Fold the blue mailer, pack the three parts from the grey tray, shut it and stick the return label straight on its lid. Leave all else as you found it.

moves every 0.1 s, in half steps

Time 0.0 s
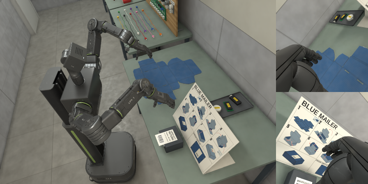C546 R499708415500600500600500500080t513490603i518589604m503590605r489590602l476588586e427666356 L474705521500600500400500500081t513510603i518411604m503410605r489410602l476412586e393661571

R497498499 L497498499
R497494499 L497494499
R497482499e503484501 L497482499e502484499
R498466501e503466501 L497466499e502466499
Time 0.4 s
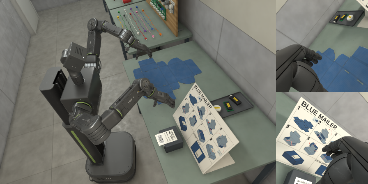C546 R499707415500600500600500500080t513490603i518589604m503590605r489590602l476588586e427665356 L474704521500600500400500500081t513510603i518411604m503410605r489410602l476412586e393661571

R498448501e503452501 L498448501e502450499
R497436499e501444502 L498436501e501442497
R497434499e501444502 L498434501e501442497
R497438499e501444502 L497438499e501444497
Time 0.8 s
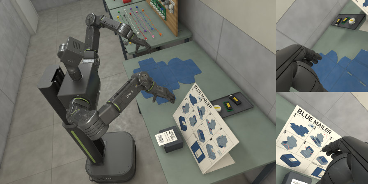C546 R499696415500600500600500500080t513490603i518589604m503590605r489590602l476588586e427656356 L474693521500600500400500500081t513510603i518411604m503410605r489410602l476412586e393652571

R497446499e501448502 L497446499e502446499
R497448499e503448501 L497448499e502446499
R497446499e503448501 L497446499e502446499
R497446499e503448501 L497446499e502446499
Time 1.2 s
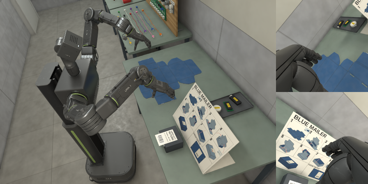C546 R499687415500600500600500500080t513490603i518589604m503590605r489590602l476588586e427647356 L474684521500600500400500500081t513510603i518411604m503410605r489410602l476412586e393643571

R497454499e503450501 L497454499e503448501
R498470501e502460499 L498470501e503460501
hold
hold
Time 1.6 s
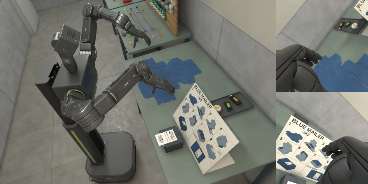C546 R499682415500600500600500500080t513490603i518589604m503590605r489590602l476588586e427640356 L474679521500600500400500500081t513510603i518411604m503410605r489410602l476412586e393636571

L497498499
R497498499
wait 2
B500501501
B498508506
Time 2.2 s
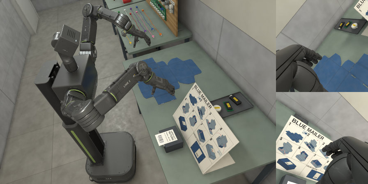C546 R499682415500600500600500500080t513490603i518589604m503590605r489590602l476588586e427640356 L473679521500600500400500499081t513510603i518411604m503410605r489410602l476412586e393635571

B495519514
B492531524
B489542532
B487550538
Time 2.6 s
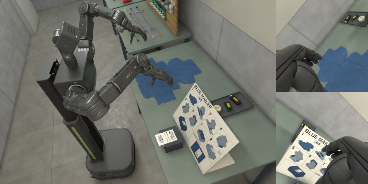C546 R498682436500600500600500507080t513490603i518589604m503590605r489590602l476588586e430640373 L466679540499600500400500493081t513510603i518411604m503410605r489410602l476412586e381636586

B486554541
B485555543
B485554542
B486550538
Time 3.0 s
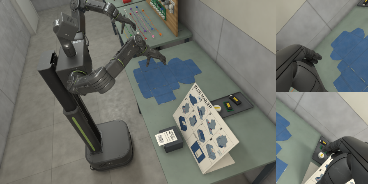C546 R492682479500600500598500520080t513490603i518589604m503590605r489590602l476588586e433640406 L447680577500600500402500480081t513510603i518411604m503410605r489410602l476412586e357636610

B489543533
B492533526
B495521517
B498509507
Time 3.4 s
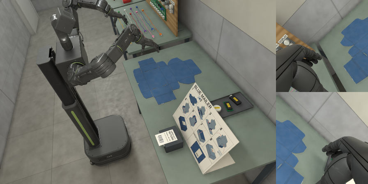C546 R485682505500600499596500528080t513490603i518589604m503590605r489590602l476588586e433640427 L432680600500600499404500472081t513510603i518411604m503410605r489410602l476412586e341635624

hold
hold
hold
hold
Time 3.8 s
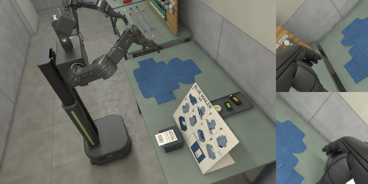C546 R486682503500600500596500528080t513490603i518589604m503590605r489590602l476588586e433640427 L433679598499600500404499472081t513510603i518411604m503410605r489410602l476412586e341635624

hold
hold
hold
hold
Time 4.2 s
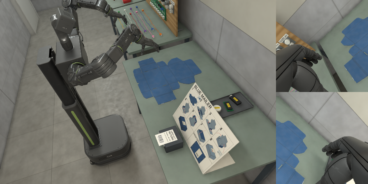C546 R486682504500600500596500528080t513490603i518589604m503590605r489590602l476588586e433640427 L432679599500600500404500472081t513510603i518411604m503410605r489410602l476412586e341636625

L499498498
L498498513499498498500
L499498536499496492500
L501498567499492485500
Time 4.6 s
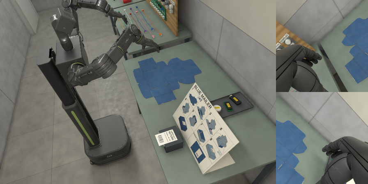C546 R486682504500600500596500528080t513490603i518589604m503590605r489590602l476588586e433640427 L432679601501600500404501471081t513510603i518411604m503410605r489410602l476412586e340637625

L503504598500488481500
L501514624499484477500
L501534643499480477500
L501560649499480477500
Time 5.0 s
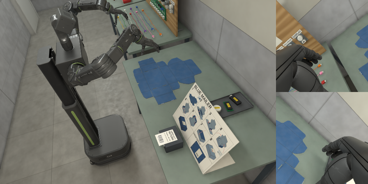C546 R486682504500600500596500528080t513490603i518589604m503590605r489590602l476588586e433640427 L433681620513599499408512463081t513510603i518411604m503410605r489410602l476412586e334652632

L506592645500480481500
L517624627501482485500
L532650597501486489500e530694513
L550666555502494493500e549698496
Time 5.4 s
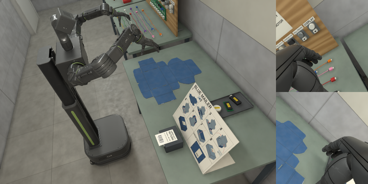C546 R486682504500600500596500528080t513490603i518589604m503590605r489590602l476588586e433640427 L436700643523597499414520454081t513510603i518411604m503410605r489410602l476412586e333681638

L571672510505502496500e573692478
L588664467509508501500e591672462
L601646431511514503500e603650449
L605622404513518502500e607626441
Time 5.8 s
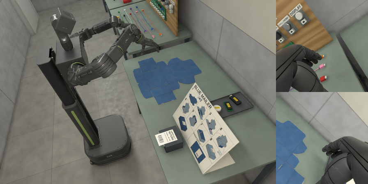C546 R486682504500600500596500528080t513490603i518589604m503590605r489590602l476588586e433640427 L450728642524597501412522457081t513510603i518411604m503410605r489410602l476412586e346711633

L601594391513520500500e601600437
L589568393514520498500e590576441
L572544405512518498500e574554448
L551526426510514499500
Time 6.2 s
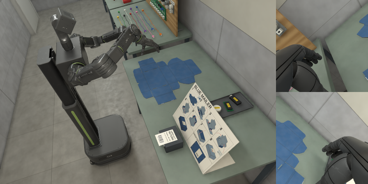C546 R486682504500600500596500528080t513490603i518589604m503590605r489590602l476588586e433640427 L466741625524597506408524469081t513510603i518411604m503410605r489410602l476412586e361725624

L529512455506508498500
hold
hold
hold
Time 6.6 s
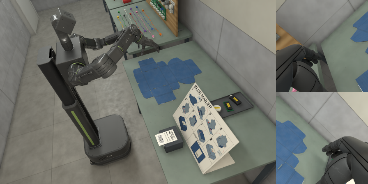C546 R486682504500600500596500528080t513490603i518589604m503590605r489590602l476588586e433640427 L470743620525597507407526473081t513510603i518411604m503410605r489410602l476412586e365727621

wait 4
L497498499
hold
hold
L497498499t503499501i500498499
Lt526483502i501492496m500494499r500498499
Lt547457492i503479488m500485496r499490496l498497498
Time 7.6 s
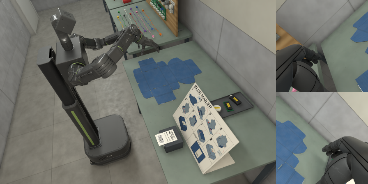C546 R486682504500600500596500528080t513490603i518589604m503590605r489590602l476588586e433640427 L470743620525597507407526473081t520507604i518410604m503409605r489410602l476412586e365727621

L497498499t546434476i504472481m500471489r498484493l495494495
Lt518424462i504476481m500472487r496473483l492488490
Lt492442466m500481488r497482487l492487488
Lt482467481m500490491r498489491l495491491
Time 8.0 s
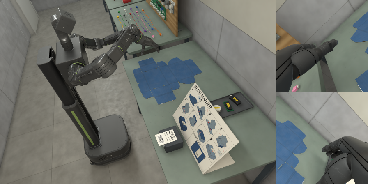C546 R486682504500600500596500528080t513490603i518589604m503590605r489590602l476588586e433640427 L470743620525597507407526473034t563427570i522384586m503378592r486384588l469403578e365727621

Lm500494493r499494494
Lt493495498l499498497
Rt503501501i500502499 Lt494497499l499499498
Rt526517502i501508496m500506499r500502499 Ll499497496
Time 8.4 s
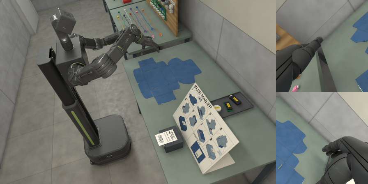C546 R486682504500600500596500528080t513490603i518589604m503590605r489590602l476588586e433640427 L470743620525597507407526473024t549414563i522383586m503372586r485378582l467400576e365727621

Rt547543492i503521488m500515496r499510496l498503498
Rt546566476i504528481m500529488r498517493l495508494
Rt518576462i504524481m500529486r496527483l492513489
Rt492558466m500518489l492514486
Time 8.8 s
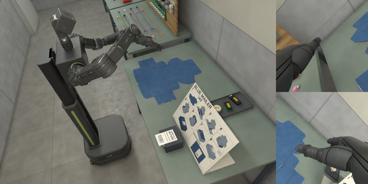C546 R486682504500600500596500528050t568552583i521613589m503617595r487608594l472594582e433640427 L470743620525597507407526473023t546413563i522383585m503372585r485378582l467399575e365727621

Rt482533481m500509492l494509490
Rt486513493m500506494r499505494l497504495
Rt492505498i500503496
R499508498t495503499 L500506494i500497497
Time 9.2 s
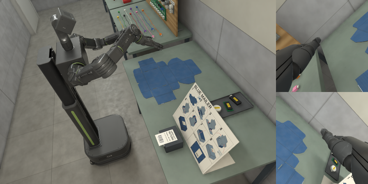C546 R486682504500600500596500528025t549585564i522617586m503628586r485621583l467601574e433640427 L470743620525597507407526473023t546413563i522383585m503372585r485378582l467399574e365727621

R503526497501500497500 L503520482
R509552495501500496500 L506542468i500497497
R515580493502500493500t499501499 L512566454i500498497
R518600492504500492500l500502498 L515584442i500498497
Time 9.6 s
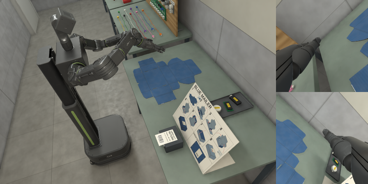C546 R487689504502600500596498528023t547587563i522617585m503629586r485622582l467601574e434643426 L471749615525597507407526473024t546413563i522380582m503372585r485378582l467399574e366731618

R520616491503500491500e523544494 L518596433i500498498
R522622489503500491500t501500500l500502498e525546498 L517598431
R522626491503500491500l500502498 L516596434
R522626491503500491500l499502498e531574498 L514584441i500499499
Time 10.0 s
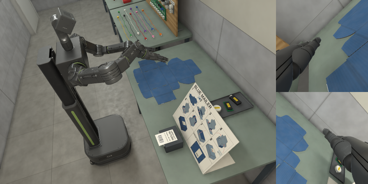C546 R492710502507600502596493528023t548587562i522618585m503629586r485622582l467603572e438651426 L474766605525597507407526473025t546413563i522379581m503372585r485378582l467398574e368738609

R522628491503500489500e531584498 L510566453
R522628491503500489500t499500500e528582501 L506544468
R522628491504500488500l500499500e526580508 L503522482l500501500
R522626491504500488500l500499501e523576511
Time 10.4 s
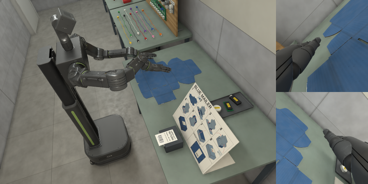C546 R496732501513599504595486528023t547587562i522618585m503629586r485622582l466604570e443664426 L476775598525597507407526473025t546413563i522378580m503372585r485378582l467398574e369742603

R522626491503500489500e523580518
R522626491503500489500l500500501e520584521 L498500501l499497496
R522628491503500491500e516584522 Le500502500
R522626491503500491500e513584525
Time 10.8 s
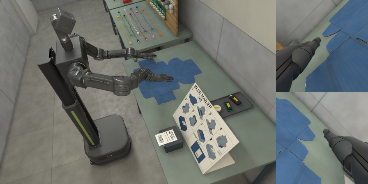C546 R501754499519598505594480527023t547587562i522618585m503629586r485622582l466604571e447678429 L476775598525597507407526473025t546413563i522378580m503372585r485378582l467399575e369742603

R522616491503500491500e508582525
R519600494503500491500e503578522
R515576495503500491500e500562519
R509552495e502540518
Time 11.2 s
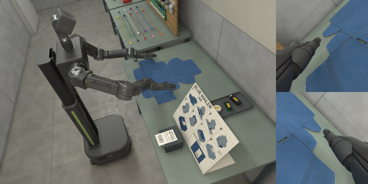C546 R504772498523597507593476527023t547587562i522618585m503629586r485622582l466603572e447691432 L476775598525597507407526473025t546413563i522378580m503372585r485378582l467399574e369743603

R503528497e502520512
Re499514504
Ri500503497
R500498500
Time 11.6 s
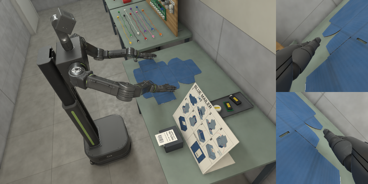C546 R505775498525597507593474527024t547587562i522619584m503629586r485622582l466603572e447694433 L476775598525597507407526473025t546413563i522378580m503372585r485378582l467398574e369742603

hold
Ri501502497
R497500499497500505500 L496502499497500505500
R495504497496500512500i500500499 L493504498497500511500l500501500
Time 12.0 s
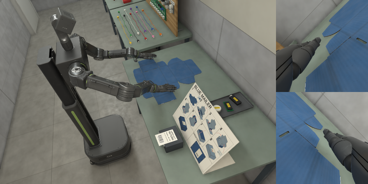C546 R505776498524597507593475527025t547587562i523621580m503629586r485622582l466603572e447694433 L476775598524597507407525473025t546413563i522378580m503372585r485378582l467398574e369742603

R493506498496500518500i500499501 L493508498496500518500
R491512499494500521500 L492512496494500521500
R493520498495500516500e504504513 L492522496495500516500l500497496
R493530498496500512500e502520514 L493532498496500512500
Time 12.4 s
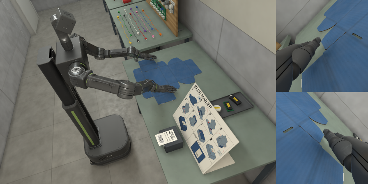C546 R504777498515599504595484528025t547587562i523621581m503629586r485622582l466603572e448692435 L475777597515599505405516472025t546413563i522378580m503372585r485378582l467401576e372741603

R493536498e499528511 L496536499
R496536499e501528515 L496536499
R493532498 L492530496
R489524497 L486524496l499498497
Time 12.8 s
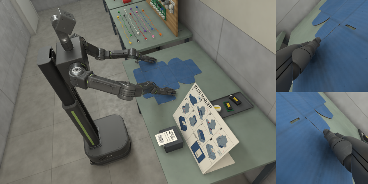C546 R503784497511599503595489528025t547587562i523620581m503629586r485622582l466603572e448696437 L474784597511599503405511472025t546413563i522378580m503372585r485378582l467399574e372742602

R482514496 L482514496
R475506494m501500500 L477506493m501499500
R468502492 L470502491m501499500r500499499
R462502487m501497503 L463500489m501501502
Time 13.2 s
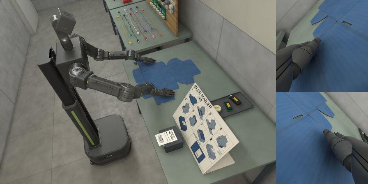C546 R500786497512599503595488528026t547587562i523622580m504631583r485622581l466603572e447698435 L470786596512599503405512472027t546413563i522378580m504369583r485377581l467399574e368744602

R451500485i500498503 L451500487i500501501
R437500481e488496470 L439500482
R421500478499500503500m500497504e483496461 L423498477499500503500i501501501m500502503
R409500473499500504500i500498502m500497503e480496458 L410498475i501501501
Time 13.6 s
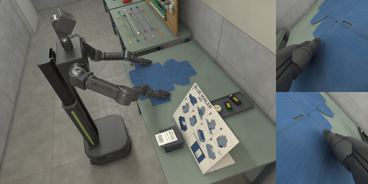C546 R492786494512599503595488528026t547587562i523622580m504630584r485622581l466603572e445698429 L463786594512599503405512472027t546413563i522378580m504369583r485377580l467399574e360745603

R400500470i500497503m500497504 L402498471499500504500i501502502m499503503
R395500469499500504500i500498502 L398500471i500502502m499503504
R397500469499500504500i500497503m499496504 L400500470i500502502m499503503e420492514
R402500471 L405500473m500503503
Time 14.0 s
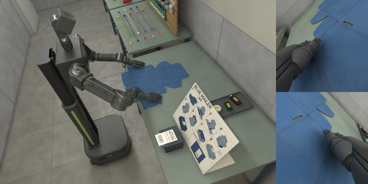C546 R474785489511599503595489528025t547587562i523621581m504630584r485622581l466603572e440698421 L444785588511599503405511472026t546413563i523379581m503369584r485377581l467398574e346745605

R416500475m499496504 L417500477499500504500i500502501m500504504
R428502480499500504500m500496505e482504478 L430502479m500504504l500501500
R444502483i499498502e486502482 L444502485i499501501m500503503
R456502487e487504485 L458502487i499499500m500504503
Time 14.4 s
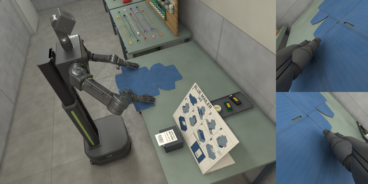C546 R462785485510599503595489528025t547587562i522620581m503629585r485622581l466603572e436699416 L432785585510599503405511472024t546413563i523381582m503371586r485377581l467400576e335743606

R472502492e489504487 L472502492i500499499m500503502l499497496
Ri500497503e494504494 Li500499500m500504503
Lm501503502
Ri500498502 Lm501502500
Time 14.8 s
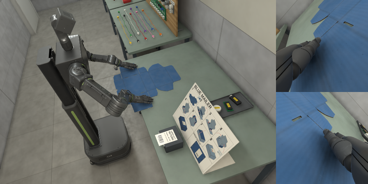C546 R459785484510599503595490528025t547587562i522620582m503630585r485622581l466603572e435700414 L429785584510599503405510472025t546413563i522379581m503371586r485377581l467399575e333742606

R496502499 Li500500499m500501499l500498497
Li500502502m500501499
Ri500498503e494508496 Li500501501m500502500
R496502499e475526483 Li500501501
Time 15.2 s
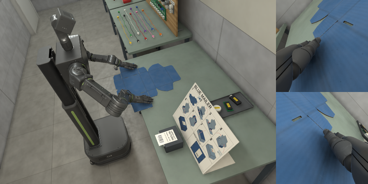C546 R459785484510599503596490528025t547587562i522620581m503630585r485622581l466603572e434700414 L429785584509600503405510472026t546413563i522379581m504370583r485377581l467399574e333742606

Rm501495505e458544474
Ri501498503e446554469 Lm500502502
Rm501495505e443556473 Lm500502503
Ri501499502m501495506e442556477
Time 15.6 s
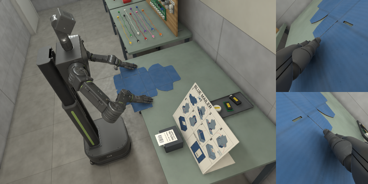C546 R459785484510599503596490528025t547587562i522621582m503629585r485622581l466603572e426708409 L429785584509600503405509472025t546413563i522379580m504371583r485377581l467399574e333742606

Ri501498502e442554483
Re441554486 Li500502502m500502503
Ri501498502m501495505e438556491 Lm500502504
Ri501499501m501496504e436560496
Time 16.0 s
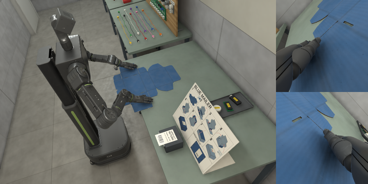C546 R459785484510599503596490528024t547587562i522620583m503629586r485622581l466603572e416717407 L429785584509600503405510472025t546413563i522380581m504371584r485377581l467399574e333742606

Re431562502 Li500502502
Ri502499500m501495504e425566508 Lm500503504
R497504499i502499500e419570516 Li500502502
Ri502500499m502496504e412574527 Li500502502m500503504
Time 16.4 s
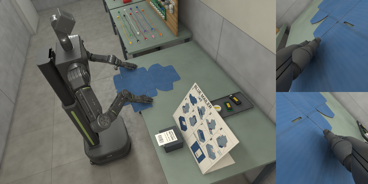C546 R459785485510599504595490528024t547587562i522619583m503628586r485622581l466603572e404728407 L429785584509600503405510472025t546413563i522381582m504371585r485377581l467398574e333742606

Ri501500499e406576540 Ll500501500
Ri502500498e401578552
Ri502500498e398578567 Li500501502
Ri502501497e411566569 Ll499497496
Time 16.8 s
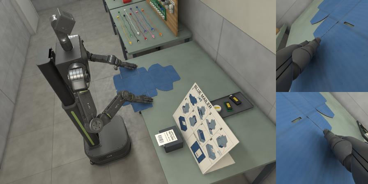C546 R459785485510599504596490528024t547587562i523619583m504628586r485622581l466603572e388741415 L429785584510599503405510472024t546413563i522381583m504371585r485377581l467401576e333742606

R497506497497500503500i501502496m501496504 Li500500501
Ri501502495m501495505e471520528 Li500499499
Ri501503495
Ri501502495 Li500501501
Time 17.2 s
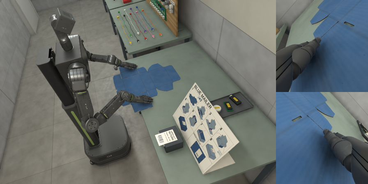C546 R459785484509600503596490528025t547587562i523621580m504629585r485622581l466603572e381746421 L429785584510599503405510472025t546413563i522380582m504371585r485377581l467399575e333742606

Ri499500501 Li500500499l500498497
Ri499498503m500494507
R500496500i499498503m499494507 L503496501i500499499
R505478503i499498502 L509478503
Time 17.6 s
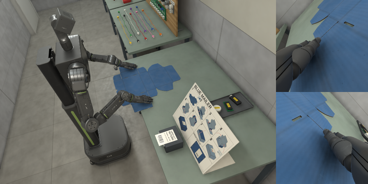C546 R459785484510600503596490528025t547587562i523621580m505629585r485622581l466603572e381746421 L429785584510599503405510472025t546413563i522380582m504371585r485377581l467399574e333742606

R508462506499498503500 L521462508498502501500
R505450515499494498500 L534450514497508499500
R492452528501486496500m500503497 L547454522499516496500m500499498
R470472544501476489500m500505495 L559472533499528492500m500498497
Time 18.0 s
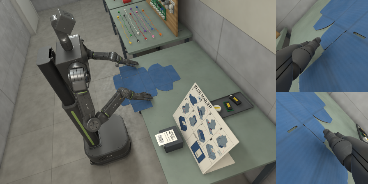C546 R459778487510599503595490531022t547587562i522620581m504624591r485622581l466603572e384746421 L434778586510599502404510476024t546413563i522379581m504373588r485377581l467399574e338740610

R452494558502468487500m500505495 L568490541499536490500
R442508566503464484500 L572498546498540486500
R436512567503462484500 L573502548498540486500
R436514567503462482500m500502498 L573504550497542484500
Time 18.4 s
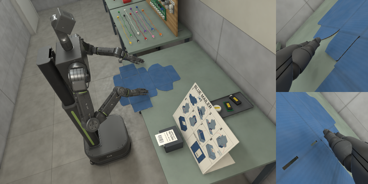C546 R452777496516598506587483546025t547587562i522620581m504629586r485622581l466603572e381746421 L445777592515599499401515494025t546413563i522379581m504372586r485377581l467398574e345735617

R436514567503462482500 L575504549497542484500
R438514567503462484500 L575504549497542484500
R438514567503462484500 L576504551499540484500
R440514562503464484500 L577504555499538485500l500501500
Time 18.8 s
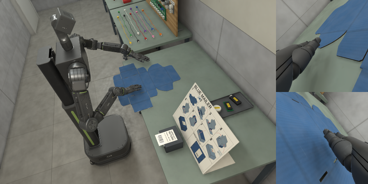C546 R441780509525596512570473566025t547587562i522620581m504630585r485622581l466603572e377747422 L459779600522597491405524522025t546413563i522379581m504371585r485377581l467398574e356727623

R447512555502468487500 L577504555499538485500
R457510544503476491500 L574502551499536485500
R470506531502482493500 L566500539499534485500l499497496
L552498529498528486500
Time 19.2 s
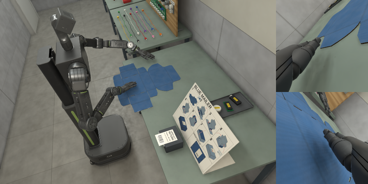C546 R434782517529594517558468575025t547587562i522620581m504630585r485622581l466603572e376748424 L471780609526596486413529539025t546413563i522379581m504371585r485377581l467401576e371726620

L535498518499522490500
R496500499 L520500508
hold
R497500499
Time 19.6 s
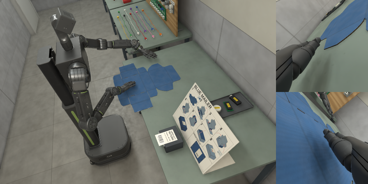C546 R433782518530594518555468577025t547587562i522620581m504630585r485622581l466603572e376748424 L477780612529594482420534549025t546413563i522379581m504371585r485377581l467399574e378727616

hold
hold
R499512498503500501500
R501526497503498503500 L497498499
R501536497503498503500
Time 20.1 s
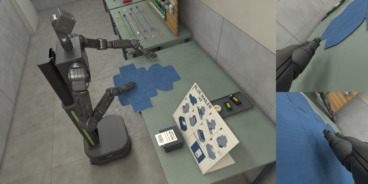C546 R433784518529594519555467577025t547587562i522620581m504630585r485622581l466603572e376748424 L477780612529594482420534549025t546413563i522379581m504371585r485377581l467399574e378727616

R501536497
R502530499503500497500
R502520499503502489500
R503514501503502482500
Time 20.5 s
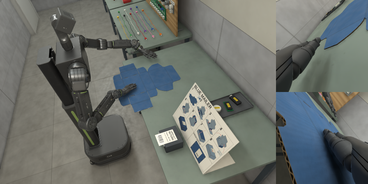C546 R433789518530593520555466577025t547587562i522620581m504630585r485622581l466603572e375748425 L477780612529594482420534549025t546413563i522379581m504371585r485377581l467398574e378727616

R503508501499502479500i501500500m500499501 Ll500501500
R504508501499504479500t499500500m500501499
R504508501499504477500t499500501
R506508500499504477500e458508526 Ll499497496
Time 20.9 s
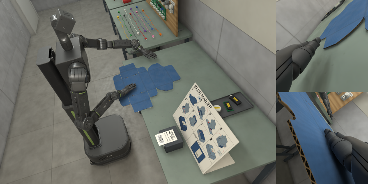C546 R434790519542588521551458575024t546588561i523621580m504630585r485622581l466603572e367749428 L477780612529594482420534549025t546413563i522379581m504371585r485377581l467401576e378727616

R504508501501504477500t500499502i500500501e456506527
R506508500503502476500t500499503i500500501e452506533
R506508500503502476500t501498503i500499502
R506508500503502476500i500499501
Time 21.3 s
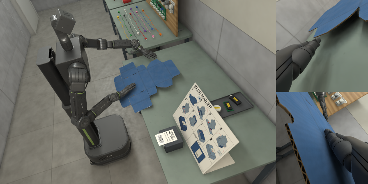C546 R436791519554581522545450574025t545588561i523622580m504631584r485622581l466603572e359750433 L477780612529594482420534549025t546413563i522379581m504371585r485377581l467399574e378727616

R506508500505502477500t502497503 Ll500498497
R509508501505500477500t503498503i500499501
R509508501505500477500t502498503i500499502 L501498496
R508508499503502478500t502498502i500498503 L504500482
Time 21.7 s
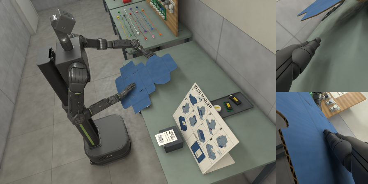C546 R437791520563573525539442572026t546588563i523622580m504631584r485622581l466603572e350750443 L477780612529594482420534549025t546413563i522379581m504371585r485377581l467399574e378727616

R506508500502502480500t503498502 L510502465
R504508499500502487500i500497503 L513504449
Ri500496504 L514504441500498500500
L517504436
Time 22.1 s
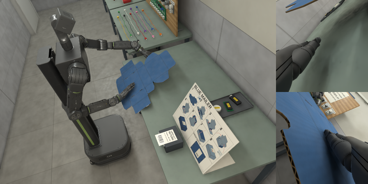C546 R438792520570566527533437570025t544588563i522621580m504631584r485622581l466603572e344750451 L479780605529594482420534549025t546413563i522379581m504371585r485377581l467399574e379728614

Rt505497502i500498502 L515506436
R501502497497500505500i500497503 L515504442
R499500496496500512500t506497502 L511502450
R499498496496498518500t505496502i501496504 L506494466
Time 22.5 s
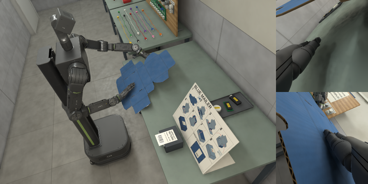C546 R438792520568568527534437570026t546588563i522621580m504631584r485622581l466603572e346750449 L482781595529594482419534548025t546413563i522379581m504371585r485377581l467398574e380729612

R497500497494498521500t506496502 L498486480500502500500
R495500497495498523500t503497502 L492480490500504500500
R494500496495498523500t502498502 L492478494500504500500l500501500
R494500496495496523500t505497501 L492478496500504500500e493486517
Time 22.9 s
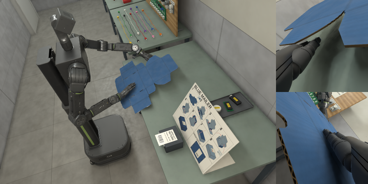C546 R437791520560575527540442571026t547587563i523621580m504631584r485622581l466603572e355750437 L481779593529594482420534549025t546413563i522379581m504371585r485377581l467398574e379729613

R494502496495496525500t505497501 L493480498500504500500
R494502496495496525500i500498504m500499501e580492444 L493484498i500500499l499497496
R494502496495496525500t503499500
R494502496497498524500t500501500i499496505r500499501
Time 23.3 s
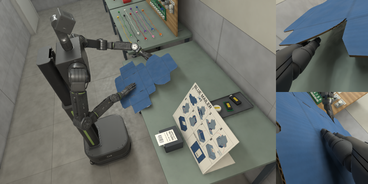C546 R435791519548583527546450573030t551584564i523623579m504632582r485623580l466603572e367749428 L480776592529594482421534551025t546413563i522380581m504371585r485377581l467400575e379727615

R495502497497500524500t497502499i499494506 Li500501501
R495502497497500524500t496503499m500497504r500499502
R495504497497500524500m500496504
R495504497497500524500t498501499i500495506m500496505 Li500501501l500498497
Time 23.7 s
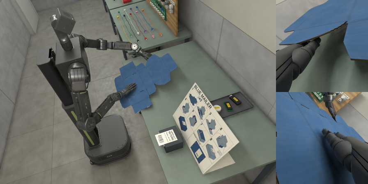C546 R434791519537588528551455573028t548587563i523622580m504632582r485624579l466603572e374748424 L480776592529594482421534551024t546413563i522381582m504371585r485377581l467399574e379727615

R495506497498500526500t498501500m500495506r501497504
R495506497498500526500m500494506r501496505
R495506497498500526500i499494507m500493507r500495506l501498502
R496508499498500526500i499494507m500493507
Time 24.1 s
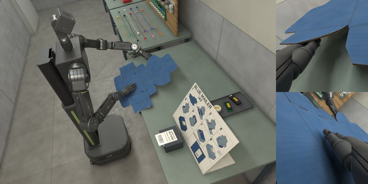C546 R433790519527592530555460573026t547587563i523621580m504632581r486625579l466604571e380746421 L480776592529594482421534551024t546413563i522381583m504371585r485377581l467399574e379727615

R495508497499500528500t501500500m499493508r500494506l500498501 Li501499500
R495510497496500527500r500494506l500500499
R495510497495500525500i499495505 L499498498t499499499i501499499
R495512497496500520500t499500500r499495506l500499501 Li500498498
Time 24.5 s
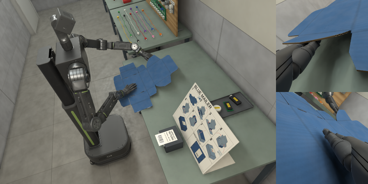C546 R432789520517594531559465573026t547587562i523621581m504631582r486624578l467604570e385745420 L480776592529594482421534551025t546413564i523380582m504371585r485377581l467399574e379727615

Rm499493508r499493508l500497503
Ri498494506m499492509r499492509l500497504 Lt500499498
Rm499491510r499492510 Li499501501
Ri498495505m499491510r499491510l500496504
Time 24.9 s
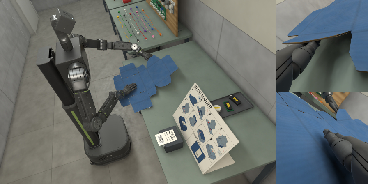C546 R432789520514594532560466572025t546587562i523620582m504631583r485624578l467604570e386745419 L480777592529594482421534551025t545413563i523378580m504371585r485377581l467398574e379727615

Rm499491510r499492509l499498502 Lt501499498
R499516496492500509500m499490511r499491510l499498502 Ll500501500
Rr499491510l500498503 L499496498t501499498
Rm499489512l500498503 L492484494500502500500
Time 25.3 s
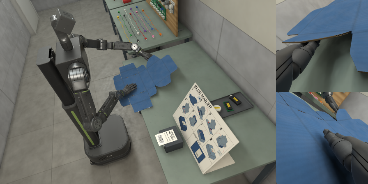C546 R432789520514594532560466573025t546587562i522620582m504630584r485624580l466604570e386745419 L480777592529594482421534551024t546413563i522379581m504371585r485377581l467400576e379727615

Rr499490510l500499502 L480468492500506500500l499497496
Ri499496504m499489512l500498503 L468454485500512500500
Rm499488512 L458444482500514500500t502500498
Ri499497503r500490510l500499501 L453444478500518500500
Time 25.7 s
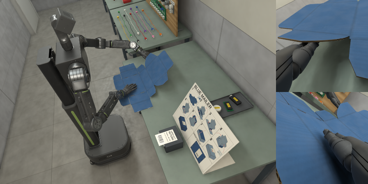C546 R432789520514594532560466573025t546587562i522619583m504630585r485623581l466603572e386745419 L477771591528594481423534554024t545412562i522379581m504371585r485377581l467399575e375725619

R496516495m499486513l500498502 L445448474501522502500
Rm499488511 L442456471501526504500t502500499
Rl500499501 L443466468501528504500t504501499
Rm499489510 L446476469503528503500
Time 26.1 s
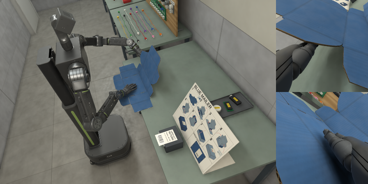C546 R432789520514594532560466573024t546587562i522619583m503629586r485622582l467602573e386745419 L466763586524594478432533565023t543411562i522379581m504371585r485377581l467399574e369721624

Rm499490510 L448484469503528503500t506502500
Ri499498502l500500499 L451498466506528504500
L455514458508526506500
Rm499490509l500500499 L457530453509524508500
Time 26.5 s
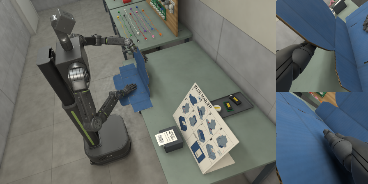C546 R432789520514594532560466573024t546587562i522619583m503629585r485622581l467602573e386745419 L458762581518596477442529576024t546412562i522379581m504371585r485377581l467399574e367720626

Ri499498502l500500499 L461542452511520509500t504502500
Rl500500499 L462550454514514510500t504502501
Ri499499502m500489510r500490510l500500498 L463554459516506510500
Rl500500498 L463552466516500510500e496504499
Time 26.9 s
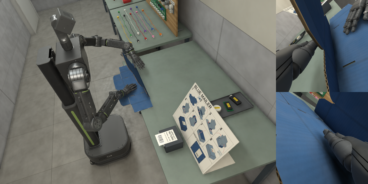C546 R432789520514594532560466573024t546587562i522620582m504629585r485622581l467603572e386745419 L451770574511598482448521583024t547412562i522379581m504371585r485377581l467399574e367722624

Ri499499501l499501497 L466548473513496506500t504502501e492502501
Ri499498502l499501496 L468540479510494505500t503502501
Rm499488511l499502496 L472534484508494504500t502502502
Ri500499501l499502495 L480526490l500501500
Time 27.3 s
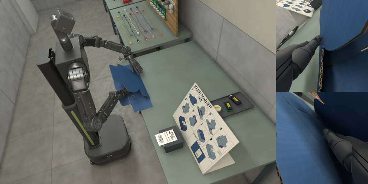C546 R432789520514594532560467573025t546587562i522620582m503629585r485623581l466604570e386744419 L445776570508599488445514582025t551413560i522379581m504371585r485377581l467398574e365723625

Rl501500500 Lt498501503
Rm500488512r500489510l501499502
Rm500487512 L498510494t499503505l500497496
Ri500499501r501488511l500498503 Lt499502504
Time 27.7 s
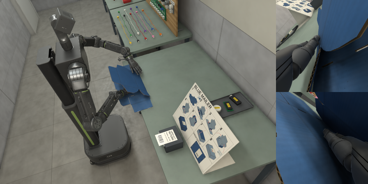C546 R432789520514594532560467573025t546587562i522620582m503630585r485623581l467604570e386744419 L444777570507599487444515582024t548412559i522379581m504371585r485377581l467401576e364723625

Rl500499502 Lt499502505
L503504497t501503505
Rm500487513 L518490503504502499500t499503505
Rr501488512 L533472512501506496500t499503506l499498497
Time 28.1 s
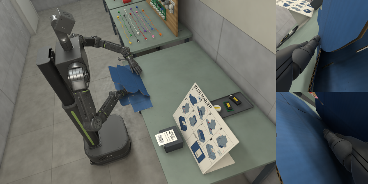C546 R432789520514594532560467573025t546587562i522620582m504629585r485622581l467604571e386744419 L445777570507599487445515582024t549412560i522379581m504371585r485377581l467399574e365723625

Ri501500500 L548450524495508491500t498503506
Rr500487512 L556436541490506489500t498503505
Rm499487512 L555432551485496488500t496501504
R497512497i499500500 L552436556483486487500
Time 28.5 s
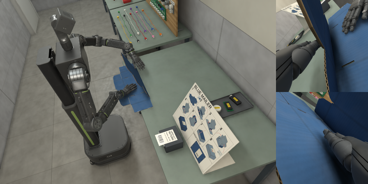C546 R432789520514594532560466573025t546587562i523620581m504629585r486622581l467604571e386744419 L453768575512598481448522582027t546415566i522379581m504371585r485377581l467399574e368721625

R497498497r500487512l499499501 L552454555485474488500t499499499
R497480497m499487512 L555474551491468490500t499500500
R497466497 L559490550494464494500
R497456497 L552498555496468493500t501498497
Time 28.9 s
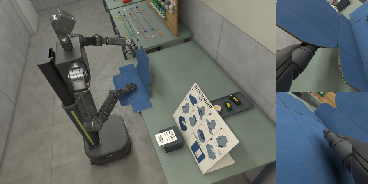C546 R432787520513594531560468573022t546587562i522620581m504624591r485617587l466603572e387744419 L461762583519595477438530573027t545415566i522379581m504371585r485377581l467399574e369721625

R497454497r500492506l500500499e526488489 L528496573496476495500t502498496
R497458499m500503498r500503498 L501492592499486496500
R497472499m500508493r500509493 L483490602499492498500
R497486499m500509492r500510492l500501500 L479490597
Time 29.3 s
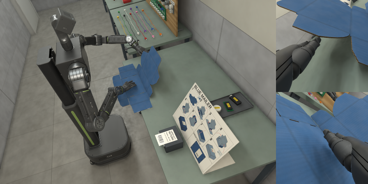C546 R432779519511595529561471573021t547587562i522620581m503621594r485614590l466603571e391742417 L466761598525594478430533563025t546413563i522379581m504371585r485377581l467398574e367720626

Rm500506494r500506494 L482492580500496500500
Rm501505495r500503496 L487494557l500501500
Rr500503496 L492496532
Rl500501499
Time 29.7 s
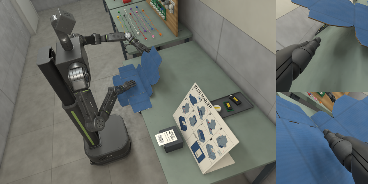C546 R431779519510595529561471574024t546587562i522620581m504628587r485620584l466604571e391742417 L464760609525594478429534562025t547413563i522379581m504371585r485377581l467400575e365718627

Ll499497496
hold
hold
B498500500
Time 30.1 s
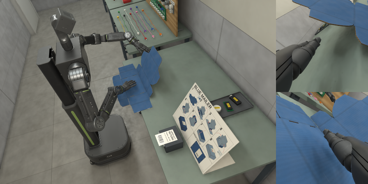C546 R431779519510595529561471574025t546587562i522620581m504629586r485622582l466604570e391742417 L463760610525594478429533562025t547413563i522379581m504371585r485377581l467399575e365718627

B488498500
Ll500498497 B473496500
B459495499
B453494499
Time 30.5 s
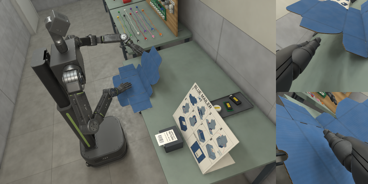C546 R419779514510595529561471573025t546587562i522620581m504629586r485622582l466604570e381742413 L451760605525594478429533562025t547413563i522379581m504371585r485377581l467399574e354718623

B455494499
B465495499
B481498500
hold
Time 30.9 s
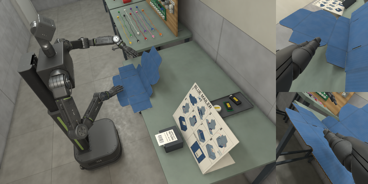C546 R406778508511595529561470573025t546587562i522620581m504629586r485622582l466604570e367742407 L438759599526594478429534562025t547413563i522379581m504371585r485377581l467399574e341718617

hold
L504502501500500500500
L497496497e499492504
hold
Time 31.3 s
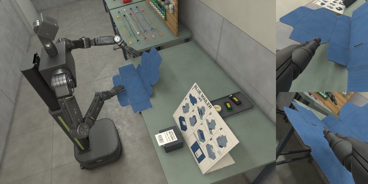C546 R408779509510595529561471573025t546587562i522620581m504629586r485622582l466604570e367742407 L440760600525594478429533562025t547413563i522379581m504371585r485377581l467399574e341718617

hold
hold
hold
hold
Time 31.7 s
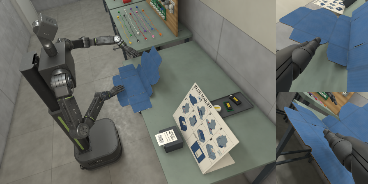C546 R408779509510595529561471573025t546587562i522620581m504629586r485622582l466604570e367742407 L440760600525594478429533562025t547413563i522379581m504371585r485377581l467398574e341717617

Ll500501500
hold
hold
Ll500498497
Lt504502501i500502502m500500501
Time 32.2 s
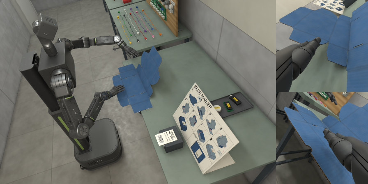C546 R408779509510595529561471573025t546587562i522620581m504629586r485622582l466604570e367742407 L440760600525594478429534562025t547413563i522379581m504371585r485377581l467401576e341717618

Lt517518511i499509510m500506507r500501502
Lt517542526i497518516m500519514r502512511l501499499
Lt497566538i496525519m500528517r503517515l504505505
Lt460577532i497519512m500527512r503523515l507509508
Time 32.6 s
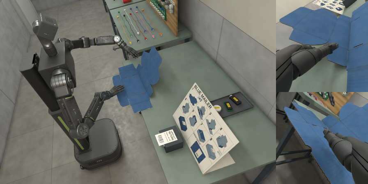C546 R408779509510595529561471573025t546587562i522620581m504629586r485622582l466604570e367742407 L440760599525594478429534562044t564450587i519397597m504389599r487387591l469401577e341717618

Lt451560517i498514507m500521506r502516510l506507506
Lr502514506l504505504
Lt483515497r501510504l503505503
Lt493504498i500502500m500503500r501508502l502505503
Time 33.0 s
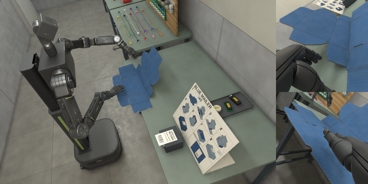C546 R408779509510595529561471573025t546587562i522620581m504629586r485622582l466604570e367742407 L440760600525594478429534562081t516508604i517411604m504409605r489407601l475410584e341717618

R492502494503500497500 L499496484503504501500t497502499i500501500r500504501l501503502
R479510488506502492500 L498492463505510503500t498499500i500502500m499503500r500503500l500502501
R463518476511504484500 L496488432511520507500
R447528467515506476500 L495484403516528510500t500497501i500502501m500503500r500503500l500502501
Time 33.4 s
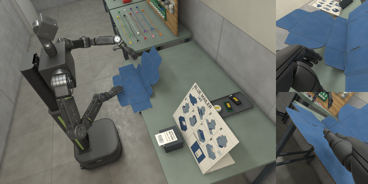C546 R405780507515594532561466572025t546587562i522620581m504629586r485622582l466604570e362742405 L440760594523595479432531567081t513509604i517414604m503412605r490412602l476414587e343717617

R436534460518508471500 L496480379518534511500t500498501l501503502
R429538456521508468500 L496478367519538513500t500498501i500502501m500501500r500501500l501502501
R432548459518506471500 L496478360519538513500t500496501r500503500
R442564464515504474500 L496478360521540514500t500490502i500505501m500502500r500504500l500502501e578490468
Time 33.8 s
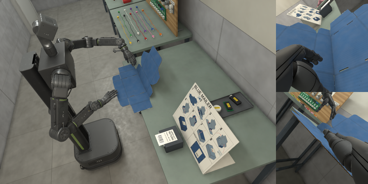C546 R396786501532585542556448564025t546587562i522620581m504629586r485622582l466604570e333740406 L439756573512598486446518582079t513506605i517415606m503414605r490414602l477418589e351716615

R462574475509504482500 L496482360521540514500t500498500i500502500m500503500r500502500
R483578487 L499486361521540514500t500493501i500503501r500502500
R510564499 L504514383516534511500t500483500i500509501m500506500
R534540508 L510552417513524508500t500499500i500501500m500502500
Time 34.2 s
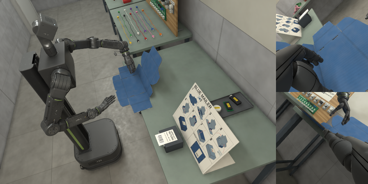C546 R391797498539581544553441561025t546587562i522620581m504629586r485622582l466604570e318741419 L439755553503600496463505593069t513499606i517418606m503417605r490417602l477419589e366715606

R547518514 L515582455508514504500t500488500i500507500m500505500r500501500
R547504514 L517590482t500511498i500496498m500499500
R535500511 L514580498500502500500m500499500
L509564501
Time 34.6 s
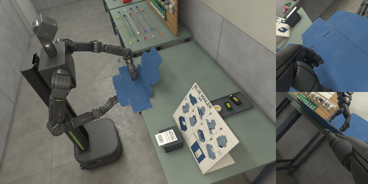C546 R400801501539581544553441561025t546587562i522620581m504629586r485622582l466604570e325745420 L442769545500600500471500596064t513497605i517422606m503420605r490419602l477419589e370720599

L505548503
R500498500 L503536501t500502500
L503524501
hold
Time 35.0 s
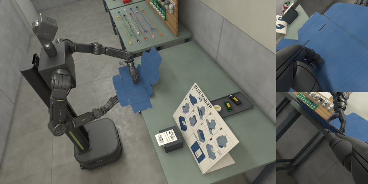C546 R400801501539581544553441561025t546587562i522620581m504629586r485622582l466604570e326745420 L443776546500600500471500596070t513502604i517420605m503419605r490419602l477419589e371723596

hold
hold
L498504501
L498510501
L498512501m499499501
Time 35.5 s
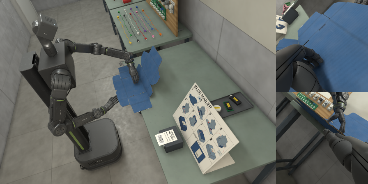C546 R400800501539581544553441561025t546587562i522620581m504629586r485622582l466604570e326745420 L443777546501600499471501596070t513503604i517420605m504420604r490419602l477419589e371723596

L498514501
L498516501t500499500
Lm499499502
hold
Lm499498502
Lt500498500
hold
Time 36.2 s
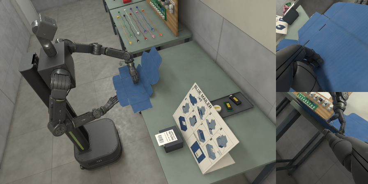C546 R400800501539581544553441561025t546587562i522620581m504629586r485622582l466604570e326745420 L443777545501600499471501596071t512504604i517420605m504420605r490419602l477419589e371724595

Lt501497501m499497502
R500488500 L497518503
R498470501499502503500
R498454501497504503500 Lt501497501m499497502
R501444502495506504500 Lm499497502
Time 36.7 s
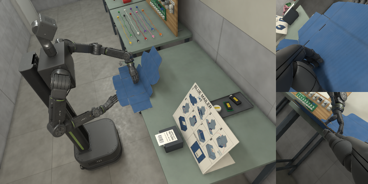C546 R400796501539581543554442561025t546587562i522620581m504629586r485621582l466604570e327744417 L443776546501600499471501596070t512503605i517420605m503420605r490419602l477419589e371724596

R506440504494508506500
R511438507494510506500m500501499 L498520501t501497500m499496501
R518438509492510507500m499503496
R523440513492512509500m499504494 L498518501
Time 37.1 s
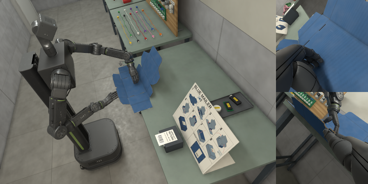C546 R401787501537585537560447560023t546587562i522620581m504626590r485618585l466604570e331743411 L443776546501600499471501596070t512503604i517420605m503420605r490419602l477419589e371724596

R530446515490512509500m499504495r500504495e558510489
R533452517489512510500m499505493r500506494 Lm500496502
R535460518489512510500m500506492r500506493 Lt502497501
R538468519489512512500m500506492r500506493
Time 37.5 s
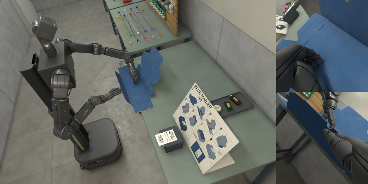C546 R406779504534589529568455558023t546587562i522620581m503626590r486620585l466604570e341745411 L443776546501600499471501596070t512502604i517420605m502419605r490419602l477419589e371723596

R540476518489510512500m500505492r499505494
R542484518488510515500m500505492r499505494 Lm501496501
R544492517488508515500m499505491r499504494
R546500518489508516500m499505491r499503495 Lm502496501
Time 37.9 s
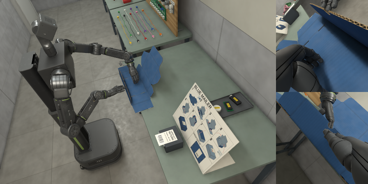C546 R411776506529593522574463557024t546587562i522620581m504627589r485624580l466604570e349749417 L443776546501600499471501596070t512502605i517420605m502419606r490419602l477419589e371723596

R545508517489506516500r499500499 Lt502498500
R543512515490506514500m499505492r499500500
R533510512491504511500m498503496 Lm502497501
Rr500501499
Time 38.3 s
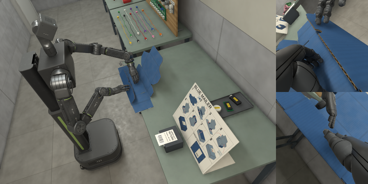C546 R418777509521597515579474556026t546587562i522620581m504631580r485623581l466604570e357752423 L443776546501600499471501596070t513501604i517420605m503419605r490419602l477419589e371723596

R509504503m498501500r501500500 Lt501499500
Rm498501500
Rm498501500r500500499 Lm502497501
Rm498500500r500499500
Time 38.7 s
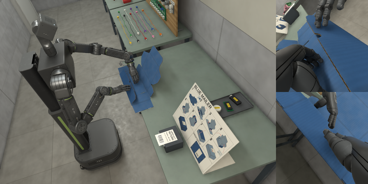C546 R419777509520597514579476556025t546587562i522620581m504630582r485623581l466604570e358752424 L443776546501600499471501596070t513502604i517420605m503419605r490419602l477419589e371723596

R499502498500502500500m498500501r500499501
R483494493504500494500
R465482484509498489500m498500501 Lm502498501
R455464473510494486500m498499501
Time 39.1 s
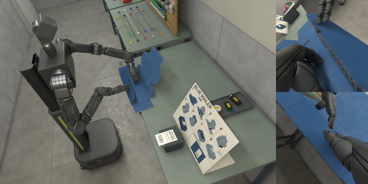C546 R417776508523596516578472556026t546587562i522620581m504631583r485622582l466604570e355752421 L443776546501600499471501596070t513502604i517420605m503419605r490419602l477419589e371723596

R463448464513494487500m498498503
R493442452517498494500m498500501
R526442445522502503500m499500501e526458426 Lt500499501
R558446441525506513500e552452428
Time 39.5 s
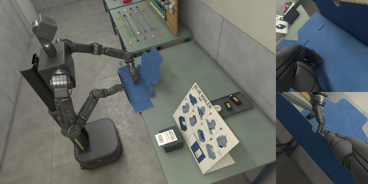C546 R413768502527593524575464555025t546587562i522620581m502630585r485622582l466604570e352746410 L443776546501600499471501596070t513502604i517420605m503419605r490419602l477419589e371723596

R579452438527510518500m501499501
R589456439528510522500
R592458440528512522500m501500500
R589460443526512521500m501500500
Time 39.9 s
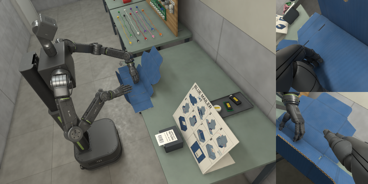C546 R428759491517590539583465544025t546587562i522620581m503629586r485622582l466604570e363737399 L443776546501600499471501596070t513502605i517420605m503419605r490419602l477419589e371723596

R580464450525510519500 Lt499499500
R565470460520508515500 L494518502
R547478470514506510500
R526488483508504506500
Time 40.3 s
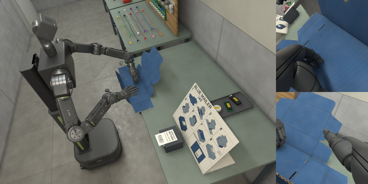C546 R439754484511586549588468536025t546587562i522620581m504629586r485622582l466604570e370728393 L443776546501600499471501596070t513502605i517420605m503419605r490419602l477419589e371723596

R512494492 Lm502497502
hold
hold
Lt498499499m502496501
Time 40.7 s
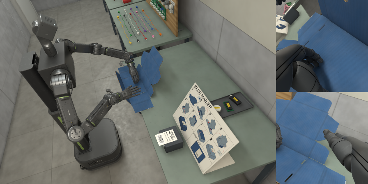C546 R441753483511585551589469534025t546587562i522620581m504629586r485622582l466604570e371727393 L443776546501600499470501596070t513502605i517420605m503419605r490419602l477419589e371723596

hold
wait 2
R499500503
Lt498499501m502497502
hold
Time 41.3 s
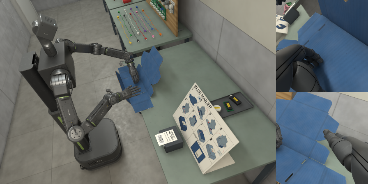C546 R441753483511586551589469534025t546587562i522620581m504629586r485622582l466604570e371728393 L443776546501600499470501595070t513502604i517420605m503419605r490419602l477419589e370723596

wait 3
Rt501500500
Rt511492505i499496505m500498502
Rt519470519i498486514m500490509r501495506l501499502
Rt509445534i497479518m500476516r502486512l504495507 Lt497499500
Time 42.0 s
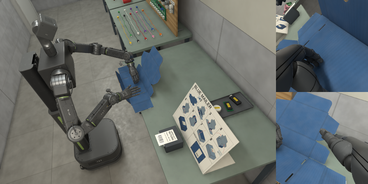C546 R441753483511586551589469534029t557579568i521616587m504626589r486621583l466604571e371728393 L443776546501600499470502595070t513502605i517420605m503419605r490419602l477419589e370723596

Rt479427537i496474517m500468515r503477517l507489512
Rt454430524i497481510m500474510r503479513l508488512
Rt458453509i499489505m500484504r502485508l506492507
Rt475475499r501489504l503496503 Lm501496501
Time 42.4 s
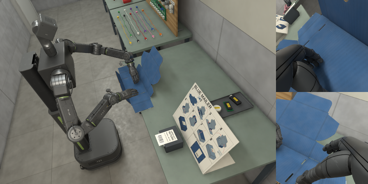C546 R441753483511586551589469534079t526499606i518590604m504593605r489597600l475592583e371728393 L443776546501600499470502595070t513502605i517420605m503419605r490419602l477419589e370723596

Rl502496503 Lt497499499
Rt493498499i500497501m500496500r500494501l501495503
R509502503
R525504505503500501500t497503501i500497501m500499500r500500499l501500500
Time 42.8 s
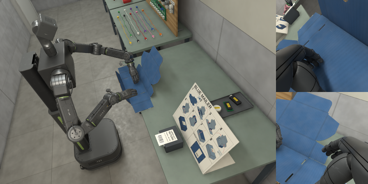C546 R441753483511586551589469534080t514491604i518587605m504588605r489588603l476586587e371728393 L443776546501600499470502595070t513502604i517420605m503419605r490419602l477419589e370724596

R540504506504500501500t499503501i500497501m500496500r500496500l500498501
R548504505504498501500t500508502i500496501m500499500r500494500l500496503 Lm502497501
R551504506504498501500t500504500m500498500r500498500l500499501
R551504506504498501500t500504500i500497500r500495500l500499501
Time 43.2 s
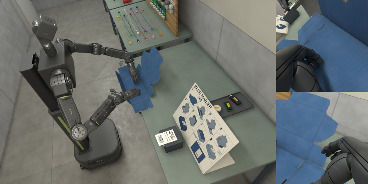C546 R448754484510584553588468534074t513497605i518583606m504586605r489584602l476584588e376728395 L443776546501600499470501595070t513502604i517420605m503419605r490419602l477419589e370724596

R551504508504498501500t500512501i500494501m500495500r500496500l501496502 Lt497500501
R551504508504498501500t500500499i500499499m500497500r500498500l500498501
R551504506504498501500t500502499i500498499m500495500r500495500l500497502
R551504506506498500500t500499499i500498499m500495500l500496502
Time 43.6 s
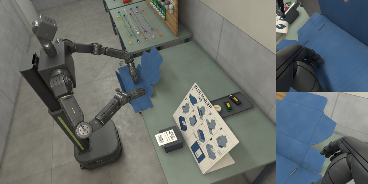C546 R457755486508583555588468535066t513501605i518579605m504582605r489580602l476581589e383727398 L443776546501600499470501595070t513502605i517420605m503419605r490419602l477419589e371723596

R551502506t500504500i500495500r500495500
R551502508504500501500t500505500i500494500m500495500r500495500l500497501
R549504509504500501500t500505500i500494500m500495500r500495500l500496501
R549504509504498501500t500504500i500495500m499495500r500495500l500496501 Lt497500499
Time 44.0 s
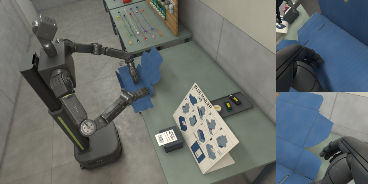C546 R465755487508581558588467534057t513505605i518574605m504576605r489574602l477577591e389727401 L443776546501600499470501595070t513502605i517420605m503419605r490419602l477419589e371723596

R551504508504498499500t500504500i500495500m499495500r500495500l500493501
R551504508504498499500t500504500i500495500m500495500r500495500
R551508508504498499500t500504500i500495500m500495500r500495500l500495500
R549510509t500504500i500495500m500495500r500495500l500497500 Lm502496502
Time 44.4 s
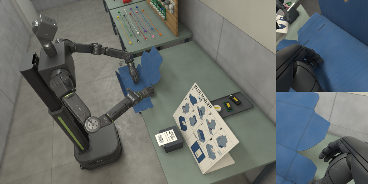C546 R474756488507580560587466535045t513511605i518567605m503569605r489567602l477569592e395726405 L443776546501600499470501595070t513502604i517420605m503419605r490419602l477419589e370723596

R551516508503500501500t500504500i500495500m500495500r500495500l500497500
R549520509503500501500t500504500i500495500m500495500r500495500l500496500
R551524508t500504500i500495500m500495500r500495500
R550530511t500505500i500495500m500495500r500495500l500496500
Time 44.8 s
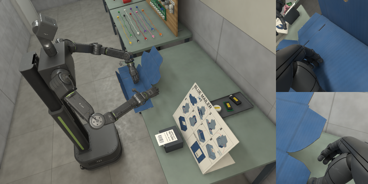C546 R482759490506579561587466535035t513515605i518562605m503564605r489562602l477565592e400727412 L443776546501600499470502595070t512502604i517420605m503419605r490419602l477419589e370724596

R552534510i500495500m500495500r500495500l500496500 Lm502496501
R550536511t500505500i500495500m500495500r500496500l500496500
R551536513t500505500i500495500m500495500r500495500l500496500
R548538518t500505500i500496500m500495500r500496500l500495500
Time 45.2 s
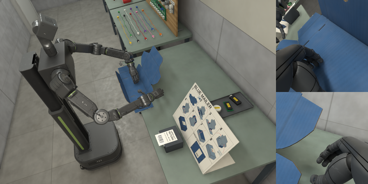C546 R492765491506579562587466535023t513520605i518555605m503557605r489555602l476560592e405730422 L443776546501600499470502595070t512502604i517420605m503419605r490419602l477419589e370724596

R535538529t500505500m500495500l501495500 Lt499499500
R516536541t500503499m500499499
R495534548t501513496i500493498m500497499
R480528547500502500500t499502500i500499500m500499500 Lm502497501
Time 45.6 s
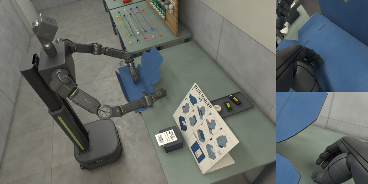C546 R496771498506579562587466535012t513527604i518551605m503553605r489553602l477555592e407732431 L443776546501600499470502595070t512502604i517420605m504419605r490419602l477419589e370723596

R478520535t500506499i500497499m500498500 Lt499499501
R485510520t501512496i500494498m500496499
Rt500497501i500503501m500500501
R497502503m500501501
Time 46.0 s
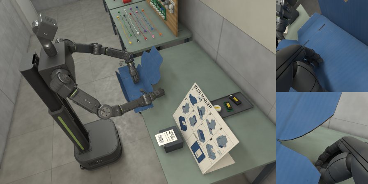C546 R493774502506578562588466534000t514536602i518546604m503550604r489553602l477555592e406733433 L443776546501600499470501596070t512502605i517420605m504419605r490419602l477419589e370723596

hold
Rm500501500
R495500497503500501500 Lt500499500
R475496487505502503500e486500465
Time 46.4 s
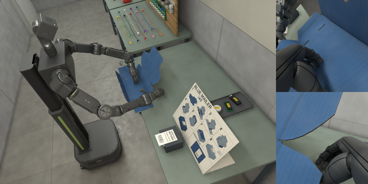C546 R493774502506578562588466534012t513527604i518552606m503552605r489553602l477555592e406733433 L443776546501600499470501596070t512502605i517420605m504419605r490419602l477419589e370723596

R455490477508506504500e473500437
R437484475508508506500e464498421 Lm501497502
R428480480509510508500e457500426
R425476491509510508500e451508440
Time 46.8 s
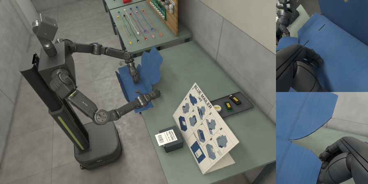C546 R484772498507576565590467529012t513527604i518552606m503552605r489553602l477555592e400733421 L443776546501600499471501596070t512502605i517420605m504419605r490419602l477419589e370723596

R427474501511510507500e444522457
R428472513509508503500t500499500e443532479 Lt500499499
R434472524508504499500e444538495
R442476534500500494500e451538512
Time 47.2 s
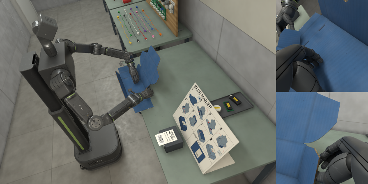C546 R472767500508573568592468523012t512527604i518552606m503552605r489553602l477555592e391738416 L443776546501600499471502596071t512503604i517420605m503419605r490419602l477419589e370724596

R451482537492498488500e459536522 Lm501497501
R463488535484498484500
R471494533480498483500t501498501 Lt501499501
R478498528479500486500
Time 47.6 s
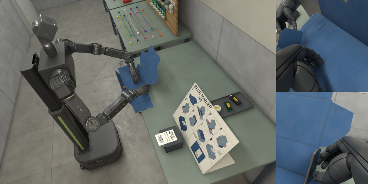C546 R465765505514577563589463526014t512526604i517553606m503552605r489553602l477555592e384744420 L443776546501600499471502596071t512502604i517420605m503419605r490419602l477419589e370724596

R481500525477500487500t501500500i500499499
R483502525477500489500t500501500
R485502524475500489500
R488506527475502489500
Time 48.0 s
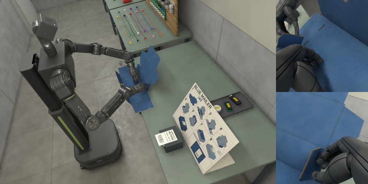C546 R462765509519583552586460531013t513526605i517552605m503552605r489553602l477555592e382747425 L443776546501600499471501596070t512502604i517420605m503419605r490419602l477419589e371724596

R489508529477502487500
R491510530477502487500
R493510530477502487500i501500501
R497514530477504487500
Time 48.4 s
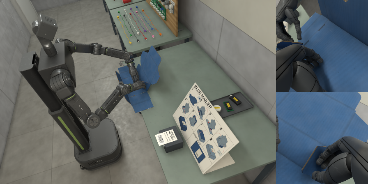C546 R461767513527588540584459536013t513526605i518552605m503552605r489553602l477555592e380750432 L443776546501600499471501596070t512502604i517420605m503419605r490419602l477419589e371724596

R502518533477504487500
R507522535477506487500 Lt502499500
R511524534479508488500i500501500
R511522532482508489500e501506548
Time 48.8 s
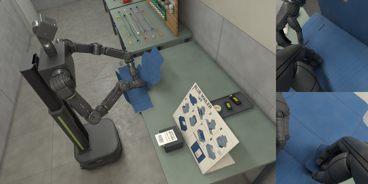C546 R462770518535590527582457539013t513526605i518551605m503552605r489553602l477555592e380752441 L443776546501600499471501596070t512502604i517420605m503419605r490419602l477419589e371724596

R509518527486508490500e506502536 Lt502499501m501498502
hold
R504506507495502497500i499501500
R501502502
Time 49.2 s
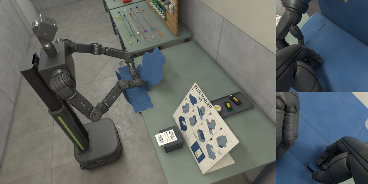C546 R463773522539590520581456539013t513526605i518552605m503552605r489553602l477555592e380752445 L443776546501600499471501596070t512502605i517420605m503419605r490419602l477419589e371723596

Ri499501500 Lm501498501
hold
hold
hold
Ri501501501 Lt502499500
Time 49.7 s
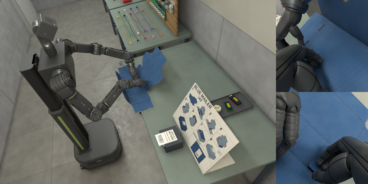C546 R463773522539590519581457539013t513526605i517552605m503552605r489553602l477555592e381752446 L443776546501600499471501596070t512502605i517420605m503419605r490419602l477419589e371723596

R501500497
hold
Ri500501500
Lt503499500
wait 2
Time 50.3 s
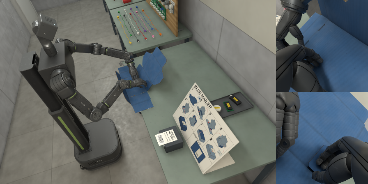C546 R463773521539590519581457539013t513526605i518552606m503552605r489553602l477555592e381752445 L443776546501600499471501596070t512502604i517420605m503419605r490419602l477419589e371723596

Ri500501500
R499498498
R494492487505496503500
R488482477511494507500t500499500i500502500m500502500r500501500l500501500
R484472470516492510500
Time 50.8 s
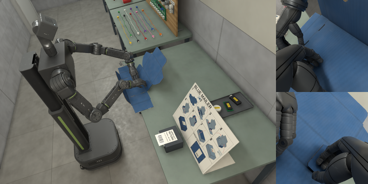C546 R462772520537590522581457539014t513526605i518553605m503552605r489553602l477555592e381752442 L443776546501600499471501596070t512502604i517420605m503419605r490419602l477419589e371723596

R484466470516492510500t500498500i500503500m500502500r500502500l500502500
R487464475513494508500t500496500i500505500m500503500r500504500l500503500
R494464481511496507500t500497500m500502500r500503500
R496464487508498506500t500495500i500505500m500505500r500505500l500505500 Lt503499500
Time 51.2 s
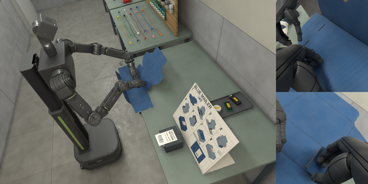C546 R460766516532590531582458539021t512523605i518557605m503556605r489556602l477558592e381750435 L443776546501600499471501596070t512502604i517420605m503419605r490419602l477419589e371724596

R498464488506498504500t500498500i500501500m500502500r500502500l500502500
R496466489506498504500t500494500i500504500m500506500r500506500l500506500
R496466489508498504500t500498500i500501500m500502500r500502500l500502500
R498466488508500504500t500493500i500506500m500506500r500506500l500506500
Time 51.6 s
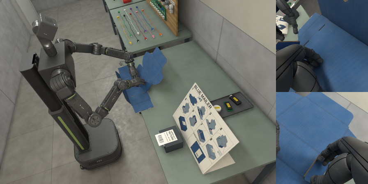C546 R459760514529589535583458538029t512518605i518560605m503561605r489561602l477563592e383749432 L443776546501600499471502596070t513502604i517420605m503419605r490419602l477419589e371724596

R498466488506500504500t500498500i500501500m500501500r500501500l500501500
R495466485505498503500t500494500i500506500m500506500r500506500l500506500 Lt503499501
R486470477501496504500t500499500i500501500m500501500r500501500l500501500
R467478463494492502500t500494500i500507500m500507500r500506500l500506499
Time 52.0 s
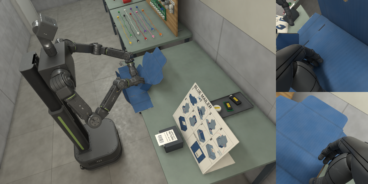C546 R458754511527589537583459537038t512514605i518565605m503565605r489566602l477568592e384748429 L443776546501600499471501596070t513502604i517420605m504419605r490419602l477419589e371723596

R445488447486488502500i500505500m500505500 Lm500499501
R422502431475482500500
R407512421468480500500l500502500
R399520417466478499500
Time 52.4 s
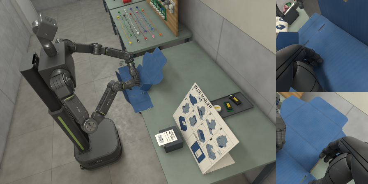C546 R447753500524593529580464549047t512510605i518570605m503570605r489570602l477572591e380743415 L443776546501600499471501596070t512503605i517420605m503419605r490419602l477419589e371723596

R402524419464478499500
R421532431468480500500 Lt503498500
R445542449475484500500
R480552477484490501500 Lm501498501
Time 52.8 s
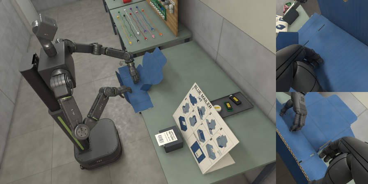C546 R433758488523596514573473563048t512509605i518570605m503570605r489570602l477572592e373735400 L443776546501600499471501596071t512503604i517420605m503419605r490419602l477419589e371724596

R508554499492492501500 L494520502m501498502
R530534515500490500500
R539512521506484500500
R537492522511480501500
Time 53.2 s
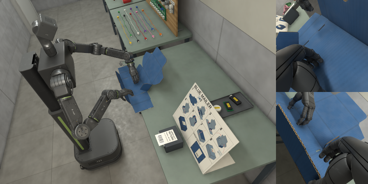C546 R436765489522597514569475568048t512509605i518570605m503570605r489570602l477572592e375735401 L443776546501600499471501596071t512503604i517420605m503419605r490419602l477419589e371724596

R528486520511480501500 Lt504497501
R517488513508486499500
Rt501501499
hold
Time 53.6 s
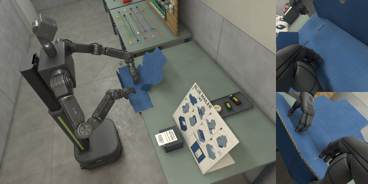C546 R439763491520596520562471573050t512507605i518570605m503570605r489570602l477572592e380732400 L443776546501600499471501596071t513503604i517420605m503419605r490419602l477419589e371724596

L494518502m501497502
Rt500503500
Rt500503500
hold
R499500503t500503500
Rt500504500
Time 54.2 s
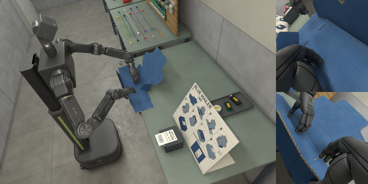C546 R439763492520596521562471573050t512507604i518570605m503570605r489570602l477572592e380732400 L443776546501600499471502596070t513502605i517420605m504419605r490419602l477419589e371724596

hold
hold
R501498502501498502500
R505494509504492501500
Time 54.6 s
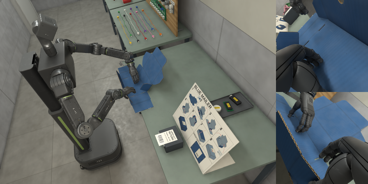C546 R439763492520596521562471573049t512508604i518570605m503570605r489570602l477572592e380732400 L443776546502600499471502596070t513502605i517420605m504419605r490419602l477419589e371724596

R509490516509484501500 Lm500498501
R512486523511478501500
R511486528509476503500t501504501 Lt503497501
R510488530508476504500
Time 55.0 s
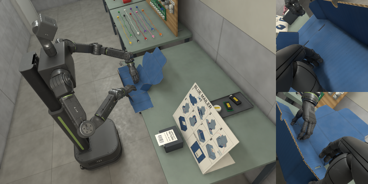C546 R441761495516595528554468578049t512508604i518570605m503570605r489570602l477572592e385729400 L443776546501600499471501596070t513502605i517420605m503419605r490419602l477419589e371724596

R509492533506474504500 Lm500497501
R505496534501474504500 Lt503497500
R506500536496476506500t501505500
R504504539490478508500
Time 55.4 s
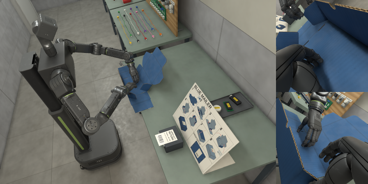C546 R442760500510595531543468585049t511508605i518570605m503570605r489570602l477572592e392727403 L443776546501600499471501596070t513503604i517420605m503419605r490419602l477419589e371723596

R505508540487482511500t502506499
R504510539488492515500t503505499
R507512534487502517500
R506514530487508519500
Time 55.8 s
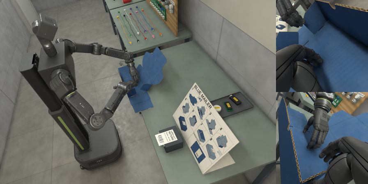C546 R443762506500597524539478589047t513510604i518570605m503570605r489570602l477572592e398728411 L443776546501600499471501596070t513502604i517420605m503419605r490419602l477419589e371723596

R508514529488510521500
R506516530488512521500t502502500 Lt503496501
R504516530488514521500
R499516528489516516500t501501501 Lm500498502
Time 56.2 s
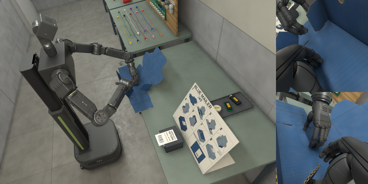C546 R443765512488598516548491587046t513511604i518570605m503570605r489570602l477572592e402730418 L443776546501600499471501596070t513502604i517420605m503419605r490419602l477419589e371723596

R492518528488518515500t501500501
R483518527487520513500
R479520526487522511500t501499500
R473522521489522510500
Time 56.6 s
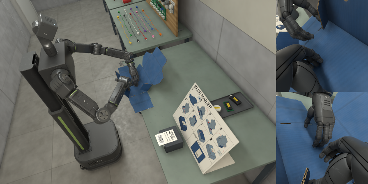C546 R440768516482598511558502581047t513510605i518570605m503570605r489570602l477572592e403733424 L443776546501600499471501596070t513502605i517420605m503419605r490419602l477419589e371723596

R470526516489522510500
R470524512490518509500t500499500
R475522506490516508500
R483514506
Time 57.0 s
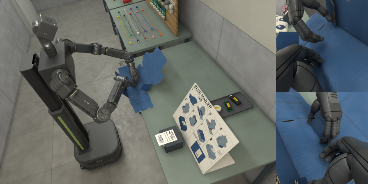C546 R436772518478597507566509574047t512510605i518570605m503570605r489570602l477572592e402736428 L443776546501600499471501596070t513502605i517420605m503419605r490419602l477419589e371723596

hold
Lt503497500
Rt502498500
Lm500499501
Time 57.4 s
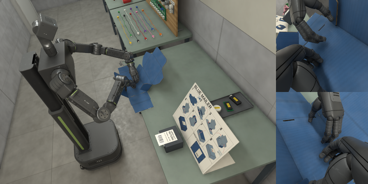C546 R435772518478597506567510574048t512510605i518570605m503570605r489570602l477572592e401736429 L443776546501600499471502596070t513502604i517420605m503419605r490419602l477419589e371724596

Lt503497501
hold
hold
R509492497504496499500
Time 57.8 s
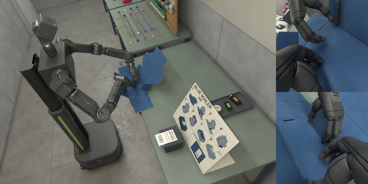C546 R435772518478597506567510574048t512509605i518570605m503570605r489570602l477572592e401736429 L443776546501600499471501596070t513502604i517420605m503419605r490419602l477419589e371723596

R521484493507490496500t502497500i500501500m500501500r500501500
R532470489510484491500
R536460488510482491500t501495499i500503500m500503500r500503500l500503500
R533444485510482491500t500495499i500503500r500504500l501501501e524466477
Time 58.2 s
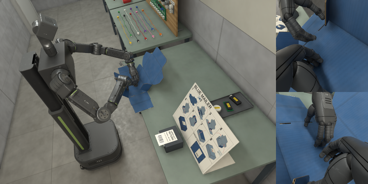C546 R439768517481598509561505579051t514507604i518571605m503571605r489571602l477573592e403734427 L443776546501600499471501596070t513502605i517420605m503419605r490419602l477419589e371723596

R528428482510482491500l500503500 L494514500t503499501i500497501m500497502r500498500l500498499
R523420482510482491500t499497500i500504500m500504500r500504500l500503499 L491496499
R520422483510478491500t499499501i500503500 L487476498503496501500i500499500r500499500
R516442491506470492500t499498501i500503500m500504500r500503500l500503499 L483464499502486499500t502500500m501497501
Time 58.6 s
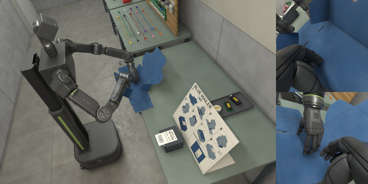C546 R444756514485598513552497585060t513502604i518575605m503575605r489576602l477576591e407728422 L443776546501600499471501596072t515501605i517417606m503417607r490417602l477418589e370723597

R506464500501462491500i500502500 L480456504503472495500t499495500i500501500m501501499r500501500l499500500
R503482508499458490500i500502500r500502500l500503499 L479458507501462491500t498480501i500508502m500507499
R500494513497456491500t500499500i500502500m500502500r500502500 L477462508501458489500t497502499i500501500m500500499r500501500
R501500515497456491500 L479464507501456489500t498505499i500499499r500501500l500499500
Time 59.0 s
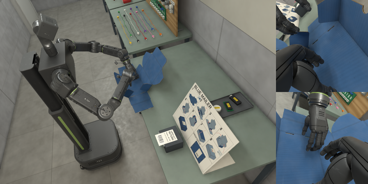C546 R446752515488599509527495596064t513501605i518578605m503578605r489578602l477579590e411724424 L439768547505600502450501587061t513494606i517421607m503419606r490418602l476419590e364722603

R501502515496456489500t500498500i500502500r500502500l500501499 L478466505499456490500t499502499i500500499m500499499r500502500
R500500513496454489500 L478466505499454490500t500505499i500498499m500499499r500501500
R500500513496454489500m500501500l500502499e524480528 L478466505501454489500t500496500i500502500m500502500r500501500l500501500
R500500513496454489500i500501500e527470525 L478466505501454489500t500504499i500500499m500502500r500501500
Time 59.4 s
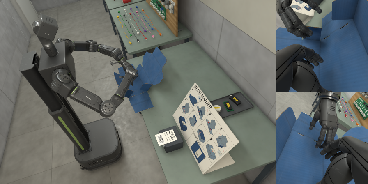C546 R446752517493600504500496600068t512499605i518579605m503579605r489580602l477579590e414722428 L436762548511599504429505570065t513497605i517420605m503418605r490419602l477419589e357722608

R500502513496456489500t500499500i500501500m500502500r500501500e529466524 L481466506501456489500i500501500m500503500l501500500
R502512512497456491500e525474530 L481468506501456489500r500501500l500500501
R504526511497458491500e519484532 L481468506501454489500t500501500i500501500m500502500r500502500l500501501
R512556511497470492500e509500535 L478466505501454489500
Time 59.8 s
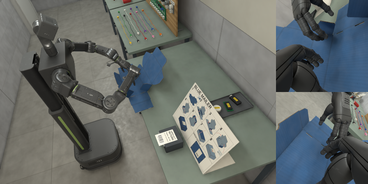C546 R447755519498600501475499597070t512498605i518580605m503581605r489581603l477580590e418717433 L433757549515598508413509549066t512500604i517422605m504421605r490421602l477420590e353724609

R516580510498482494500 L478466505501454489500t500498500i500502500m500502500r500502500l500501501
R517590507 L480466509499454490500t500494500i500502500
R515586506 L482468514496456493500t500497500i500503500m500503500r500503500l500502501e494510496
R512570504 L485476532486462502500t500496500i500503500m500502500
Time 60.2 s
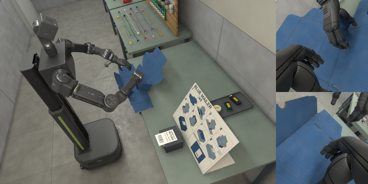C546 R450769521499600500470500595070t512498605i518580605m503581605r489581603l477580590e418721438 L430751551518598511404515525060t512496604i517424605m504424605r490423602l477422591e350727607

R507552502 L489486550476470510500t501489500i500507500m500505500r500504500l500504501
R503538501 L494494565468478517500t500499500i500501500m500501500
R503530501 L494498571463482521500t500490500i500506500m500504500r500504500l500504501
R500520500500500500500 L495500573461484523500t500502500i500501500m500503500l500502500
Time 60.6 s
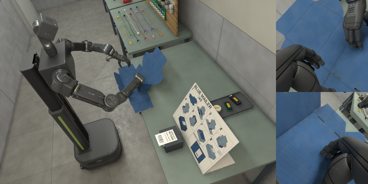C546 R451776521500600500470500595070t512498605i518580605m503581605r489581603l477580590e416723441 L429750562507600494401508509048t513489605i517429605m504427605r490428602l477426592e345724612

L495500575459484522500t500499500i500503500l500503500
L500500576461484521500t500499500m500501500r500503500l500503500
L504504575461484517500t500491499i500505500m500502500r500506500l500505500
L519512570465486509500t500497500i500504500m500505500r500504500
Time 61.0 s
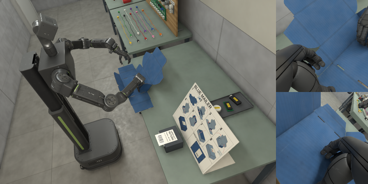C546 R451776521500600501470499595070t512498605i518580605m503580605r489581603l477580590e416724442 L429751574497596471400497499041t513485604i517433605m504430605r490432602l477431592e339719617

L534520565470486499500t500497500i500505500r500505500l500505500
Rm501501501 L552530556479486488500i500504500m500505500r500504500
L564536546487488479500t500497500i500505500m500505500r500505500l500505500
L571540542491488473500t500496500i500504500m500505500r500505500
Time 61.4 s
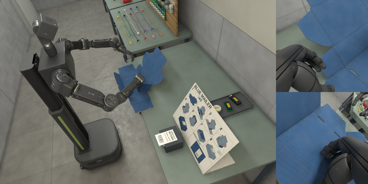C546 R452776521500600501470499595070t513498605i518580605m504580605r489581603l477580590e416724442 L438756583506591459400503493033t513483605i517438605m504436605r490437602l477437592e339721616

L574542539492488471500t500496500i500505500m500505500r500505500l500505500
Rm500501501 L573544537494488468500t500496500i500504500m500505500r500505500l500504500
L575544536494488468500t500496500i500505500m500505500r500505500l500505500
L575544536494486468500t500496500i500504500m500505500r500504500l500504500
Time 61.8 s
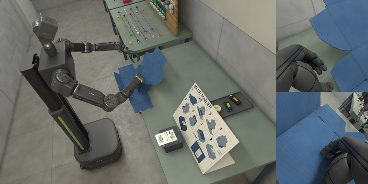C546 R452776521500600501470499595070t513498605i518580605m504580605r489581603l477580590e416724441 L451763590524586455403519485023t513479605i517444605m504442605r490444602l476442592e343727611

L573542535494486470500t500496500i500505500m500505500r500504500l500504500
L563536530496488474500t500496500m500505500
Rm500502501 L552530523496492480500t500490497i500505498m500502499
L532518515498494486500t500498500i501501500m500501500
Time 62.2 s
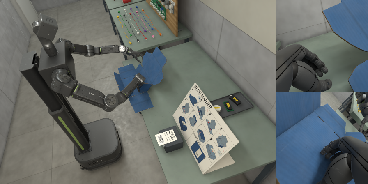C546 R452776521500600501470499595070t513498605i518580605m504580605r489581603l477580590e416724441 L462769595538580454408532479010t513471603i517449604m504447605r490447602l476445592e350731604

L516510505t501492498i500505499m500502500
Lt502484494i500509497m500505498
Lt500498500i500501500m500501500
Lt499508503i500495502m500499501
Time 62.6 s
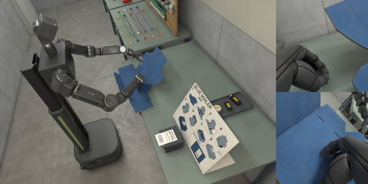C546 R452776521500600501470499595070t513498605i518580605m503581605r489581603l477580590e416724441 L463769596540579454409534477001t514465602i518453604m504450604r490447602l476445592e352732602

Lt499511503i500494502
hold
hold
L501496497
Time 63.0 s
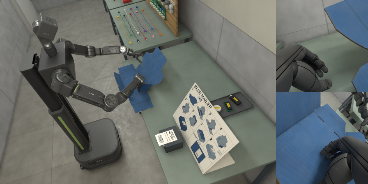C546 R452776521500600501470499595070t513498605i518580605m503581605r489581603l477580590e416724441 L464769595540579454409534478013t513474604i518448605m504448605r490447602l476445592e352732602

Rt500500499m500502501
hold
hold
hold
Rt500500501
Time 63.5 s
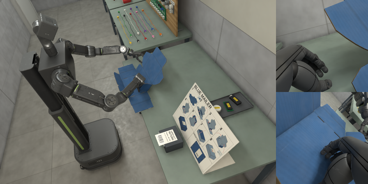C546 R452776521500600502470498595070t513498604i518580605m503581605r489581603l477580590e416724441 L464769595540579454409534478013t513474604i518448605m504448605r490447602l476445592e352732602

hold
R497508499
R497512499m500503501
R497514499
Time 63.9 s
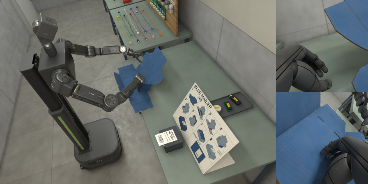C546 R452776521500600501470499595070t513498605i518580605m504580605r489581603l477580590e416724441 L464769595540579454409534478013t513474604i518448605m504448605r490447602l476445592e352732602

R497516499 L499500498
hold
Rm499503501
hold
Rm499504501
R499516496
hold
L501500497
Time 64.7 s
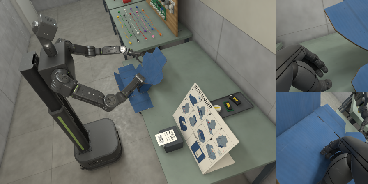C546 R452776521500600501470499595070t513498605i518580605m504580605r489581603l477580590e416724442 L464769595540579454409534478013t513474604i518448605m504448605r490447602l476445592e352732602

R499518496m499504501 L510506484502500499500
L519514468504498501500
Rm499505501 L525520456506498500500
L526522451507498502500
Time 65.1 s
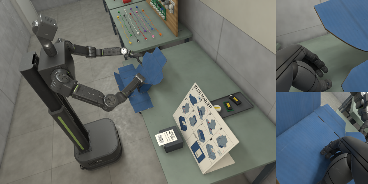C546 R452776521500600501470499595070t513498605i518580605m504580605r489581603l477580590e416724442 L467772590541580456409534478013t513474604i518448605m504448605r490447602l476445592e354733600

Rt499501499 L503516457500496500500
L472510467492496501500
R497518499 L446502478485496499500e442514517
Rm498504501 L435496481482496497500e432514523
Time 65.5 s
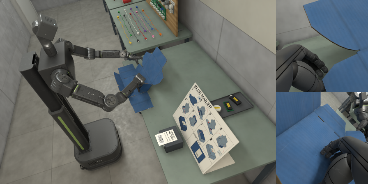C546 R452776521500600502470499595070t513498604i518580605m504581605r489581603l477580590e416724442 L462773585542578454409533474013t513474604i518448605m504448605r490447602l476445592e351735599

L434488478483494499500
Rt499501501 L437480470485492499500
L445470461489490499500
L453468454491492499500
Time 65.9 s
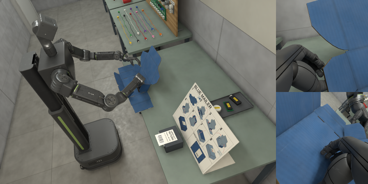C546 R451776521500600501470499595070t513497604i518580605m503580605r489581603l477580590e416724442 L452769579545574450411532467013t512474604i518448605m504448605r490447602l476445592e339739600

L462468447495494497500t500500501
L471470444500498494500
Rm498506502 L481476443508500493500
L489482447517502494500t501500500
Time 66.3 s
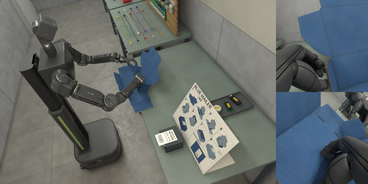C546 R451776521500600501470499595070t513497604i518580605m503580605r489581603l477580590e416724442 L447764570548573452413535466012t511473605i518448605m504448605r490447602l476445592e332745594

Rt499502501 L496490455523502499500
Rt499502500 L498494463525500500500t502501500
Rt499502500 L500500468524500503500
L501502470525500505500t500500499
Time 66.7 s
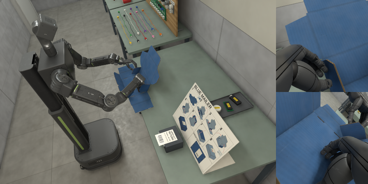C546 R451776521500600502470498595070t513497604i518580605m503580605r489581603l477580590e416724442 L446764564548580463412539472013t513474605i517447606m504448605r490447602l476445592e332749587

Rm499507501 L501504470525500505500t499500500
L503504472527500504500
L505506471527500504500i501501500
L510508472527498504500
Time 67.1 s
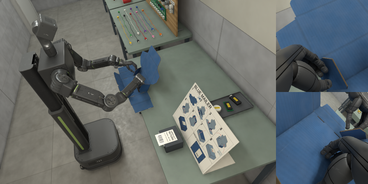C546 R452776521500600502470498595070t513498604i518580605m503580605r489581603l477580590e416724442 L447764560546586476412541478013t512474605i518448605m504448605r490447602l476445592e334751582

Rt499502501 L511510471527498504500
L512514473527498504500
L515518474525496505500i500499500
L520522477524496503500
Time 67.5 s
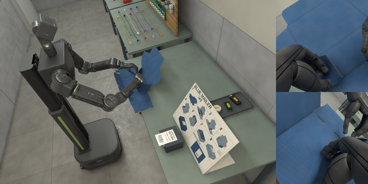C546 R452776521500600501470499595069t513498605i518580605m503580605r489581603l477580590e416724442 L449767556544589490411542482012t512474605i518449605m504448605r490447602l476445592e337753576

Rt499501500m499504500 L525526479524494503500
Rt500505500i500497500m500499500 L529526480523492501500e528502463
Rt500511501i500494501m500497500 L526526483521492501500i499499500e529500474
Rt500515501i500493501m500496501 L523522486517492501500e524498484
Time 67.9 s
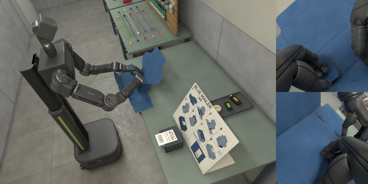C546 R452776521500600501470499595069t513497605i518579606m504580605r489581603l477580590e416724442 L453771553543590504411543484013t512474605i518448605m504448605r490447602l476445592e342754569

Rt500512501i499496501m500498501 L514514491511496501500
Rt500509501i500497500 L507508496506498500500i500499500
Rt500506501i500499500m500499501
Rt500505501
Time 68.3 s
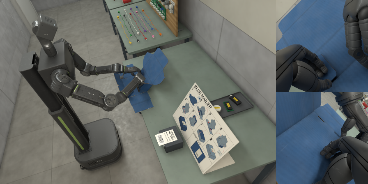C546 R452776521500600501470499595068t513498605i518578606m504580605r489581603l477580590e416724442 L455773552543590508412544485013t512474605i517448605m504448605r490447602l476445592e344753568

Rt500503500 Li500499501
Rt500502500i500501500m500500501
Li501499501
Li501499500
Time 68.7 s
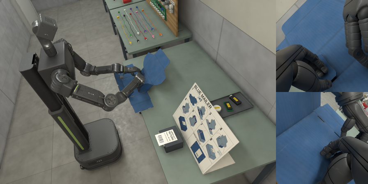C546 R452776521500600501470499595068t513498605i518578606m504580605r489581603l477580590e416724442 L455773552543590508412544485013t512474605i518447606m504448605r490447602l476445592e344753568

Rt499501500 L500500500
hold
L501502502
hold
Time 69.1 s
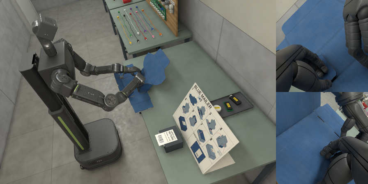C546 R452776521500600501470499595068t513498604i518578606m504580605r489581603l477580590e416724442 L455773552543590508412544485013t512474605i518447605m504448605r490447602l476445592e344753568

Ri500502500
Li499500500
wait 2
L489490506494502500500
L480480509487506500500t500501500i500499500m500498500r500499500l500499500
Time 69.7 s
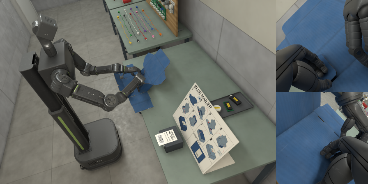C546 R452776521500600501470499595068t513498604i518579606m504580605r489581603l477580590e416724442 L454773552543590508411544485013t512474605i517447605m504448605r490447602l476445592e343753569

L471468514483508499500
L469462514481508500500t500502500i500498500m500498500
L477460514485506499500t500504500i501495500m500496500r500497500l501497500
L484462509487504500500t500502500i501497500m500498500r500498500l501498500
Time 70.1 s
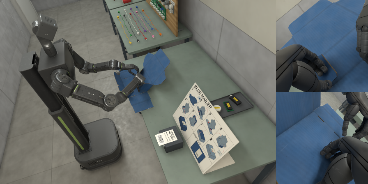C546 R452776521500600501470499595068t513498604i518579606m504580605r489581603l477580590e416724442 L449767555544590496411543484017t512476605i517446605m504446605r490445602l477444592e339753575

L490464509491502499500t500505500i500495500m500495500r500495500l500495500
L492466507491502499500t501502500i500499500m500498500r500498500l500498500
L492466507491502499500t501506500i500494500m500494500r500494500l500494500
L492466507492502501500t500501500i500499500m500499500r500499500l500499500
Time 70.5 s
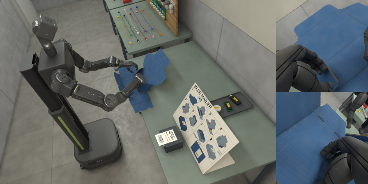C546 R452776521500600501470499595068t513498604i518579606m504580605r489581603l477580590e416724442 L448761556544589491411542483026t513480605i518442605m504441606r490441602l477439592e339752579

L492464509494502500500t500506500i500494500m500494500r500494500l500494500
L492466509494502500500t500502500i500499500m500499500r500499500l500499500
L488466508494502500500t500507500i500493500m500494500r500494500l500493500
L481470506494502500500t500501500i500499500m500499500r500499500l500499500
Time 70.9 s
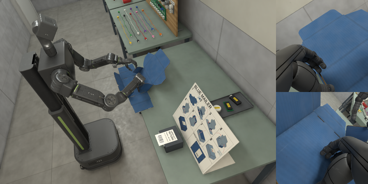C546 R452776521500600501470499595068t513498604i518579606m504580605r489581603l477580590e416724442 L446755557544589487411542482034t513484605i518437605m504437606r490437602l477435592e339750582

L458480507499506504500t500506500i500494500m500494500r500494500l500494500
L433492507506508506500t500505500i500495500m500495500r500495500l500495500
L408508507514514510500r500495500
L388524505520516515500
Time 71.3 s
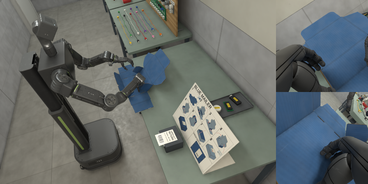C546 R452776521500600501470499595068t513498604i518579606m504580605r489581603l477580590e416724442 L436752558541590487409540487046t512490605i518431605m504431606r490431602l477428592e331749587

L377534503522518516500e402468555
L370538503525518517500
L370538501525518517500
L376538501525518517500
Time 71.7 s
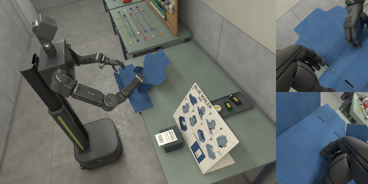C546 R452776521500600501470499595068t513498604i518579606m504580605r489581603l477580590e416724442 L414758559532595496405532501048t512491605i518430605m504431606r490430602l477428592e314743596

L408542503520516515500
L447548507516512511500
L492550509509508508500
L527546510
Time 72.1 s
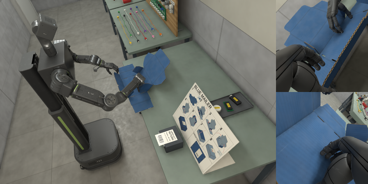C546 R452776521500600501470499595068t513498604i518579606m504580605r489581603l477580590e416724442 L403766561526597503404525511048t512491605i518430605m504431606r490430602l477428592e305738599

L545520508498510501500
L547494508494514496500
L534482506494514496500
hold
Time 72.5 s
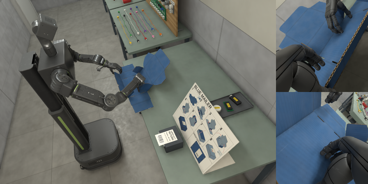C546 R452776521500600501470499595068t513498604i518579606m504580605r489581603l477580590e416724442 L410767562527596500405526517048t512491605i518430605m504431606r490430602l477428592e311738602

hold
hold
hold
L511490496497508499500
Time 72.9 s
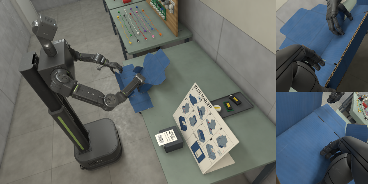C546 R452776521500600501470499595068t513498604i518579606m504580605r489581603l477580590e416724442 L411766562527596499405527518048t513491605i518430605m504431606r490430602l477428592e311737603

L521482493494514496500
L528476491492520494500
L528476489490522495500
L525478486490524495500t500500499
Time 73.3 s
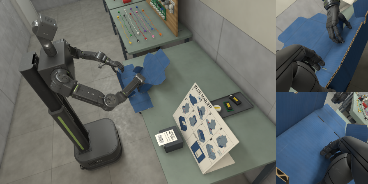C546 R452776521500600501470499595068t513498604i518579606m504580605r489581603l477580590e416724442 L415763560529595491409531528049t512492605i518430605m504431606r490430602l477428592e316734607

L523482482491526497500t500499499
L523484480491526499500
L522488478492526501500t501497500
L523492475497524505500
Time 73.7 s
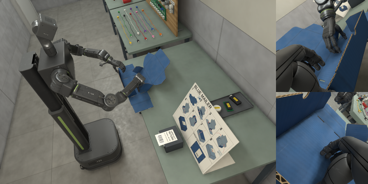C546 R452776521500600501470499595068t513498604i518579606m504580605r489581603l477580590e416724442 L418760556528594482414533540050t513494604i518430605m504431606r490430602l477428592e322730611

L525498475501522508500t500496500
L527500472504520513500t500495500
L529504472505518515500
L527506474502508518500
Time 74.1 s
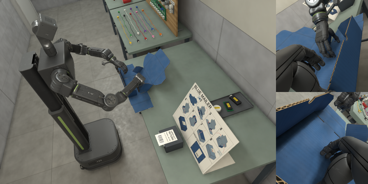C546 R452776521500600501470499595068t513498604i518579606m504580605r489581603l477580590e416724442 L422760552519597482417525550054t513497604i518430605m504431606r490430602l477428592e331730611

L529508478499498521500t499492500
L529512480497492524500t499489500
L529514478497488524500t499486500
L528514476497488522500t500484500
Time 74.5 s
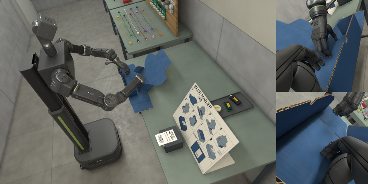C546 R452776522500600502470498595070t512496604i517579606m503578605r489581603l477580590e416724442 L425762550507598481413515547056t513499604i518430605m504431606r490430602l477428592e340732607

R496520495m501502501 L526514477497486522500t499482500
L522516476500484519500t499483500
R494518496 L517520473502482518500t498483499
L511522469503480516500t498483499
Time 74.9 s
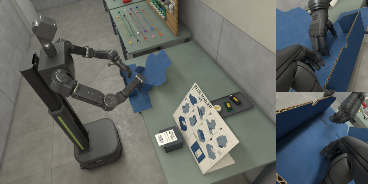C546 R452777521500600501470499596071t512496604i517580606m502579604r489581603l477580590e416724442 L428765545495598481408503538052t514495604i518430605m504431606r490430602l477428592e346734603

L508526468503478516500t498483499
L500530468505478515500t497483499
L494534470505478515500
L492534475502480514500t498486499
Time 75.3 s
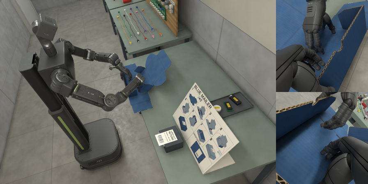C546 R452777521500600501470499596071t512496604i518580606m502579604r489581603l477580590e416724442 L428770540489598482404494527043t512486604i518430605m504431606r490430602l477428592e349738597

L491528480502484512500
L494518487t499493499
L496510493501494504500t500497499
Lt500501500
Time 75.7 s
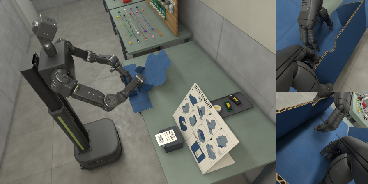C546 R452777521500600501470499595071t512496604i518580606m502579604r489581603l477580590e416724442 L427772538486597482403490521037t511480604i518430605m504431606r490430602l477428592e350740594

L500502500t501504500
Lt501505500
Lt501506500
Lt500506500
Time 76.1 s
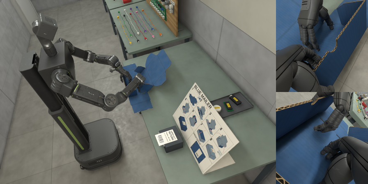C546 R452777521500600501470499595071t512496604i518580606m502579604r489581603l477580590e416724442 L427773538486597482403490521043t512486604i518430605m504431606r490430602l477428592e350740594

Lt500506501
Lt500505501
L504492507499504496500t500504501
L509480516497510492500
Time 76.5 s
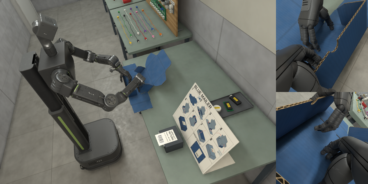C546 R452777521500600501470499595071t512496604i518580606m502579604r489581603l477580590e416724442 L427772538486597482403490521049t512492605i518430605m504431606r490430602l477428592e350740594

L514466523499514490500t500501500
L515454527498518488500t500501500i500499500m500498500r500499500l500499500
L514436529498518486500
L509418533497520484500t500501499i500498500r500498500l500498500
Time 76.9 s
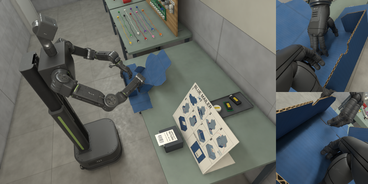C546 R452777521500600501470499595071t512496604i518581606m502579604r489581603l477580590e416724442 L429764543492598482405498531054t514496605i518430605m504429606r490429602l476427592e350736598

L509410535496522482500
L510412537496524482500
L515438539498528480500t497495500m500499500
L518470536496530476500
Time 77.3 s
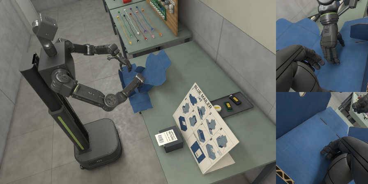C546 R452777521500600501470499595071t512496604i518580606m502579604r489581603l477580590e416724442 L432751549500598481411509545053t513494604i518428605m504428606r490428602l476425592e350730605

L523492537497532472500
L523502539497532472500
L523504539499532471500
L525506538499532471500
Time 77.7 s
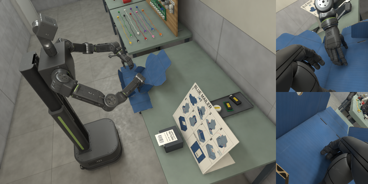C546 R452777521500600501470499595071t512496604i518580606m502579604r489581603l477580590e416724442 L436751556513597478424524561052t513493604i518428605m504428606r490428602l476426592e347728608

L525506538499532471500
L525506538499532471500
L525506538498532469500
L525506536498532469500
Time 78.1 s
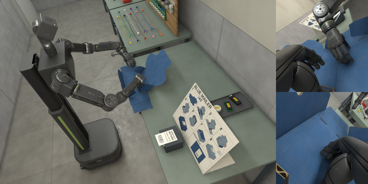C546 R452777521500600501470499595071t512496604i518580606m502579604r489581603l477580590e416724442 L441752562524593473442536573052t513493604i518428605m504428606r490428602l476426592e347728608

L522506535499530471500
L521506533499528473500
L518504528499524477500
L515504520501518483500
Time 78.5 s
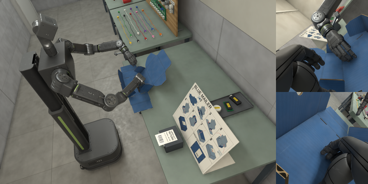C546 R452777521500600501470499595071t512496604i518580606m502579604r489581603l477580590e416724442 L444752567533588467461545580052t513493604i518428605m504428606r490428602l476426592e349729606

L508502512501512489500
hold
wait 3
Li500499500l500498499
Lt500504501i499495501m500508498r500504499
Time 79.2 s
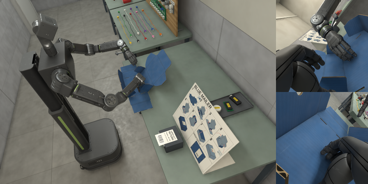C546 R452777521500600501470499595071t512496604i518580606m502579604r489581603l477580590e416724442 L445753568535587466465546582053t513493604i518428605m504428606r490428602l477425592e351729605

Lt500510501i497489501m500523486r500519493l502513501
Lt500514500i495486499m501533468r501536474l505534491
Lt500513498i496489497m502525463r502532460l506540469
Lm501512472r502518465l503526457
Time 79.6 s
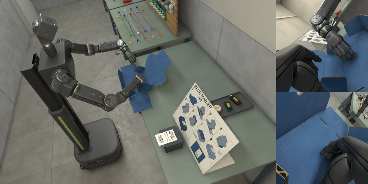C546 R452777521500600501470499595071t512496604i518580606m502579604r489581603l477580590e416724442 L445753568535587466465546582056t512505605i514415605m504457583r490457586l481452591e351729605

Lr501504479l500507469
Lm500501495l499497488
Lr500499497l500499497
Lr500500498
Lr500500499l500500498
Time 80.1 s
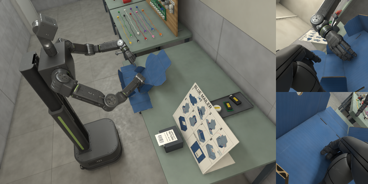C546 R452777521500600501470499595071t512496604i518580606m502579604r489581603l477580590e416724442 L445753568535587466465546582059t512510603i513415605m505464562r492466556l482468552e351729605

hold
hold
L513500496t500498501i500499500
L526500489501502502500t500495501i500501500
L535500486t501490502i500505501r500500499l501500499
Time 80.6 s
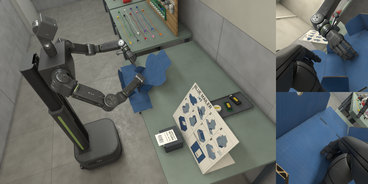C546 R452777521500600501470499595071t512496604i518580606m502579604r489581603l477580590e416724442 L448753567534588466466545582055t512507604i513415605m505464562r492466556l482467550e353729604

L539500485501502502500t500495501i499502500r500500499
L539500485501502502500t500494501i500506501
L539500483500504500500t500483501i500517501m500500498r500499498l500500498
L539500483500504500500t500499498i500503496m501500500r500500501l500500501
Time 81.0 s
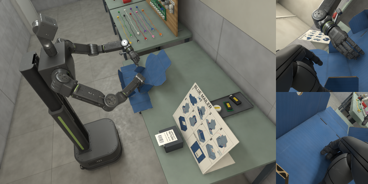C546 R452777521500600501470499595071t512496604i518580606m502579604r489581603l477580590e416724442 L454753565533588465467545583036t513494606i513428607m505464561r492466554l482467549e360728600

L537500486t500500494i500500493m500500501r500500501l500500501
L537500486501502502500t500504493i500495493m500500501
L539500485501502502500t500500493i500500493
L539500485499502503500t500497494i500503495
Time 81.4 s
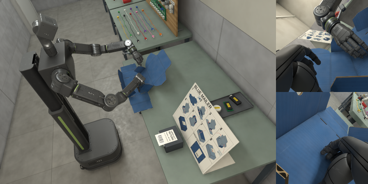C546 R452777521500600501470499595071t512496604i518580606m502579604r489581603l477580590e416724442 L460753563532588465468545583040t513497599i513425599m505464562r492466555l482467550e368726596

L539500483500504500500t500493499i500506499m500500499r500500499l500500499
L537500484500504500500t500498497i500501498m500499500r499500500l500500499
L535502484t500496494i500503495m500500501r500500501l501500500
L529508484500502500500t500498494m500500501r500500501l500500501
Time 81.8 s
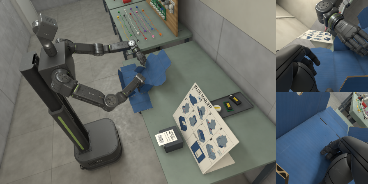C546 R452777521500600501470499595071t512496604i518581606m502579604r489581603l477580590e416724442 L467753560531588464469545584032t513491593i513430593m505463563r492466556l482467550e375723591

L516516484t500497496i500503497
L495522485t500495499i500504500m500500499r500500499l500500499
L477522487501498497500t500489499i501510498m500500497r500500497l500500498
L467516490503496495500t500500499i500500499m500500499r500500499l501500500
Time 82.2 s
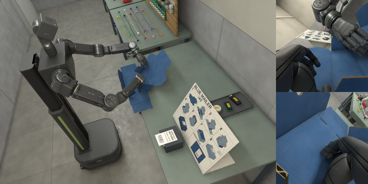C546 R452777521500600501470499595071t512496604i518581606m502579604r489581603l477580590e416724442 L466757557531588464470545584021t513484590i514437591m505463561r492466554l482467549e376724589

L463506491503494491500t500503500i500497500m500500501r500500501l500500501e447532530
L461500490504494488500t501507500
L458502488504494486500
L458504488504494486500t502504500
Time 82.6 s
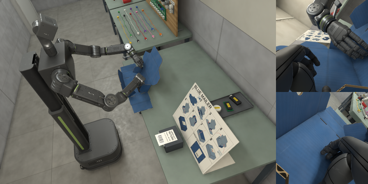C546 R452777521500600501470499596071t512496604i518581606m502579604r489581603l477580590e416724442 L461756556538587468470544584028t512488590i513433591m505463562r492466556l482467550e367729594

L461506490502494487500
L472506492501494491500t503503500
L485502494
L504490501498500501500t502501500
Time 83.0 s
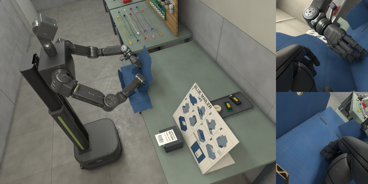C546 R452777521500600501470499596071t512496604i518581606m502579604r489581603l477580590e416724442 L456756555544585471469544584030t514491591i513432591m505463563r492466556l482467550e359732597

L517476507497504505500
L501464523496506508500
L473460540497506511500t499499500i500499500
L438466561496506514500
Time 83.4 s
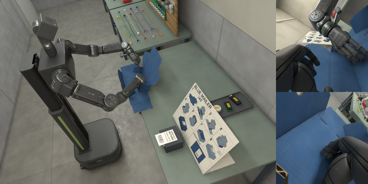C546 R452777521500600501470499595071t512496604i518581606m502579604r489581603l477580590e416724442 L455751559539587468470545584030t514490591i513432591m505463563r492466556l482467550e361729599

L412474571497508516500t499500500
L397482576497508516500
L395484577497508518500i499499500e423474559
L399486576497508518500
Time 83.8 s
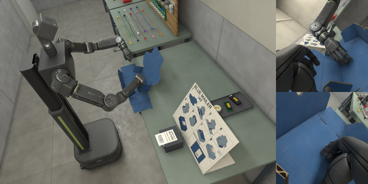C546 R452777521500600501470499595071t512496604i518581606m502579604r489581603l477580590e416724442 L438748572529589465469543585031t513491591i513431591m505463563r492466556l482467550e349727609

L407486569497508516500
L423490555498508513500i500499500e445468539
L442492540497506511500e461464534
L466496524e478472524
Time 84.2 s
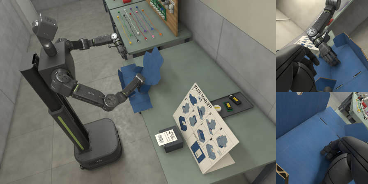C546 R452777521500600501470499596071t512496604i518580606m502579604r489581603l477580590e416724442 L425746581522590463469542585031t513491591i513430591m505463563r492466556l482467550e339721616

hold
hold
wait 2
Lt500501501i500499502
Lt501504507i500495508m500499510r500501504l501500501
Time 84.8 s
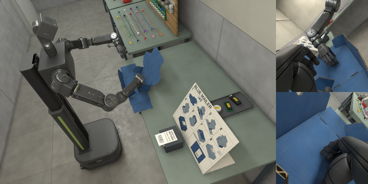C546 R452777521500600501470499595071t512496604i518580606m502579604r489581603l477580590e416724442 L424746582520591463469542585032t513491592i513429593m505463563r492466556l482467550e337719618

Lt501510511i502488512m499491526r499499521l501502511
Lt501515511i503485510m498467539r497477542l499492532
Lt500515506i504488505m499450532r498451541l494466539
Li504496502m499462516r499450525l491448525
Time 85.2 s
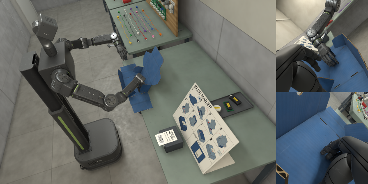C546 R452777521500600501470499595071t512496604i518580606m502579604r489581603l477580590e416724442 L424746582520591463469542585077t514508604i516412604m503426606r489436602l479449589e337719617

Lt499505500i502498500m500478502r500469506l495454504
Lm500490499r500486498l500477495
Lr500492498l501490495
L497500497500496500500t499499500i500501500m500498500r500495499l500496498
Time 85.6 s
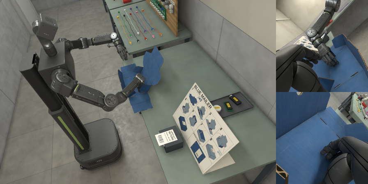C546 R452777521500600501470499595071t512496604i518580606m502579604r489581603l477580590e416724442 L424746582521590463469542585081t513511603i517411604m503411605r489412602l477414587e337719617

L494502494503488501500
L489504487503478503500t499496501r500502500l500501501
L485506480504470505500t500498501i500502501m500503500
L481506475504462505500t500496501i500504501m500505500r500505500l500503501
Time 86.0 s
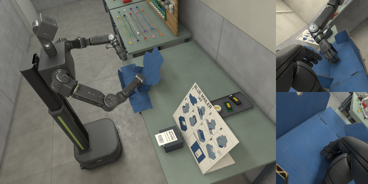C546 R452777521500600501470499595071t512496604i518580606m502579604r489581603l477580590e416724442 L422747580523592467457540581081t512508604i517413605m503413605r490413602l476415587e332718619

L480506471506456506500t500495501m500501500l500502501
L479506469506454506500t500484503i500508502m500502501r500505500l500503502
L479506467506454506500t500497500i500503500m500504500l500499500
L477508468504454505500t500499499i500503499r500505500l500501501
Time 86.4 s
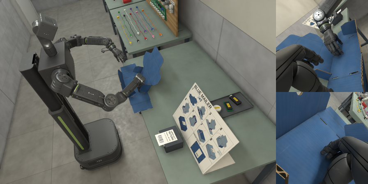C546 R452777521500600501470499595071t512496604i518580606m502579604r489581603l477580590e416724442 L419748576527594479435534568067t513498606i517420606m503417606r490419602l476417588e324713622

L477508468504454505500m500504500l501504502
L478506465504454505500t500499499i500502499m500505500r500505500l501504502
L478506465504454507500t500496500i500504500m500505500
L480506466506452506500t500495500i500506500m500504500r500505500l500504502
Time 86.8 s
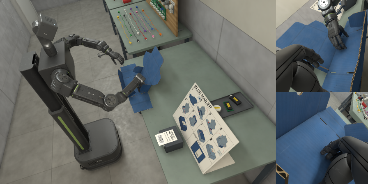C546 R452777521500600501470499595071t512496604i518580606m502579604r489581603l477580590e416724442 L415750570527596489418529549062t513498605i517423605m503423605r490424602l477421590e319711623

L482506470506452504500t500495500m500505500l500504502
L482508470506450504500t500496500i500506500m500505500r500505500l500504501
L480510471506450504500t500496500m500505500l500505501
L482526477506458504500t500493500i500505500m500502500l500503500
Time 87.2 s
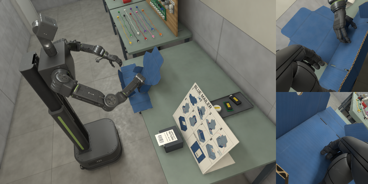C546 R452777521500600501470499595071t512496604i518580606m502579604r489581603l477580590e416724442 L411752566526597499407525525051t513493605i517430605m503428605r490429602l478429593e318722617

L486550484503474503500t501481498i500510499m500505499
L499568490t500497500i500501500m500502500l499498499
L516572497t500505500i500497500m500501500l499497499
L532556500500502500500
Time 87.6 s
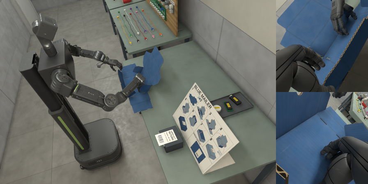C546 R452777521500600501470499595071t512496604i518580606m502579604r489581603l477580590e416724442 L412762564525597502405524518044t513488604i517432605m503431605r490429602l478431593e316731610

L542530501497510497500
L545506502494516496500t500502500
L540490499492522494500
L534484495489524493500
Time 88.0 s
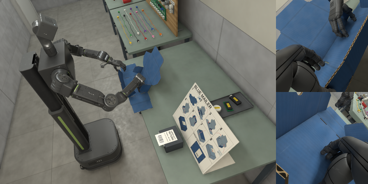C546 R452777521500600501470499595071t512496604i518580606m502579604r489581603l477580590e416724442 L419764564527596496407527526049t513492604i517430605m503431605r490429602l478431593e321731610

L529482492487524494500
L523486492490520495500t500499500
L515490493t500498500
Lt500497500
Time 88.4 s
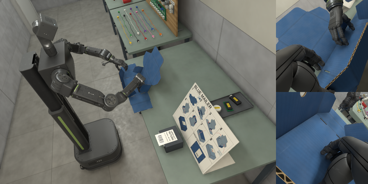C546 R452777521500600501470499595071t512496604i518580606m502579604r489581603l477580590e416724442 L423762563529595489411531534051t512494604i517430605m503430605r490429602l478431593e325727613

hold
Lt501496500
hold
Lt501495500
L508496493497508499500t501495500
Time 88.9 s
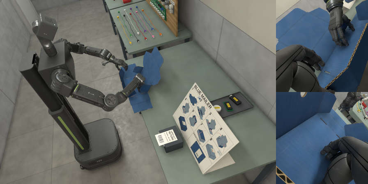C546 R452777521500600501470499595071t512496604i518580606m502579604r489581603l477580590e416724442 L423761563529595488411531534050t512493604i517430605m503430605r490429602l477430593e325727613

L514492485493516498500t501495500
L521490480493522498500t501495500
L522492478494526500500
L523496475497526505500
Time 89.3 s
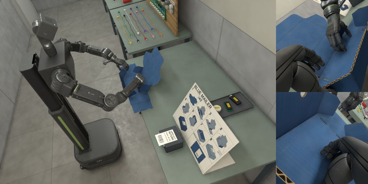C546 R452777521500600501470499595071t512496604i518580606m502579604r489581603l477580590e416724442 L425760560528594482416533543048t512491604i517430605m503430605r490429602l477430593e329725615

L524500471501524508500t502496500
L525504468504522511500
L525506468505518515500
L525510473504508520500
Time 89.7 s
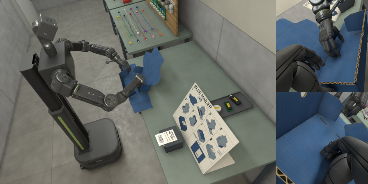C546 R452777521500600501470499595071t512496604i518580606m502579604r489581603l477580590e416724442 L429761555520596480420527554047t513490604i517430605m503430605r490429602l477430593e339724614

L522514476501498523500
L522514478499492523500t501498500
L520514479499490523500t501499500
L520514479499488523500
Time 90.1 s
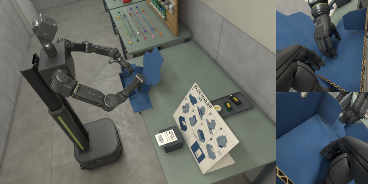C546 R452777521500600501470499595071t512496604i518580606m502579604r489581603l477580590e416724442 L433763551507598480416516553047t513490604i517430605m503430605r490429602l477430593e347726610

L520516477499486523500
L515516474501484521500t501500500
L507518470504482518500
L500520468506480517500
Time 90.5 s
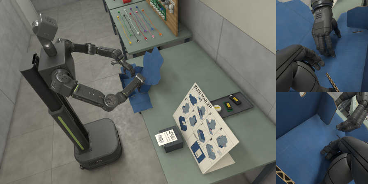C546 R452777521500600501470499595071t512496604i518580606m502579604r489581603l477580590e416724442 L435766547496598481411505545047t513490604i517430605m503430605r490429602l477430593e353728606

L496522468505478515500
L489522468505478515500t501500500
L482524470503478516500
L479524473502482514500
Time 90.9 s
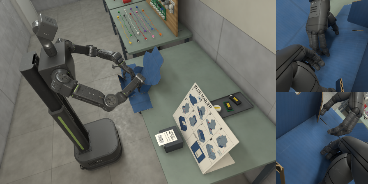C546 R452777521500600501470499595071t512496604i518580606m502579604r489581603l477580590e416724442 L434769543490598482406496535047t513490604i517430605m503430605r490429602l477430593e355731601

L482520478504484511500t501501500
L489512487
L494506494
hold
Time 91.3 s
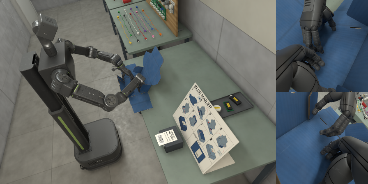C546 R452777521500600501470499595071t512496604i518581606m502579604r489581603l477580590e416724442 L431772540485597483404490527047t513490604i517430605m503430605r490429602l477430593e355733599

hold
L499502498t501501501
Lt501502501
hold
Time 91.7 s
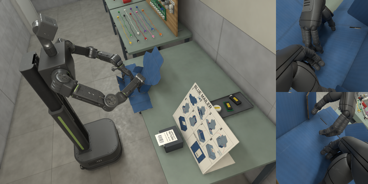C546 R452777521500600501470499595071t512496604i518581606m502579604r489581603l477580590e416724442 L431772540485597483404490526048t513491605i517430605m503430605r490429602l477429593e356733599

hold
Lt501501500
L503498501
L509492510499506496500t501501499l500498499
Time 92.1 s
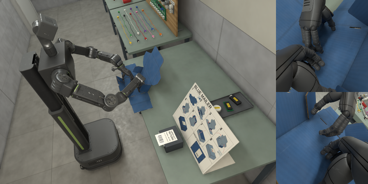C546 R452777521500600501470499595071t512496604i518581606m502579604r489581603l477580590e416724442 L431772540485597483404489526049t513492605i517430605m503430605r490429602l477429593e356733599

L516480518497512491500m500499500
L523466526496516487500
L523450532495518485500t500502500i500498501m500498500r500499500l499497499
L520428534495520485500
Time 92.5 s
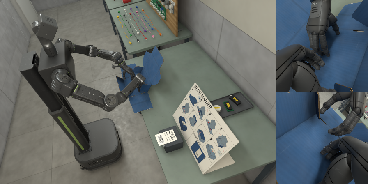C546 R452777521500600501470499595071t512496604i518581606m502579604r489581603l477580590e416724442 L434768543489598482406496534050t513492604i517430605m503430605r490429602l478430593e356730602

L513414538497522484500t499501500i500498500r500498500l499496499
L504412545496526482500m500499500
L494426552495530478500l500499499
L484450560492534477500l500498499
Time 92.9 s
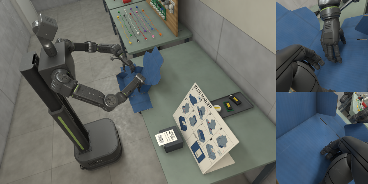C546 R452777521500600501470499595071t512496604i518581606m502579604r489581603l477580590e416724442 L436755549496598481411505546053t513493604i517428605m503428605r490428602l477428593e354723609

L477470564492538475500
L474484568492538475500l500499500
L474488568493540473500
L471488566493540473500l500499499
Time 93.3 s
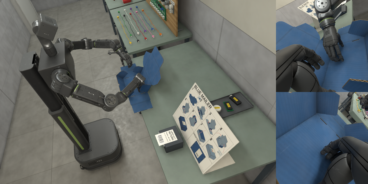C546 R452777521500600501470499595071t512496604i518581606m502579604r489581603l477580590e416724442 L432749562507597476427521565053t513493604i517428605m503428605r490427602l478429593e345719615

L471488566493540473500l499498499
L471490566494540475500
L473490566494540475500l499496499
L476490563494538475500
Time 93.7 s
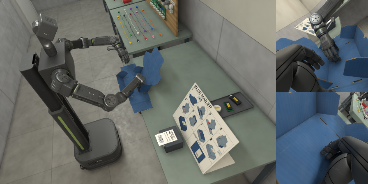C546 R452777521500600501470499595071t512496604i518581606m502579604r489581603l477580590e416724442 L428748572514594470446533577053t513493604i517428605m503428605r490427602l478430593e338718618

L479490557494534477500l499496499
L482492546496526482500l500498499
L487494532496520487500l500498499
L493496517
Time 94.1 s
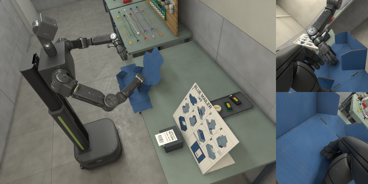C546 R452777521500600501470499595071t512496604i518580606m502579604r489581603l477580590e416724442 L424746581520591464466541585053t513493604i517428605m503428605r490427602l477428593e337719618

Ll500499500
hold
L499500498
Ll499498499
Ll499498499
hold
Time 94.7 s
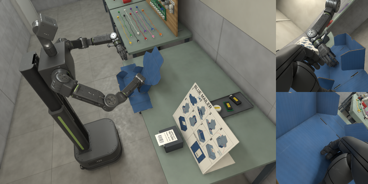C546 R452777521500600501470499595071t512496604i518580606m502579604r489581603l477580590e416724442 L424746582521590462470543585053t513493604i517428605m503428605r490427602l477429593e337719618

hold
Lt500503501i499497501m500506498r500502500
Lt500508501i498491501m500519489r500518494l500506500
Lt500513499i496486499m501533471r501532480l504528493
Lt500514498i496487498m501526466r502534461l506538473
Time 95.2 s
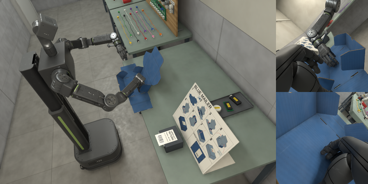C546 R452777521500600501470499595071t512496604i518580606m502579604r489581603l477580590e416724442 L424746582521590462470543585054t512501605i515419606m504449593r490446595l479440594e337719618

Lm501515470r501520463l504528458
Li499497499
Lm501501493r501501491l499498484
Lr501500496l500499496
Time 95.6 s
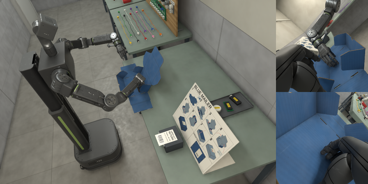C546 R452777521500600501470499595071t512496604i518580606m502579604r489581603l477580590e416724442 L424746582521590462470543585061t512511603i513412604m505463563r491466558l482468553e337719618

Lt500497501i500502501r500500498l500500498
L497506503r500500498
L490518509501500502500t500496501i500501500l500500498
L484526514501502504500t500496501i500503501
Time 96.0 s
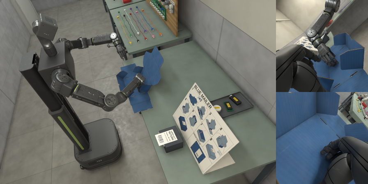C546 R452777521500600501470499595071t512496604i518580606m502579604r489581603l477580590e416724442 L423747583521590462470543585057t512508604i513413605m505463563r492466556l482468551e336719618

L480532517499502504500t500491501i500505501
L480532517t500497500
L480532517499502503500t500492501i500510502
L480532517499502504500t501481501i501521502m500500497r500500498l500500498
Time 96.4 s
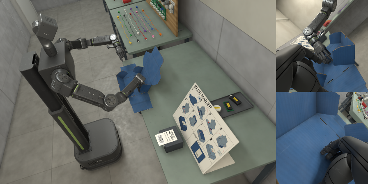C546 R452777521500600501470499595071t512496604i518580606m502579604r489581603l477580590e416724442 L420751586519590462469542585048t512502605i513418606m505463563r492466555l482467550e334720618

L480532517t501499497i500502495m500501500r499500500l501500500e492498503
L480532517499502504500t500502493r500500501l500500501e493494504
L480534517i499492492r500500501l500500501e494488508
L481536519t499501493i499499493e496492506
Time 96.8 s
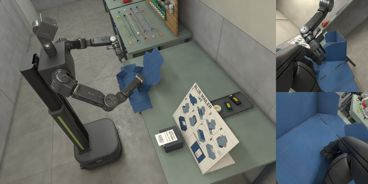C546 R452777521500600501470499595071t512496604i518580606m502579604r489581603l477580590e416724442 L416758589516591461470542585040t513497600i513424601m505464562r492466556l482467550e333719618

L483540518501502504500t500496493i500503494
L484550516t500495493i500504494
L485562513t500495497i500505498
L490570509499500503500t500489499i501511499m500500498r500500498l500500498
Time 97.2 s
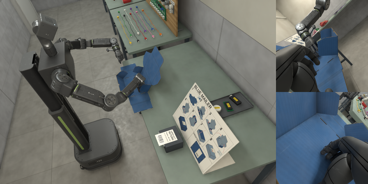C546 R452777521500600501470499595071t512496604i518580606m502579604r489581603l477580590e416724442 L413766592515591461470542586033t513492593i513429594m505464562r492466555l482467550e332720618

L494574508t500499498i500502497m500499500r500499500l501500500e517524482
L497572503t500498499i500501499r500499500e522522482
L500570500t501491497i502509496m500500499r500500499l500499499e522520482
L504552486502500499500t500501499i500499499m500500501r500500501l500500501
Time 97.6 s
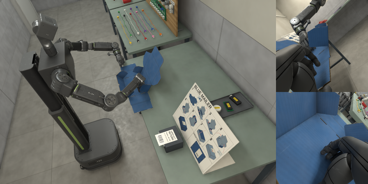C546 R452777521500600501470499595071t512496604i518580606m502579604r489581603l477580590e416724442 L413777593514591460469542585027t513488592i513433593m505463562r492466555l483467550e335724614

L507530470
L510504461m500500501r500500501l500500501
L509480463
L508458472
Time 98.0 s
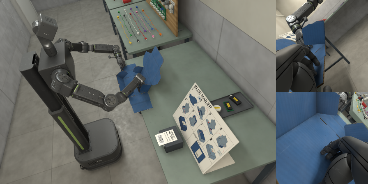C546 R452777521500600501470499595071t512496604i518580606m502579604r489581603l477580590e416724442 L414781588514591461469542586029t513489591i513432591m505463563r492466556l482467550e336726613

L503440484
L506430487
L512428485503500501500
L520430479505500503500
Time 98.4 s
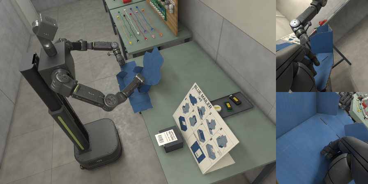C546 R452777521500600501470499595071t512496604i518580606m502579604r489581603l477580590e416724442 L415770586514591461469541586029t513490591i513432591m505463563r492466556l482467550e334722616

L527432474507500502500
L532436468509500503500t500499499
L534440463510500505500
L534444457515500506500
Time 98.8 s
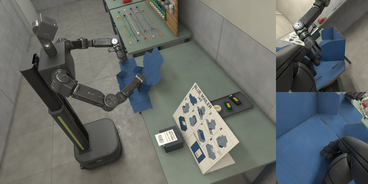C546 R452777521500600501470499595071t512496604i518580606m502579604r489581603l477580590e416724442 L420760581512593466468536588029t514489591i513432591m505463563r492466556l482467550e337719618

L537448452516500505500e542478501
L536452448519500506500
L534456444521500506500t499500500
L529464440521500508500
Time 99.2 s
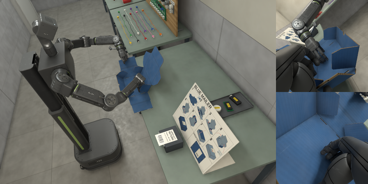C546 R452777521500600501470499595071t512496604i518580606m502579604r489581603l477580590e416724442 L426752573508597476467525591028t513489590i513432591m505463563r492466556l482467550e345715617

L525470437523500507500
L520476434524500509500
L520480432524500509500t499499500
L519488429524500509500
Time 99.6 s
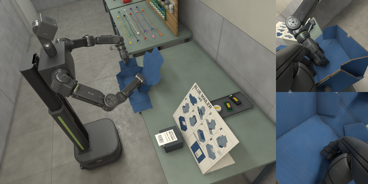C546 R452777521500600501470499595071t512496604i518580606m502579604r489581603l477580590e416724442 L430747563503599490466510594029t513489591i513432591m505463563r492466556l482467550e354713615

L520494426524500509500e567478474
L519502424524500509500e571470472
L519508424525500506500e572464470
L517516431523500507500e567470465
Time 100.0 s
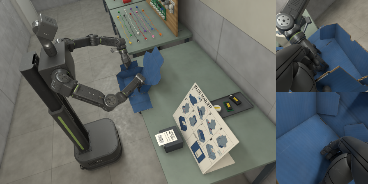C546 R452777521500600501470499595071t512496604i518580606m502579604r489581603l477580590e416724442 L433747551498600505466495594028t512489591i513432591m505463563r492466556l482467550e366709610

L514522441519500506500
L510520459512500504500t500500499
L505514477
hold
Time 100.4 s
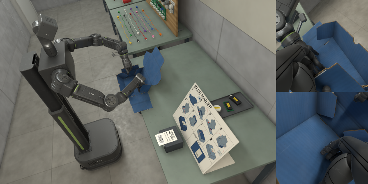C546 R452777521500600501470499595071t512496604i518581606m502579604r489581603l477580590e416724442 L435750543495599514467485593028t512488590i513432591m505463563r492466556l482467550e373707605

Lt501501500
hold
hold
L496492518
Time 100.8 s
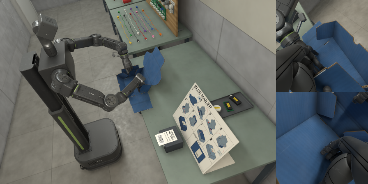C546 R452777521500600501470499595071t512496604i518581606m502579604r489581603l477580590e416724442 L435750543495599514467485593029t513489590i513432591m505463563r492466556l482467550e373707605

L490484539497500499500
L481474565495500497500e462472544
L477468583493500498500e449462555
L473464597492496496500e435462559
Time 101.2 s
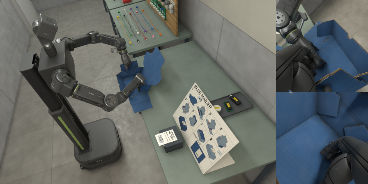C546 R452777521500600501470499595071t512496604i518581606m502579604r489581603l477580590e416724442 L432746554496599511466489593029t513489591i513432591m505463563r492466556l482467550e368704611

L471466604490490495500
L473474597489480491500
L474486588486468490500
L478494579485462488500
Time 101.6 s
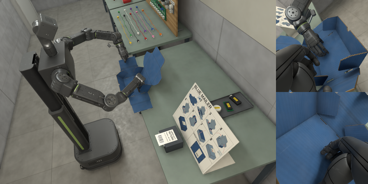C546 R452777521500600501470499595071t512496604i518581606m502579604r489581603l477580590e416724442 L428742569500600504457496590029t513489591i513432591m505463563r492466556l482467550e354700620

L476498575485458488500
L478500573485458488500
L478500573484458489500
L478500573483458487500
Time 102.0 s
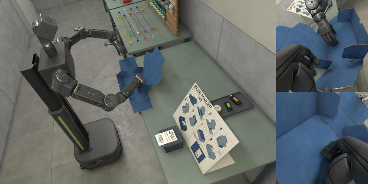C546 R452777521500600501470499595071t512496604i518581606m502579604r489581603l477580590e416724442 L424742581507600496436508577029t513489591i513432591m505463563r492466556l482467550e338698626

L478500573485458486500
L478500566485460488500
L480500561488464489500
L485500549489470491500
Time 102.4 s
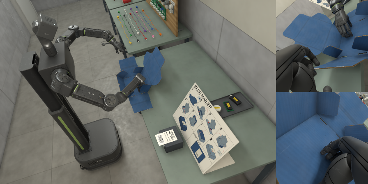C546 R452777521500600501470499595071t512496604i518580606m502579604r489581603l477580590e416724442 L420742594517598490420520556029t513489591i513432591m505463563r492466556l482467550e325694628

L489500537491478492500
L492500521
L497500509499494498500
hold
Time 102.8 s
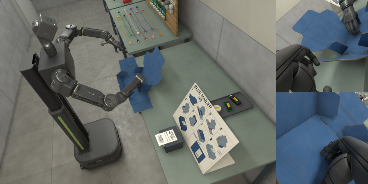C546 R452777521500600501470499595071t512496604i518580606m502579604r489581603l477580590e416724442 L419742598521597488416524549029t513489591i513432591m505463563r492466556l482467550e320692628

hold
hold
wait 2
L501500496
hold
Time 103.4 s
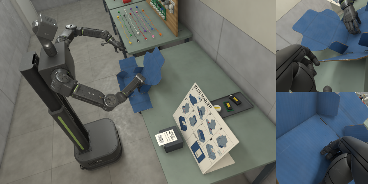C546 R452777521500600501470499595071t512496604i518580606m502579604r489581603l477580590e416724442 L419742598521597489416524549029t513489591i513432591m505463563r492466556l482467550e320692628

L501500496
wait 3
Lt500500501i500499502
Lt501503507i500495508m499499510r500501504l500501501
Lt502510512i502487513m498491527r499501519l501503511
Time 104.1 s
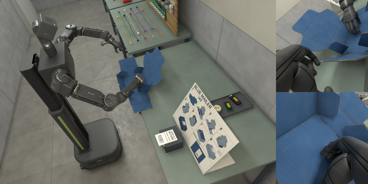C546 R452777521500600501470499595071t512496604i518580606m502579604r489581603l477580590e416724442 L419742598521597489416524549033t514491595i513428597m505464568r492467558l482468551e320692628

Lt499517511i503484510m498467539r497477542l499492532
Lt500517506i504488505m499450531r498450542l495465539
Li503495501m500462515r499449526l493447524
Lt499504500i502497500m500478502r500469506
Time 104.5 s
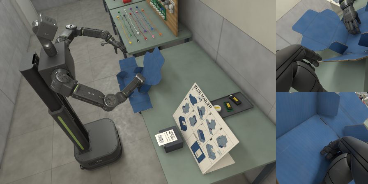C546 R452777521500600501470499595071t512496604i518580606m502579604r489581603l477580590e416724442 L419742598521597489416524549081t514509604i517413605m503418605r490421604l477429591e320692628

Lt499502500m500490500r500485498l499476495
Lr500492498l500490496
hold
Ll500498499
hold
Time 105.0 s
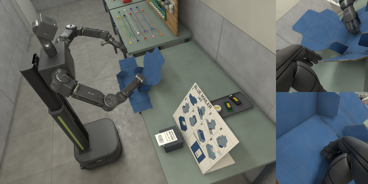C546 R452777521500600501470499595071t512496604i518580606m502579604r489581603l477580590e416724442 L419742598521597489416524549081t513510603i517412605m503410606r490410602l476413586e320692628

Le499512498
Le497520497
Le496528495
Le496526495
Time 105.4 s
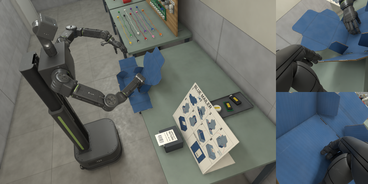C546 R452777521500600501470499595071t512496604i518580606m502579604r489581603l477580590e416724442 L419742598521597488416524549081t513510603i517412605m503410606r490410602l476413586e320694628

hold
hold
hold
hold
hold
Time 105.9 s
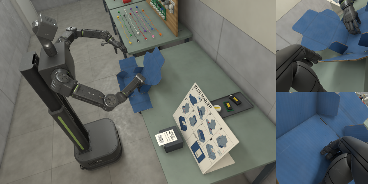C546 R452777521500600501470499595071t512496604i518580606m502579604r489581603l477580590e416724442 L419742598521597489416524549081t513510603i517412605m503410606r490410602l476413586e320696627

hold
Le505488503
Le506478504
Le508470506
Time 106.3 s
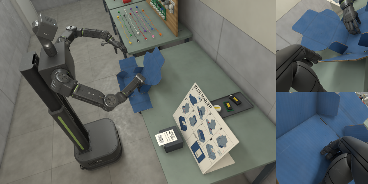C546 R452777521500600501470499595071t512496604i518580606m502579604r489581603l477580590e416724442 L419742598521597489416524549081t513510603i517412605m503410606r490410602l476413586e320695628

hold
Le506474504
L497510503497502499500
L496528514494504496500
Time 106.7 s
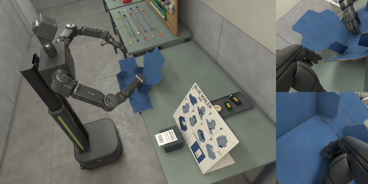C546 R452777521500600501470499595071t512496604i518580606m502579604r489581603l477580590e416724442 L419743598521597488417524549081t513510603i517412605m503410606r490410602l476413586e321690628

L494554519494506494500
L496578518496506493500
L498586501498502494500
L503576476499496496500
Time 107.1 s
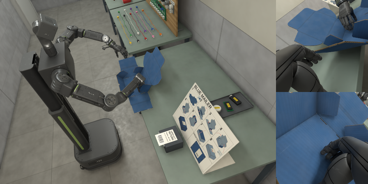C546 R452777521500600501470499595071t512496604i518580606m502579604r489581603l477580590e416724442 L419755600524596484419529551081t513510603i517412605m503410606r490410602l476413586e321694628

L506552454499488496500e520512498
L508522441499482496500e519498500
L508498434496480493500
L503488434491480490500
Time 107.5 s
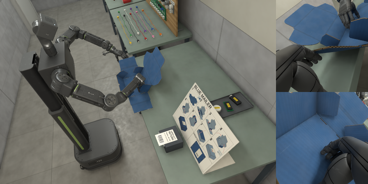C546 R452777521500600501470499595071t512496604i518580606m502579604r489581603l477580590e416724442 L420760591528595486415532542081t513510603i517412605m503410606r490410602l476413586e324695628

L498486435488478489500
L494486439485478488500
L494488443485474488500
L495488447485472486500
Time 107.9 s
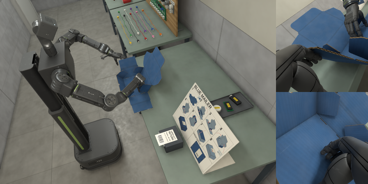C546 R452777521500600501470499595071t512496604i518580606m502579604r489581603l477580590e416724442 L419757580536592483413540528081t513510603i517412605m503410606r490410602l476413586e321702626

L494490449487472485500
L492492456489472487500
L489498461491472486500
L489502466494470487500i501498499e467574456
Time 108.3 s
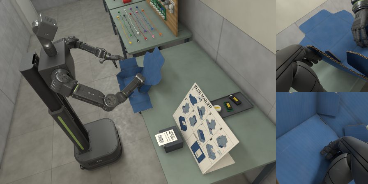C546 R452777521500600501470499595071t512496604i518580606m502579604r489581603l477580590e416724442 L418756573546587483413548511081t513510603i517412605m503410606r490410602l476413586e315715621

L487506468496470487500
L486506471496472487500i501497499
L486506471496472487500
L486506471496472489500
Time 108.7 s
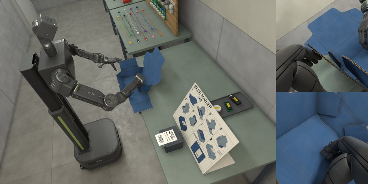C546 R452777521500600501470499595071t512496604i518580606m502579604r489581603l477580590e416724442 L416757568555583489416554494081t513510603i518410604m503410606r490410602l476413586e309727612

L487506468496472489500i501498499
L487508468496472489500
L487508468496472489500
L488506470496472489500
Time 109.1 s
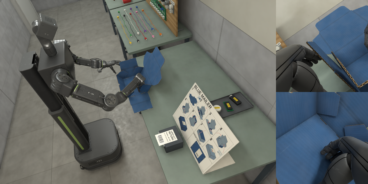C546 R452777521500600501470499595071t512496604i518580606m502579604r489581603l477580590e416724442 L414758563561579497422559479081t513510603i518412605m503410606r490410602l476413586e304739598

L489506472499474490500i500497499
L492504475499476492500
L495504478498478494500e491534429
L498504482498478494500i500498499e498530435
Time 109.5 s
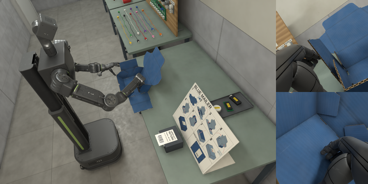C546 R452777521500600501470499595071t512496604i518580606m502579604r489581603l477580590e416724442 L413759560565576505429563468081t513510603i518409604m503410606r490410602l476413586e300747583

L501502485499478496500
L501502485499478496500
L501502485499478496500i501499500
L501504483499478496500
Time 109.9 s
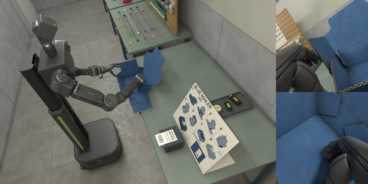C546 R452777521500600501470499595071t512496604i518580606m502579604r489581603l477580590e416724442 L413759557565575513435564458081t513511603i518410604m503410606r490410602l476413586e300751572

L501502485499478498500
L501502485499480498500
L500502487499482498500i500501500
L499500490499486498500
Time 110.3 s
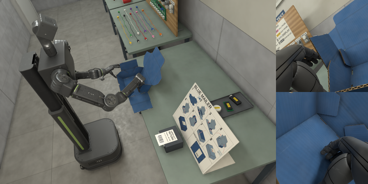C546 R452777521500600501470499595071t512496604i518581606m502579604r489581603l477580590e416724442 L414760555564574520441564451081t513511603i518410604m503410606r490410602l476413586e301754562

L501500496
hold
L500500500
Li500500501
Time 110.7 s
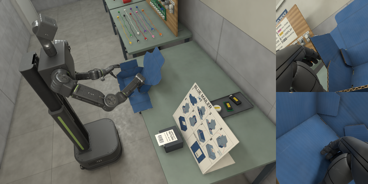C546 R452777521500600501470499595071t512496604i518581606m502579604r489581603l477580590e416724442 L414760555564574522443565449081t513511603i518410604m503410606r490410602l476413586e302754560

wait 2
Li501501501
Li501500500
L501500502
hold
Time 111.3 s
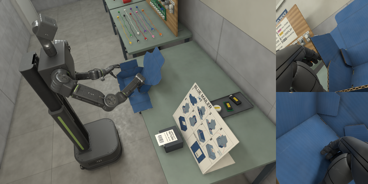C546 R452777521500600501470499595071t512496604i518581606m502579604r489581603l477580590e416724442 L414760555564574522443565449081t513511603i518412605m503410606r490410602l476413586e302754560

Li500499500
L500500500
hold
Li500499500
L503500501499502503500
L512496504496504506500
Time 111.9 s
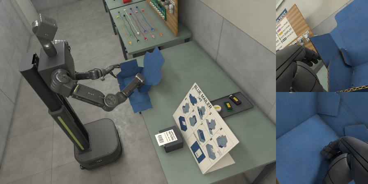C546 R452777521500600501470499595071t512496604i518581606m502579604r489581603l477580590e416724442 L414760555564574521443564449081t513511603i518411604m503410606r490410602l476413586e302754560

L521494506491504511500
L526490508488506515500
L528490508488506515500
L530488507488506515500
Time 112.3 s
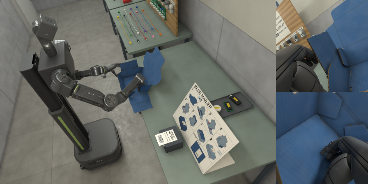C546 R452777521500600501470499595071t512496604i518581606m502579604r489581603l477580590e416724442 L418758556558580514436556447081t513511603i518410604m503410606r490410602l476413586e307755562

L532490506488508515500i501500500
L536490507490510514500
L539490508493512511500
L540490506496514508500
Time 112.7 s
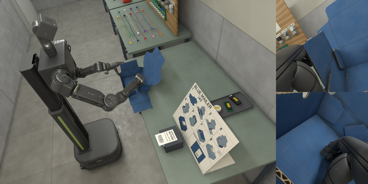C546 R452777521500600501470499595071t512496604i518581606m502579604r489581603l477580590e416724442 L424757557553585506429548448081t512512603i518410604m503410606r490410602l476413586e315756565

L532492502502516506500i500501500
L520494498507518502500
L510494492510520499500t501498501i499500500
L505496490513520496500t501497501
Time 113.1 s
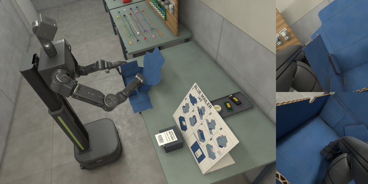C546 R452777521500600501470499595071t512496604i518581606m502579604r489581603l477580590e416724442 L427756557552585504423549458081t512513602i518411604m503410606r490410602l476413586e320755570

L504496488513520496500
L504496486513520496500t501496501
L504496486512522498500
L504498486513524500500t502495501i502500500
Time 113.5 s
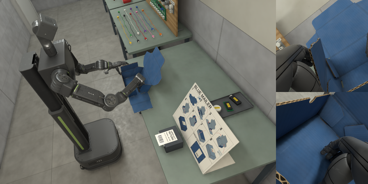C546 R452777521500600501470499595071t512496604i518581606m502579604r489581603l477580590e416724442 L428755555554584504420553472081t512513602i515411604m503410606r490410602l476413586e319754575

L504500486511524503500t502494502i503500500
L506500485510524505500
L506500485510522505500t502494502
L506500485508522506500t502493502i504500501
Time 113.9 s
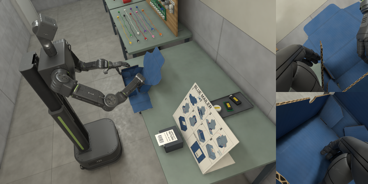C546 R452777521500600501470499595071t512496604i518580606m502579604r489581603l477580590e416724442 L428755553552585502416552486081t512512602i516410604m503410606r490410602l476413586e321752582

L504502488506520506500t502492502
L505502490505518509500t502491502i505501500
L506502492503518509500i504502500e523480539
L505504490503518509500i504501500e525478538
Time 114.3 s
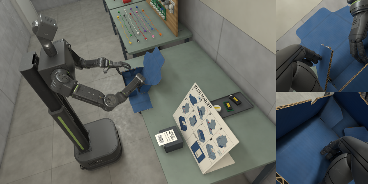C546 R452777521500600501470499595071t512496604i518580606m502579604r489581603l477580590e416724442 L429756552549587499413548496081t513509603i518413605m503410606r490410602l476413586e324749588

L505504490503518509500t501495501e525478536
L505504490504518511500t501497500i503498499e523480530
L499504492503514508500t501499500e511486522
L487504492502506499500i502497499e490496508
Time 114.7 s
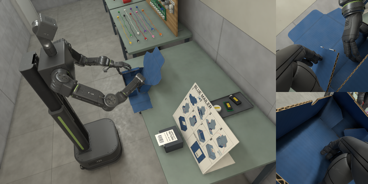C546 R452777521500600501470499595071t512496604i518580606m502579604r489581603l477580590e416724442 L429756550544590497411544505081t514508603i519413605m503410606r490410602l476413586e328746593

L474506492500498494500i502496499e468506494
L468506492501494491500t499501501
L471504495501494491500t499503500
L482502497500496494500
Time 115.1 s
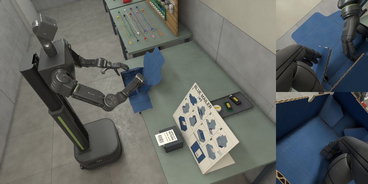C546 R452777521500600501470499595071t512496604i518581606m502579604r489581603l477580590e416724442 L425757549549587499413549503081t513509604i520407603m503410606r490410602l476413586e322747591

Li500503501
L497502499
Li499505502
Li499505502
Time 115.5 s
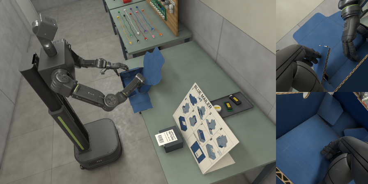C546 R452777521500600501470499595071t512496604i518581606m502579604r489581603l477580590e416724442 L424757549550587499413550502081t513510603i519407603m503410606r490410602l476413586e320747591

R494516496 Li499506502
R494500496t500502501m501502501r500501500 Li499506502
R494480496m501501501r500500499 Li499506502
R495458497t501502500
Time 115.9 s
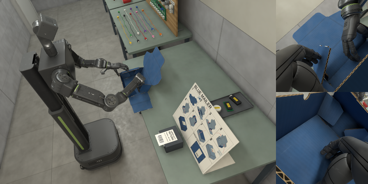C546 R452776521500600501470499595070t512497605i518580606m503580605r489581602l477580590e416724442 L424757549550587498413550502081t513510603i518410604m503410606r490410602l476413586e320747591

R496438499i500499500m501497500r500499500l500499501
R495432497i500501500m501500500r500497500 Li500505501
R495436497t501513501i499493501m500495500r500495500l500496501
R495440497t500502500i499500500m500498500r500498500l499500500 Li500504501
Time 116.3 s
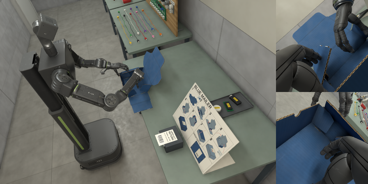C546 R451766521500600500470500595065t513501605i518579606m504578605r489578602l477578590e418720439 L424757549550587498413550502081t513510603i517412604m503410606r490410602l476413586e320747591

R497442497t500504500i500495499m500495500r500495500l500496501e516468491 Li500504501
R502446493499498498500t500501499i500500499m500495500e517466488 Li500505502
R507454489501498497500t500503500i500497500m500495500r500495500l500494501e516464486 Li500507502
R513462483501498496500t500504500i500495500m500495500r500495500e511470484 Li500508502
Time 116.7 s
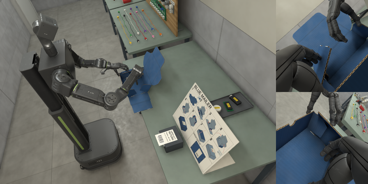C546 R452756520501600501469500595055t513506605i517575606m503572605r489572602l477573592e421715437 L424757549550587498413550502081t513510603i517413605m503410606r490410602l476413586e320747591

R522468476503498495500t500505500i500494500m500495500r500495500l500495500 Li500508502
R527476468502496493500i500497500m500495500r500495500 Li500508502
R532484464503496491500t500504500i500496500m500495500r500495500l500495500
R536488461503496491500t500504500i500495500m500496500r500496500 Li500508502
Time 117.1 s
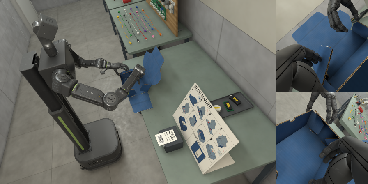C546 R457752515505600502467500594044t513511605i517569606m503566605r489566602l477567591e421712434 L424757549550587498413550502081t513510603i517415605m503410606r490410602l476413586e320747591

R537490460503496491500t500504500m500495500r500495500l500495500
R537490460503496491500t500504500i500495500e502482480 Li501508502
R532492464503496491500t500504500i500495500e504476480
R522494476t500510498i500494499m500497499
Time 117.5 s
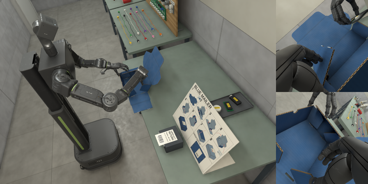C546 R463750508510599504465500594034t513516605i517563605m504562605r489562602l477564591e422709430 L424757549550587498413550502081t513510603i518417606m503410606r490410602l476413586e320747591

R510496486501498496500t500501500i500498500m499500500 Li500506501
Rt499500500m500501500
Rt500497501 Li500505501
hold
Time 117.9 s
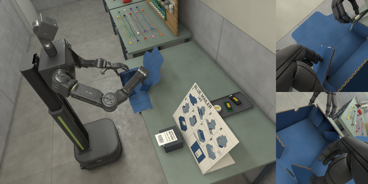C546 R464750507512599505464500593032t513517604i517562605m503562605r489562602l477563591e422708429 L424757549550587498413550502081t513510603i518417606m503410606r490410602l476413586e320747591

hold
hold
Li499505501
R497500499
hold
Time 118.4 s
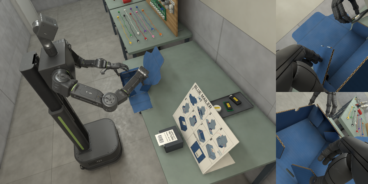C546 R464750507512599504464500593032t513517605i517562606m503562605r489562602l477563591e422708429 L424757549550587498413550502081t513510603i517417606m503410606r490410602l476413586e320747591

Li500504501
R497498499
hold
hold
R503512501t500503500i500498500r500498500l500499500 Li501504501
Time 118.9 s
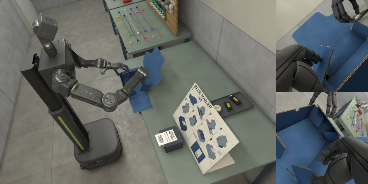C546 R464750507512599504464500593032t513517605i517562606m503562605r489562602l477563591e422708429 L424757549550587498413550502081t513510603i517416606m503410606r490410602l476413586e320747591

R508528504t500508499i500496500m500498500r500496500l500497500
R508542506t500503500m500496500r500497500
R506548504t500507499i500496499m500498500r500497500l500497500
R501546502499500498500t500499500i500498500m500499500
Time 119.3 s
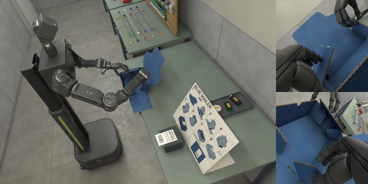C546 R466756508512599504464500593023t513522604i517558605m504559605r489559602l477561591e421710431 L424757549550587499413550502081t513510603i517416606m503410606r490410602l476413586e320747591

R497538499t500503500i500497500m500499500 Li501503501
R497524499t501509498i500494499m500497499
Rt500501500i500499500m500499500 Li501503501
Rt499496500i500502500m500499500 Li501503500
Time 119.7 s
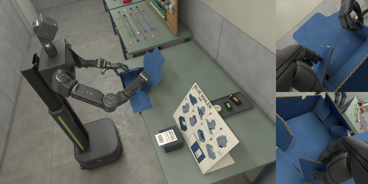C546 R466761508512599504464500593015t513528603i517553605m504558605r489557602l477560591e421713432 L424757549550587499413550502081t513510603i518415606m503410606r490410602l476413586e320747591

Rt499498501i500499501m500499501r500498500l500497500 Li501502500
Rt500502500i500496500m500496500r500495500l500495500 Li500501500
Rt500503500m500495500l500495500 Li500501500
Rt500503500i500494500m500495500r500495500l500495500 Li500502501
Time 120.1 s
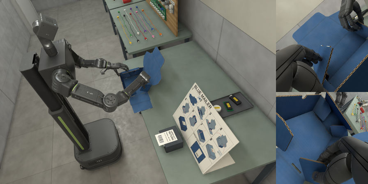C546 R466761508512599504464500593013t513527604i517552605m504554605r489553602l477555592e421713432 L424757549550587498413550502081t513510603i518414605m503410606r490410602l476413586e320747591

Rt500503500m500495500r500495500l500495500 Li500503501
Ri500495500m500495500r500495500l500495500 Li500504501
Rt500503501i500494500m500495500r500495500l500495500
Rt500503501i500494500m500495500r500495500l501495500
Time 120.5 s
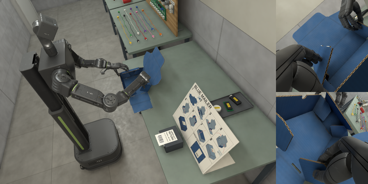C546 R466761508512599504464500593006t513529604i517547606m504549605r489548602l476550592e421713432 L424757549550587498413550502081t513510603i517415605m503410606r490410602l476413586e320747591

Rt500504500m500495500r500495500l501495500
Rt500503500m500495500r500496500 Li501504501
Rt501510496i500494498m500499499r500494500l500494500
Rt502519492i499490496m500498498
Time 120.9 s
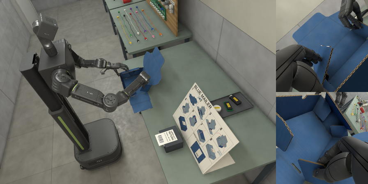C546 R466761508512599504464500593000t513531605i518543606m504543605r489542602l477544592e421713432 L424757549550587499413550502081t513510603i518415605m503410606r490410602l476413586e320747591

Rt503525488i499486494m500497497 Li501505501
Rr501495498
Ri500484493m500496498r502494497l500499500
Rt503522490 Li500505501
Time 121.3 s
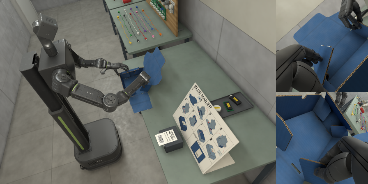C546 R466761508512599504464500593000t513533604i514543606m503543604r489541603l477540592e421713432 L424757549550587498413550502081t513510603i518416605m503410606r490410602l476413586e320747591

Li500506501
Rt502523490r501495498
hold
R491504497501500497500 Li499507502
R474510492504500492500
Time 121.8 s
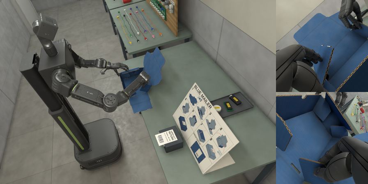C546 R466761508513599504464500593000t513533604i516543606m503543604r489540603l477540592e420713432 L424757549550587498413550502081t513510603i518417606m503410606r490410602l476413586e320747591

R460518488504498488500
R458526487506498485500
R462530487506498487500 Li500506501
R470532491505500490500 Li500505501
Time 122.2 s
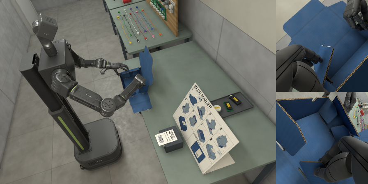C546 R460765506520598508463500593000t513533604i516543606m503542604r489540603l477540592e417715424 L424757549550587498413550502081t513510603i517418606m503410606r490410602l476413586e320747591

R481528494 Li500504501
R488520496
Li501503500
Rm501498499r501495497 Li502502500
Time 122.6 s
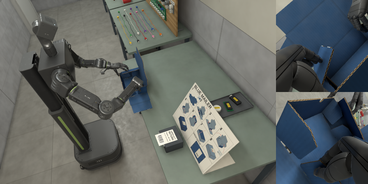C546 R457767506523597509463500593000t513533604i516543606m503542604r489540603l477540592e415717422 L424757550550587499413550502081t513510603i516418606m503410606r490410602l476413586e320747591

Li502501500
Li502501500
hold
R501508497t504531483i499479490m500495498r502494497
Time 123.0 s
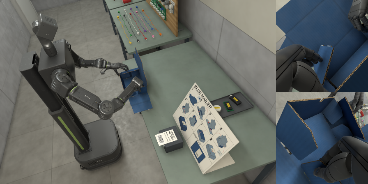C546 R457768506523597509463500593000t513533604i516543606m504543604r489539602l477540592e415717422 L424757550550587498413550502081t513510603i518417605m503410606r490410602l476413586e320747591

R499510498t505538475i499474485m500493496r502494497
R499514498 Li501503501
R499516498t505538474i497474485m500493497 Li501504501
hold
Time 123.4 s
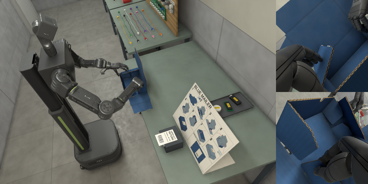C546 R457768506523597509463500593000t513534604i517544606m503542603r489539602l477540592e415717422 L424757550550587498413550502081t513510603i518417606m503410606r490410602l476413586e320747591

R499516498
hold
Li501504501
Li500505501
hold
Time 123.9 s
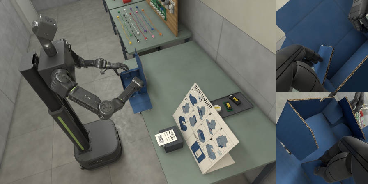C546 R457768506524597509463500593000t514534604i518544606m502542604r489539602l477540592e415717422 L424757550550587498413550502081t513510603i518418606m503410606r490410602l476413586e320747591

hold
R501516496t506538474m502492495r502495498 L513498496500500506500
R501518496 L526496496501498508500i501505501
L533496498501498510500
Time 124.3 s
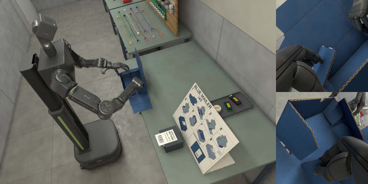C546 R457768506524597509463500593000t514534604i518544606m503542603r489539602l477540592e415717422 L426756549548588499412548501081t513511603i517422607m503410606r490410602l476413586e323747590

L532498502501500508500i501503501
L523498501500500506500t500499500
L513500500i501500500
Lt500497501i501498500
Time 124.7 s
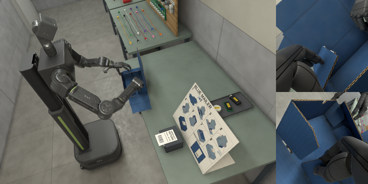C546 R457768506524597509463500593000t514534604i518544606m503541603r489538602l477540592e415717422 L429756550545589499411545501081t513513602i517424607m503410606r490410602l476413586e328747590

Li501496499
Lt500496502i501496499
Li501496499
Lt501496501
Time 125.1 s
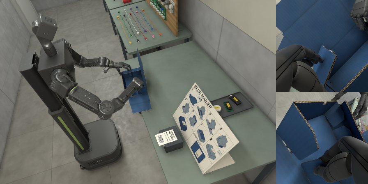C546 R457768506524597509463500593000t514534604i518544606m503541603r489538602l477540592e415717422 L429756550545589499411545501081t512511603i517419606m503410606r490410602l476413586e328747590

hold
Lt501497501
Li501499500
hold
L504502499501502502500
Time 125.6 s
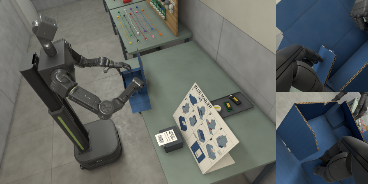C546 R457768506524597509463500593000t514534604i518544606m503541603r489538602l477540592e415717422 L429756550545590499411545501081t513509603i518418606m503410606r490410602l476413586e328747590

L509504501502506506500
L516506505501512508500t500499500i500499499
L521508506502518512500
L521510506502522514500t500499500
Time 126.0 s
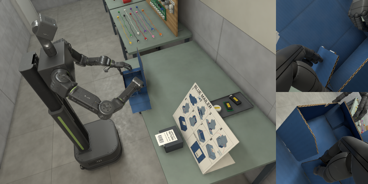C546 R457768505524597509463500593000t514534604i518544606m503541603r489538602l477540592e415717422 L431757550541591497409541507081t514510603i517417605m503410606r490410602l476413586e331745593

L515512501503524516500t500499500
L509512497503524516500i501501501
L506512494503524516500t499499500i501502501
L504512492503524516500t498500499i501503501
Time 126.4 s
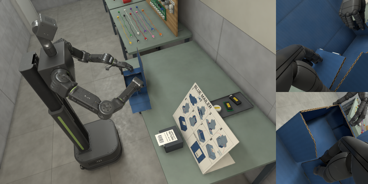C546 R457768506524597509463500593000t514534604i518544606m503541603r489538602l477540592e415717422 L432759550532594493408533520081t514510603i517417605m503410606r490410602l476413586e336741599

L503514491504522518500t498501499i501504501
L501516491505520522500t498503499
L501518491508516523500t498502499i501504501
L501520491508514525500
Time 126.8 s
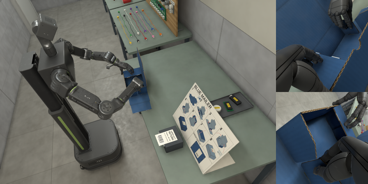C546 R457768506524597509463500593000t514534604i518544606m503541603r489538602l477540592e415717422 L432761548521598493408522531081t513514601i517418606m503410606r490410602l476413586e342737601

L500520494508508525500
L499520496508504525500m500501500
L497520497508500525500
L497522497509498527500i500495499
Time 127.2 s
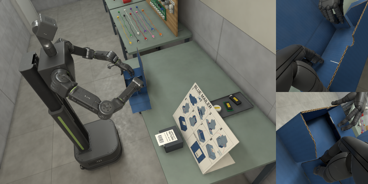C546 R457768506524597509463500593000t514534604i518544606m503541603r489538602l477540592e415717422 L432764547507600497407508535081t512515600i518421607m503409605r490409601l476413586e348736600

L496522499508494525500i500491498r500501501e533492491
L496520499508490523500i500491498r500502501e530488496
L496520501506488519500r500503502e527488499
L497518505506486517500t500499500r500504502e523488499
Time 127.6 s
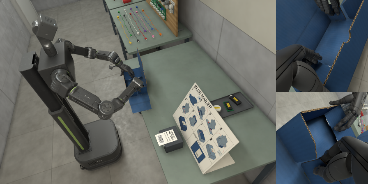C546 R457768506524597509463500593000t514534604i518544606m503541603r489538602l477540592e415717422 L431767547494600501405494531081t512514600i518411604m503410605r490407601l476413586e353734599

L498516507505486515500r500505502e521488499
L498514507504486513500r499505501e517488501
L494512508504494511500r499505501e513486508
L490512509501502508500e505482515
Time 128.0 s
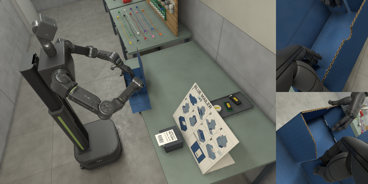C546 R457768505524597509463500593000t514534604i518544606m503541603r489538602l477540592e415717422 L430769548486599504404486524081t512515599i518411604m503410605r490411602l477411585e356732600

L487510511499512504500e499474528
L485506511500518500500t500499501e496468533
L488504508500516500500r500501500
Lr500500499
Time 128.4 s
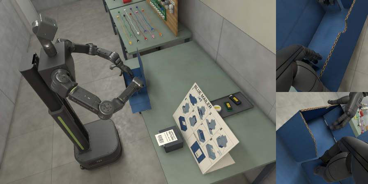C546 R457768506523597509463500593000t514534604i518544606m503541603r489538602l477540592e415717422 L428770550486599505406485532081t512514600i518411604m503410605r489412603l477411585e356727604

Ll499502501
Lr500499500
hold
Lr500499500l499503502
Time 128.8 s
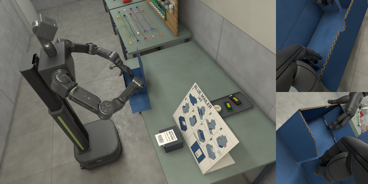C546 R457768505523597509463500593000t514534604i518544606m503541603r489538602l477540592e415717422 L427770550486599505407485533081t512514600i518411604m503410605r489411602l477411585e356727605

L497502503498504501500r500499500
L489502506499514498500t500499500l498504502
L487502511499522496500
L487504513499528496500m500501500r500501500l498504502
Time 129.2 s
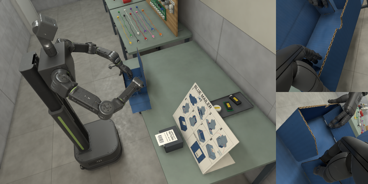C546 R457768505523597509463500593000t514534604i518544606m503541603r489538602l477540592e415717422 L426770551487599506410486541081t512514600i518411604m503410605r489410602l476412585e354726606

L490504516497530497500l499504502
L494504515497532497500t500499501i500501501
L495504516497532497500l499504503
L497504516497532497500t499498501i500502501l500503502
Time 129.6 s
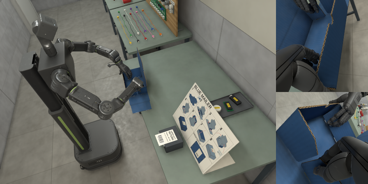C546 R457768505524597509463500593000t514534604i518544606m503541603r489538602l477540592e415717422 L425770553490599507418488556081t513513601i518412605m503411605r489411602l476413586e352724609

L502504518497532497500t500495503i500503501r500505500l501500500
L508504518497532497500t500488504i499506501m500502500r500507500
L514504516495532497500r500505500l500502501
L518504517495532497500t500493502i500503501r500501500
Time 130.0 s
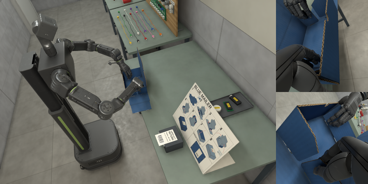C546 R457768505524597509463500593000t514534604i518544606m503541603r489538602l477540592e415717422 L426771556494600507432491572073t513502605i517418606m503413605r490415602l478415587e352722611

L520504515495532497500t500495501i500503500m500503500r500502500l499501501
L519502513497528497500m500503500l498501501
L518502509497526497500
L516502505497524499500t500498500m500502500r499502501
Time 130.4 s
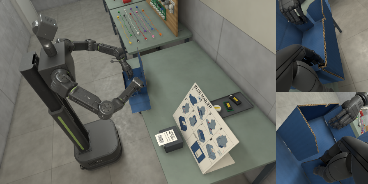C546 R457768506523597509463500593000t514534604i518544606m503541603r489538602l477540592e415717422 L429771557496600505445493583067t513498606i517421606m503416605r490416602l477416588e355721610

L516502503497522499500t500498500i500501500
L518500503500522500500
L518500503500522500500t500499500m500501500r500501500
L515500501500520500500i500501500m500501500
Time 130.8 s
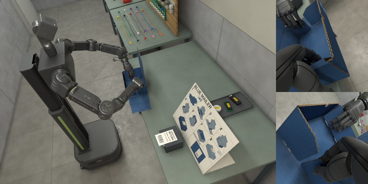C546 R457768506523597509463500593000t514534604i518544606m503541603r489538602l477540592e415717422 L432771558497600505457494590064t513496606i517422606m503417605r490417602l476417588e358721608

L514502498500520500500m500501500
L516500497500520500500m500501500
L516500497500520500500t500499499i500501500
L513500496500518500500m500501500
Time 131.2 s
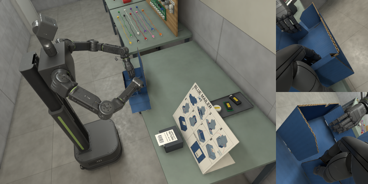C546 R457768506524597509463500593000t514534604i518544606m503541603r489538602l477540592e415717422 L434771557498600505466494594063t513496606i518422606m503418605r490417602l476417588e362720606

L509502497500512500500i500502500m500501500
L506500498500508500500t500498500i500503500m500502500
Li500504500m500503500
Lt500497500m500503500
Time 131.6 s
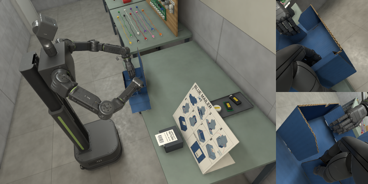C546 R457768506523597509463500593000t514534604i518544606m503541603r489538602l477540592e415717422 L436771557498600505472495596058t513493606i518424606m503420605r490417602l476417588e364720604

Li500503500
Lt500498500i500504500m500502500
Lt500498500m500502500
Li499504500m500502500
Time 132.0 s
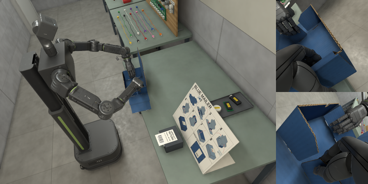C546 R457768506523597509463500593000t514534604i518544606m503541603r489538602l477540592e415717422 L436771557498600505472495596054t513491605i518425606m503423605r490417602l476417588e364720604

Lt500498499i499504500m500502500
Lt500498499i500505500m500502500
Lt500498499i500505500m500503500
L508502499495504497500t500496500i500507500m500504500
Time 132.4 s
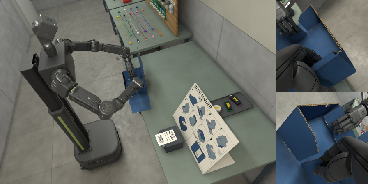C546 R457768506523597509463500593000t514534604i518544606m503541603r489538602l477540592e415717422 L436771557498600505472495596050t513489605i518427606m503425605r490417602l476417588e364720604

L519504500491512497500t500496500m500504500
L520502502489514497500t500496500i500506500m500504500
L512500504t500496500i500506500m500504500
L504498507497504499500t500496499i500506499m500504499
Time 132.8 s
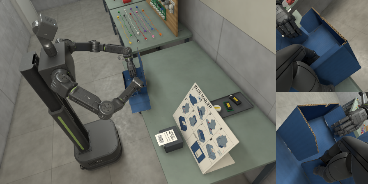C546 R457768506523597509463500593000t514534604i518544606m503541603r489538602l477540592e415717422 L438771557500600500478500598041t513484605i518432606m503430605r490417602l476417588e366721602

L500498506t500496499i499506499m500504499
L498496507t500496499i499506499m500503500
L499496509i500506500m500503501
Lt500498500
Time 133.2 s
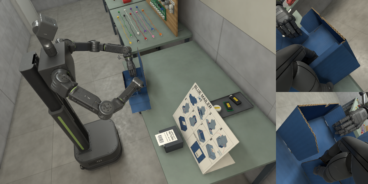C546 R457768506523597509463500593000t514534604i518544606m503541603r489538602l477540592e415717422 L438771558500600500478500598033t513480604i517435605m504434605r490417602l476417588e366721603

Lt500498500i500506500m500503500r500501500
Lt500496499i500507499m500503499
Lt500494499i500508499m500504499
Lt500493499i500508499r500501500
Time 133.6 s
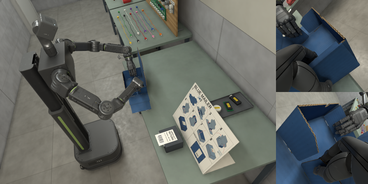C546 R457768506523597509463500593000t514534604i518544606m503541603r489538602l477540592e415717422 L438771559500600500478500598025t514476603i518439605m504437605r490418602l476417588e366720603

L499500503t500494499i499508499m500503500r500502500l500501500
Lt500494499i499508499m500504500
Lt500493498i500508498m500504500r500502500l500499500
Lt501492498i500509498m500504500r500502500l500509503
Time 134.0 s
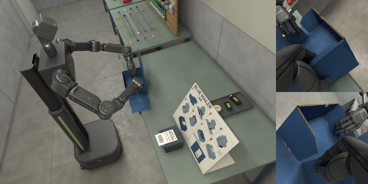C546 R457768506523597509463500593000t514534604i518544606m503541603r489538602l477540592e415717422 L438771559500600500478500598014t513470602i518445605m504442605r490420602l476417588e366720603

Lt501491497i500509497m500504499r500502500
Li500507498r499502500
Lt501491497m500502499r499502500l500504501
L501504496t501489496i500506499m500502500r500503500
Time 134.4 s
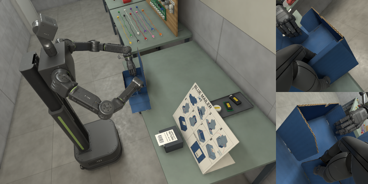C546 R457768506523597509463500593000t515534604i518544606m503541603r489538602l477540592e415717422 L438771560500600500478500598009t513468602i518448604m504446604r489423602l477427592e366720603

L501510496t501487495i499506498r500503500l500502500
L501514496t501486495i499507498m500503500r500503500
L501514496t502485494i500507498m500503499r500503500l500501500
Lt502484493r500504500l500502500
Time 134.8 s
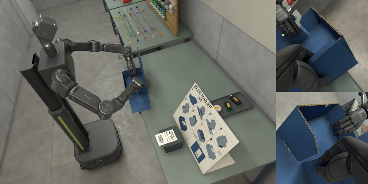C546 R457768506524597509463500593000t515534604i518544606m503541603r489538602l477540592e415717422 L438772560500600500478500598005t513467602i518450604m504448603r489427602l477429592e366721603

R499518498 Lt502483492i500508497m500502499r500504500
Lt502482492i499509497r500504500l500502500
Lt502482492m500503500r500504500l500502500
R499520496 Lt502481491i499510497m500503499r500504500l500502500
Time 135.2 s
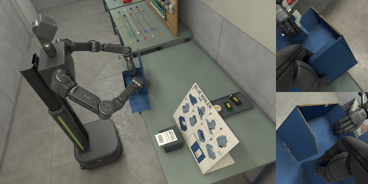C546 R457768506524597509463500593000t515534604i518544606m503541603r489538602l477540592e415717423 L438772560500600500478500598004t513467601i517450604m504449603r490431602l477431592e366721603

Lt503480490i500511496r500504500l500502500
Lt503479489m500503498r500504500l500502500
L500508494t503478488i500512495r500505499l500502500
L500506494t503477488i499512495m500504498r500505499l500502500
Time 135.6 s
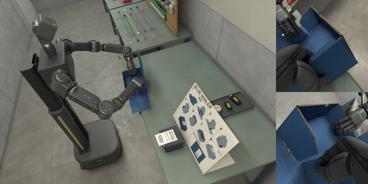C546 R457768506524597509463500593000t515534604i518544606m503541603r489538602l477540592e415717422 L438772560500600500478500598004t513466601i519451604m503449603r490437602l477434592e366721603

Lr500505499l500502500
R499518496 Lt503475486i498513494l500502500
L500506494i499514494m500505498r500503500l500503500
Lt504474485r500503500
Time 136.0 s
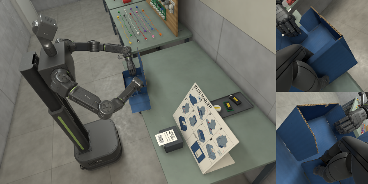C546 R457768506524597509463500593000t515534604i518544606m503541603r489538602l477540592e415717422 L438772560500600500478500598004t513466601i518451604m503449603r490441601l477437592e366721603

Lt505473484i500515494r500503500l500503500
Lt505472483m501506497r500503500
Li498516493r500503500l500503500
Lt504471482r500503500
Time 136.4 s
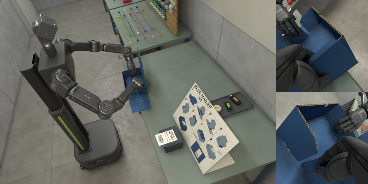C546 R457768506524597509463500593000t515534604i518544606m503541603r490538602l477540592e415717422 L438772560500600500478500598003t514466601i520451604m504449603r490445601l477440592e366721603

hold
Lr500503500l500502500
hold
L500508494t503475486i497514494m500505498r500503500l500502500
L500512494t502482492i497510496m500503499r500502500
L500518494t502488495i497507498m500501500r500501500
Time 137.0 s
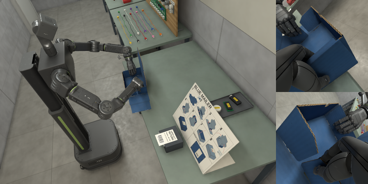C546 R457768506524597509463500593000t515534604i518544606m503541603r489538602l477540592e415717422 L438772560500600500478500598004t514466602i518450604m504449603r489448601l477443592e366721603

L500524494t501492497i498505499m499500500
L500526494t501494498i499503499m499499500
L501524496t501496499i500501500
L501518496t501496499m500498501
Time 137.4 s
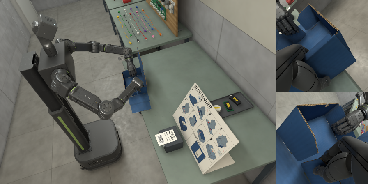C546 R457768506523597509463500593000t515534604i518544606m503541603r489538602l477540592e415717422 L438775560500600500478500598007t514469602i517450605m503448603r489448601l477443592e366722602

L501518496t501496499i501500500
L501518496t500494499i500502500m500500501
Lt500494499
Li500501500
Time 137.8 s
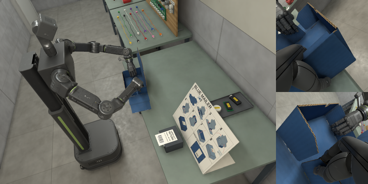C546 R457768506524597509463500593000t515534604i518544606m503541603r489538602l477540592e415717422 L438776559501600500478500598008t514470603i517451605m503448604r490449601l477443592e366722601

Lt500494498
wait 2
L497514499t500497499m500499500r500499500
L497520499499500504500t500498499i500499500
L499526498t500499500
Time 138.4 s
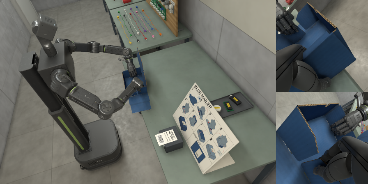C546 R457768506524597509463500593000t515534604i518544606m503541603r489538602l477540592e415717423 L438776559501600500479500598009t514471603i518450605m503447604r490448601l477443592e366722601

L497528499
L498530501t500499500i500501500r500499501
L498530501
L498532501
R499520498 Lr500501500
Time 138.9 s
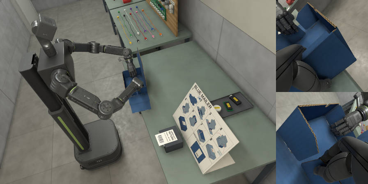C546 R457768505524597509463500593000t514534604i518544606m503541603r489538602l477540592e415717423 L439776559502600499478501598012t513473604i518450605m503447604r489447602l476443592e366723601

L497532503
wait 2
L497532503500500506500t500495499i500501500r500501500
L497534503496500506500t500493498i500502499m500501500
L497534503494500506500
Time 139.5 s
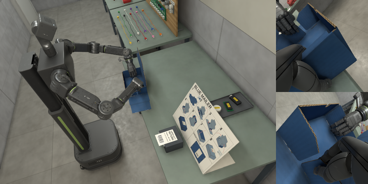C546 R457768505524597509463500593000t514534604i518544606m503542603r489538602l477540592e415717423 L439776559502600498479503598011t513473604i518451604m503447604r489448602l476443592e366723601

L497534505494500506500t500492498r500501500
hold
Lr500501500
Lr500501500
hold
Lr500501500
hold
Lr500501500
hold
Li499502500r500502499
L497536503501500508500t501482493i499507498m500503499r500503499
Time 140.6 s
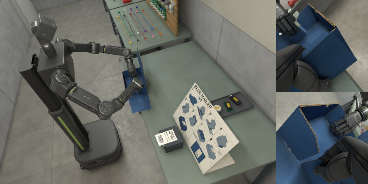C546 R457768505524597509463500593000t514534604i518544606m503542603r489538602l477540592e415717423 L439776559503600497479503598011t513473604i518451604m503448604r489451602l476443592e366723601

L497536503506500511500t503471487i499513495m500506498r500504498l501501500
L497534503508500510500t504468483i499514493m501507497
Li499515494l501501500
R500522500 Lt504469484i500515494m500505498l501501500
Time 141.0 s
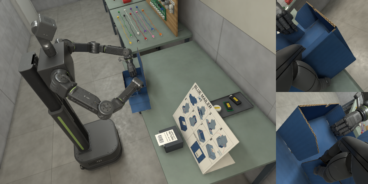C546 R457768505524597509463500593000t514534604i518544606m503542603r489538602l477540592e415717423 L439777559502600501479499598005t513470603i515453603m504451603r489451602l476444592e366723601

L498536501l501501500
Lr501503499l501501500
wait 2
R500516500t503527486i498482492m501495498r501497498 Ll501501500
R500512500t500507498i500496499m500499500r500499500
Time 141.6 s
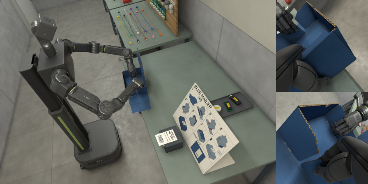C546 R457768505524597509463500593000t514534604i518544606m503542603r489538602l477540592e415717423 L439777559502600501479499598004t514470604i517454604m503453603r490452601l476446592e366723601

Rt500499500i500501500m500501500r500501500l500501500
Rt500499500i500501500m500501500r500502500l500502500 Ll501501500
Rt500499499i500502500m500502500r500502500l500503500
Rt501500499i500506501m500503500r500503500l500503500
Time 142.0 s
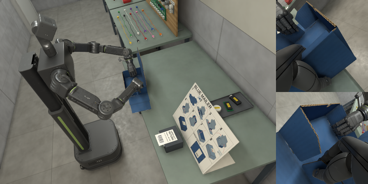C546 R457769505523597509463500593001t514530604i518544606m503543604r489540602l477542592e414718423 L439777559502600501479499598004t514470604i517455604m503453603r490452601l476447592e366723601

Rt500495499i500511499m499508500r500510501l500507500
Rt500489500i500514498m500513501r500519501l500518500 Ll501501500
Rt499490500i500513498r500516501l500516500
Rt499495501i500507500r500508499
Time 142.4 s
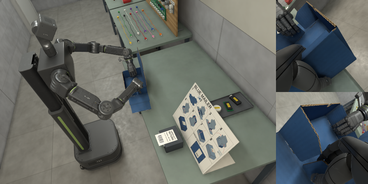C546 R457769505523597509463500593024t513521604i518558605m503556604r489558603l477558592e414718423 L439777559502600501479499598004t514470604i517455604m503453603r490452601l476448592e366723601

Ri500502501m500503501r500502499
Ri500499500
hold
Ll501501500
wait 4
R507504502
R507506502
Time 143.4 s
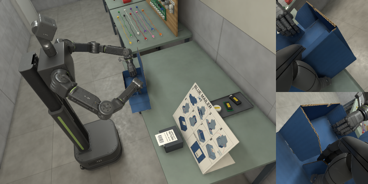C546 R457769505523597509463500593024t513521605i518558605m503558605r489558602l477560592e414718423 L439777559502600501479499598004t514470604i517455604m503453603r490452601l477450592e366723601

R507506502
hold
hold
hold
L494534500497500511500t502474487i500510495m501501499r500502500l500501500
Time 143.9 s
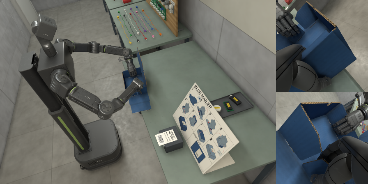C546 R458770505523597509463500593024t513521605i518558605m503558605r489558602l477560592e415718423 L439777559502600501479499598004t514470604i517455604m503453603r490452601l477450592e366723601

L492534501497500518500t501479491i500507497m501500500r500501500
L487532500495498525500t501484494i500505499m500499501
L482532497495498529500t501486495i499504499m500499501
L480532498492498534500t501488496i499503499m500498501
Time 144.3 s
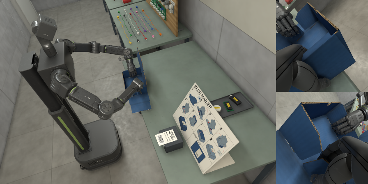C546 R458770505523597509463500593024t513521605i518558605m503558605r489558602l477560592e415718423 L438776559496600500478500598006t510471604i517454604m504451604r490452602l475451592e367722600

L478532497491500537500t503489496r500501500
L480534498492500532500t504489497i500502499
L487534500496498520500t504490497i500501499
L492534503501498508500
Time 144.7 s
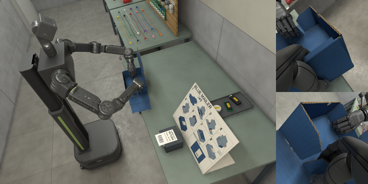C546 R458770505523597509463500593024t513521605i518558605m503558605r489558602l477560592e415718423 L437775558489599497478500598008t509473604i517454604m504450604r490452602l475451592e369722599

L497534503502498499500t505490497
L499534504503500495500i500501500m500499500
L501532504503500491500
L504530505503500489500t502491498
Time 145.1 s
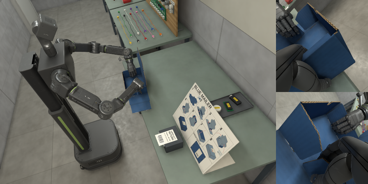C546 R458770505523597509463500593024t513521605i518558605m503558605r489558602l477560592e415718423 L438776559499600500478500598008t514472604i517453604m504449604r490452602l475451592e366723601

L506530504504500486500
L506528504503500484500
L508528504504500482500t499492498
L510530505504500480500
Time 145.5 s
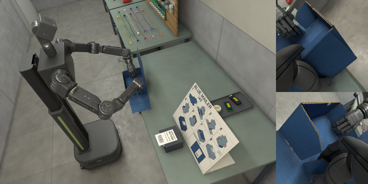C546 R458770505523597509463500593024t513521605i518558605m503558605r489558602l477560592e415718423 L439777559509600502478500598008t516473605i517455603m504449604r490453602l476451592e364724602

L511530507504500482500
hold
L503530508502500499500
L497532505499500511500
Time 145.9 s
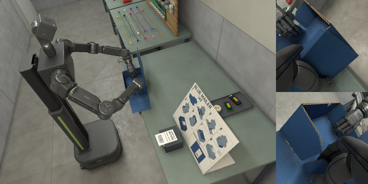C546 R458770505523597509463500593024t513521605i518558605m503558605r489558602l477560592e415718423 L440777559513599503478500598008t516473605i517456603m504449604r490453602l477451592e363724602

L493534504496500518500
L489534504496500520500
L486534502496500520500
L486534502496500518500
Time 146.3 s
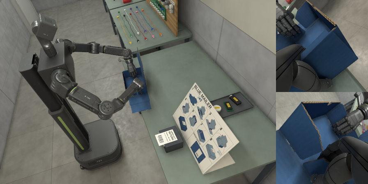C546 R458770505523597509463500593024t513521605i518558605m503558605r489558602l477560592e415718423 L440777559505600501478500598008t514473605i517456603m504450604r490453602l477451592e365724601

L489534504497500516500
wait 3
Lt501491497i501498501
L491534505499500509500t501493498
L491534505499502509500i501497501m500498501
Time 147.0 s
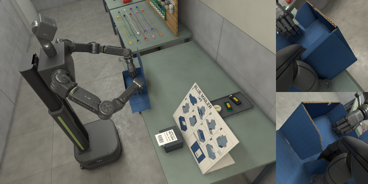C546 R458770505523597509463500593024t513521605i518558605m503558605r489558602l477560592e415718423 L439777558503600501478500598008t512474605i517456603m504450604r490453602l476451592e366724601

Lt501494498
hold
L491536505499500509500t501495499i500497502
hold
hold
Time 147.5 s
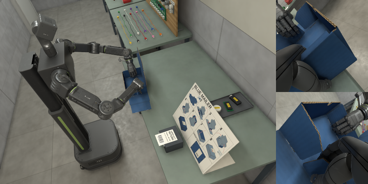C546 R458770505523597509463500593024t513521605i518558605m503558605r489558602l477560592e415718423 L439777558503600501479499598009t512474605i517455603m504450604r490453602l476451592e366723600

L491536505496500508500t501492498i500498501
L491536505492500507500t502487496i500500501m500500501
L492534507490500508500r500501500
L492534507490500508500t502486496i500501500m500501500
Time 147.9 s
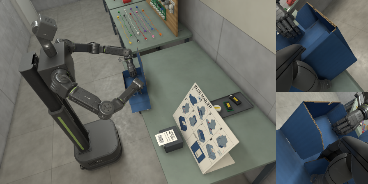C546 R458770505523597509463500593024t513521605i518558605m503558605r489558602l477560592e415718423 L439777558503600499479502598008t512474605i517456603m504450604r490453602l476451592e365724600

hold
hold
hold
hold
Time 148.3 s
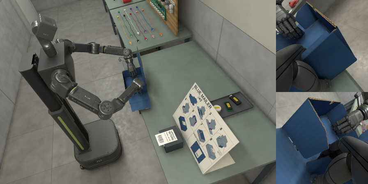C546 R458770505523597509463500593024t513521605i518558605m503558605r489558602l477560592e415718423 L439777559503600496479504598007t512473605i517456603m504451604r490454602l476451592e365724600

L491526505505498509500
L489516506509496510500t501491497i500501500
L489510506t501497499i500501500
L491502505t500501500i500501500m500499500r500500499
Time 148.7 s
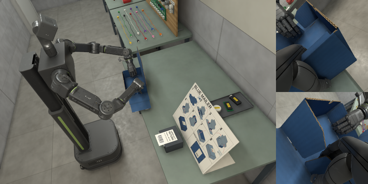C546 R458770505522597509463500593024t513521605i518558605m503558605r489558602l477560592e415718423 L439776559501600501478500597007t512473604i517454604m504451604r490453602l476451592e365723601

L491498505t500502500i500500499m500498500r500499500l500498500
L492494503500500506500t500503500i500499499m500497500r500499500l500497500
Lt501502500i500498500m500497500r500498500l500497500
Lt501505500i500493501m500494501r500493500l500493500
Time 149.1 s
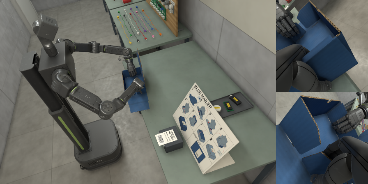C546 R458770506523597509463500593024t513521605i518558605m503558605r489558602l477560592e415718423 L438776560499600501478499597013t511476605i517453603m504448604r490451602l476448592e365723602

L497498499i500491502r500491500l500492500
Lt501503500i500492501r500492500
Lt501500500i500495501m500498501
Ll501499500
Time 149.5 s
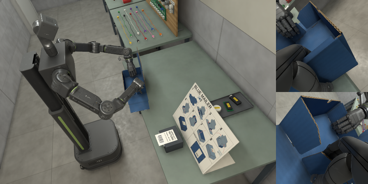C546 R458770506523597509463500593024t513521605i518558605m503558605r489558602l477560592e414718423 L438775560498600501477499597024t513480605i517444605m504443605r490442602l476441592e365723602

Li500498501
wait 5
L496500501499502498500t500494500i500507500m500505500r500505500l500505500
L497502505501506496500
L498504507503506497500i500508499m500505500r500505500l500505500
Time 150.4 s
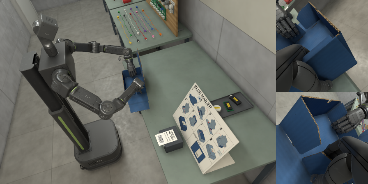C546 R458770506523597509463500593024t513521605i518558605m503558605r489558602l477560592e414718423 L438776560499600501479499598015t513475605i517448606m504447605r489446602l477445592e365723602

L497504505508504499500t500495500i500508499m500505500r500505500l500505500
L497504503509502501500t500495500m500505500r500505500l500505500
L498504501509502501500t500495500i500505500m500505500r500505500l500505500
Lt500500499i501500500m500505500r500505500l500505500
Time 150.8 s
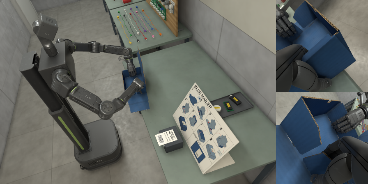C546 R458770505523597509463500593024t513521605i518558605m503558605r489558602l477560592e414718423 L438776560499600506481494598007t513472605i517453606m504452606r489451602l477450592e366722602

Lt500498499i500501499m500501499r500505500l500505500
Lt501485495i500507497m500503498r500506499l500506500
Lt503473489i499513495m500505497r500503499
Lt504466483i499517492m500508496r501505498l501502499
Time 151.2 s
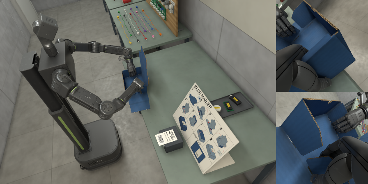C546 R458770505523597509463500593024t513521605i518558605m503558605r489558602l477560592e414718423 L438776560499600506482493598005t513471605i518454605m504453605r489454603l476455592e366722601

L498502501r501505498l502503499
R498496501t500498500i500502500m500502500r500502500l500502500
R497476499 L498506501l501502499
R496454499t500498500m500502500r500502500l500502500 L498510501l501502499
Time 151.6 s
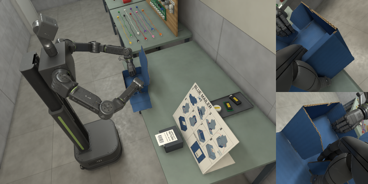C546 R458768506523597509463500593027t513519605i518560605m503559605r489560602l477561592e415717423 L438776561499600506482493598003t513470605i516454605m503454605r489454602l476455592e366722601

R496426499t500496500i500503500m500504500r500504500l500504500 L498512501m500506497
R497412497t500498500i500502500m500502500r500502500l500502500 L498514501
R505412490502504499500t500495500i500505500m500505500r500505500l500505500 L498516501
R516424478504508501500t500498500i500502500m500502500r500502500l500501500
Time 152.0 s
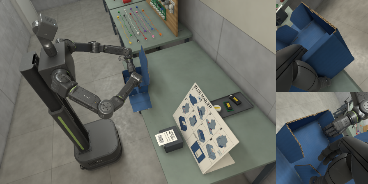C546 R458754504523597509464500593035t513516605i518564605m503563605r489564602l477566592e416713420 L438776560499600506481494598003t513471605i516455605m503454604r489455602l476456592e366722601

R533444460508516499500t500494500i500506500m500506500r500506500l500505500 L499518503
R545460445511522501500t500498500i500501500m500501500r500501500l500501500
R553470436513526500500t500493500i500506500m500506500r500506500l500507500
R550474435513526502500t500498500i500501500m500501500r501501500l500502500e482484459
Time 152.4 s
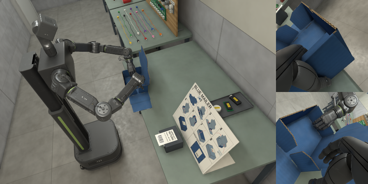C546 R465747495524596512476494597045t512511605i518568605m503568605r489568602l476571592e414710414 L438776560499600506481494598003t513471605i516455605m503454604r489455602l476456592e366722601

R531480441513520506500t500493500i500507500m500507500r501507500l500507500e481486460
R504488448513512513500t500498500i500502500m500502500r500502500l500501500e477490461
R481494454514506516500t500493500i500507500m500507500r500507500l500505499
R467498456513502519500t500497500i500502500m500503500r500503500l501502500
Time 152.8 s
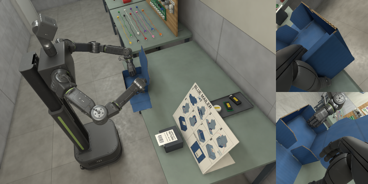C546 R466745487520596517484486598052t512507605i518572605m503572605r490572602l476574592e410708407 L438776560499600506481494598003t513471605i516455605m503454604r489455602l476456592e366722601

R461500458511500522500t500492500i500507500m500507500r500507500l500507498
R459502459512500523500t500496500i500503500m500503500r500503500l500503499
R458502461512500523500t500492500i500508500m501508500r500508500l500506497
R458502461512500523500t500497500i500504500m501504500r500504500l500503499
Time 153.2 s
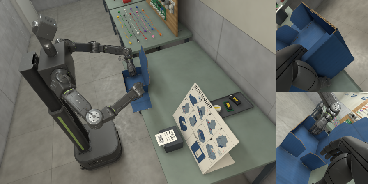C546 R458745479506597525487476596070t512498605i518580605m503580606r490581602l477580590e405707401 L438776560499600506481494598003t513471605i516455605m503454604r489455602l476456592e366722601

R461502464511498522500t500494499i500507500m500507500r500507500l500505497
R467502469510498518500i500504500
R479502480
R489502491502500506500l500500501
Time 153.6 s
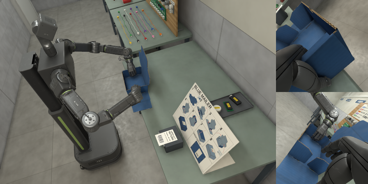C546 R453745474497595531489469595079t512494604i518585605m503585605r489586602l477584587e400707396 L438776560499600506481494598003t513471605i516455605m503454604r489455602l476456592e366722601

R497500499
R499500503501500502500
Rl500501500
Rl500502499
hold
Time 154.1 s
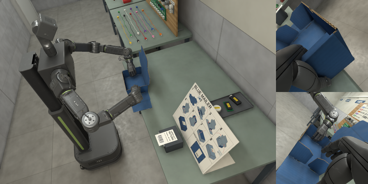C546 R452745474497595531489469594079t512493604i518585605m503585605r489586602l477584588e400707396 L438776560499600506481494598003t513471605i516455605m503454604r489455602l476456592e366722601

hold
hold
R498498501
hold
R498498501
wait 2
Rm500499500
Ri498501500m500489499r500495500l499500500
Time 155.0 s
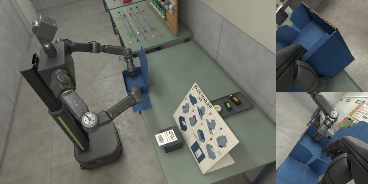C546 R452745474496595531489469594079t512493604i518585605m503585605r489586602l477584588e400706396 L438776560499600506481494598003t513471605i516455605m503454604r489455602l476456592e366722601

Rt501498500i497502499m501467489r500473496l501486504
Rt501497499i496503499m501456470r501454479l504461498
Rt500497499i496503499m502467463r502456459l506451476
Rm501484472r502476459l504466459
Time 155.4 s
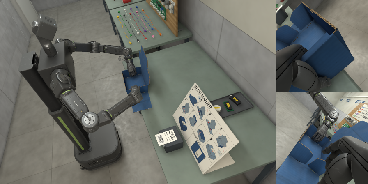C546 R452745474496595531489469594060t513491603i514587605m504541578r490540582l481544586e400706396 L438776560499600506481494598003t513471605i516455605m503454604r489455602l476456592e366722601

Ri499502499l501489467
Rt500499500m500498494l499500483
Rm500499496l501500496
Rm500500497r500500499l501500498
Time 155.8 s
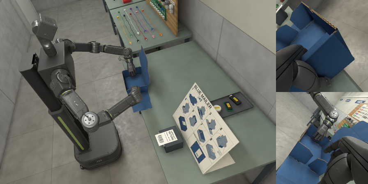C546 R452745474496595531489469594061t512489603i513589604m505537564r491534557l482532552e400706396 L438776560499600506481494598003t513471605i516455605m503454604r489455602l476456592e366722601

Rl501500498
R498502501t500503501i500498501
R499512496502500499500l500500499
R497522491504500501500t500503501i500495502
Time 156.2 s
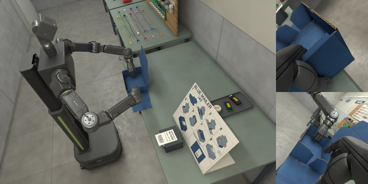C546 R452746474497595532489468594058t513492604i513587604m505537563r491534556l482532550e400707396 L438776560499600506481494598003t513471605i516455605m503454604r489455602l476456592e366722601

R496530489504500501500t500504501i500491502r500500499
R496534487504500501500t500501500i500499500
R498534486506500500500t500505500i500497499
R498534486507500502500t500511502i500492501m500500499l500501499
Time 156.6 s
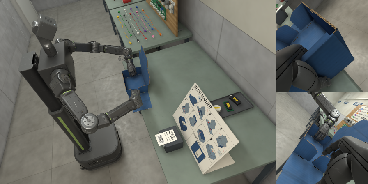C546 R451752471496594535489465593050t513496605i513581605m505537563r491534555l482532550e398709395 L438776560499600506481494598003t513471605i516455605m503454604r489455602l476456592e366722601

R498534486507500502500t500501500i500499500
R496534487t500501498i500497494m500499500e496508499
R496534489504498501500t500500495m500500501e496508499
R496536489506498500500t500503494i500498494l500500501
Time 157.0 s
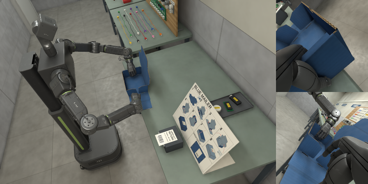C546 R451757469495592538489462592043t513500602i513576600m505536563r491534555l482533550e397710395 L438776560499600506481494598003t513471605i516455605m503454604r489455602l476456592e366722601

R496540487506500500500t500504494i500497494
R498546486504500501500t500504493i500496494
R498556488504500501500t500505493i500496494
R499564490t500505494i500496496
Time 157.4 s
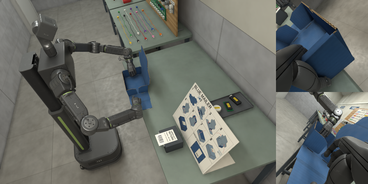C546 R450766467495591541489458590035t513506594i513571593m505537563r491534555l482533550e396714396 L438776560499600506481494598003t513471605i516455605m503454604r489455602l476456592e366722601

R499570492t500504497i500498499
R500572494t500507499i501492498m500500498r500500499l501500499
R499572498t500502499i500498499m500500499r500500501l501500500
R499564504t500505499i500495499r501500500l501500499
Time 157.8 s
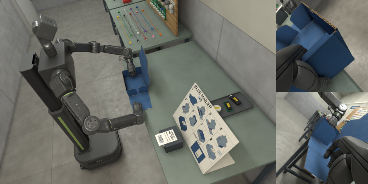C546 R450778466495591542489458590027t513511592i513566591m505537562r491534555l482533550e395720400 L438776560499600506481494598003t513471605i516455605m503454604r489455602l476456592e366722601

R496544520t500499499i499502500m500500501r500500501l500499500
R492520534t500499499e504510513
R490496541e506498504
R493474536
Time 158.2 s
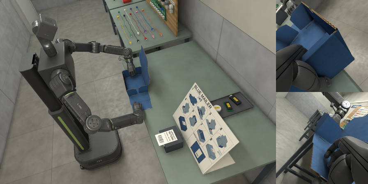C546 R449781471495591542489458590028t513511591i513567591m505537563r491534556l482532550e396723403 L438776560499600506481494598003t513471605i516455605m503454604r489455602l476456592e366722601

R495452525
R497438516
R499430515498500501500
R500430519
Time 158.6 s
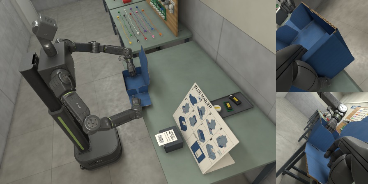C546 R449771474495591541489459591029t513511591i513567591m505537563r491534556l482532550e396719400 L438776560499600506481494598003t513471605i516455605m503454604r489455602l476456592e366722601

R502430527496500499500
R503432535493500498500
R503436541489500499500
R501440548487500498500t499501500
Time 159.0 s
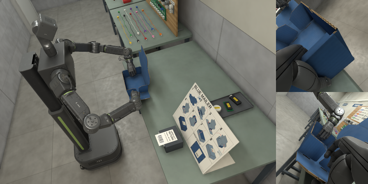C546 R449761478496593537489462592029t513510591i513567591m505537563r491534556l482532550e398714399 L438776560499600506481494598003t513471605i516455605m503454604r489455602l476456591e366722601

R501444554482500497500e534472514
R499448559480500498500
R498452564479500499500
R494458565478500497500
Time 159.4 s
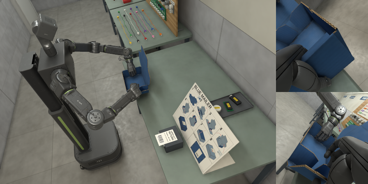C546 R449751489497597525489474596028t513511591i513567591m505537563r491534556l482532550e404710402 L438776560499600506481494598003t513471605i516455605m503454604r489455602l476456591e366722601

R490466566476500497500
R488474567475500495500
R487480570475500495500
R487484570473500496500
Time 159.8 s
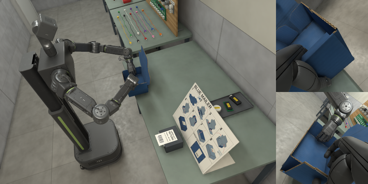C546 R447747499499599511488489599028t513511591i513567591m505537563r491534556l482532550e412708409 L438776560499600506481494598003t513471605i516455605m503454604r489455602l476456591e366722601

R486490572473500496500t499500499
R485496575474500498500
R485502576476500497500
R485510575476500497500e538492582
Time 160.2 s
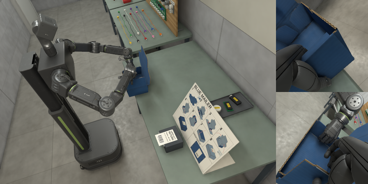C546 R445747511500600496488504599028t512511590i513567591m505537563r491534556l482532550e419708422 L438776560499600506481494598003t513471605i516455605m503454604r489455602l476456591e366722601

R485524570477500495500e531496580
R487536563477500495500e524500578
R487548557478500497500
R488554548478500497500t501501500
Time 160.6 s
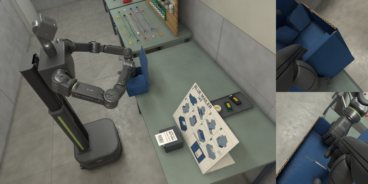C546 R443753521502598482488518598029t512511590i513567591m505537563r491534556l482532550e423707435 L438776560499600506481494598003t513471605i516455605m503454604r489455602l476456591e366722601

R492554539478500497500e512498561
R494548525482500497500e512488549
R498530513489500497500
hold
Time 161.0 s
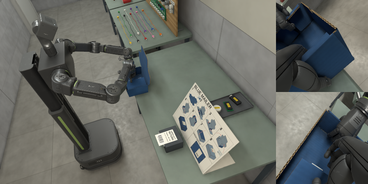C546 R442760525503596473489528595028t513511591i513567591m505537563r491534556l482532550e425707444 L438776560499600506482494598003t513471605i516455605m503454604r489455602l476456591e366722601

hold
Rt500500499
hold
hold
R503492489503500501500
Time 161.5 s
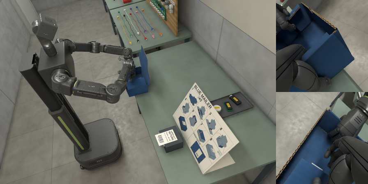C546 R442760525504596472489528595028t513511590i513567591m505537563r491534556l482532550e425706444 L438776560499600506482494598003t513471605i516455605m503454604r489455602l476456591e366722601

R506480468507500502500
R511464444511500503500
R517452423516500503500t500499500
R519442410518500503500t500498500
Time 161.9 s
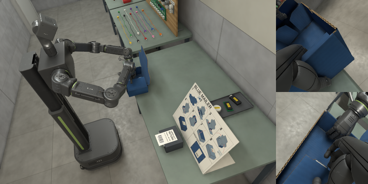C546 R444754516503598479488521597028t513512590i513567591m505537563r491534556l482532550e424705435 L438776560499600506482494598003t513471605i516455605m503454604r489455602l476456591e366722601

R521436403518500503500
R523438398520500504500
R526442393524498503500
R528454381528498503500t500501500
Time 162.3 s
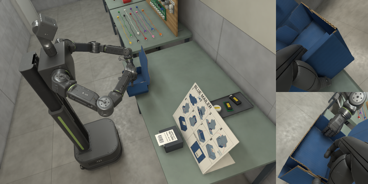C546 R447743499501600492488508599029t513510591i513567591m505537563r491534556l482532550e419701417 L438776560499600506482494598003t513471605i516455605m503454604r489455602l476456591e366722601

R531466372531496505500e435480393
R533476369534496506500
R535482375534496506500
R528486394529496505500
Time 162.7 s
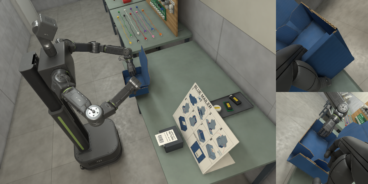C546 R453739477498599512486488598028t513511591i513567591m505537563r491534556l482532550e408699400 L438776560499600506481494598003t513471605i516455604m503454604r489455602l476456591e366722601

R523490417522498503500
R514494447515498501500
hold
hold
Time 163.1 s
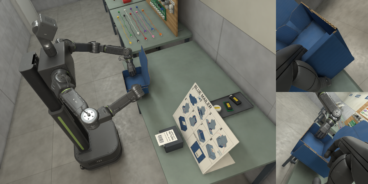C546 R455738468497598521485479597028t513511591i513567591m505537563r491534556l482532550e403698395 L438776560499600506481494598003t513471605i516455604m503454604r489455602l476456591e366722601

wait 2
Rt500499500
Rt501498504i500504505m500500505r500499502
Rt501491511i501511512m499506522r500499514l501499507
Rt500485513i502518512m498528538r498515538l500503526
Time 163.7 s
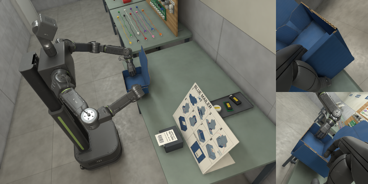C546 R455738468497598521485479597034t514508595i513573598m505537570r492532560l482532551e403698395 L438776560499600506481494598003t513471605i516455604m503454604r489455602l476456591e366722601

Rt499482508i504516507m498547536r497541544l497526540
Rt501488502i504509501m499543519r498553530l494552529
Rt499494500m500526504r500543509l495551510
Rt499497500m501513500r501519499
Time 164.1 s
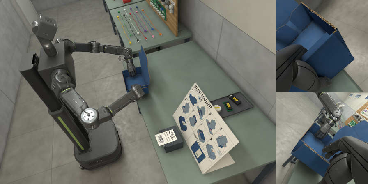C546 R455738468497598521485479597080t514491604i517587605m503583605r489581604l478576591e403698395 L438776560499600506481494598003t513471605i516455604m503454604r489455602l476456591e366722601

Rr500509499l499512495
Rm500503500
Rt500502501i501500500m500498500r500500499l499500500
R504516499505500503500r500498500
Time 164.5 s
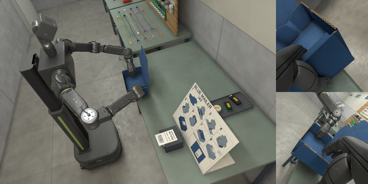C546 R455738468497598521485479597080t513490603i517587605m503589606r489590602l477587586e403698395 L438776560499600506481494598003t513471605i516455604m503454604r489455602l476456591e366722601

R506534498509500503500t500504501i500499500
R509550495514498504500r500497500l500498501
R511556494516498503500t500515503i500494501m500496500r500494500l501496502
R509558497518498503500t500504500i500500499r500497500l500499500
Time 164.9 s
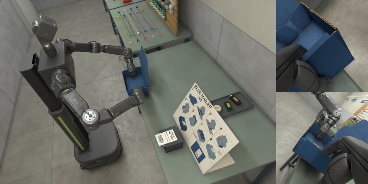C546 R456745468495596527484472595075t513496605i517581607m503586606r489585602l476584588e403702396 L438776560499600506481494598003t513471605i516455604m503454604r489455602l476456591e366722601

R508556504518498503500i500502499m500496500r500497500l500499500
R501542527513498502500i500505498m500496500r500498500e506528519
R493524555509498501500i500504498l500498501e513518521
R487502576i500504498
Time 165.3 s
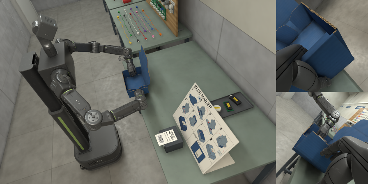C546 R457753471493593536484464592069t513498604i517579607m504581606r490582602l476583588e404707399 L438776560499600506481494598003t513471605i516455604m503454604r489455602l476456591e366722601

R484488585497500499500
R482478586491500499500t500505501i500506499
R480474587487500498500t500513501i500502500m500498500
R481476584482500496500t501520501i500496501m500495500
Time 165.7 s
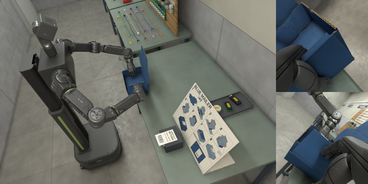C546 R454750485493594532483467593066t513502605i517582606m503580606r490582602l476581589e408707404 L438776560499600506481494598003t513471605i516455604m503454604r489455602l476456591e366722601

R483480582477500495500t501519499i500493501
R485484575475502495500t500489499i501503498m500502500
R485490570475502495500i501507497e538482544
R486498566475500495500i501507496e537482549
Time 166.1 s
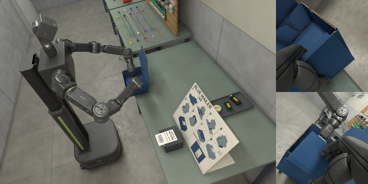C546 R451747498496598519483481597062t513505605i518579606m504579606r490582602l476581589e414705410 L438776560499600506481494598003t513471605i516455604m503454604r489455602l476456591e366722601

R487506563475500495500
R489518556477500495500i500502498
R489526550480500496500
R492534539484500497500i500501501
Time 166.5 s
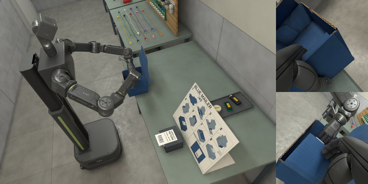C546 R449750507498600505483495598070t513498605i518583603m504579606r490582602l476581589e419704419 L438776560499600506481494598003t513471605i516455604m503454604r489455602l476456591e366722601

R493540530489500497500i500499502m500502500
R496542520493500498500i500498502
R496542514m500503499
R499530509
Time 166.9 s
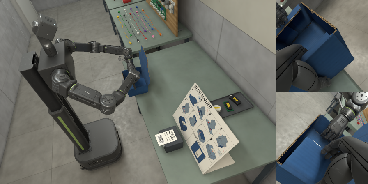C546 R448755511499600500483500598070t513498605i518582605m504579605r490582602l476581589e421706424 L438776560499600506481494598003t513471605i516455604m503454604r489455602l476456591e366722601

R499518504m500504500
hold
hold
hold
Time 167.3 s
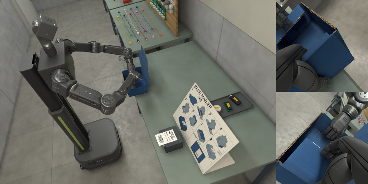C546 R448758512499600500482500598071t513498605i518581605m504582605r490582602l476581589e420707425 L438776560499600506481494598003t513471605i516455604m503454604r489455602l476456591e366722601

R501514502t500502500i500498500m500499500r500498500l500498501
R503528501t500505500i500497500r500494500l500496502
R502538499t500517501i499491501m500495500
R503538497t501524499i499487501m500492500r500495500l501496502
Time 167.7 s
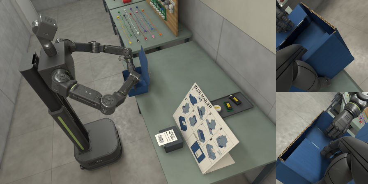C546 R448762511499600500482500598064t513503605i518578605m504581605r490577602l476578590e420708425 L438776560499600506481494598003t513471605i516455605m503454604r489455602l476456591e366722601

R503534495t502533495i499482500m500489500r500497500
R501530496t502537492i500481499m500489500
R501528496t502536490i500482497m500490499r500498500l500498501
R499528498t503539487i500481495m500487498r500493500l500493500
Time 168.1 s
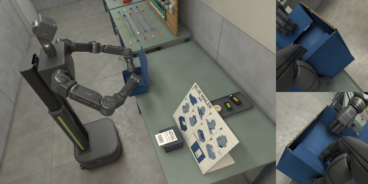C546 R449766509500600499483500598038t513514604i517563606m504568605r490574602l477576592e419710425 L438776560499600507481493598003t513471605i516455604m503455604r489455602l476456591e366722601

R499526503t503529492i500488497m500491499r500488500l500488500
R499524503t502517496i500496499m500497500r500492500l499495500
R497522505t500503500i500503501m500504501r500502500l500501501
R499520503t500499500m500503500r500506500l500506500
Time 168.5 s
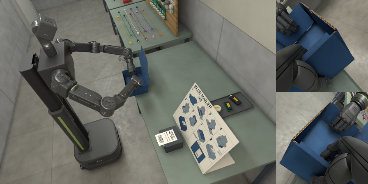C546 R449769508500600499483501598027t512518604i517556604m504561604r490565602l476568592e418711425 L438776560499600506481494598003t513471605i516455604m503455604r489455602l476456591e366722601

R500518500i500502501m500501500r500504500l501502500
R501512496t500500501i500502501m500499501r500496500l500500499 L497518503
R500508494t500500501m500497502l500494499e501496496
R502502493m500497501r500493500l500490499
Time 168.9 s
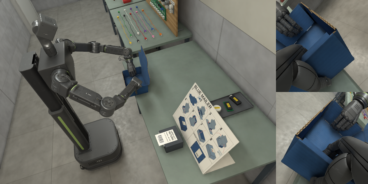C546 R449772508499600500482500598033t512516605i517561605m504562605r490566602l477568592e418712425 L438776560499600506481494598003t513471605i516455604m503455604r489455602l476456591e366722601

R502500493t501506499i500496499m500499500r500493500l500490500
R502498493t502518496i500490498m500497499r500492500l500493500
R501498491t503528491i500484496m500493498
R501496491t504533486i500481494m500491497
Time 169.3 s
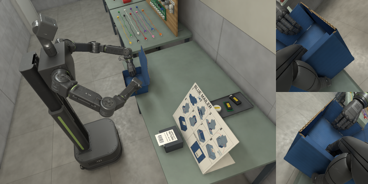C546 R450772506500600500482500598019t513525603i518555605m504558605r490558603l477558592e418711423 L438776560499600506481494598003t513471605i516455604m503455604r489455602l476456591e366722601

R501494496t503528487
R501494496t503528486i499480492m500491497r500493498l500496500
Rt503526487i499481493m500491498r500494498l500495500
Rl500495500
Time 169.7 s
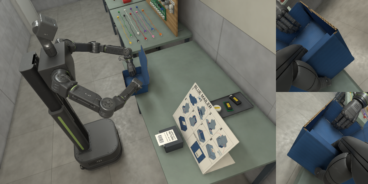C546 R450771504499600500483500598004t513534601i518550603m504552603r490553602l477556592e418711422 L438776560499600506481494598003t513471605i516455604m503455604r489455602l476456591e366722601

Rt503524488i498483494m500494499r500497499l500496500
Rt503525487i497483493m500493498l500496500
Rt503526486i498482492m500492497l500496500
R501498502t504528485i500481492l501498500
R501502502
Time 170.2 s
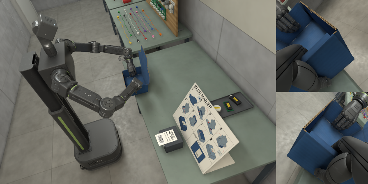C546 R450771505499600500482500598004t512533602i516548604m503550604r489551601l476551592e418711422 L438776560499600506481494598003t513471605i516455604m503455604r489455602l476456591e366722601

R501506502l502497499
R501512502
R501514502
hold
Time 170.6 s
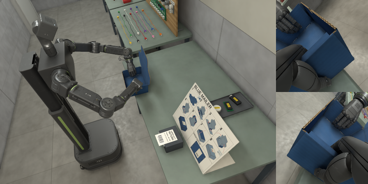C546 R450772505499600500482500598003t513533603i517548605m503550604r489551601l477551592e418712423 L438776560499600506481494598003t513471605i516455604m503455604r489455602l476456591e366722601

R499510503m501492496r500499500l500499500
hold
hold
Rt504525487i500485493m500493497l501498499
R499514503t502518492i500489495m500495498
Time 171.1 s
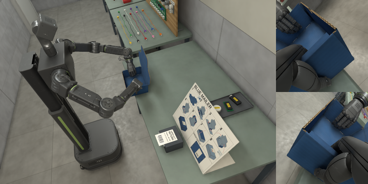C546 R450772505500600500482500598003t513532603i517548604m504549603r489551601l476550592e417712423 L438776560499600506481494598003t513471605i516455604m503455604r489455602l476456591e366722601

R499520503t502513495i500491497m500496499r500500501
R499524503t501510497i501494498m500497499r500501501l501500500
R500528500t501507498i501495499m500499500r500500501l500501500
R500524500t501506499i500496499
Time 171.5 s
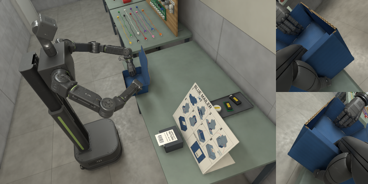C546 R450775505500600500482500598005t513530603i518548605m504549604r489551602l477551591e417713423 L438776560499600506481494598003t513471605i516455604m503455604r489455602l476456591e366722601

R498520501t501505499i500497499r500499500
R498518501i500498499r500499500
R497522499t501504499m499500500
R497524499i500499500r500499500
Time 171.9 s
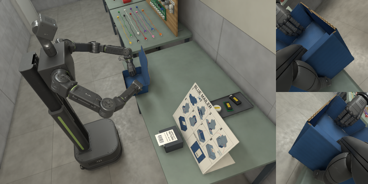C546 R450776505500600500482500598006t513529604i518548604m503549604r489550602l476551591e417714424 L438776560499600506481494598003t513471605i516455604m503455604r489455602l476456591e366722601

R497526499
R499526498t501506498m500501501r500499500
R499528496
R499530496 L499520503
R499532496t500506498r500499500
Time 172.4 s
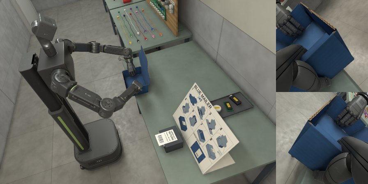C546 R450776505501600501482499598007t513529604i518547604m503550604r489549602l476551591e417714424 L438776560500600506481494598003t513471605i516455604m503455604r489455602l476456591e367722601

hold
hold
Rr500499500 L499522503501498502500t504470485i500514494
R499534496 L499526503498492501500t503475489i501511495m501504498l501500500
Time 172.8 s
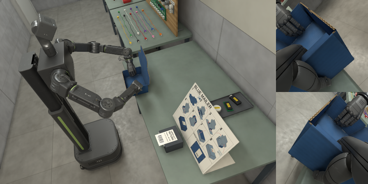C546 R450776505501600501482499598007t513528604i518547604m503550604r489549602l476551591e417714424 L438776560500600506481494598003t513471605i517455604m503455604r489455602l476456591e367722601

L497528505494486502500t502479492i500509497m501503499r501503499
L497530505490488501500t501481493i499507497m501502499r500502499
L497532505490492501500t501483494i499506498m500501499
L498534507489496499500t502484495i500505499
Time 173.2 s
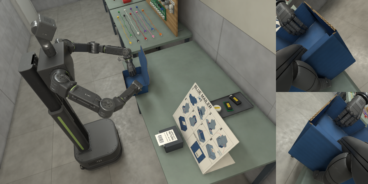C546 R450776505501600501482499598007t513528604i518547604m503550604r489548602l476551591e417714424 L438777560500600503476497597004t512473605i517457604m504455604r489455602l476455592e365723601

L498534507490498501500t502484495i500503499
L497534509490498501500t502485495r501501500
Lt501485496m500500501
L497534509i500502500
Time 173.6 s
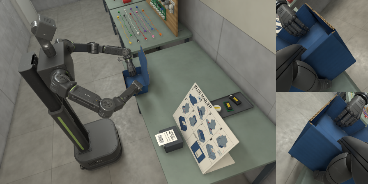C546 R450776505501600501482499598007t513528604i518547604m503550604r489548602l476551591e417714424 L438777560502600500476500597005t512474605i517458603m503455603r489456602l476456592e365724601

hold
L497536509t501485496i500501500
Lm500499500
Lt501486496
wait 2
L501522508498496507500t501493498
L503510509501496508500t500501500i500500501r500499500l500499500
L502500514i500499500m500499500
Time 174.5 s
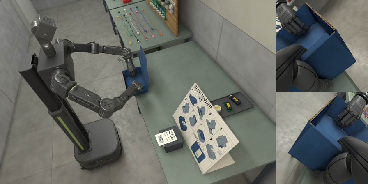C546 R450776505501600501482499598007t513528604i518547604m503550604r489548602l476551591e417714424 L438777560501600501476499597006t512475605i518458604m503455604r490456602l476456592e365723601

L501494516497498505500
L500490519t500501500i500500499m500499500r500499500l500499500
L500490519t500502500i500501499m500499500r500499499l499499500
L501492516t500506500i500494499m500493500r500493499l500490500
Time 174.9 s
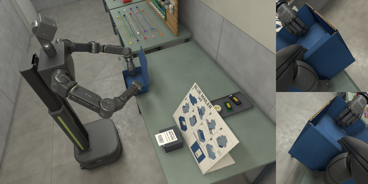C546 R450776506501600501482499598007t513528604i518547604m503550604r489548602l476551591e417714424 L437775561498600502476498597013t512476605i518451605m503450605r489450603l476451592e365723602

Lt500504499i500493499m500492499r500493499l500490499
Lt500501499i499493499m500493499r501492498l501491499
L502500506i499495499m500495499r501494498l501495499
Li499497500m500499500l501499500
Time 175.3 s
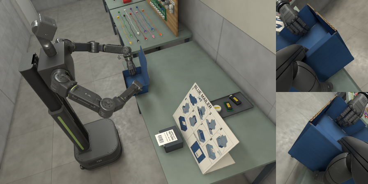C546 R450777506501600501482499598007t513528604i518546604m503549604r489548602l476551591e417714424 L437774563498600501476499597025t512479604i518442604m503441605r490441601l477440592e365722602

Lr499500500
L503504501m500503500r499503501
L503510501i500502500m500503500
L503516501i500503500m500504500r500503501
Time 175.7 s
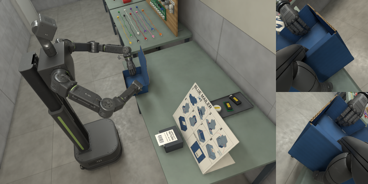C546 R450777506501600501482499598007t513528604i518546604m503549604r489548602l476551591e417714424 L437774563498600501475499597025t512479604i517441605m503442605r489441602l477441592e365722602

L503520501
L503524501r500502500
L501528504r500501500
L501528504m500501500
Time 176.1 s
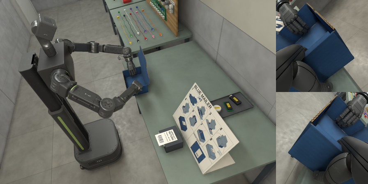C546 R450776506501600501483499598007t513528604i518546604m503550604r489548602l476551591e417714424 L438775563500600501475499597022t512479604i517443605m503444605r489443602l477441592e365723602

L499530504i501500501m501501501
L499532504r500499500
L499534504m500499500
R498536494
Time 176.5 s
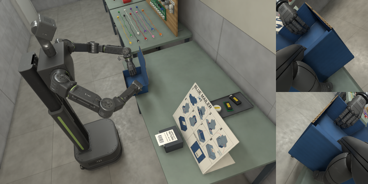C546 R450776506501600501482499598007t513528604i518547604m503550604r489548602l476551591e417714424 L438776562501600501475499597022t512479604i518443606m504445606r489443602l476441592e364723602

L498534507
L498536507
Li499500500
hold
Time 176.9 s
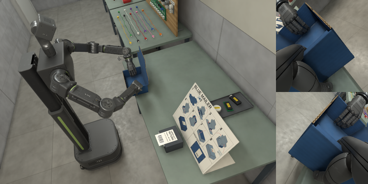C546 R450776506501600501483499598007t512528604i518547604m503550604r489548602l476551591e417714425 L438776562501600501476500597022t512479604i518444605m503443605r489443602l476441592e364723602

L498536507
Ll501500500
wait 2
R499530496t501512497i499497499m500499500r500498499 L499528503t500495500i500505500m500505500r500505500l501505500
R499524496t502519493i499493497m500497499r501497499 L500520500
R499518496t503521491i499491496 L499514498i500505500m500505500r500505500l501505500
R499514496499500503500t503522491m500497499 L499508496t500496500i500506500m500505500r500506500l501505500
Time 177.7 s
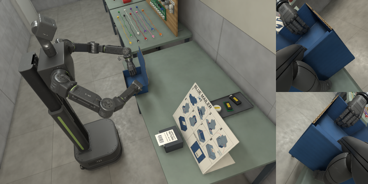C546 R450777505501600501482500598005t512529604i517546604m503548604r490548602l476551591e417714424 L438776562501600500475500597016t512475604i518445606m503447605r489447602l476446592e364724602

R497510497i500491497r500497499 Lt500496500i500506500m500501500r500506500l501505500
R497508497 Lt500496500i500507499r500501500l501505500
L498508501t500496500i500508499l501503500
R497508499 Lt500499500i500508499l501500500
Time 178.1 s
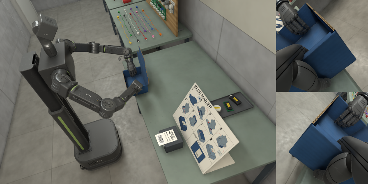C546 R450776505501600500482500598004t513530604i518547604m503548604r489548602l476551591e417714424 L438776561499600500475499597008t512471605i518450606m503449606r489450603l476451592e365724602

R502508499501500502500 L501508504t500501500i500507500
R511508501 L508508504t501491497i499506498m500503499r500502499l501502499
R525508505501498502500 L517508507501498502500t502482493i499509495m500505498r500503499l500502499
R539508508501496502500 L528508510501496502500t503476490i499514493m500507497r500504499
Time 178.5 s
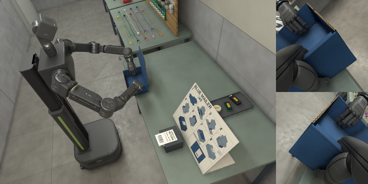C546 R452776506501600500481500598004t513530604i518547605m503548604r489548602l476551591e417714425 L439776562498600500475499597006t512470604i518452606m503451605r489450602l477451592e366723601

R549508513501494502500 L536508513501494502500
R555510513501494502500 L540508512500492500500r501503499
R555510513501496502500 L540508512500492500500r501503499
R550510511501496502500 L537508511500492500500
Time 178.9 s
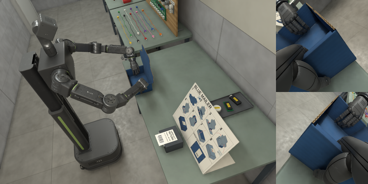C546 R460776508501600500477500597004t513530604i518547604m503548604r489548602l476551591e420715433 L446776564499600500471499596004t513469604i519453606m503451604r490451602l477451591e370722597

R540510508 L530508509
R529510505501498502500t502520491i499490495m501497498r501496498 L523508507499496503500
R518510503
hold
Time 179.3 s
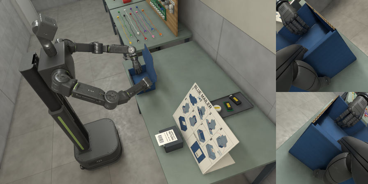C546 R465776510501600500475500597004t513530604i518547604m504548604r490548602l476551591e421714439 L450776565499600500469499595004t513469604i519453606m503451604r490451602l477451591e374721594

hold
Ri499490496r500497499
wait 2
R501504497t501511496i500495498m500499499r500498499 L501504502t501488496i498507498m500502499r500502499
R501502497t500501500i501500500m500499500r500499500 L501502502t500499500i500501500m500501500r500501500l500500501
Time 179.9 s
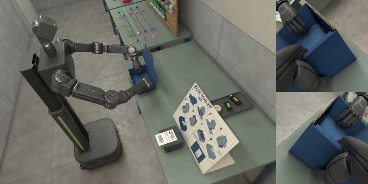C546 R466776510501600500475500597005t513530604i517547604m504548604r490548602l476551591e421714440 L450776565499600500469499595005t513469604i519452606m503451605r490451602l477451591e374721594

Rt500499500i500501500m500501500r500501500l500501500 L501500502t500501500i500499500m500499500r500499500l500499500
Rt500499500i500501500m500502500r500502500l500502500 Lt500501500i501498500m500498500r500498500l500498500
R499502496t500498500i500502500m500503500r500503500l500503500 Lt500502500i500498500m500498500r500497500l500498500
Rt500498500i500503500m500503500r500503500l500504500 Lt500503500i500498500m500497500r500497500l500497500
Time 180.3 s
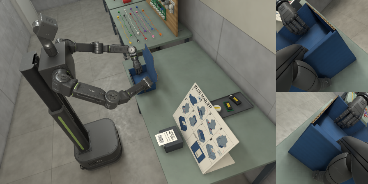C546 R466776510501600501475500597010t513527604i518550605m504551604r490551602l476553591e421714439 L450776565498600500469499595010t513472605i519450606m503449605r490448602l477449592e374721594

Rt500492500i500509500m500507501r500509500l500508500 L497502499t500508500i500490499m500492500r500492500l500491500
Rl501507500 Lt500508500i499491499m500492500l500491500
Ri500506501m500505501 Lm500495501
Li499498500m500498500
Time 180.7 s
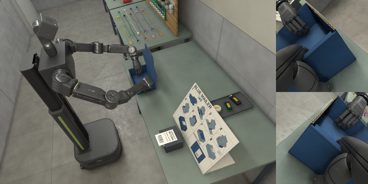C546 R466776510501600501475500597025t513520604i518558605m504558605r490559602l477561591e421714439 L450776565498600500469499595026t513480605i518441605m503441605r490441602l477440592e374721595

Rm499502500 Li499500500
R499500496t500499500i500502500m499502500r500501500l500502500 L498498501t500502500i499499500m500499500r500498500l500498500
R499482496499500503500m500502500 L498480501
R500460494t500497500i500503500m500503500r500503500l500503500 L499458503t500503500i500498500m500498500r500498500l500497500
R501440496499500503500t500496500i500503500m500503500r500503500l500503500e513468489 L499438503500500500500t500503500i500497500m500497500r500497500l500497500e504468524
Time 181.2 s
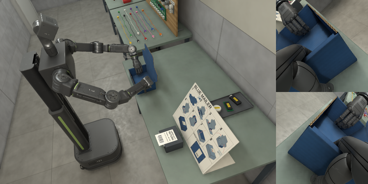C546 R466774509500600500475500597028t513519604i518560605m503560605r490560603l477563591e422713438 L451774565498600500469499595029t513481605i517440605m503440605r490439602l477438592e374720596

R499428496499500503500i500503500m500503500r500503500 L498428501i500498500r500498500e505458528
R497428497t500495500i500504500m500504500r500504500l500504500 L496428501t500505500i500496500m500495500r500496500l500496500e507454527
R497430499t500497500l500502500 L497432499t500502500i500498500m500498500r500498500l500498500e508454523
R500434500t500495500i500505500m500505500r500505500l500505500 L499434498t500506500i500494500m500494500r500494500l500495500e509454520
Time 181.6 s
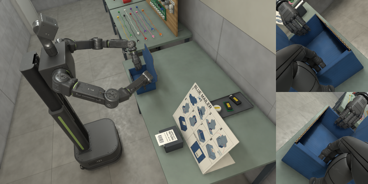C546 R467762509499600499475500597038t513514604i518564605m503564605r490565603l476567592e424707435 L451762566498600501469499595037t512486605i518436605m503436605r490435602l477434592e374713601

R498438501500502500500t500498500i500502500m500502500r500502500l500502500 L499438503498498501500t500502500i500498500m500498500r500498500l500498500e507456521
R493456511500512500500t500495500i500505500m500505500r500505500l501503500 L501444515489492499500t500506500i500495500m500495500r500495500l500496500e498470520
R489476518500524500500t500498500i500502500m500502500r500502500l501502500 L502452531478486497500t500502500i500498500m500499500r500498500l500498500e486486521
R484492528500534500500t500495500i500505500m500505500r500505500l500505500 L504458543469480495500t500505500i500495500m500495500r500495500l501497500
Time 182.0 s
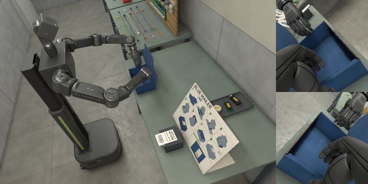C546 R466754510499600499479501598045t513510604i518568605m503568605r490569603l477570592e424703433 L451753567498600497467502594045t512490605i518432605m503432605r490431602l477430592e373707605

R483498533500540500500t500498500i500502500m500502500r500502500l500503500 L504460551463476495500t500502500i500498500m500498500r500498500l500498500
R482500533500542500500t500495500i500504500m500504500r500504500l500502500 L505460553460476494500t500505500i500495500m500494500r500495500l500495499
R483500533500542500500t500498500i500502500m500502500r500502500l500501500 L503460554460474494500t500503500i500498500m500498500r500498500l500497500
R483500533500542500500t500496500i500504500m500504500r500504500l500504499 L505458553462474494500t500506500i500495500m501495500r500495500l500497499
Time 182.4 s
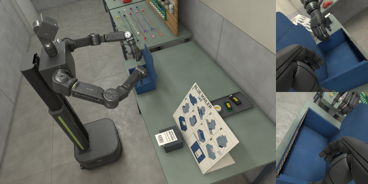C546 R464754516499600499505501600054t513506604i518573605m503573605r490573603l477574592e424703432 L452745576504596473453525585055t512494605i518427605m503427605r489427602l477425591e368708609

R482500533500542500500t500498500i500502500m500502500r500502500l501500500 L503460554462474494500t500503500i500498500m501498500r500498500
R482498533500542500500t500496500i500504500m500504500r500504500l501502500 L505458553460476494500t500505500i500495500m500495500r500495500l500495498
R482498533499542498500t500498500i500501500m500502500r500501500l501500500 L503460554460476494500i500497500m500497500l500498499
R483498533499542498500t500495500i500504500m500504500r500504500l500504499 L504460551460474494500t500505500i500495500m500495500r500495500l500497499
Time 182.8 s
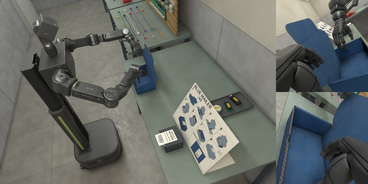C546 R461754522499600498530502596061t513503604i518576606m503576605r489577603l477576591e425703433 L454738584512587453443545569064t512499605i518422605m503422605r489422602l477421590e364710611

R483502533502542499500t500498500i500502500m500502500r500502499l499503499 L504460551460474494500
R485518532502540499500t500496500i500504500m500504500r500504499l499505498 L504460551463474495500t501504500i500495500m500495500r500495500l500497499
R490540528502534499500r500503500e499520530 L506460551463474495500l500497499
R497568518500524500500 L521454539463476495500t500504500i500496500m500496500r500496500l500495498
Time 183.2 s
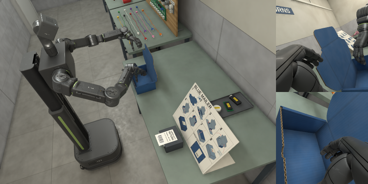C546 R459757528499600499551501586068t513499604i518580606m503580605r489580602l477580590e425705437 L455731593523574437435560547074t513504605i518417605m503417605r489417602l477419589e361712612

R503586509 L540448525466478494500i500498500
R505588503 L567444499477486495500
R506580500 L581448471489492497500
R506562498 L578460443e575464454
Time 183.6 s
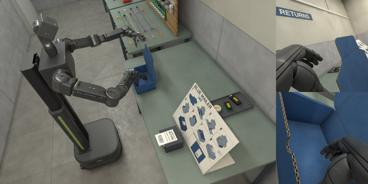C546 R460771529498600499555502583070t513498604i518580606m503581605r489581602l477580590e423711441 L465722595531563429433568531079t512507604i518415605m503415605r489415603l477415588e369710607

R503546497 L562478425e553480462
R501534497 L543492414e530500469
R500526500 L529502410e517514473
R497522499 L524506408e513520475
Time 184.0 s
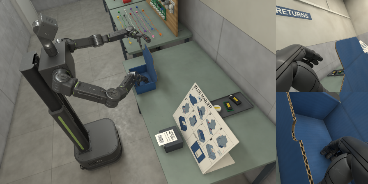C546 R461776529500600500555500583069t513498604i518580606m503580604r489581602l477580590e422714442 L474719581532563429433568531079t512507604i518415605m503415605r489415603l477415588e376709602

L523512410e513520475
Ri500501500m501502502 L522512421e511516477
L518508439
Rt500500501 L511506463
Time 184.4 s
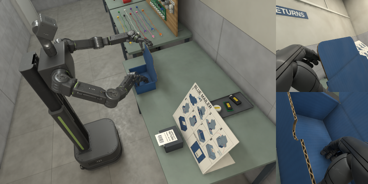C546 R461777529500600501555499583069t513497604i518580606m503579604r489581602l477580590e422714442 L478721568532563429433568531079t512507604i518415605m503415605r489415603l477415588e377711598

hold
Rt500501501i500502499m501503502 L503502495
Ri500502499m501504502
Rt500501500m501505502
hold
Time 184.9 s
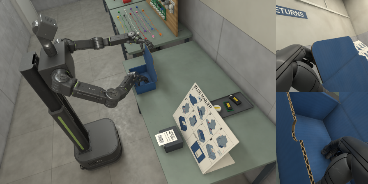C546 R461776530500600501556499583070t513497605i518582605m503579604r489581602l477580590e422714442 L479721565532563429433568531079t512507604i518415605m503415605r489415603l477415588e378712597

Ri500499500m500506502
Rt500502500
Rm500507503 L503500501
hold
Rm501508503
Rt499502500m501508502
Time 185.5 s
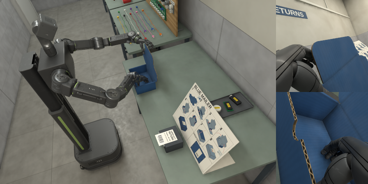C546 R461776529501600501556499583070t513498605i518581605m503579605r489581602l477580590e422714442 L479721565532563429433568531079t512507604i518415605m503415605r489415603l477415588e378712597

hold
Rm500509502
hold
Rm500509501
Rm500510501
R497520499
Rm500510501
R499518498
Rm500511501
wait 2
R497518499m500512500 L498500501500504494500
L496500501499508485500
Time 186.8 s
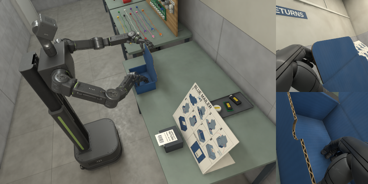C546 R461776529501600501556499583069t512498604i518581605m504580605r489581602l477581590e422714442 L479721565532563429434568531079t512507604i518415605m503415605r489415603l477415588e378712597

Rm499512500 L494500500499510479500
Rm499512500 L492500501499512477500
Rt499500500 L491498499501514477500
Rt500500501m499513500 L491498499500514475500
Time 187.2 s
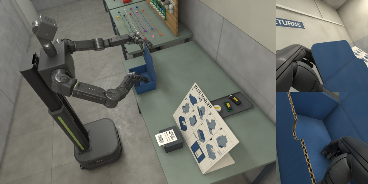C546 R461776529501600501556499583069t512499604i518581605m503580605r489581602l477581590e422714442 L477721565535559427445576535079t512507604i518415605m503415605r489415603l477415588e379713595

Rm499513501 L491498499500514475500
L491498499500514475500
Rt500499500 L491498499500512475500
Ri500499501m500506501 L493498498502512474500t499499500
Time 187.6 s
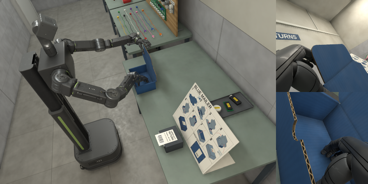C546 R461776529501600501556499583072t512498605i518581605m503586605r489581602l477581590e422714442 L476720565538553424460583539080t514507604i518415605m503415605r489415603l477415588e381713592

Rt501507501i500495501m500496500 L496500499504510473500
Rt501519501i500489501m501490500 L496502499506506473500t497498500
Rt502534498i499483500m501485500 L497504499508504472500
Rt502538497i499481500m501485500 L496506499508504472500t493498500
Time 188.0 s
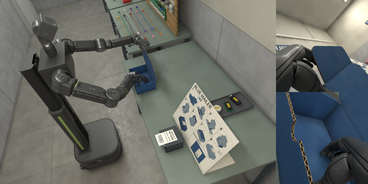C546 R461776530500600500555500583064t512502606i518576606m503582605r489581602l477581590e422714443 L475720565542549424475587543080t518507604i517414605m503415605r489415603l477415588e383712590

Rt502531497i500486500 L496508499508504472500i501501500
R499522498t502517497i500496500m500498500 L495510497507502470500t490498500
R502522499500500500500t501503499i500504501m500503501 L497512497507502470500t488498500
R501520497t501493500i500507500m500505500 L495514497509502470500t486498500i502501501
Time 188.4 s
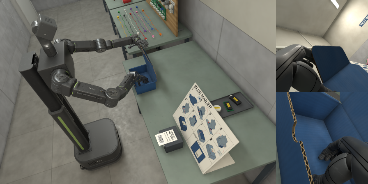C546 R461776530499600500555501583036t513521605i517565606m504573605r489581602l477581590e422714443 L474720565548546425489588547079t520506604i517414605m503415605r489415603l477415588e384712588

Rt500488501i500510500m500505500 L492514496509502470500t484499499i502502501
Rt500485501i501512500 L492518496508502468500t484500499e498502501
Rt500483501i500512500m500503500 L491520497506500468500t485501498e495506504
Rt500483500i500511500 L491522497506498468500t485502498i501502501
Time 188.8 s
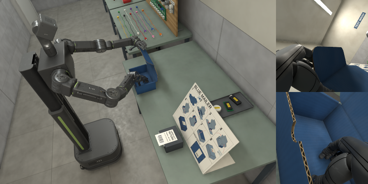C546 R461776530499600500555500583043t513518605i517570606m504578605r489581602l477581590e422714443 L473722564555541427504586551074t515502606i517415606m503415605r489415603l477415588e384713589

Rt500483500 L488524496507496470500t486504497
L487528494507496470500t487506496
Rt500488500i500504500 L487534494505494471500t490508496
L490538495503490472500t492510496i502500500
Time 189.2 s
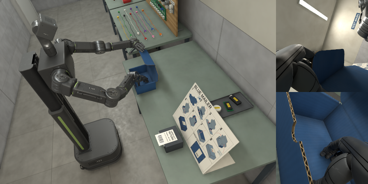C546 R461776530499600500555501583058t513508605i517576606m504580605r489581602l477581590e422714443 L471726564563533430516583554071t507499605i517416606m503415605r489415603l477415588e381717589

L492540494501488477500t495512496
R499518496m500501500 L495534497499488484500t497514495i502498499m500498500r500498500l500499499
Rt500495499 L497512497499496496500t499512496
Ri500504499 L499488498499502509500t499509497
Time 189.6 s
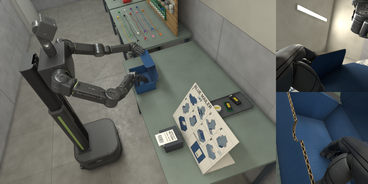C546 R461776529500600500555500583063t513503605i517577606m504580605r489581602l477581590e422714442 L470730563570527434521581555078t506505603i518416606m503414605r489413603l477416588e377722588

R499520496 L503470501497506522500t499508497i501496498m500498500r500498500l499497498
L503464503495508529500t499504498i501495498
L503472501497506524500t500501500i500494498
Lt502498501i500495498
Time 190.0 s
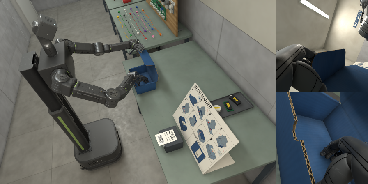C546 R461776530500600501555500583065t513501604i517577606m504580604r489581602l477581590e422714442 L470725563563534431512584553081t507513600i519413605m503412605r489411602l477416588e377721591

Lt503496502
Lt502495502
Lt502498502
Lt502499502
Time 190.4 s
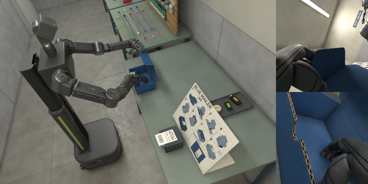C546 R461776530500600501555500583065t513501604i517577606m504580604r489581602l477581590e422714442 L470725563562536430510584553081t509509602i518412605m503412605r489411602l477416588e377720591

L502500499498500501500t501501501i499497498
L504494501496500512500t502501500i499497498
L507486502491498524500i499496498m500499500r500499500l500497498
L509480503490498533500i500495498
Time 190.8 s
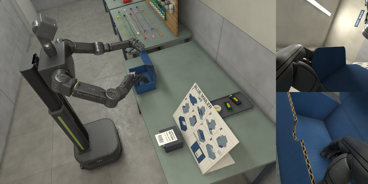C546 R461776530500600501555500583065t513501604i517577606m504580604r489581602l477581590e422714442 L470724563561537430507585552081t511510603i517412605m503412605r489411602l477415588e377720592

L510478505489498535500t501501500i500495497m500499500
L508478516490498535500i501496498l499497498
L502480533490496535500i501500500
L492486566495496529500e490472535
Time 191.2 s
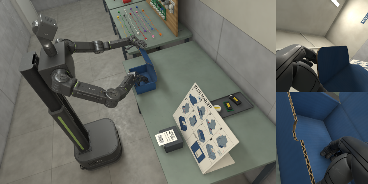C546 R461776530500600501555500583065t513501604i517577606m504580604r489581602l477581590e422714442 L471721565553545428489588546081t513510603i517410604m503411605r489410602l477415587e376718594

L480494599497496522500e488466540
L472498619500496519500i500499500e492460539
L471502623500494519500t500499500i500501500r500502500l499498499e497458530
L476508605500492525500t500495502i500503501m500501500e498462526
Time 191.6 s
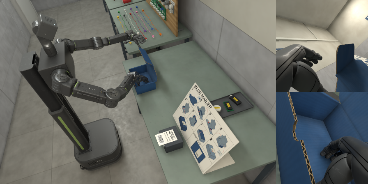C546 R461776530500600501555500583065t513501604i517577605m504580604r489581602l477581590e422714442 L468720581549550429475586544081t513511603i518412605m503411605r489410602l477415587e375712601

L481518582500490532500t500498501i500502501m500502500l499500500
L488526548502488537500t500498501m500503500r500502500
L495530525502488539500t500498500i500502500l500501501
L501532508503488541500t500495501i499500500m500499500r500503500
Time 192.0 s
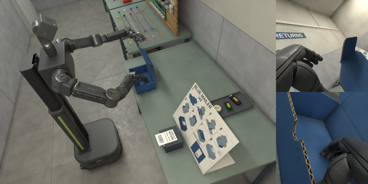C546 R461776530500600501555500583065t513501604i517577605m504580604r489581602l477581590e422714442 L465724595541560432455579542080t513507604i518415606m503413605r489413603l476416588e373709605

L501532504501488542500t500484502i500506501m500503500r500504500l500501501
L503532501501488542500t500498500i500501499m500504500
L501532504501486542500t500500499r500504500l500503501
L503532503501486540500t500504499i500499499m500501500
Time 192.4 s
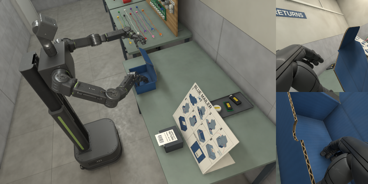C546 R461776530500600501555500583065t513501604i517577605m504580604r489581602l477581590e422714442 L464729596531569434436566539068t513499605i518420606m503416605r489417602l477418589e371708607

L503534503502486539500t500489501i500504501m500503500r500504500l500501501
L503534503503488541500t500499500i500502500m500502500r500501500
L503532503503488541500t500499500i500504500m500505500r500504500l500501500
L503532503501488542500m500505500
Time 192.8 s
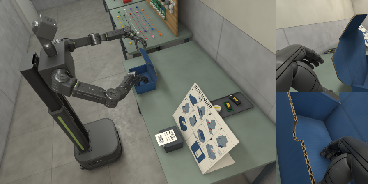C546 R461776530500600501555500583065t513501604i517577605m504580604r489581602l477581590e422714442 L464735596517576437418546534064t513497605i518422606m504419605r489421602l477421590e371707607

L503534503501488540500t500496500i500501500m500502500r500504500l500502501
L501534504501488542500t501480499i500508501m500504500l500502501
L503534501503488541500t500499500i500503500m500504500r500503500l500503501
L503532503502488539500t500502499m500504500
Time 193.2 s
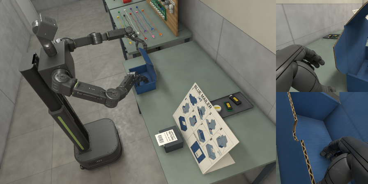C546 R461776530500600501555500583065t513501604i517577605m504580604r489581602l477581590e422714442 L464740597504578438408527528050t513488605i518427606m504424605r489424602l477423591e375704605

L503530501501488535500t499507499i500500499m500503500r500503500l500502501
L503526501502490531500t500492499i500501500
L503520501501492523500t501480497i500507500m500504499
L500512500501496515500t500502500i500501500m500501500
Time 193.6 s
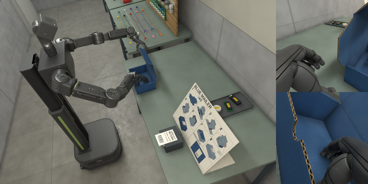C546 R461776530500600501555500583065t513501604i517577605m504580604r489581602l477581590e422714442 L464746597491578438403506522044t513485604i518429606m504428605r489428602l477426592e381702600

L500506500l500499500
hold
Lt500505500
Li500499500
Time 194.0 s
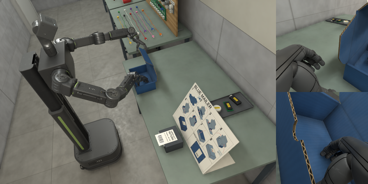C546 R461776530500600501555500583065t513501604i517577605m504580604r489581602l477581590e422714442 L464746598489578438402503521052t513493604i518429606m504428605r489428602l477425592e382701598

hold
L503500489502500499500
L507500470
L508500453502502499500e474510523
L503502440502500499500e470512531
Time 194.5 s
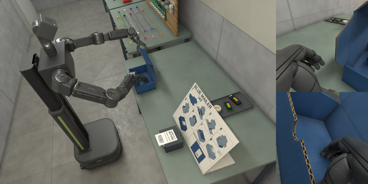C546 R461776530500600501555500583065t513501604i517577605m504580604r489581602l477581590e422714442 L465746594490579439402503521052t513493604i518428606m504428605r489428602l477425592e380702600

L488504439
L463504447500496500500
L445504455498490501500
L438502457498486501500
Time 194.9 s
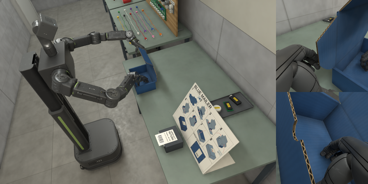C546 R461776530500600501555500583065t513501604i517577605m504580604r489581602l477581590e422714442 L462747585490580440402503520052t513493604i518428606m504428605r489428602l477425592e370704609

L443504454498480501500
L454504450499478498500
L465502446499476498500i501502500
L478500446499476498500
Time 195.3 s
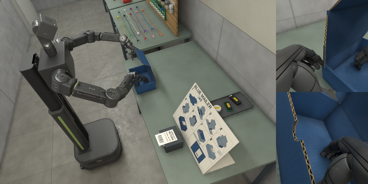C546 R461776530500600501555499583065t513501604i517576605m504580604r489581602l477581590e422714442 L453748578498580440400503508053t513493604i517426605m504428605r489428602l477425592e357704617

L487500447501476497500i502503500
L494500449503476497500
L501498451508478493500i502504500
L508498453512482492500e514486498
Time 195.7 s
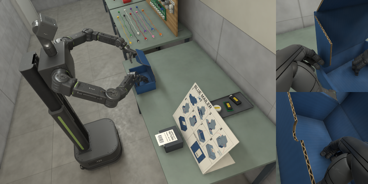C546 R461776530500600501555499583065t513501604i517576605m504580604r489581602l477581590e422714442 L451748570508581441400505493053t513493604i517427605m504428605r489428602l477425592e355701619

L513496456518484490500
L518498460520486489500
L520498466522486489500
L525498473524488490500
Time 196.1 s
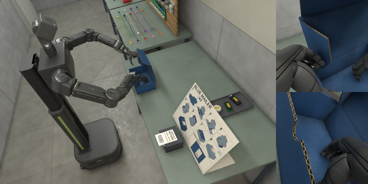C546 R461776530500600501555499583065t513501604i517576605m504580604r489581602l477581590e422714442 L454748563519586452402513483051t513493604i518430605m504428605r489428602l477425592e358702618

L527498479525490492500i501499500
L528498482525490492500
L528498482525490492500i500498500
L526498483527490493500i500497500
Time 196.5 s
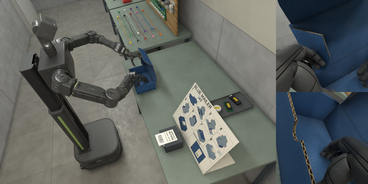C546 R461776530500600501555500583065t513501604i517576605m504580604r489581602l477581590e422714442 L458747560526590465404520480051t513493604i518431605m504428605r489428602l477425592e363705614

L525500486528490495500
L523500488528492495500i501496500
L522502489528492497500
L520502489528492497500i501496500
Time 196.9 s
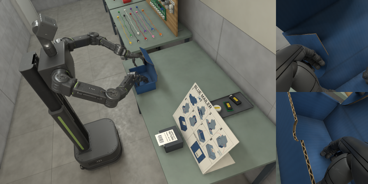C546 R461776530500600501555500583065t513501604i517577605m504580604r489581602l477581590e422714442 L461747558530593481406526479052t513493604i518429605m504428605r489428602l477425592e368706610

L522504491527492498500e534496474
L526506496523494499500
L531508498518496498500i500498500m500499500
L534512501513496500500
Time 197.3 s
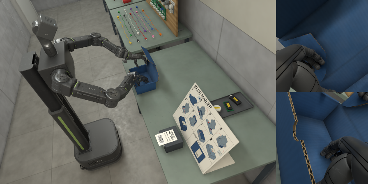C546 R461776530500600501555500583065t513501604i517577605m504580604r489581602l477581590e422714442 L465748558532595495407530479053t513493604i518426605m503429605r489428602l477425592e373706605

L530512503i499500500
L520508504i499502500m500498500
hold
hold
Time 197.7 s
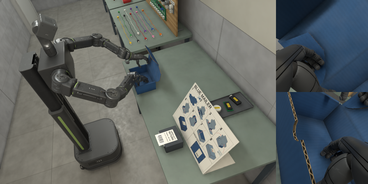C546 R461776530500600501555500583065t513501604i517577605m504580604r489581602l477581590e422714442 L469749558532595499407531479052t513493604i517427605m503430605r489428602l477425592e376706603

Lm500497500
hold
Lm500496500
hold
L501502502
L491500503492502503500m501495500
L477498508486504502500
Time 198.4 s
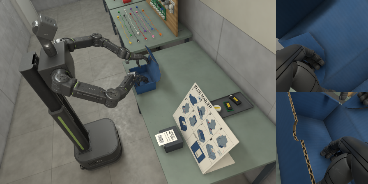C546 R461776530500600501555500583065t513501604i517577605m504580604r489581602l477581590e422714442 L468749558532595497407530479053t513493604i517428605m504428605r489428602l477425592e375706603

L461494511478508503500
L449492512472508503500
L443492512468510504500
L441492513468510504500t500503500i500498500m499496500r500497500l500498499
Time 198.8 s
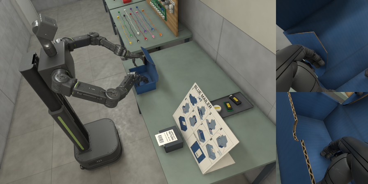C546 R461776530500600501555500583065t513501604i517577605m504580604r489581602l477581590e422714442 L460748559530593480406526479054t513493604i517428605m504425605r489428602l477425592e368706610

L439496512468510506500i500496500m499499500
L436500511471508508500t500503500i501496500
L437502508475508506500t500504500i501494500m500499500r500496500l499495498e442486536
R499516496 L441504507478508505500t500503500i500497500r500497500
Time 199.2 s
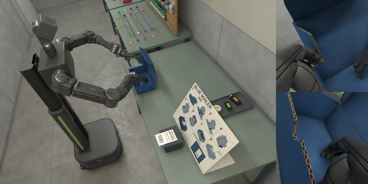C546 R461776530500600501555500583065t513501604i517577605m504580604r489581602l477581590e422714442 L449748561526590464404520480062t512497604i518422605m503423605r489423603l477425592e357705617

R497496497 L444506504481510506500t500505500i500496500m500496500r500495500l499494498
R496472495 L451508499485512507500t500503500i500499500m500498500r500498500
R496434495 L471506489499518509500t500503500i500498500m500497500r500497500l500495498
R496398493t500499500 L494504477513524506500l500497499
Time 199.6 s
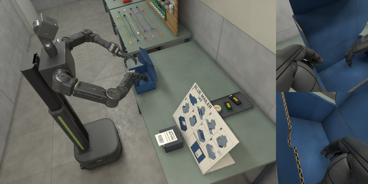C546 R461773529499600499555501583068t513499604i517580605m504581605r489581602l477581590e423712441 L442749560520588457402515485068t512501604i518421605m503421605r489420603l477420590e351703621

R497378484500500500500 L513502468525530505500
R503378472503498503500t500501500i500499500m500499500r500498500l500499500 L522504463529532505500
R522402440507492508500i500498500m500498500 L529504465531532505500
R539434409509484516500t500503500i500497500m500497500l500498501 L530504465531530505500
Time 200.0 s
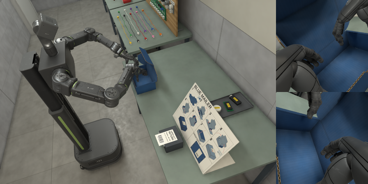C546 R462752523497600501553501585067t513500604i517579605m504580605r489580602l477577591e425704434 L446750555509595470401512508070t512502604i518420605m503419605r489419603l477418589e359700618

R553460386513478521500t500505500r500497500 L530504465531530505500
R560474375514476525500t500515500i500493500m500496500r500495500l500499500 L528504463531530505500
R562480374514476525500t500502500i500499500m500499500r500496500 L528504463531532505500e565472460
R562482374516476524500t500512499i500492500m500495500r500495500l500497501 L526508464530532503500
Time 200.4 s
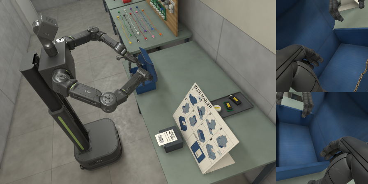C546 R471748505484598507543501590053t513509605i517574605m504577605r489576602l477576591e422701423 L450751550503599484403507525070t512502604i518420605m503419605r489419603l477418589e370696612

R563484378517478526500t499497500i500498500r500497500e504496505 L527520468528530503500
R563486384517482526500m500497500 L527538472524526503500
R554490421518498523500t500495500m500498500 L523566482518518503500
R544496460518516522500 L516586492
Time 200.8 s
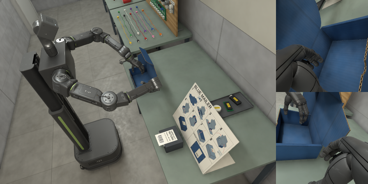C546 R483746485467593516535496593052t512507604i517572605m504573605r490573602l477574592e423701425 L456759545500600500409500541070t512502604i518420605m503419605r489419603l477418589e379695604

R535502493513530521500 L511592501
R530504509511534522500 L506582504
R528504514511536520500 L503564503
R528506514511538520500 L501548502e505522484
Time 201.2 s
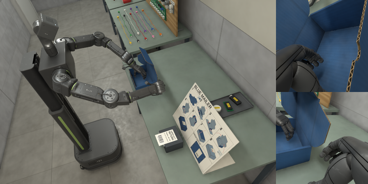C546 R488746486460587530554495584052t513507604i517572605m504572605r490573602l477574592e424702431 L457772546499600500409499542070t512502604i518420605m503419605r489419603l477418589e380703600

R528506514510538518500 L501536502
R525504513512536517500 L501530502
R519502513509528514500 L500518500
R513502508508522510500
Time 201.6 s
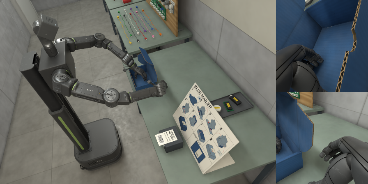C546 R493747489459580543569497572052t513507604i517572605m504572605r490573602l477574592e425703433 L458776546500600500409500542070t512502604i518420605m503420605r489419603l477418589e381705598

R508500506
hold
R499500503501502502500 Lm500500501
hold
L496504501
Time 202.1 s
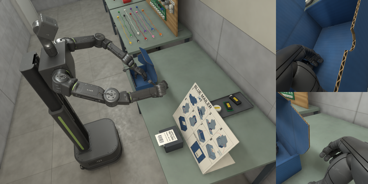C546 R494747489459579546572497569052t513507604i517572605m504572605r490573602l477574592e425704435 L458776546501600500409500542070t512502604i518420605m503419605r489419603l477418589e381705598

hold
Lm500500501
hold
R494496500 Lm500500502
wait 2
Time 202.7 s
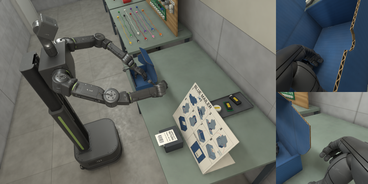C546 R493747489459579546572497569052t513507604i517572605m504572605r490573602l477574592e425704434 L458776546501600500409501542070t512502604i518420605m504419606r489419603l477418589e381705598

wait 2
L496510501
L496512501
L496516501m499500500
hold
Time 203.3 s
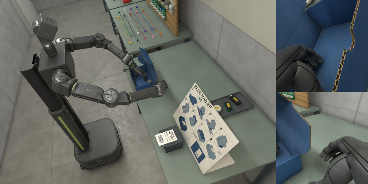C546 R493747489459579546572497569052t513507604i517572605m504572605r490573602l477574592e424704434 L458776546502600500409501542070t512502604i518420605m503419605r489419603l477418589e381705598

L496516501
hold
hold
R496500520 L495518504
R492502539500502500500
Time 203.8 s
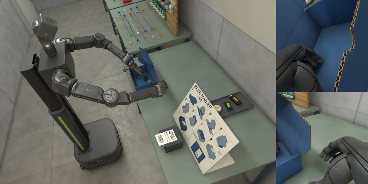C546 R493747490459579546572497569052t513507604i517572605m504572605r490573602l477574592e425704434 L458777546501600500409501542070t512503604i518420605m503420605r489419603l477418589e381705598

R479502551 Lt501499501m500499502
R467502553e493506479
R451502535500504500500 Lt502499500
R435502515500508500500
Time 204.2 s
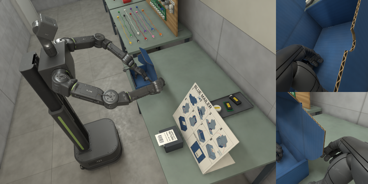C546 R488747498460579546573497568053t513507604i517572605m504572605r490573602l477574592e423705431 L458777546501600500409501542070t512503605i518420605m504420605r489419603l477418589e381705597

R426502505500512500500 Lm500498502
R424502506500516500500i501499500
R430502517500520500500
R439502526500524500500 Lt501498501
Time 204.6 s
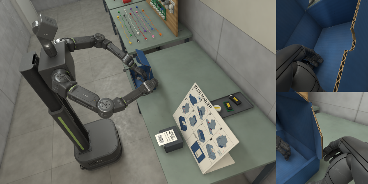C546 R477748499465580549579497561054t513507604i517574605m504572605r490573602l477574592e417705416 L458777546502600500409501542071t512503604i518420605m504420605r489419603l477418589e381705598

R450500533502524499500i502497500 Lm499497502
R458500537501526497500i502496500
R464498539499524496500
R470498542497522492500i502495501 Lt501498500
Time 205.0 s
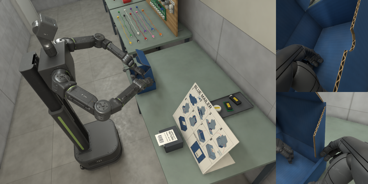C546 R470748503473580554587496549053t513507604i517574605m504572605r490573602l477574592e415703411 L458776546502600500409501542070t512503605i518420605m503420605r489419603l477418589e381705598

R480498542494520489500 Lt502498500
R487498544492518484500 Lm499496501
R494498544490516482500
R499498542487514481500e513516532
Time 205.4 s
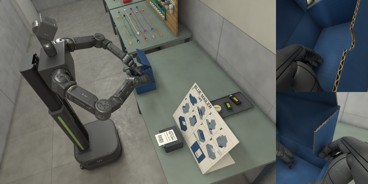C546 R467748510485583553592492539051t513507604i519570606m504572605r490573602l477574592e416704413 L458776546502600500409501542070t512502604i518420605m503420605r489419603l477418589e381705598

R504498539485512480500i500501500 Lt502498501
R509498533483512480500
R512498530483510480500i500503499
R514500529483510480500 Lt502498500
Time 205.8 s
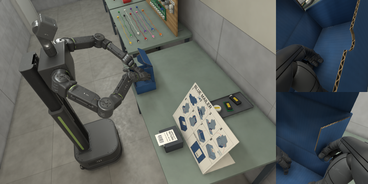C546 R468747516500589546593483533051t513507604i518569606m504572605r490573602l477574592e418706419 L458776546501600500409501542070t512502605i518420605m503419605r489419603l477418589e381705597

R516500529481510481500i500504500
R515500527481508481500
R514500523479508482500
R511502522477508482500i500503500
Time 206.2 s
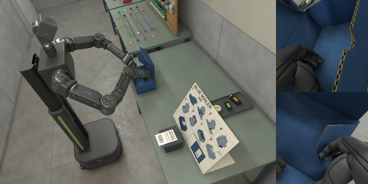C546 R471747520512593536592476531052t513507604i518571605m504572605r490573602l477574592e420708425 L458776546501600500409501542070t512502604i518420605m503419605r489419603l477418589e381705598

R511502520478508484500
R511504520478508484500
R514506518480506485500i500503500
R521508518484504489500
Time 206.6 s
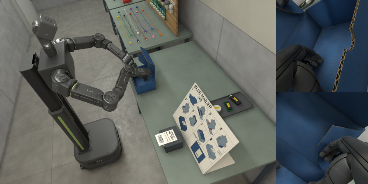C546 R473748523522595523591471530052t513507604i518573605m504572605r490573602l477574592e422709432 L458776546501600500409501542070t512502604i518420605m503419605r489419603l477418589e381705598

R527510518489504491500
R530512515492502494500i500501500m500501501 Lm500497502
R522512510i500499500
R514508504m500502501
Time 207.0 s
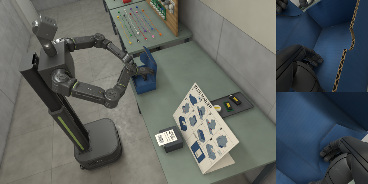C546 R477749525526595518590469530053t513507604i518574605m504571605r490573602l477574592e423709438 L458776546501600500409501542070t513502604i518420605m504419605r489419603l477418589e381705598

Ri500498500 Lt502499501
Rm500503500 Lm499497501
hold
hold
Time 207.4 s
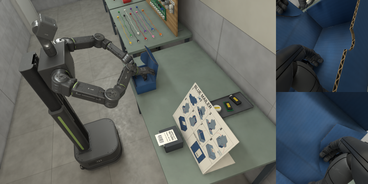C546 R478750525527595518590469530052t513507604i518572605m504571605r490573602l477574592e423709438 L458776546501600500409501542070t513502605i518420605m504419606r489419603l477418589e381705598

R493500492506498506500
R481496481512496511500m499503500e494494464
R469494470518494517500e489492442 Lt502500500
R462492462523492520500m499503500e484492432
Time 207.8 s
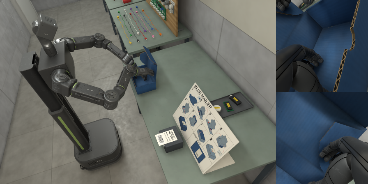C546 R475749523522595523591471530053t513507604i518572605m503572605r490573602l477574592e423709433 L458776546501600500409501542070t513502605i518420605m504419605r489419603l477418589e381705598

R457490459526490521500 Lt502500499
R455490458526490521500t500497500i500503500m500503500r500502500l500503499
R450494457524490522500i500505500m501501500r500503500
R448498458521492520500
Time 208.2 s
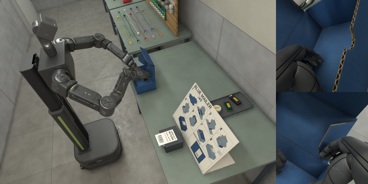C546 R467748517510592538592478531057t513505604i517574606m503576605r489574602l477576591e418708421 L458777546502600500409502542070t513502604i518420605m504419605r489419603l477418589e381705598

R449502460519492519500t500495500i500506500m500503500r500504500l500503499 Lm498496501
R448504463516492518500t500497500i500502500m500502500r500502500 L494516502
R448502463509492514500t500494500i500504500m500505500r500505500l500504498 L494500500t502499501
R450498464499492509500 L492478501
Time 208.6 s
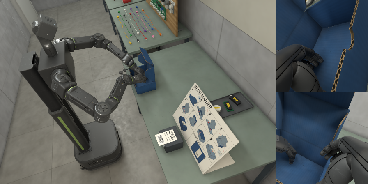C546 R458748510499589546593484534065t513501604i517578606m503578605r489578602l477579590e413707410 L458776546501600500409501542070t513502604i518420605m503418605r489419603l477418589e381705598

R456492470484490501500 L489448499
R463484478468490494500e508466493 L484418497t499500500m500501500
R467478483460490488500 L477398495m501503499
R470478487455490485500 L470392497500498500500
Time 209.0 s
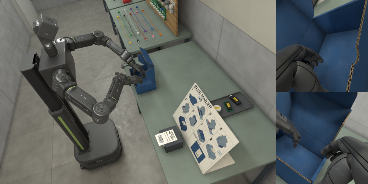C546 R451746505498594534590487541070t513497604i518581606m503581605r489581602l478579590e413703407 L456765545500600501409500542071t514502605i518420605m502417606r489419603l477418589e379700602

R475480487455490485500 L454400507500492500500t499501500m501502500e474450542
R477480489460490486500 L434412518499484498500m501501500e458458552
R480484490467492488500 L413430531499474496500e442468559
R483488493474494492500 L399444540498466494500
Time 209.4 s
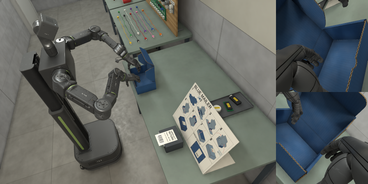C546 R448743502505599511587490548070t513497604i518581606m503581605r489581602l478579590e416699411 L446750548502600500406501534071t513503605i518420605m503419605r489419603l477418589e373692610

R488492496484496495500 L390454545498462494500
L389458547498462494500
L395464545498464494500
R500500500 L406468540498468494500
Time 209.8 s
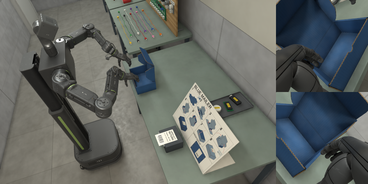C546 R447742502507600504586492550070t513497604i518581606m503581605r489581602l478579590e417698412 L428743555506600500401506513071t513503605i518420605m504419605r489419603l477418589e359691620

L424474531499474496500
L442480523499480498500
L465488514
L481496506500494500500
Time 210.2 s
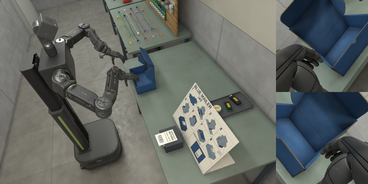C546 R447742502507600504586492550070t513497604i518581606m503581605r489581602l478579590e417698412 L418739560508600500400508500071t513503605i518420605m504419605r489419603l477418589e350690624

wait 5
L497498499
R499500498
hold
L497498499
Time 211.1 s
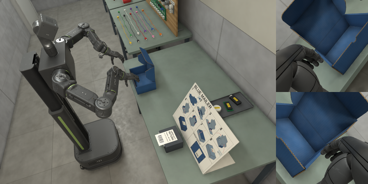C546 R447742502507600504586492550070t513497604i518581606m503581605r489581602l478579590e417698412 L417739560508600500400508499071t513503605i518420605m504419605r489419603l477418589e349690624

hold
hold
R491484492500492500500 L506488511498502501500
R486468484499484503500 L515474527496502501500
R486446475497474505500 L526456546494504502500
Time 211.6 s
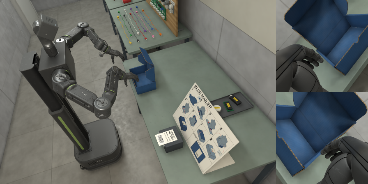C546 R446739500506600504583493555070t513497604i518581606m503581605r489581602l478579590e417697410 L419736563507600499400507500071t513503605i518420605m504419605r489419603l477418589e348689625

R490430470496466506500 L535442562491504503500
R499422471494460508500 L543430574489506504500e470458510
R506422475494460508500 L548424583489506504500
R515434480496468506500 L552420586489506504500
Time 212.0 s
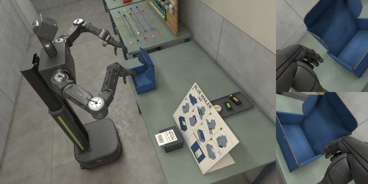C546 R446727495502600501569498572070t513497604i518581606m503581605r489581602l478579590e414689404 L426725575504600493400504503071t513503605i518420605m504419605r489419603l477418589e342683627

R516448486497476505500 L552420586487506504500
R510468492499486503500 L552420586487506504500
L551420584487506504500
L547426579489506504500
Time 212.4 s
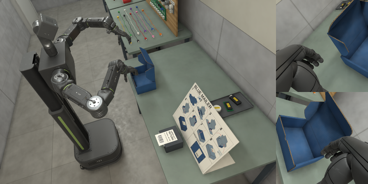C546 R448722494500600500563500578070t513497604i518581606m503581605r489581602l478579590e413686403 L435712590500599484400501506071t513503605i518420605m504419605r489419603l477418589e342679627

L542432570491504503500
L533446554492504503500
L524460541494502502500
L512476523
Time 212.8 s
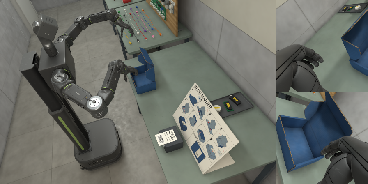C546 R448722494500600500563500578070t513497604i518581606m503581605r489581602l478579590e413686403 L441703599498598480400500509071t513503605i518420605m504419605r489419603l477418589e347677626

L504488511
hold
hold
hold
hold
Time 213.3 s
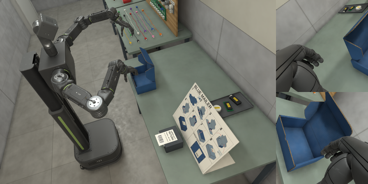C546 R448722494500600500563500578070t513497604i518581606m503581605r489581602l478579590e413686403 L441702600498598480400500509071t513503605i518420605m504419605r489419603l477418589e347676625

B503498498
B509494494
B515489490
B521484486
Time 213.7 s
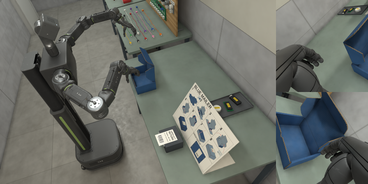C546 R453722490500600500565500576070t513497604i518581606m503581605r489581602l478579590e416686401 L449702596498598479401500511071t513503605i518420605m504419605r489419603l477418589e354676623

B527479482
B533475478
B537472475
R499500498 B541469472
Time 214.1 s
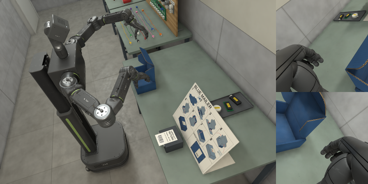C546 R467722476500600500569500572070t513497604i518581606m503581605r489581602l478579590e426686388 L470702582497598480401500517071t513503605i518420605m504419605r489419603l477418589e378676614

B545466469
B548463467
L501498496 B551460465
B553458464
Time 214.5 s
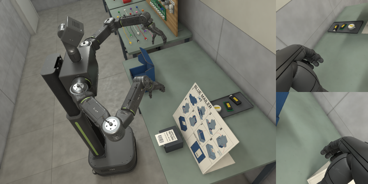C546 R492722448500600500577500564070t513497604i518581606m503581605r489581602l478579590e439686368 L506702553494598480404500528071t513503605i518420605m504419605r489419603l477418589e414676598

B554458463
B555457462
B555457462
B554458463
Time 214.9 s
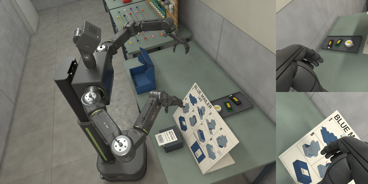C546 R514722416500600500584500554070t513497604i518581606m503581605r489581602l478579590e451686343 L540702519492598481408500539071t513503605i518420605m504419605r489419603l477418589e454676575

B553459464
B551460465
B549462467
B545465469
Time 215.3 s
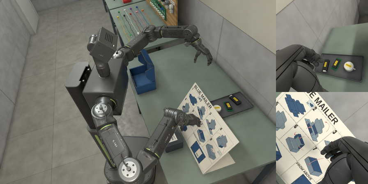C546 R528722388500600500589500546070t513497604i518581606m503581605r489581602l478579590e460686319 L564702488490598482412500547071t513503605i518420605m504419605r489419603l477418589e488676549

B541469472
B537472475
B532475478
B527480482
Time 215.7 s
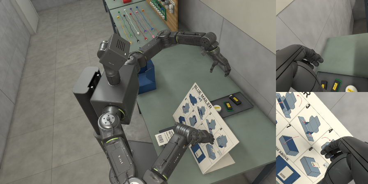C546 R539722362500600500592500538070t513497604i518581606m503581605r489581602l478579590e465686300 L584702458489598483416500555071t513503605i518420605m504419605r489419603l477418589e511676528

B522484486
B516489489
B509493493
hold
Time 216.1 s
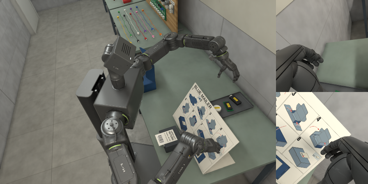C546 R543722353500600501593500536070t513497604i518581606m503581605r489581602l478579590e467686292 L590702448488598484418500557071t513503605i518420605m504419605r489419603l477418589e520676518

hold
hold
hold
hold
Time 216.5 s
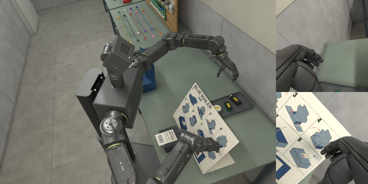C546 R542722354500600500593500536070t513497604i518581606m503581605r489581602l478579590e467686292 L589702449488598483418500557071t513503605i518420605m504419605r489419603l477418589e520676518

hold
hold
hold
hold
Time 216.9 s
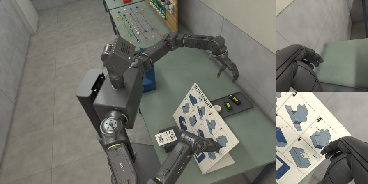C546 R542722354500600500593500536070t513497604i518581606m503581605r489581602l478579590e467686292 L589702449488598483418500557071t513503605i518420605m504419605r489419603l477418589e520676518

hold
hold
L498518501i500499500m500499500r500499500l500499500
L496540501t500501500i500498500
L497570503
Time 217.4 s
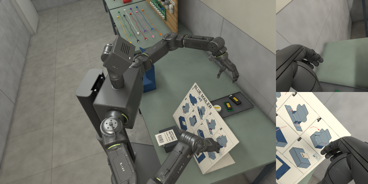C546 R542722354500600500593500536070t513497604i518581606m503581605r489581602l478579590e467686292 L589705449488598483418500557072t513503605i518419605m504419605r489418603l477419589e520677518

L497592503t500501500m500499500r500498500l500498499
L496612506t500501500i500499500m500499500
L496622506t500501500i500499500m500498500
L496626506e496540501
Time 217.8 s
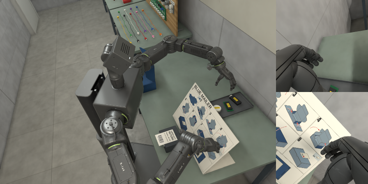C546 R542722354500600500593500536070t513497604i518581606m503581605r489581602l478579590e467686292 L589723450488598483418500557075t513504605i518417605m504417605r489416603l477418589e519683519

L495628504t500501500i500499500r500499500l499498499e497536499
L495622504
L495610504t500501500m500499500
L497588503l500498499
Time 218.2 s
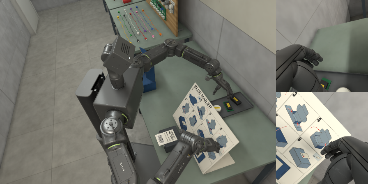C546 R542722354500600500593500536070t513497604i518581606m503581605r489581602l478579590e467686292 L589744450488598483418500557077t513506605i518416605m504416605r489416603l477418589e519690519

L497566503
L496538501
hold
hold
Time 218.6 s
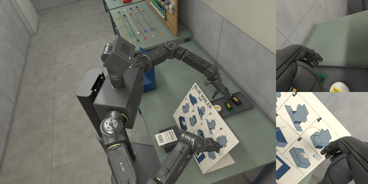C546 R542722354500600500593500536070t513497604i518581606m503581605r489581602l478579590e467686292 L589752451488598483418500557077t513506605i518416605m504416605r489416603l477416588e519693518

hold
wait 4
L499496498
hold
hold
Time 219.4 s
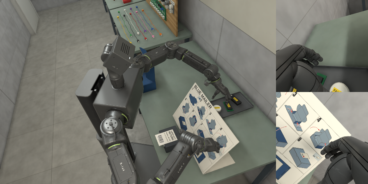C546 R542722354500600500593500536070t513497604i518581606m503581605r489581602l478579590e467686292 L589752450488598483418500557077t513506605i518416605m504416605r489416603l477416588e519693518

L498498501
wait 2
L496498499498506501500
L494498500498514501500
L493498504500522500500
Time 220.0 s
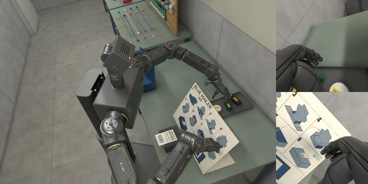C546 R542722354500600500593500536070t513497604i518581606m503581605r489581602l478579590e467686292 L588752450487598483421500561077t513506605i518416605m504416605r489416603l477416588e519693518

L492500509500528500500
L493500511500526500500
L494500508499522498500
L496498506
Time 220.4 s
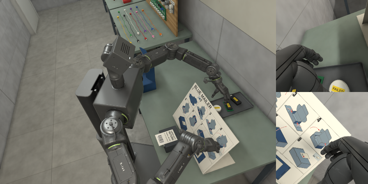C546 R542722354500600500593500536070t513497604i518581606m503581605r489581602l478579590e467686292 L588752452485598485430500572077t513506605i518416605m504416605r489416603l477416588e519694517

L497498503500506500500
hold
hold
hold
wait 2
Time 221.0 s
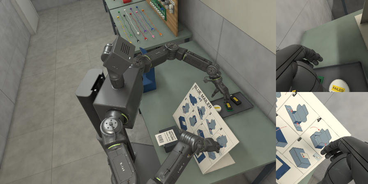C546 R542722354500600500593500536070t513497604i518581606m503581605r489581602l478579590e467686292 L588752452485598485431500573077t513506605i518416605m504416605r489416603l477416588e519694517

L498516501
L498536501
L497558499
L497568499e509524482
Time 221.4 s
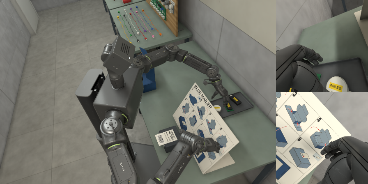C546 R542722354500600500593500536070t513497604i518581606m503581605r489581602l478579590e467686292 L588759452485598485431500573077t513506605i518416605m504416605r489416603l477416588e519697516

L496570499
L498564501
L496554499
L497546499
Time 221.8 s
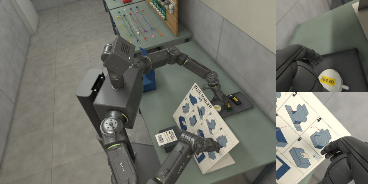C546 R542722354500600500593500536070t513497604i518581606m503581605r489581602l478579590e467686292 L587770452485598485431500573077t513506605i518416605m504416605r489416603l477416588e520701514

L498538501
L498532501
L498520501
hold
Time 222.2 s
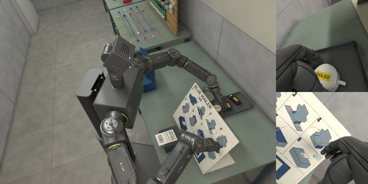C546 R542722354500600500593500536070t513497604i518581606m503581605r489581602l478579590e467686292 L587775452485598485431500573077t513506605i518416605m504416605r489416603l477416588e520704512

hold
Lt500498500i500503500m500502500r500501499l500502501
Lt500496500i500505500m500505500r500504499l500504502
Lt500496500i500505500l500504502
Lt500496500i500505500m500505500r500506500l500504502
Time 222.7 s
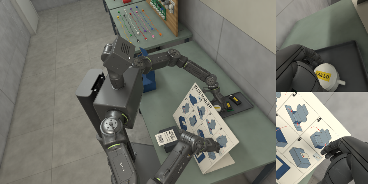C546 R542722354500600500593500536070t513497604i518581606m503581605r489581602l478579590e467686292 L587775452485598485431500573068t513502605i518421605m504420605r489419602l477420590e520704512

Lt500496500i500505500m500505500r500506500l500504502
Lt500496500i500505500m500505500r500506500l500504502
Lt500497500i500505500m500505500r500506500l500504501
Lt500497500i500505500m500505500r500506500l500505501
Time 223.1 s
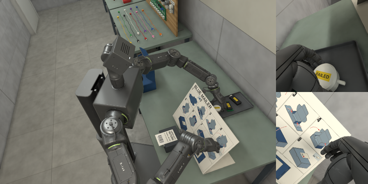C546 R542722354500600500593500536070t513497604i518581606m503581605r489581602l478579590e467686292 L587775452485598485431500573058t513497605i518427605m504426605r489427602l477427592e520704512

Lt500497500i500505500m500505500r500505500l500504500
Lt500497500i500505500m500505500r500505500l499501499
Lt500497500i500505500m500505500r500505500l499499499
Lt500496500i500505500m500505500r500505500l499497498
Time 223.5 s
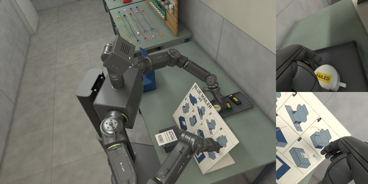C546 R542722354500600500593500536070t513497604i518581606m503581605r489581602l478579590e467686292 L587775452485598485431500573050t513495605i518433605m504432605r489433602l477432594e520704512

Lt500501500i500501500m500505500r500505500l499497498
Lt500494500i500502500m500501500l499502498
Lt500486499i500505499m500502499l499504498
Lt501479498i500509499m500503499
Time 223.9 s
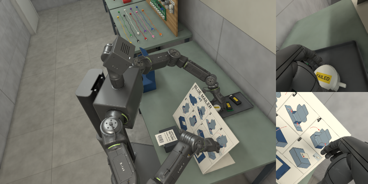C546 R542722354500600500593500536070t513497604i518581606m503581605r489581602l478579590e467686292 L587775452485598485431500573048t513493605i518433605m504432605r489437602l477436592e520704512

Lt501482499m500505499
Lt501481498i499512499m500508499r500503500l500502500
Lt501482498i499513498
Lr500502500
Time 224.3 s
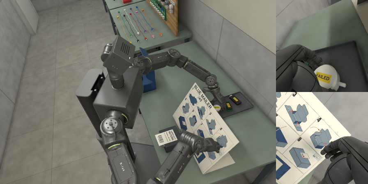C546 R542722354500600500593500536070t513497604i518581606m503581605r489581602l478579590e467686292 L587775452485598485431500573047t513493605i518434605m503433606r489438602l477438592e520704512

Lr500502500
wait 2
R494482489502500493500 L498476501
R490464476506500485500 L498454501
R484438459510500473500 L497426499
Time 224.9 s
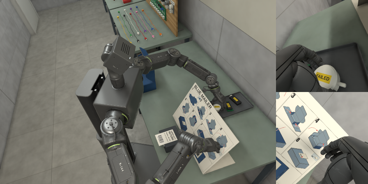C546 R542720352503600501593496536070t513497604i518581606m503581605r489581602l478579590e464685291 L588772452485598485431500573047t513493605i518434605m503433606r489439602l477438592e520703513

R479420444514500466500 L494408500
R476406434516500459500 L489394499e494450525
R477400432517498456500 L482384504
R478402434515498457500 L475376506
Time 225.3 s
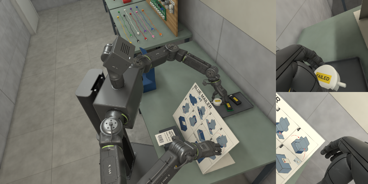C546 R540705343525596510590473535070t513497604i518581606m503581605r489581602l478579590e447682287 L586756452485598486431500573047t513493605i518434605m503433606r489439602l477438592e519695518

R479410437514500460500 L469372508t500480497i500511498r501502499
R483426449512500467500 L467370509
R487444460511500475500 L465368507
R492466477506500485500 L465368507
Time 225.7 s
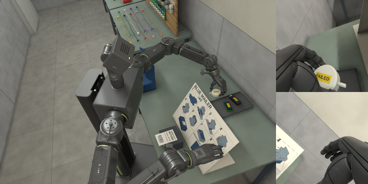C546 R538692334543589516583454533070t513497604i518581606m503581605r489581602l478579590e433680287 L582737454485598486431500573047t513493604i518434605m503433606r490439602l477438592e514687523

R496484489 L463368508e483458518
L463368508e484460516
L463368510e485462511
L465376509e493464504
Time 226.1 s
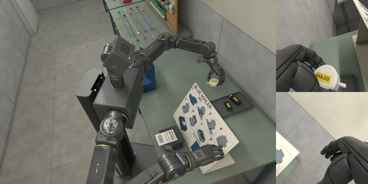C546 R537689332547587518581450532070t513497604i518581606m503581605r489581602l478579590e432679287 L576714455485598486431500572047t513493604i518434605m503433606r490439602l477438592e511680527

L469386508
L474406504
L478430503
L486458502
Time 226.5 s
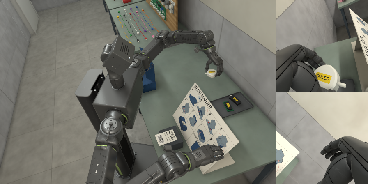C546 R537689332547587518581450532070t513497604i518581606m503581605r489581602l478579590e432680287 L571696456485598486431500573047t513493604i518434605m503433606r490439602l477438592e510676527

L492478503
hold
hold
hold
hold
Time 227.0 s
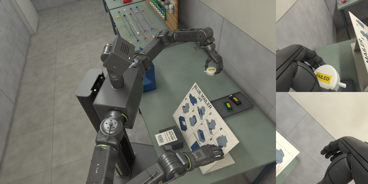C546 R537690332547587518581450532070t513497604i518581606m503581605r489581602l478579590e432680287 L570692456485598485431500573047t513493604i518434605m503433606r490439602l477438592e510675527

B500500505
B499499513
B498498523
B498498531
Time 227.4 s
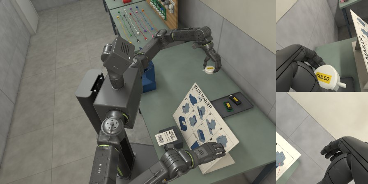C546 R540690336546587520579450535070t513497604i518581606m503581605r489581602l478579590e436680287 L568692461485598485429500570047t513493604i518434605m503433606r490439602l477438592e505675530

B498498540
B497497548
B497496555
B497496561
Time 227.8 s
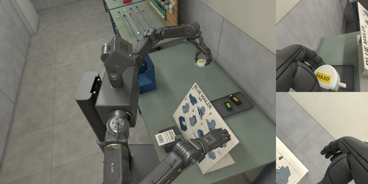C546 R549690351543587526574450546070t513497604i518581606m503581605r489581602l478579590e454680287 L560692479488598483419500559047t513493604i518434605m503433606r490439602l477438592e487675538

B496496567
B496495572
B496495576
B496495578
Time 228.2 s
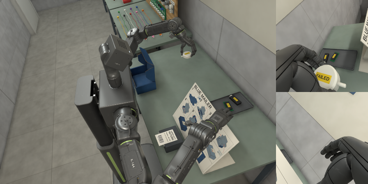C546 R559689376536587535562450561070t513497604i518581606m503581605r489581602l478579590e480680293 L541692503492598481408500540047t513493604i518434605m503433606r490439602l477438592e458675545

B495495580
B495495580
B495495579
B496495577
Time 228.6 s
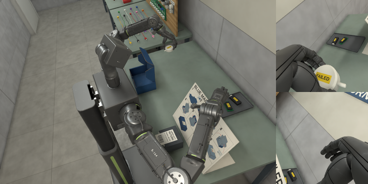C546 R563690406526587542545450574070t513497604i518581606m503581605r489581602l478579590e506680306 L515692525497598479401500517047t513493604i518434605m503433606r490439602l477438592e424675545

B496495575
B496495571
B496496565
B497496559
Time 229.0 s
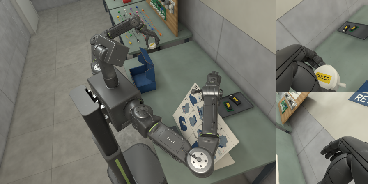C546 R561690433516587547528450582070t513497604i518581606m503581605r489581602l478579590e527680323 L488692538501598479400500495047t513493604i518434605m503433606r490439602l477438592e395675538

B497497553
B497497546
Lt500480498m501507498r500501500 B498498537
B498498528
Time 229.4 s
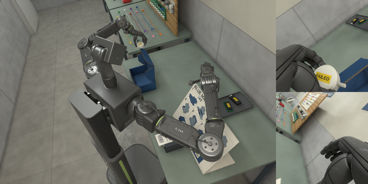C546 R557690449510587549517450585070t513497604i518581606m503581605r489581602l478579590e539680337 L470692544504598479402500482047t513493604i518434605m503433606r490439602l477438592e377675530

B499499519
B499499510
hold
hold
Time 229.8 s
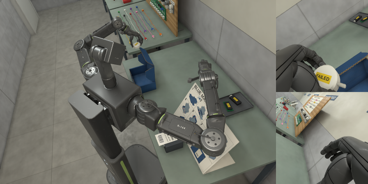C546 R555690454508587549513450586070t513497604i518581606m503581605r489581602l478579590e541680340 L464692545505598480403500477047t512493604i518435605m504433605r490439602l477438592e372675528

hold
hold
hold
L486512490
L476530478
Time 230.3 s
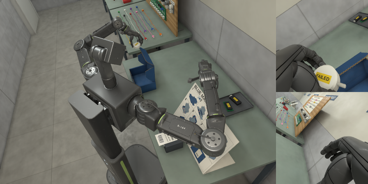C546 R555690454508587549513450586070t513497604i518581606m503581605r489581602l478579590e541680340 L463693545505598480403500477047t512493604i518435605m504433605r490439602l477438592e372676527

L463554464t502480498i499510499
L457574453500498500500
L463592447
L475606445
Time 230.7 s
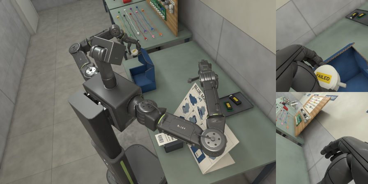C546 R555689454508587549513450586070t513497604i518581606m503581605r489581602l478579590e541680340 L457704538505598480403500476047t513493605i518434606m504433605r490439602l477438592e362679523

L490614444498498501500
L501618447
L508620447500498500500
L511618450
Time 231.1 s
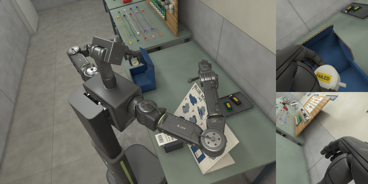C546 R555690454508587549513450586070t513497604i518581606m503581605r489581602l478579590e541680340 L457725529505598480403500475047t514493605i518434606m504433605r490439602l477438592e358682520

L511612450500498500500
L510602454
L507582464
L504560473
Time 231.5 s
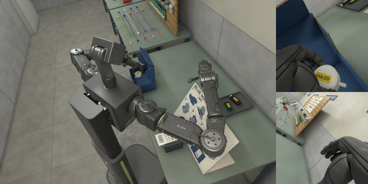C546 R555690454508587549513450586070t513497604i518581606m503581605r489581602l478579590e541680340 L459743522505598480403500474047t514493605i518434606m504433605r490439602l477438592e360686522

L503536482
hold
hold
hold
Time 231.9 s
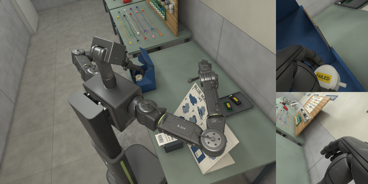C546 R555690454508587549513450586070t513497604i518581606m503581605r489581602l478579590e541680340 L459747520505598480403500474047t514493605i518434606m504433605r490439602l477438592e361688522

hold
hold
hold
L498498501
Lt500480498i499511498
L498500501
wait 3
L509518501e516502510
L521538506
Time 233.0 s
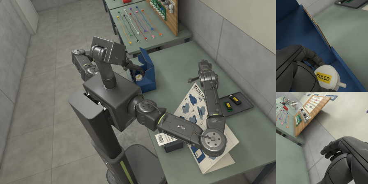C546 R555690454508587549513450586070t513497604i518581606m503581605r489581602l478579590e541680340 L460748520505598480403500474047t513493605i518435605m504433605r490439602l477438592e362688522

L535564510
L542580512
L534588508
L520588504
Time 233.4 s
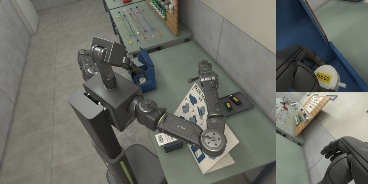C546 R555690454508587549513450586070t513497604i518581606m503581605r489581602l478579590e541680340 L466760522505598479403499474047t513493605i518435605m504433605r490439602l477438592e371693526

L508578499
L501564497
L499548498
L497536499t500485499i500508499m500505499
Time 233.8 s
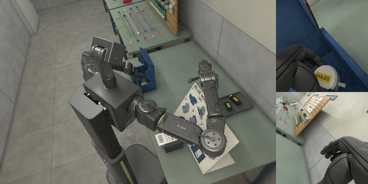C546 R555689454508587549513450586070t513497604i518581606m503581605r489581602l478579590e541680340 L467772522505598479403500474047t513493605i518435605m504433605r490439602l477438592e375698527

L498522501t500495500i500503500m500502500
Lt500501500i500499500m500499500r500499500l500499500
Lt500501500i500499500r500498500l500498500
Lt500501500i500498500m500498500r500497500l500497500
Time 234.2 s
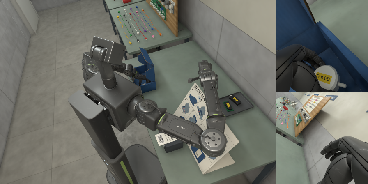C546 R555690454508587549513450586070t513497604i518581606m503581605r489581602l478579590e541680340 L467775522505598480403500474051t513496605i518433606m504432605r490437602l477437592e375699527

Lt500502500i500498500m500497500r500497500l500497500
Lt500505500i500493500m500493500r500493500l500493500
Lt500505500i500491500m500492500r500487500l500486499
Lt500502500r500488500
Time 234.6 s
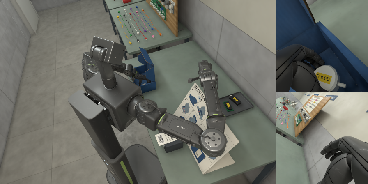C546 R555690454508587549513450586070t513497604i518581606m503581605r489581602l478579590e541680340 L467775522505598480403500474063t513500605i518425606m504425605r490427602l476425591e375699527

hold
Lt500499500
hold
Lt500499500
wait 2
L499478498
L499456498500498500500
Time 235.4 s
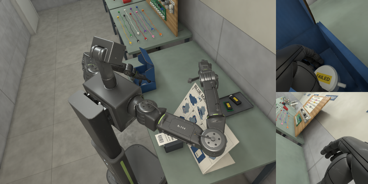C546 R555690454508587549513450586070t513497604i518581606m503581605r489581602l478579590e541680340 L467775522505598480403500474063t513499605i518423606m504423605r490423602l477423591e375699527

L497430497
L490414495502498499500
L476400491
L461392490500498500500
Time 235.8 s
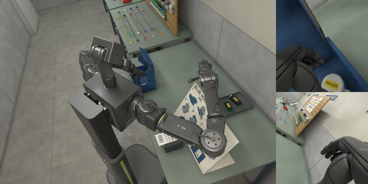C546 R555690454508587549513450586070t513497604i518581606m503581605r489581602l478579590e541680340 L466761522506598481404500473063t513499605i518423606m504423605r490422602l477423591e370694526

L455386498501492502500
L457382510501486502500
L463380529503476503500
L471382545506468504500
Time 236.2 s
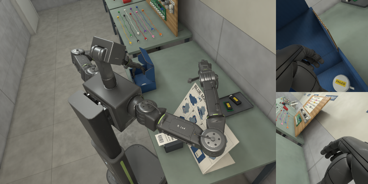C546 R555689454508587549513450586070t513497604i518581606m503581605r489581602l478579590e541680340 L459741523506598482406500466063t513499605i518423606m504423605r490422602l477423591e360686521

L475386557506460506500
L478392562507456508500
L478396566509454508500
L478400566509454508500
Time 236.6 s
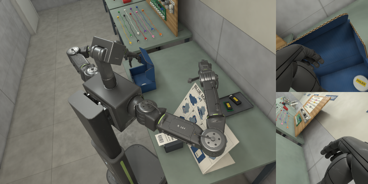C546 R555690454508587549513450586070t513497604i518581606m503581605r489581602l478579590e541680340 L455723534506599488417498444063t513499605i518423606m504423605r490422602l477423591e358682520

Re501502502 L480400568509454508500e516478511
L482402567509456508500
L491410562509460508500
L500422557508464506500e541474522
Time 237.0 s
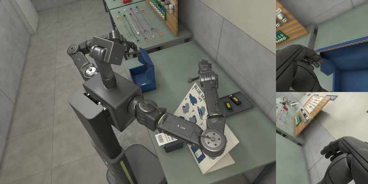C546 R555689454508587549513450586070t513497604i518581606m503581605r489581602l478579590e541680340 L452708544504600493432498426063t513499605i518423606m504423605r490422602l477423591e361678522

L507428554506468506500e542450520
L516428556506468506500e543424515
L521424558508468506500e552406510
L521432552508472504500e548414505
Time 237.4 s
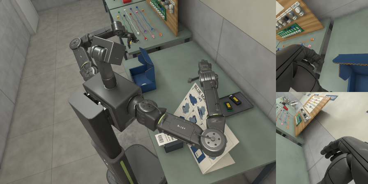C546 R555690454508587549513450586070t513497604i518581606m503581605r489581602l478579590e541680340 L455695555501600497450498413063t513499605i518423606m504423605r490422602l477423591e369668525

L518446541507478502500e540432501
L512466523
L506484511503494501500
hold
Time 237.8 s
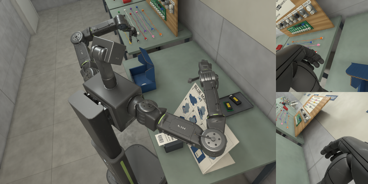C546 R555690454508587549513450586070t513497604i518581606m503581605r489581602l478579590e541680340 L457688561500600500458500409063t513499605i518423606m504423605r490422602l477423591e374659525

hold
L497498499
hold
B500500498
B502501492
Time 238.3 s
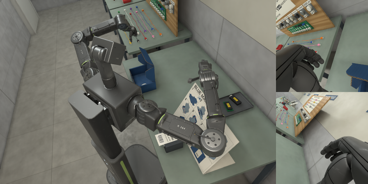C546 R555689453508587549513450586070t513497604i518581606m503581605r489581602l478579590e541680340 L458688561500600500458500409063t513499605i518423606m504423605r490422602l477423591e374659525

B504503482
B506504473
B507504464
B509505456
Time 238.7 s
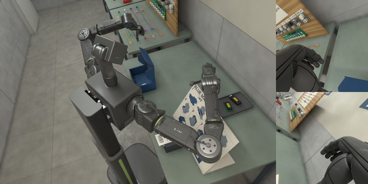C546 R559690445512587548521450584070t513497604i518581606m503581605r489581602l478579590e536680334 L473688561500600500450500413063t513499605i518423606m504423605r490422602l477423591e384659532

B511507449
B513508442
B514508436
B515509430
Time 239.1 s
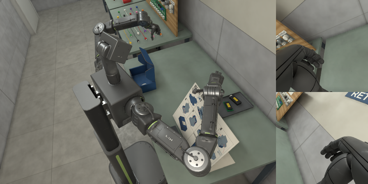C546 R566689427521587545536450579070t513497604i518581606m503581605r489581602l478579590e523680322 L502688556500600500435500424063t513499605i518423606m504423605r490422602l477423591e408659544

B515509426
B516509423
B517509422
B517510420
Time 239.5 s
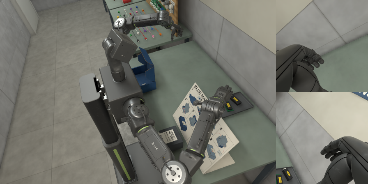C546 R568689401531587539554450568070t513497604i518581606m503581605r489581602l478579590e503680310 L537688542500600500419500441063t513499605i518423606m504423605r490422602l477423591e443659553

B517510420
B517510422
B517509424
B516509427
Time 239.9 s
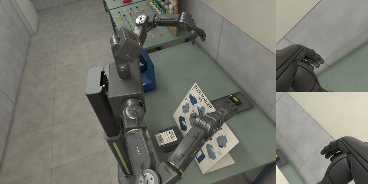C546 R565689376540587530568450553070t513497604i518581606m503581605r489581602l478579590e480680304 L569688521500600500407500462063t513499605i518423606m504423605r490422602l477423591e480659553

B514509432
B513508437
B512507443
B511506450
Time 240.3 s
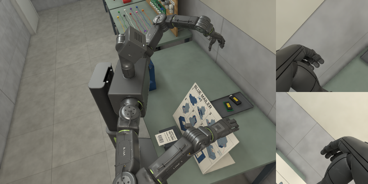C546 R559689357545587522577450539070t513497604i518581606m503581605r489581602l478579590e460680302 L589688499500600500402500480063t513499605i518423606m504423605r490422602l477423591e509659547

B509505458
B507504467
B505504475
B503503484
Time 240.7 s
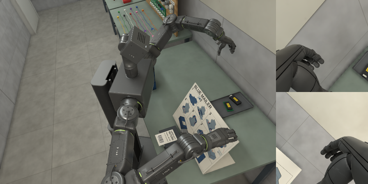C546 R554690348547587518581450532070t513497604i518581606m503581605r489581602l478579590e449680303 L598688486500600500401500490063t513499605i518423606m504423605r490422602l477423591e524659541

hold
hold
hold
hold
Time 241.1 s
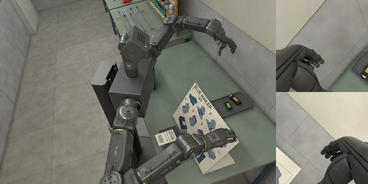C546 R554689348547587518581450532070t513497604i518581606m503581605r489581602l478579590e448680303 L598688486500600500400500490063t513499605i518423606m504423605r490422602l477423591e526659541

hold
hold
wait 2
L500516494
L503536484i500499500r500501500e506492492
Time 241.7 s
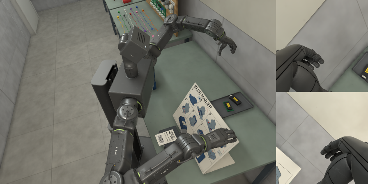C546 R554690348547587518581450532070t513497604i518581606m503581605r489581602l478579590e448680303 L598688486500600500400500490063t513499605i518423606m504423605r490422602l477423591e526659540

L510564472t500494500i500502500m499501500e511482484
L511584465t500498500i500501500r500502500l500501500e518486479
L513600458t500496500r500501500e531500473
L515610455t500491500i500505500m500504500r500501500e540512468
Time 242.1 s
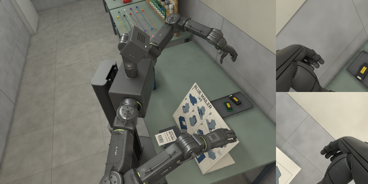C546 R554690348547587518581450532070t513497604i518581606m503581605r489581602l478579590e448680303 L600699481500600500400500490059t513496605i518424606m503424605r490424602l477424591e529657537

L516616453t500498500i499500500m500501500r500501500e548520461
L515616451t500502500i500501500m500502500r500502500l499498499e551522456
L517616450e552528453
L517616450t500502500i500501500r500502500e553540451
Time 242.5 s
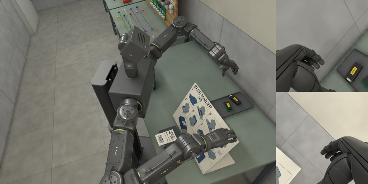C546 R554690348547587518581450532070t513497604i518581606m503581605r489581602l478579590e448680303 L604721472500600500400500490056t513494605i518426606m503426605r490426602l477427592e537661530

L515616451e552544447
L515616451t500499500i500502500m500501500l499499499
L514610453t500496500i500501500
L513598458t500499500m500501500r500501500
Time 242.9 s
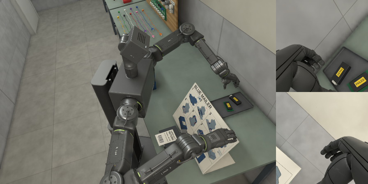C546 R554690348547587518581450532070t513497604i518581606m503581605r489581602l478579590e448680303 L607741463500600500400500490054t513494605i518427606m503427605r490427602l477428593e545668521

L510578467t500497500i500501500m500502500
L507558477t500501500m500501500
L504534486
hold
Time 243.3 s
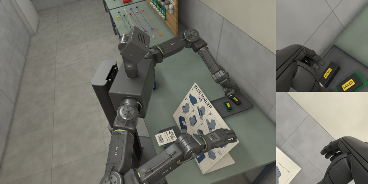C546 R554690348547587518581450532070t513497604i518581606m503581605r489581602l478579590e448680303 L608752458500600500400500490052t513493605i518428606m503428605r490427602l477429593e550675515

L499504498
hold
hold
hold
L497516499500502500500
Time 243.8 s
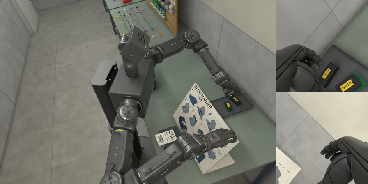C546 R554690348547587518581450532070t513497604i518581606m503581605r489581602l478579590e448680303 L609753458500600500400500490052t513493605i518428606m503428605r490427602l477429593e550675515

L497534497e508512485
L496556493500502500500
L496566493500504500500
L494570494
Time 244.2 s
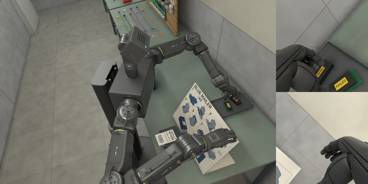C546 R554690348547587518581450532070t513497604i518581606m503581605r489581602l478579590e448680303 L608761457500600500400500492052t513493605i518428606m503428605r490427602l477429593e551679512

L494562496
L494554500e500548494
L496546501
L496540501
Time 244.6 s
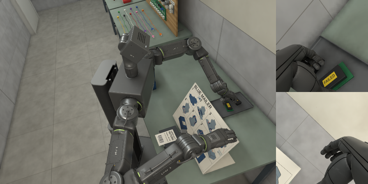C546 R554689348547587518581450532070t513497604i518581606m503581605r489581602l478579590e448679303 L608771456499600500400500493052t513493605i518428606m503428605r490427602l477429593e552686510

L496532501
L496520501
hold
hold
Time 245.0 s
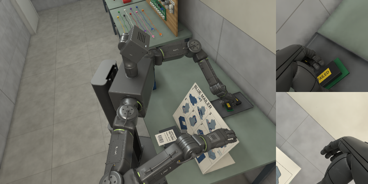C546 R554690348547587518581450532070t513497604i518581606m503581605r489581602l478579590e448679303 L607775456500600500400500493052t513493605i518428606m503428605r490427602l477429593e552689509

Lt500498500i500502500m500503500r500503500l500498499
Lt500496500i500504500m500505500r500505500l500501499
Lt500496500i500504500m500505500r500505500l500500499
Lt500496500i500504500m500505500r500505500l499499499
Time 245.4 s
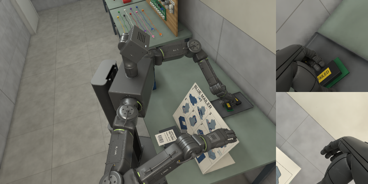C546 R554690348547587518581450532070t513497604i518581606m503581605r489581602l478579590e448679303 L607775456500600500400500493046t513490605i518431606m503432606r490432602l478431593e552689509

Lt500496500i500505500m500506500r500505500l499498498
Lt500496500i500505500m500506500r500505500
Lt500496500i500505500m500506500r500505500l499494498
Lt500496500i500506500m500506500r500505500
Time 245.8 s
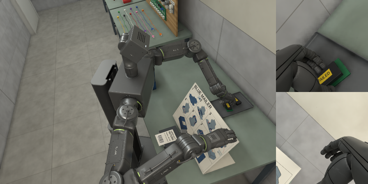C546 R554690348547587518581450532070t513497604i518581606m503581605r489581602l478579590e448679303 L607775456500600500400500493034t513485605i518438606m503440606r490438602l477427592e552689510

Lt499496500i500506500m500506500r500505500
Lt499496500i500506500m500506500r500505500
Lt499500500i500506500m500506500r500504500
L498500501i500506500m500501499r500505500
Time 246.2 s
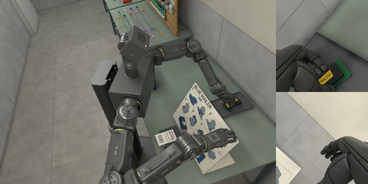C546 R554690348547587518581450532070t513497604i518581606m503581605r489581602l478579590e448679303 L607775456500600500400500493028t513485605i518445606m503444606r490444602l477425591e552689510

Lt500497500i500502500m500503499r500505500l500501500
Lt501488498i500503499m500503499r500506500l500502501
Lt502481496i500506498m501505499r500504500
Lt502477494i500508497m501506498r500502499
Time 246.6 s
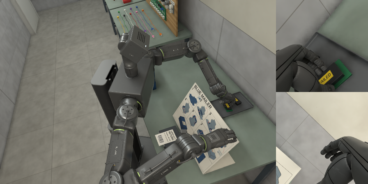C546 R554690348547587518581450532070t513497604i518581606m503581605r489581602l478579590e448679303 L607775456500600500400500493027t513484605i518445606m503444606r490447603l476426592e552689509

Lt501479495i500509497m501507497r500503499
hold
Li499510497l500499500
Lt500480495
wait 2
L499480503
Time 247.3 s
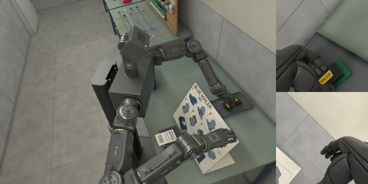C546 R554690348547587518581450532070t513497604i518581606m503581605r489581602l478579590e448679303 L607775456500600500400500493026t513483605i517445606m503444606r489447603l476426592e552689509

L499458503
L498432501
L497412499499502498500e497452518
L489400493499506496500e492448526
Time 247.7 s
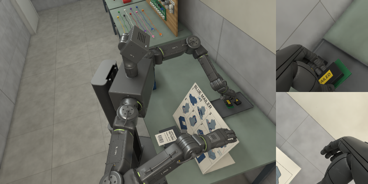C546 R554690348547587518581450532070t513497604i518581606m503581605r489581602l478579590e448679303 L607764456501600500400501493026t513483605i517445606m504444606r489447603l476426592e551684512

L478394484497514492500e487448530
L465390471494522489500e482446533
L456388464493528485500
L450388457492532482500
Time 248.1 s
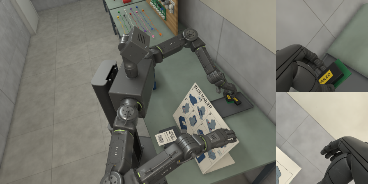C546 R554690348546587518581450532070t513497604i518581606m503581605r489581602l478579590e448680303 L602745451507600497400507506026t513483605i517445606m504444606r489447603l476426592e548675518

L448386456492534482500
L447388454492536482500e477460531
L447388454492536482500e477458526
L447388454491536480500e478460522
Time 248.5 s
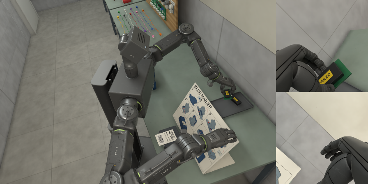C546 R554689348547587518581450532070t513497604i518581606m503581605r489581602l478579590e448680303 L594726443517598489405519525026t513483605i517445606m504444606r489447603l476426592e544668524

L447388454491536480500t499480495m500508497r501504498e477462520
L448388456492536482500e477466520
L448388456492536482500e478464516
L448388456492536482500e478462511
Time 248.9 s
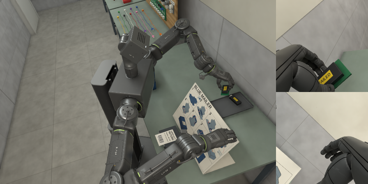C546 R554690348547587518581450532070t513497604i518581606m503581605r489581602l478579590e448680303 L585707435525595480415531543026t513483605i517445606m503444606r490447602l476426592e540662527

L448388456492536482500e480462509
L448388456491536480500e480462504
L450390456491536480500
L451396459492534482500
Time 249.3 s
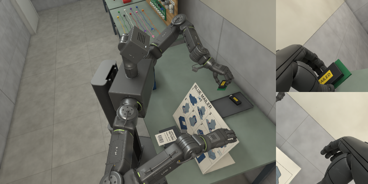C546 R554690348547587518581450532070t513497604i518581606m503581605r489581602l478579590e448680303 L577688427531590470430543558026t513483605i517445606m503444606r490447602l476426592e536655528

L456406464492530484500
L465424471494524487500
L474442479495518491500
L484466489
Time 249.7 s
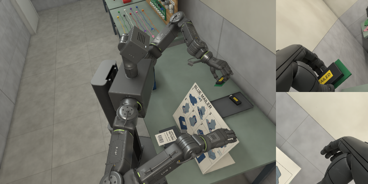C546 R554690348547587518581450532070t513497604i518581606m503581605r489581602l478579590e448680303 L572676421533587463442549565026t513483605i517445606m503444606r490447602l476426592e535651528

L490482495
L496494499497502499500
hold
hold
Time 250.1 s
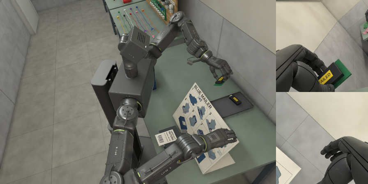C546 R554690348547587518581450532070t513497604i518581606m503581605r489581602l478579590e448680303 L571674421533587462443550565026t513483605i517445606m503444606r490447602l476426592e534651528

L499498503500500500500
hold
hold
hold
B500500502
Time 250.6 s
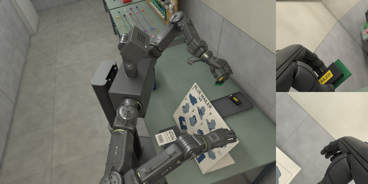C546 R554690348547587518581450532070t513497604i518581606m503581605r489581602l478579590e448680303 L571674421533587462443550565026t513483605i517445606m503444606r490447602l476426592e534651528

B499500508
L497500503 B497500518
B496500527
B495500536
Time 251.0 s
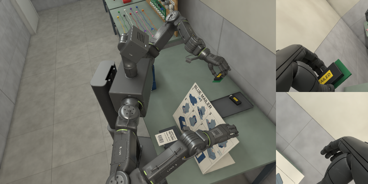C546 R558690355545587521578450537070t513497604i518581606m503581605r489581602l478579590e454680304 L571674429535587464439550562026t513483605i517445606m503444606r490447602l476426592e529651532

B494500544
B493500552
B492500558
B491500564
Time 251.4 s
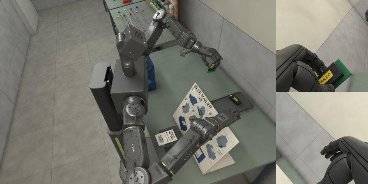C546 R567690375541587528571450549070t513497604i518581606m503581605r489581602l478579590e471680306 L567674449540587471430550551026t513483605i517445606m503444606r490447602l476426592e510651544

B490500570
B489500574
B489500577
B489500579
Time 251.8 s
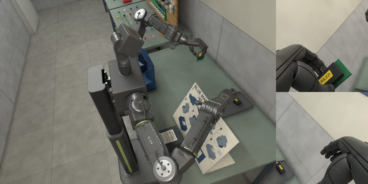C546 R572690404534587537558450564070t513497604i518581606m503581605r489581602l478579590e495680315 L556674477546587481420550533026t513483605i517445606m503444606r490447602l476426592e479651555

B489499580
B488499579
B489500578
B489500576
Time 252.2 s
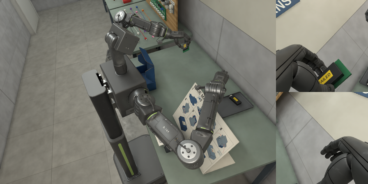C546 R572690435524587544541450576070t513497604i518581606m503581605r489581602l478579590e518680330 L538674501549587492414550513026t513483605i517445606m503444606r490447602l476426592e444651559

B490500573
B490500568
B491500562
Lt499481495i501509497r500503499 B492500556
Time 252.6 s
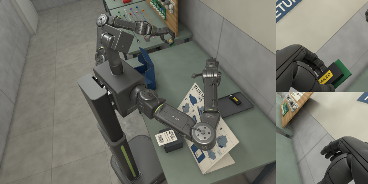C546 R565690460514587548525450583070t513497604i518581606m503581605r489581602l478579590e534680347 L518674519550587502414550495026t513483605i517445606m503444606r490447602l476426592e414651556

B493500549
B494500541
B496500533
B497500524
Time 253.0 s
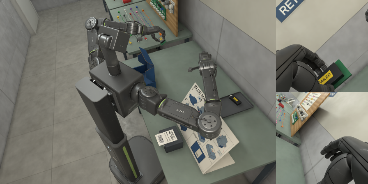C546 R559689473509587549515450585070t513497604i518581606m503581605r489581602l478579590e542680360 L507674526549587508415550486026t512484605i518446605m503444606r490447602l476426592e396651551

B498500515
hold
hold
hold
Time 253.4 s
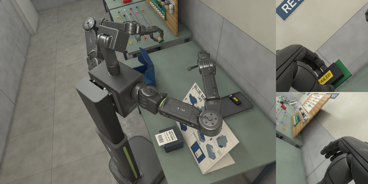C546 R558690476508587549513450586070t513497604i518581606m503581605r489581602l478579590e544680362 L504674528549587509415550484026t512484605i518446605m503444606r490447602l476426592e393651549

hold
hold
L477506499501504502500
L455516498502510506500
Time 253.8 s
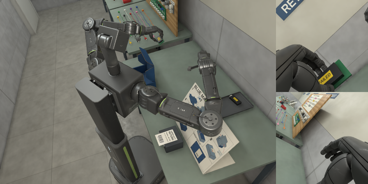C546 R558690476508587549513450586070t513497604i518581606m503581605r489581602l478579590e544680362 L503675528549587509415550484026t512484605i518446605m503444606r490447602l476426592e392651550

L425530497502516512500
L403540498503522516500
L386546498504526518500t500481495i499507498m500509496
L377550496504528520500
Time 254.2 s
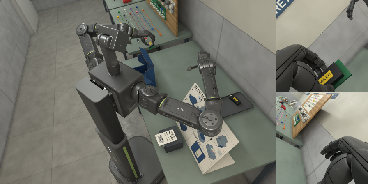C546 R558690476508587549513450586070t513497604i518581606m503581605r489581602l478579590e544680362 L486682527542591505409542496026t512484605i518446605m503444606r490447602l476426592e378658548

L376554495503528522500
L379560496503530522500
L388572499504532524500
L400586503504532524500
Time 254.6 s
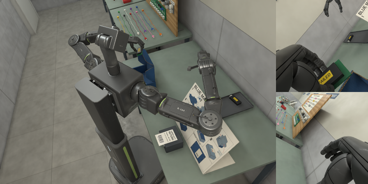C546 R558689476508587549513450586070t513497604i518581606m503581605r489581602l478579590e544680362 L466693527531595501406530513026t512484604i518446605m503444606r490447602l476426592e360672542

L422604511504532524500
L444618516504532524500
L465628522504530524500
L481632525503528522500
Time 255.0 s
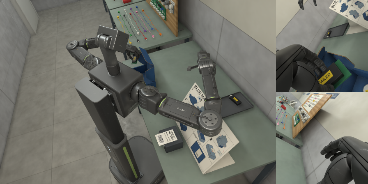C546 R558689476508587549513450586070t513497604i518581606m503581605r489581602l478579590e544680362 L457714530518598499406517531026t512484604i518446605m503444606r490447602l476426592e354680537

L488632527505526522500
L490632527504526520500
L491626524504524520500
L492616521504522518500
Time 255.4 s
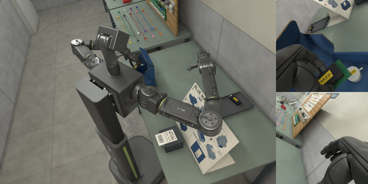C546 R558690476508587549513450586070t513497604i518581606m503581605r489581602l478579590e544680362 L455733534507600498410507543026t512484604i518445605m503444606r490447602l476426592e359680541

L494594519504518513500
L496570512503514509500
L496540506
L496518501
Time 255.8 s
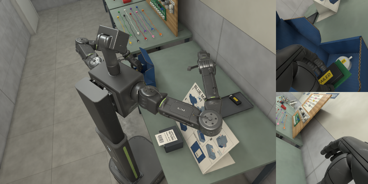C546 R558690476508587549513450586070t513497604i518581606m503581605r489581602l478579590e544680362 L454747537501600499414501552026t512484604i518445605m503444606r490447602l476426592e365680545

L498504501503502501500
hold
hold
hold
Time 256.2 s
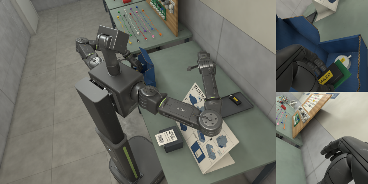C546 R558690476508587549513450586070t513497604i518581606m503581605r489581602l478579590e544680362 L454748537500600500415500552026t512484604i518445605m503444606r490447602l476426592e366680546

L509512501
L520528504
L535548510
L544562513
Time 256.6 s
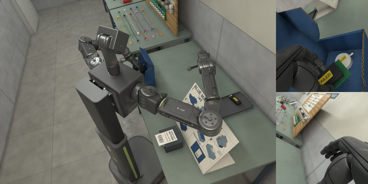C546 R558689476508587549513450586070t513497604i518581606m503581605r489581602l478579590e544680362 L458753539500600500415500552026t512484604i518445605m503444606r490447602l476426592e370681548

L544570511
L537574509
L523574505e554524518
L509570501e540520512
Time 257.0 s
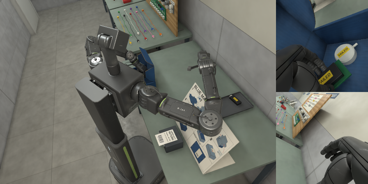C546 R558690476508587549513450586070t513497604i518581606m503581605r489581602l478579590e544680362 L464766540500600500415500552026t512484604i518445605m503444606r490447602l476426592e381684553

L502558499
L497546499
L499534498
L499526498t500485497i500506499m501507497
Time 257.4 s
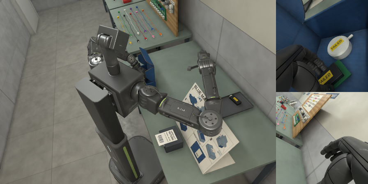C546 R558690476508587549513450586070t513497604i518581606m503581605r489581602l478579590e544680362 L464774540500600500415500552026t512484604i518445605m503444606r490447602l476426592e385687554

L500516500t500495499i500502499m500502499r500501500
Lt500501500i500499500m500499500r500499500
L497504499t500501500i500498500m500498500l500499500
Lt500501500i500497500m500497500r500498500l500498499
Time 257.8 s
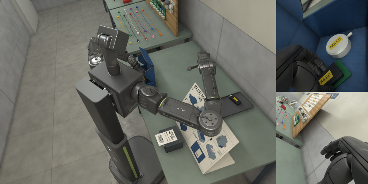C546 R558689476508587549513450586070t513497604i518581606m503581605r489581602l478579590e544679362 L464775540500600500415500552029t513486605i518445605m503443606r490446602l476425592e386688554

Lt500502500i500496500m500497500r500497500l500497499
Lt500504500i500491501m500494500r500493500l500495498
Li500489501m500494500r500491500
Li500494500l500498499
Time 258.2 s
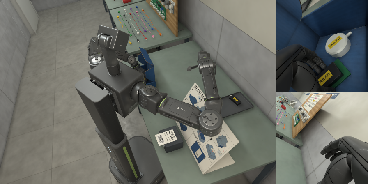C546 R558690476508587549513450586070t513497604i518581606m503581605r489581602l478579590e544680362 L464776540500600500415500552040t513489605i518436606m503437606r489438602l477423591e386688554

Ll500499500
Lt500499500i500501500l500501500
Lt500498500l500501500
Lt500496500l500503501
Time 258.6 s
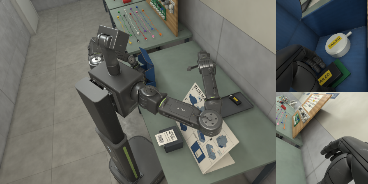C546 R558690476508587549513450586070t513497604i518581606m503581605r489581602l478579590e544680362 L464776540500600500415500552041t513489605i518436605m503435606r489436602l477424591e386688554

Ll500503501
Ll500504500
hold
Ll500504500
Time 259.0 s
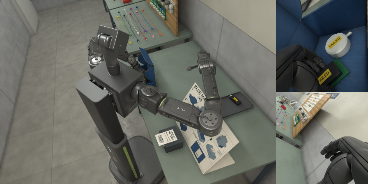C546 R558690476508587549513450586070t513497604i518581606m503581605r489581602l478579590e544680362 L464776540500600500415500552038t513486605i518436605m503435606r489436602l477429592e386688554

L497486499l500504500
L497466499l500504500
L495438497l500503500
L491416497498500501500
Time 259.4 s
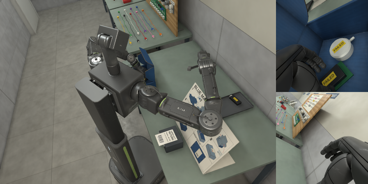C546 R558690476508587549513450586070t513497604i518581606m503581605r489581602l478579590e544680362 L464771540500600500415500552037t513486605i518436605m503435606r489436602l477433592e384686553

L477400493e449464485
L456394487e424468473
L437390483e405476460
L427388478
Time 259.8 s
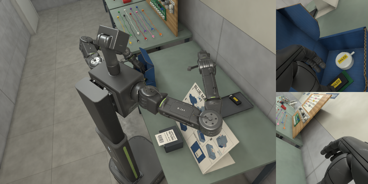C546 R558690476508587549513450586070t513497604i518581606m503581605r489581602l478579590e544680362 L458754539500600500415500552037t513486605i518436605m503435606r489436602l477434592e372681549

L421386478
L418388476
L421386478
L428382480498498501500e432524434
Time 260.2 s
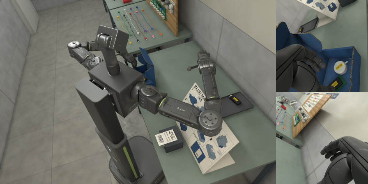C546 R558690476508587549513450586070t513497604i518581606m503581605r489581602l478579590e544679362 L444732535501600500415501552037t513486605i518436605m503435606r489436602l477434592e354682537

L448376490498492501500e456520456
L477370501499482503500
L512372517499472503500
L546380531499464503500
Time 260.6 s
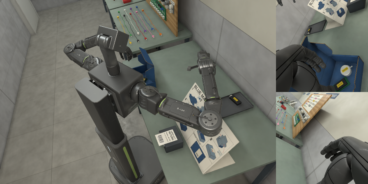C546 R558689476508587549513450586070t513497604i518581606m503581605r489581602l478579590e544680363 L440713535500600500410500544037t513486605i518436605m503435606r489436602l477434592e350683533

L570390540500460500500
L584396544499458498500
L588402545499460498500e578430552
L583408542499460498500
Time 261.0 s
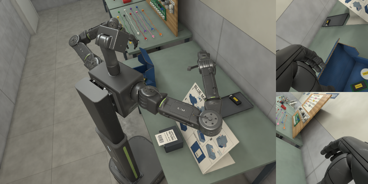C546 R558689476508587549513450586070t513497604i518581606m503581605r489581602l478579590e544680362 L455693544500600499402500520037t513486605i518436605m503435606r489436602l477434592e361674542

L573420537500466500500
L558436529502472499500
L540456518501480497500
L520476508
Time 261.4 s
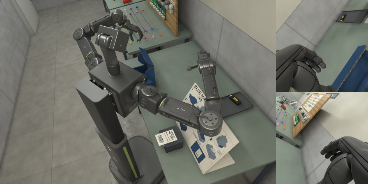C546 R558690476508587549513450586070t513497604i518581606m503581605r489581602l478579590e544680362 L464683548500600499400500504037t513486605i518436605m503435606r489436602l477434592e371664547

hold
L500496500
L500498500500500500500
hold
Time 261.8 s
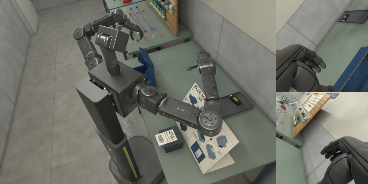C546 R558689476508587549513450586070t513497604i518581606m503581605r489581602l478579590e544680362 L465683549500600499400500503037t513486605i518436605m503435606r489436602l477434592e372664547

hold
hold
B501500495
B502499487
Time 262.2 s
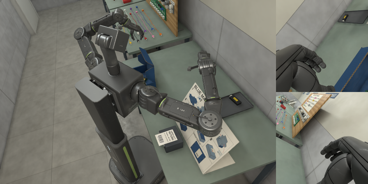C546 R558689476508587549513450586070t513497604i518581606m503581605r489581602l478579590e544680362 L466683549500600499400500503037t513486605i518436605m503435606r489436602l477434592e373664547

B503498478
B504497469
B506497460
L499498496 B507496452
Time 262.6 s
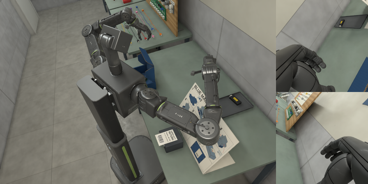C546 R565689462514587548523450584070t513497604i518581606m503581605r489581602l478579590e539680352 L481683545500600499401500514037t513486605i518436605m503435606r489436602l477434592e386664553

B507496445
B508495438
B509494432
B510494428
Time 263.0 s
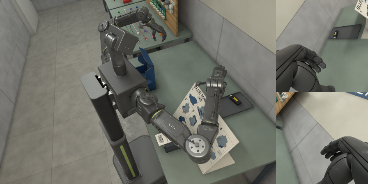C546 R573689436523587544539450578070t513497604i518581606m503581605r489581602l478579590e527680334 L506683534500600499406500534037t513486605i518436605m503435606r489436602l477434592e413664560

B510494425
B511493422
B511493421
B511493420
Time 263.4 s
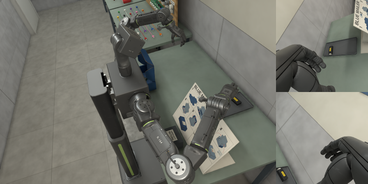C546 R576690403533587538556450566070t513497604i518581606m503581605r489581602l478579590e507680316 L535683514500600499417500555037t513486605i518436605m503435606r489436602l477434592e450664562

B511494421
B510494423
B510494426
B510494429
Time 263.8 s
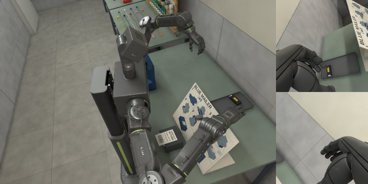C546 R570689371541587529570450551070t513497604i518581606m503581605r489581602l478579590e482680302 L556682489500600500432500573037t513486605i518436605m503435606r489436602l477434592e485664555

B509494434
B508495441
B507496448
B506496455
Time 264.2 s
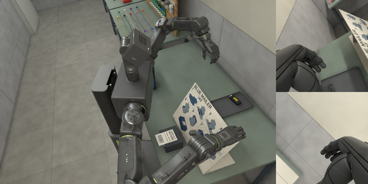C546 R562690348545587522578450538070t513497604i518581606m503581605r489581602l478579590e462680296 L568683466499600500446500584037t513486605i518436605m503435606r489436602l477434592e512664543

B505497462
B504498471
B503499480
B502499490
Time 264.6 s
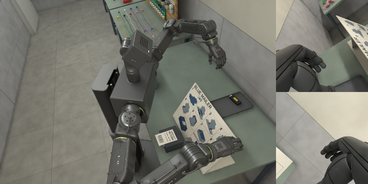C546 R556690339547587518581450532070t513497604i518581606m503581605r489581602l478579590e451680294 L573682456499600500453500588037t513486605i518436605m503435606r489436602l477434592e524664536

hold
hold
hold
hold
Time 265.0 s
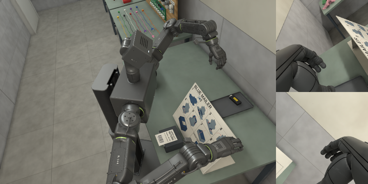C546 R556689339547587518581450532070t513497604i518581606m503581605r489581602l478579590e451680294 L573682456500600500453500588037t513486605i518436605m503435606r489436602l477434592e525664535

hold
L507512502500492500500i500499500r500499500l500499500
L516524505500484500500t500501500i500498500m501499500r500498500l500498500
L528542508500474500500
L539556510500466500500t500502500i500498500m500498500r500498500l500498500
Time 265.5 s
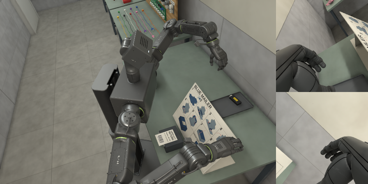C546 R557690339547587518581450532070t513497604i518581606m503581605r489581602l478579590e451680294 L575686456499600500446500584039t513486605i518435605m504435606r489434602l477432592e525665536

L546566512500458500500
L551568513499454498500t500502500i500498500m500498500r500498500
L551570513499454498500i500499500l500499500
L552568512499452498500t500502500i500499500
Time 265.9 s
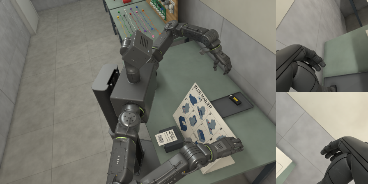C546 R557690339547587518581450532070t513497604i518581606m503581605r489581602l478579590e451680294 L583696458499600500429500570042t513488605i518433605m503433606r489433602l477431592e526667536

L552568512502452499500i500499500l500499500
L552566512501452497500m500499500r500499500l500499500e522500484
L552566512501452497500i500499500l500499500
L552564512499452498500t500501500i500499500m500499500r500498500l500499500
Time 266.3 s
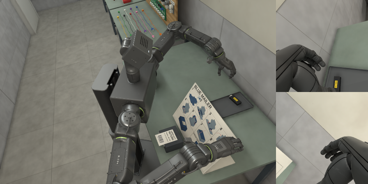C546 R557690339547587518581450532070t513497604i518581606m503581605r489581602l478579590e451680294 L593709460499600500411499545045t512489605i518432605m504432606r489432602l477430592e529668533

L554564512500452500500i500499500r500499500l500499500
L554564512500452500500t500502500i500498500m500499500r500499500l500499500
L555564513501452497500t500501500i500499500
L553566514501452497500t500502500i500498500m500498500r500499500l500499500
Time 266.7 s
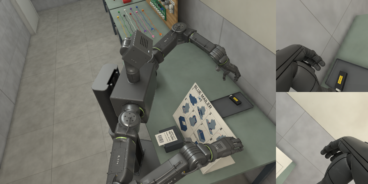C546 R557690339547587518581450532070t513497604i518581606m503581605r489581602l478579590e451680294 L603720462499600500402499518047t512491605i518430605m504431606r489430602l477428592e535669528

L552570512501452497500i500499500
L552576512499452498500t500502500i500498500m500498500r500498500l500498500e544514454
L554584512499452498500
L554590512499452498500t500502500i500498500m500498500r500498500l500498500
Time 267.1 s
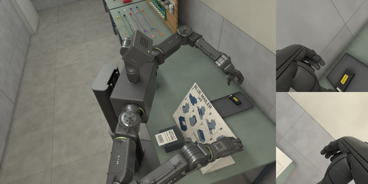C546 R557690339547587518581450532070t513497604i518581606m503581605r489581602l478579590e451680294 L612733464499600499400499490051t512492605i518429605m504429606r489429602l476426592e543672521

L551592513502454499500
L546590512502458499500r500498500
L537576509501466497500m500499500
L527560506499474498500
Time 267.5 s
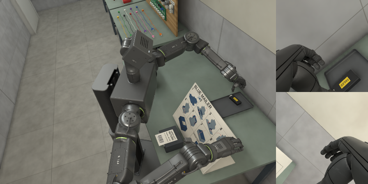C546 R557690339547587518581450532070t513497604i518581606m503581605r489581602l478579590e451680294 L620748466499600500406499466053t512494605i518428605m503428606r489427602l476425592e550678512

L514536504
hold
hold
hold
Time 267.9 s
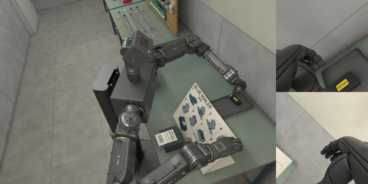C546 R556690339547587518581450532070t513497604i518581606m503581605r489581602l478579590e451680294 L622753466500600499408500460054t512494605i518428605m503427605r489427602l476425592e551681509

L499516503e504502492
L501536502502498499500
L501556504
L499568504
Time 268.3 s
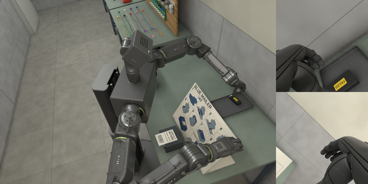C546 R556690339547587518581450532070t513497604i518581606m503581605r489581602l478579590e451679294 L623758466500600500408500460054t512494605i518428605m503427605r489427602l476425592e552683507

L499568503
L499562503
L498554501
L498546501
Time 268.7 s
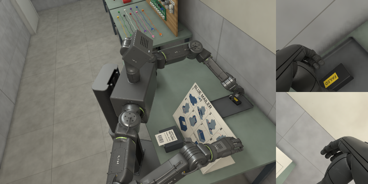C546 R557690339547587518581450532070t513497604i518581606m503581605r489581602l478579590e451679294 L623769467500600500409500460054t512494605i518428605m503427605r489427602l476425592e553689504

L498538501e506518481
L499530503
L496520501
hold
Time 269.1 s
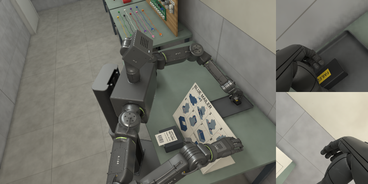C546 R557690339547587518581450532070t513497604i518581606m503581605r489581602l478579590e451680294 L623775467500600500409500460054t512494605i518428605m503427605r489427602l476425592e554691502

hold
Lt500498500i500503500m500503500r500503500l500502500
Lt500495500i500505500m500505500r500505500l500504500
Lm500505500r500505500l500504500
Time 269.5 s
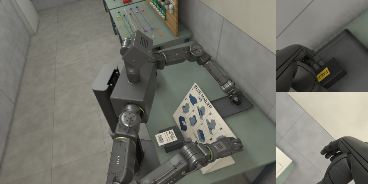C546 R556690339547587518581450532070t513497604i518581606m503581605r489581602l478579590e451680294 L623775467500600500409500460050t512492605i518430605m504430606r489429602l477428592e554692502

Lt500496500i500505500m500505500r500505500l500504500
Lt500496500i500505500m500505500r500505500l500504500
Lt500496500i500505500m500505500r500505500l500504500
Lt500496500i500505500m500506500r500505500l500504500
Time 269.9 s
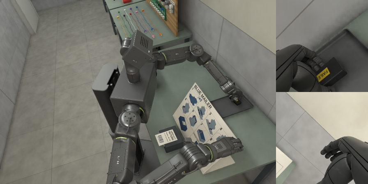C546 R557690339547587518581450532070t513497604i518581606m503581605r489581602l478579590e451680294 L623775467500600500409500460038t512487605i518436605m504436606r489435602l477433592e554692502

Lt500496500i500505500m500506500r500505500l500504500
Lt500496500i500505500m500506500r500505500l500504500
Lt500496500i500505500m500506500r500505500l500504500
Lt500498500i500501500m500501500r500506500l500505500
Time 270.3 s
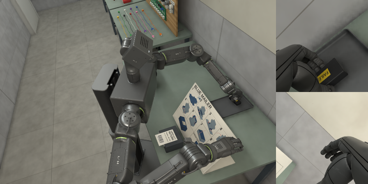C546 R557690339547587518581450532070t513497604i518581606m503581605r489581602l478579590e451680294 L623775467500600500409500460031t513485605i518441606m503442606r489442602l476438592e554692502

Lt501491498i500503499m500502499r500506500l500507500
Lt501483496i500506498m500503498r500502499
Lt501479495i499509498m500504498r500503499
Lt500481495
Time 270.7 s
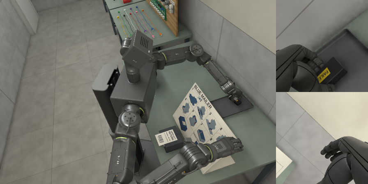C546 R557690339547587518581450532070t513497604i518581606m503581605r489581602l478579590e451680294 L623775467500600500409500460029t514483604i517441605m503442605r489443602l476444592e554692502

Li500511497m500506498r501503499l501502500
Lt499482495
hold
hold
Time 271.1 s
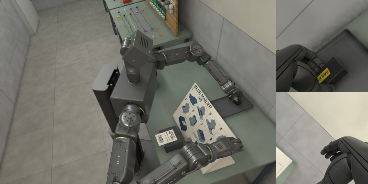C546 R557690339547587518581450532070t513497604i518581606m503581605r489581602l478579590e451680294 L623775467500600500409500460029t514484604i518442605m503442605r490443602l477445592e554692502

L499476503
L498450501
L498422501500502500500
L496404501500504500500
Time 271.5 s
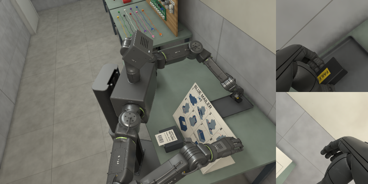C546 R557690339547587518581450532070t513497604i518581606m503581605r489581602l478579590e451680294 L623767467500600500408500460029t514484604i518442605m503442605r490443602l477445592e553688504

L487392506500514500500t498481496r500502500e483440544
L478384509500524500500
L466380513500536500500
L459380518500544500500
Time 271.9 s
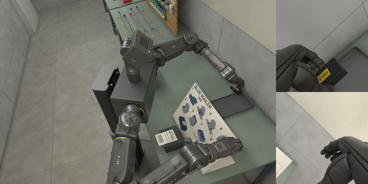C546 R557690339547587518581450532070t513497604i518581606m503581605r489581602l478579590e451680294 L619748468501600501403501474029t513484605i518442605m503442605r489443602l477445592e549679513

L458380518500548500500i499509498m501505499r500503499l500502499
L456382519501550502500e444462565
L455382517501550502500e442464559
L457382516500550500500e444470552
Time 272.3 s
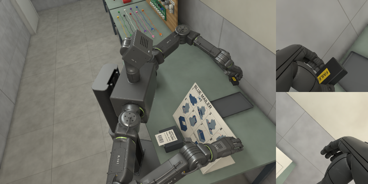C546 R557690339547587518581450532070t513497604i518581606m503581605r489581602l478579590e451680294 L612728471500600501400500502029t513484605i517442605m504442606r489443602l477446591e539672526

L457380516500550500500
L457382516500550500500
L458386518501548502500t498480495m500505498l500499500
L461394515501544502500
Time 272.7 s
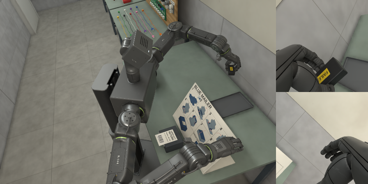C546 R556690339547587518581450532070t513497604i518581606m503581605r489581602l478579590e451679294 L605708474501600501405500530029t512484605i517442605m504442606r489443602l477446591e529669533

L468414513499536503500
L476434510498528501500
L485460505
L491480503500508500500
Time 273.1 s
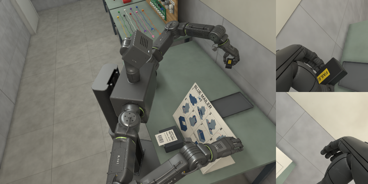C546 R557690339547587518581450532070t513497604i518581606m503581605r489581602l478579590e451680294 L602698475500600500410500544029t512483604i517442605m504442605r489442602l477445591e526668536

hold
hold
L498498501
hold
B498501502
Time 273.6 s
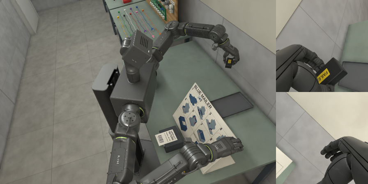C546 R557690339547587518581450532070t513497604i518581606m503581605r489581602l478579590e451680294 L601698475500600500411500545029t512483604i517442605m504442605r489442602l477445591e526668536

B492503509
Lt500481495l499500500 B483507520
B474511531
B466514540
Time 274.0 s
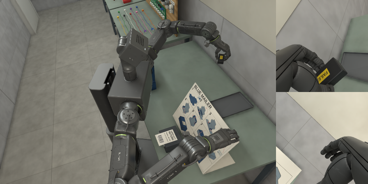C546 R555690351545587521578450537070t513497604i518581606m503581605r489581602l478579590e452679298 L590698491500600501408500538029t512483604i517442605m504442605r489442602l476445591e513668544

B458517548
B452519556
B446520562
B442521567
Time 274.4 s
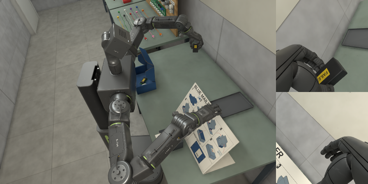C546 R548690379541587528572450549070t513497604i518581606m503581605r489581602l478579590e455679312 L562698523500600500403500524029t512483604i517442605m504442605r489442602l476445591e474668565

B439523571
B437523573
B436523573
B438523572
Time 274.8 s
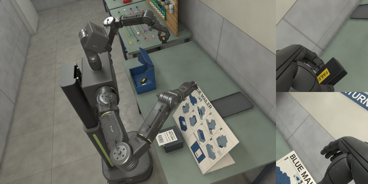C546 R528689422533587537557450565070t513497604i518581606m503581605r489581602l478579590e455679331 L505698564500600500400500499029t512483604i517442605m504442605r489442602l476445591e418668581

B440522570
B443521566
B448519561
B455517554
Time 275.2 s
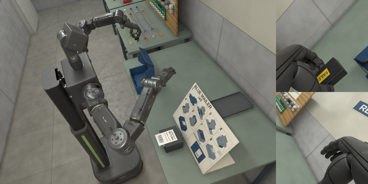C546 R505689450526587543543450575070t513497604i518581606m503581605r489581602l478579590e452680347 L455698585500600500402500479029t512483604i517442605m504442605r489442602l476445591e365668585

B461515545
B469513536
B477510527
B486506517
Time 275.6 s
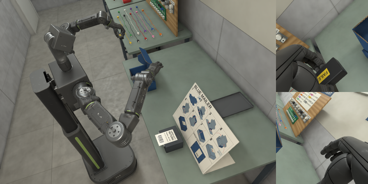C546 R491689463521587545535450579070t513497604i518581606m503581605r489581602l478579590e448680356 L428698592500600500405500469029t512483604i517442605m504442605r489442602l476445591e334668582

B494502507
hold
hold
hold
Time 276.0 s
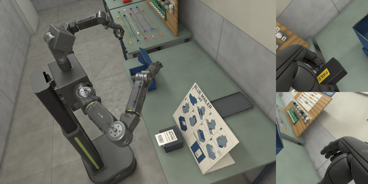C546 R492690463520587545535450579070t513497604i518581606m503581605r489581602l478579590e448680357 L428698592500600500405500469029t512483604i517442605m504442605r489442602l476445591e331668581

Lt501481495l501501500
hold
L496498499
hold
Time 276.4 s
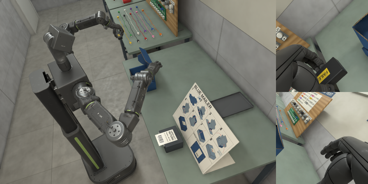C546 R491689463521587546535450579070t513497604i518581606m503581605r489581602l478579590e448679357 L427698592500600500405500469029t513483604i517442605m504442605r489442602l477445591e331668581

hold
hold
hold
hold
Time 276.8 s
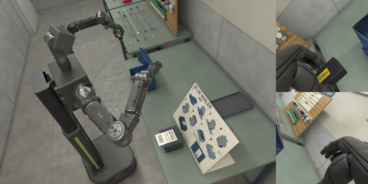C546 R491690463521587545535450579070t513497604i518581606m503581605r489581602l478579590e448680357 L427698592500600500405500469029t513483604i517442605m504442605r489442602l477445591e331668581

L494510483500504500500
L492524463500510500500
L488544437500518500500
L486558418500524500500
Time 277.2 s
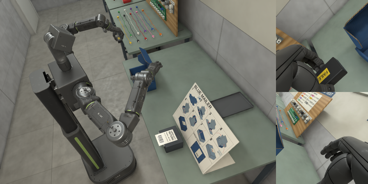C546 R491690463521587545535450579070t513497604i518581606m503581605r489581602l478579590e448680357 L426703585500600501403500475029t513483604i517442605m504442605r489442602l477445591e329669581

L488570407500528500500t499481495r501504498l499500500
L495578401498530501500
L512586401498530501500
L529590408498528501500
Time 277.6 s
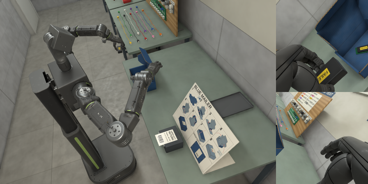C546 R491689463521587545535450579070t513497604i518581606m503581605r489581602l478579590e448680357 L426716569500600501400500492029t513483604i517442605m504442605r490443602l476445591e328673582

L547592419500528500500i500510498r500503499e567500512
L562594431499526498500
L573592440499524498500
L579592445499524498500
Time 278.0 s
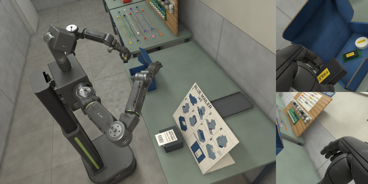C546 R491690463521587545535450579070t513497604i518581606m503581605r489581602l478579590e448680357 L437732558500600500400500507029t513483604i518442606m504442605r489442602l476445591e342673583

L579586451500522500500
L573578455500520500500
L560564463499516498500
L544546473499512498500e565516487
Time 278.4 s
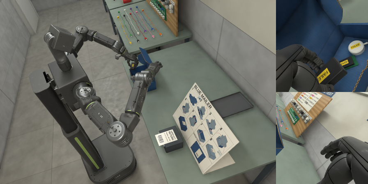C546 R491690463521587545535450579070t513497604i518581606m503581605r489581602l478579590e448680357 L449745550499600500402499518029t513483604i518442606m504442605r489442602l476445591e359677582

Re503500501 L527526485
L511512494
hold
hold
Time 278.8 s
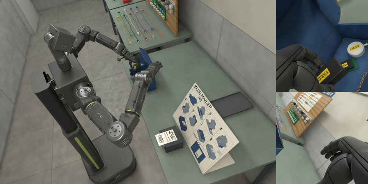C546 R491689463521587546535450579070t513497604i518581606m503581605r489581602l478579590e448679357 L451748549500600500402500520029t513483604i518442606m504442605r489442602l476445591e364677581

hold
Ll501500500
L500510500
L500530500
L500554500
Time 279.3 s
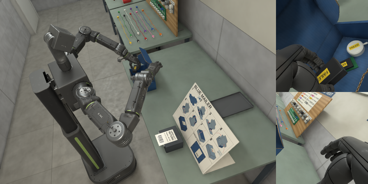C546 R491690463521587546535450579070t513497604i518581606m503581605r489581602l478579590e448679357 L451751549500600500402500520029t513483604i518442606m504442605r489442602l477445591e364678581

L501578502
L503588501
L500590500
L498580501
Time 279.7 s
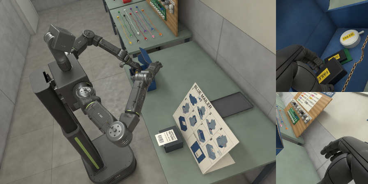C546 R491690463521587545535450579070t513497604i518581606m503581605r489581602l478579590e448679357 L452764549499600500402499520029t513483604i518442606m504442605r489442602l477445591e368686580

L497566499
L497550499
L497538499
L498526501t499490498i500505499m500503499r500501500
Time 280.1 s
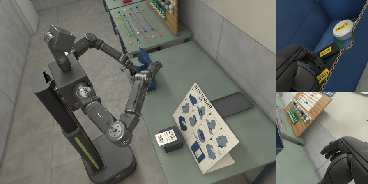C546 R491690463521587546535450579070t513497604i518581606m503581605r489581602l478579590e448679357 L452774549500600500402500520029t513483604i518442606m504442605r489442602l477445591e369692579

Lt500501500i500501500m500501500r500501500
L498504501i500499500m500499500r500499500l500499500
Lt500501500i500498500m500498500r500498500l500498500
Lt500501500i500497500m500497500r500497500l500497500
Lt500502500i500497500m500497500r500497500l500496500
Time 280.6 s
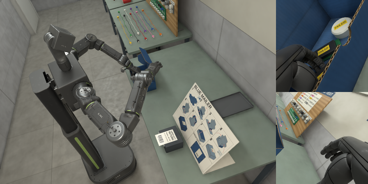C546 R491690463521587546535450579070t513497604i518581606m503581605r489581602l478579590e448679357 L452776549500600500402500520034t513486605i518439606m504440606r489440602l477443591e370694578

Lt500506500i500492500m500492500r500492500l500488500
Lt500503500i500494500
Ll500492500
Ll500497500
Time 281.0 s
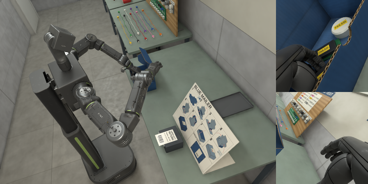C546 R491690463521587546535450579070t513497604i518581606m503581605r489581602l478579590e448679357 L452776549500600500402500520044t513490605i518433606m504433606r489433602l477432592e370694578

hold
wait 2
R486516509499502504500 L497478499
R475536521499504509500 L497454499
R461560534498506513500 L497426499e490454509
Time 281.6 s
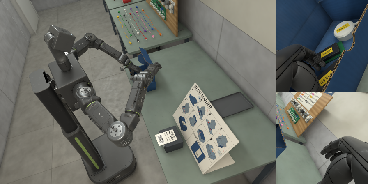C546 R489693465518588545538452579070t513497604i518581606m503581605r489581602l478579590e448680357 L452771549500600500402500520045t513490605i518433606m504432606r489432602l477430592e369692579

R449578544499508517500 L497408499r500499500e487442511
R441594551498510520500 L497390497
R434602555497510522500 L494380489497498499500t500502500i500497500m500498500r500497500l500497500
R433604558497510524500 L492380469491494497500
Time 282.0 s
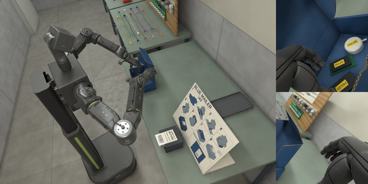C546 R479710474510590543548458577070t513497604i518581606m503581605r489581602l478579590e453684362 L452753549501600499402501519047t513490605i518431606m504431606r489431602l477429592e365682581

R433604558499510523500 L491386446482492497500
R433606558499512523500 L491396427475488495500t500504500i500496500m500496500r500496500l501499500e488464502
R433606558497512524500 L491402415471486495500t500503500i500498500m500497500r500498500l500498500
R433606558497512524500 L494404411471486495500t500505500i500495500m500495500r500495500l500496499
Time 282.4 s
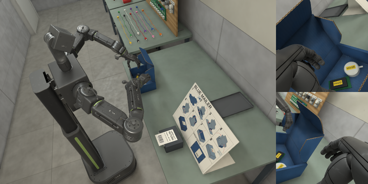C546 R468728484500591541558467574070t513497604i518581606m503581605r489581602l478579590e460695371 L451735536504599486401506511053t512494605i518428606m504427606r489427602l477426592e362676582

R435606557497510524500 L498398417473486496500t500503500i500498500m500498500r500498500l500498500
R438602554497510522500e513582572 L508388430480490496500t500504500i500496500m500497500r500496500l500497499
R443594550498510520500e505576566 L518380446484494497500t500502500
R451576542499508517500 L532376464
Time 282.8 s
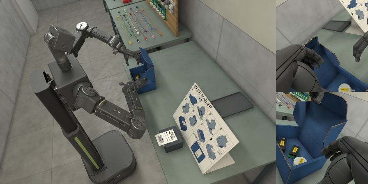C546 R459743492491591540565475571070t513497604i518581606m503581605r489581602l478579590e462709383 L452719525507597476400508505060t512497605i518424606m504424606r489424602l477424591e364670580

R463558529500506513500 L547382478496498499500
R477532518 L572410495l499497499e558456470
L595442507
R496504501 L611480518
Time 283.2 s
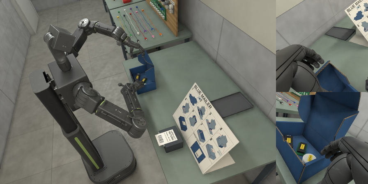C546 R454751496487591540568478570070t513497604i518581606m503581605r489581602l478579590e461715388 L463702523507596474400508504061t512498605i518423606m504424606r489423602l477424591e373662576

R497500499498500501500 L617506522
L614522526
L606528526
L588526524
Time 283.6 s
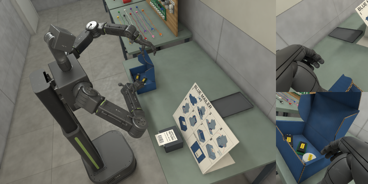C546 R454751496487591540569479570070t513497604i518581606m503581605r489581602l478579590e461715389 L483704527506596473400508505061t512498605i518423606m504424606r489423602l477424591e387666569

L564520517e550520467
L537512511
L517506507
R498500501
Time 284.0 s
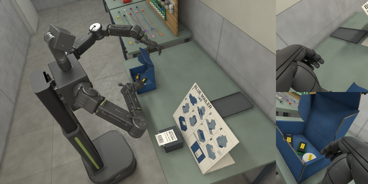C546 R454751496487591540569479570070t513497604i518581606m503581605r489581602l478579590e461715388 L492707530507596474400508504061t512498605i518423606m504424606r489423602l477424591e394668565

hold
hold
hold
R497512503
R496526508
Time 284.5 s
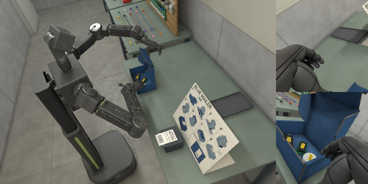C546 R454752497487591540569479570070t513497604i518581606m503581605r489581602l478579590e461715389 L492707530507596474400509504061t512498605i518423606m504424606r489423602l477424591e394668565

R495536510
R495536510
R496532508
R496524506
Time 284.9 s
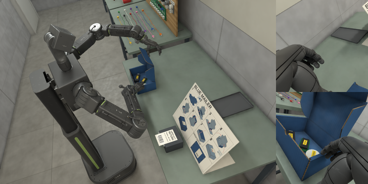C546 R454758498487591540569479570070t513497604i518581606m503581605r489581602l478579590e460719390 L492707530507596474400509504061t512498605i518423606m504424606r489423602l477424591e394668565

R497520503
R499514503
R498508501
hold
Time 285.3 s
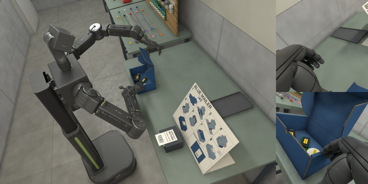C546 R453760498487591540568478570071t513497604i518582605m503581605r489581602l478579590e459720391 L492707530507596474400509504061t512498605i518423606m504424606r489423602l477424591e394668565

hold
hold
R499508503
R498512501i499498500
hold
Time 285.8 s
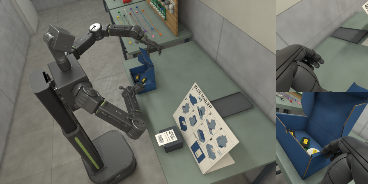C546 R453760498488590541568478570071t513497604i518582605m503581605r489581602l478579590e459721390 L492707530507596474400509504061t512498605i518423606m504424606r489423602l477424591e394669565

R498514501
Ri498496500
hold
R501512504497500503500i498495501
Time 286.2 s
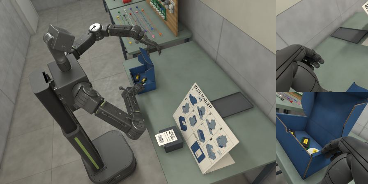C546 R453761498488590542568477569072t513497604i519584604m503581605r489581602l478579590e458721390 L492707530507596474400509504061t512498605i518423606m504424606r489423602l477424591e394669565

Ri498494502
Ri498494502
R499512503i497494501
Ri497493501 L496502501
R499514503l499503499 L485506499
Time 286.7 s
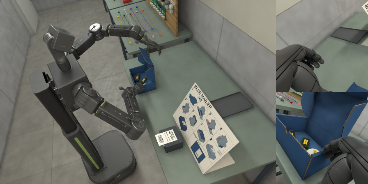C546 R453760498488590542568476569071t513497604i518583605m503581605r489581602l478579590e458721390 L492707529507596474400509504061t512498605i518423606m504424606r489423602l477424591e394669565

R499516503 L470514493
Ri497492501 L457518491
L452522488
L448524488
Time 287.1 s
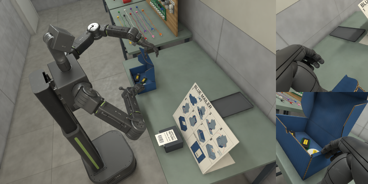C546 R453761499489590543568476569072t513497604i518583605m503581605r489581602l477582589e458721390 L486710528508596474400509504061t512498605i518423606m504424606r489423602l477424591e390669568

R501516502i497491502 L445528487
L442528485e463498523
Ri497491502 L443532487e465496520
Ri497490501 L448536488e466502520
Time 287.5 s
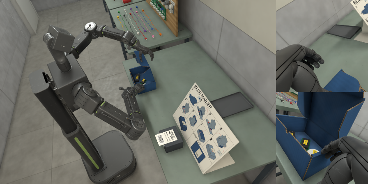C546 R453760498489590543568475569071t513497604i518582605m503581605r489581602l477582589e458722390 L476714525508596474401509504060t512497605i518423606m504424606r489423602l477424591e383669572

L452544488t501500500i500501500m500501500r500501500l500499500
L461550492499502498500t500497500i499500500
Ri497490501 L471558495499502496500t500492500i500503500m500502499r500503500l500501500
L482560497499500492500t501486499i500507500m500504499
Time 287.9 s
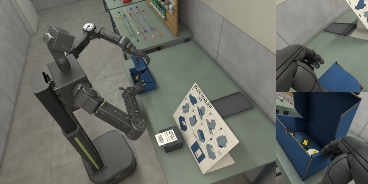C546 R453760499489590543568475569071t513497604i518582605m503581605r489581602l477582589e458722390 L469722524509596474401510504056t513494605i517424606m504425605r489424602l477423591e379672575

Ri497489501 L489558499498500488500t501487499i500507500m500505499r500503500l500502501
L492550501499500484500t500504500i500501499m500501500
L487540500499500479500t500508500
L483532499499500477500t499510500i500499500m500499501
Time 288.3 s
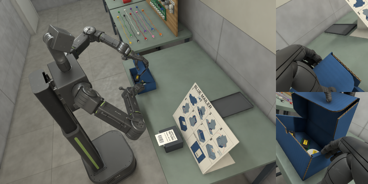C546 R453760499489590543568475569071t513497604i518582605m503581605r489581602l477582589e458722390 L468730523517595474402518504051t514491604i518428605m504428605r489427602l477425592e376679577

L480526496499500477500t498506500e466546513
Ri497488501 L478524497499500477500l500499500
L476524497499500477500
L476526497498500475500t498494500i500502500m500501500r500505500l500504500
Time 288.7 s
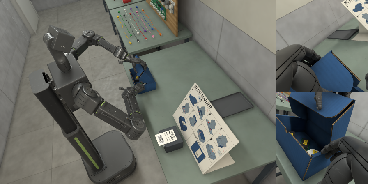C546 R453760499489590543568475569071t513497604i518582605m503581605r489581602l477582589e458722390 L465734523527592473405530504057t514497604i518427605m504428606r489427602l477425592e370687579

L476528497498500475500t499486500i500506500m500503500r500506500l500506500
Ri497487501 L476530497498500475500t500479499i500509500m500505499
L478532497499500477500t500483499m500504499
L480532498499500479500t499493500i500507500r500502500l499501499
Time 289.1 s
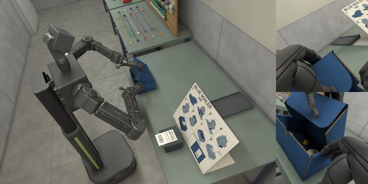C546 R453760499489590543568475569071t513497604i518582605m503581605r489581602l477582589e458722390 L460738522541587472410544504044t514486605i518429606m504430605r489433602l477431592e362698580

L485530499500500481500t498499500i499505500r500502500l500502500
L490522501
Ri497486501 Lt498500500i499503500m500501501
Lt498501500i500502500m500500501
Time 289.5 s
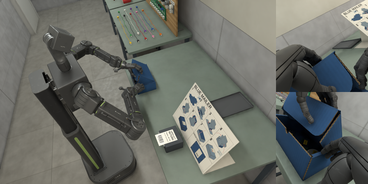C546 R453760499489590543568475569071t513497604i518582605m503581605r489581602l477582589e458722390 L458742521548583472414551504045t514488605i518430606m504431605r489434602l477433592e357706578

Lt498501500i500501500
Lt498501500
Ri497485501 Lt497501500m500499500
L501508504501500496500t497502500i500500499
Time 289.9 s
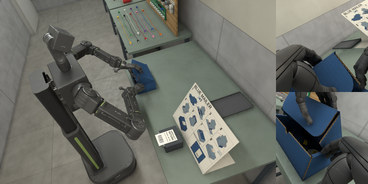C546 R453760499489590543568475569071t513497604i518582605m503581605r489581602l477582589e458722390 L458742521548583472414551504047t515490605i518430606m504431606r489434602l477433592e357706578

L497518503501500489500
L492528503499500485500t499500500i500499500
L488536502498498482500t500499500i500500501m500501500
L488540502500498481500t500499500i500499501m500499500r500499500l500499500
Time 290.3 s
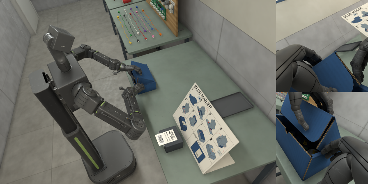C546 R453760499489590543568475569071t513497604i518582605m503581605r489581602l477582589e458722390 L456746521555578471419558504049t515491605i518429606m504430606r489434602l477433592e353712576

Ri497485502 L486542502499498479500t500501500i500499500m500498500r500498500l500498500
Ri497484502 L485538501l500498500
L487526500504498499500t499502500i500498500m500498500r500498500l500497500
Ri497484501 L490514501505496509500t498503500i500497500m500497500r500497500l500497500e506480511
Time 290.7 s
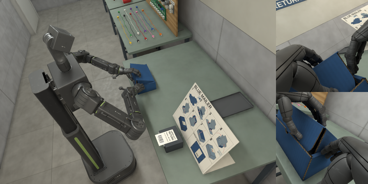C546 R453760499489590543568475569071t513497604i517582606m503581605r489581602l477582589e458722390 L454751520560575472422563504053t516493605i518427606m504428606r489431602l477430592e347722572

L492506503506496517500i500498500r500497500e518460522
L491502503504496520500t498503500i500498500m500498500r500497500l500498500e520456523
L489502504505496522500m500499500
L488502502505496522500t499503500i500498500m500497500r500493500l500493499
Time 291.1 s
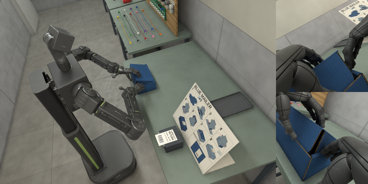C546 R454760499489590543568475569071t513497604i518581606m503581605r489581602l477582589e458722390 L452751521552582476416554503060t514496605i518423605m504423606r489426602l477427592e350715575

L490504501503498522500i500498500r500493500
Ri497484500 L490508501503500522500t499504500i499496500m500497500r500493500l500494498
L489510499501500523500m500499499r500498500l500497499
L487518500501500523500t499504500i499497500m499498500r500499500l500497499
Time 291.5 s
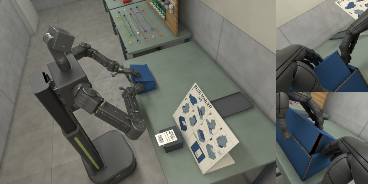C546 R454760499489590543568475569071t513497604i518581605m503581605r489581602l477582589e458722390 L450752521541588478410543504070t513500605i517418605m504418605r489419602l477420590e353709578

L487530498501500523500m499500500l500498499
L487538498501500521500
L491542499501500516500i500501500m499502500
L493536498i500502500m499503500r500501500
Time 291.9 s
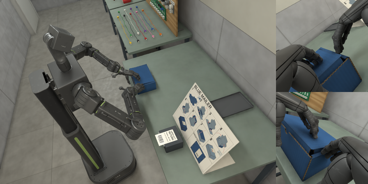C546 R454760499489590543568475569071t513497604i518581605m503581605r489581602l477582589e458722390 L448758520532592478406534504073t513502605i517417605m503416605r489418602l477421590e355708578

L496522499500500506500m499504500
R497518499 Lm500505500l499497499
hold
Ri497484501 Lm500505500
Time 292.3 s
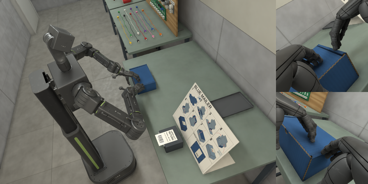C546 R454760499489590543568475569071t513497604i518581605m503581605r489581602l477582589e458722390 L447761520530593478405531504072t513502605i517419605m503418605r489419602l477419589e356708578

hold
Lm500505501
Ri498483502
R499508496 L500494500
R499490492 L497480499
R503468484 L496462499
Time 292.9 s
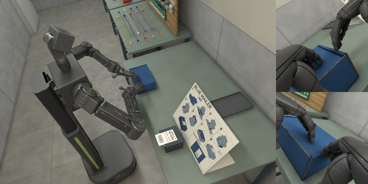C546 R454760499489590543568476569070t513497604i518581606m503581605r489581602l477582589e459721390 L447760520530593478405531504070t513502605i517419605m503421605r489419602l477418589e356708578

R508444474 L493446498m500498500e500464513
R518438454i500505499 L490442495
R535452427i502513499 L490448495m500497500
R548474410i502514499 L492464496
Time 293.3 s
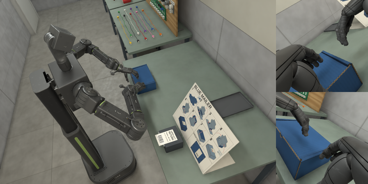C546 R457751492487591540569479570066t513497604i516572606m503581605r489581602l477582589e460713383 L446751520530593478405531504070t513503605i517419605m503420606r489419602l477418589e355702580

R553488405 L497480497
R548496415
R539498432
R527500455
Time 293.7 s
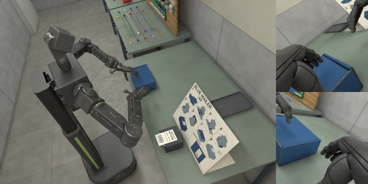C546 R465750477487591540568479570070t513497604i518580606m503581605r489581602l477582589e455702369 L446748520529593478405531504071t513503605i517419605m503419606r489419602l477418589e355701580

R513500477 L498500501
hold
hold
hold
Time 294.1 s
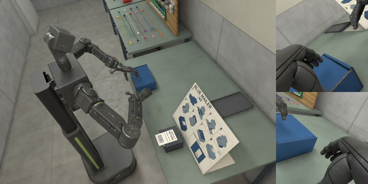C546 R467750474487591540569479570070t513497604i518580606m503581605r489581602l477582589e454700366 L446748520529593478405531504071t513503605i517419605m503419606r489419602l477418589e355701580

B499500499
B492500489
B481501473
B468503456
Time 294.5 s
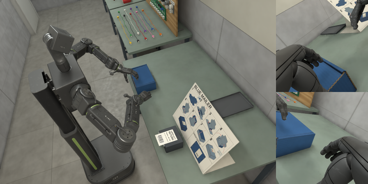C546 R464750466489591541572480566070t513497604i518580606m503581605r489581602l477582589e447700361 L445749513528593476405531509071t513503605i517419605m503419606r489419602l477418589e357701578

B460504445
B457503441
B461503445
B469503456
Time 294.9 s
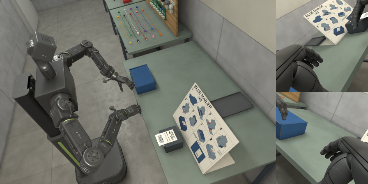C546 R447750439496590542582479552070t513497604i518580606m503581605r489581602l477582589e414700339 L436748489524593472408531525071t513503605i517419605m503419606r489419602l477418589e362701569

B482502474
hold
hold
hold
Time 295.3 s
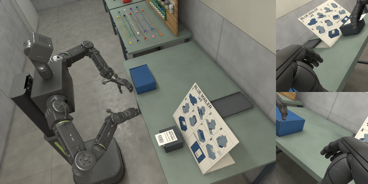C546 R445750436497591542584479550070t513497604i518580606m503581605r489581602l477582589e405700335 L436749486523593471409531528071t513503605i517419605m503419606r489419602l477418589e363701567

hold
R492496496
hold
hold
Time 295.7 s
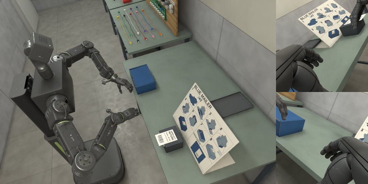C546 R445750436497591542584479550070t513497604i518580606m503581605r489581602l477582589e405699335 L435748486523593471409531528071t513503605i517419605m503419606r489419602l477418589e363701567

hold
hold
hold
hold
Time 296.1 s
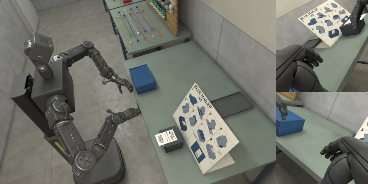C546 R445750436497591542584479550070t513497604i518580606m503581605r489581602l477582589e405700335 L436748486523593471409531528071t513503605i517419605m503419606r489419602l477418589e363701567

R499498498t500503500i500498499m500497500r500497500l500498501
R502498493499502496500t500510501i500498500m500498500r500496500l500496502
R510496480499506492500t500503500i500500499r500499500l500498501
R518494465499510484500t500505500i500496500m500495500r500496500l500496502
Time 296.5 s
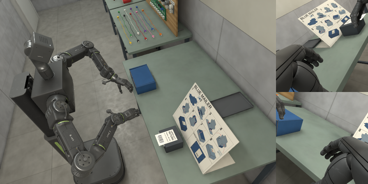C546 R446750434501591542584477549063t513503605i518578605m503579605r489578602l476579590e404699334 L436748486523593471409531528071t513503605i517419605m503419606r489419602l477418589e363701567

R530492444498516475500r500496500
R541492425496520468500t500504500i500494500m500495500l500496501
R548490415494524464500t500504500i500495500m500495500r500496500l500496501
R551490412494524462500t500510500i500495500m500497500r500494500l500495500
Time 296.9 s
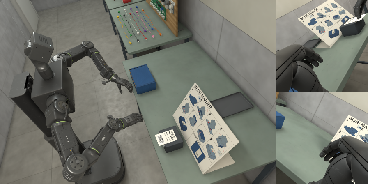C546 R454748421522590538584462539052t513507605i517572605m503572605r490573602l476573592e398695330 L435748486523593471409531528071t513503605i517419605m503419606r489419602l477418589e363701567

R553490411496526461500t501524497i500488500m500493499r500494500l500496500
R553488411495526460500t500502500i500496500m500496500r500497500l500497500
R552488409495526460500t500498500i500497500m500495500r500496500l500496500
R551488412495524460500t500502500i500496500m500498500r500494500l500494500
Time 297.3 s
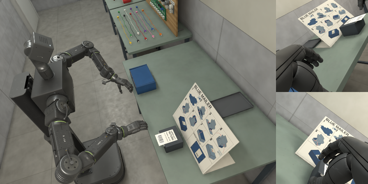C546 R464746406547583531579445528038t513515604i517565605m504566605r490567602l477568592e393690327 L436748486523593471409531528071t513503605i517419605m503419606r489419602l477418589e363701567

R550490414496524461500t501517496i500491498m500496499
R546492422496522463500t500502500i500497500m500496500
R538494437496520470500t500502500i500497500m500497500r500498500l500498500
R527494453497514478500t499491502i500502501m500497501
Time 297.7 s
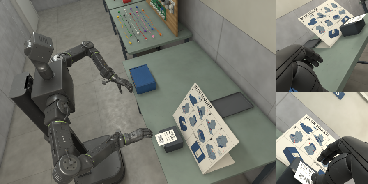C546 R472745394564573523570432521026t513523604i517560605m504563605r490563602l476564592e392689326 L436748486523593471409531528071t513503605i517419605m503419606r489419602l477418589e363701567

R514496472
R506496487498504494500m500499500
R501498496
hold
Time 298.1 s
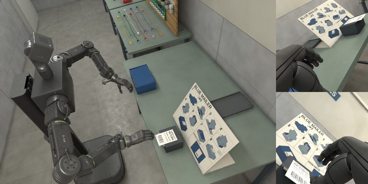C546 R474745390569570520567428519030t512518605i517561605m504561605r490562602l476563592e392689326 L436748486523593471409531528071t513503605i517419605m503419606r489419602l477418589e363701567

hold
hold
R500508500502500493500
R503520501504500486500
R504532501506500481500
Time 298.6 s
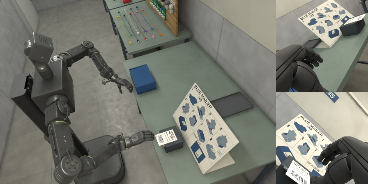C546 R475746390571567520565426519030t512518605i517561605m504561605r490562602l476563592e392691327 L435748486523593471409531528071t513503605i517419605m503419606r489419602l477418589e363701567

R505538503507500477500
R505542503506500475500
R505542503506500473500e514562523
R503542501508502474500e515562527
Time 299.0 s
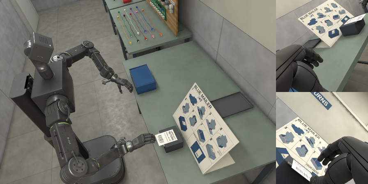C546 R477753390581554523552416515030t512518605i517561605m504561605r490562602l476563592e394701330 L436748486523593471409531528071t513503605i517419605m503419606r489419602l477418589e363701567

R505542503508500474500
R510538505507500477500
R517532507506500479500
R526520508503500484500
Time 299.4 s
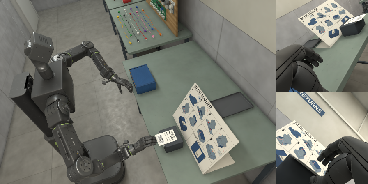C546 R479760391587542525540409511030t512518605i517561605m504561605r490562602l476563592e396711335 L436748486523593471409531528071t513503605i517419605m503419606r489419602l477418589e363701567

R533510510
R535504511502500493500
R531502511
R521498508
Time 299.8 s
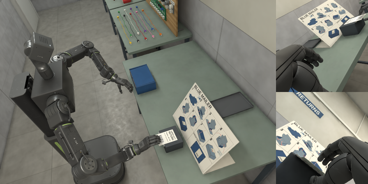C546 R485761392589538526536407510030t512518605i517561605m504561605r490562602l476563592e399716339 L436748486523593471409531528071t513503605i517419605m503419606r489419602l477418589e363701567

hold
hold
Rt500503500i500497500m500497500r500497500l500497500
Rt500505500i500495500m500495500r500494500l500495500
Rt500505500i500495500l500495500
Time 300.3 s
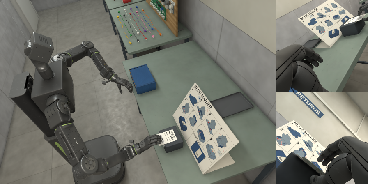C546 R486760393589538526536407510026t512520605i517558605m504559605r490559602l476560592e399717339 L435748486523593471409531528071t513503605i517419605m503419606r489419602l477418589e363701567

Rt500505500i500495500m500495500r500494500l501495500
Rt500504500i500495500m500495500r500494500l501495500
Rt500504500i500495500m500495500r500494500l500495500
Rt500504500i500494500m500495500r500494500l500495500
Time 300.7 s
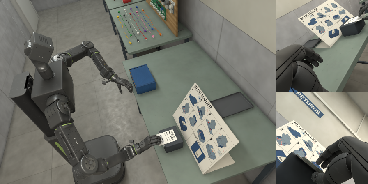C546 R486760393589538526536407510014t513525605i517552605m504553605r490552603l477554592e399717339 L436748486523593471409531528071t513503605i517419605m503419606r489419602l477418589e363701567

Rt500505500i500494500m500495500r500494500l500495500
Rt500505500i500494500m500495500r500494500l500495500
Rt500505500i500494500m500495500r500494499l500495500
Rt500505500i500495500m500495500l500494500
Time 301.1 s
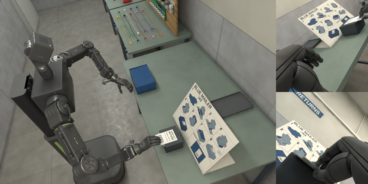C546 R486760393589538526536407510002t513531605i517545606m504547605r490545602l477548592e399717339 L436748486523593471409531528071t513503605i517419605m503419606r489419602l477418589e363701567

Rt500505500m500495500
Rt500504498i500496498m500499499r500496500l500495500
R498500501t501512495i499492497m500498498r500495500l500495500
Rt502519491i499488495m500496497r501497499
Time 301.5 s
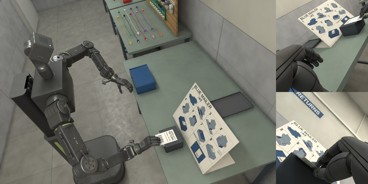C546 R486760393589538526536407510000t513532604i518543606m504544605r489542603l476542592e399717339 L435748486523593471409531528071t513503605i517419605m503419606r489419602l477418589e363701567

Rt503521491i499488495r501496498
Ri499488495m500496498r501495498
Rt502519492r501496498
Rr501495498
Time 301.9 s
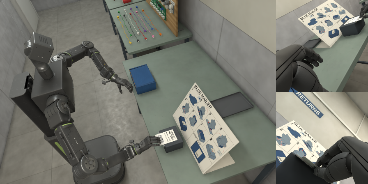C546 R486760393589537526536407510000t513534604i518543606m503544605r489542603l476540592e399717339 L435748486523593471409531528071t513503605i517419605m503419606r489419602l477418589e363701567

hold
hold
R496482499
R493460498
R489434497
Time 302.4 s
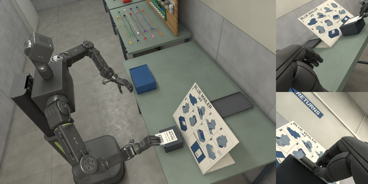C546 R486758393589538525536407510000t513535604i518543606m503543604r489541602l476540592e399715338 L436749486523593471409531528071t513503605i517419605m503419606r489419602l477418589e363701567

R484416497
R484404497t502517492i498487494m501496498l501499499
R485402499
R487412498
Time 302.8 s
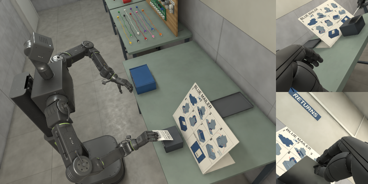C546 R484743392589538525537408510000t513535604i521542605m504545605r490537601l477539591e397705332 L435748486523593471409531528071t513503605i517419605m503419606r489419602l477418589e363701567

R489430499i496489495m500493497
R494456500
hold
hold
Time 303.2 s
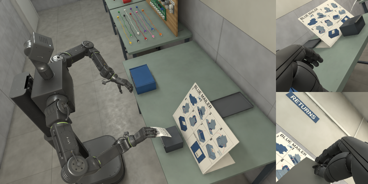C546 R483734392589538526536407510000t513535604i522540605m503546606r490537601l477539591e395699330 L435748486523593471409531528071t513503605i517419605m503419606r489419602l477418589e363701567

Rt503517493i494489495m501492496
hold
hold
R494498519
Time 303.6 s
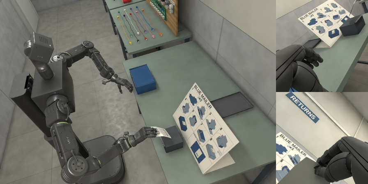C546 R483734392589538526536407510000t512535604i519542605m504545606r490537601l477539591e395699330 L436748486523593471409531528071t513503605i517419605m503419606r489419602l477418589e363701567

R492498540501500497500
R490498566t505517492i498489495m499493496
R489498588501500496500
R486496606e533560542
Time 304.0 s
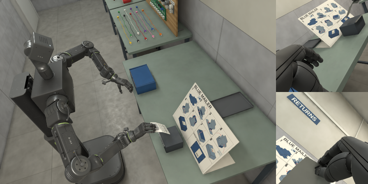C546 R482734401589536526535407510000t511535604i516543605m503545605r490537601l477539591e398705333 L436748486523593471409531528071t513503605i517419605m503419606r489419602l477418589e363701567

R483496615501500496500
R483496621501498496500
R484496623503498495500
R484496623
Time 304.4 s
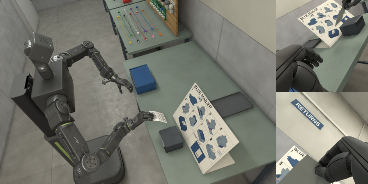C546 R480734421590534526533406509000t512536603i515543605m503544605r490537601l477539591e403717342 L436748486523593471409531528071t513503605i517419605m503419606r489419602l477418589e363701567

R483496621501498496500
R483496613501498496500e531558582
R485496602e528548579
R489498582501498497500e522536566
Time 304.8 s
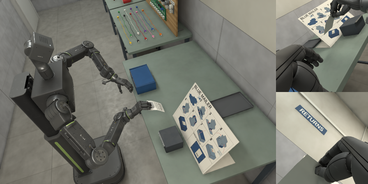C546 R477733441591532526530405509000t512536603i515543606m503544605r490537601l477539591e408728356 L436748486523593471409531528071t513503605i517419605m503419606r489419602l477418589e363701567

R490498560e514526550
R493498536e508514531
Re505506515
hold
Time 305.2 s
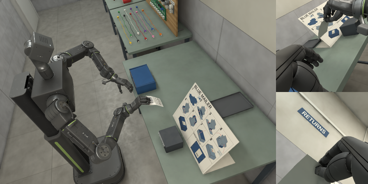C546 R476733449591531527530405509000t512536603i515543606m503544605r490537601l477539591e410731362 L435748486523593471409531528071t513503605i517419605m503419606r489419602l477418589e363701567

Rt504516493
hold
hold
hold
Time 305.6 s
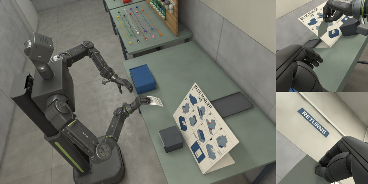C546 R476733449591531527530405509000t512536603i515543605m503544605r490537601l477539591e410731362 L435748486523593471409531528071t513503605i517419605m503419606r489419602l477418589e363701567

B500501500
B502508500
B506521500
B510535500
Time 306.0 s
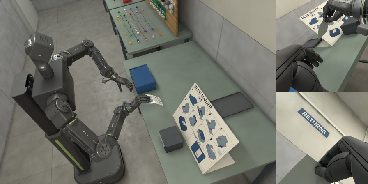C546 R476733452591531528530405508000t512536603i515543605m503544605r490537601l477539591e410731367 L435748489523593472409531528071t513503605i517419605m503419606r489419602l477418589e363701571

B513546500
B514553501
B514554501
B513550500
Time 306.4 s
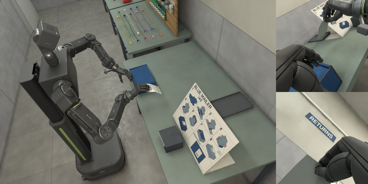C546 R476733480591531527530405509000t512536603i515543605m503544605r490537601l477539591e410731390 L435749517523593471409531527071t513503605i517419605m503419606r489419602l477418589e362701594

Rt504515493i502486494m501495497 B512542500
B508530500
B504515500
hold
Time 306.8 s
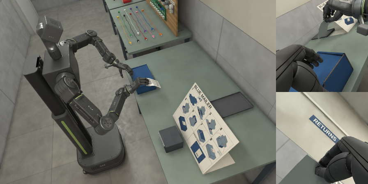C546 R476733492591531527530405509000t512535603i514543605m504544604r490537601l477539591e409731403 L435749529523593471409531527071t513503605i517419605m503419606r489419602l477418589e363701608

R498498488502500499500
R498500494
hold
hold
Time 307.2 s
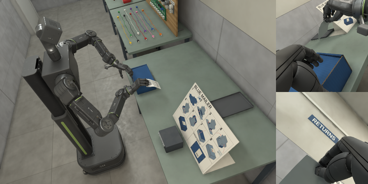C546 R476733490591531528530405508000t512535603i514543605m504544604r490537601l477539591e409731403 L435748527523593471409531528071t513503605i517419605m503419606r489419602l477418589e362701608

hold
hold
hold
L500498500t500499500i501503500m500503500r500503500l500502501
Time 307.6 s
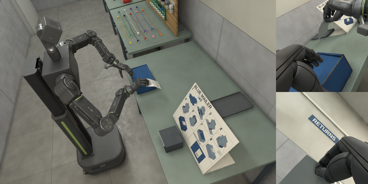C546 R476733490591531528530405508000t512535603i514543605m504544604r490537601l477539591e409731404 L435748527523593471409531528071t513502605i517419605m503419606r489419602l477418589e362701608

Rt503516494 L504498507503502501500i500502500m500500499r500505500l500504502
L517496520508508504500t500493501i500505501m500502500
R497498503 L532494534513516506500t500497500i500504500m500504500r500504500l500503501
R493498517 L547492548517522507500t500498499i500504500m500505500r500504500l500503501
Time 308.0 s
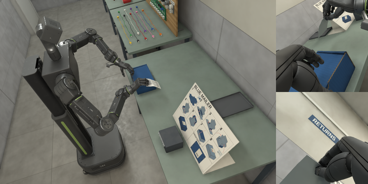C546 R475733491591531527530405508000t511535604i514543605m504544604r490537601l477539591e409731404 L438748531519595475410527534062t513498605i517424606m503423605r489424602l477423591e364697609

R485500539 L557488557520526508500t500498499i500503500m500505500r500505500l500504501
R478500566499500498500 L561486564520526510500t500497499i500504500m500505500r500504500l500504501
R470500588 L564486567520526510500t500496500i500504500m500505500r500505500l500506500
R464498607501498497500 L567484570522526510500t500495500i500504500m500505500r500504500e553416470
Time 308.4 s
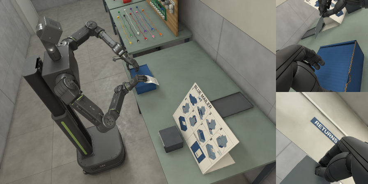C546 R472734502591530527529405509000t511535604i514543605m504544604r490537601l477539591e410736412 L448747542510598484416517551053t513495604i517429606m503429605r489430602l477429592e371682607

R460498616501498497500e491544606 L567482570524526509500t500495500i500504500m500505500r500505500l500504500e544456473
R460498621501498497500t503516493i502485493m500496498e487542614 L564482565522526510500t500495500i500504500m500505500r500504500l500503500e536494475
R459498619501498497500e485534614 L557486559520528510500t500495500i500504500m500505500r500504500l500504500e534516476
R459498612e490520609 L547488548517526507500t500495500i500505500m500504500r500503500
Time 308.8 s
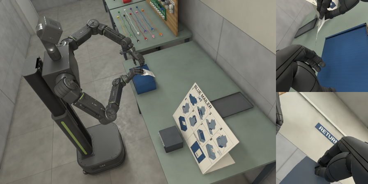C546 R466734523592529528528404508000t511535604i517542605m503545605r490537601l477539591e408743430 L459745554502600496424504565042t513489604i517433606m503435605r489435602l477434592e378677603

R464498602499498498500i500488495 L537492536513520506500t500496500
R470498581 L521494520
R478498560499498498500 L509496508504506501500t500491499i500505499m500503499
R484498535 Lt500499500i500501500m500501500
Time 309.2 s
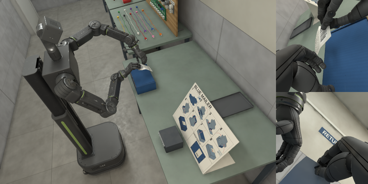C546 R461734536592528528527404508000t512535604i517542606m503545605r490537601l477539591e407744445 L463744558500600499429500570035t513485604i517437605m503437605r489436602l477435592e381679600

Li500499500m500499500
Lt500503500
R499500498 Lt500501500m500499500
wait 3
R499498496
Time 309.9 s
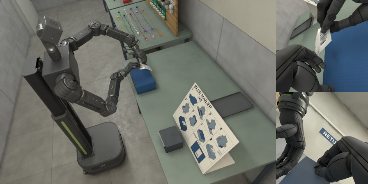C546 R461734538592528529526404509000t512535604i517542606m503545605r490537601l477539591e406744447 L463744558500600500429500570035t513485604i517437605m503437605r489436602l477435592e381679600

R500498494
hold
hold
Rt504516493i499489495m500494497
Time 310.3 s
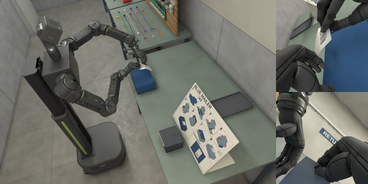C546 R461734538592528529526404509000t512535604i517542606m503545605r490537601l477539591e406744447 L463744558500600500429500570035t513484604i517437605m503437605r489436602l477435592e381679600

hold
hold
R497518497i499488495m501495498
R493536498
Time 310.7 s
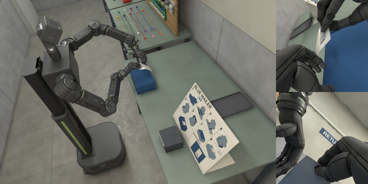C546 R461734538592528529526404508000t512536604i516543606m503544605r490537601l477539591e406744447 L463744558500600500429500570035t513484604i517437605m503437605r489436602l477435592e381679600

R484548495499500504500t504515493i500487494
R472548492498500507500i502485493
R467548488497502511500e458526493
R467546488497502516500i500487494
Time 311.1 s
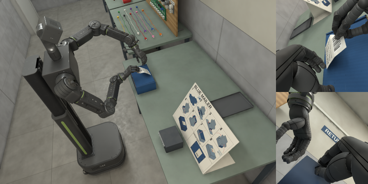C546 R458742537591530529529405509000t512535604i516542605m503544605r490537601l477539591e402747446 L463744558500600500429500570035t513484604i517437605m503437605r489436602l477435592e381679600

R471540489496500518500
R479534492494500521500i499489495
R484526495494500519500i496494498m500494497
R488520496495500516500
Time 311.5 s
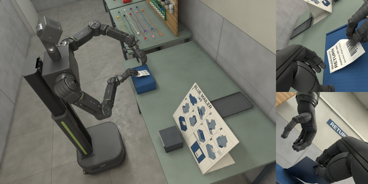C546 R453750536587542527540409512000t513535604i520542605m503545605r490537601l477539591e397750445 L463744558500600500429500570035t513484604i517437605m503437605r489436602l477435592e381679600

R492512496497500511500i497491497
Rt503517493i497487494
R499500496499500503500
Ri496490495
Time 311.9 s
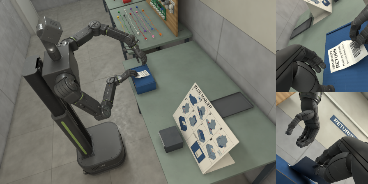C546 R452751535584547527545412513000t513534604i522541605m502544605r490537601l477539591e396750444 L463744558500600500429500570035t513484604i517437605m503437605r489436602l477435592e381679600

Ri495494497m501493497
Ri495492497
R498498501500502500500t504523489i497484493m502492496
R497498503500506500500t504523489i497481491r500499500
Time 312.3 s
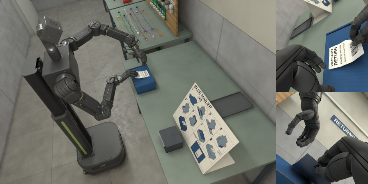C546 R452751535584547526545412514000t513536604i517543606m503544605r490537601l477539591e396750444 L463744558500600500429500570035t513484604i517437605m503437605r489436602l477435592e381679600

R498498507500510500500t505524488m501492495
R497498509500512500500m500491495
R497498509500512500500
R497498509502512499500e483502533
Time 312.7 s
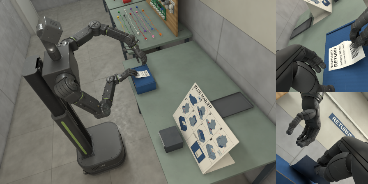C546 R452751536586547522546412511000t513535604i518542606m504544605r490537601l477539591e394750449 L463744558500600500429500570035t513484604i517437605m503437605r489436602l477435592e381679600

R499498509500512500500e482502533
R499498509500512500500
R499498509500512500500
R497500509500512500500e499492530
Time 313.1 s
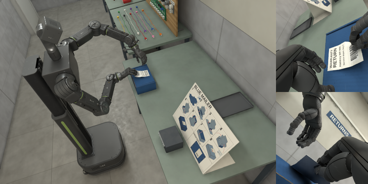C546 R452751538587547515546412508000t513535604i518542606m504544605r490537601l477539591e391751454 L463744558500600500429500570035t513484604i517437605m503437605r489436602l477435592e381679600

Re506492523
R499498503
R500498500500502500500
hold
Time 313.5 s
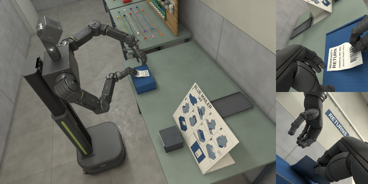C546 R452751539588547511547412506000t513535604i518542606m504544605r490537601l477539591e392750457 L463744558500600500429500570035t513484604i517437605m503437605r489436602l477435592e381679600

hold
hold
R498498494502498499500
R499498492502494499500e494506487
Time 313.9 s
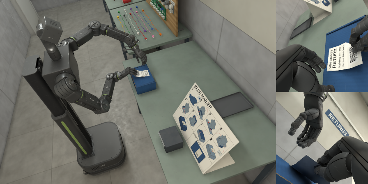C546 R452751539588547511547412506000t513535604i518542606m504544605r490537601l477539591e392750457 L463744558500600500429500570035t513484604i517437605m503437605r489436602l477435592e381679600

R499498490500492500500e490508482
R501498489500490500500e489508480
R501498489500492500500e494506481
R501500489500492500500
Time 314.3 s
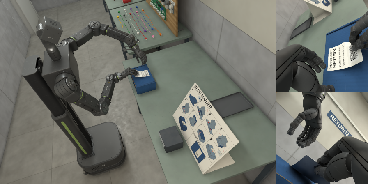C546 R452751538587547516546412508000t513535604i518542606m504544605r490537601l477539591e390751454 L463744558500600500429500570035t513484604i517437605m503437605r489436602l477435592e381679600

hold
hold
hold
L502506480
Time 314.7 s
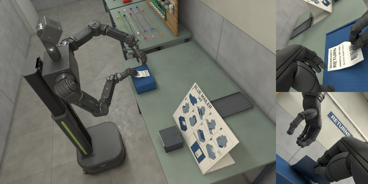C546 R452751538586547518546412509000t513535604i518542606m504544605r490537601l477539591e390751452 L463744558500600500429500570035t513484604i517437605m503437605r489436602l477435592e381679600

L508512461
L514522441
L520528426500498500500
L519532424e547506457
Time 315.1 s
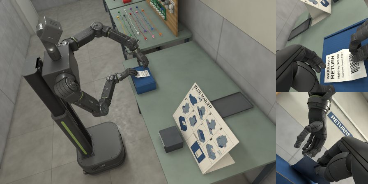C546 R452751538586547518546412509000t513535604i518542606m504544605r490537601l477539591e390751452 L466748548500600500428500570035t513484604i517437605m503437605r489436602l477435592e386680596

L519534429
L513534449
L505536469
L500532487
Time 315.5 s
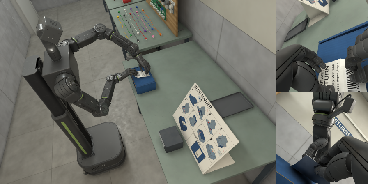C546 R452751538586547518546412509000t513535604i518542606m504544605r490537601l477539591e390751452 L468754541500600500428500570035t513484604i517437605m503437605r489436602l477435592e392682590

L498526494
L497520497
L497518497
hold
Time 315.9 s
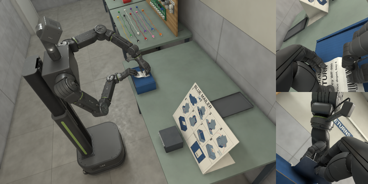C546 R452752538586547518546412509000t513535604i518541605m504544605r490537601l477539591e391751452 L468756540500600500428500569035t512484604i517437605m503437605r489436602l477435592e392684590

hold
Rt505525487m500490494r500499499
hold
Lt500500501
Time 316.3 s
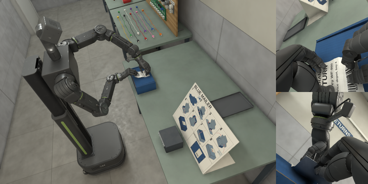C546 R452752538586547518546412509000t512535604i518541605m501544605r490536600l477539591e391751452 L468756540500600501428499570035t512485604i517437605m503437605r489436602l477435592e392684589

Rt506525487m503491495
R499500498
Lt501500501
Lm501500501
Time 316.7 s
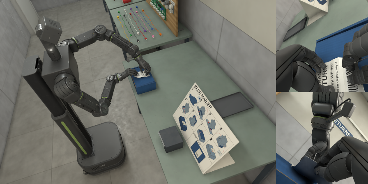C546 R452752538586547518546412509000t513535604i518541605m503544605r490536600l477539591e391751452 L468756540500600501428499569035t512485604i517437605m503437605r489436602l477435592e393684589

Rm501490494
hold
Lm500499501
hold
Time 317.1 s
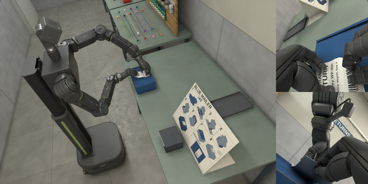C546 R452752538586547518546412509000t513535604i518541605m503544605r490536600l477539591e391751452 L468756540500600501428500570035t512485605i517437605m504437605r489436602l477435592e393684589

Lt501499501
Rt504518492i498488495m501493496
Rt501505498i500497499m500498499
Rt500499500i500501500m500501500r500501500l500501500
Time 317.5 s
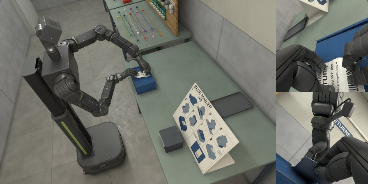C546 R452752538586547518546412509000t513534604i519542605m503544605r490536600l477539591e391751452 L468756540500600501428500570035t512485605i517437605m504437605r489436602l477435592e393684589

Rt500498500i500502501r500502500l500502500 Lt501499500m500498500
Rt500498500i500503501m500502500r500503500l500503500
R499500498i500503500m500503500r500503500l500503500
Rt499495500i500508500m500506500r500507500l499508501 Lm499498501
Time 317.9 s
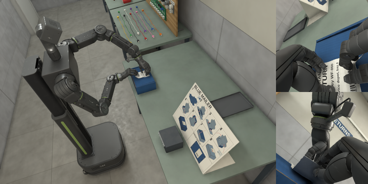C546 R453752538586547518546412509002t513531604i519544606m503547605r490540600l477542591e391751452 L468757540500600500428500570036t513485605i517437605m504437604r489436602l477435592e392684589

Rt499491500i499509499m500508500r500511501l499514501
Rt499489500i499512500
Rt499491500i499506499r500510501l500507500 Lt501498499m499497502
Rt500499500m501501500r500506501l500504500
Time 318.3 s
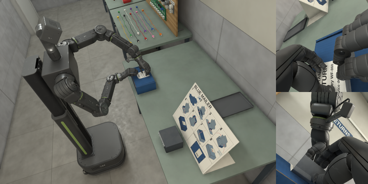C546 R452752538586547518546412509021t512521604i518555606m503554605r490552602l477555592e391751452 L468757540501600500428500570035t513484605i517436605m503437605r489436602l477435592e392685589

Rt500503500 Lm500498502
L498510501501500502500
Lt500501500
hold
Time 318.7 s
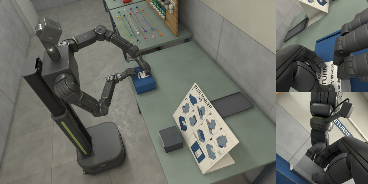C546 R452752538586547518546412509017t512524604i517555605m504554605r490555602l476557592e391751452 L468757540501600500428501570034t513484604i517437605m503437605r489436602l477435592e392685590

Lt499501500
Li501500500m500497502
hold
hold
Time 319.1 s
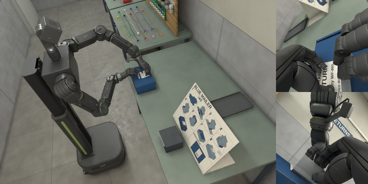C546 R452752538586547518546412509017t512524604i517555605m504554605r490555602l476557592e391751452 L468757540501600499428501570034t512484604i518437605m504437605r489436602l477435592e392685590

hold
R500500500
Lm500496502
hold
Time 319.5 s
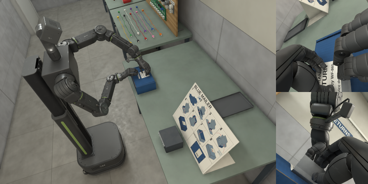C546 R452752538586547518546412509017t512524604i517555605m504554605r490555602l476557592e391751453 L468757540501600500428501570034t512484604i518437605m504437605r489436602l477435592e392685590

R500500500 Li499500500
Lm499496502
hold
hold
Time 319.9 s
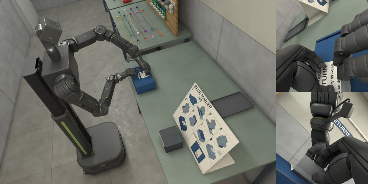C546 R452752538586547518546412509017t512524604i517555605m504554605r490555602l476557592e391751453 L468757540501600500428501570034t512484604i517437605m503437605r489436602l477435592e392685590

R485498494t500499500m500501500r500501500 Li500500501
R468498487i500501500m500502500r500502500l500501500
R455500483e465514484 Lm500495503
R449500481t500497500i500503500m500503500r500503500l500503500e452518482
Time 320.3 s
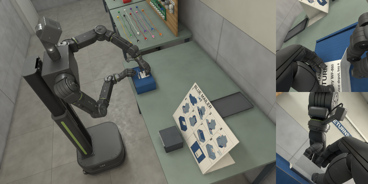C546 R447752536586547518546412509019t512523604i517555605m504556605r490557602l476557592e388753451 L468757540501600499428501570034t512484604i518437606m503437605r489436602l477435592e392685590

R452494476e455518477
R456486468i500503500m500502500l500503500 Lm500495502
R464478461t501496500i500504500m500503500r500503500l500504500
R473474456t501497500i500502500r500502500l500503500 L498508501
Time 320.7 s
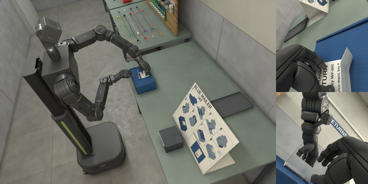C546 R440750532586547518546412509025t512520604i518559605m504558605r490559602l476561592e381755446 L468757540501600499428501570035t512484604i518437606m503437606r489436602l477435592e392685590

R477472457t500495500i500504500m500505500r500505500l500504500 L496498499i500500499
R479470456t500498500i500502500m500502500r500502500l500502500 L493486498
R479468456t500495500i500505500m500505500r500505500l500505500e475504464 L479480492
R477468455t500498500i500502500m500502500r500502500l500502500e463506466 L462478487m500497500
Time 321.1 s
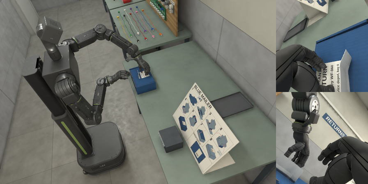C546 R437744524586548518547412509035t513515604i518564605m504564605r490564602l476566592e378756439 L467755540500600500428500570037t512484604i518437605m503433607r489436602l477435592e392684590

R477470457t500495500i500505500m500505500r500505500l500505500e465504470 L444484485m500503498
R479474463t500496500e474502473 L437492483m500504498
R487482475 L446502484
L458512487
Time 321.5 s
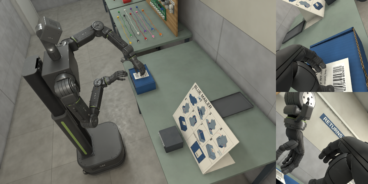C546 R434740518586547518546412509043t512511604i518567605m504567605r490568602l476570592e373757435 L457754537500600500428500570035t512484604i518437605m503436605r489436602l477435592e388678594

L473516490m500501500
L483518493
L491518497
L495516497
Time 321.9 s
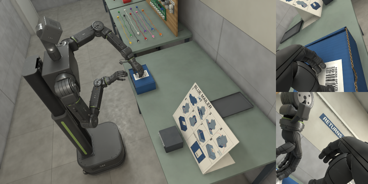C546 R434740518586547518546412509043t512511604i518567605m504568605r490568602l476570592e373757434 L455757537500600500428500570035t512484604i518437605m503437605r489436602l477435592e388678594

hold
hold
hold
R499494490t500497500i500503500m500503500r500503500l501503500 L496486499
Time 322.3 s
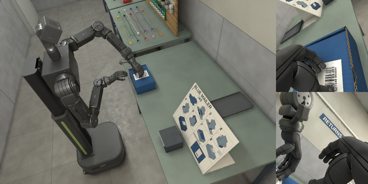C546 R434740518586547518546412509044t512511604i518567605m504568605r490568602l476570592e373757434 L455757536501600500428501570034t512484604i518437605m503437605r489436602l477435592e388679594

R500488481t500498500i500502500m500502500r500502500l501502500 L494466500t501502501i500497501m500497501r500498500l500498500e495478504
R498486475t500495500i500505500m500505500r500505500l500504500 L490444501e488462508
R497484472t500498500i500502500m500502500r500502500l500501500 L484434501t500503500i500497500m500497500r500497500l500497500e483460512
R497484472t500494500i500506500m500506500r500506500l500503499 L480440502t500504500i500497500m500497500r500497500l500497500
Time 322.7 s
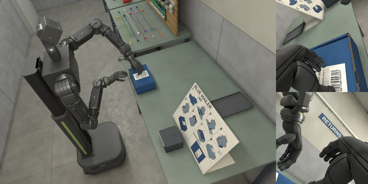C546 R434738514586547518546412509052t512507604i518572605m503572605r490572602l477574592e373757431 L453749537500600500428500570040t513487605i518434606m503434606r489434602l477432592e386674596

R499484471t500498500i500502500m500502500r500502500e487498479 L478452505t500502500i500499500m500499500r500499500l500499500
R499484473t500493500i500506500m500506500r500506500l500506498e485498480 L477464508t500505500i500496500m500496500r500496500l501497500
R499486473t500498500i500502500m500502500r500502500l500503499 L477472508t500502500i500498500m500498500r500498500l500498500
R499484473t500493500i500507500m500507500r500507500l500506498 L477476508t500506500i500494500m500494500r500494500l500494500
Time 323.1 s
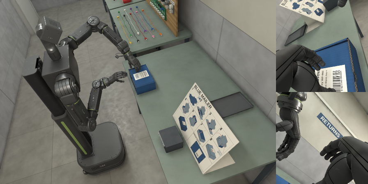C546 R434736510586547518546412509062t512502605i518577605m503577606r490577603l477578590e371756428 L450743538500600500428500570047t512491605i518431606m503431606r489431602l477429592e382670599

R499484471t500497500i500502500m500502500r500502500l500502499 L477478508t500502500i500498500m500498500r500498500l500498500
R499484471t500493500i500506500m500507500r500507500l500505498 L477476508t500506500i500494500m500494500r500494500l500495499
R499484471t500497500i500503500m500503500r500503500l500502499 L477478508t500503500i500497500m500497500r500497500l500498499
R499484471t501494500i500506500m500507500r500507499l500505498 L475478508t500507500i500494500m500493500r500493500l500494498
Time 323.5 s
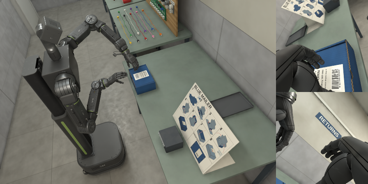C546 R434733505586547518546412509075t512496605i518583605m503583606r489583603l477583588e371756424 L446739540500600500428500570058t512496605i518425606m503425606r489425602l477424591e378668601

R497484472t501497500i500503500m500503500r500503499l500503499 L477478508t500503500i500497500m500497500r500496500l500497499
R498484473t500495499i500505499m500506500r500506500l500505497 L477478508t500506500i500494500m500494500r500494500l500495498
R498486473r500504500 L477478508
R500490481t500497499 L475478508t500506500i500494500m500494500r500494500l500495498
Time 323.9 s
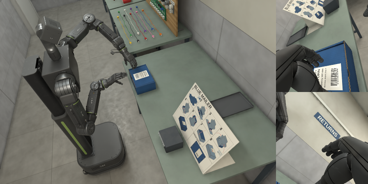C546 R434731501586547518546412509080t513491604i518588605m503589606r489589602l477587586e370755420 L443736541500600500428500570069t512502605i518419606m503420606r489419602l477419589e374666604

L477478508r500496500
L477478508t500505499i500496499m500495499r500495500l500496498
L477478508i500497499m500496499r500496500
L477478508t500505499i500496499m500495500r500495500l500497498
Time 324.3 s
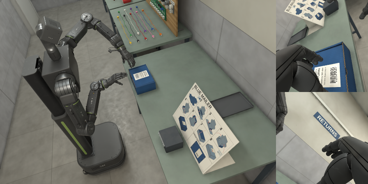C546 R434730500586547518546412509080t513489603i518589604m503589606r489590602l477588585e370755419 L439732543500600500428500570080t512508604i518415606m503414605r489413602l477414587e370665606

L477480508
L484484503
hold
L496496499
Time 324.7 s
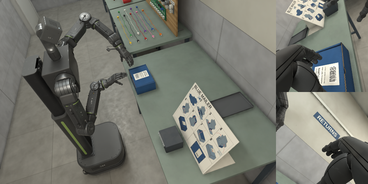C546 R434730500586547518546412509080t513489603i518589604m503589606r489590602l477588585e370755419 L436730544500600500428500570081t512510603i518411604m503411605r489410602l477415587e367664607

hold
hold
hold
hold
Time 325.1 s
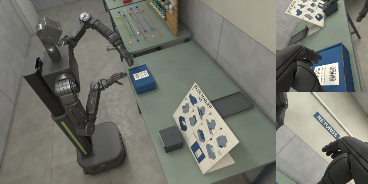C546 R434730500586547518546412509080t513489603i518589604m503589606r489590602l477588585e370755419 L436730544500600500428500570081t512511603i518411604m503411605r489410602l477415587e367664607

hold
hold
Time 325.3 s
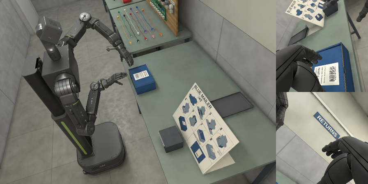C546 R434730500586547518546412509080t513489603i518589604m503589606r489590602l477588585e370755419 L436730544500600500428500570081t512511603i518411604m503411605r489410602l477415587e366664607

hold
hold
hold
hold
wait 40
done
